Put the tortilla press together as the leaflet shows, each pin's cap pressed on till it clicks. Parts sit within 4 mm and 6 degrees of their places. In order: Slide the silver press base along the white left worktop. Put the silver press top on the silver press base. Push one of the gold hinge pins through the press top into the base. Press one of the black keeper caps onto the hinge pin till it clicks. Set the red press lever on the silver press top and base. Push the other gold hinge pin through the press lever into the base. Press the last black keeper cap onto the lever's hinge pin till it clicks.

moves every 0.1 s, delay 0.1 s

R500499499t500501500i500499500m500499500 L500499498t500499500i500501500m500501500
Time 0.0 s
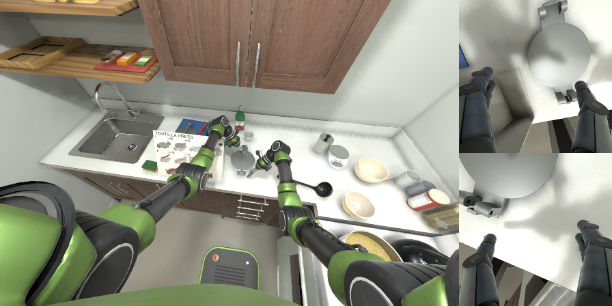C554 R546713366496599515590497544126t500425646i512574647m488574647e560652279 L506700395505599512589501454126t500575645i512426647m488426647e466635312

R507497498499503500500t500505500i500495500m500495500 L501498500501500500500t500491500i500509500m500509500
R517493498499509500500 L503496503502500500500t500488500i500512500m500512500
R534488497497517500500t500504500i500496500m500496500 L507493506503500501500t500489500i500511500m500511500
R550483495496525499500t500504500i500496500m500496500 L510490508505501501500t500489500i500511500m500511500
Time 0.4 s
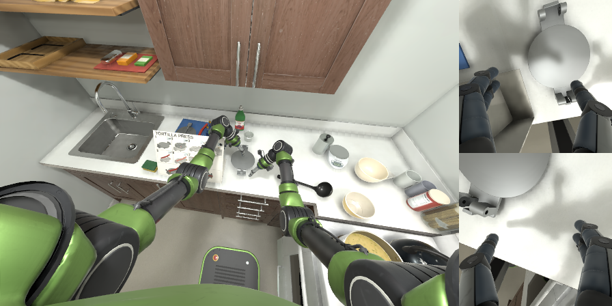C554 R552712366497599514593498536121t500430646i512568647m488568647e562652278 L508699396505599514589502454110t500564646i512437647m488437647e467634313

R565479493495532499500t500504501i500497501m500497501 L513487511506501501500t500489500i500511500m500511500
R572477490495536500500t500514503i500490502m500490502 L515485514508501501500t500489500i500511500m500511500
R575475488496538500500t500503501i500498501m500498501 L515481518509500501500t500489500i500511500m500511500
R576475486497539500500t500510501i500492501m500492501 L513479522510499501500t500489500i500511500m500511500
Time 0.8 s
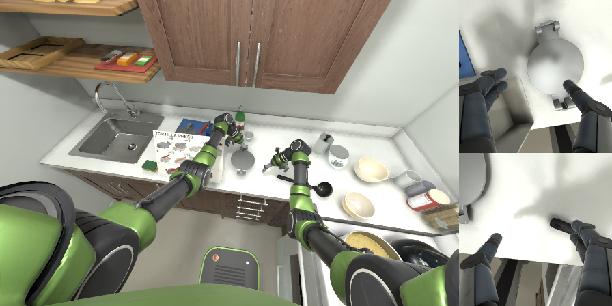C554 R575704363501600509600499497105t500439648i512562648m488562648e569654274 L512695401503598522588507454085t500552646i512450647m488450647e469632314

R576475484498539499500t500498499i500502499m500502499 L504479523510497500500t500489500i500511500m500511500
R575474482498539499500t500506500i500496500m500496500 L494482523509495499500t500489500i500512500m500512500
R574473481499539499500t500492498i500506498m500506498 L486484521508493499500t500489500i500512500m500512500
R573472479500539499500 L483486520508493499500t500488500i500512500m500512500
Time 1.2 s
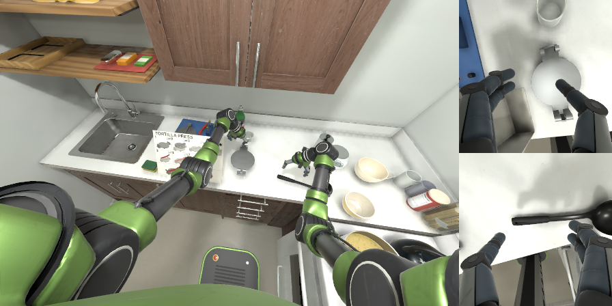C554 R601696358505600505588498453102t500441647i512560648m488560648e576654270 L512688410502595532591512459059t500539646i512463647m488463647e469630316

R572472478501539499500 L484488517507494499500t500488500i500512500m500512500
R570473477502538499500 L485490514506495499500t500494500i500504500m500504500
R563475478503534499500i500501500m500501500 L487491512505495499500t500490497i500508498m500508498
R554478480503529499500 L489492510504496499500t500495500i500505500m500505500
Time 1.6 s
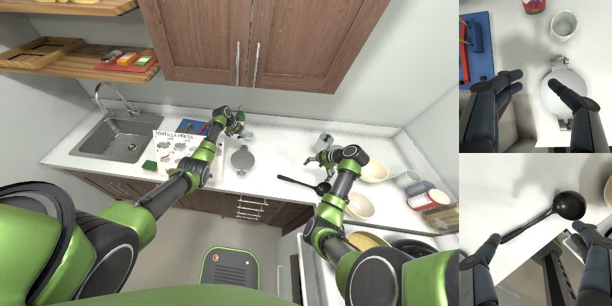C554 R625687351506600504559499419115t500434646i512566647m488566647e583654267 L507685416501592539593514466038t500528646i512472647m488472647e467630316

R541482484503523499500 L491493508503497500500t500490497i500508498m500508498
R529487488502517499500 L493494506503498500500t500482494i500514496m500514496
R517492491501510499500 Lt500497499i500503499m500503499
R508495495 Lt500506503i500497502m500497502
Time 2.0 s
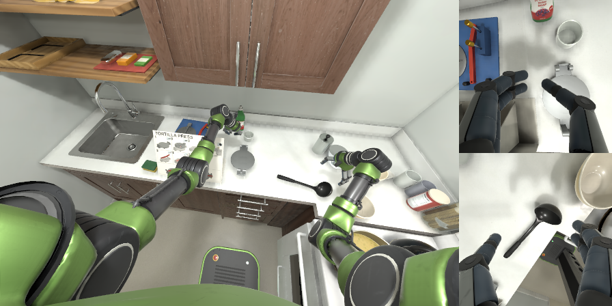C554 R637682347508600505539501408115t500434646i512566647m488566647e586654265 L505683418499591542594515470012t500513641i512484644m488484644e466630316

Lt500511504i500493503m500493503
hold
hold
hold
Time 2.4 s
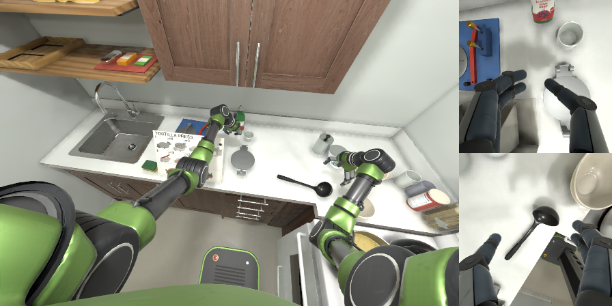C554 R638682346508600505538501408115t500434646i512566647m488566647e586653265 L505683418499591542594515470030t500524645i512477647m488477647e466630316

hold
hold
R498499499 L498498498
R497498498 L497498497
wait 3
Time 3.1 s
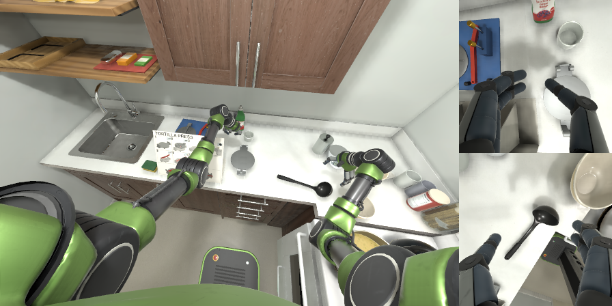C554 R638682346508600505538501408115t500434646i512566647m488566647e586654265 L504683418499591542594515470030t500524645i512477647m488477647e466631316

R499499499
hold
L499499499
B501504500
B503510499
B506517498
B509524498
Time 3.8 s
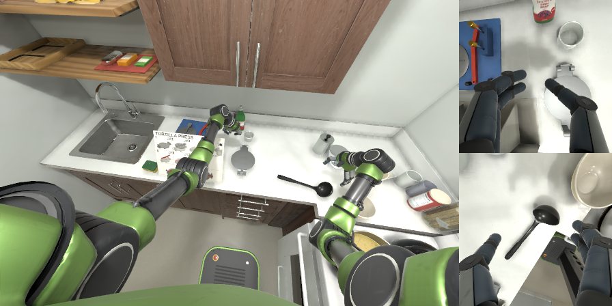C554 R637682347508600505538502408115t500434646i512566647m488566647e583654266 L503683419499591542594515470030t500524645i512477647m488477647e463631317

B511531498
B513538498
B515544497
B517549496
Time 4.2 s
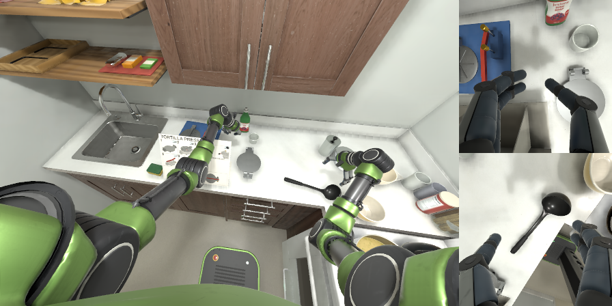C554 R637682347508600505538501408115t500434646i512566647m488566647e582654266 L503683419499591542594515470030t500524645i512477647m488477647e462631317

B518553496
B520557496
B521561495
B522564495
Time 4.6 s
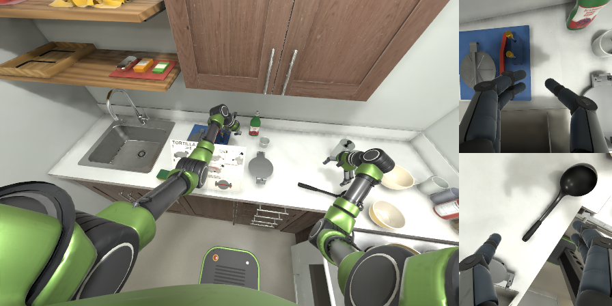C554 R637682347508600505538501408115t500434646i512566647m488566647e582654267 L504683418499591542594515470030t500524645i512477647m488477647e462631318

B523566495
B524567495
B524568495
B523568495
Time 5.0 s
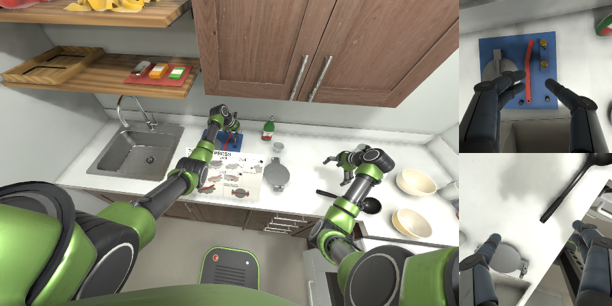C554 R638682346508600505538501408115t500434646i512566647m488566647e582654267 L504683418499591542594515470030t500524645i512477647m488477647e463631318

B523567495
B523565495
B522562495
B520559496
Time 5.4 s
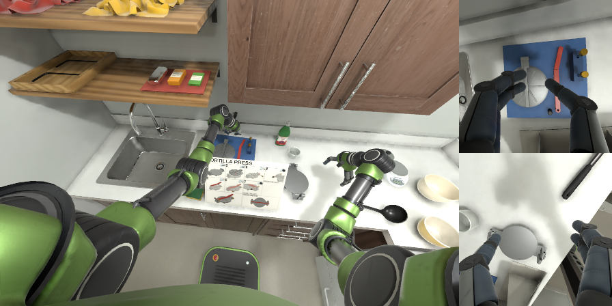C554 R638681346508600505538501408115t500434646i512566647m488566647e583654266 L504683418500591542594515470030t500524645i512477647m488477647e463631317

B519555496
B518551496
B516545497
B514540497
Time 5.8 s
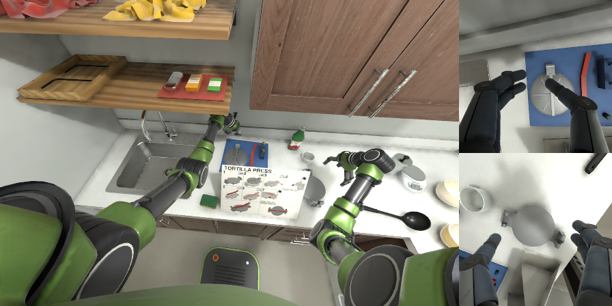C554 R638681346509600505538501408115t500434646i512566647m488566647e584654266 L505683418500591542594514470030t500524645i512477647m488477647e465631316

B512533497
B509527498
B506520499
B504513499
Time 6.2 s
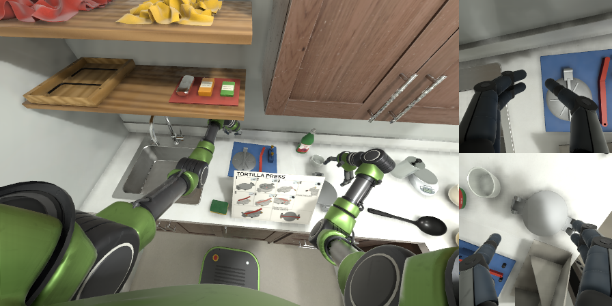C554 R638681346509600505538501408115t500434646i512566647m488566647e586654264 L505683418500591542594514470030t500524645i512477647m488477647e466631315

B502506499
hold
hold
hold
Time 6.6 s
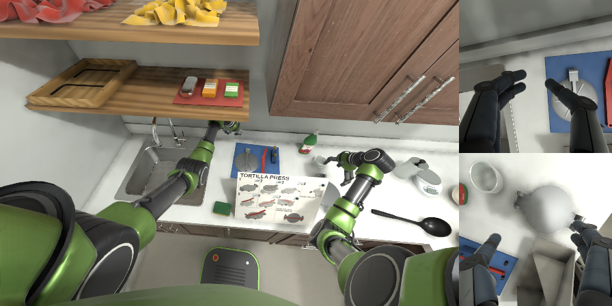C554 R638682346508600505538501408115t500434646i512566647m488566647e586654265 L504683418500591542594515470030t500524645i512477647m488477647e466631315

hold
hold
hold
hold
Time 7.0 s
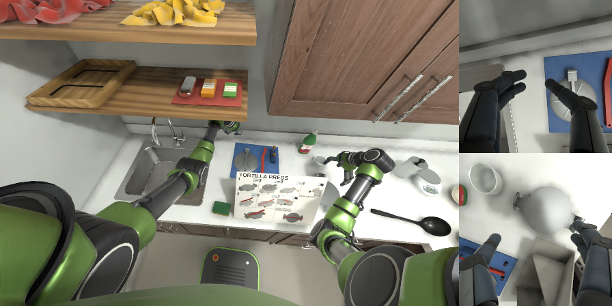C554 R638682346508600505538501408115t500434646i512566647m488566647e586654265 L504683418499591542594515470030t500524645i512477647m488477647e466631316

hold
hold
R499500499 L499500498
R499505499e501505502 L499505499e500503502
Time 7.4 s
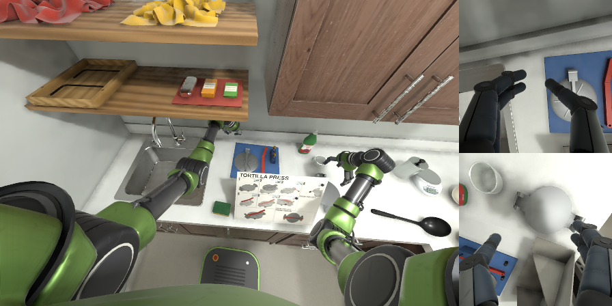C554 R638682346508600505538501408115t500434646i512566647m488566647e586654265 L504683418499591542594515470030t500524645i512477647m488477647e466631316

R498512499e501513502 L498513499e500511503
R498521499e501521502 L498521499e500519503
R499528499e500525501 L498528499e500523502
R499531499e500526500 L499531499e500524502
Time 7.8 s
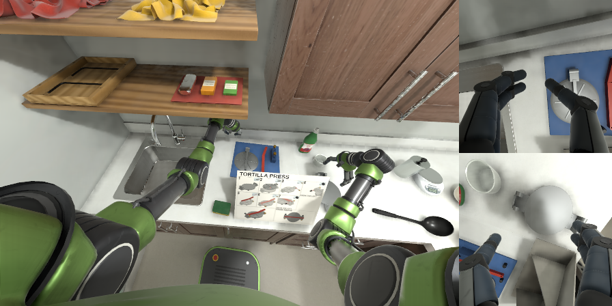C554 R638682346508600505538501408115t500434646i512566647m488566647e586655265 L504683418499591542594515470030t500524645i512477647m488477647e466632316

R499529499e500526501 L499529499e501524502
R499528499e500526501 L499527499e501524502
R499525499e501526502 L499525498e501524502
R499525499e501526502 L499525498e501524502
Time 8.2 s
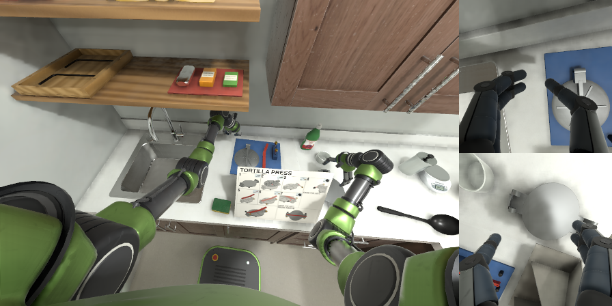C554 R638683346508600505538501408115t500434646i512566647m488566647e585655265 L504684418499591542594515470030t500524645i512477647m488477647e466632316

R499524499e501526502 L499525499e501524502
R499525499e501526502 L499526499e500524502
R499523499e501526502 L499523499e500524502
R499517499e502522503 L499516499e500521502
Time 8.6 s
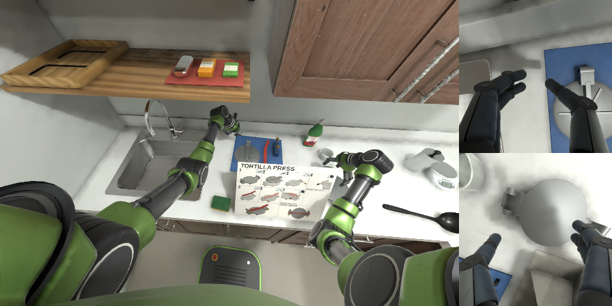C554 R638683346508600505538501408115t500434646i512566647m488566647e586655265 L504684418499591542594515470030t500524645i512477647m488477647e466632316

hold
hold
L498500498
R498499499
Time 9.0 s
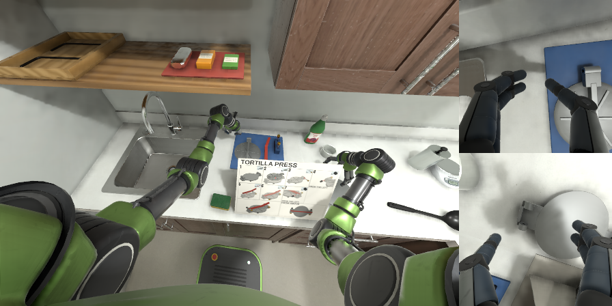C554 R638682346508600505538501408115t500434646i512566647m488566647e586654265 L504682418499591542594515470030t500524645i512477647m488477647e466631316

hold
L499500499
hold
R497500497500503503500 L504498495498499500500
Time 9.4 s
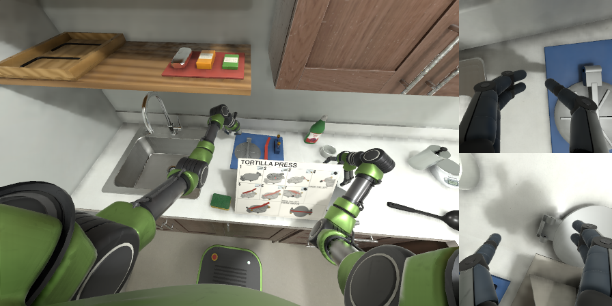C554 R638682346508600505538501408115t500434646i512566647m488566647e586654265 L504683418499591542594515470030t500524645i512477647m488477647e466631316

R493500495499507507500 L511496488494497499500
R488500491498513513500 L523494478488495498500
R483500488496518519500 L533491469483493497500
R479501486495522523500 L540489462480491497500
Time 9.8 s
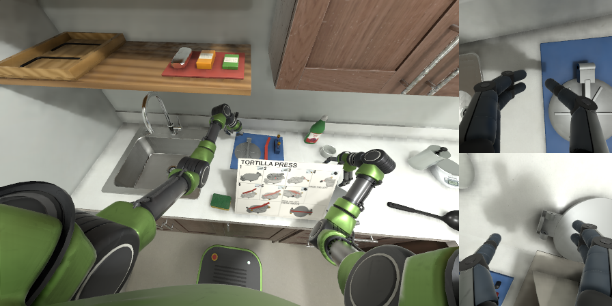C554 R635682345499600503529503404115t500434646i512566647m488566647e586654264 L509682414499594534595511472030t500524645i512477647m488477647e469629316

R478501486494524525500 L541489459479490498500
R479501487494522524500 L538489460480491498500
R482500489495519521500 L532490465483493498500
R486500491496515517500 L524492473487494499500
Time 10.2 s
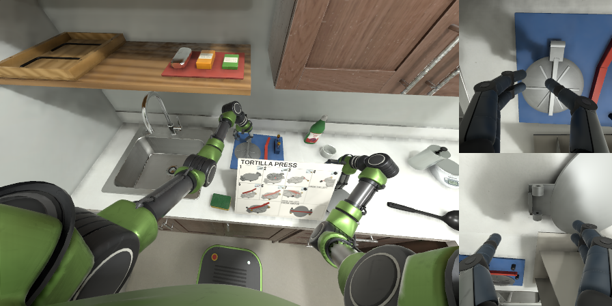C554 R627683340471596500502501400115t500434646i512566647m488566647e586654262 L523678400499599511598503481030t500524645i512477647m488477647e475627316

R489500493497511512500 L517494480491496499500
R493500496498507507500 L509495488494497500500
L504497493
R497499499
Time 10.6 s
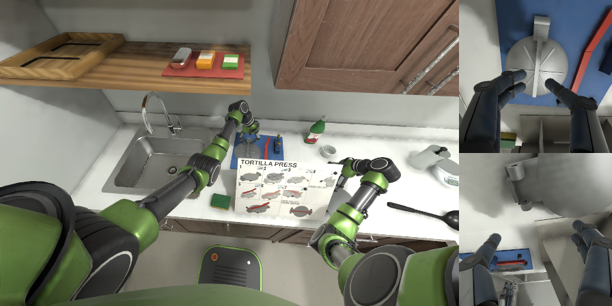C554 R624683339459591501489497401115t500434646i512566647m488566647e586655261 L529677394500600501599500486030t500524645i512477647m488477647e478625316

hold
hold
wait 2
R497498488500497500500
R495498476500494500500
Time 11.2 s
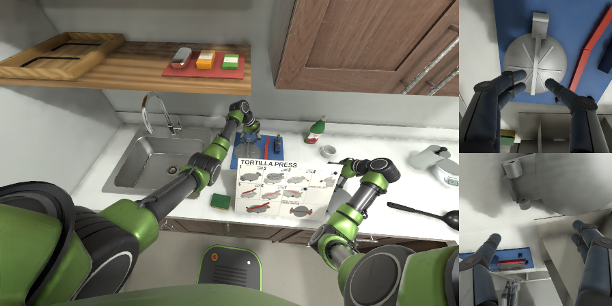C554 R624683338458591501489496401115t500434646i512566647m488566647e586655261 L529677394500600500599500486030t500524645i512477647m488477647e478625316

R492497461500490501500
R491497451500488501500
R489497446500487501500
R489499446499487500500
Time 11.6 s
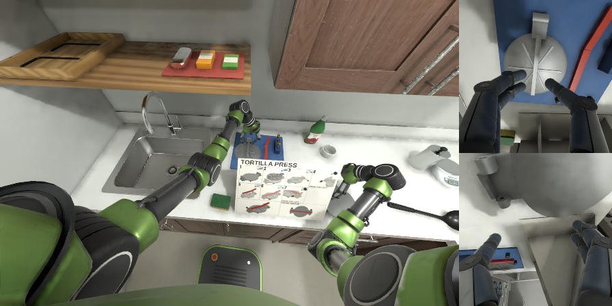C554 R622682325458591497500497400115t500434646i512566647m488566647e582658254 L529677394500600500599500486030t500524645i512477647m488477647e478625316

R491507455499488500500
R492518466499491500500
R495526480
R496529490
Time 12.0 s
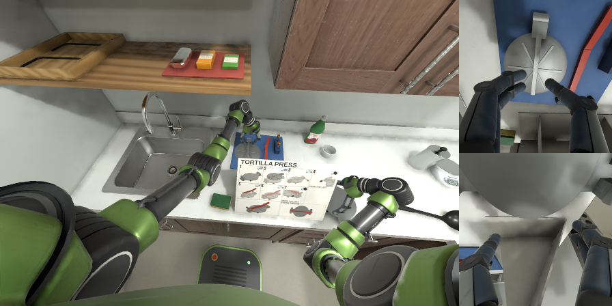C554 R619684312459591492512496401115t500434646i512566647m488566647e579660249 L529677394500600500599500486030t500524645i512477647m488477647e478625317

R498525496500499500500
R499520498
R499512499
hold
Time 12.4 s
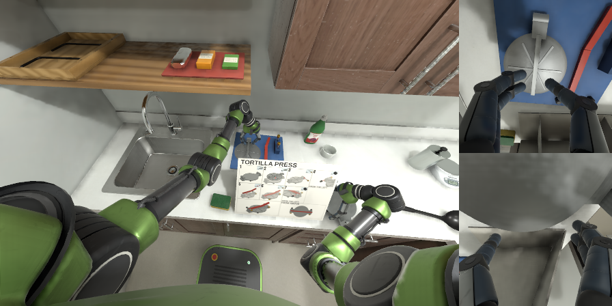C554 R619694310459591490514496401115t500434646i512566647m488566647e576661247 L529677394500600500599500486030t500524645i512477647m488477647e478625317

hold
hold
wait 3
R504499500
R510499502
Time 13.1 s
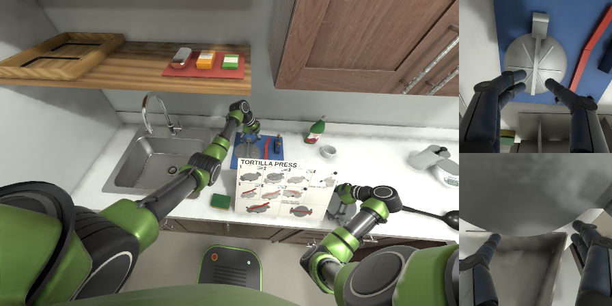C554 R619695310459591490514496401115t500434646i512566647m488566647e576661247 L529677394500600500599500486030t500524645i512477647m488477647e478625317

R516499505500502500500
R520500507500503500500
R524499509500504500500
R528499510500505500500i500498500
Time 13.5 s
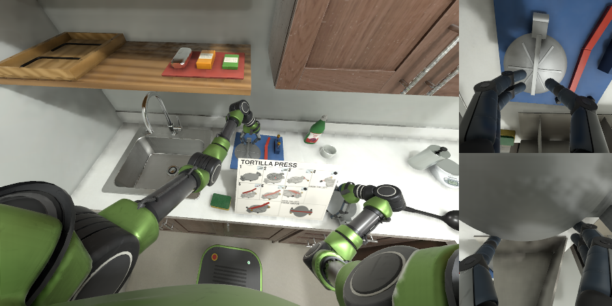C554 R624695312458590491512496401118t500432645i512569646m488566647e581660250 L529677394500600500599500486030t500524645i512477647m488477647e478625317

R533499512500506499500i500496501
R534499513500506499500t500506502i500493503m500497501
R534499513500506499500t500509502i500489503m500494501
R533499513501506499500t500510502i500487503m500493501
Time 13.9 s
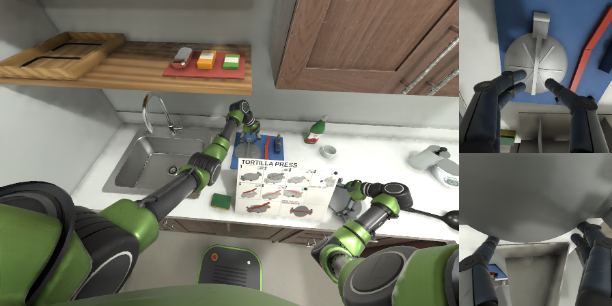C554 R634695316457590494506496400119t500432645i512572645m488565647e589656254 L529677394500600500599500486030t500524645i512477647m488477647e478625317

R533499513501506499500t500510502i500483504m500493501
R533499512500506499500t500508502i500486504m500497501
R533499512500505499500t500504501i500487504m500500501
R533500512500505499500t500502501i500488504m500503500
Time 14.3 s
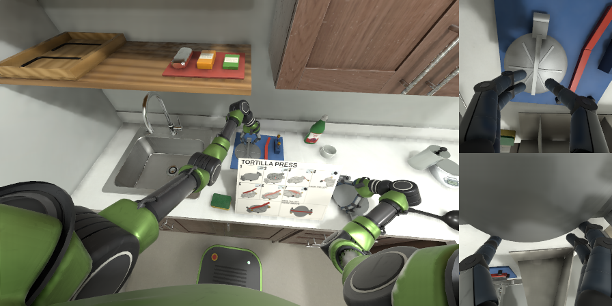C554 R644695320457590497499496400114t500435646i512574645m488558648e597652258 L529677394500600500599500486030t500524645i512477647m488477647e478625317

R533499513500505499500t500501500i500489503m500504499
R533499513500506498500i500488503
R533499513500506498500t500504501i500486504m500500499
R533499512500506499500m500498500
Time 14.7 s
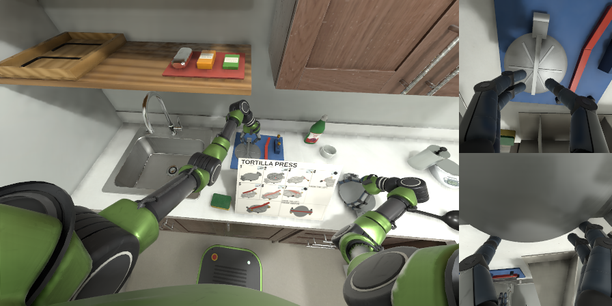C554 R655695325457590499493496400117t500434645i512573645m488562648e605646262 L529677394500600500599500486030t500524645i512477647m488477647e478625317

R528499510501505499500t500504501m500499500
R523499508t500503501i500488504m500501500
R515499505500502499500t500502501m500502500
Rt500501501i500489504m500502500
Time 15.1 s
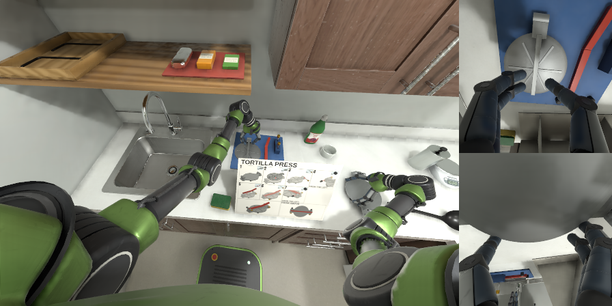C554 R663695328457590502487496401116t500434646i512574645m488561648e611640265 L529677394500600500599500486030t500524645i512477647m488477647e478625317

hold
Rt500504501i500484504m500498500
Rt500509501i500481504m500495501
Rt500513502i500479504m500492501
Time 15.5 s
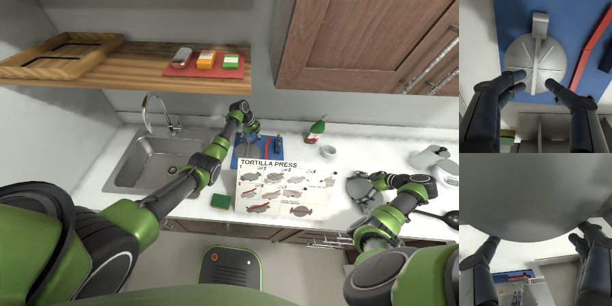C554 R664695329457590502486496401117t500433646i512573645m488561648e612640265 L529677394500600500599500486030t500524645i512477647m488477647e478625317

R501500500t500511502i500482504m500494501
Rt500508502i500484504m500499500
Rt500504501i500486504m500504500
Rt500502501i500487504m500506500
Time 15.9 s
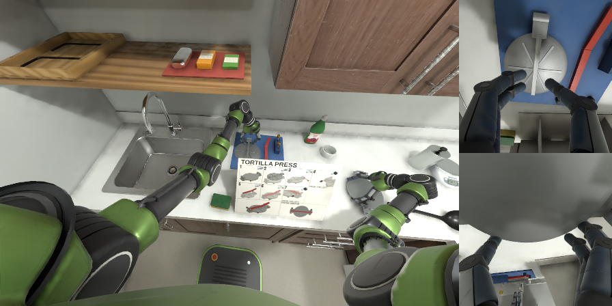C554 R664695329457590502486496401113t500434646i512573645m488557648e612640265 L529677394500600500599500486030t500524645i512477647m488477647e478625317

Rt500501500i500489503m500506499
Ri500490503
R497498500t500504501i500487504m500500499 L500505499
R491496500t500506502i500486504m500498500 L500515499
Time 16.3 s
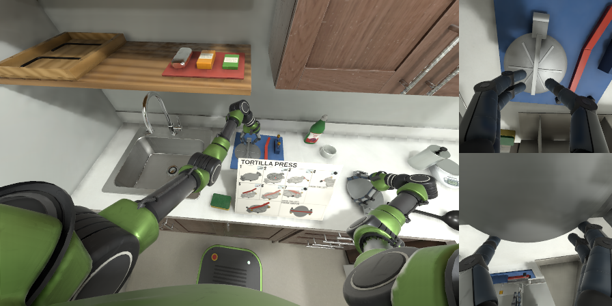C554 R664695329457590502486496401117t500433645i512573645m488562648e612640265 L529677394500600500599500486030t500524645i512477647m488477647e478625317

R487488501t500505501m500499500 L500526498
R488475500t500502501i500489503 L499532498501501499500
R491464500t500502500i500495501 L498532498
R493460499t500496499i500503499m500505499 L498528499
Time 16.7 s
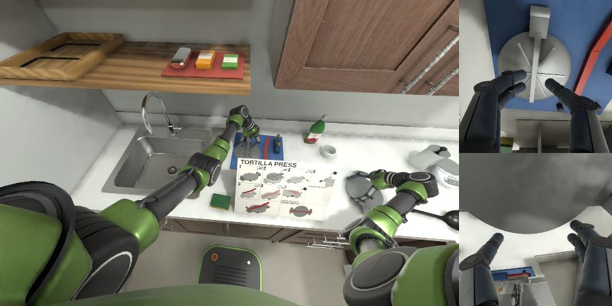C554 R661689329458591502486496401107t500437647i512561648m488561648e608642264 L529687394500600500599500486030t500524645i512477647m488477647e477626316

R495465499 L498522499
R497472499 L499516499
R498482499 L499510498
R498490499 L499505498
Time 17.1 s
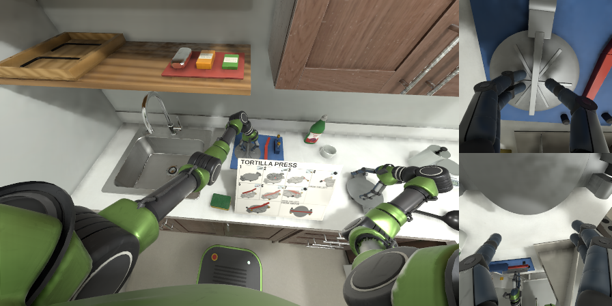C554 R660679329458591502487496401114t500434646i512565647m488565647e609642265 L529694394500600501599500485030t500524645i512477647m488477647e478624317

L499502498500500500500
hold
Lt500496500i500505500m500505500
Lm500504500
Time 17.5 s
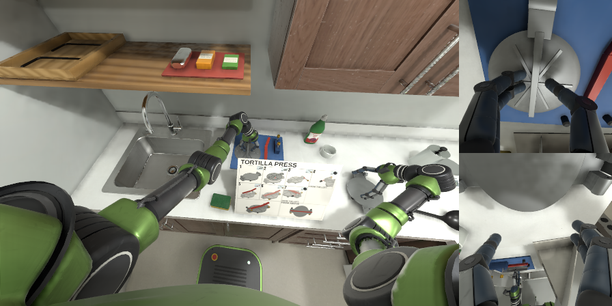C554 R660678329457590502487496401114t500434646i512565647m488565647e609642265 L529694394500600501599500486029t500524645i512478647m488477646e478624318

Lt500496500i500505500
L499501498t500496500i500505500m500504500
Lt500496500i500500499
Lt500496500i500500499m500504500
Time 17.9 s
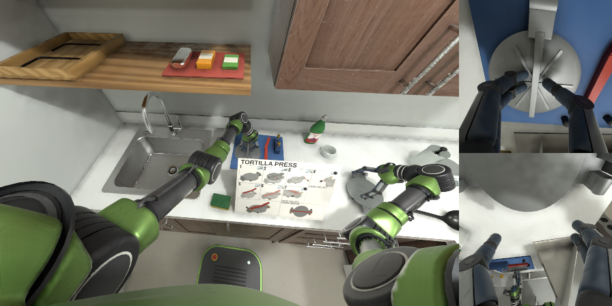C554 R660678329457590502487496401114t500434646i512565647m488565647e609642265 L529694394500600501599500486021t500519645i512481647m488480646e478624318

Lt500496500m500504500
Lt500496500m500504501
Lt500496500
Lt500496500m500503501
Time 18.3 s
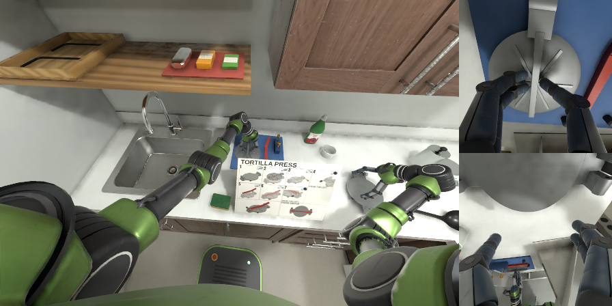C554 R660678329457590502487496401114t500434646i512565647m488565647e609642265 L529694394500600501599500486014t500513645i512480646m488483646e478624318

Lt500496500i500500501m500505500
Lt500501500
Lt500501500m500505500
Lt500494497i500505498m500504498
Lt500481491i500513495m500513494
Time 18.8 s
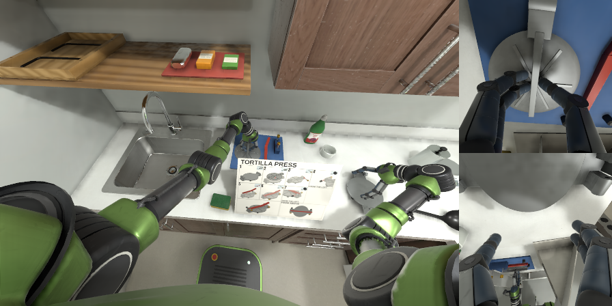C554 R660678329457590502487496401114t500434646i512565647m488565647e609642265 L529694394500600501599500486012t500513645i512481647m488486647e478624318

Lt500472484i500521491m500521490
Lt500472483i500520491m500523489
Li500518492
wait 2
R496491505502499498500t500508500i500493500m500492500 L498494498
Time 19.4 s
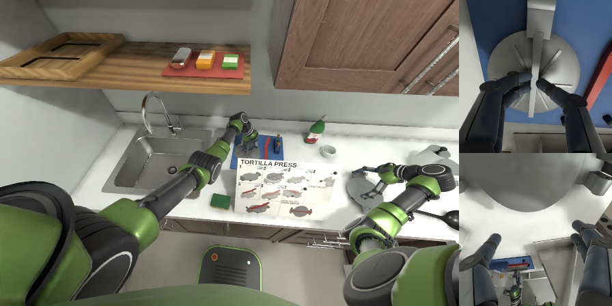C554 R660678329457590502487496401114t500434646i512565647m488565647e609642265 L529694394500600500599500485006t500509644i512486645m488487645e478624317

R493483513505496496500t500512500i500489500m500489500 L498487499
R486476528509492492500t500511500m500489500 L499477499
R479472542514489488500t500511500i500490500m500489500 L498468500500499499500
R472470553518486485500t500511500i500489500m500489500 L492461505498494499500
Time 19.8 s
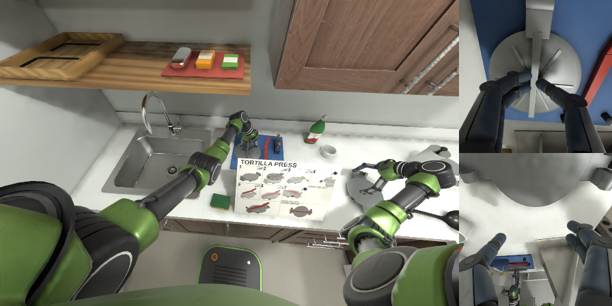C554 R657673335462593506492503400093t500445646i512556647m488555647e606642267 L529690394500600500599500485005t500509644i512486645m488486646e477625316

R468467558521485483500t500511500i500489500m500489500 L484459513496487499500
R466465560522484482500t500511500i500489500m500489500 L473456524493478499500
R465465560522484481500t500511500i500489500m500488500 L464456532490470499500
R464466558522485481500t500512500i500489500m500488500 L459455536489466498500
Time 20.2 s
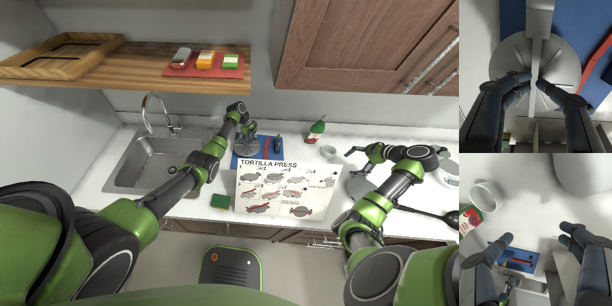C554 R649663353477595520510523403071t500456646i512545647m488544647e601644271 L525679398501600496600499498005t500509644i512486645m488486646e475623319

R465467553521487481500t500512500i500488500m500488500 L458456535490466497500
R468470545519489483500t500512500i500488500m500488500 L462461529492471497500
R473473536517491486500t500507500i500487500m500488500 L468466523494475498500t500475485i500519491m500524489
R480480526513493489500t500506500i500494500m500494500 L476474516495482498500
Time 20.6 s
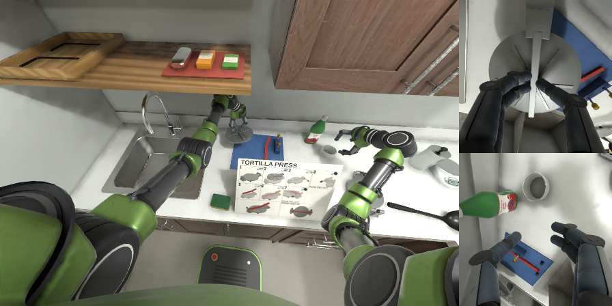C554 R637651373494590542535542416040t500472646i512530647m488528647e594645275 L511664410509598485592498540005t500509644i512486645m488486646e468612327

R486486518509495493500t500504500i500494500m500495500 L484481511497487499500
R491492510505498496500t500507499i500496499m500496499 L490488505
Rt500501500i500498500m500499500
Rt500501500i500499500 L498496499500499500500
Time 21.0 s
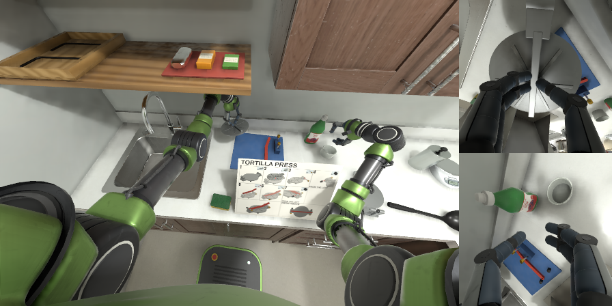C554 R632647380499586551542546422027t500478645i512523647m488522647e592645276 L506658415512598483585499553005t500509644i512486645m488487646e466609330

Rt500499500
hold
hold
hold
hold
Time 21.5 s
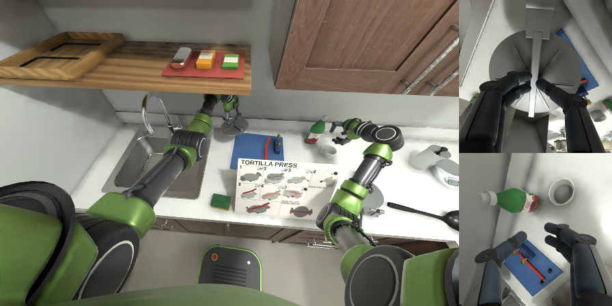C554 R632647380499586551542547422028t500477645i512522647m488522647e592646276 L506658415512598483585499553005t500509644i512486645m488487646e466609330

L498497497
hold
hold
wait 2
B498494499
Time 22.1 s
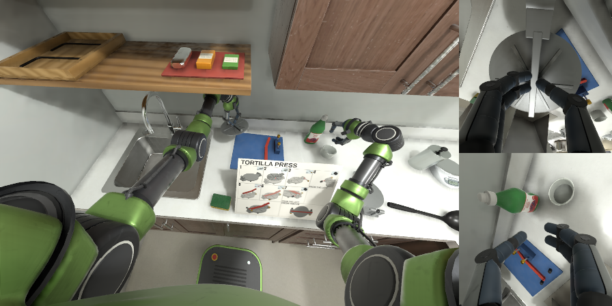C554 R632647380499586551542547422028t500477645i512522647m488522647e592646276 L506658415512598483585499553005t500509644i512486645m488487646e466609330

B495484496
B491473493
L506496495500500500500 B488463490
B485454487
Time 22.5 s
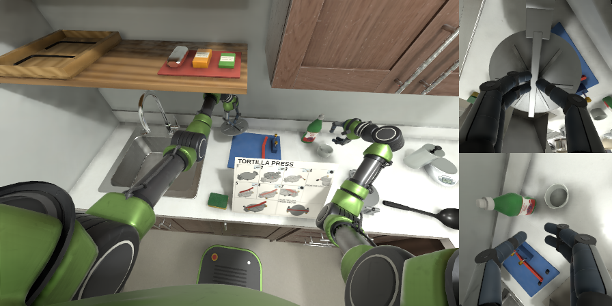C554 R633646379500586551543546422028t500477645i512522647m488522647e597645273 L507658414513598482585498553005t500509644i512486645m488487646e471609327

Lt500475486i500520490 B483448486
B481444485
B481443485
L497497498 B481444485
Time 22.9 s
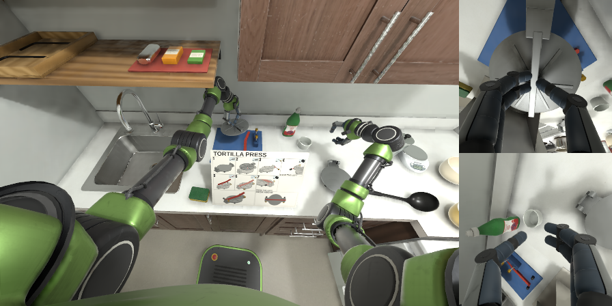C554 R632647380499586551542547422028t500477645i512522647m488522647e592646276 L506658414513598482585499553005t500509644i512486645m488487646e465609329

B482447485
B484452487
B487460489
B490469491
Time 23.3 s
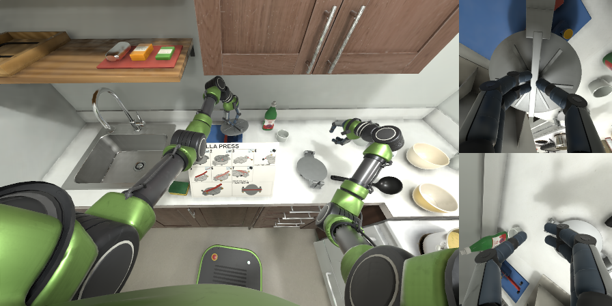C554 R632647380499586551542547422028t500477645i512522647m488522647e593646276 L505658415512598482585499553005t500509644i512486645m488487646e466609330

B493479494
B497490498
B498494499
B497488497
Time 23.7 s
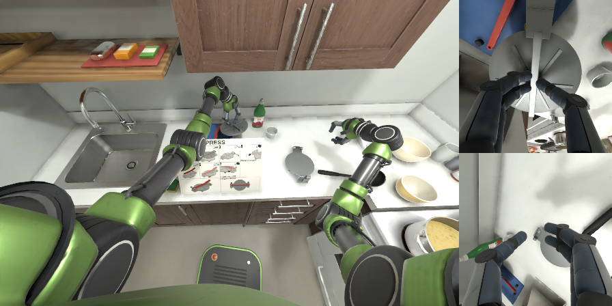C554 R631647381499586551542547423028t500477645i512522647m488522647e591646277 L504658415512598482585499553005t500509644i512486645m488487646e464609330

B495476494
B494466491
B492457488
B490450486
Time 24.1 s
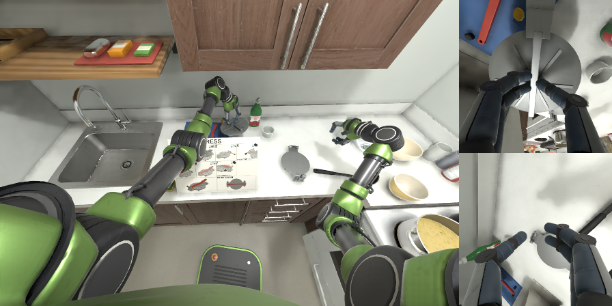C554 R634646380500586551543546422028t500477645i512522647m488522647e598645274 L507658414513598482585498553005t500509644i512486645m488487646e472609328

B488445486
B488443486
B488443485
Lt500476487m500524488 B489445485
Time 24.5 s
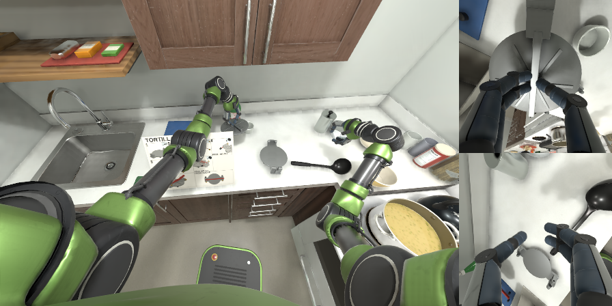C554 R632647380499586551542547422028t500477645i512522647m488522647e595646275 L506658414513598482585499553005t500509644i512486645m488487646e469609329

B489449487
B491455488
B492463490
B494473492
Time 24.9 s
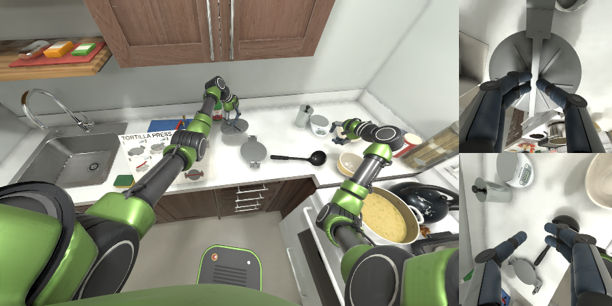C554 R632647380499586551542547422028t500477645i512522647m488522647e592646276 L505658415512598482585499553006t500509644i512486645m488487646e466609330

B497484496
B499494498
hold
hold
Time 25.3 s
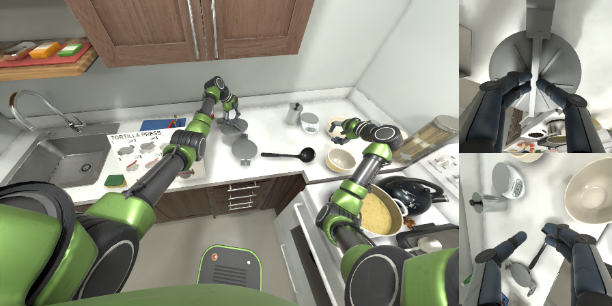C554 R631647381499586551542547423028t500477645i512522647m488522647e590646277 L504658415512598482585499553006t500509644i512486645m488487646e463609331

hold
R503499497
hold
hold
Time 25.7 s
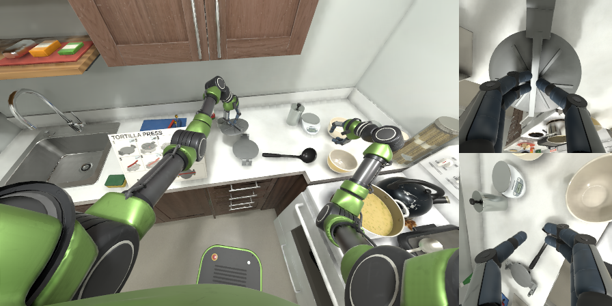C554 R632647380499586551542547422028t500477645i512522647m488522647e592645276 L506658415513598482585499553006t500509644i512486645m488487646e466609330

hold
hold
hold
hold
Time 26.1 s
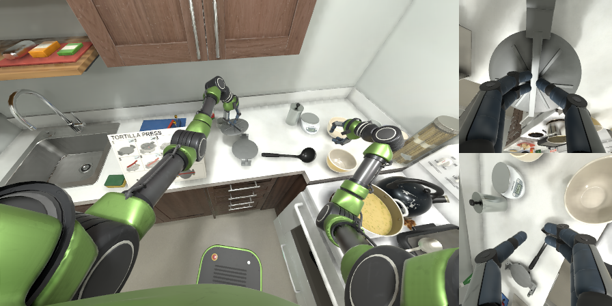C554 R632647380499586551542547422028t500477645i512522647m488522647e592645276 L506658415513598482585499553006t500509644i512486645m488487646e466609330

hold
L499498497501501500500
L499502494502506501500
L498508490505513502500
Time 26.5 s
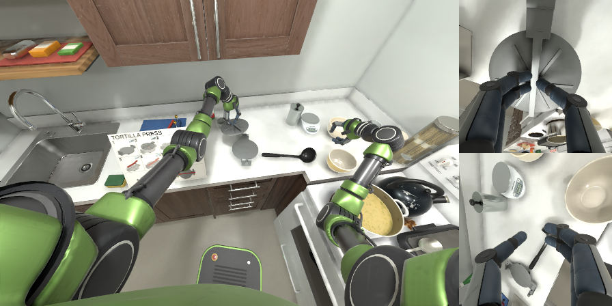C554 R632647380499586551542547422028t500477645i512522647m488522647e592645276 L506658414512598483585498553006t500509644i512486645m488487646e465610329

L498516485509523503500
L497521481511530504500
L497522480512532504500i500521489
L498520481511529503500
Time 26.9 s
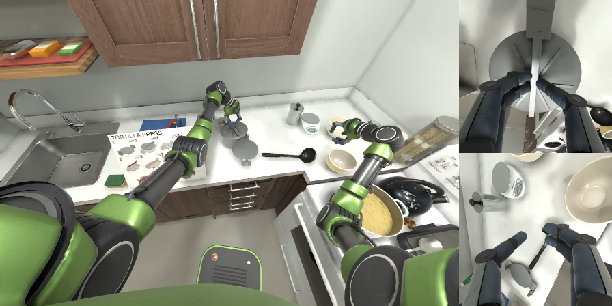C554 R632647380499586551542547422028t500477645i512522647m488522647e592645276 L505665410505599490596498528006t500509644i512486645m488487646e466618325

L498515485508523502500
L498510489506516502500
L498504493503509501500
hold
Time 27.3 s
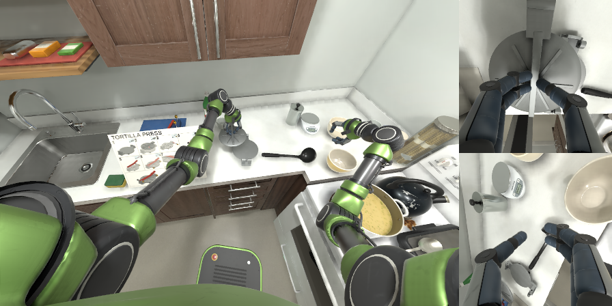C554 R632647380499586551542547422028t500477645i512522647m488522647e592645276 L505670406500600500600500502005t500510644i512487644m488487646e466623321

hold
hold
hold
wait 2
L507500496500501501500
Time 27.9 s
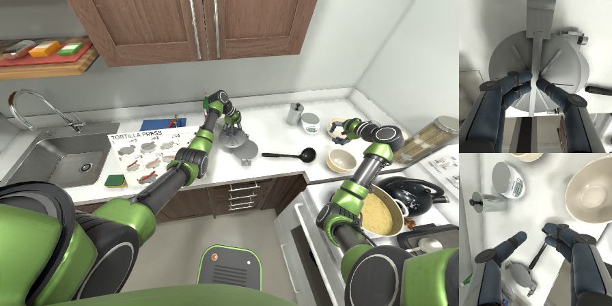C554 R632647380499586551542547422028t500477645i512522647m488522647e592645276 L505671406500600500600500500005t500510644i512487644m488487646e466623321

L516503492
L529507487500501502500
L537510484
L541512483500500502500
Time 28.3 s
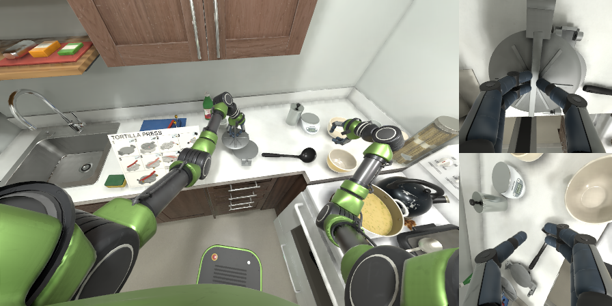C554 R632647380499586551542547422028t500477645i512522647m488522647e592645276 L513674403498600500600502499005t500510644i512487644m488487646e471624320

L539514483500500502500
L529517487
L519519490
L509519495500500500500
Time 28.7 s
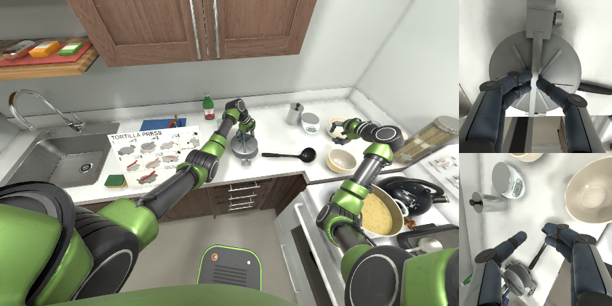C554 R632647380499586551542547422028t500477645i512522647m488522647e592645277 L524680399496600499600504499005t500510644i512487644m488487646e476623318

L503515497
L499508498
hold
L499499498
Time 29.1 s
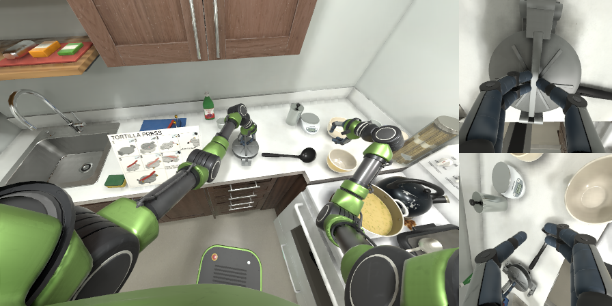C554 R632647380499586551542547422028t500477645i512522647m488522647e592645276 L525685398496600499600504499005t500510644i512487644m488487646e477623318

hold
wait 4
L497500498499498500500
L495503498499497500500
L495506498
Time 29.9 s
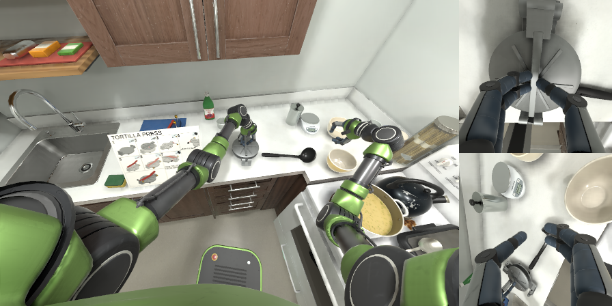C554 R632647380499586551542547422028t500477645i512522647m488522647e592645276 L525685398496600498600504500005t500510644i512487644m488487646e477623318

L497508499
L498508499
L499507499
L498506500
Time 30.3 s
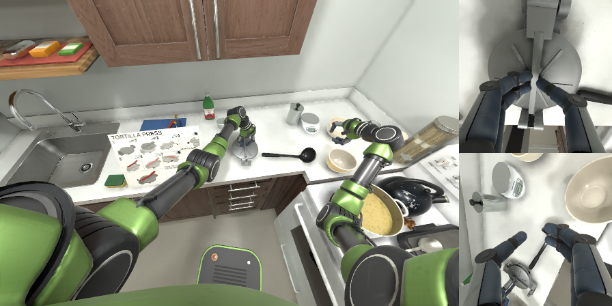C554 R632647380499586551542547422028t500477645i512522647m488522647e592645277 L525688398496600498600504502005t500510644i512487644m488487646e477622319

L498506501t500477488
L498506502
hold
hold
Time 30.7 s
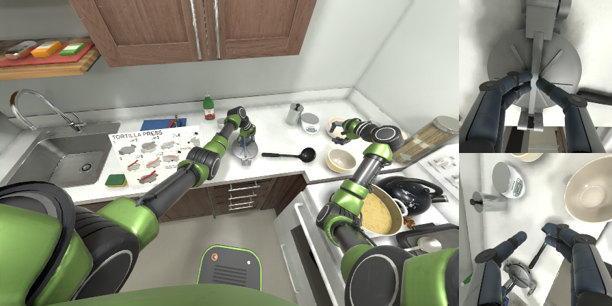C554 R632647381499586551542547423028t500477645i512522647m488522647e592645278 L525689400496600498600504501005t500509644i512487644m488487646e478620322

L498506501500499500500
Lt500473483i500517493m500522489
hold
hold
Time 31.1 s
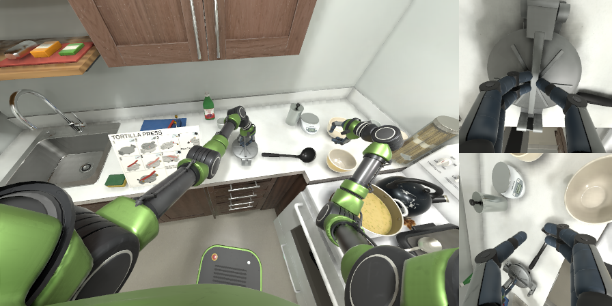C554 R632647381499586551542547422028t500477645i512522647m488522647e592645278 L525689400497600499600503502005t500509644i512487644m488486646e477620321

hold
hold
L497499498
L498493497
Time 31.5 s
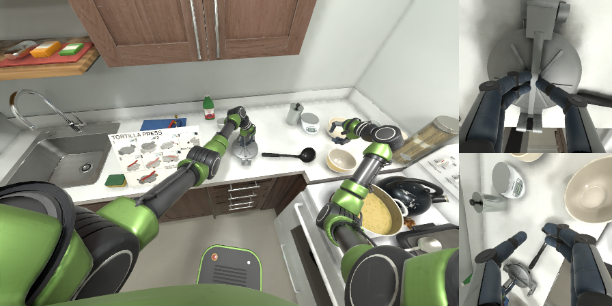C554 R632647381499586551542547422028t500477645i512522647m488522647e592645278 L525689400496600499600504502005t500509644i512486644m488486646e477620321

L499487496
L500484495
L500486494
L499491495t500474485i500520491m500523489
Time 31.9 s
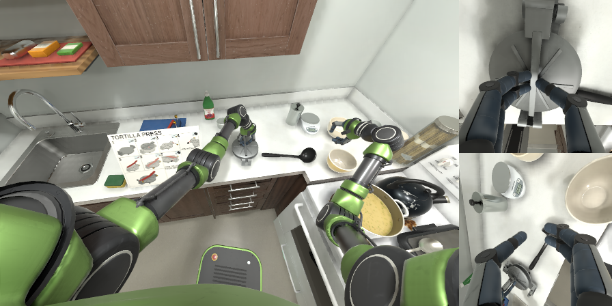C554 R632647380499586551542547422028t500477645i512522647m488522647e592645276 L525685398496600498600504502005t500509643i512486645m488486646e477623318

hold
hold
hold
hold
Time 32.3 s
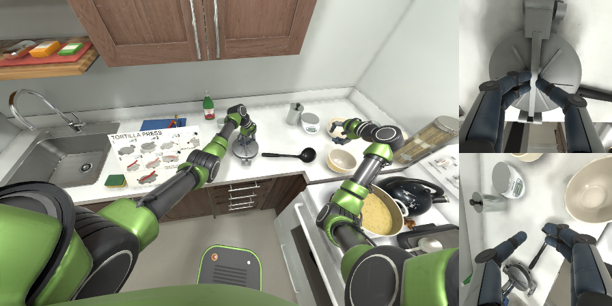C554 R632647380499586551542547422028t500477645i512522647m488522647e592645277 L525685398496600498600504502005t500509644i512486645m488486646e477623318

hold
hold
L499496497500502500500
L500496497500504500500
L501496498500504500500
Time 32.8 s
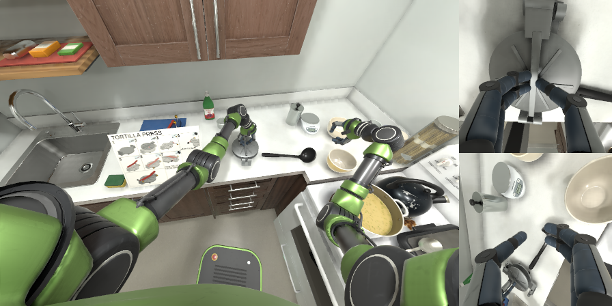C554 R632647380499586551542547422028t500477645i512522647m488522647e592645276 L525685398496600498600504501005t500509644i512486645m488486646e477623318

L500497498
hold
hold
hold
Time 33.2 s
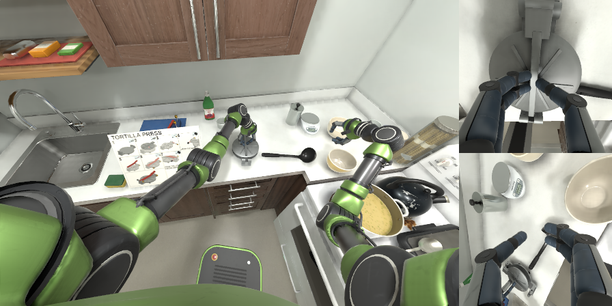C554 R632647380499586551542547422028t500477645i512522647m488522647e592645276 L526684398496600498600504498005t500509644i512486645m488486646e477622319

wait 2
L499501497
L499505497
L499508496
L499508497
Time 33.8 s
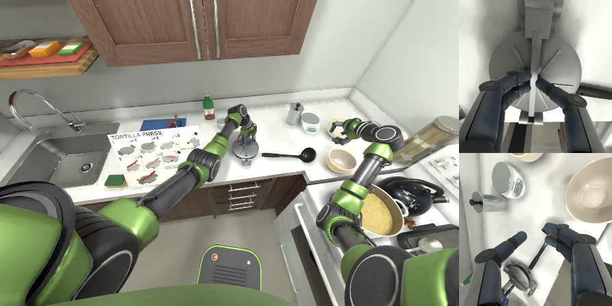C554 R632647380499586551542547422028t500477645i512522647m488522647e592645276 L526686398496600498600504498005t500509644i512486645m488486646e477622318

L499508498t500475486i500521490
L499508499
L499505501
L498502502
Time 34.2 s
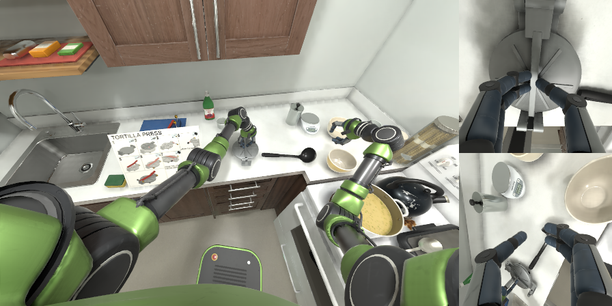C554 R632647380499586551542547422028t500477645i512522647m488522647e592645276 L526690398496600498600504498005t500509644i512486645m488486646e478621319

L498498502
hold
hold
hold
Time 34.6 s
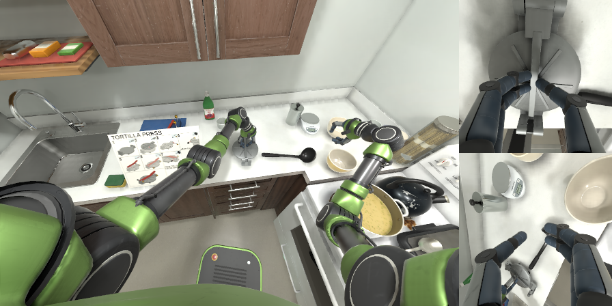C554 R632647380499586551542547422028t500477645i512522647m488522647e592645277 L526690399496600498600504498007t500510644i512485645m488486646e478619321

hold
L498499498t500487494i500511496m500512496
Lt500500499i500501500m500501500
Lt500501500i500499500m500499500
Lt500502500i500497500m500497500
L499500498t500502500i500497500m500496500
Li500497500
Lt500502500i500499500
Li500502500
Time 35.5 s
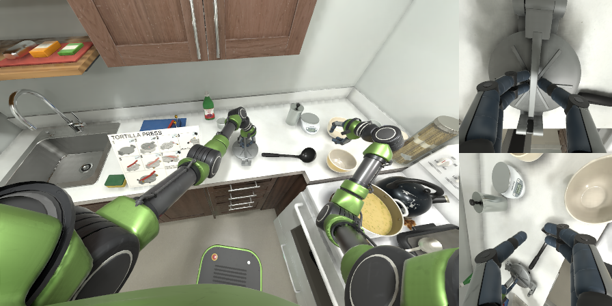C554 R632647381499586551542547422028t500477645i512522647m488522647e592645277 L526690399496600498600504498013t500513644i512482645m488483646e478619321

L498494498t500508500i500498500m500493500
L499485498t500508501i500497501m500492501
L499474499t500508501i500496501m500495500
L500466499m500499500
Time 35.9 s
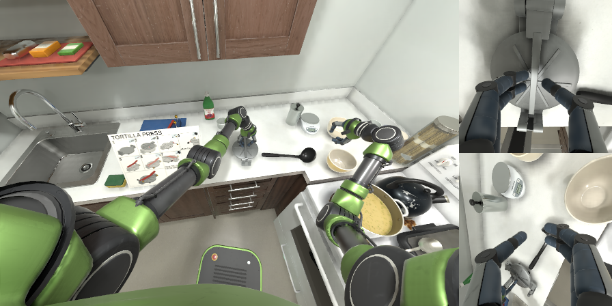C554 R632647380499586551542547422028t500477645i512522647m488522647e592645277 L526688399496600498600504498023t500520645i512481646m488477646e478619320

L500465498i500498501m500501500
L500470498
L499479498t500501500m500501500
hold
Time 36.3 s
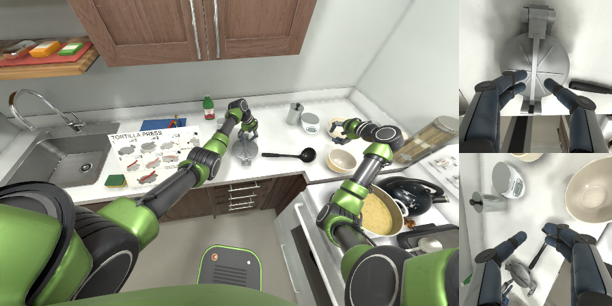C554 R632647380499586551542547422028t500477645i512522647m488522647e592645277 L526677399496600498600504498027t500523645i512478647m488477646e478621320

hold
L498498499
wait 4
L499499499
L499499500
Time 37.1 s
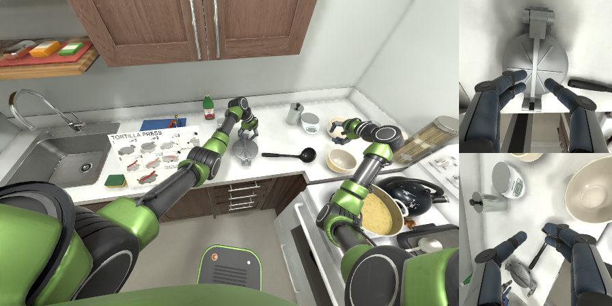C554 R632647380499586551542547422028t500477645i512522647m488522647e592645277 L526676399496600498600504498028t500523645i512478647m488478646e478620320

hold
hold
hold
L490494503504499500500
L481488509508498501500
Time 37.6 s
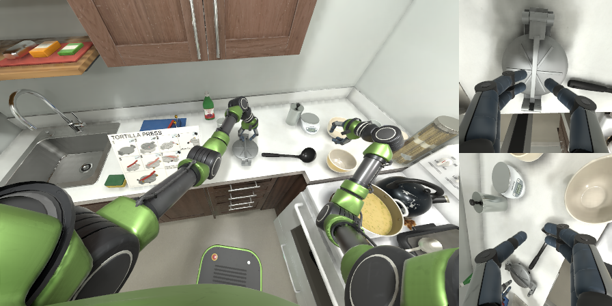C554 R632647380499586551542547422028t500477645i512522647m488522647e592645277 L526676399496600498600504498028t500523645i512478647m488478646e478620320

L467479516514496502500
L457471521519495503500
L447465523524494503500
L442460522527493503500
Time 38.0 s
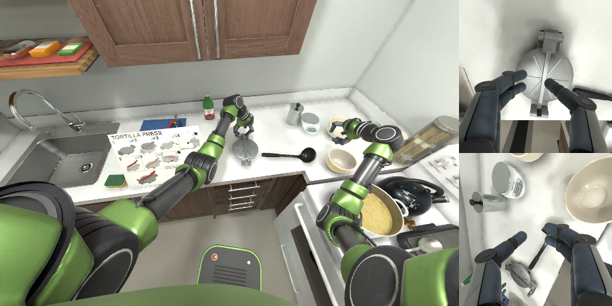C554 R632647380499586551542547422028t500477645i512522647m488522647e592645277 L515668406494599515600506504028t500523645i512478647m488478646e471629315

L439458518529493504500
L438457514530493504500
L439457510530493505500
L442458506529493504500
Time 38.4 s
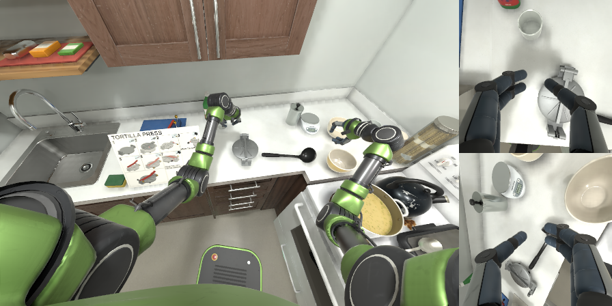C554 R632647380499586551542547422028t500477645i512522647m488522647e592645277 L495654413487588546599507514028t500523645i512478647m488478646e463640307

L449463503526493504500
L457469501522494504500
L468477500516496503500
L478483499511497502500
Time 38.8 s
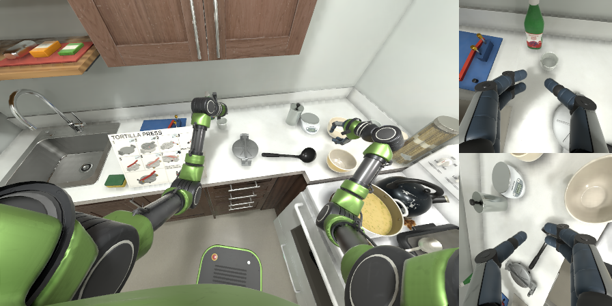C554 R632647381499586551542547422028t500477645i512522647m488522647e592645277 L478642415479570568597506523028t500523645i512478647m488478646e458647300

L487490499
L494496499503499501500
hold
hold
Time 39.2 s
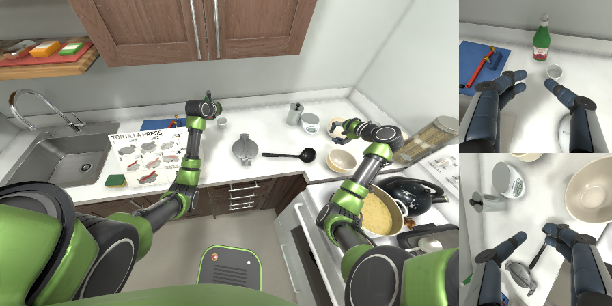C554 R632647381499586551542547422028t500477645i512522647m488522647e592645277 L474638415477565573597506525028t500523645i512478647m488478646e457648298

hold
B503501504
B512505517
B524510534
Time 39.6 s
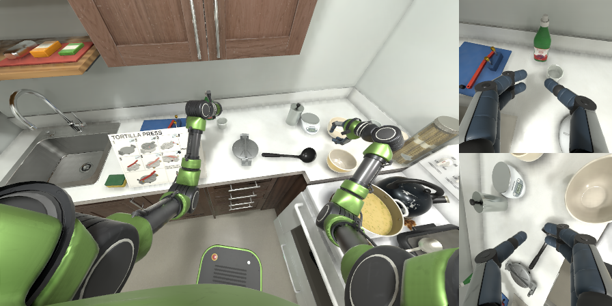C554 R632647381499586552542547423028t500477645i512522647m488522647e591645280 L474638416477564573597506525028t500523645i512478647m488478646e455648300

B534513546
B538515552
B536515550
B529512541
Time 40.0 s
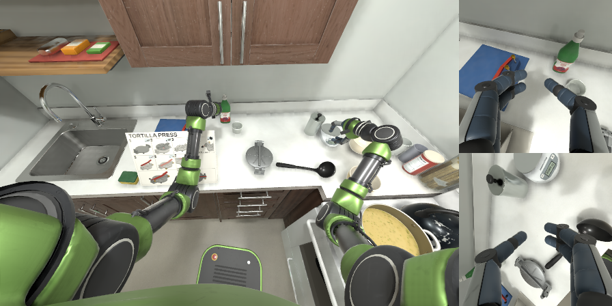C554 R632647381499586551542547422028t500477645i512522647m488522647e590645280 L473639416477565573596506526028t500523645i512478647m488478646e455648299

B518507526
L502492489 B508503513
B509502514
B520503527
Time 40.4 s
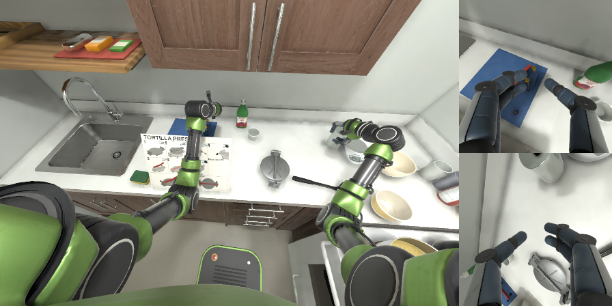C554 R633646379500586551542547422028t500477645i512522647m488522647e593646277 L474638414477564573597505525028t500523645i512478647m488478646e457648297

B532505541
B539507549
B540507549
B534506543
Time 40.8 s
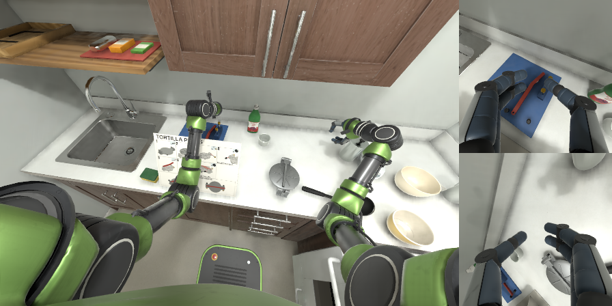C554 R632647382499586552542547423028t500477645i512522647m488522647e591645279 L473638417477564573596506526028t500523645i512478647m488478646e456648301

B524504532
B511502516
hold
hold
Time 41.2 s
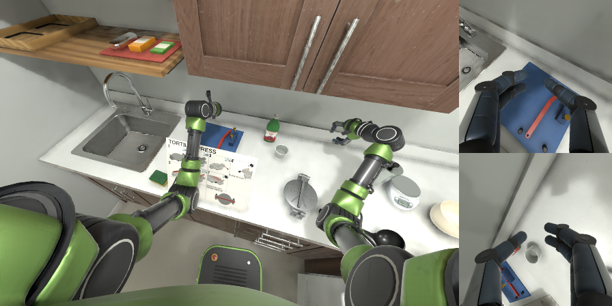C554 R633647379500586551543546422028t500477645i512522647m488522647e593646274 L474638413477565573597505525028t500523645i512478647m488478646e458648295

hold
hold
hold
hold
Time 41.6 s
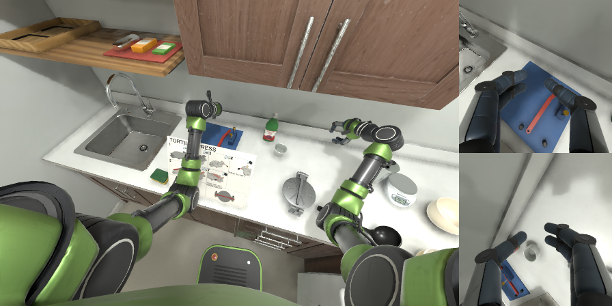C554 R632647381499586551542547422028t500477645i512522647m488522647e592645278 L474638416477564573597506525028t500523645i512478647m488478646e457648299

L498498497
hold
hold
hold
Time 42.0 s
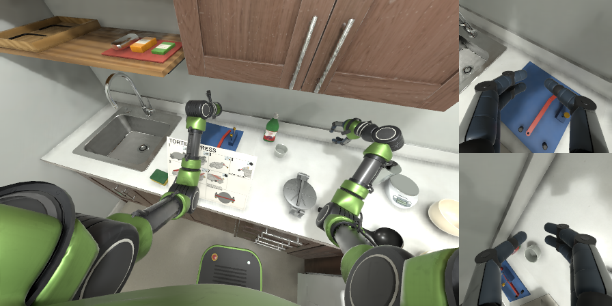C554 R632647380499586551542547422028t500477645i512522647m488522647e592645277 L474638415477564573597506525028t500523645i512478647m488478646e457648298

hold
hold
R489501503501495498500
R479503506502489496500
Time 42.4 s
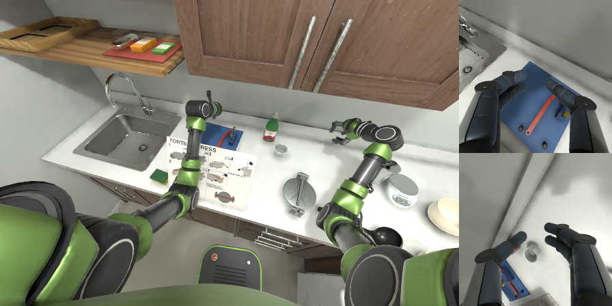C554 R632647381499586551543547422028t500477645i512522647m488522647e592645277 L474639415477564573597506525028t500523645i512478647m488478646e457648298

R463507512504482493500
R450511518506475490500
R439514521508470488500
R433515523510467487500
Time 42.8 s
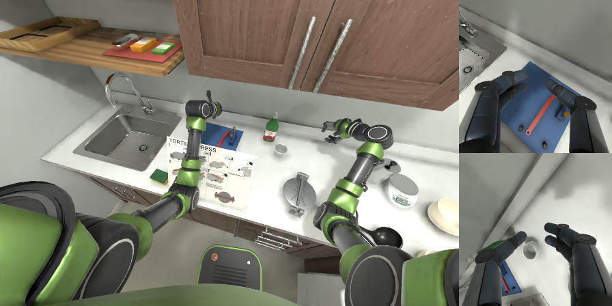C554 R620650386495584555562545436028t500477645i512522647m488522647e588646279 L474638415477564573597506525028t500523645i512478647m488478646e457648298

R430515522511466487500
R429515520513466487500
R428515518514467487500
R428516517515467487500
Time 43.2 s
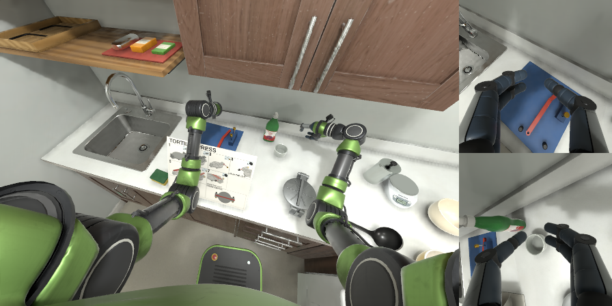C554 R596655393485577562588539472028t500477645i512522647m488522647e582647281 L474638415477564573597506526028t500523645i512478647m488478646e457648298

R428516516515468487500
R428515515516468487500
R427514513517469487500
R427514512518469487500
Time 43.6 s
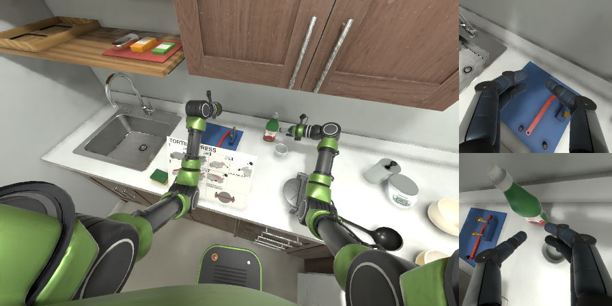C554 R571661399472569567596526514028t500477645i512522647m488522647e575646285 L474638415477564573597506526028t500523645i512478647m488478646e457648298

R427514510519469488500
R427514509520470488500
R426513508520470488500
R426512507521471487500
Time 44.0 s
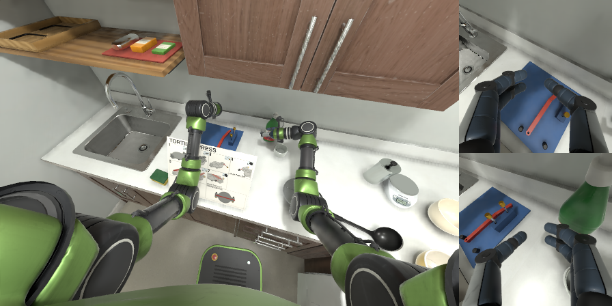C554 R546666403457559568586505550028t500477645i512522647m488522647e568644290 L474638415477564573597506526028t500523645i512478647m488478646e457648298

R428511505521472487500
R433511504520474488500
R442509502518478490500
R451507500515482492500
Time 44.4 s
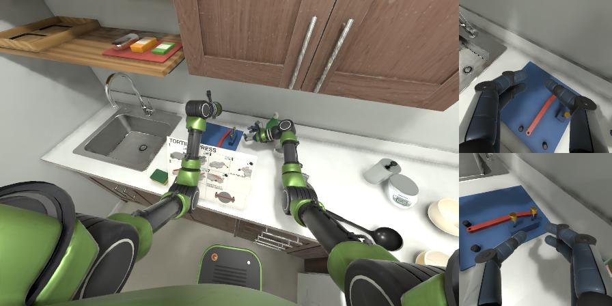C554 R522670405443550565565478573028t500477645i512522647m488522647e560640295 L474638415477564573597506526028t500523645i512478647m488478646e457648298

R464505498511486494500
R475503498508490495500
R486500498
hold
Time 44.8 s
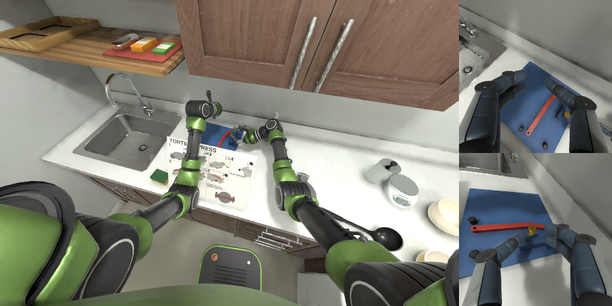C554 R510672405436546562550464578028t500477645i512522647m488522647e556638297 L474638415477564573597506525028t500523645i512478647m488478646e458648298

hold
hold
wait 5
R502499498
hold
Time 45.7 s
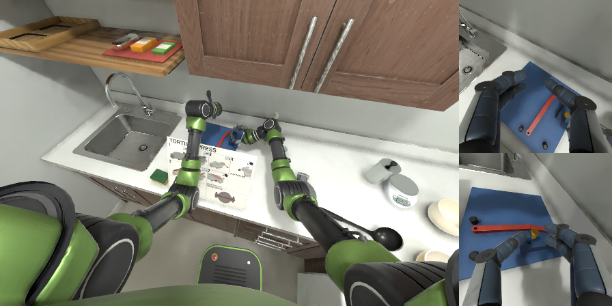C554 R509672405436546562549463579028t500477645i512522647m488522647e556638297 L474638415477564573597506525028t500523645i512478647m488478646e457648298

hold
hold
R500499499
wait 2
R494505503500500499500
R489510508499499498500
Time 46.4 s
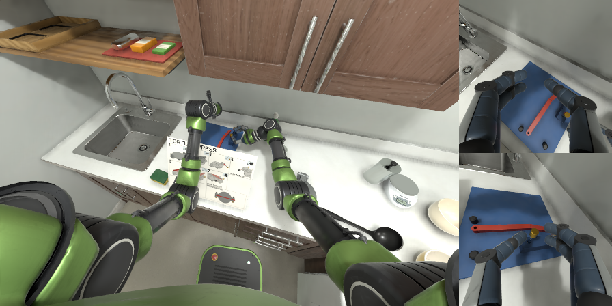C554 R509672405436546562549463579028t500477645i512522647m488522647e556638298 L474638415477564573597506525028t500523645i512478647m488478646e457648298

R485515511499499497500
R487515511
R490513508
R493509505
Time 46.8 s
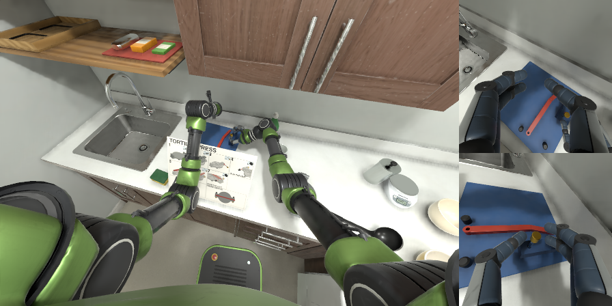C554 R504678409437548561548462579028t500477645i512522647m488522647e554632303 L474639415477564573597506525028t500523645i512478647m488478646e458648298

R496504502
hold
hold
R500499499t500504500i500495500m500495500
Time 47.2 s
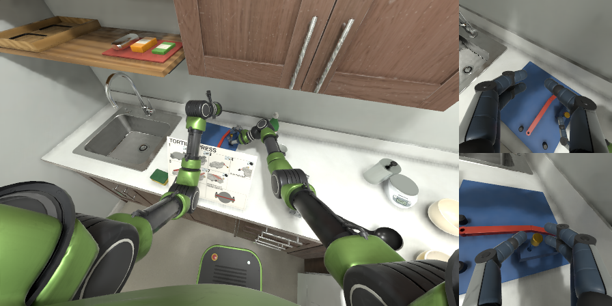C554 R503679410437548561548462579028t500477645i512522647m488522647e553630305 L474638415477564573597506525028t500523645i512478647m488478646e457648298

Rt500505500i500494500
Ri500494500m500494500
Rt500505500i500494500m500494500
Rt500505500i500494500m500494500
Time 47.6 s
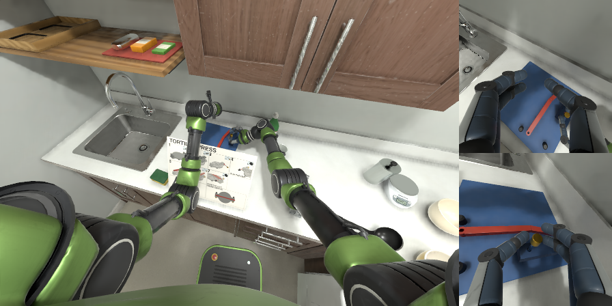C554 R503679410437548561548462579017t500482645i512516647m488517647e553630305 L474638415477564573597506525028t500523645i512478647m488478646e457648298

Rt500505500i500494500m500494500
Rt500502500i500494500m500497500
Rt500499500i500494500m500499500
Ri500494500m500499499
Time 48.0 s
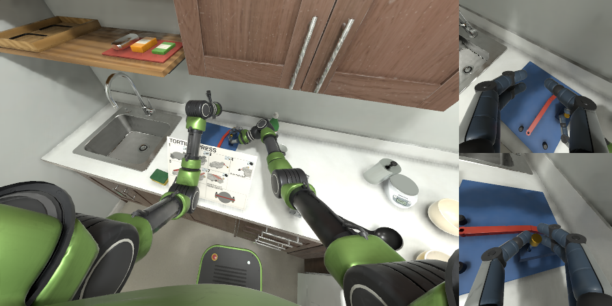C554 R503679410437548561548462579010t500484646i512510647m488515648e553630305 L474638415477564573597506525028t500523645i512478647m488478646e457648298

Rt500503499i500498499m500496499
Rt500508498i500497498m500493498
Rt500512496i500495497m500491497
Rt500512495i500494497m500489496
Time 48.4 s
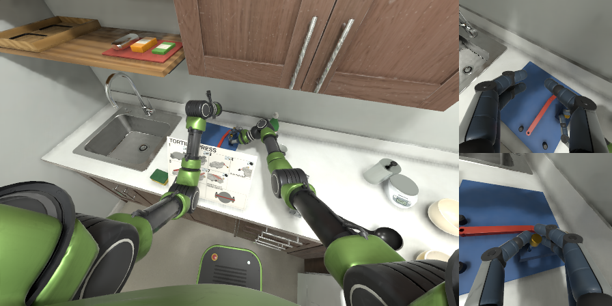C554 R503679410437548561548462579006t500487645i512505646m488514648e553630305 L474638415477564573597506525028t500523645i512478647m488478646e457648298

Rm500488496
Rt500509496m500487495
Rt500508497m500486494
hold
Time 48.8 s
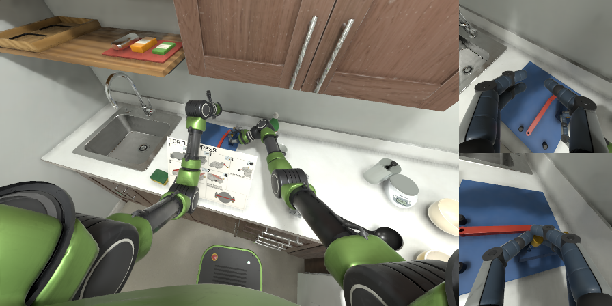C554 R503679410437548561548462579002t500488644i512501644m488515648e553630305 L474638415477564573597506525028t500523645i512478647m488478646e457648298

hold
R500492498 L498499494t500498500i500502500m500501500
R500485498 L497499490500499501500t500494498i500505499m500505499
R500475498 L494499483500498501500t500498500i500502500m500501500
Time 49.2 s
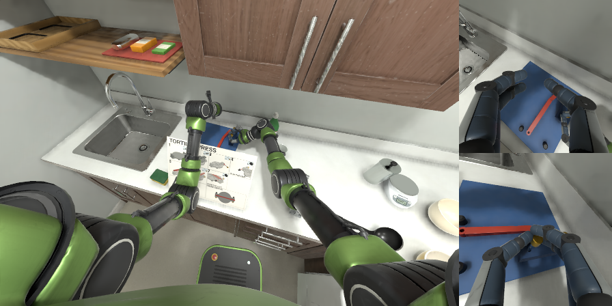C554 R503677410437548561548462579003t500488645i512501644m488515647e553630304 L474638414477564573596506526025t500521645i512480647m488479646e457649297

R500468498 L492499479500497501500t500493498i500506498m500506499
R501461499499501501500 L490498474500496501500t500502501i500499500m500500501
R502457500498501503500 L489497473500496502500t500502501
R504450502494502507500 L490498473499496502500
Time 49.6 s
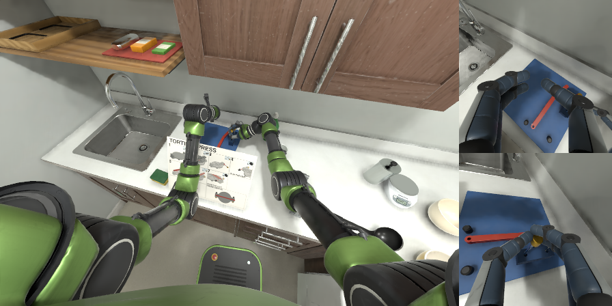C554 R503666411437548561549464579002t500488645i512501644m488515647e553631304 L470638406473564572595507530021t500520645i512482646m488481647e457652292

R505445504490503511500 L491498476499497502500m500499500
R506445505488503513500 L493499480499497501500
R506450504489502512500 L494499483500497501500
R505461502491502509500 L495499486
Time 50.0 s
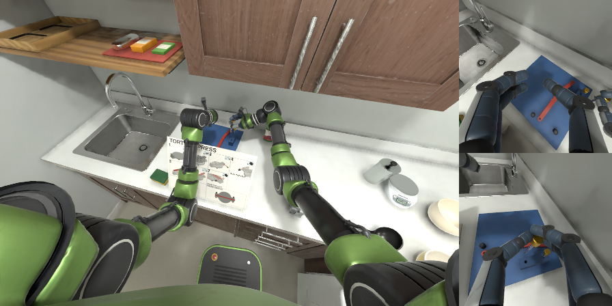C554 R505650412433547558555478581002t500488645i512501644m488515647e555628307 L468638400470564570594509532023t500521646i512480646m488480647e456654288

R503471500494501507500 L496498489
R501483499
hold
hold
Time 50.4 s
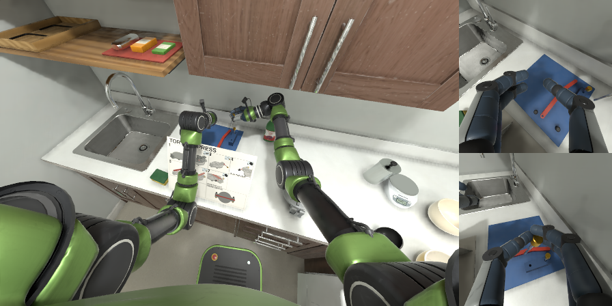C554 R505641413431546555557488581002t500488645i512501644m488515647e556623310 L467638397468564570594509534023t500521646i512480646m488480647e456655286

hold
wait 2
L501499498
L502499498
hold
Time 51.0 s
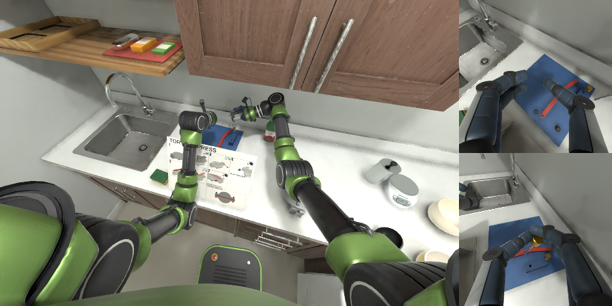C554 R505641413430546555557488581002t500488645i512501644m488515647e556623310 L467638397468564570594509534023t500521646i512480646m488480647e456655286

hold
hold
B500500499
B500499494
B499497483
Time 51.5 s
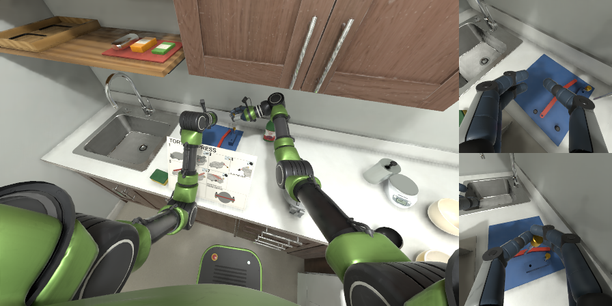C554 R506641413431546555557488581002t500488645i512501644m488515647e557623310 L467638397469564570594509534023t500521646i512480646m488480647e456655285

Rt500507498m500485494 L501499499 B499494471
B499492459
B498490449
B498488440
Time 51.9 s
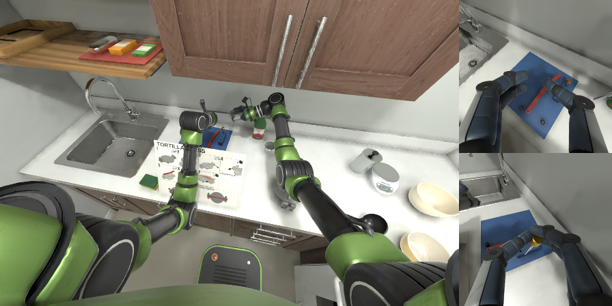C554 R506641413431546555557488581003t500487645i512501643m488514647e557623310 L467638397469564570594509534023t500521646i512480646m488480647e456655285

B498487433
R501498498 B497487427
B496486424
B497485423
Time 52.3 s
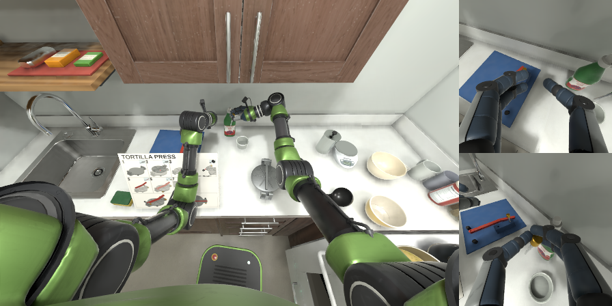C554 R506641413430546555557488581003t500487645i512501643m488514647e556623309 L467638396468564570594509534023t500521646i512480646m488480647e456655285

B497485423
B497486426
B497487431
L499499498500500500500 B498489438
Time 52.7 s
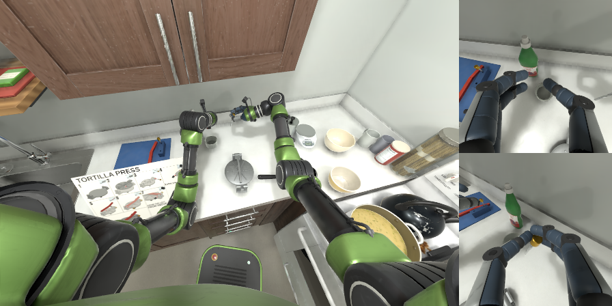C554 R505641413430546555557488581003t500487645i512501643m488514647e556623310 L467638397468564570594510534023t500521646i512480646m488480647e455655285

B498490447
B499492457
B499494467
B499496479
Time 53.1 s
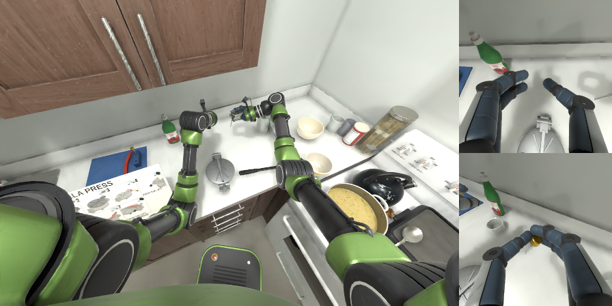C554 R505641413430546555557488581003t500487645i512501643m488514647e556623310 L467638397468564570594510534023t500521646i512480646m488480647e455655286

B500498491
B501499493
B503499484
B505498471
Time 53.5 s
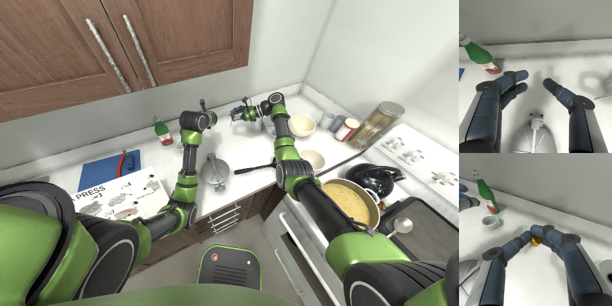C554 R506641413431546555557488581003t500487645i512501643m488514647e557623310 L467638397468564570594509534023t500521646i512480646m488480647e457655286

B507496459
B508495448
B510494440
B511494433
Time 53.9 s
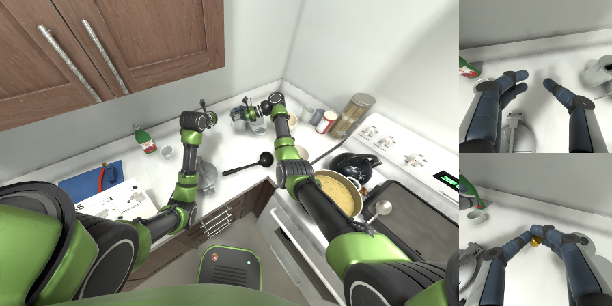C554 R506641413431546555557488581003t500487645i512501643m488514647e556623310 L467638397468564570594509534023t500521646i512480646m488480647e456655286

B512493427
B512493424
B512493423
B512493424
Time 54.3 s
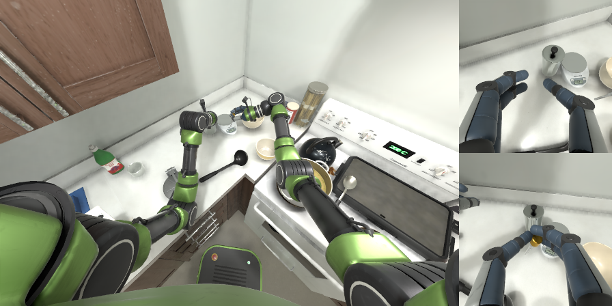C554 R506641413430546555557488581003t500487645i512501643m488514647e556623310 L467638396468564570594509534023t500521646i512480646m488480647e456655285

B512493426
B511493431
B510494438
B509495448
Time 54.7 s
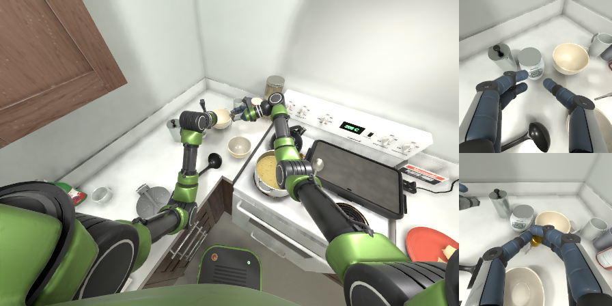C554 R506641413430546555557488581003t500487645i512501643m488514647e553623310 L467638396468564570594510534023t500521646i512480646m488480647e454655284

B507497458
B505498469
B503498480
hold
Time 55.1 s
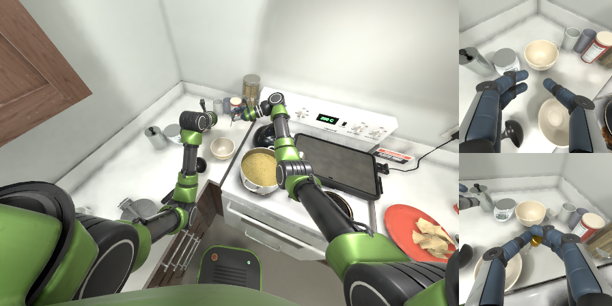C554 R505641413430546555557488582003t500487645i512501643m488514647e556623310 L467638396468564570594510534023t500521646i512480646m488480647e456655285

hold
hold
hold
hold
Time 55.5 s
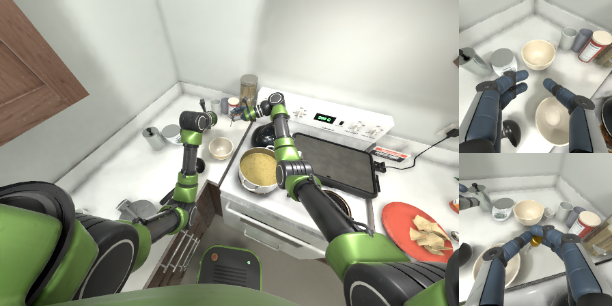C554 R506641413430546555557488581003t500487645i512501643m488514647e556623310 L467638397468564570594509534023t500521646i512480646m488480647e456655286

hold
hold
hold
L498499498
L491502494498497500500
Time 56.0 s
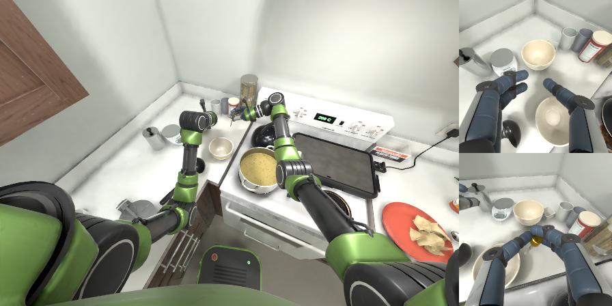C554 R506641413430546555557488581003t500487645i512501643m488514647e556623310 L467638397468564570594510534023t500521646i512480646m488480647e456655286

L481506489496493499500
L466511480493487499500
L454515473491483498500
L445518466490479498500
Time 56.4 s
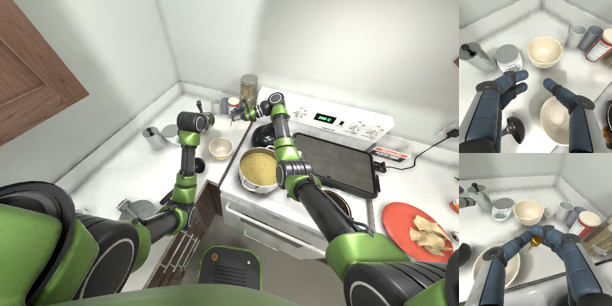C554 R506641413430546555557488581003t500487645i512501643m488514647e556623310 L459640392463568563590511542024t500521646i512480646m488480647e454656283

L441519462489476498500
L439519459489475499500
L439519457489474499500
L439519455489474499500
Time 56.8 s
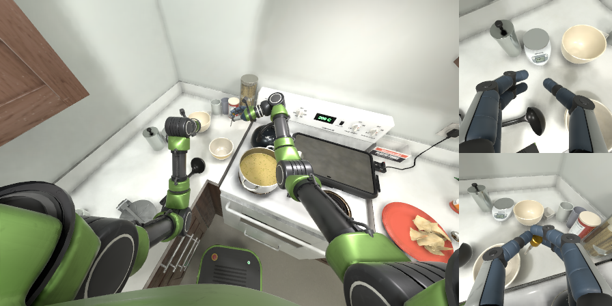C554 R506641413430546555557488581003t500487645i512501643m488514647e556623310 L439647380450576543576515563024t500521646i512480646m488480647e450659278

L440519454489474500500
L441519454489474500500
L441519453489473501500
L442518452490473501500
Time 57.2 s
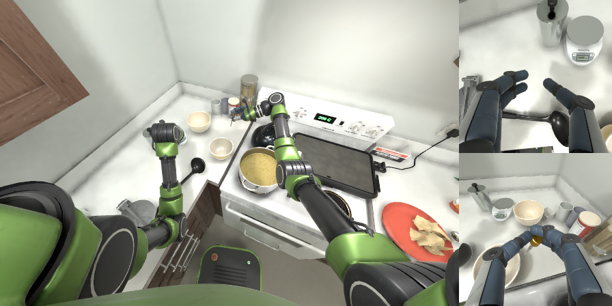C554 R506641413430546555557488581003t500487645i512501643m488514647e556623310 L418654364442580516555523580024t500521646i512480646m488480647e446660273

L443518450490473502500
L444517449490473502500
L445517448490474503500
L445517447490474503500
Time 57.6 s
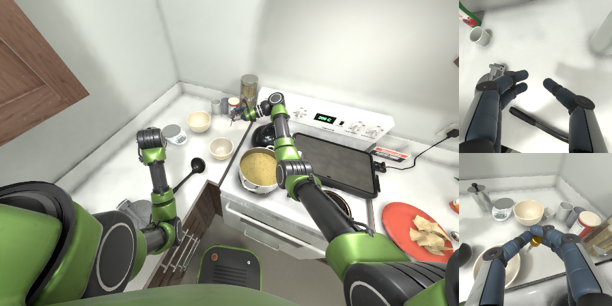C554 R506641413430546555557488581003t500487645i512501643m488514647e556623310 L401660349440580492531532589024t500521646i512480646m488480647e444661269

L446517445491474503500
L448516443491473504500
L449516442491474504500
L451515441492474505500
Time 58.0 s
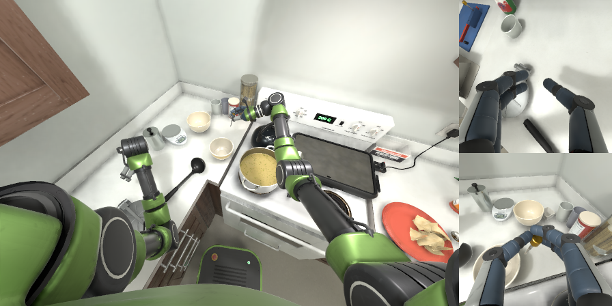C554 R506641413430546555557488581003t500487645i512501643m488514647e557623310 L381667327446575462498544590024t500521646i512480646m488480647e440662264

L452514440492475505500
L453513438492475506500
L454513437492475506500
L456513435492476506500
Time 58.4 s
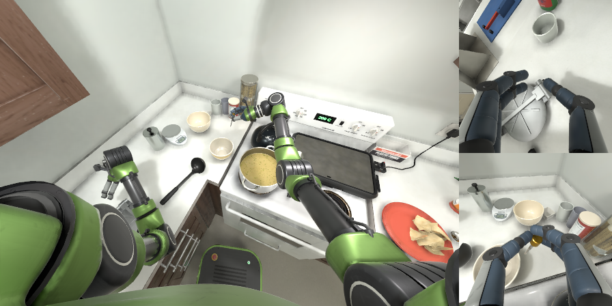C554 R506641413430546555557488581003t500487645i512501643m488514647e557623310 L365671306457568441469551580024t500521646i512480646m488480647e438662261

L457513434493477506500
L458513433493478507500
L459512432493478507500
L461512432493479507500
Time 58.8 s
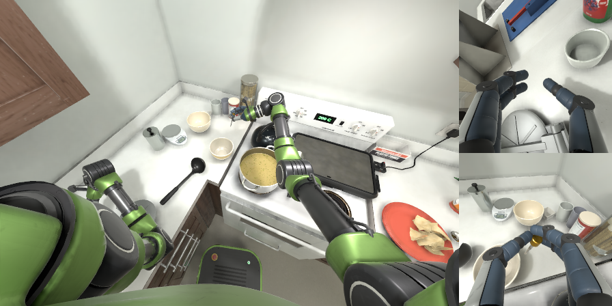C554 R506641413430546555557488581003t500487645i512501643m488514647e557623310 L350676284472560425446554564024t500521646i512480646m488480647e435662259

L462511431494480507500
L463511430494481508500
L464511429495482509500
L465511428495483509500
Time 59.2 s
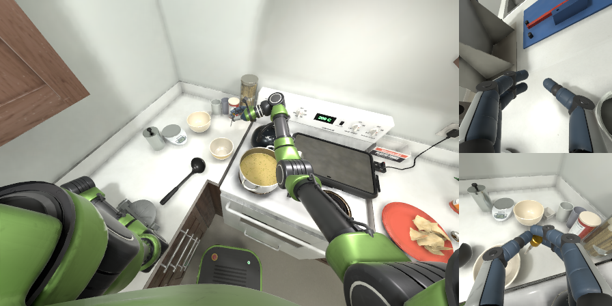C554 R506641413430546555557488581003t500487645i512501643m488514647e557623310 L338680260487553416428553544024t500521646i512480646m488480647e430662257

L467510428495484509500
L469509429496485509500
L472508432497486509500
L477507440497488508500
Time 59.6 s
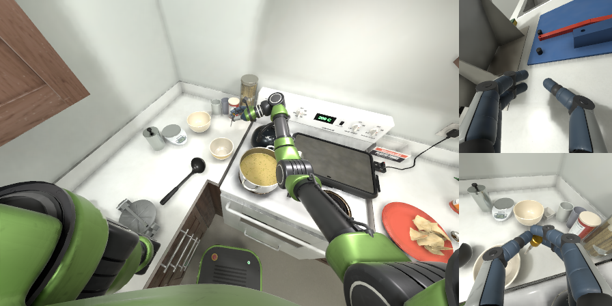C554 R506641413430546555557488581003t500487645i512501643m488514647e557623311 L328683239498548412417548528024t500521646i512480646m488480647e425661255

L481505449498491507500
L487504462498494506500
L491502472499496504500
L496501484
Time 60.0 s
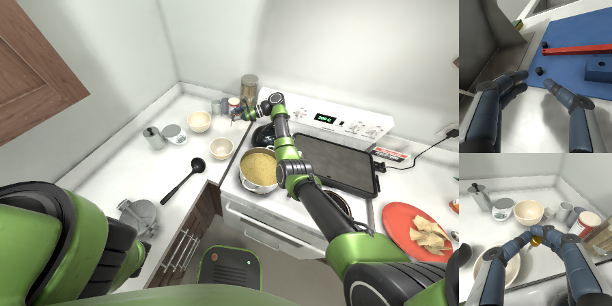C554 R506641413430546555557488581003t500487645i512501643m488514647e557623311 L322686220506546411410541515024t500521646i512480646m488480647e419659252

hold
L500499497500500501500
hold
hold
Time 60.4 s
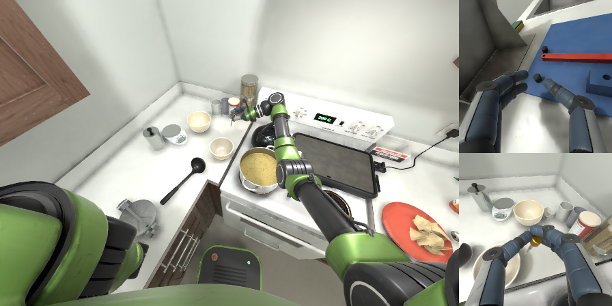C554 R506641413430546555557488581003t500487645i512501643m488514647e557623311 L321686217506545411409540514024t500521646i512480646m488480647e418659251

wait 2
L501504490
L501508481
L501512475
L501514474
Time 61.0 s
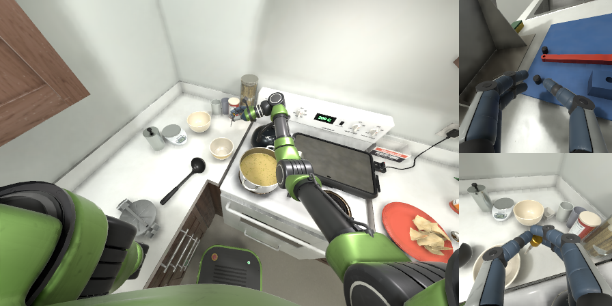C554 R506641413430546555557488581003t500487645i512501643m488514647e557623311 L321688214506545411409540514024t500521646i512480646m488480647e419659250

L501516479
L502516484
L502514490
L501511493
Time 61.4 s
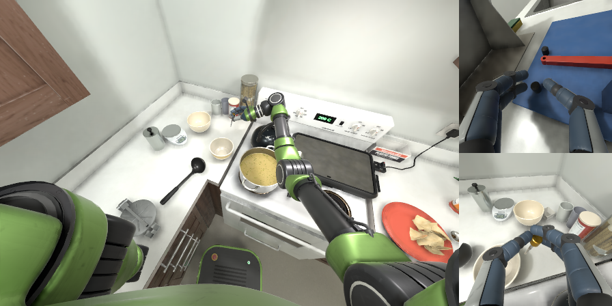C554 R506641413430546555557488581003t500487645i512501643m488514647e557623311 L321693207506545411409540514024t500521646i512480646m488480647e419659249

L501507496
hold
hold
hold
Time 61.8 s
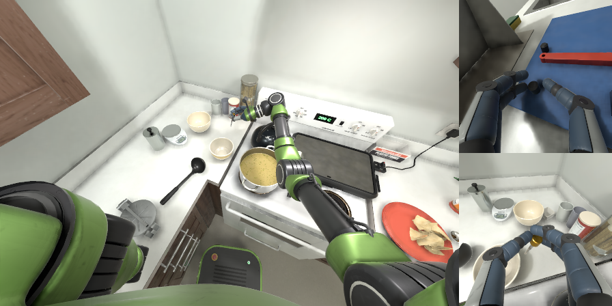C554 R506641413430546555557488581003t500487645i512501643m488514647e557623311 L321695206506545411409540514023t500520645i512480646m488480647e419659248

Lt500496500i500503500m500504500
Li500504500m500505500
Lt500495500m500505500
Lt500496500i500504500m500505500
Lt500496500i500504500m500505500
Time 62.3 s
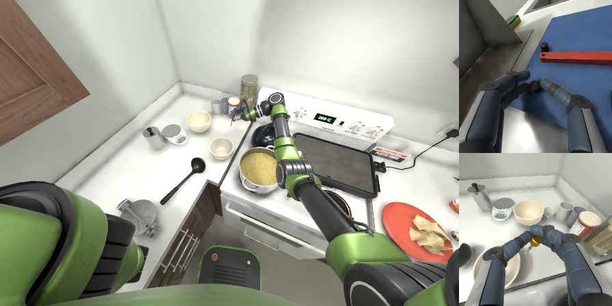C554 R506641413431546555557488581003t500487645i512501643m488514647e557623311 L321696206506545411409540514015t500516645i512484646m488484647e419659248

Lt500501500i500504500m500501500
Lt500501500i500504500
Li500504500m500500499
Li500504500
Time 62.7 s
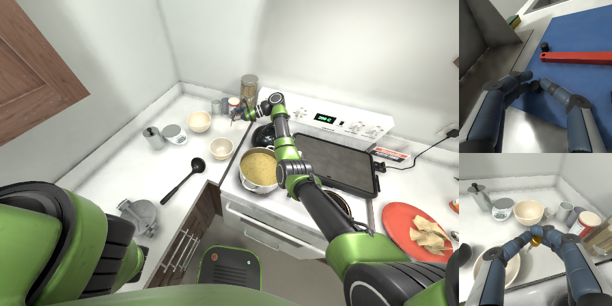C554 R506641413430546555557488581003t500487645i512501643m488514647e557623311 L321696206506545411409540514013t500516646i512488646m488485647e419659248

Li500504501
Li500504500
Li500505500
Lt500497499i500502499m500502499
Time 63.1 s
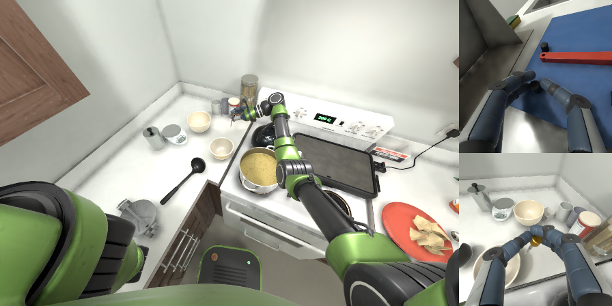C554 R506641413430546555557488581003t500487645i512501643m488514647e557623311 L321696206506545411409540514010t500516646i512493647m488485647e419659248

Lt500494497i500503498m500505498
Lt500492497i500503498m500506498
Lm500506498
Li500502499m500507498
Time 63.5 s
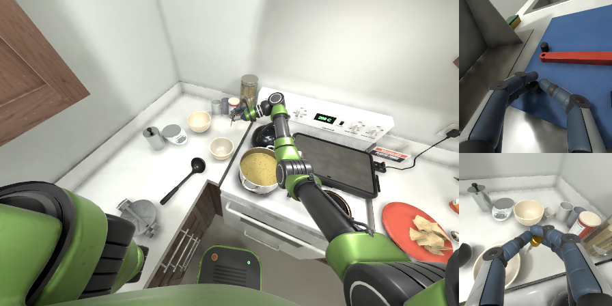C554 R506641413430546555557488581003t500487645i512501643m488514647e557623311 L321696206506545411409540514005t500513644i512496645m488485646e419659248

hold
Lm500508497
Li500501499m500509497
hold
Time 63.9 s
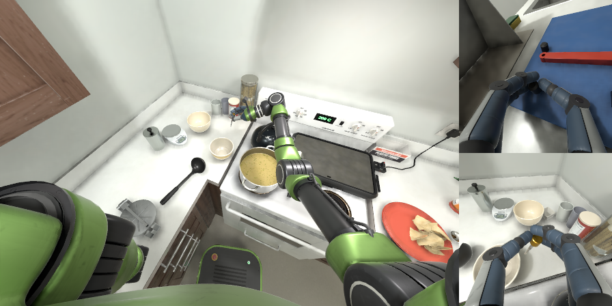C554 R506641413430546555557488581003t500487645i512501643m488514647e557623311 L321696206506545411409540514004t500513644i512497644m488485646e419659248

L501496499t500494498
L500490499i500501500
L500481500m500509497
L501473502
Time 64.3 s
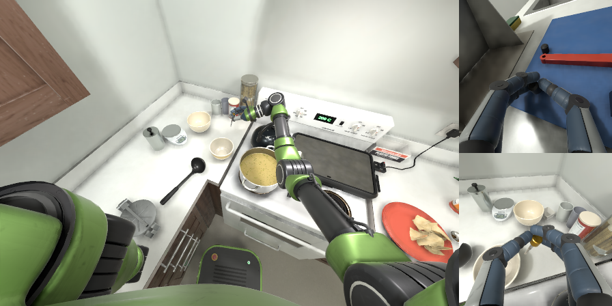C554 R506641413430546555557488581003t500487645i512501643m488514647e557623311 L321693206506545411409540514004t500513644i512498644m488485646e419659248

L504471513502500498500i500501500m500510497
L508475531505501496500t500494498
L513481549507502493500
L519485563508503491500t500493498i500501500m500511496
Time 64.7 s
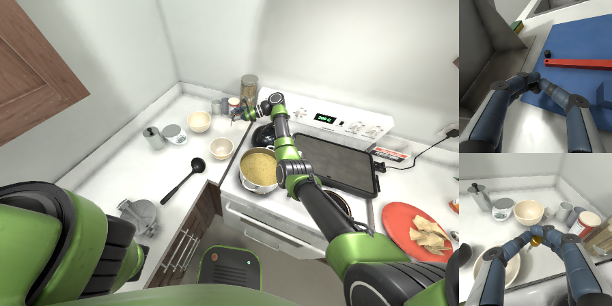C554 R506641413431546555557488581003t500487645i512501643m488514647e557623311 L323685215507549413411542517003t500513644i512499644m488485647e420659250

L523488569509504490500
L526489572510504490500
L528490572511505490500
L529490572511506489500
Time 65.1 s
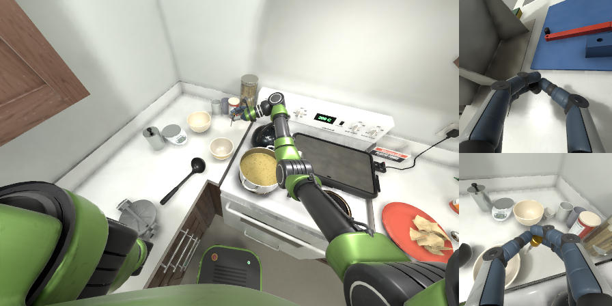C554 R506641413431546555557488581003t500487645i512501643m488514647e557623311 L330681240508557418417550527002t500512645i512500644m488485647e421659255

L530491571511507489500
L531492571511507489500
L532493571511508490500
L533494571511508490500i500501499m500512495
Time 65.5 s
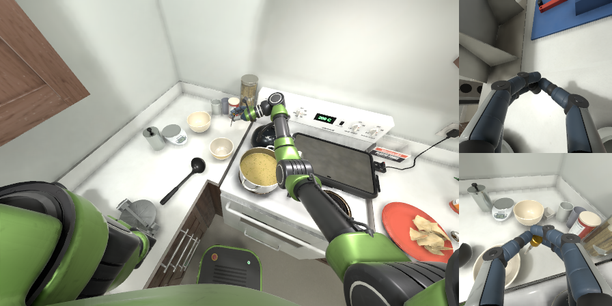C554 R506641413431546555557488581003t500487645i512501643m488514647e557623311 L340679264508566425427555540003t500512645i512500644m488485647e421659261

L534495571511509490500
L536496570511510490500
L537496569511511490500
L538496568511511490500
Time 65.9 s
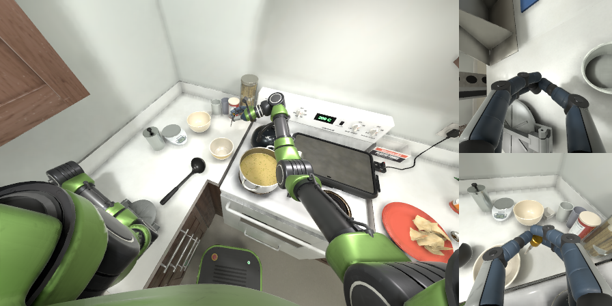C554 R506641413431546555557488581003t500487645i512501643m488514647e557623310 L352677289507574433439557555002t500513645i512501643m488485646e422658267

L539496568511511490500
L541496567511512490500
L543496566511512490500
L544496565511513490500
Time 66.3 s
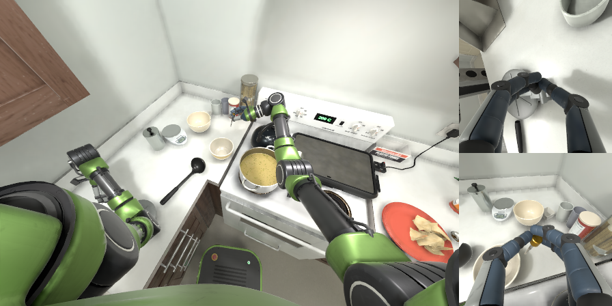C554 R506641413431546555557488581003t500487645i512501643m488514647e557623310 L365676312507581441454555570002t500513645i512501643m488485646e423656274

L546495564511513490500
L547494563511513489500
L549493561511513489500
L550492560511513490500
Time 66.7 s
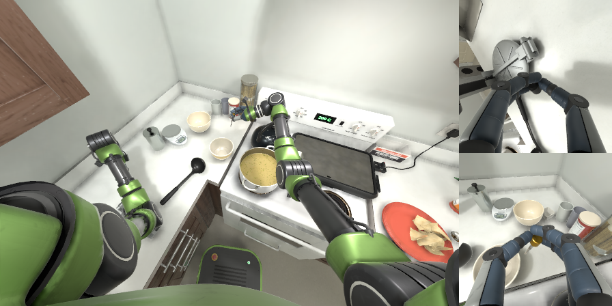C554 R506641413431546555557488581003t500487645i512501643m488514647e557623310 L380675334508586450473550582002t500513645i512501643m488485646e424654282

L552491559512513490500
L553490558512513490500
L554489557512513490500
L555488556512513491500
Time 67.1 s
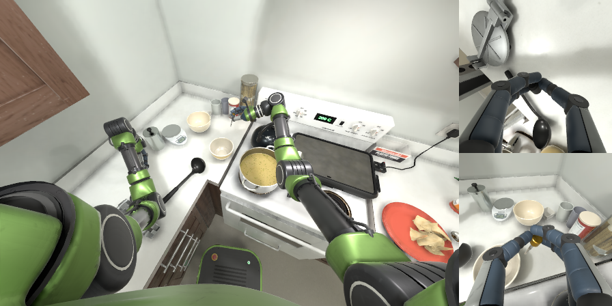C554 R506641413431546555557488581003t500487645i512501643m488514647e557623310 L397672354510591460492541591002t500513645i512501643m488486646e427650290

L555487555512513491500
L556486554512512492500
L557485553513512492500
L558484552513512492500
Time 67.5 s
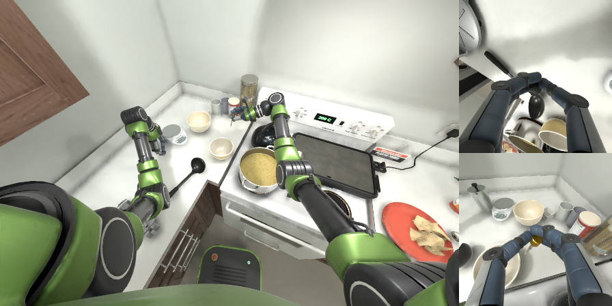C554 R506641413431546555557488581003t500487645i512501643m488514647e557623310 L416668373514594470509529595002t500513645i512501643m488486646e431646298

L558484551514513492500
L559484551514513492500
L559483550514512493500
L560483549515512493500
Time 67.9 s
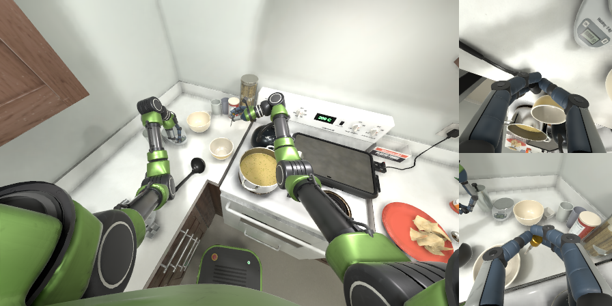C554 R506641413431546555557488581003t500487645i512501643m488514647e556623310 L435663391518597482526513596002t500513645i512501643m488486646e436641306

L560483548516512493500
L561483547516511494500
L560482546516511494500
L559483543516510494500
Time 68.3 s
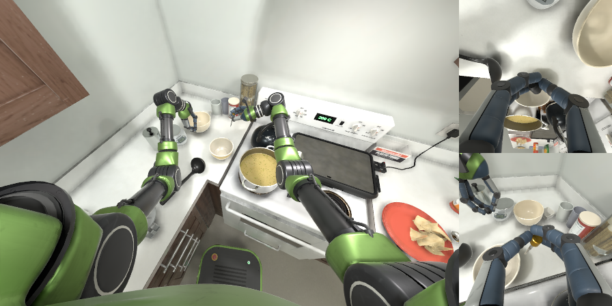C554 R506641413431546555557488581003t500487645i512501643m488514647e556623310 L455658408523597496540494592002t500513645i512501643m488486646e443635313

L554484538515509495500
L547485532514507496500
L537487524511505496500
L528490517508503497500
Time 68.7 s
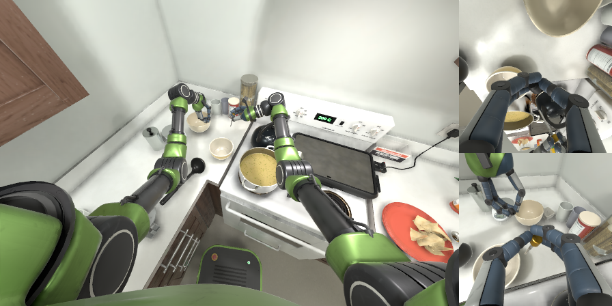C554 R506641413430546555557488581003t500487645i512501643m488514647e556623310 L472653420528596509547478585002t500513645i512501643m488486646e448630318

L518493510505502498500
L509496505
hold
hold
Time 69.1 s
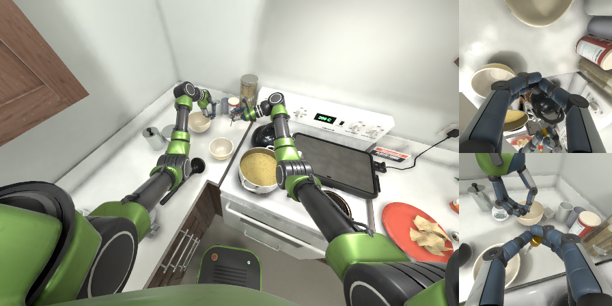C554 R506641413430546555557488581003t500487645i512501643m488514647e556624310 L476651424530595512549474583002t500513645i512501643m488486646e450629319

hold
hold
B499499507
B496497520
B494495535
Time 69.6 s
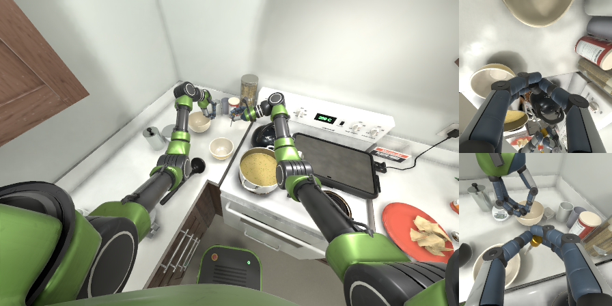C554 R506641413430546555557488581003t500487645i512501643m488514647e555623310 L476651424530595512549474583002t500513645i512501643m488486646e448629318

B492494547
B490493557
B488491565
B487490571
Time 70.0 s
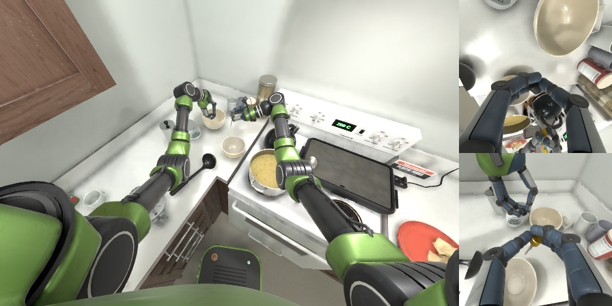C554 R506641412430546555557488581003t500487645i512501643m488514647e554624310 L476651423530595512548474584002t500513645i512501643m488486646e447629316

B487490574
B488490573
B488491569
B489492563
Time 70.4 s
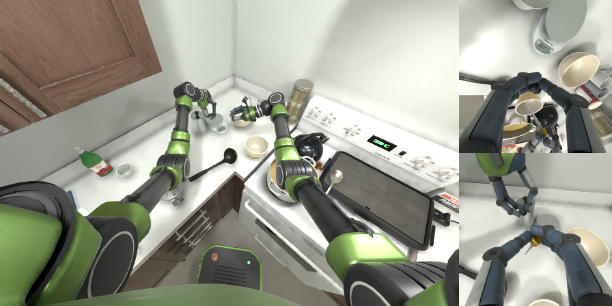C554 R506641413430546555557488581003t500487645i512501643m488514647e555623310 L476651424530595512548474583002t500513645i512501643m488486646e448629317

B491493554
B493494543
B495496529
B497498515
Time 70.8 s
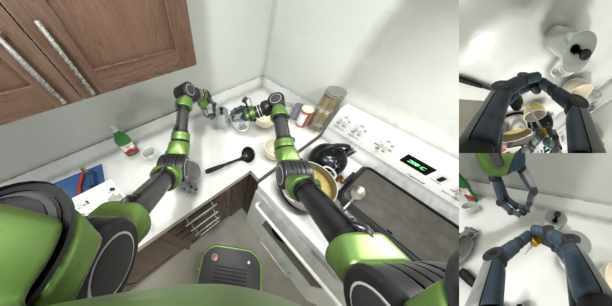C554 R506641413431546555557488581003t500487645i512501643m488514647e557623310 L476651424530595512548474583002t500513645i512501643m488486646e450629319

B499499508
B498498514
B496495528
B494492542
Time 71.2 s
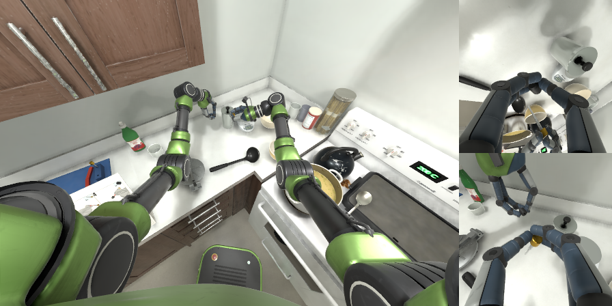C554 R506641413430546555557488581003t500487645i512501643m488514647e556623310 L476652424530595512549474584002t500513645i512501643m488486646e449629319

B493489553
B492488563
B491487569
B491486573
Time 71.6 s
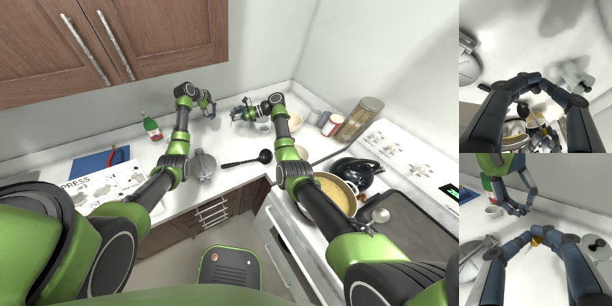C554 R506640413430546555557488581003t500487645i512501643m488514647e554624310 L476651424530595512548474583002t500513645i512501643m488486646e448629317

B491485573
B491486571
B491487565
B493489557
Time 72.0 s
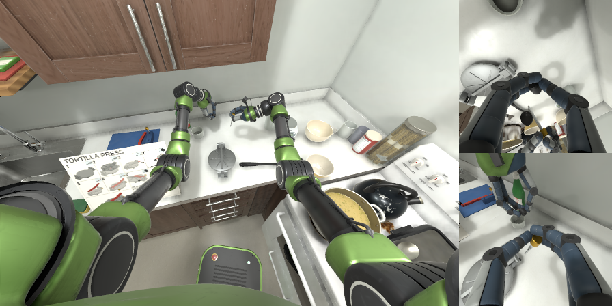C554 R506641413430546555557488581003t500487645i512501643m488514647e555623310 L476651424530595512548474584002t500513645i512501643m488486646e448629317

B494491547
B496494534
B497497520
hold
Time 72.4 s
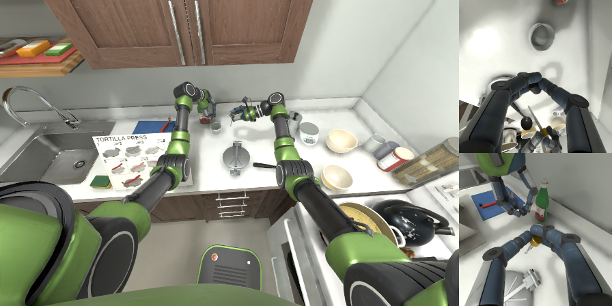C554 R506641413431546555557488581003t500487645i512501643m488514647e556623310 L476651424530595512548474583002t500513645i512501643m488486646e450629320

hold
hold
hold
hold
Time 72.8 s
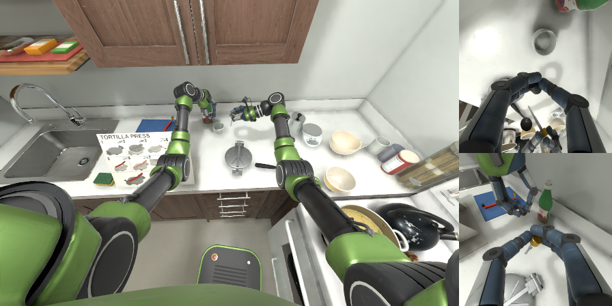C554 R506641413431546555557488581003t500487645i512501643m488514647e556623310 L476651424530595512548474584002t500513645i512501643m488486646e450629319

R505504498495504501500 L503501497
R510510500488509502500 L507505497499500501500
R518518501480516503500 L511510496498501501500
R524523501474521504500 L515513495498501501500
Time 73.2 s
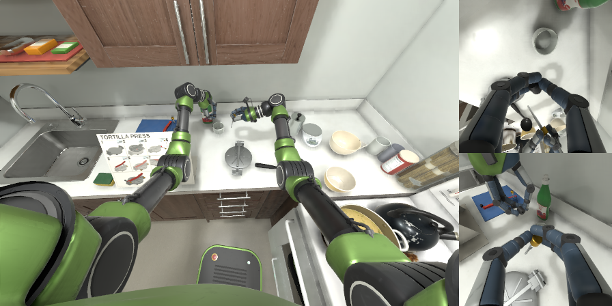C554 R508644413435551556564498577003t500487645i512501643m488514647e557624309 L478653423529595511549475584002t500513645i512501643m488486646e451629319

R530528500470525505500 L518517494498501502500
R532529499468527506500 L521521493497501502500
R533529499467528507500 L523525492496501502500m500513495
R533529498467529507500 L525527491496501502500
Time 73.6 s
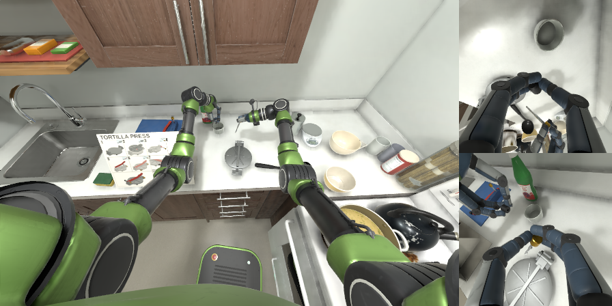C554 R519654414447568551583527550003t500487645i512501643m488514647e560627307 L484660421528596507550479584002t500513645i512501643m488486646e454630318

R532530497468529506500 L524530490497501501500
R530530495468529506500 L524530489497502500500
R530529494469530507500 L522532488497502499500
R530529493470530507500 L521533488497502498500
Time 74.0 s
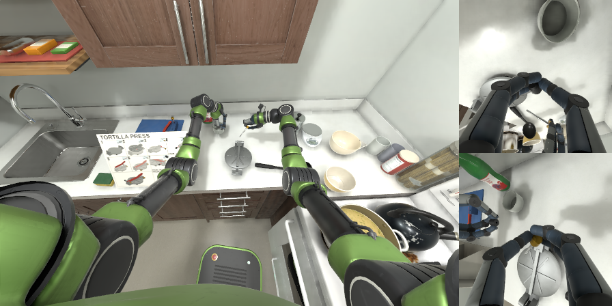C554 R530665413457582539590544505003t500487645i512501643m488514647e563629305 L492671418527596503552483584002t500513645i512501643m488486646e457632316

R532529492470531508500 L517533488497501498500
R534528491471532508500 L514532488498500497500
R534528490471532508500 L511529489498500495500
R533528489472533507500 L508527488498500493500
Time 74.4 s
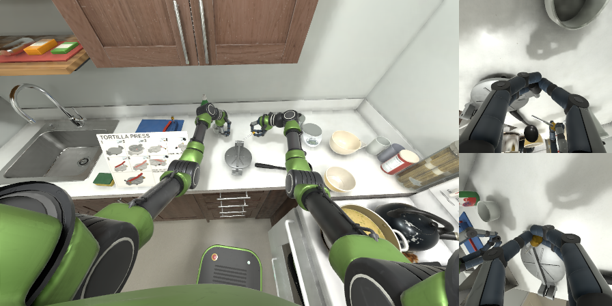C554 R541675410461589523578545457003t500487645i512501643m488514647e566631303 L498682415530595499552484584002t500513645i512501643m488486646e459634314

R527530489473533507500 L506524489498500492500
R520531488474532508500 L505520489498500492500
R511529489477529508500 L504516490498500492500
R505526491481525507500 L503513491498500492500
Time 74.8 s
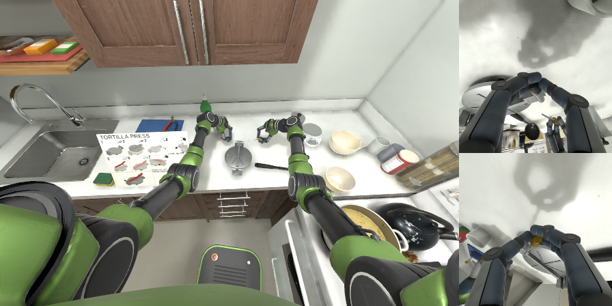C554 R549686407458590509551532420003t500487645i512501643m488514647e568633301 L500690412539592497551481584002t500513645i512501643m488486646e457636312

R500520493486520505500 L502510493499500494500
R498514494490514504500 L502506495499500495500
R498508496494508502500 L501503496
R499503497
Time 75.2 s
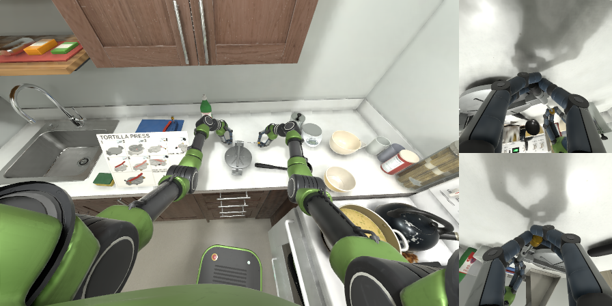C554 R549692405455589505533522408003t500487645i512501643m488514647e568634301 L501693410545589496550479584002t500513645i512501643m488486646e457637312

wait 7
L499498499
R499498498
hold
hold
hold
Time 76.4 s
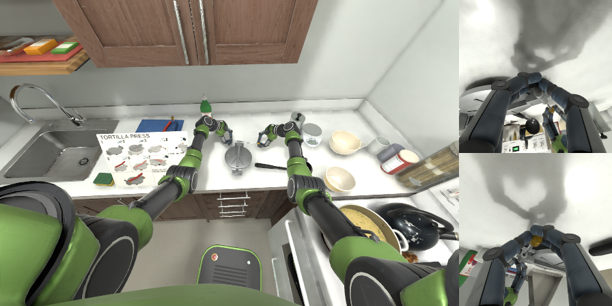C554 R549693405455589504532521408003t500487645i512501643m488514647e567634301 L501693410545589495549479584002t500513645i512501643m488486646e456637312

R496500499 L499500498501501501500
R492500499501499501500 L499500497502502501500
R490501500501498501500 L499501497502503501500
R490500500 L499500497502503501500
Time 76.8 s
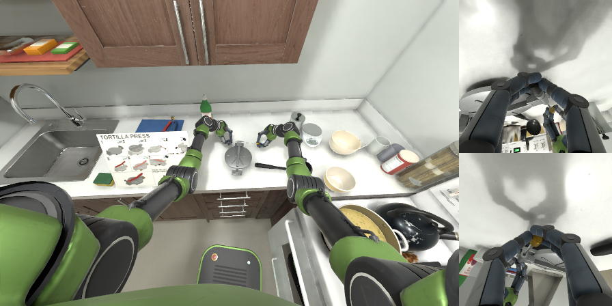C554 R547693405454589505533522408003t500487645i512501643m488514647e567634301 L501693410544590496551478583002t500513645i512501643m488486646e456637311

R493500499
L499499498501501501500
hold
hold
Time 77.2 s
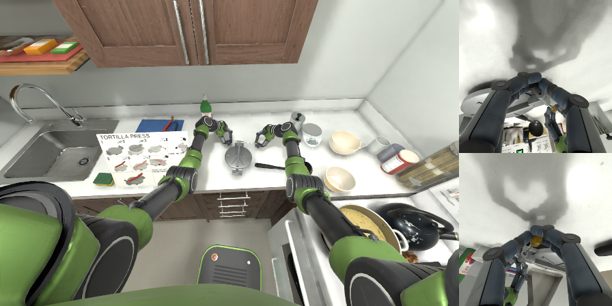C554 R545693405454589504534522408003t500487645i512501643m488514647e566634301 L500693410543590496553478582002t500513645i512501643m488486646e456637311

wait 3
R498499499
R495499499
R493498500
R491498500
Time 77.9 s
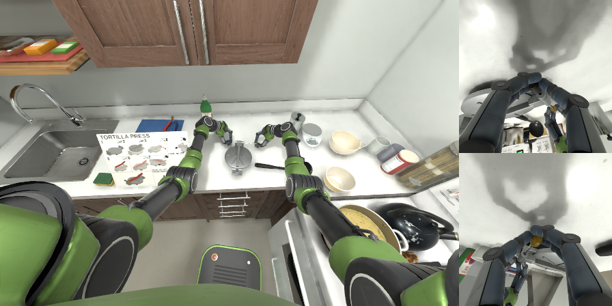C554 R544693405454589504534522408003t500487645i512501643m488514647e566633301 L500693410543590496553478582002t500513645i512501643m488486646e456637311

R488498500
R485499500
R483498500
R482498499
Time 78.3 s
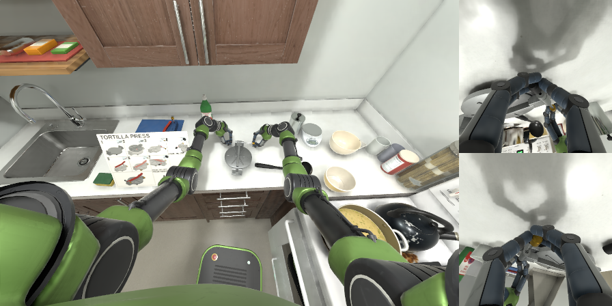C554 R539693406454589504534522408003t500487645i512501643m488514647e564633302 L500693410543590496553478582002t500513645i512501643m488486646e456637311

R483498500
R484499500
R486499500
R488499499
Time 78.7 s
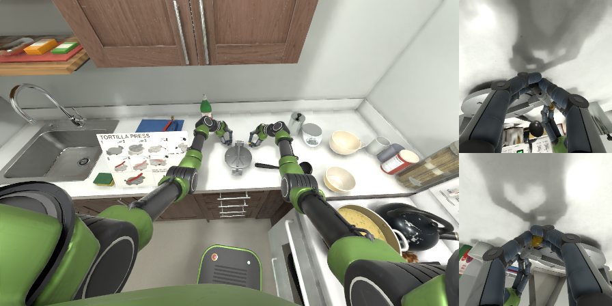C554 R534693407454589504534522408003t500487645i512501643m488514647e561633302 L500693410543590496553478582002t500513645i512501643m488486646e456637311

R489498499
R488498499
R487498499
R487499500
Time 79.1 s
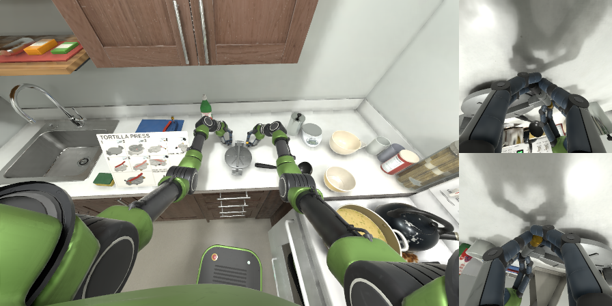C554 R530693407454589504534522408003t500487645i512501643m488514647e559633302 L500693410543590496553478582002t500513645i512501643m488486646e456637311

R491499499
hold
hold
R500498498501500501500
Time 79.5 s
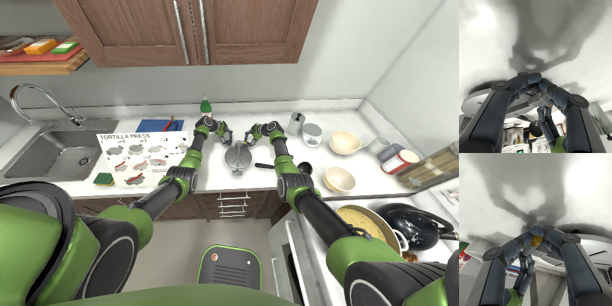C554 R528693407454589504534522408003t500487645i512501643m488514647e559633302 L501693409543590496553478582002t500513645i512501643m488486646e457637311

hold
hold
R500499498500500500500
hold
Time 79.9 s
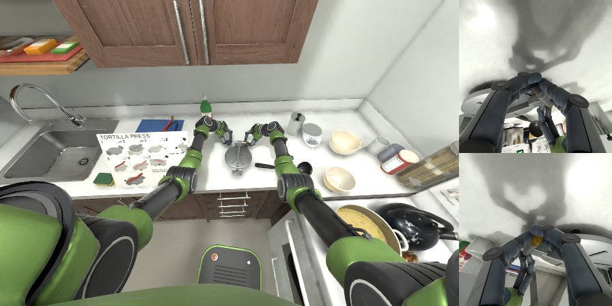C554 R528693407454588505534523409003t500487645i512501643m488514647e559633302 L500693410543590496553478582002t500513645i512501643m488486646e456637311

hold
hold
Rt500504499m500492497
Rt500501500m500499500
Rt500499500i500502500m500502500
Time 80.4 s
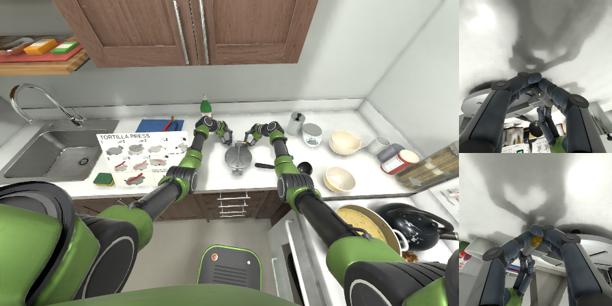C554 R528693407454588505534522409004t500487646i512501643m488515647e559633302 L500693409543590496553478582002t500513645i512501643m488486646e456637311

Rt500497500i500503500m500503500
Rt500496499i500505500m500504499
Rt500493499i500512501m500505499
Rt500495500i500513503m500503500
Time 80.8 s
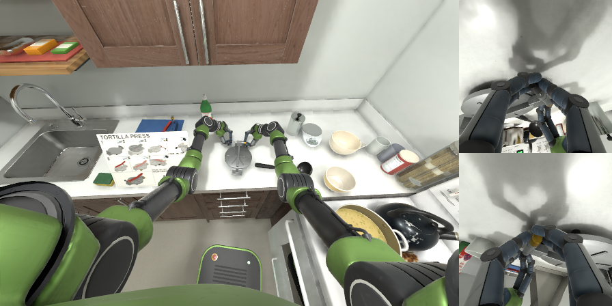C554 R528693407454588505534523409012t500483645i512505643m488519647e559633302 L500693410543590496553478582002t500513645i512501643m488486646e456637311

Rt500498500i500512503m500501500
Rm500499500
Ri500504501
R504498499
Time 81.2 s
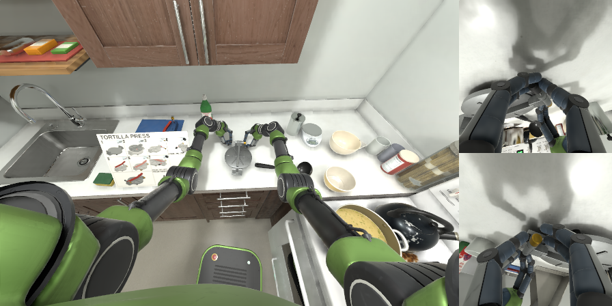C554 R528693407454588505534522409021t500480645i512517646m488520647e559633302 L500693410543590496553478582002t500513645i512501643m488486646e456637311

R510498498 L501499498500501500500
R513498501i500501500
R511497506 L502499498
R506496509 L502499499500501499500
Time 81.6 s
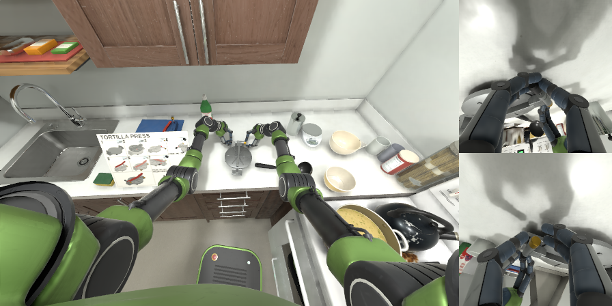C554 R531693407454588505534522409021t500480645i512518646m488519647e560633302 L501693409543590496554478582002t500513645i512501643m488486646e457637311

R500495509 L502499499
R498496506m500499500 L503499499
L505499498501501500500
R499498500 L507499497
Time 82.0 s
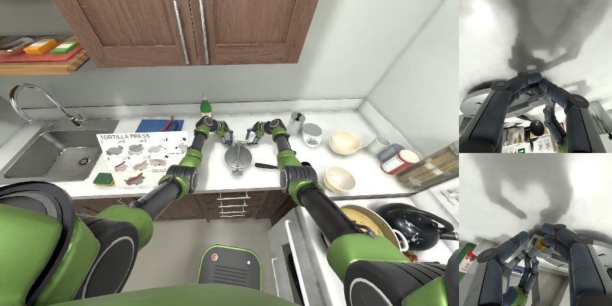C554 R531692411454588505534522409021t500480645i512518646m488519647e560627307 L502694409544590496554478581002t500513645i512501643m488486646e457637312

L507498497
L505498498
hold
hold
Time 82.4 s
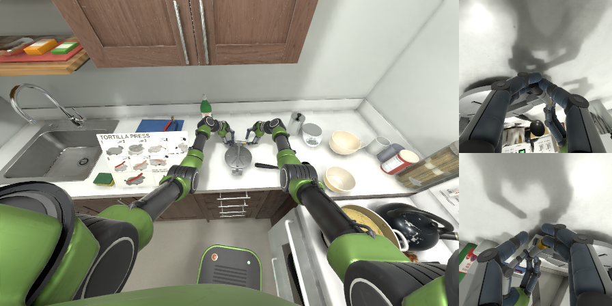C554 R531692411454588505534523409021t500480645i512518646m488518647e560626308 L504693409543590496555477581002t500513645i512501643m488486646e458637312

hold
L500499498
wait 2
Lt500497499m500507497
Lt500501500m500501500
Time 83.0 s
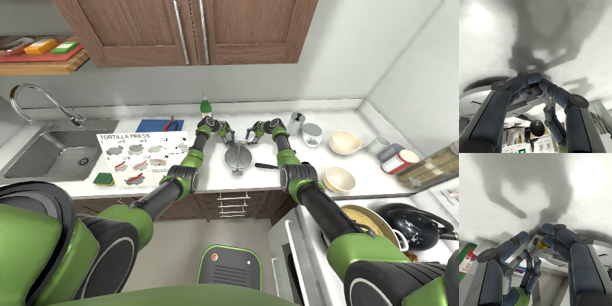C554 R531692411454588505534523409021t500480645i512518646m488518647e560626308 L504694409543590496555477581002t500513645i512501643m488486646e458637311

Lt500501500i500498500m500498500
Lt500502500i500497500m500497500
Lt500503500i500495501m500496500
Lt500506500i500488502m500494500
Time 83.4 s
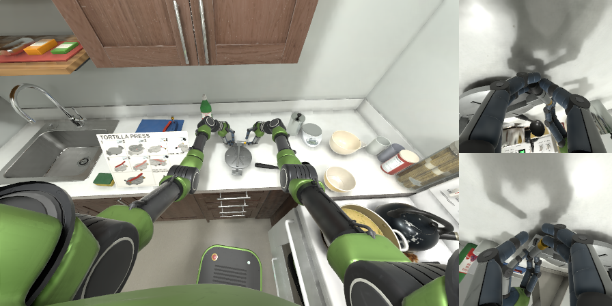C554 R531692411454588505534522409021t500480645i512518646m488518647e560626308 L504694409543590496555477581008t500516645i512498643m488483646e458637311

Li500485503m500496500
Lt500503500i500486502m500499500
Li500491502m500501500
Li500495501
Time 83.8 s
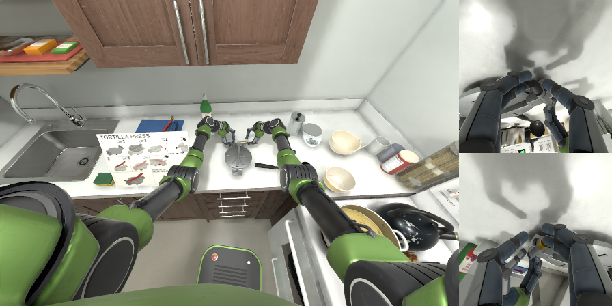C554 R531692411454588505534522409021t500480645i512518646m488518647e560626308 L504694409543590496555477581021t500520645i512484646m488480646e458637311

L498499499
L494499499
L490498500i500499500
L489498502
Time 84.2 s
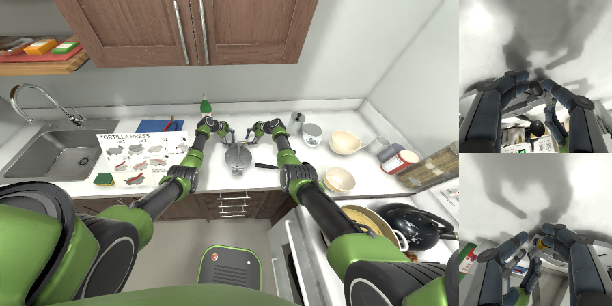C554 R531692411454588505534522409021t500480645i512518646m488518647e560626308 L502694409543590496555477581022t500520645i512481646m488480646e457637312

L491498505
L495497509
L499497510
L503496509
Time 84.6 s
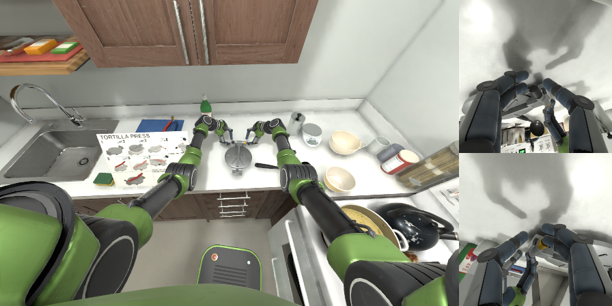C554 R531692411454588505534522409021t500480645i512518646m488518647e560626308 L500693412544590496555477581022t500520645i512481646m488480646e456634315

L505497505
L506497502
R498498497 L506498499
R496498498 L507498497
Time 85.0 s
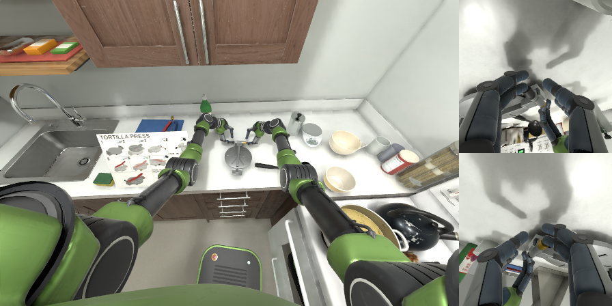C554 R531692411454588505534522409021t500480645i512518646m488519647e560627307 L502693414543590496555477581022t500520645i512481646m488480646e457631317

R494498498 L508499497
R492499499 L508499497
R490499498 L508499497
R489499498m500498499 L509499496m500504500
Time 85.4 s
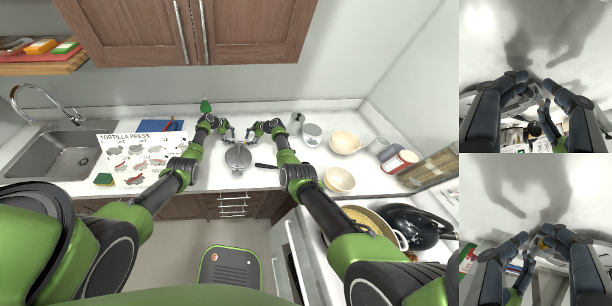C554 R530692412454589505534522409022t500480645i512518646m488521647e560626308 L503692414543590496555477580024t500520645i512481646m488476647e458631317

R488499497m500496499 L510500496
R487500497m500495499 L510500496m500507499
R487500496m500493499 L510500495m500509499
Rm500491499 Lm500511499
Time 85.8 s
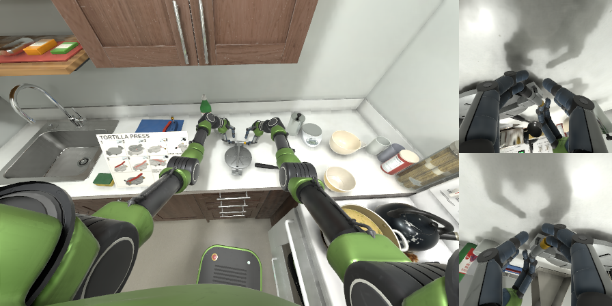C554 R530692412455589505535522409024t500480645i512518646m488525647e559625309 L504692414542590496556478580026t500520645i512481646m488474647e458630317

Rm500489499 Lm500513499
Rm500487499 L509500495m500514498
Rm500485498 Lm500515498
Rm500483498 Lm500516497
Rm500482497 Lm500517497
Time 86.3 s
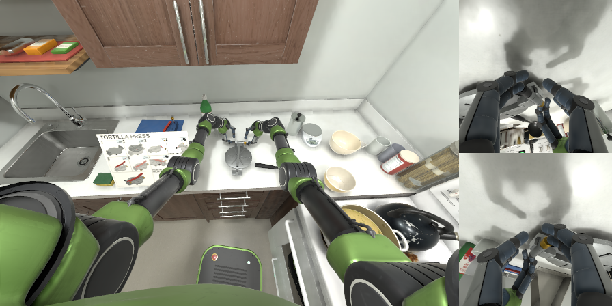C554 R529692412455589504535522409025t500480645i512518646m488526647e559625309 L504692414542591496556478580025t500520645i512481646m488474648e458630317

Rm500481497 Lm500518496
Rm500481496 Lm500520496
Rm500480496 Lm500521495
Rm500480495 Lm500522495
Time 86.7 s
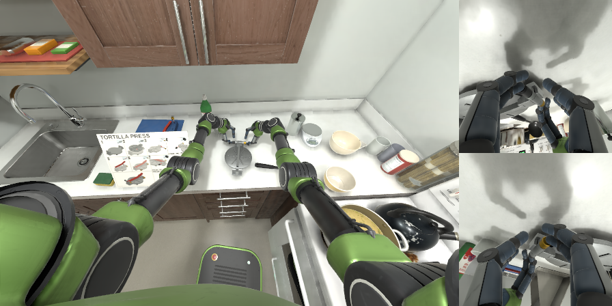C554 R529692412455589504535522409023t500480645i512518646m488524648e559625309 L504693414542591496556478580025t500520645i512481646m488475648e458630318

Rm500479495
R493499498m500479494 L506499497m500523494
R496499498m500478494 L502499496m500523494
R499499498 L498499496m500523493
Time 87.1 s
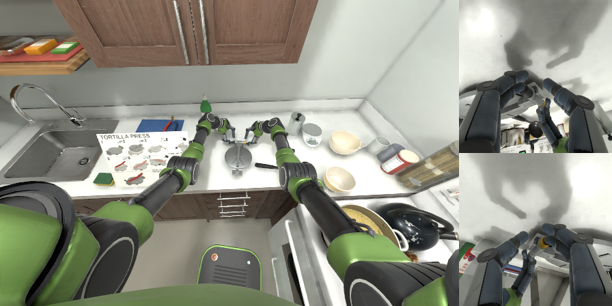C554 R530692411455589504536522409022t500480645i512518646m488522648e559625309 L503693414542591495556478580024t500520645i512481646m488478647e458631317

R502499498m500479493 L495499497
R505498498 L494500495
R507497499 L495500492
R508496499m500487494 L497499488m500509496
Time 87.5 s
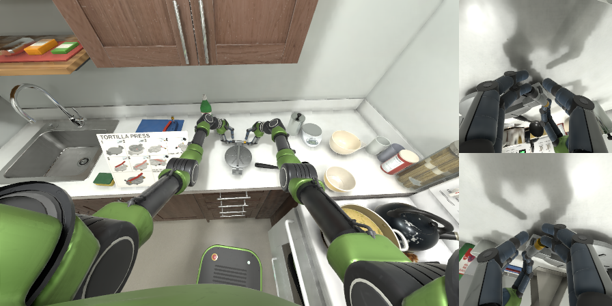C554 R531693411454589504535522409018t500480645i512518646m488512646e560626308 L501693413543590496555478580017t500520645i512481646m488491645e457633315

R508495498m500490495 L500499485m500503498
R506495498m500493496 L506499486m500498500
Rm500500499 L511500490m500490503
Rm500512504 L512499495m500486504
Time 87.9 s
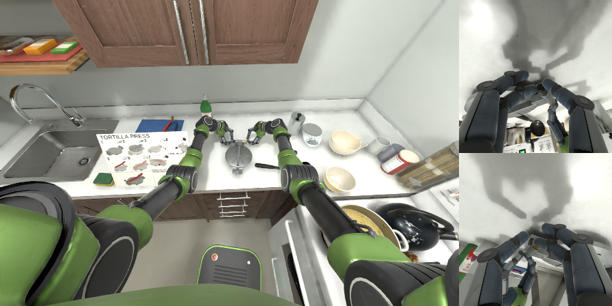C554 R533692411454589505534523409013t500480645i512518646m488503642e561627307 L502693409543590496555477581015t500520645i512481646m488495642e457637311

R501499498m500514504 L512500496m500487504
Rm500514504 Lt500501501
Rm500510503 Lt500497501i500504500m500502501
hold
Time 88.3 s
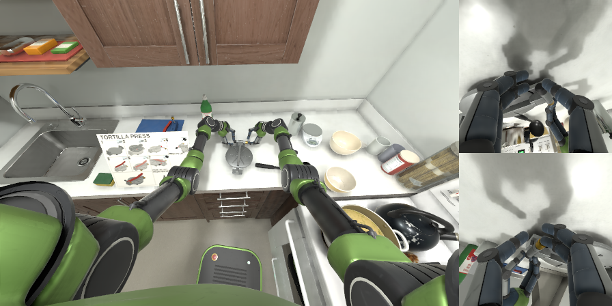C554 R534692411454589505534522409021t500480645i512518646m488518646e562627307 L504693409543590496554477581020t500519645i512481646m488482646e458637310

Rm500503501 Lt500496500i500504500
Rm500501500 Lt500494500i500504500m500505500
Rm500499500 Li500504500m500504500
Lt500494499i500504500m500504500
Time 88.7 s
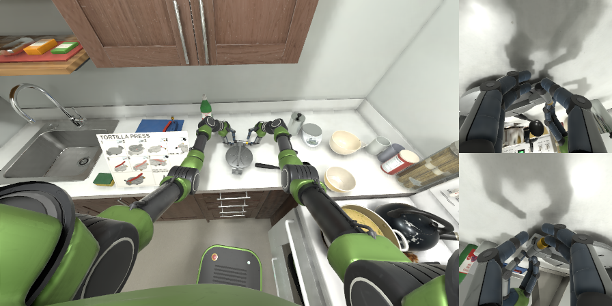C554 R533692411454589505534522409023t500480645i512518646m488522647e561627307 L505693409544590497554477581014t500517646i512485646m488487646e458637311

Rm500498500 Lt500493499i500504500m500505500
Lt500493499i500504500m500505500
Rm500498499 Lt500493499i500504500m500505500
Rm500497499 Lt500492499i500504500m500501500
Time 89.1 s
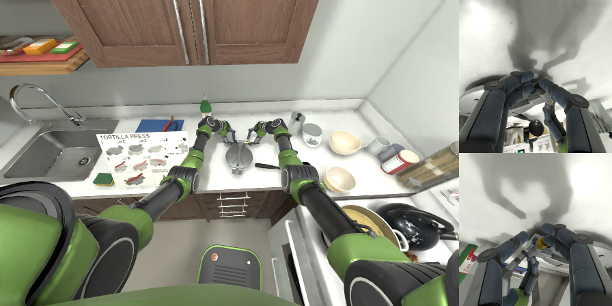C554 R533692411454589505534522409022t500480645i512518646m488521647e561627307 L505693409544590497554477581007t500515647i512490646m488492647e458637311

Li500505500m500500499
Rm500497499 Lt500491498m500500499
Lt500493497i500501500m500504499
Rm500497499 Lt500488495i500503498m500508498
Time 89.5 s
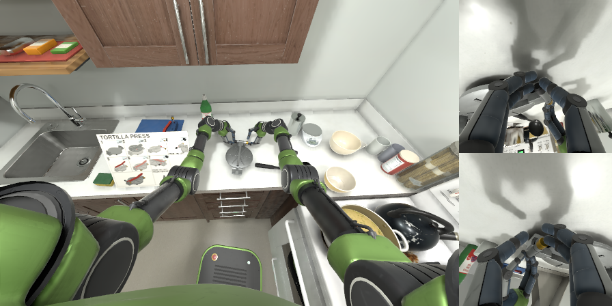C554 R533693411454589505534522409022t500480645i512518646m488520647e561627307 L505693409544590497554477581004t500514648i512495646m488491647e458637311

Rm500497499 Lt500484492i500506496m500511495
Rm500496499 Lt500483492i500507496m500512495
hold
L501500495
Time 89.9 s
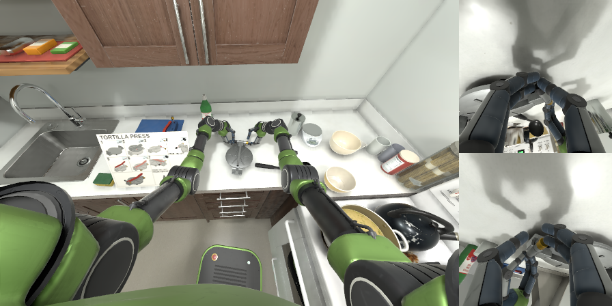C554 R533693411454589505534522409022t500480645i512518646m488520647e561627307 L505693409543590496554477581000t500506644i512499644m488496645e458638310

L500499497
Rm500495499 L498499498
hold
Lt500494498i500502499m500505498
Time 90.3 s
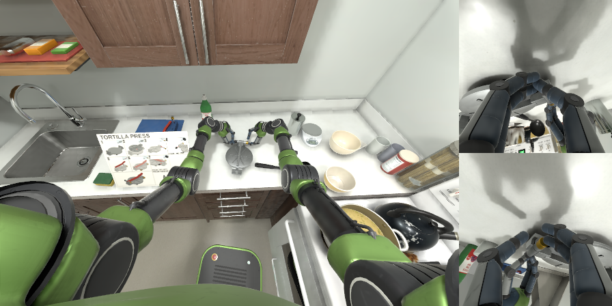C554 R533692411454588505534522409021t500480645i512518646m488519647e561627307 L504693409543590496555477581000t500505643i512498644m488497645e458638311

L499499499t500493497i500503499m500506498
Rm500495499 L499499499i500504498m500506497
Lt500492496m500507497
Li500505498
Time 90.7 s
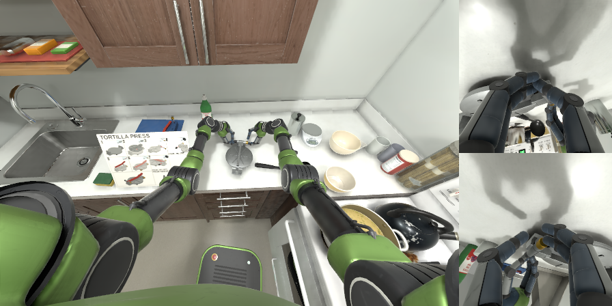C554 R533692411454588505534522409021t500480645i512518646m488519647e561627307 L504693409543590496555477581000t500504643i512497644m488497645e458637311

hold
Rm500496499 Lt500494497i500503499m500505497
Lt500500501i500498501m500501500
Lt500502501i500498502m500499501
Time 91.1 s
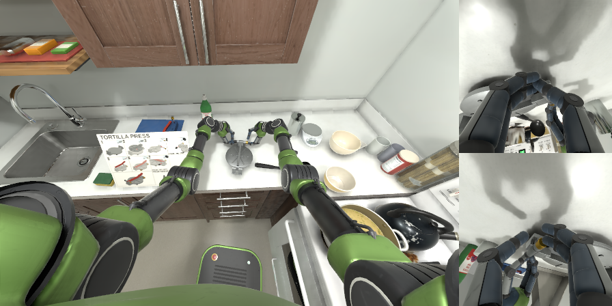C554 R533692411454588505534523409021t500480645i512518646m488518647e561627307 L504693409543590496555477581000t500505644i512497644m488497645e458637311

hold
Rm500497499 Lt500496498i500502499m500504498
Lt500493497i500505498m500507497
Lt500497498i500501499m500503498
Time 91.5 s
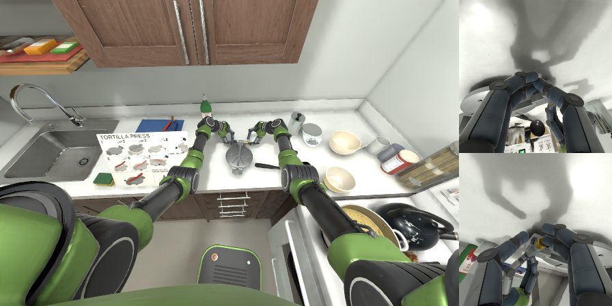C554 R533692411454588505534523409020t500480645i512518646m488518647e561627307 L504693409543590496555477581000t500505644i512496645m488497646e458637311

Lt500507501i500492501m500492500
Lt500516502i500485502m500484501
Rm500498499 Lt500517502i500484501m500483501
Lt500517502i500489501m500488501
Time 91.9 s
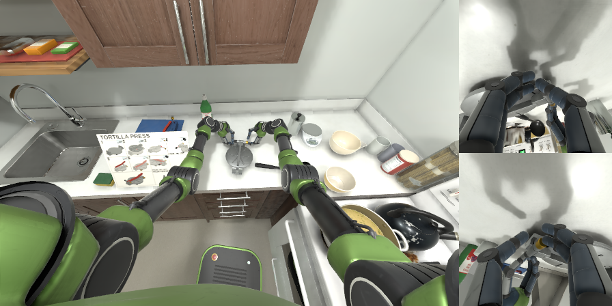C554 R533692411454589505534522409021t500480645i512518646m488518647e561627307 L504694409543590496555477581010t500513644i512485646m488485646e458637311

Lt500515502
Lt500513502
Lt500511502
L502499500
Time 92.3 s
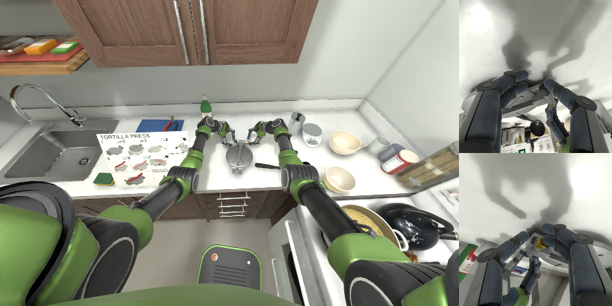C554 R533692411454589505534523409021t500480645i512518646m488519647e561627307 L504693409543590496555477581030t500527646i512480647m488480647e458637311

Rm500497499 L500499502t500501500
L500498504t500495500
L500498505t500493499
hold
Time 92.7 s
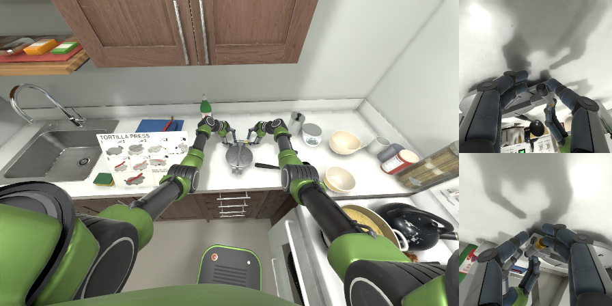C554 R533692411454589505534523409020t500480645i512518646m488518646e561627307 L504693410543590496555477581028t500525646i512480647m488480647e458636313

Rm500498499 L500499501
hold
Lt500499500
hold
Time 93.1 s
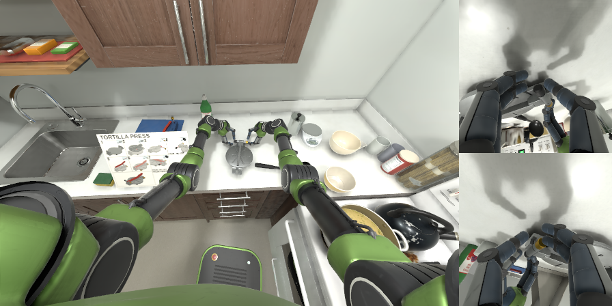C554 R533693411454588505534523409020t500480645i512518646m488518646e561627307 L504693411543590496555477581025t500522645i512480647m488480647e458635313

hold
R501498498m500499500 L503498499
R503498497 L507498499
R504498497 L510498498
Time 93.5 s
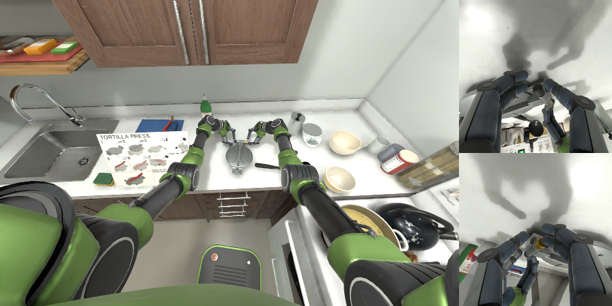C554 R534692411454588505534523409020t500480645i512518646m488517646e561627307 L505693411544590496555477581024t500522645i512480647m488480647e458635314

R504499497 L510498497
R503499497m500501500 L508498497
L505498498
hold
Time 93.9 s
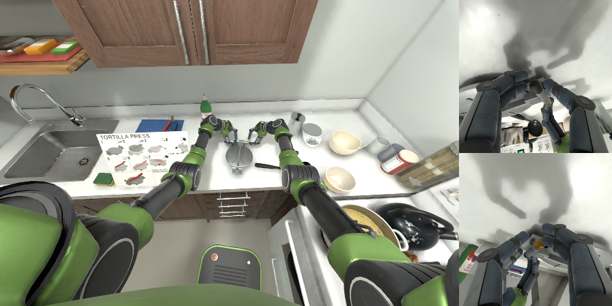C554 R535692411454588505534523409020t500480645i512518646m488517646e562627307 L508693411543590496555477581024t500522645i512480647m488480647e460634314

hold
L500499498
Lt500496500i500505500m500505500
hold
Lt500496500i500505500m500505500
Lt500496500i500505500m500505500
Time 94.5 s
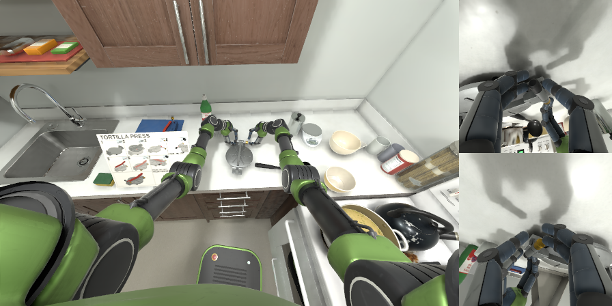C554 R535692411454588505534522409021t500480645i512518646m488518646e562627307 L508693411543590496555477581018t500518645i512484647m488483647e460634314

Lt500496500i500505500m500505500
Lt500496500i500505500m500505500
Lt500501500i500505500m500500499
Lt500501500i500505500m500500499
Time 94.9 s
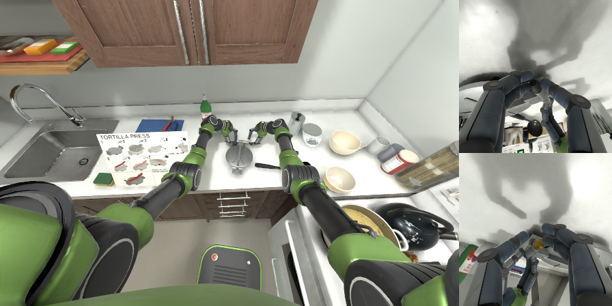C554 R535692411454588505534522409021t500480645i512518646m488518646e562627307 L508693411543590496555477581011t500516646i512489647m488486647e460634314

Li500505500
Lt500498500i500501500m500501500
Lt500493498i500503498m500505499
Lt500490496i500505496m500508497
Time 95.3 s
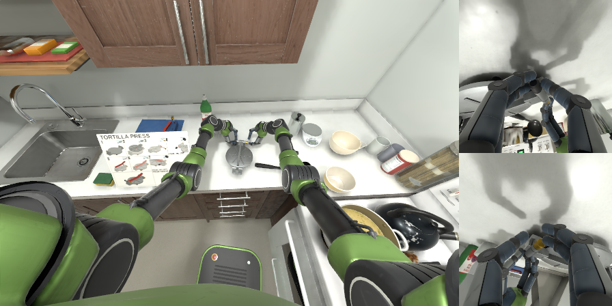C554 R535693411454588505534522409021t500480645i512518646m488518646e562627307 L508693411543590496555477581010t500516646i512493647m488485647e460634314

Lt500492497i500505498
L499499499t500493497i500504498m500508497
L497499499m500509497
L495498499i500503499
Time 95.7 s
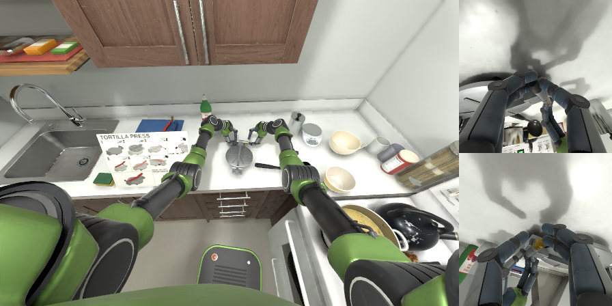C554 R535692411454588505534523409021t500480645i512518646m488518646e562627307 L508693411543590496555477581006t500514645i512495645m488486646e460634314

L495498499t500493497m500510497
Lt500491496i500503499m500511496
Lt500490496i500503499
Lt500489496m500512495
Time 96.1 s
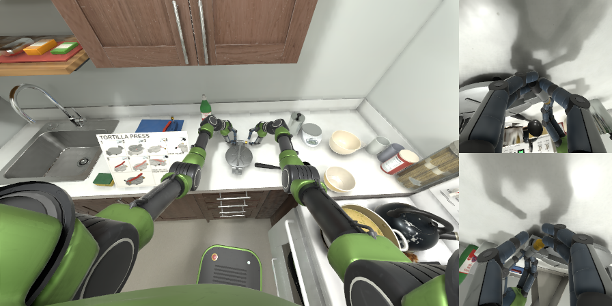C554 R535692411454588505534523409021t500480645i512518646m488518646e562627307 L507693411544590496555477581005t500514645i512497645m488487647e459634314

Li500503499
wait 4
R499498497
Li500501500m500513495
hold
hold
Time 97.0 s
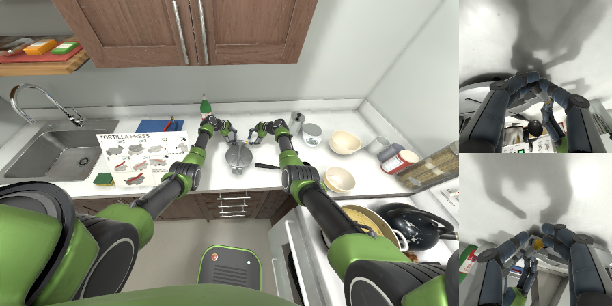C554 R535692411454588505534523409021t500480645i512518646m488518646e562627307 L507693411544590496555477581004t500513645i512497645m488487647e459634314

Lt500492497m500510496
Lt500497499i500501500m500504499
Lt500501500i500499500m500499500
R499498498 Lt500502500i500498500m500498500
Lt500503500i500496500m500497500
Lt500504500i500495500m500496500
Lt500505500i500488501m500496500
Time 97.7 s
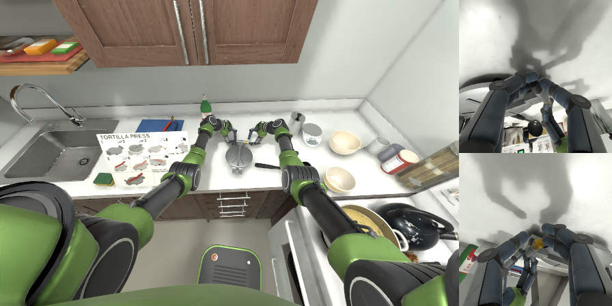C554 R535692411454588505534523409021t500480645i512518646m488518646e562627307 L507693411543590496555477581010t500517645i512495645m488484647e459634314

Lt500503500i500489501m500498499
Lt500501500i500491501
Li500495501
R500497498t500496500i500504500m500504500 L500498498t500503500i500494500m500497500
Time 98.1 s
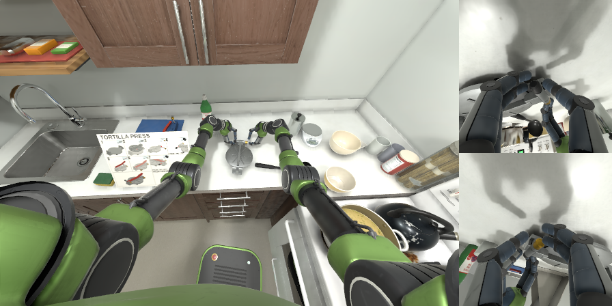C554 R535692411454588505534522409021t500480645i512518646m488518646e562627307 L507693411543590496555477581020t500520645i512484646m488481646e459634314

R500490498 L499491498i500495500
R501482498t500497500 L498483498i500496500
R502474497 L497474498
R502470498 L497470499
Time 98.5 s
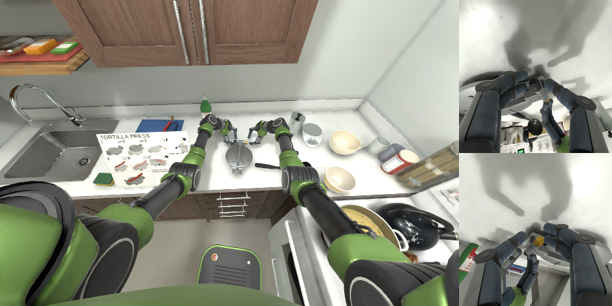C554 R535689410454588505534522409028t500477645i512522647m488521646e562629305 L507690411543590496555477581027t500523645i512479646m488479646e459635313

R502472498 L498472498
R501478498 L499479498
R501487498 L499487498
hold
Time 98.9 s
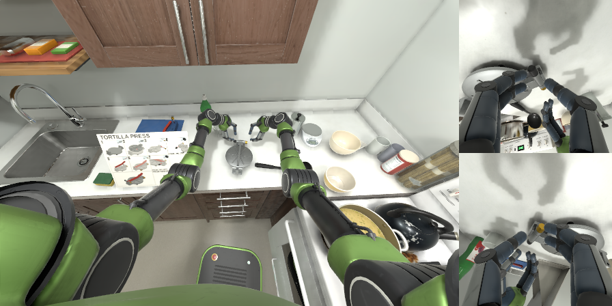C554 R536681411454589505534523409028t500477645i512522647m488522646e562630305 L506681411543590496555477581027t500523645i512479646m488478646e459636313

hold
hold
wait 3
R500499499
L500499499
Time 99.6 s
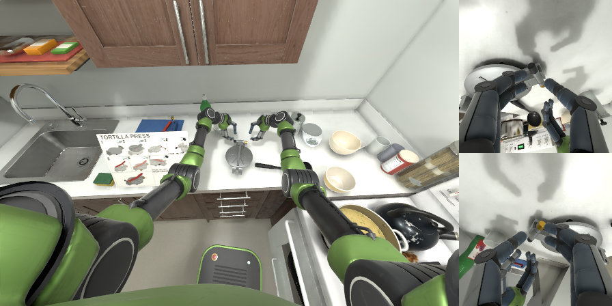C554 R536680410454588505534522409028t500477645i512522647m488522646e562630305 L506681411543590496555477581027t500523645i512479646m488478646e459636313

hold
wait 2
R503496501502501499500 L500490506503501502500
R507493503503501498500 L500480515506501504500
R511490507506502496500 L500466527510502507500
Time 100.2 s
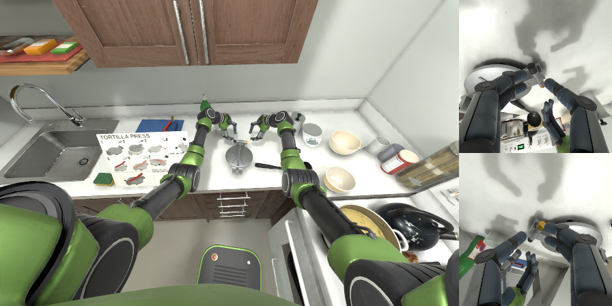C554 R536679411454589506533523409028t500477645i512522647m488522646e562630305 L506679412542590497555477580027t500523645i512479646m488478646e459634314

R514488509507503495500 L500455536514503509500
R516487510508504495500 L500447542517503511500
R516486509508504495500 L499444543518503512500
R515487508508503496500 L499448538517503511500
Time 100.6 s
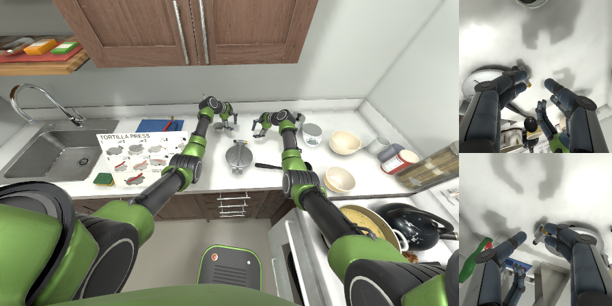C554 R540676414459590513532528409028t500477645i512522647m488522646e563631304 L505667423534594508560471575027t500523645i512479646m488478646e461627319

R512489506507502496500 L499455531515502510500
R509491504505502497500 L499466522511502507500
R507493503504502498500 L499475515508501505500
L499485508
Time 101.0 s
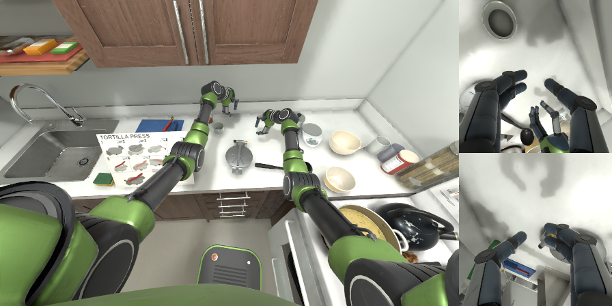C554 R545672417463590522530534411028t500477645i512522647m488522646e564632302 L505651436523594525566466567027t500523645i512479646m488478646e464617326

R502498500501500499500
hold
hold
hold
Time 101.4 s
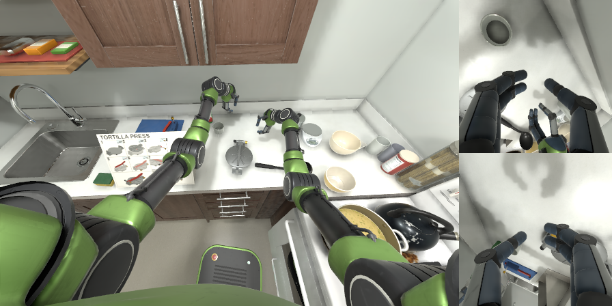C554 R546672418464590524530535411028t500477645i512522647m488522646e564632302 L505648438521594527567466566027t500523645i512479646m488478646e464616326

hold
B500503498
B498513491
B496526481
B494539472
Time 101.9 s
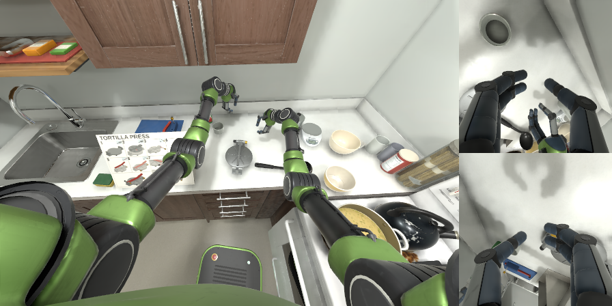C554 R545672418464590523530535411028t500477645i512522647m488522646e560632301 L504648438521594527567466566027t500523645i512479646m488478646e461616326

B493549466
B493556461
B493558458
B493558458
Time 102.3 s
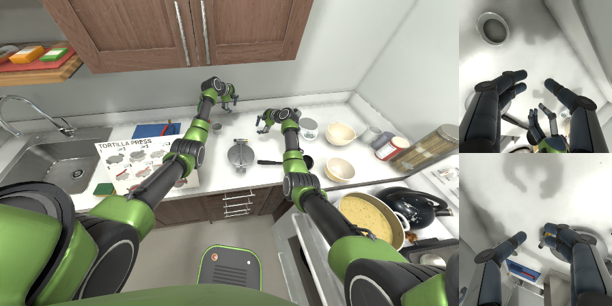C554 R545672418465590524531535411028t500477645i512522647m488522646e562632302 L504648438522594527567465566027t500523645i512479646m488478646e463616328

B493554461
B494546466
B495536473
B497524482
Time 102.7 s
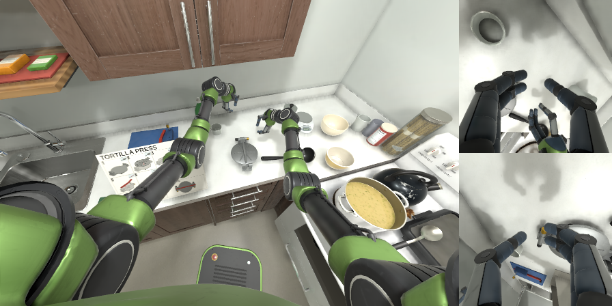C554 R547672418465591524530535411028t500477645i512522647m488522646e564632302 L505648438522594527567465566027t500523645i512479646m488478646e465616327

B498511492
B497508494
B493516487
B487529477
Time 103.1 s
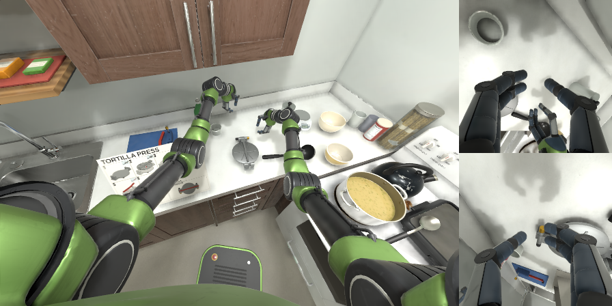C554 R546672418464590523530535411028t500477645i512522647m488522646e562632301 L505649438521594527567466566027t500523645i512479646m488478646e463616326

B482541468
B479551462
B478556458
B478556457
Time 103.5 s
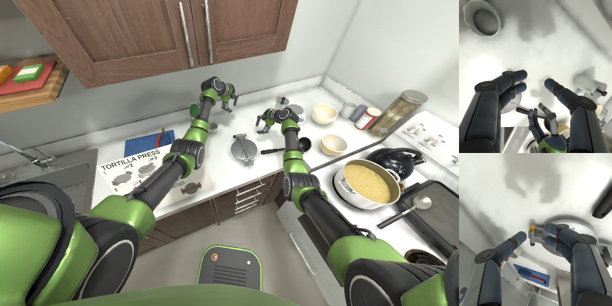C554 R545672418464590524531535411028t500477645i512522647m488522646e561633300 L503648438521594527567466566027t500523645i512479646m488478646e461617326

B479553459
L505501501500500501500 B481547463
B484538469
B489526478
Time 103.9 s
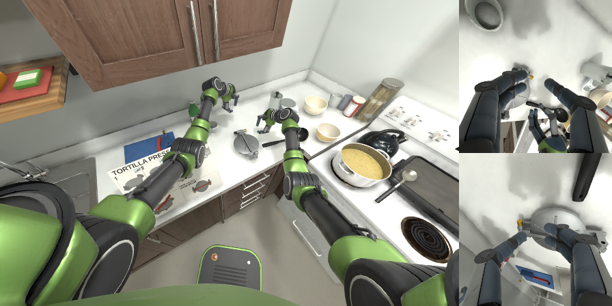C554 R547672418465591524530535411028t500477645i512522647m488522646e564632302 L505648438521594527567466566027t500523645i512479646m488478646e465616327

B494514489
B496507495
B491511490
B482521480
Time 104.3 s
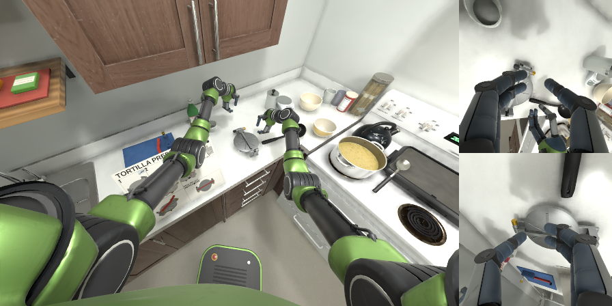C554 R546672418464590523530535411028t500477645i512522647m488522646e564632301 L505648438521594527567466566027t500523645i512479646m488478646e465616326

L496497495 B474533471
B469541464
B465547460
B463549458
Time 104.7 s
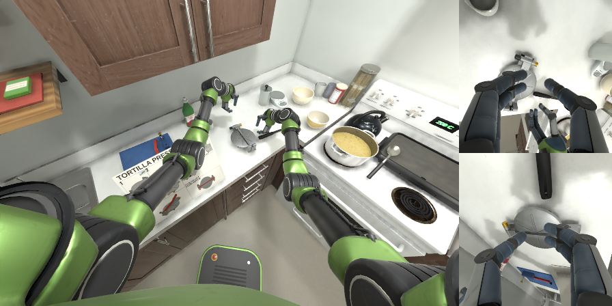C554 R545672417464590524530535411028t500477645i512522647m488522646e561633299 L503648437521594528567466566027t500523645i512479646m488478646e461617324

B464547459
B468542462
B473535468
B480526476
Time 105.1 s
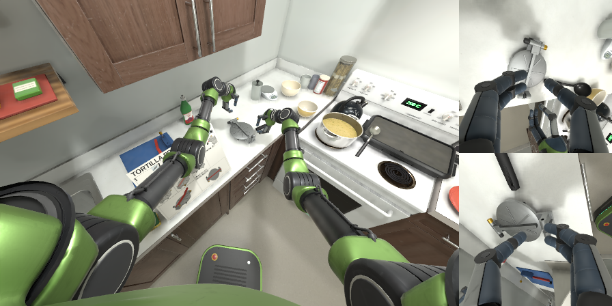C554 R546672419465591524530535411028t500477645i512522647m488522646e564632302 L505648438521594528567466566027t500523645i512479646m488478646e465616327

B488516486
B494507493
B491506492
B482513484
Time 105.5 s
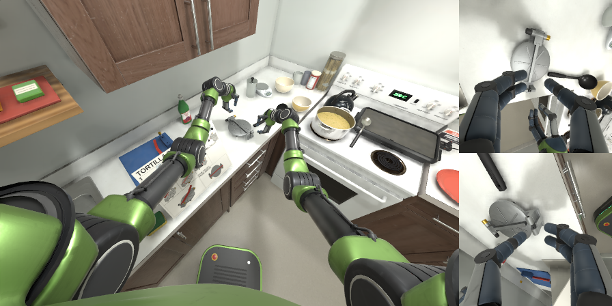C554 R547672419465591524530535411028t500477645i512522647m488522646e565632302 L505648438521594527567466566027t500523645i512479646m488478646e465616327

B471523474
B462531466
B455536461
B452538458
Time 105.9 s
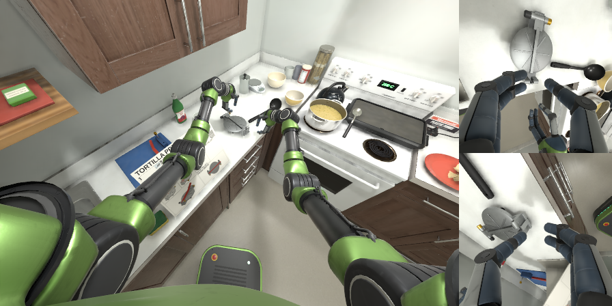C554 R545672417464590523530535411028t500477645i512522647m488522646e561633297 L503648436521594527567466566027t500523645i512479646m488478646e462617322

B453537458
B457534461
B463529466
B472523474
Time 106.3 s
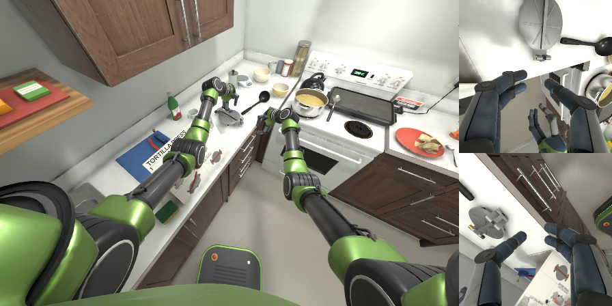C554 R546672419465590524530535411028t500477645i512522647m488522646e564632302 L505648439521594528567466566027t500523645i512479646m488478646e465616327

B482515483
B491506492
B491503493
B482507487
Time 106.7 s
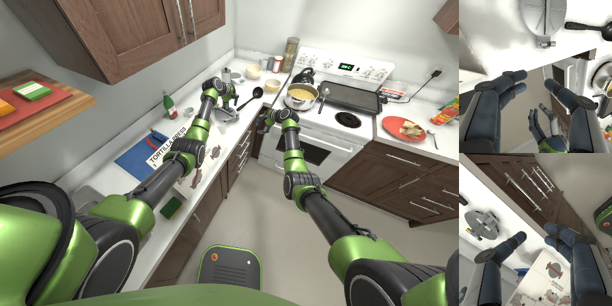C554 R547672419465591524530535411028t500477645i512522647m488522646e565632304 L505648439521594528567465566027t500523645i512479646m488478646e466616328

B469513476
B458518467
B450522462
B445525459
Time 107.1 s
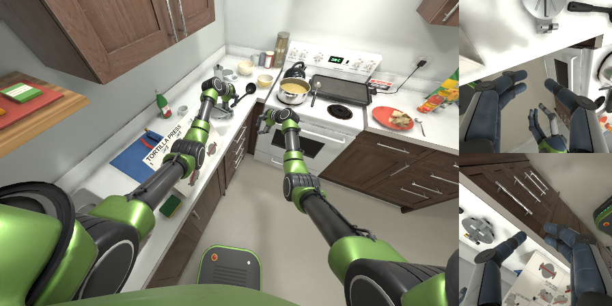C554 R545672416464590523530535411028t500477645i512522647m488522646e562633295 L504648436521594527567466566027t500523645i512479646m488478646e463617321

B445525457
R499502503 B448523459
B455520464
B464516471
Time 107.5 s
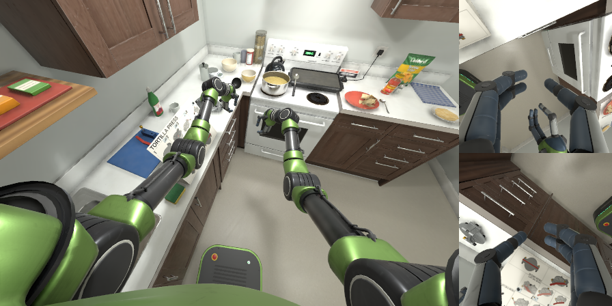C554 R546671419465590524530535412028t500477645i512522647m488522646e564632304 L505648439521594528567465566027t500523645i512479646m488478646e465616328

B475511479
B487505489
hold
hold
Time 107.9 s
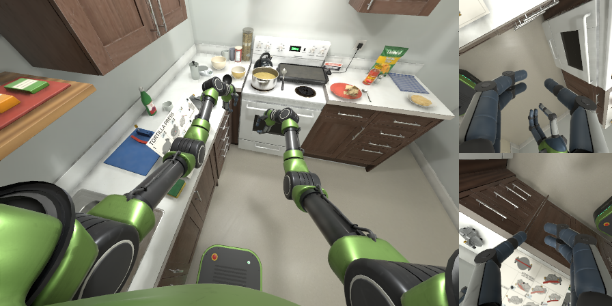C554 R546671419465590524530535412028t500477645i512522647m488522646e565632305 L505648439521594528567465566027t500523645i512479646m488478646e465615329

hold
hold
hold
hold
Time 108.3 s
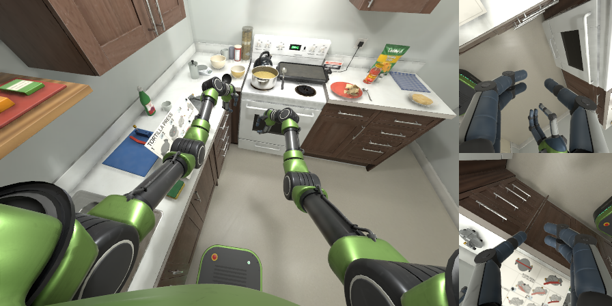C554 R546672418464590523530535411028t500477645i512522647m488522646e563632301 L504649437521594527567466566027t500523645i512479646m488478646e464616325

hold
hold
hold
hold
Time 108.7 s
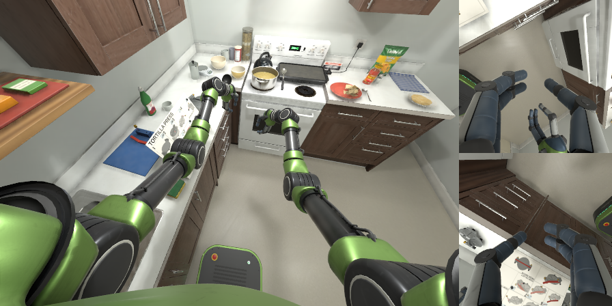C554 R546672418464590524530535411028t500477645i512522647m488522646e564632303 L504648438521594528567466566027t500523645i512479646m488478646e464616327

hold
hold
L489495500501499502500
L476492504501498504500
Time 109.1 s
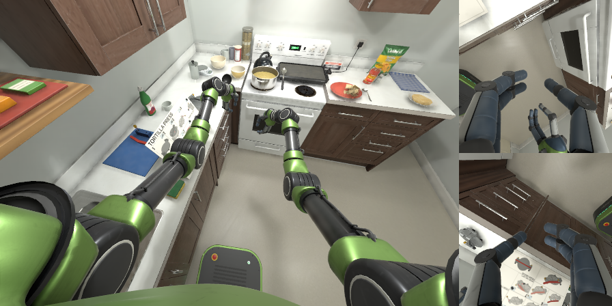C554 R546672418464590524530535411028t500477645i512522647m488522646e564632302 L504648438521594528567466566027t500523645i512479646m488478646e464616326

L458487508502497506500
L444482511502496508500
L433476511502495509500
L428471511503494509500
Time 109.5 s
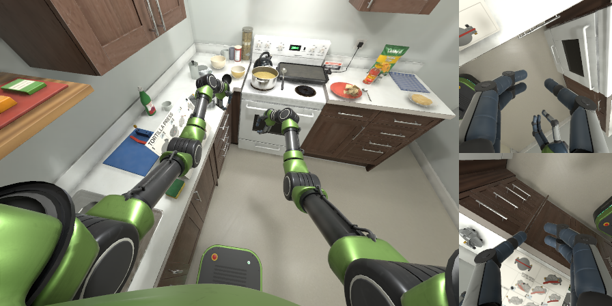C554 R546672418464590524530535411028t500477645i512522647m488522646e564632302 L490644441513595530567469568027t500523645i512479646m488478646e458615328

L426468509503494509500
L427467508503494509500
L427466507503494509500
L427466506503494509500
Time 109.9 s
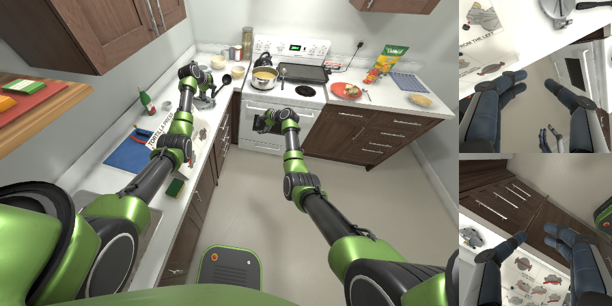C554 R546672418464590524530535411028t500477645i512522647m488522646e564632302 L465634445501594534565474571027t500523645i512479646m488478646e449611331

L425469504503493509500
L424473502504492510500
L423483500504491512500
L423495498503491513500
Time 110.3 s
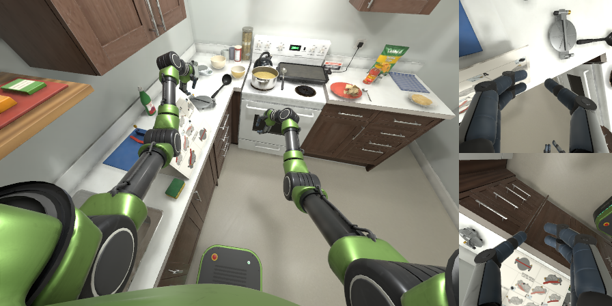C554 R546672418464590524530535411028t500477645i512522647m488522646e564632302 L439624447488592537561478576027t500523645i512479646m488478646e440608332

L428515494500491513500
L434534490498491512500
L443549485495491508500
L448556479492492503500
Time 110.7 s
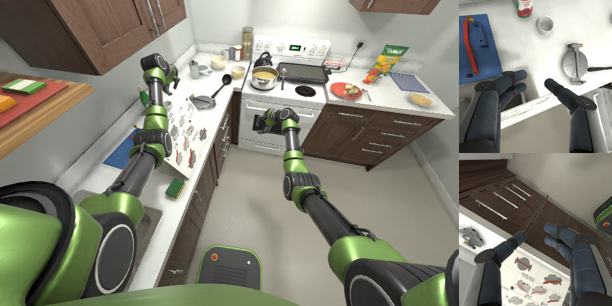C554 R546672418465590524530535411028t500477645i512522647m488522646e564632302 L414630445471589535556486582027t500523645i512479646m488478646e433611329

L450555473489493496500
L449552466488493489500
L446543459488492484500
L443536453488492480500
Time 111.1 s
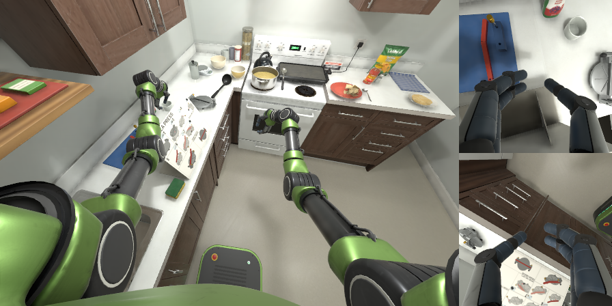C554 R546672418464590524530535411028t500477645i512522647m488522646e564632302 L396649435474594521548494588027t500523645i512479646m488478646e424614325

L443531450490492481500
L445531449493491484500
L454539452495491491500
L463547457497492498500
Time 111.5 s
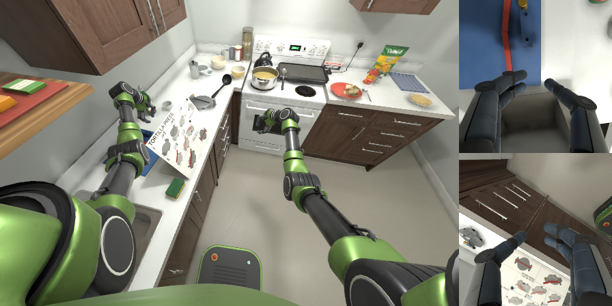C554 R546672418465591524530535411028t500477645i512522647m488522646e564632302 L378661419493599508537495593027t500523645i512479646m488478646e412617319

L475548465498493505500
L483544472499495508500
L491534480500496508500
L495524485500498507500
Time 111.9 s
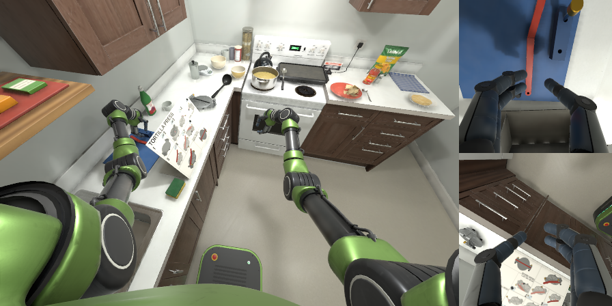C554 R546672418465590524530535411028t500477645i512522647m488522646e564632303 L368677408489599505530498595027t500523645i512479646m488478646e412627311

L498513491
hold
hold
hold
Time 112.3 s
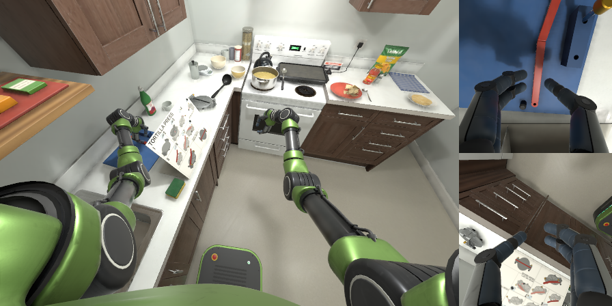C554 R546672418465591524530535411028t500477645i512522647m488522646e564632303 L367682405484599505529500596027t500523645i512479646m488478646e413630309

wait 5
L502498499
hold
hold
L504507499
L505516501
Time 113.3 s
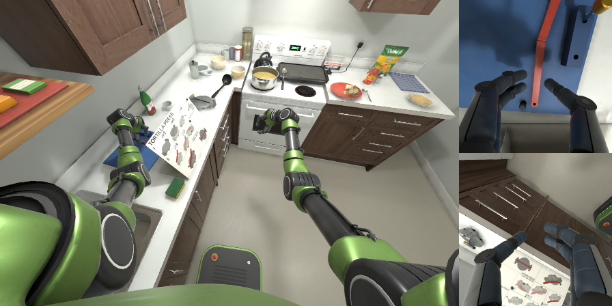C554 R546672418465591524530535411028t500477645i512522647m488522646e564632303 L368683405484599505529500596027t500523645i512479646m488478646e414630309

L507523502
L506524502
L505522501
L503519499
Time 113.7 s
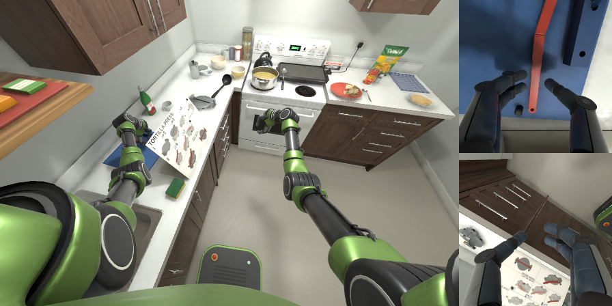C554 R546672418465591524530535411028t500477645i512522647m488522646e564632303 L369691406484599505529500596027t500523645i512479646m488478646e414630310

L501515498
L501511498
L501506498
hold
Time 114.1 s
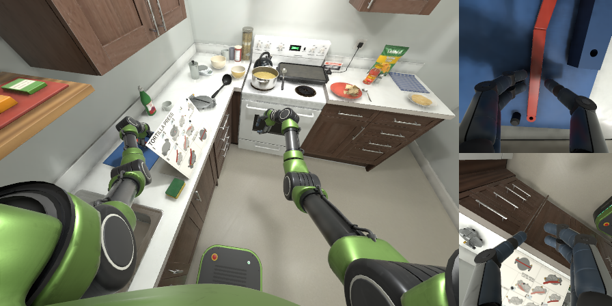C554 R546672418465591524530535411028t500477645i512522647m488522646e564632303 L369696406484599505529500596027t500523645i512479646m488478646e414629311

hold
Lt500496500i500504500m500504500
hold
Lt500496500i500504500
Lt500496500i500505500m500504500
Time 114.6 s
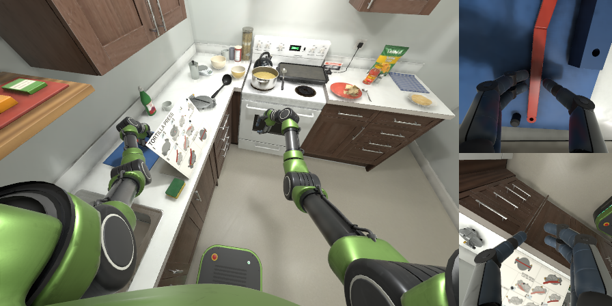C554 R546672418465590524530535411028t500477645i512522647m488522646e564632303 L369696407484599505529500596021t500520645i512482646m488481646e414629311

Lt500496500m500504500
Lt500496500i500504500
Lt500496500i500499500m500504500
Lt500499500i500501500m500499500
Lt500489495i500510496m500508497
Lt500479489i500519492m500516493
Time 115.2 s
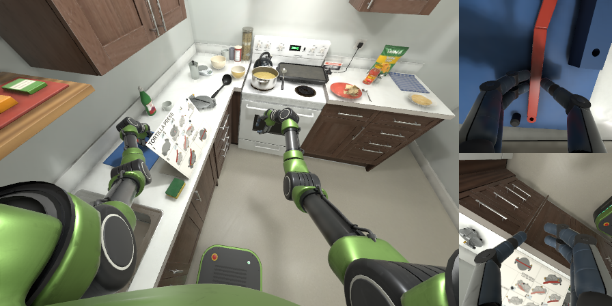C554 R546672418465590524530535411028t500477645i512522647m488522646e564632303 L369696407484599505529500596016t500516646i512483647m488483646e414629311

Lt500471483i500525488m500523490
hold
Lt500474485
Lt500475486m500523490
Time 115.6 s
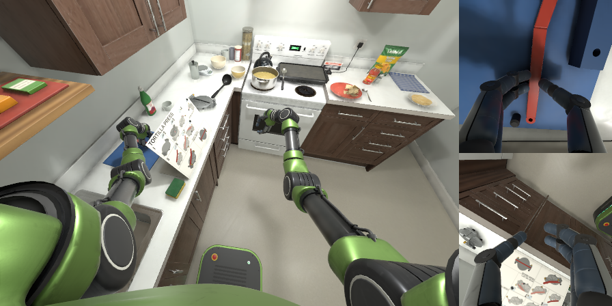C554 R546672418465591524530535411028t500477645i512522647m488522646e564632303 L369696406484599505529500596011t500513643i512485646m488484645e414629311

Li500525488
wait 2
R491493497500496500500 L501492499
R480486494499492500500 L501485499
R465476490498486500500 L501474499
R454468485497482500500 L501467497500500499500
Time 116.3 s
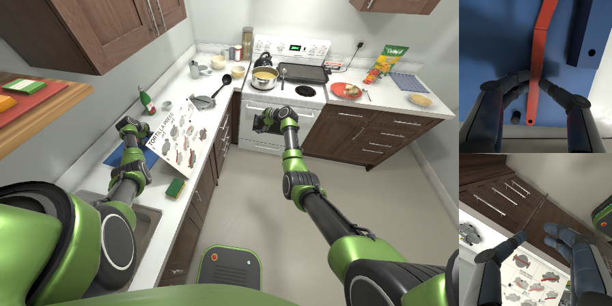C554 R540668417463591520537534414028t500477645i512522647m488522646e563631304 L369692406484599505529500596011t500513643i512485646m488485645e414630310

R445460480497478500500 L504458493503501494500
R441456477497477500500 L506452487507503487500
R439455475497476500500 L511445477511506479500
R438454474498476500500 L514439469514509473500
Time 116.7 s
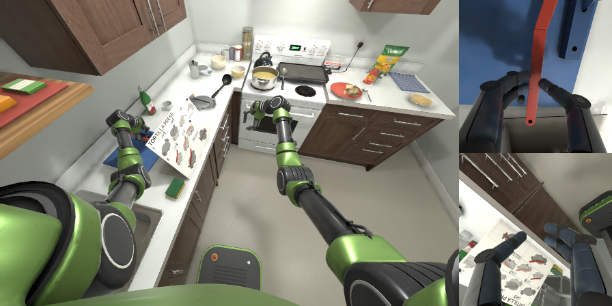C554 R521655410460591507559531425028t500477645i512522647m488522646e556627307 L371678403496599512531490594011t500513643i512485646m488485645e413633305

R439455472498476500500 L516435462517510470500
R439455471499476500500 L517434459518511470500
R440456469500477500500 L519435457519511472500
R441456468501477500500 L521436456519511473500
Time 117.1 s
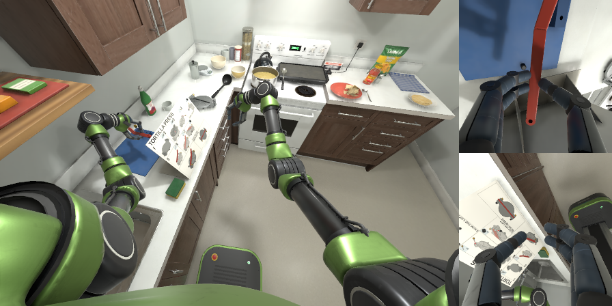C554 R502642402460592496575530441028t500477645i512522647m488522646e550622310 L377659393527592528533464587011t500513643i512485646m488485645e409637298

R443455466501478500500 L525439454519511475500
R444454465501478501500 L528442453519512477500
R445455463501478501500 L532447451519513479500
R444456462502479501500 L535452448519514480500
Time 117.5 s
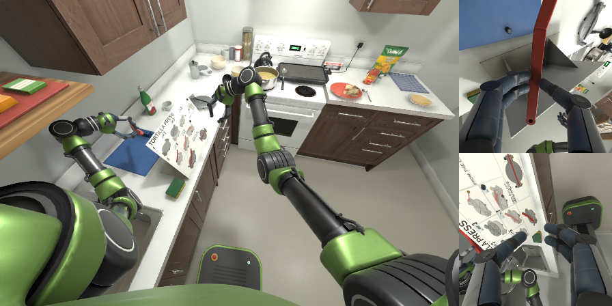C554 R480625389463592486589531466028t500477645i512522647m488522646e537613313 L388636377557570543529434569011t500513643i512485646m488485645e407644286

R442460460503481499500 L540460446518515481500
R440464458505482497500 L544466445517516482500t500476487
R438469456507484494500 L549472445517517483500
R437474455509486492500 L553476447517518483500
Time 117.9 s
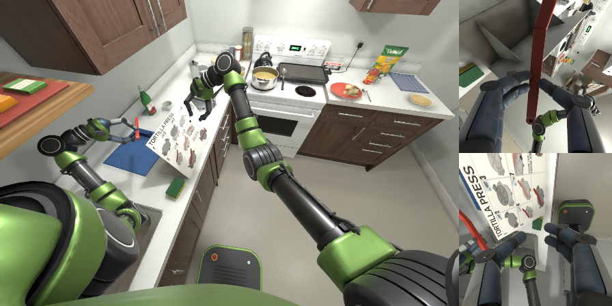C554 R460612375470594483595529488028t500477645i512522647m488522646e524606312 L402623359576548543525416549011t500513644i512485646m488485645e414652276

R438478455511488490500 L554479450516518484500
R441480456512490490500 L553481454515517485500
R449482459512492492500 L547483460513515486500
R459485465511494493500 L539486466511513488500
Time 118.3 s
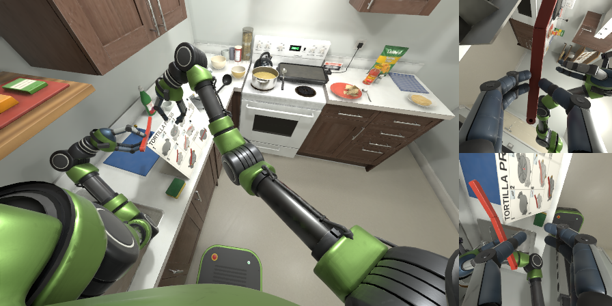C554 R440606361482598493598518504028t500477645i512522647m488522646e508601306 L420617343590527534517406529011t500513643i512485646m488485645e425658268

R471488472508496495500 L529489475508510491500
R480492480506498497500 L521491482506508493500
R489495488 L512495489
L506497494i500526487
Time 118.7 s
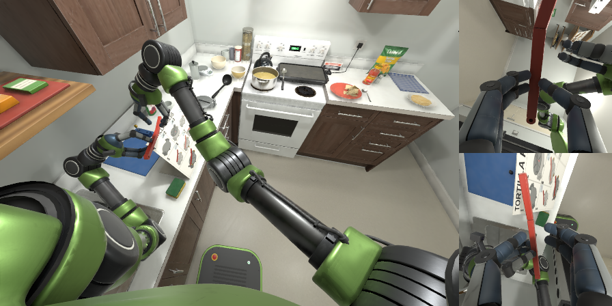C554 R431603354487599501599513509028t500477645i512522647m488522646e501600301 L428614337595516527511403520011t500513643i512485646m488485645e430660265

hold
hold
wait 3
R503499498
R504499498
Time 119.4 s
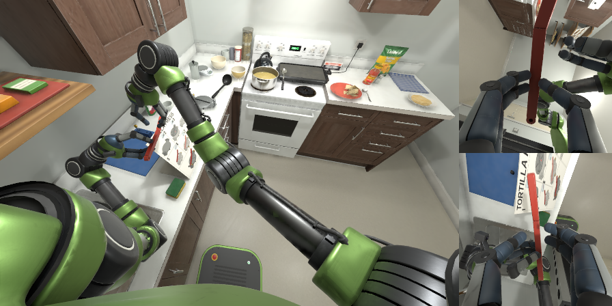C554 R431603354487599501599513509028t500477645i512522647m488522646e501600301 L428613336595516526511403520011t500513644i512485646m488485645e430660265

L502499499
hold
hold
L501499498
Lt500477488m500523489
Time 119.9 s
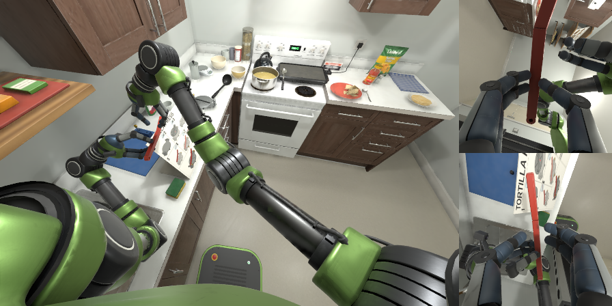C554 R431603353487599501599513509028t500477645i512522647m488522646e501601301 L429614336595516526511403520011t500513644i512485646m488485645e430660265

R500502499500499499500
R499510499501499497500
R498517500501500496500
R497521500501500495500
R498520500501500496500
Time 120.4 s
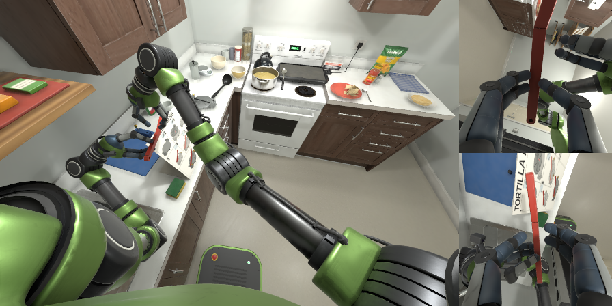C554 R431606354490599501599510509028t500477645i512522647m488522646e501601300 L428614336595516526511403520011t500513644i512485646m488485645e430660265

R499518499
R500515499
R500513499
R500510499
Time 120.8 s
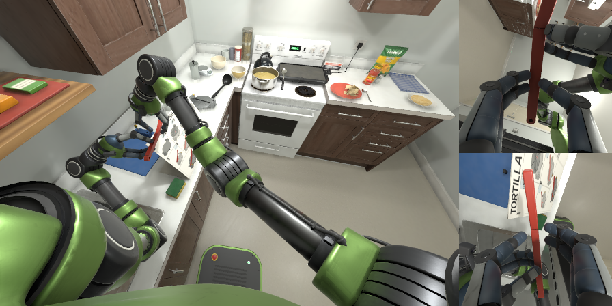C554 R430613354493600502599507509028t500477645i512522647m488522646e501603299 L429614336595516526511403520011t500513644i512485646m488485645e430660265

hold
R501503498
hold
Rt500504500i500495500m500496500
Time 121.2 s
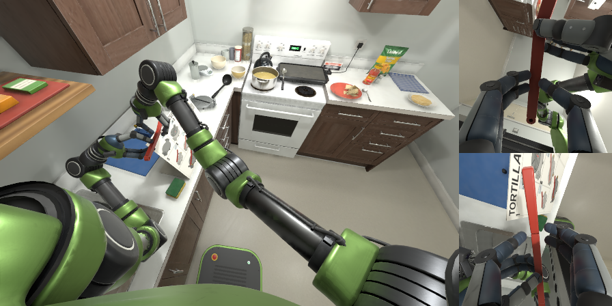C554 R429615354493600502599507509028t500477645i512522647m488522646e501604298 L428614336595516526511403520011t500513644i512485646m488485645e430660265

hold
Rt500504500m500496500
Rt500504500i500495500m500496500
Rt500504500i500495500m500496500
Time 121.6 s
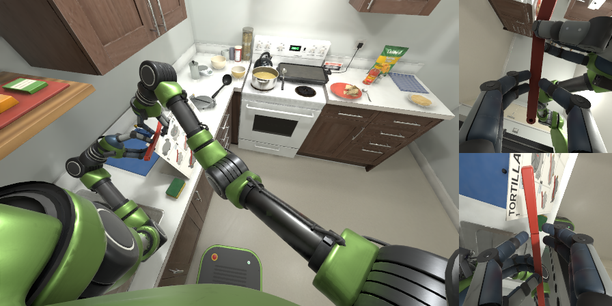C554 R430615354493600502599507509021t500481645i512518647m488518646e501604298 L428614336595516526511403520011t500513644i512485646m488485645e430660265

Rt500504500i500495500m500496500
Rt500504500i500495500m500496500
Rt500504500i500495500m500496500
Rt500499500i500499500m500496500
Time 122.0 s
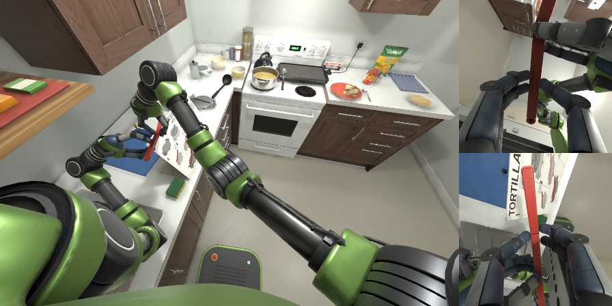C554 R430615354493600502599507509011t500485645i512513647m488514646e501604298 L428614336595516526511403520011t500513644i512485646m488485645e430660265

Rt500499500m500495500
Rt500510496i500492497m500494498 Lt500477489i500527486m500524489
Rt500522490i500483493m500487494
Rt500531482i500476488m500479489
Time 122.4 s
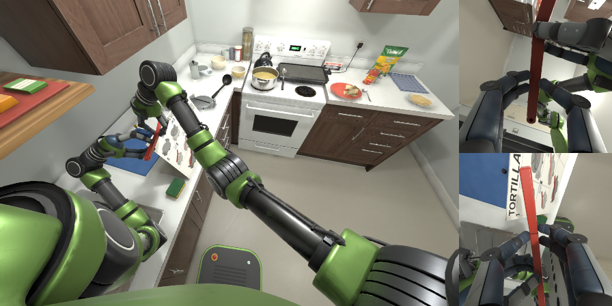C554 R430615354493600502599507509010t500484646i512512647m488511647e501604298 L428614336595516526511403520011t500513644i512485646m488485645e430660265

Rm500478488
Ri500476487
Rt500528484i500475487
hold
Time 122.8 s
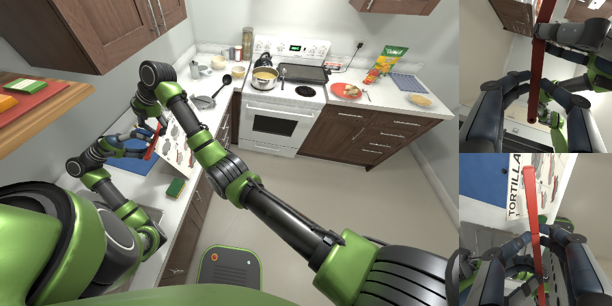C554 R430615354493600502599507509006t500488644i512511646m488511646e501604298 L429614336595516526511403520011t500514644i512486646m488486645e430660265

hold
Lt500485493i500516493m500514494
Lt500497499i500503499m500503499
Lt500501500i500499500m500499500
Lt500501500i500498500m500498500
L498499498
L489498495t500501500i500499500m500499500
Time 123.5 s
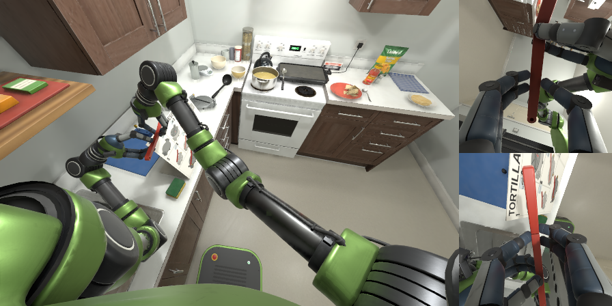C554 R430615354493600502599507509006t500488644i512511646m488511646e501604298 L428614336595516526511403520016t500517645i512483646m488483646e430660265

L480496493t500504500i500497500m500497500
R501498498 L471494490
L468493490t500504500i500496500m500497500
L472494491t500503500m500497500
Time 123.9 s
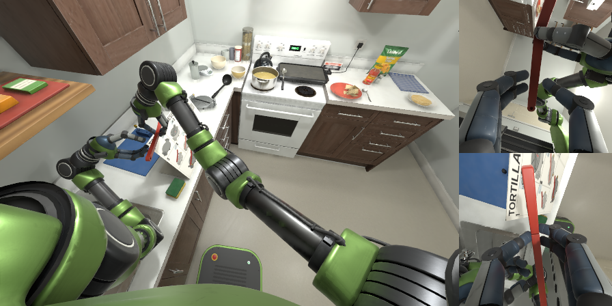C554 R430615354493600502599507509006t500488644i512511646m488511646e501604298 L420612334595516526510403520023t500520645i512480646m488481646e425659266

Rt500527485m500477488 L480495493m500498501
hold
L497498497
Li500499500
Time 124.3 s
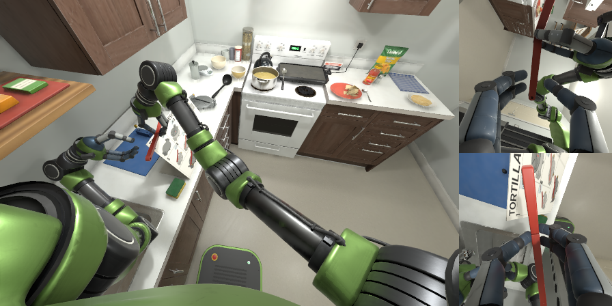C554 R430615354493600502599507509006t500488644i512511646m488511646e501605298 L414611332595516526511403520026t500522645i512479646m488478647e422657267

Lt500501501
hold
Lt500499501i500502501m500502500
R509500502498500501500 L499502501501499502500t500497499i500502500m500503499
R520502506496501502500 L496505505503497505500t500498500i500501500m500501500
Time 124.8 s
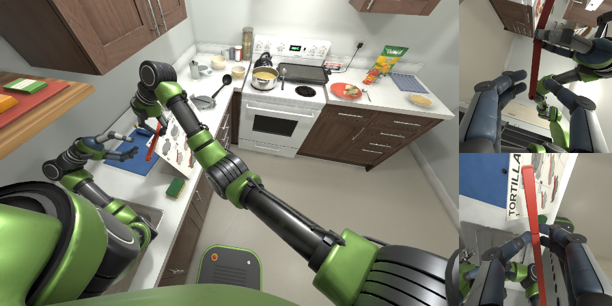C554 R430615354493600502599507509006t500488644i512511646m488511646e501605299 L414612332595516526511403520025t500522646i512479647m488480647e422657267

R538505512492502504500 L490510510505495509500i500501500
R552507517490502507500 L486515515508493512500
R565509519488502508500 L481520519510491516500
R573510518488503509500 L477524523512490519500
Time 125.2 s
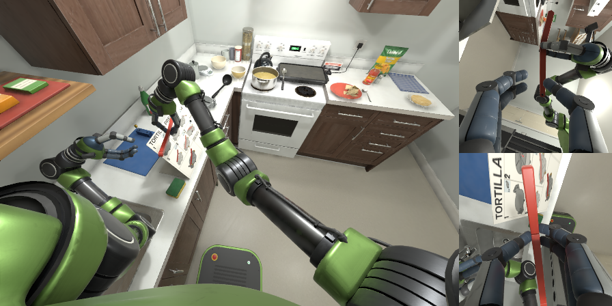C554 R445618360486599492599514506006t500488644i512511646m488511646e512610304 L409617337590525535522403513024t500521646i512480647m488480647e419656269

R577511514489503508500 L474527526513489521500
R578512511491503508500 L473528528514490522500
R578515506493504506500 L475529529515491522500
R577518503495505505500 L478530531515491522500
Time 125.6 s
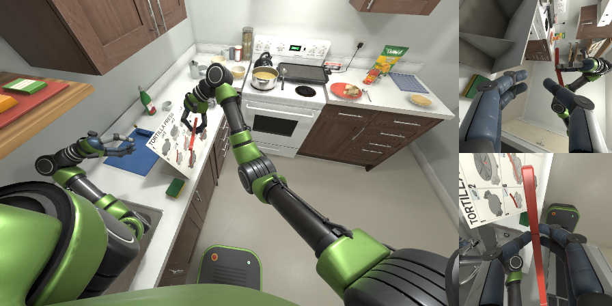C554 R470622364477596482597524500006t500488644i512511646m488511646e529620307 L399627347577539550544410502024t500521646i512480647m488480647e414653272

R576521499497507503500 L482532533514492522500
R575524496499508501500 L484533534514493522500
R574527492501509498500 L487533534514494523500
R573530489502510497500 L489534534514495523500
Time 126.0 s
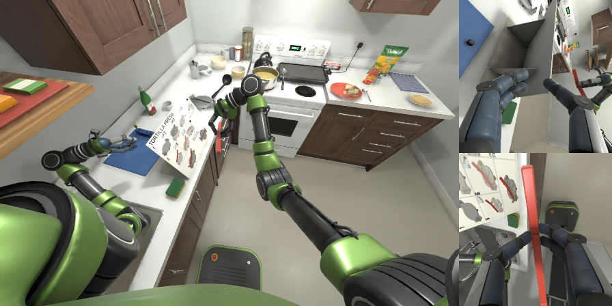C554 R496631364473595483596526491006t500488644i512511646m488511646e543631302 L393639360561547563566425493024t500521646i512480647m488480647e412652275

R571531486503511496500t500526486m500476487 L491536534514496524500
R571531484504512495500 L491537533514498524500
R570530481504512494500 L492537532514500525500
R570529479505512494500 L492536530514501525500
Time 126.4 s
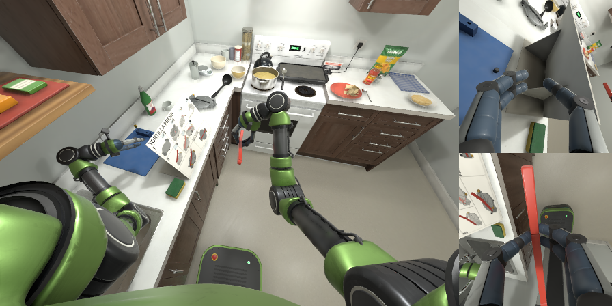C554 R520641360475596491595522479006t500488644i512511646m488511646e555643292 L389652372546551573584448484024t500521646i512480647m488480647e412650278

R569528477505512495500 L493536527513503526500
R569528475505512495500 L493535524513504526500
R569527473505511494500 L493532521512507526500
R569527471505511493500 L494531518511509526500
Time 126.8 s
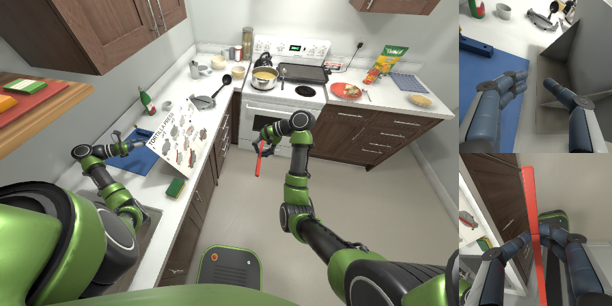C554 R543651353480598500592519467006t500488644i512511646m488511646e563652278 L386664381534551579594478474024t500521646i512480647m488480647e412649282

R568526470505511491500 L495530516510511525500
R567526469505512490500 L497529513509512525500
R566524468505512489500 L499527511508514524500
R566523466505511489500 L500525508507515523500
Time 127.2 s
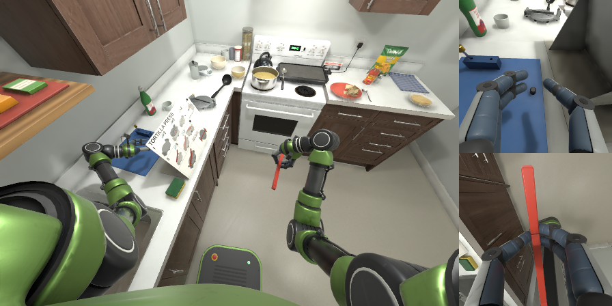C554 R566661343491599509589512455006t500488644i512511646m488511646e567659263 L384675387530551580591509460024t500521646i512480647m488480647e410646286

R564521465505510488500 L502522506506516520500
R561519465504509488500 L503519504504515518500
R554516468503507489500 L503516502503513515500
R545513471502506490500 L503512501502511512500
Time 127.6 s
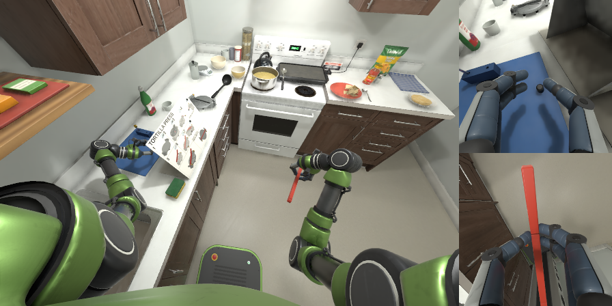C554 R587667332505599515584504446006t500488644i512511646m488511646e567662251 L384682389533554578578531446024t500521646i512480647m488480647e409643290

R534510477501505492500 L503510500501509509500
R524507483500503494500 L502506499500507507500
R515503489 L502503499500504504500
L501501499
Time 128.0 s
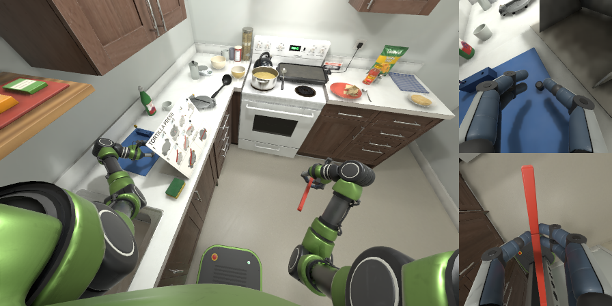C554 R597670326513598515582498443006t500488644i512511646m488511646e566663246 L385685389535556575570538439024t500521646i512480647m488480647e409642292

hold
hold
R500499499500501500500
hold
hold
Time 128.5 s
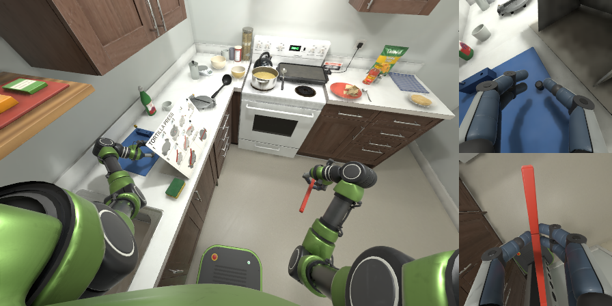C554 R598670325514598515581497442006t500488644i512511646m488511646e566663245 L385685389535556575570538439024t500521646i512480647m488480647e409642292

Rt500525487i500474486m500476486
hold
hold
hold
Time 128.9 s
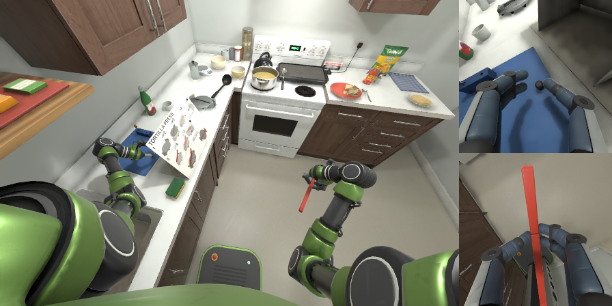C554 R598671326514598515581497442006t500487644i512511646m488511646e566663245 L385685389535556575570538439024t500521646i512480647m488480647e409642292

hold
hold
R500500499
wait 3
L504507502
L506516505501500500500
L507522507
L506522507
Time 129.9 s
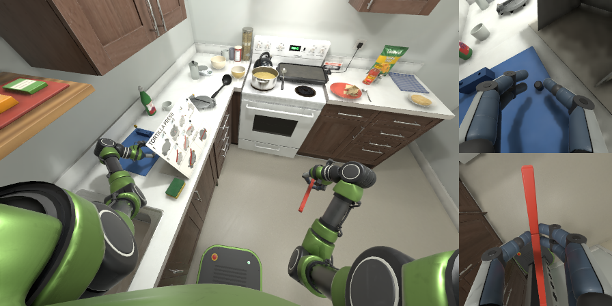C554 R598671326514598515581497442006t500487644i512511646m488511646e566663245 L386689390535556575570538439024t500521646i512480647m488480647e409642294

L505518505
L503512503
L502506501
L501502500
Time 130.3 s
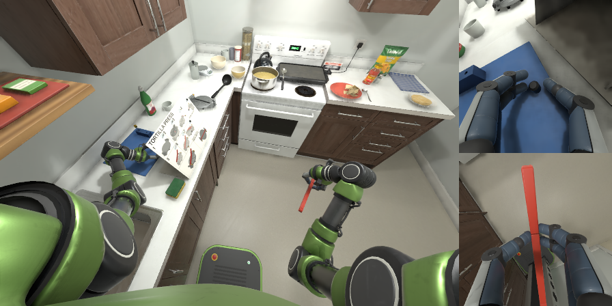C554 R598671326514598515581497442006t500487644i512511646m488511646e566663245 L387695392535555575570538439024t500521646i512480647m488480647e409640295

hold
Lt500501500
R500499500
Lt500496500i500504500m500504500
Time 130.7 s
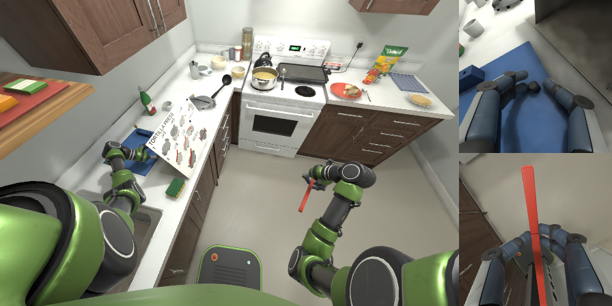C554 R597671326514598515581497442006t500487644i512511646m488511646e566663246 L387695393535555576570538439023t500520645i512480647m488480647e409640296

Li500505500m500505500
Lt500496500i500505500m500505500
Lt500496500i500505500m500505500
Lt500496500i500505500m500505500
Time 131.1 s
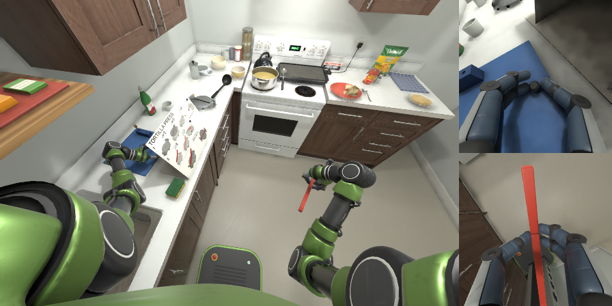C554 R597671326514598515581497442006t500487644i512511646m488511646e566663245 L387695393535555575570538439014t500516645i512485647m488484647e409640295

Lt500501500i500505500m500502500
Lt500501500i500505500m500500499
Li500505500m500500499
Li500505500
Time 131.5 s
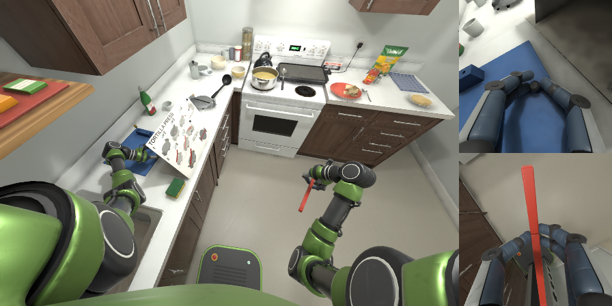C554 R597671326514598515581497442006t500487644i512511646m488511646e566663245 L387695393535555575570538439011t500516645i512491647m488485647e409640295

Li500503500
Lt500496499i500502499m500503499
Lt500495498i500502498m500504499
hold
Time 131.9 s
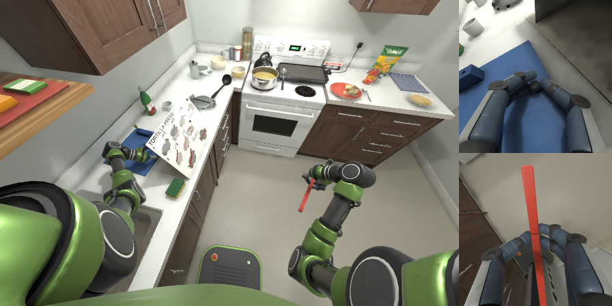C554 R597671326514598515581497442006t500487644i512511646m488511646e566663245 L387695393535555575570538439008t500514645i512494646m488485646e409640295

Lm500505499
Li500501500m500506498
Rt500525488m500475486
hold
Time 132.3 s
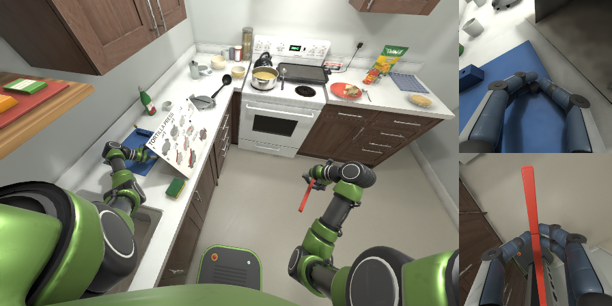C554 R597671326514598515581497442006t500487644i512511646m488511646e566663245 L387695393535555575570538439006t500514644i512495645m488485647e409640295

Lt500497499
Lt500496499m500506498
hold
Li500501499
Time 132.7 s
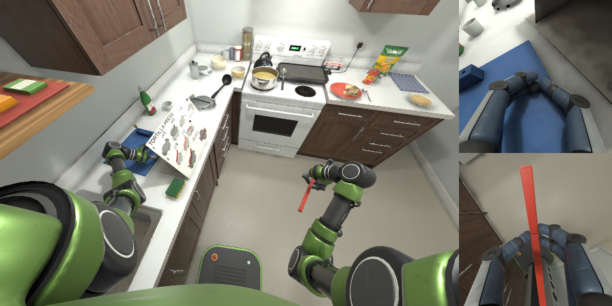C554 R597671326514598515581497442007t500487645i512510646m488511646e566663245 L387695393535555575570538439006t500513645i512496645m488485646e409640295

Lm500507498
hold
Lt500495499
L500499499
Lt500495498i500501500
Lt500495498m500508497
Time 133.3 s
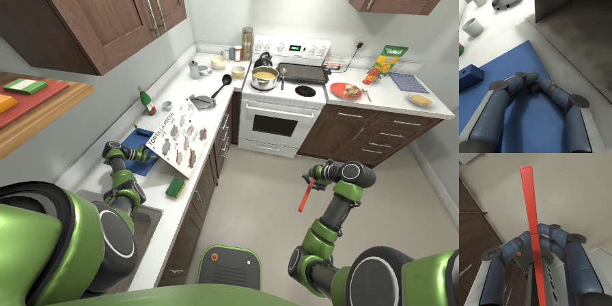C554 R597671326514598515581497442007t500487645i512510646m488511646e566663245 L387695393535555575570538439005t500513645i512497644m488485647e409640296

Lt500494498
L501495499i500501500m500509497
L501489499
L501481499i500501500
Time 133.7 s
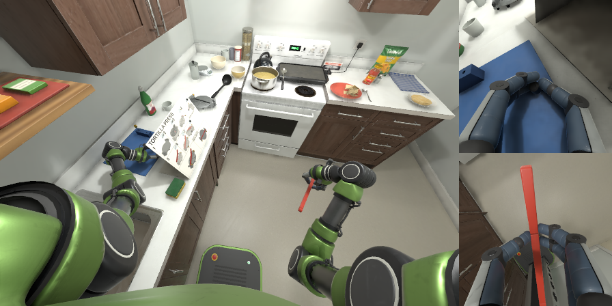C554 R597671326514598515581497442007t500487645i512510646m488511646e566663245 L387695393535555575570538439004t500513645i512498644m488485647e409640295

L501474500t500494498m500510497
L497470505500496504500t500493497i500501499
L492470515501490511500i500501499
L488472521502485517500i500502499m500511496
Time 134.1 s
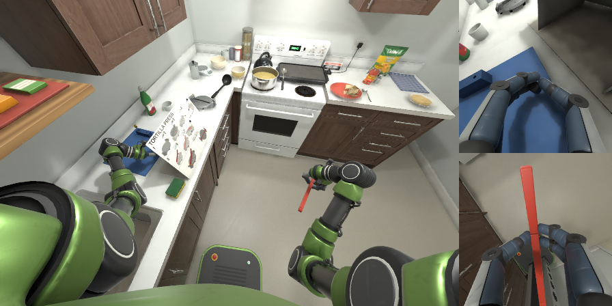C554 R598671326514598515581497442007t500487645i512510646m488511646e566663245 L386687394532556576570540441003t500512645i512499644m488485647e411642294

L487476522503483519500i500501500
L489480519504484516500
L492485514503488513500
L495490508502492508500i500501500m500512496
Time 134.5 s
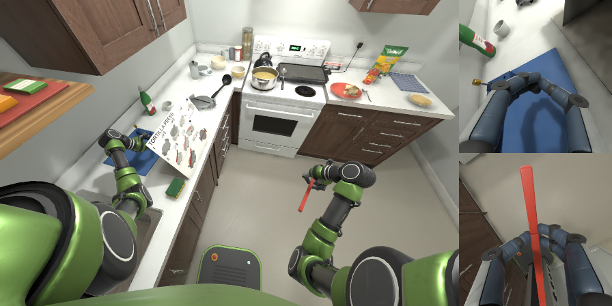C554 R597671326514598515581497442007t500487645i512510646m488511646e566663245 L381679402506558581570556455002t500512645i512500644m488485647e416645293

Lt500493497m500512495
L499497500501498502500
hold
L500499499
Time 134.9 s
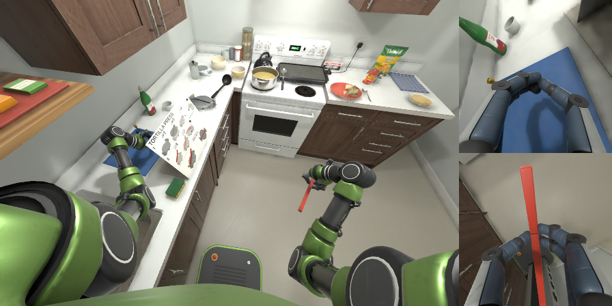C554 R597671326514598515581497442007t500487645i512510646m488511646e566663245 L380678403498557582569560460002t500512645i512500644m488485647e417645293

hold
B501500501
B507497508
B518492520
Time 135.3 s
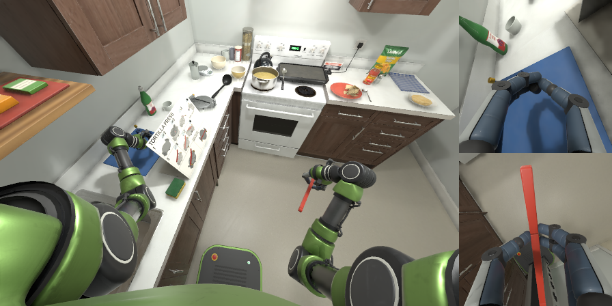C554 R598670326514598515581497442007t500487645i512510646m488511646e566663246 L380678404498557582569560460002t500512645i512500644m488485647e417645294

B530488534
B540485545
B547482552
B549481555
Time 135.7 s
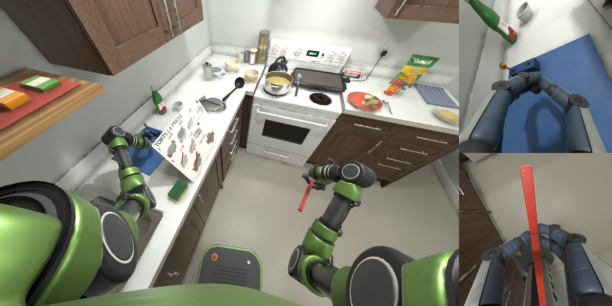C554 R598671326514598515581498442007t500487645i512510646m488511646e566663246 L380678404498557582569560460002t500512645i512500644m488485647e417645294

B547482553
B541485547
B531488537
B519492524
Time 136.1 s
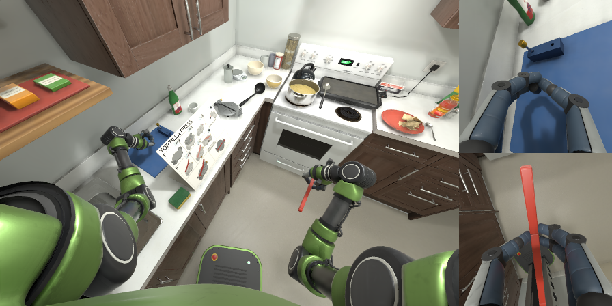C554 R597671325514598515581497442007t500487645i512510646m488511646e565663243 L379678402498557582569560460002t500512645i512500644m488485647e416645291

B509496511
B509495511
B518487524
B531479540
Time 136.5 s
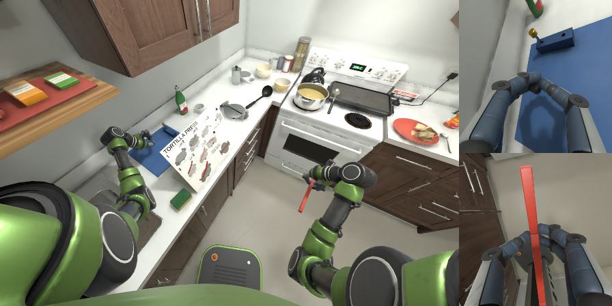C553 R598670326514598516581497442007t500487645i512510646m488511646e568663248 L381677404498556583569560460002t500512645i512500644m488485647e419646296

B541473551
B546470557
B546470558
B542473553
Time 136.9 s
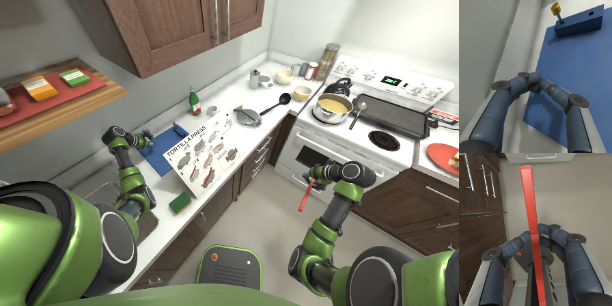C554 R597671326514598515581498442007t500487645i512510646m488511646e565663245 L380678403498557582569560460002t500512645i512500644m488485647e415645292

Lt500493498m500513495 B533479543
B521487529
B509494514
B507493511
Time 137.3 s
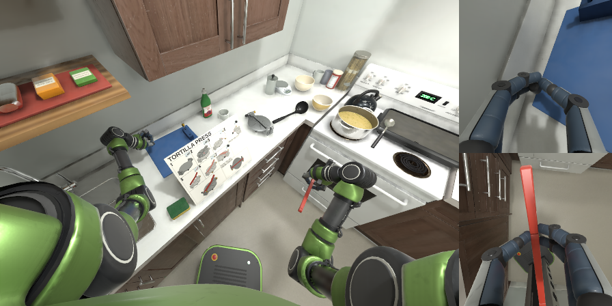C554 R597671324514598515581497442007t500487645i512510646m488510646e565663243 L379678402498557582569560460002t500513645i512501644m488485647e416646291

B514484523
B524472540
B533463552
B538459558
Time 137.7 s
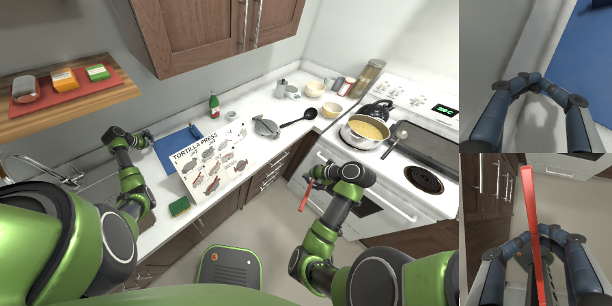C554 R599670327514598516581497442007t500487645i512510646m488510646e568663248 L382678405498557582569560460002t500513645i512501644m488486647e420646295

B539459558
B535463554
B527471544
B517481530
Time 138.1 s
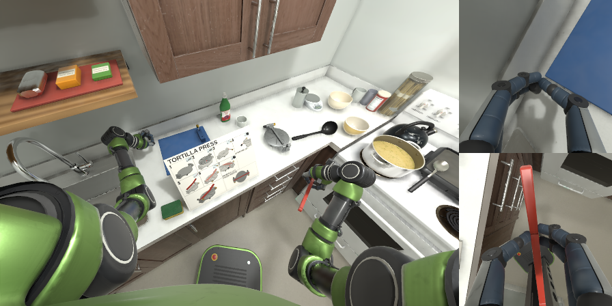C554 R596671325514598515581498442007t500487645i512510646m488510646e564663244 L379678402498557582569560460002t500513645i512501644m488486647e415645291

B508491514
B505492512
B509481523
B518467540
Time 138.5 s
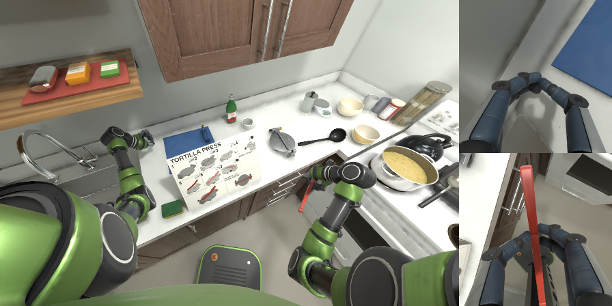C554 R598670325514598515581497442007t500487645i512510646m488510646e566663245 L381678403498557582569560460002t500513645i512501644m488486647e418646294

B524457552
B528452558
B528451559
B525456554
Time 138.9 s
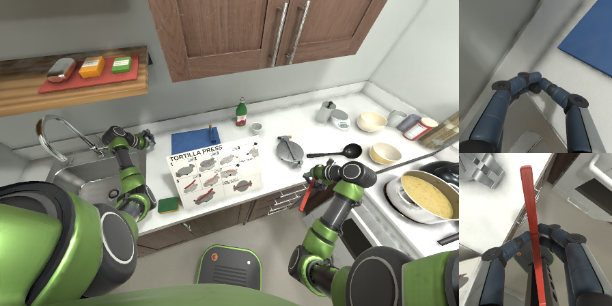C554 R597671326513598515581498442007t500487645i512510646m488510646e565663246 L380677404498557582569561460002t500513645i512501644m488486647e415645293

B519465544
B512478528
B505491513
B503491512
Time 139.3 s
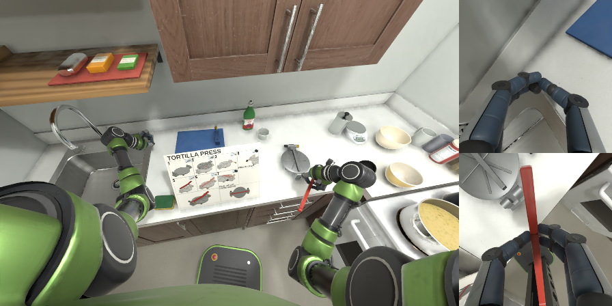C554 R596671325514598515581497442007t500487645i512510646m488510646e564663244 L379678403498557582569560460002t500513645i512501644m488486647e415645292

B505478525
B509463541
B513452552
B515446558
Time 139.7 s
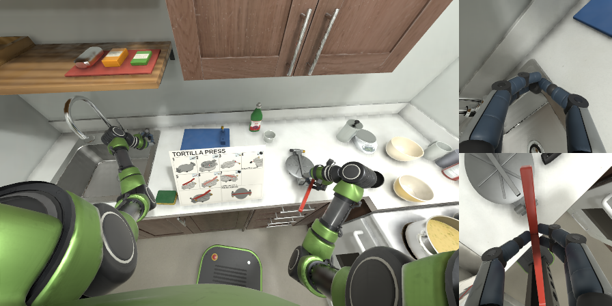C554 R600670326514598515581497442007t500487645i512510646m488510646e569663246 L382678404498557582569560460002t500513645i512501644m488486647e420646294

B515446559
B514452554
B511462543
B507476528
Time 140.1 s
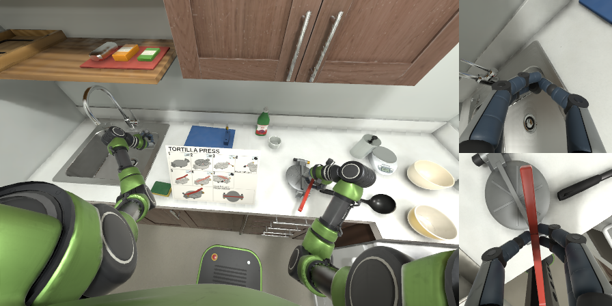C554 R596671326513598515581498442007t500487645i512510646m488510646e564663246 L379677403498557582569561460002t500513645i512501644m488486647e414645293

B502490513
B500490512
B500478524
B502462540
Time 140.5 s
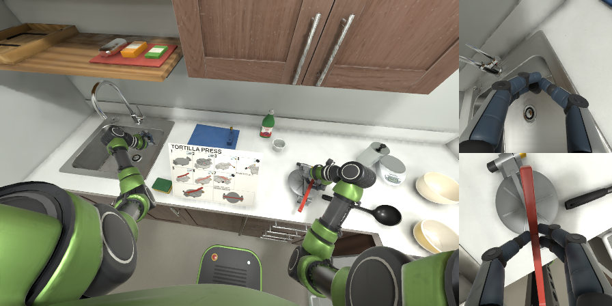C554 R599670325515598515581497442007t500487645i512510646m488510646e569663245 L381679403498557582570560460002t500513645i512501644m488486647e420645293

B503451551
B503444557
B503444558
B503450554
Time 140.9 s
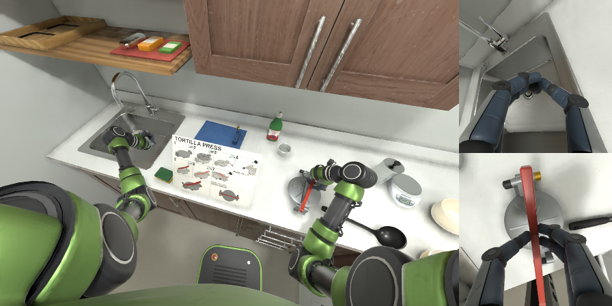C554 R597671326513598515581498442007t500487645i512510646m488510646e565663246 L380677404498557582569561460002t500513645i512501644m488486647e416646294

B503460543
B502474529
hold
hold
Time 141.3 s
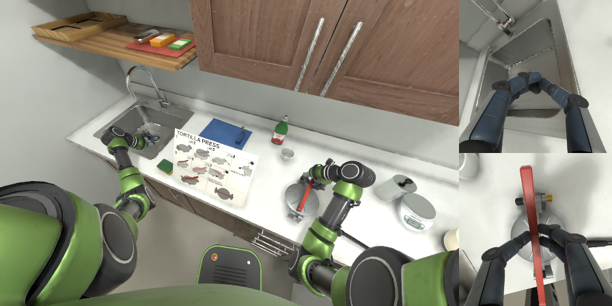C554 R596671326514598515581498442007t500487645i512510646m488510646e564663246 L379677403498557582569560460002t500513645i512501644m488486647e415645293

hold
hold
hold
hold
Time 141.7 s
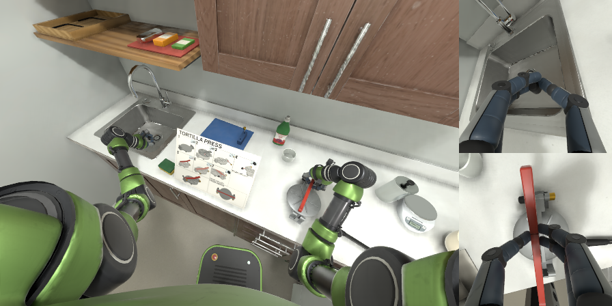C554 R598670326514598515581497442007t500487645i512510646m488510646e567663245 L380678403498557582569560460002t500513645i512501644m488486647e418645293

hold
hold
hold
hold
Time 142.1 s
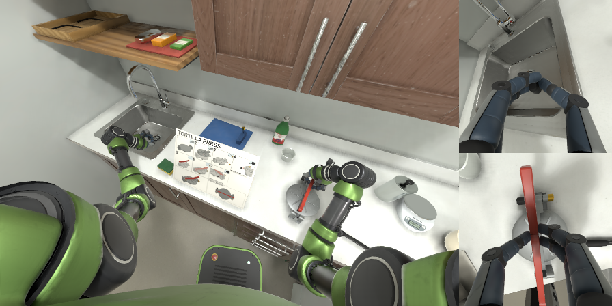C554 R597671326514598515581497442007t500487645i512510646m488510646e566663245 L380678403498557582569560460002t500513645i512501644m488486647e417645293

R503507497
R507516496500500499500
R509523495
R508524495
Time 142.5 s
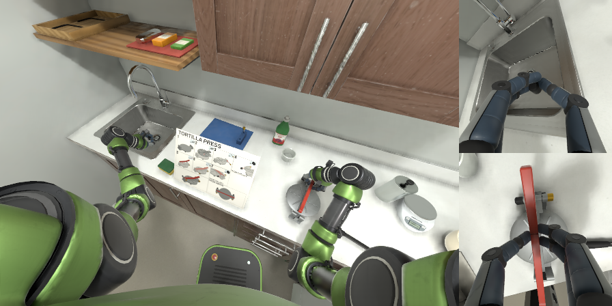C554 R599674325515598515581497442007t500487645i512510646m488510646e566663244 L380678403498557582569560460002t500513645i512501644m488486647e417645293

R505522496
R503517497
R501511498
hold
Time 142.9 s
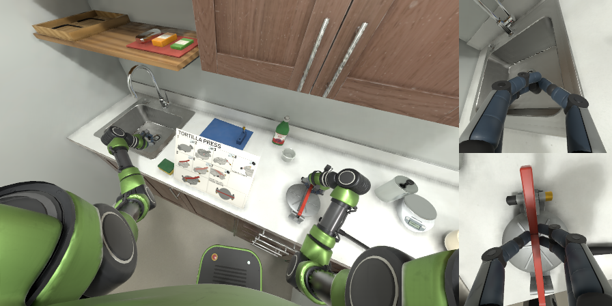C554 R600682324515598515581497442007t500487645i512510646m488510646e563664241 L380678403498557582569560460002t500513645i512501644m488486647e417645293

R501501499
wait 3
R500499499
hold
hold
R500503498
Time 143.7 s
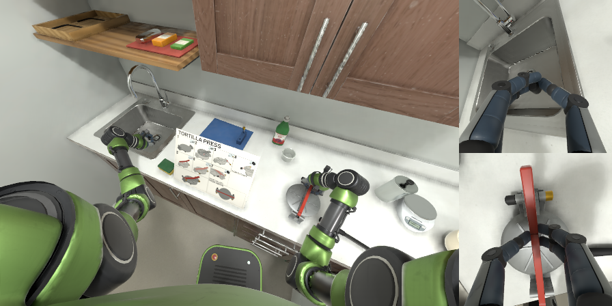C554 R600682324515598515581497442007t500487645i512510646m488510646e563664240 L380678403498557582569560460002t500513645i512501644m488486647e417645293

R500506498499499500500
R500509498
R500510499
R500510499
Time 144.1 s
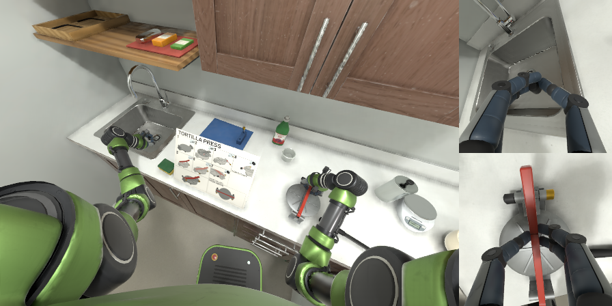C554 R600685324515598514582496443007t500487645i512510646m488510646e563664240 L380678403498557582569560460002t500513645i512501644m488486647e417645293

R500509498
R499506497
R499503496
R499501496
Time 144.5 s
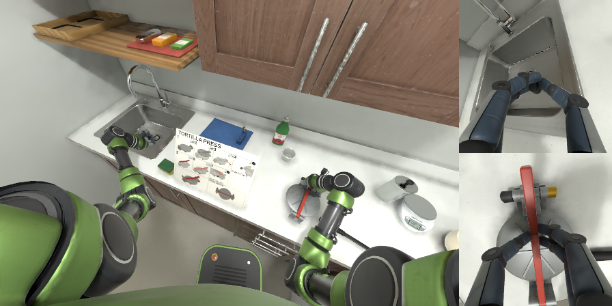C554 R600687324515598515582496443007t500487645i512510646m488510646e562664238 L380678403498557582569560460002t500513645i512501644m488486647e417645293

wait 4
Rt500513495i500487494m500487494
Rt500501500i500499500m500499500
Rt500499500i500501500m500501500
Rt500497500i500503500m500503500
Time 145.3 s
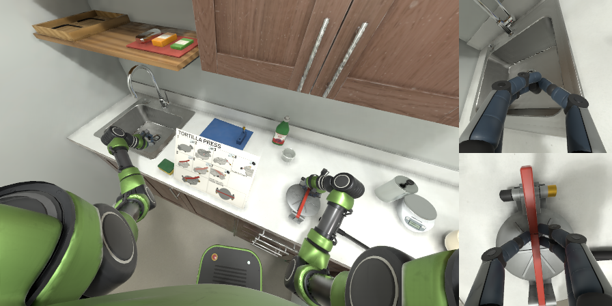C554 R600687324515598515582496443009t500485645i512511647m488511646e562664238 L380678403498557582569560460002t500513645i512501644m488486647e417645293

Rt500497499i500503499m500503499
R500500499t500496500i500503500m500504500
Rt500497500i500503500m500503500
Rt500499500i500504500m500503500
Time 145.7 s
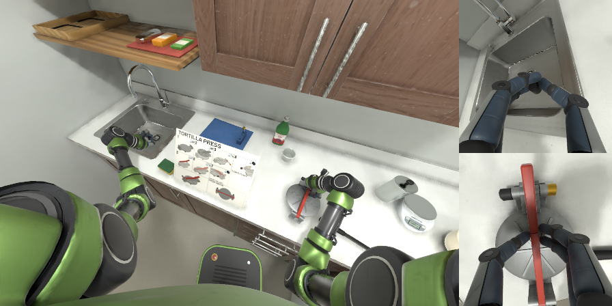C554 R600688323515598514582496443016t500482645i512514646m488515646e562664238 L380678403498557582569560460002t500513645i512501644m488486647e417645293

R500495498t500496500i500507500m500506500
R499486497
R497475495
R496467494
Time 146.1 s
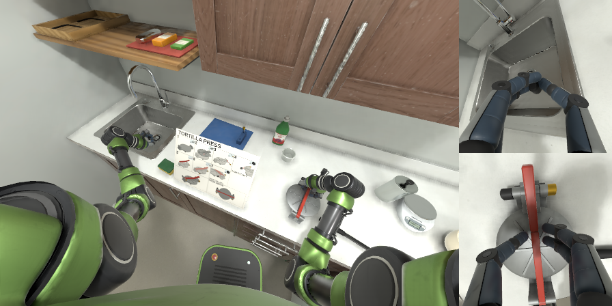C554 R599685323515598514582496443025t500478645i512521646m488520646e562664239 L380678403498557582569560460002t500513645i512501644m488486647e417645293

R495466494
R496471495
R498481496
R499490497 L501499499
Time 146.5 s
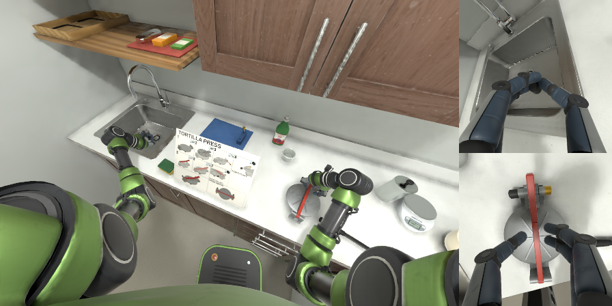C554 R598674322515598515582496443027t500477645i512522646m488521646e564664241 L380678403498557582569560460002t500513645i512501644m488486647e417645293

hold
hold
hold
R496497509502496500500 Lm500514494
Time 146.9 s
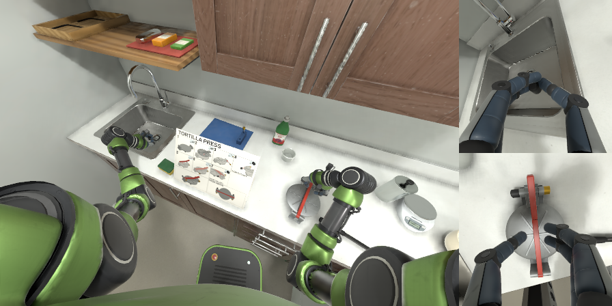C554 R597673321515598514582496443027t500477645i512522646m488521646e564664241 L380678403498557582569560460002t500513645i512501644m488486647e417645293

R490495520505492500500
R482492536508485499500
R474491548510480499500
R468492558512476499500
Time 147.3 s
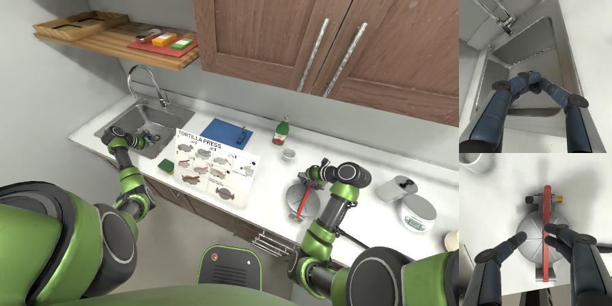C554 R592671332513596523589499455027t500477645i512522646m488521646e566663246 L380678403498557582569560460002t500513645i512501644m488486646e417645293

R464495563513474499500
R462499566514473499500
R461503566515473498500
R460505566516474497500
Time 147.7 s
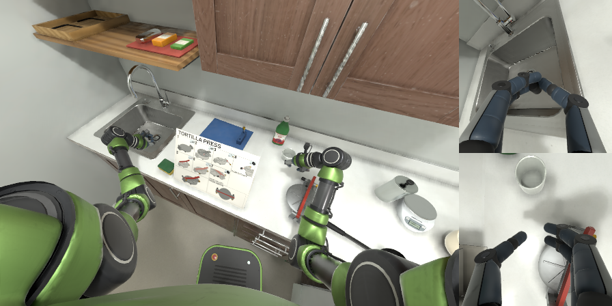C554 R579670354505591540599502484027t500477645i512522646m488521646e567660257 L380678403498557582569560460002t500513645i512501644m488486646e417645293

R459506565516475497500
R457504564517476496500
R456503563517476496500
R455501562518476495500
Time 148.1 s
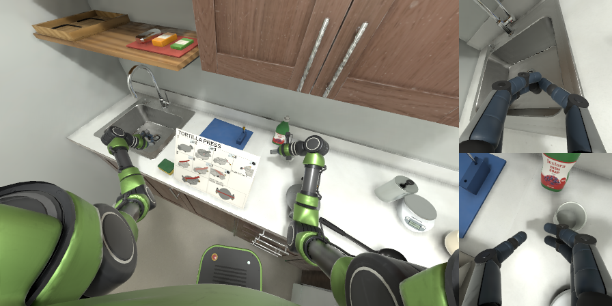C554 R566672374496584555600498510027t500477645i512522646m488521646e567658266 L380678403498557582569560460002t500513645i512501644m488486646e417645293

R453501561519476495500
R452501560520477494500
R451501559520477493500
R451501556521479492500
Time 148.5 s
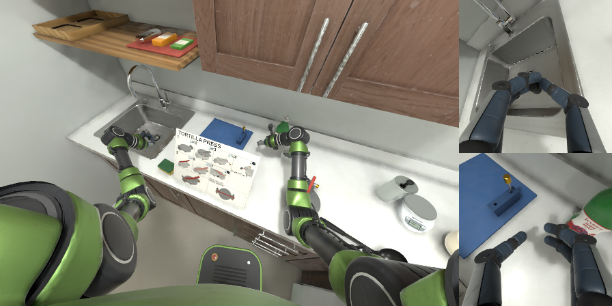C554 R547672398483569570591485538027t500477645i512522646m488521646e564650282 L380678403498557582569560460002t500513645i512501644m488486646e417645293

R452500553521480492500
R457499545519483493500
R464498537517486494500
R473498526513489495500
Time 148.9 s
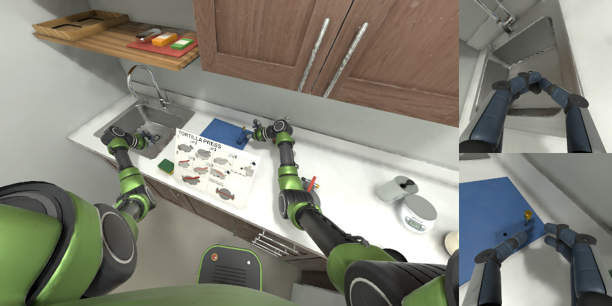C554 R532672415472554579580468551027t500477645i512522646m488521646e560642293 L380678403498557582569560460002t500513645i512501644m488486646e417646293

R481498517509493496500
R490498508505496497500
hold
hold
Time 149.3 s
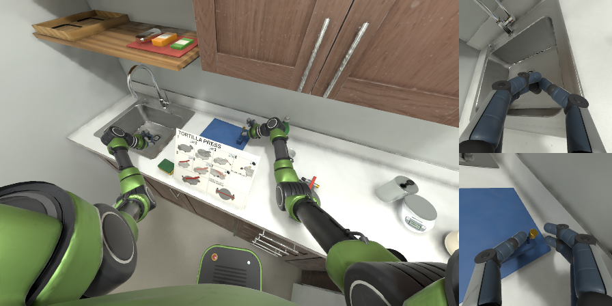C554 R526671420469549581575460553027t500477645i512522646m488521646e558639297 L380678403498557582569560460002t500513645i512501644m488486646e417646292

R501499499
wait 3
R498506503500500501500
R496513508
R495517512500499501500
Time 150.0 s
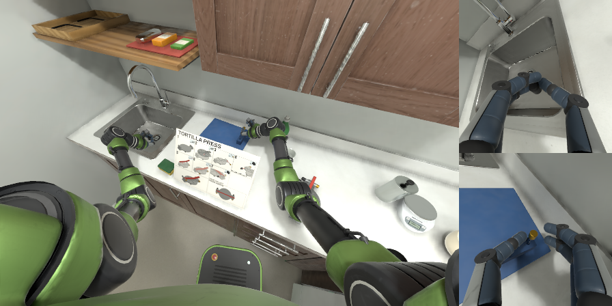C554 R526672421468549581575461553027t500477645i512522646m488521646e558637299 L380678403498557582569560460002t500513645i512501644m488486646e417646293

R495516513
R496513510500500501500
R497509507
R499505503
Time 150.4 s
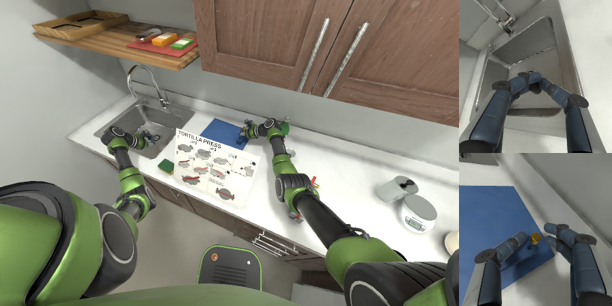C554 R524678425467549581575461553027t500477645i512522646m488521646e557632303 L380678403498557582569560460002t500513645i512501644m488486646e417646292

hold
hold
Rt500503500i500496500m500497500
Rt500504500
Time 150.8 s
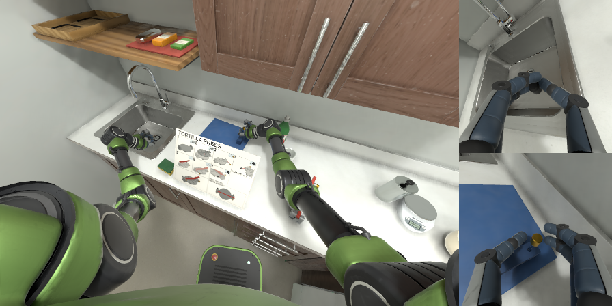C554 R523679426468549581575462553026t500478645i512521646m488521646e557631305 L380678403498557582569560460002t500513645i512501644m488486646e417646293

Rt500504500i500496500m500496500
Rt500504500i500495500m500496500
Rt500504500
Rt500504500i500496500m500496500
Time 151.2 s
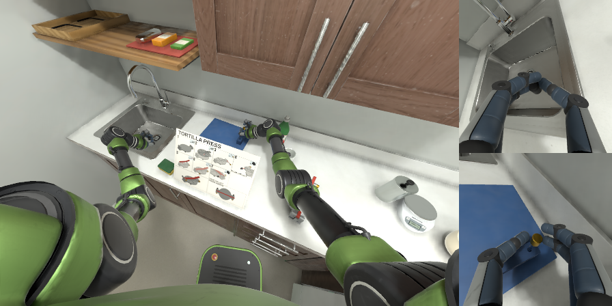C554 R523679426468549581575462553016t500483645i512516646m488517646e557631304 L380678403498557582569560460002t500513645i512501644m488486646e417646292

Rt500504500i500495500
Rt500504500m500496500
Rt500499500i500495500m500501500
Ri500495500
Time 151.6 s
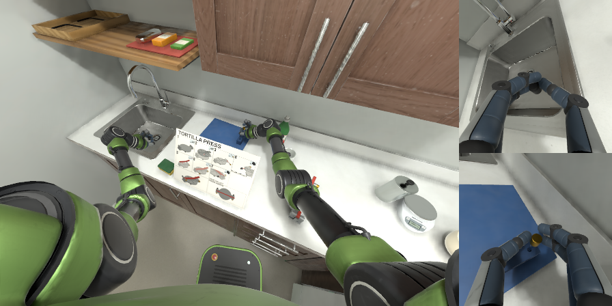C554 R523679426468549581575462553011t500485646i512512646m488515647e557631305 L380678403498557582569560460002t500513645i512501644m488486646e417646292

Ri500495500
Ri500495500
Rt500502500i500499500m500499500
Rt500506498i500497498m500496499
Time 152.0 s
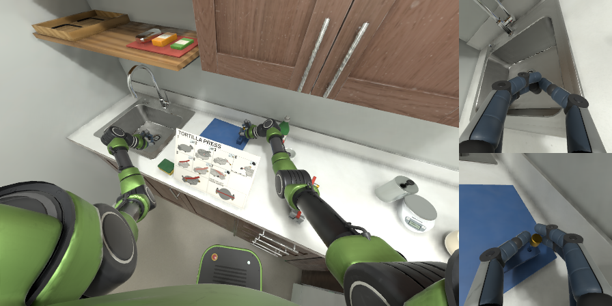C554 R523679426468549581575462553011t500484645i512506647m488516646e557631305 L380678403498557582569560460002t500513645i512501644m488486646e417646293

Rt500505500i500498500m500496500
Rt500501500i500499500m500499500
Rt500503499i500498500m500496499
Rt500507496i500495497m500493497
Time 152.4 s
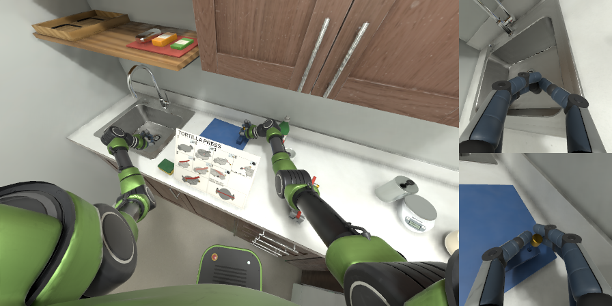C554 R523679426468549581575462553007t500486645i512505646m488516647e557631305 L380678403498557582569560460002t500513645i512501644m488486646e417646292

Rt500509496i500493497m500492497 Lm500512495
Rm500492497
Rm500490497
hold
Rm500490496
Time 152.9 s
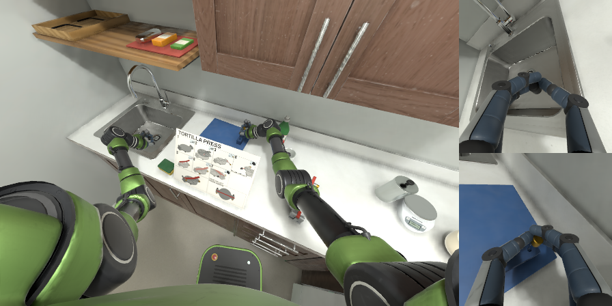C554 R523679426468549581575462553002t500488644i512499644m488516647e557631304 L380678403498557582569560460002t500513645i512501644m488486646e417646292

hold
hold
R501496498 L510494505500498497500
R501493498 L520488512500495493500
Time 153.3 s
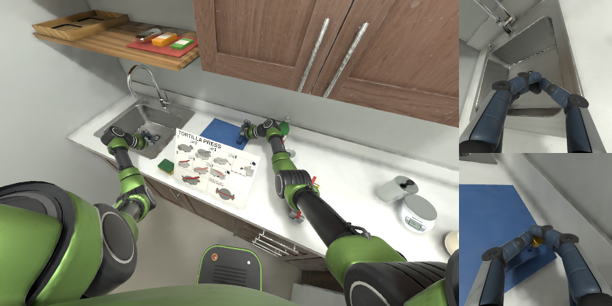C554 R523679426468549581575462553002t500488644i512499644m488516646e557631304 L381678403498557582570560460002t500513645i512501644m488486646e418646293

R501491498 L535479522499490488500
R501491499 L546472528498487483500
R501490498 L556466533498485479500
R501489498 L561462535498484477500
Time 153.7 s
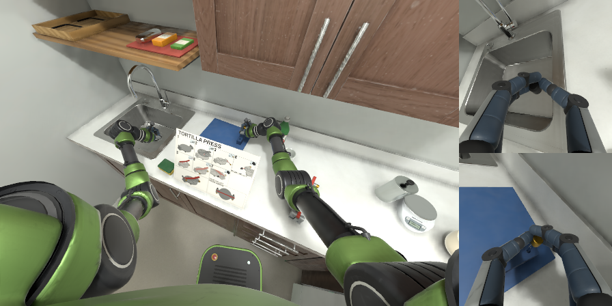C554 R523676426468549581575462553002t500488644i512499644m488516646e557631304 L394670412497559581584545470002t500513645i512501644m488486646e421644297

R501486498 L563461534498483476500
R500484498 L564460532497483476500
R500482498 L565459531497483476500
R500481498 L565459529497484476500
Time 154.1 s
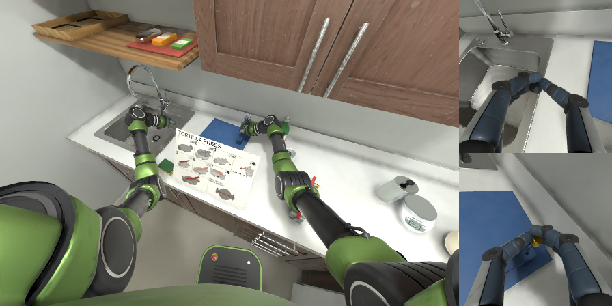C554 R523672426468549581575461553002t500488644i512499644m488516646e557632303 L415657424498562578597519488002t500513645i512501644m488486646e428641304

R501482498 L564459527497484476500
R501483498 L562460525498485476500
R501486499 L555464521498487479500
R501488499 L546469516499489482500
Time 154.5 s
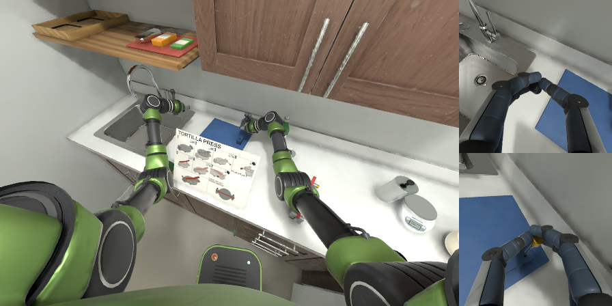C554 R523666426468549581575462553002t500488644i512499644m488516646e556632303 L436644434501565576600492506002t500513645i512501644m488486646e435637310

R501490499 L534477511499492487500
R501492498t500506498m500489496 L524483507500494491500
L514490503500497495500
R500497498
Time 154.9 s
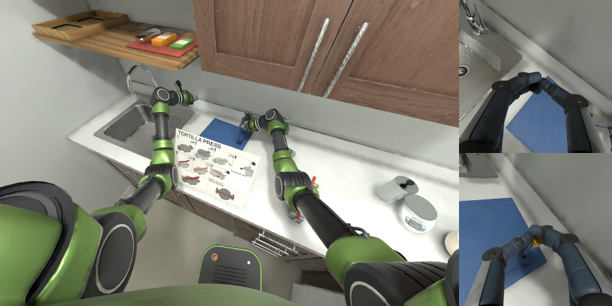C554 R523664426468549581575462553002t500488644i512499644m488516646e556632303 L446638437503566575597479514002t500513645i512501644m488486646e438635313

hold
hold
B499500499
B491501491
B477504478
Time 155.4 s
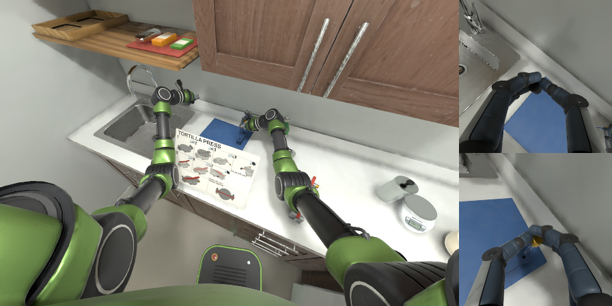C554 R523664426468549581575462553002t500488644i512499644m488515646e557632303 L446637438504566575597479514002t500513645i512501644m488486646e439635313

B462507463
B452509453
B447509449
B449509451
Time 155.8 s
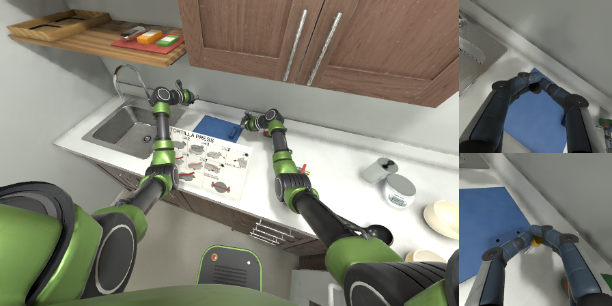C554 R523663425468549581575462553002t500488644i512499644m488515646e557633297 L446637436504566575597479514002t500513645i512501644m488486646e439636309

B457508458
B470506469
B485502484
B491500490
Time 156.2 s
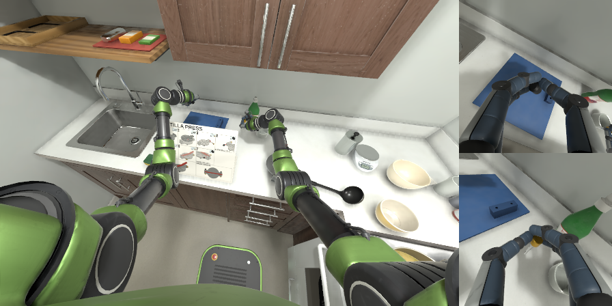C553 R523663428467548581575461553002t500488644i512499644m488515646e556632307 L446636439504565576597479514002t500513645i512501644m488486646e438635317

B482498482
B466497466
B453497455
B446497449
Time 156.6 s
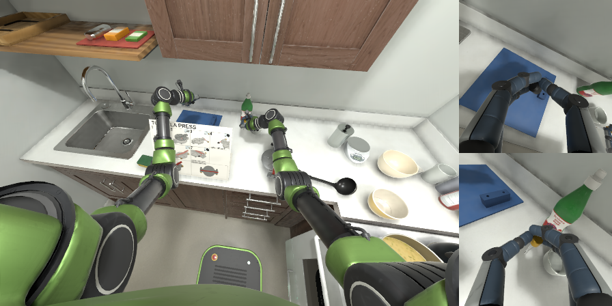C555 R524665423468550581575462554002t500488644i512499644m488515646e559633293 L446639435504567574597479514002t500513645i512501644m488486646e441636305

B446497449
B453497456
B465498467
B481500481
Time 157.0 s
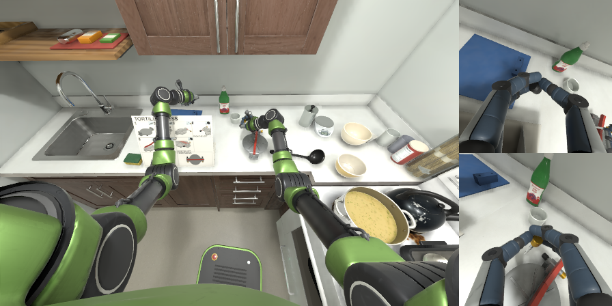C553 R522662428467548581576461553002t500488644i512499644m488515646e556632306 L445635439503565576597479514002t500513645i512501644m488486646e438635316

hold
hold
hold
hold
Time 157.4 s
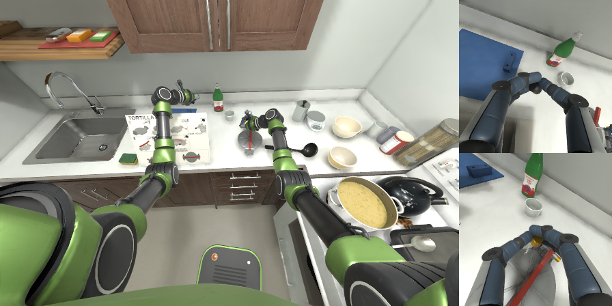C554 R523664426468549581575462553002t500488644i512499644m488515646e557631303 L446638438504566575597479514002t500513645i512501644m488486646e439635312

hold
hold
Rt500505498m500488495
hold
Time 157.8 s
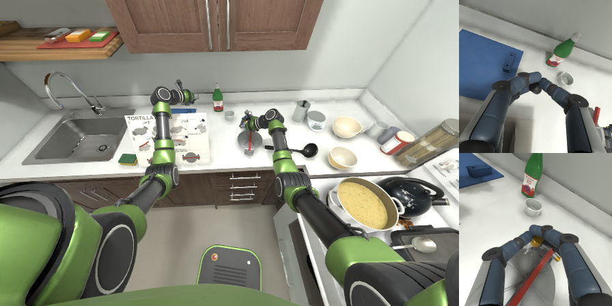C554 R523663426468549581575462553002t500488644i512499644m488515646e556632304 L446637438504566575597479514002t500513645i512501644m488486646e438636314

hold
hold
hold
hold
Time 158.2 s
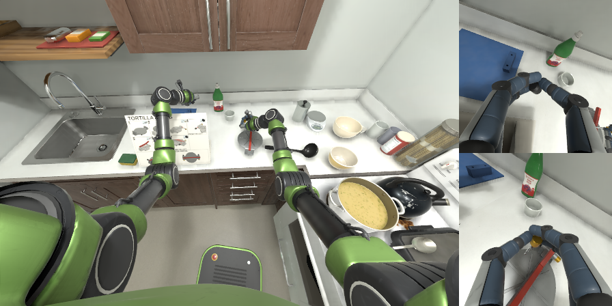C554 R523664426468549581575462553002t500487644i512499644m488515646e557632303 L446638438504566575597479514002t500513645i512501644m488486646e439635312

R504498495496504504500 L510500499499499499500
R507498494491509508500 L521503502497498497500
R513498491484515513500 L538505505494496494500
R517497487479519517500 L551506506492495492500
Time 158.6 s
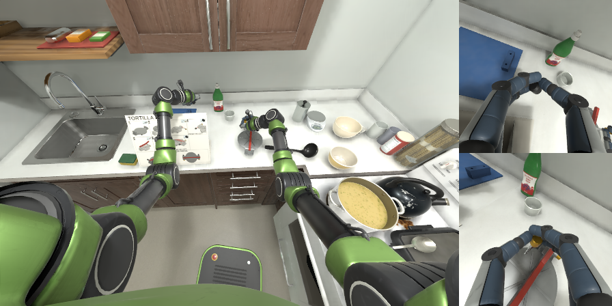C554 R524664425470552580580469551002t500487644i512499644m488515646e557633302 L450638438504567574596477516002t500513645i512501644m488486646e441635314

R522496483476523520500 L562508505490494490500
R524496480474524521500 L568509503490494489500
R526497478473525521500 L570513498489493488500
R528499477472526520500 L569516492488493488500
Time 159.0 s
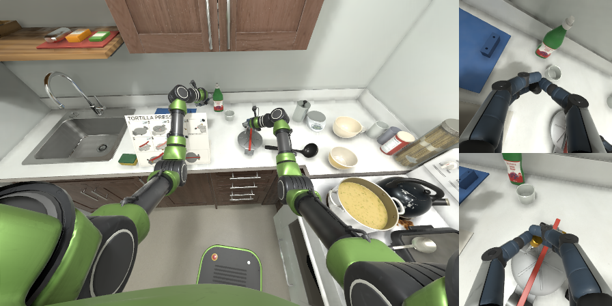C554 R530663420476566571594497535002t500487644i512499644m488515646e559635300 L467641440507574567592470524002t500513645i512501644m488486646e448633316

R530503476472527519500 L562523481486494487500
R530506476472527519500 L555530471484495485500
R531509475473527519500 L545536461483495484500
R532512474473528518500 L537539455482495484500
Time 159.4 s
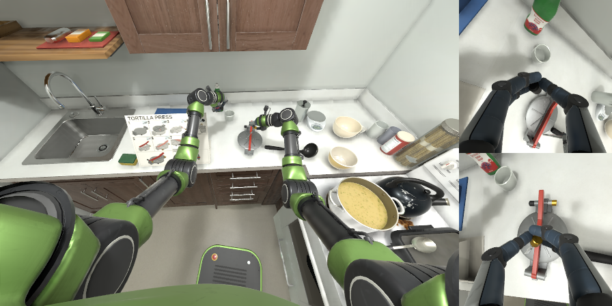C554 R541665412478583551596528496002t500487644i512499644m488515646e564639296 L491650434516583553583460538002t500513645i512501644m488486646e457635313

R535515472473529517500 L530543452481496483500
R537515472473529517500 L527544451480496482500
R537518471474530517500 L525546451479495481500
R536520470474530517500 L524547452478494481500
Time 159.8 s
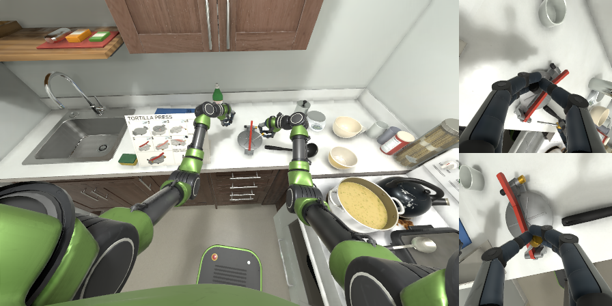C554 R552670404475591533583538459002t500487644i512499644m488515646e567641293 L501663420529588538573454550002t500513645i512501644m488486646e458641307

R531525470474530516500 L522546454479494481500
R523529470475529516500 L520542457480494483500
R513531473478526514500 L516536462483495485500
R506530477481523512500 L512529467485496488500
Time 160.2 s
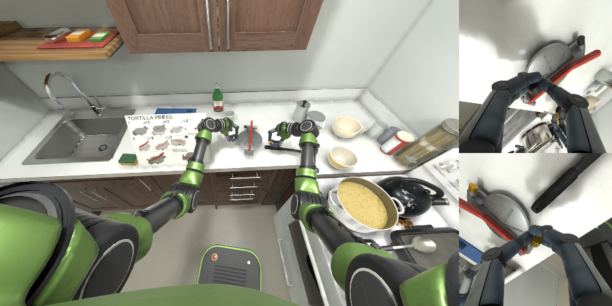C554 R563679393464592514551532420002t500487644i512499644m488515646e572646286 L510681403548586517557455568002t500513645i512501644m488486646e457650295

R500524483486517509500 L508522475489497491500
R499517488490512506500 L505515482492498494500
R498510493494507503500 L502508489
R499504496
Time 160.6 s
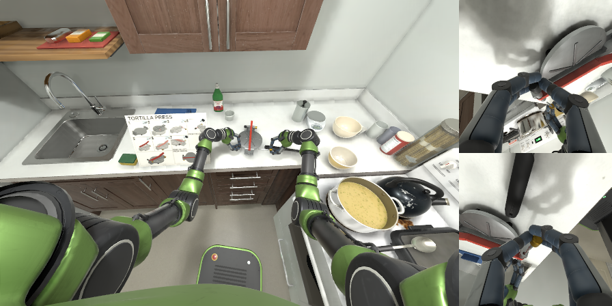C554 R564687387456589507531522407002t500487644i512499644m488515646e571648283 L514688395557582508550458576002t500513645i512501644m488486646e457652291

hold
hold
hold
hold
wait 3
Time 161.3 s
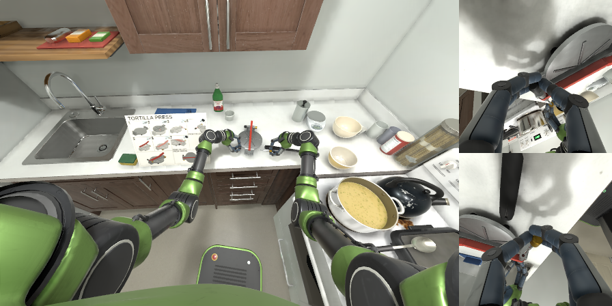C554 R564688387456589506529521407002t500487644i512499644m488515646e571648283 L514689394557582507550459576002t500513645i512501644m488486646e457652291

R499499499500500501500 L499499499
hold
R499499499
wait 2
R495500500501500500500 L500500499
R490501501501499501500 L500501498500499499500
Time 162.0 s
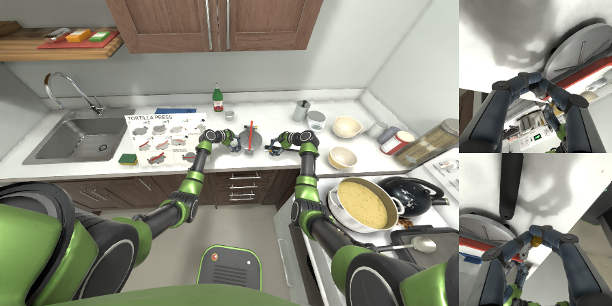C554 R564688387455589506529521407002t500487644i512499644m488515646e571648283 L514689394557582507550459576002t500513645i512501644m488486646e457652291

R487501502501499502500
R487501502501499502500
R491500501501499501500
hold
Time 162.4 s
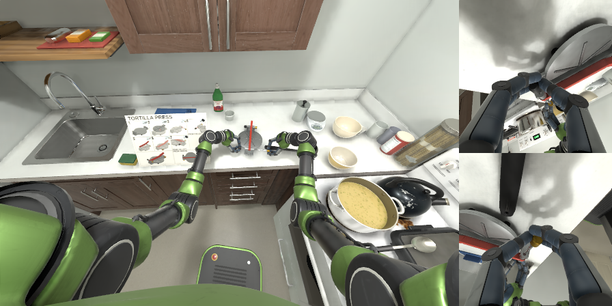C554 R560689388453588506529522407002t500487644i512499644m488515646e570648283 L514689394557582507549458576002t500513645i512501644m488486646e457653291

hold
hold
R500499499
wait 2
R498499500
R496499500500499500500
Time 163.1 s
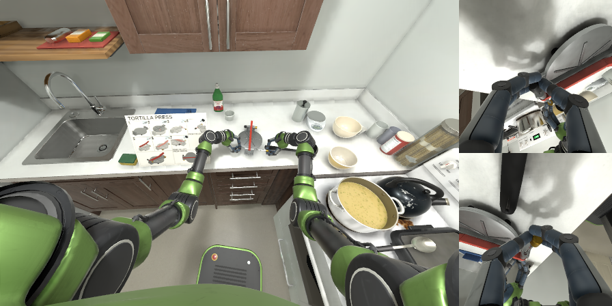C554 R559689388453588506530523407002t500487644i512499644m488515646e570648283 L514689394557581507549458576002t500513645i512501644m488486646e457653290

R493499500
R490499500
R487499501
R484499501
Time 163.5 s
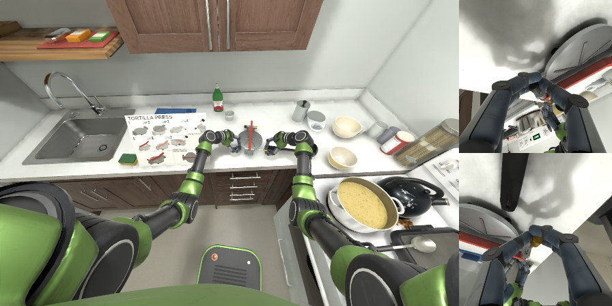C554 R556689388453588506531522408002t500487644i512499644m488515646e569648284 L514689394557581507549458576002t500513645i512501644m488486646e457653290

R483499501
R483499501
R484499501
R484499501
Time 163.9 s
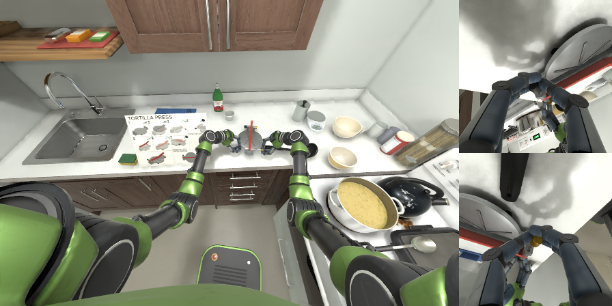C554 R551689389453588506531522408002t500487644i512499644m488515646e567648284 L514689394557581507549458576002t500513645i512501644m488486646e457653290

R486499500
R488499500 Lt500492496m500511496
R488499500
R488499501
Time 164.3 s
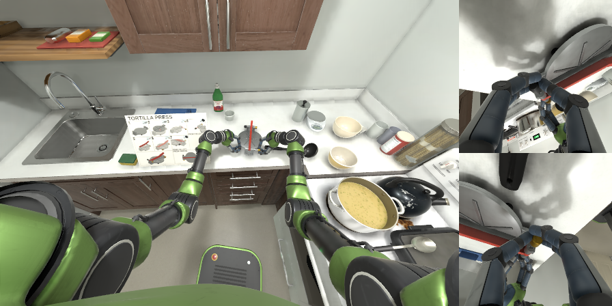C554 R547689389453588506531522408002t500487644i512499644m488515646e566648284 L514689394557581507549458576002t500513645i512501644m488486646e457653290

R487499501
R488499501
R491499500
hold
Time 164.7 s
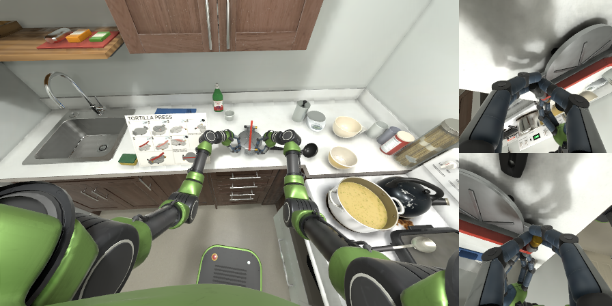C554 R542689390453588506531522408002t500487644i512499644m488515646e564648284 L514689394557581507549458576002t500512644i512501644m488486646e457653290

hold
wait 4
Rt500503499m500494498
Rt500499500i500499500m500499500
Rt500498500i500502500m500502500
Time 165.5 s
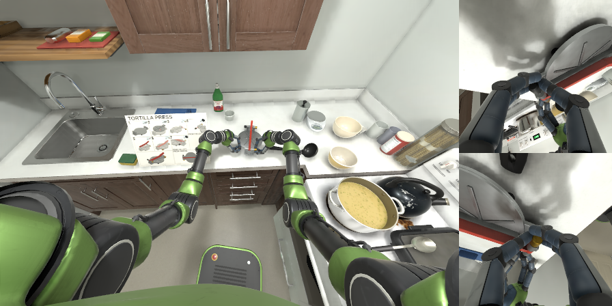C554 R542689390453588506531523408003t500487645i512499644m488515646e564648284 L514689394558581507549458576002t500512644i512501644m488486646e457653291

Rt500497500i500503500m500503500
Rt500496500i500505500m500504500
Rt500495500i500511501m500505500
Rt500497500i500515502
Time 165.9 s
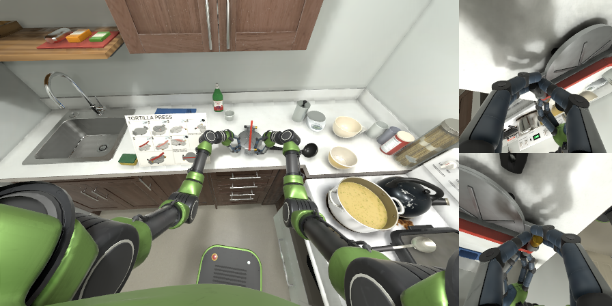C554 R542689390453588506531523408010t500483645i512502643m488518646e564648284 L514689394557581507549458576002t500512644i512501644m488486646e457653291

Rt500498501i500514503m500500501
R503499499i500510502m500498500 L500500498
R509499498 L502500498
R513498501m500498500 L503500498501501501500
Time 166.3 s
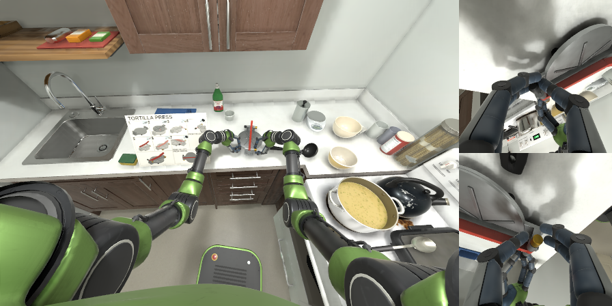C554 R543689390453588506531523408020t500480645i512517646m488519646e564648284 L514689393558581507549458576002t500512644i512501644m488486646e457653290

R511496505i500502500 L504499498
R506495509 L504499498
R500496509 L503499499500501500500
R497497507 L504499499t500493498m500513496
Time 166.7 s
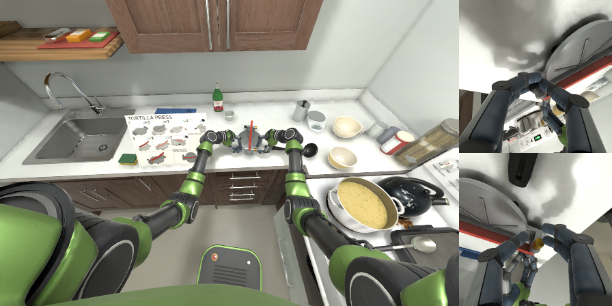C554 R546688393453588506531522408021t500480646i512518646m488518647e565646287 L515690393557582507550458576002t500512644i512501644m488486646e457653290

L505499498
R498498501 L507499497
L507499497
L505499498501500500500
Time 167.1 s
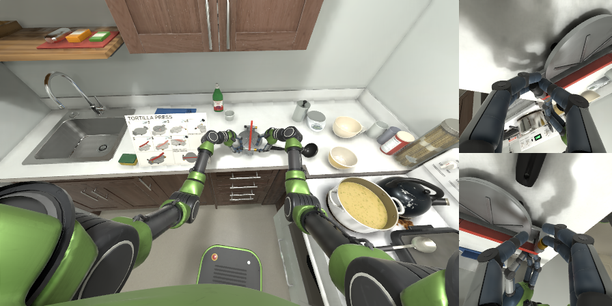C554 R545688394453588506531522408021t500480646i512519646m488519647e565646288 L517689393557582507551458575002t500513645i512501644m488486647e458652291

hold
hold
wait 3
Lt500496499m500506498
Lt500499500m500501500
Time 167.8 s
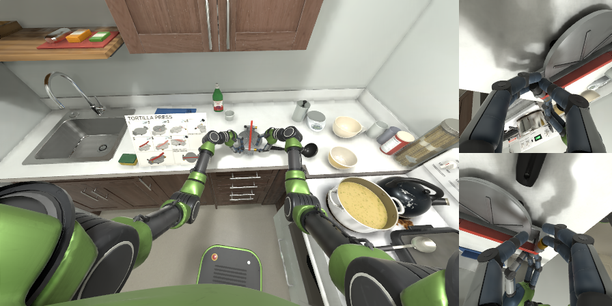C554 R545688394453588506531523408021t500480646i512519646m488519647e565646288 L518689393557582508551458575002t500513645i512501644m488486647e458652291

Lt500502500i500498500m500498500
Lt500503500i500497500m500497500
Lt500504499i500495500m500496499
Lt500507500i500487502m500493500
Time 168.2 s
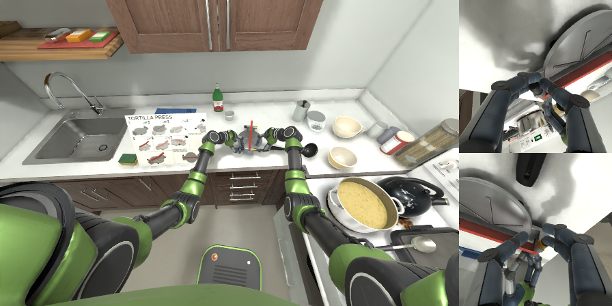C554 R545688394453588506531523408021t500480646i512519646m488519647e565646288 L518690393557582508551458575007t500516646i512499643m488484647e458652291

Lt500505500i500485502m500496500
Lt500502500i500486502m500499500
Li500491502
Li500495501
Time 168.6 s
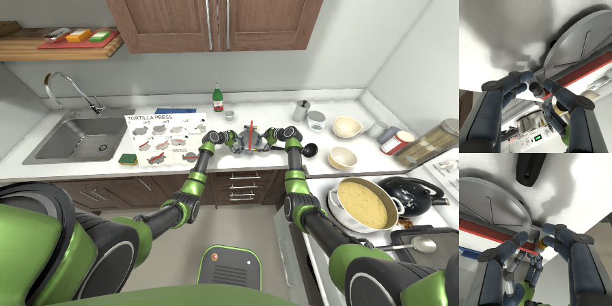C554 R545688394453588506531522408021t500480646i512519646m488519647e565646288 L518690393557582508551458575021t500521645i512484646m488480647e458652291

L498499499
L493499500
L490499501
L489498502
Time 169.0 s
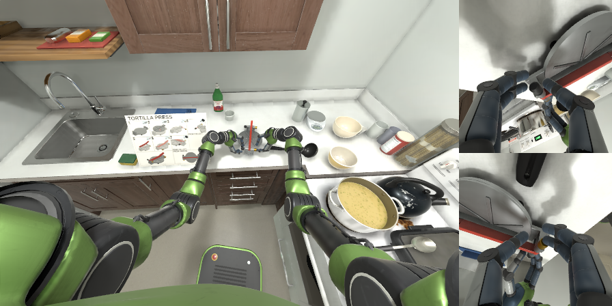C554 R545688394453588506531523408021t500480646i512519646m488519647e565646288 L517690393557582508551458575022t500520645i512481646m488480647e457652291

L491497505
L495495509
L499494510
L502495509
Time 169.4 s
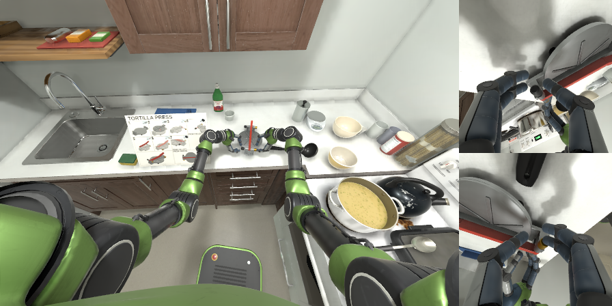C554 R545688394453588506531523408021t500480646i512519646m488519647e565646288 L514689395557582508551458575022t500520645i512481646m488480647e457651293

L504496505
L505497502
R498499499m500499499 L506498499
R496499499 L507498498
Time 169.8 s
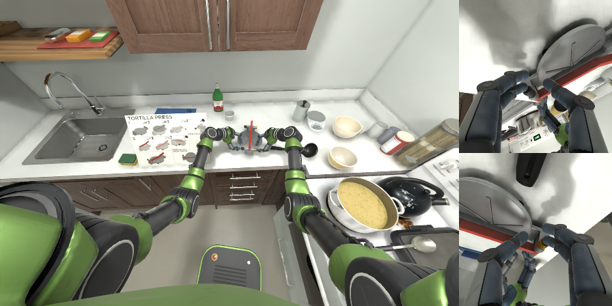C554 R545688394453588506531522408021t500480646i512519646m488519647e565646288 L515688397557582507551458575022t500520645i512481646m488480647e458650295

R494499500 L507499498
R492499500m500498500 L508499498
R490499500 L509499497
R488499499m500496500 L510499497m500504499
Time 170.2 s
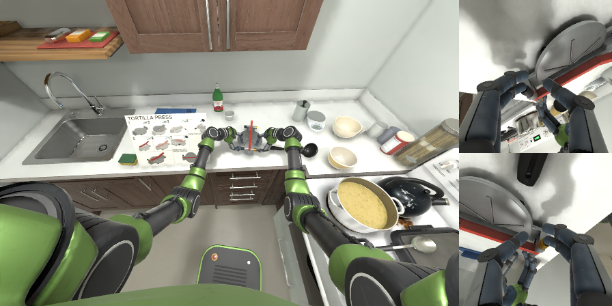C554 R545688394454588506531522408022t500480646i512519646m488521646e565645288 L517688397557582508551458575024t500520645i512481646m488477647e458650295

R487500498m500494500 L510499496m500506499
R486500498 L510499496
Rm500492499 L510499495m500509499
Rm500491499 Lm500511499
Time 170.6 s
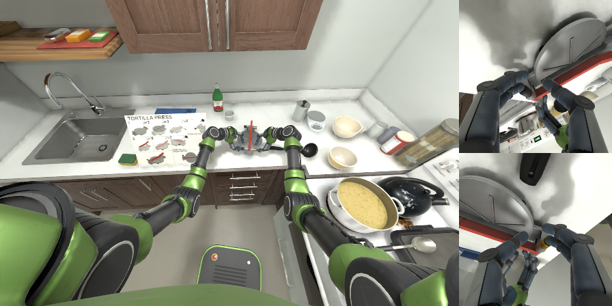C554 R544687395455589506532522408023t500480646i512519646m488523647e564645289 L518687397556583508552458575025t500520645i512481646m488474646e459650295

R486501497m500489499 Lm500512499
Rm500488499 Lm500513499
Rm500487498 Lm500514499
Rm500485498 Lm500516499
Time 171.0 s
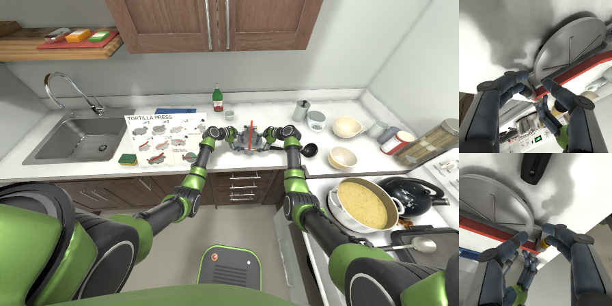C554 R544687395455589505533522408024t500480646i512519646m488525648e564645289 L518687397556583507552458574025t500520645i512481646m488474647e459650295

Rm500484497 Lm500517499
Rm500482497 Lm500517498
Rm500481496 L510501496m500517497
Rm500480495 Lm500518496
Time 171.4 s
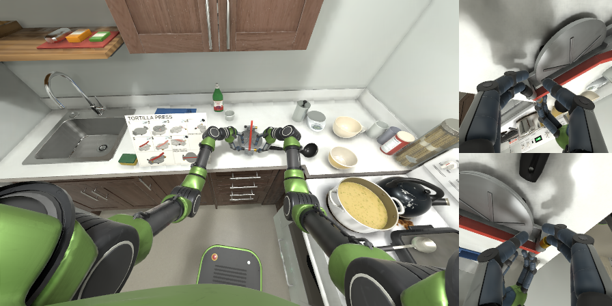C554 R544688394455589505533522408024t500480646i512519646m488525648e565645289 L518687397556583507552458574024t500520645i512481646m488476648e459650295

R490500499m500479495 L510500496m500519496
R493500499m500478494 L506499497m500519496
R496500498m500477494 L502500497m500519496
R499500498m500476493 L497500497
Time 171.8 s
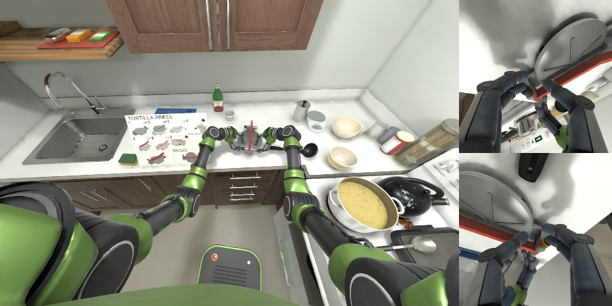C554 R544688394454589505533522408023t500480646i512519646m488522647e565645289 L517688397556583507552458574023t500520645i512481646m488479647e459650295

R502500498 L494500498m500517495
R504499499m500479493 L493501495
R507498500 L494502492
R508497500m500486494 L496502488m500507497
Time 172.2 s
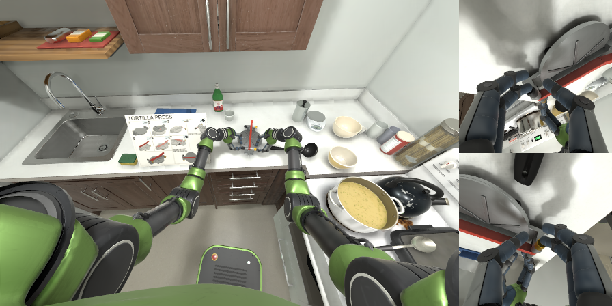C554 R545689393453588505532522408017t500480646i512519646m488511646e565646288 L515689396557582507551458575017t500520645i512481646m488491645e458651293

R508497499m500490495 L499502486m500502498
Rm500502500 L500501489m500496500
Rm500513504 L500501493m500489503
Rm500515505 Lm500488503
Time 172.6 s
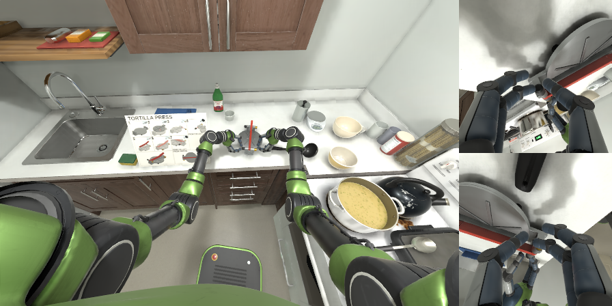C554 R547688394453588506531523408015t500480646i512519646m488506643e566646288 L515689393557582508551458575017t500520645i512481646m488490644e457653290

Rm500513504 Lm500490503
R500499499
hold
hold
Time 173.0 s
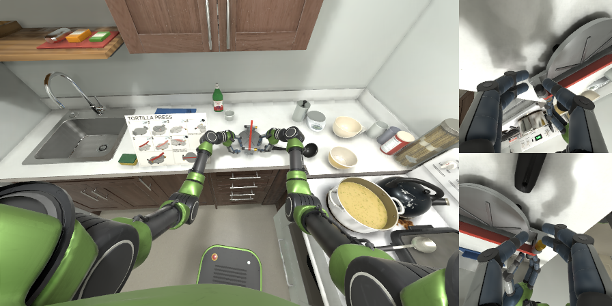C554 R547688393453588506531523408021t500480646i512519646m488518647e566646288 L515689393557582508551458575022t500520645i512481646m488481647e457653290

hold
hold
hold
L502499500
L505498501
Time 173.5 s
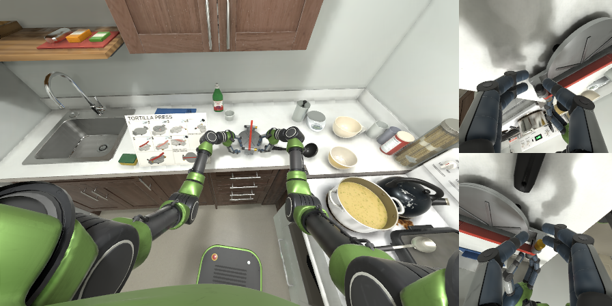C554 R547688393453588506531523408021t500480646i512519646m488518647e566646288 L515689393557582508551458575022t500520645i512481646m488481647e457653290

L508497500
L510498499
L510499498
L509499498
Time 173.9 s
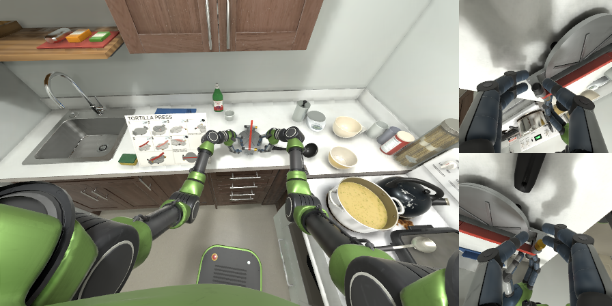C554 R547688393453588506531523408021t500480646i512519646m488518647e566646288 L518689393557582507551458575022t500520645i512481646m488481647e458652291

L506499498
hold
L502499498
hold
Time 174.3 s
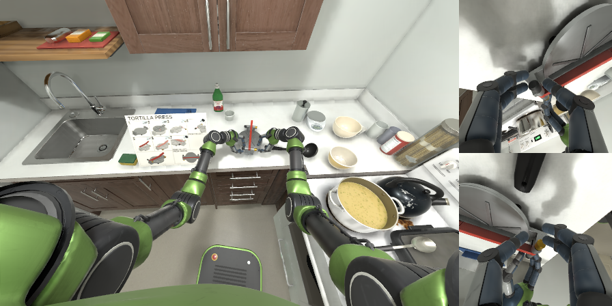C554 R547688393453588506531523408021t500480646i512519646m488518647e566646288 L520689393557582508551458575022t500520645i512481646m488481647e459652291

Lt500496500i500504500m500505500
hold
Lt500496500i500504500m500505500
L499499499t500496500i500505500m500505500
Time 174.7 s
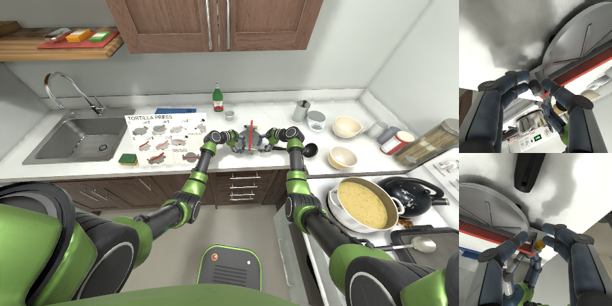C554 R547688393453588506531523408021t500480646i512519646m488518647e566646288 L520689393557582508551458575016t500517645i512484646m488484647e459652291

Lt500496500m500505500
Lt500501500i500504500m500501499
Li500505500m500500499
hold
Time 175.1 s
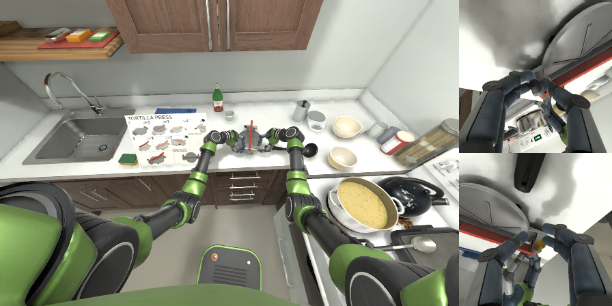C554 R547688393453588506531523408021t500480646i512519646m488518647e566646288 L520689393557582508551458575012t500516646i512488646m488486647e459652291

Li500505500
Li500505500
Lt500499500i500501500
Lt500494498i500502498m500504498
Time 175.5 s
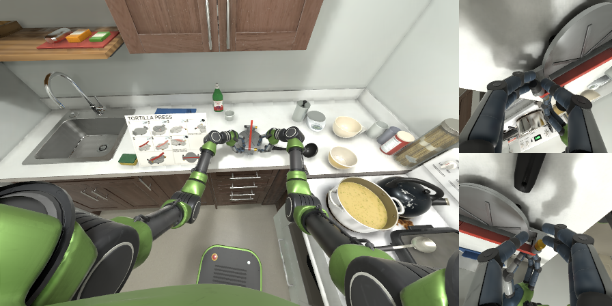C554 R547688393453588506531523408021t500480646i512519646m488518647e566646288 L520689393557582508551458575011t500517645i512493647m488485647e459652291

Lt500489496i500506497m500508497
Lt500493497i500504498m500506498
Lm500507498
L498499499t500494498i500502499m500508497
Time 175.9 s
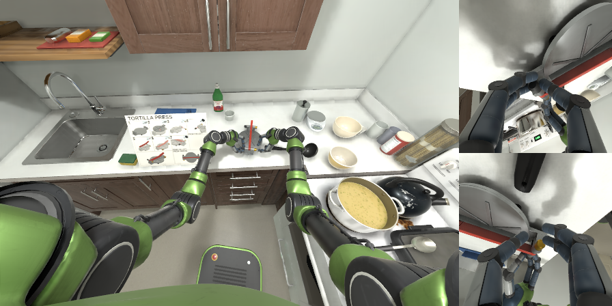C554 R547688393453588506531523408021t500480646i512519646m488518647e566646288 L520689393557582508551458575005t500514644i512496645m488486646e459652291

L497499499m500509497
L496499499
L495499499
Lt500492497i500502499m500510497
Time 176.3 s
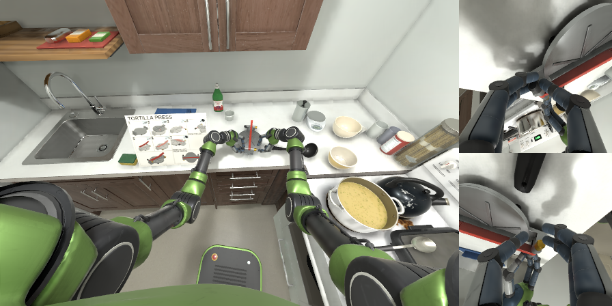C554 R547688393453588506531523408021t500480646i512519646m488518647e566646288 L519689393557582507551458575005t500514644i512497644m488487646e458652291

Lt500491496i500504498
Lt500490496m500510496
Li500504499
Li500502499m500511495
Lm500511496
R499499499
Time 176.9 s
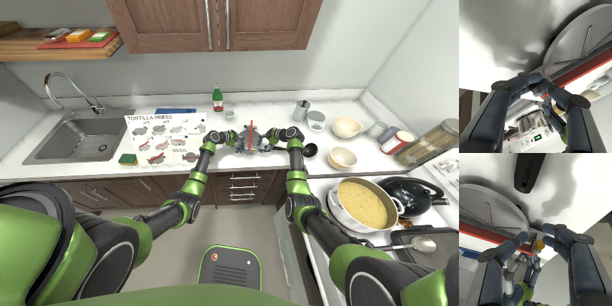C554 R547688393453588506531523408021t500480646i512519646m488518647e566646288 L519689393557582507551458575003t500514644i512501642m488487647e458652291

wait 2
Lt500495498m500506498
Lt500499500m500500499
Lt500502500i500498500m500498500
Lt500503500i500497500m500497500
Lt500504500i500495501m500497500
Lm500497500
Li500493501
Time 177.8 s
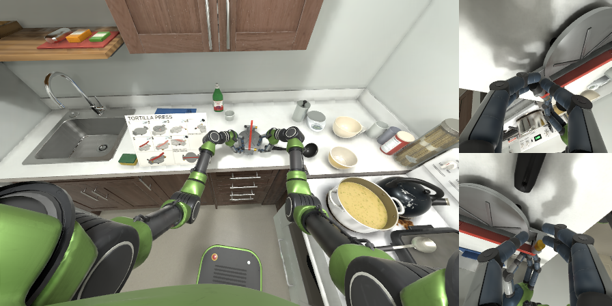C554 R547688393453588506531523408021t500480646i512519646m488518647e566646288 L519689393557582508551458575010t500518645i512498643m488484647e458652291

Lt500500501i500488502
Li500487503
Lt500500501
R501494499t500496500i500503500m500504500 L499494498t500504500i500490502m500496500
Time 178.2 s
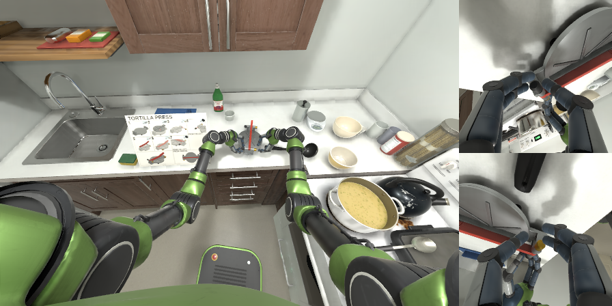C554 R547688394453588506531523408021t500480646i512519646m488518647e566646288 L519689393557582508551458575016t500519645i512489644m488482647e458652291

R502485498 L497485497
R505471498t500497500m500503500 L494472495
R507458498 L491459493t500502500
R509452498 L489453492
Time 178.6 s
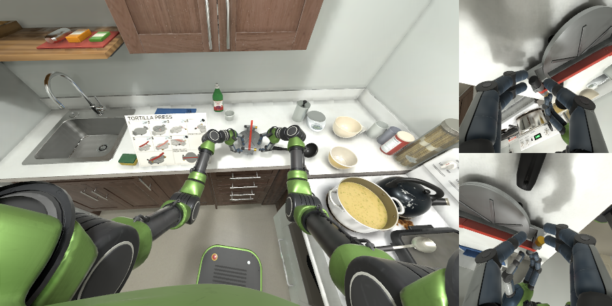C554 R548682393453588506531523408027t500477646i512521646m488522647e567645288 L517683392557582508551458575026t500522645i512479646m488479647e458653290

R509451498 L489452492i500499500
R507457498 L491459492
R505467498 L493468494
R504479498 L495479496
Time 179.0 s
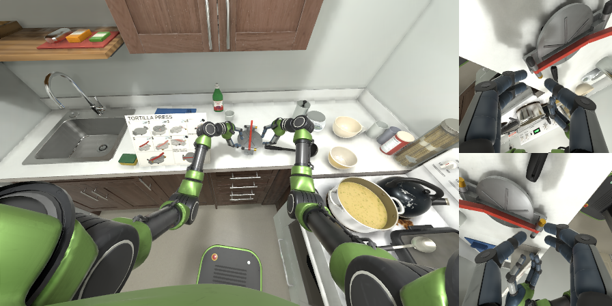C554 R551667393453588506531523408028t500477646i512522646m488522647e568643291 L514668390557582508551458575027t500523646i512478647m488478647e457653290

R502488499 L497488498
hold
hold
hold
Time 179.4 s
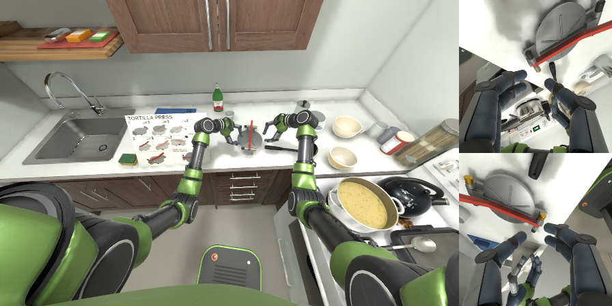C554 R552663393453588506531523408028t500477646i512522646m488522647e569643291 L513664389557582508551458575028t500523646i512478647m488478647e457653290

hold
hold
hold
hold
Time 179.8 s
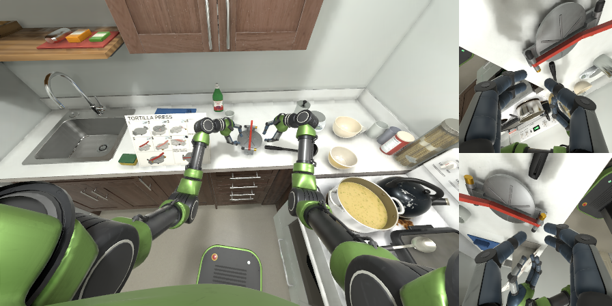C554 R552663393453588506531523408028t500477646i512522646m488522647e569643292 L513664389557582508551458575028t500523646i512478647m488478647e457653291

hold
hold
hold
hold
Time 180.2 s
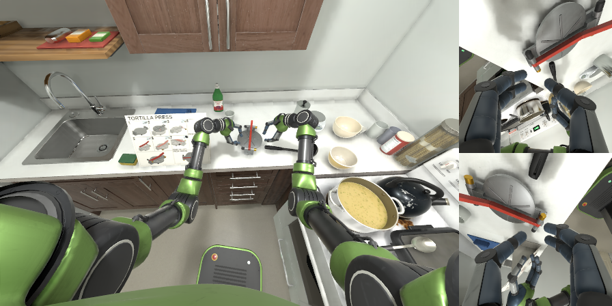C554 R552663393453588506531523408028t500477646i512522646m488522647e569643292 L513664389557582508551458575028t500523646i512478647m488478647e457653291

done
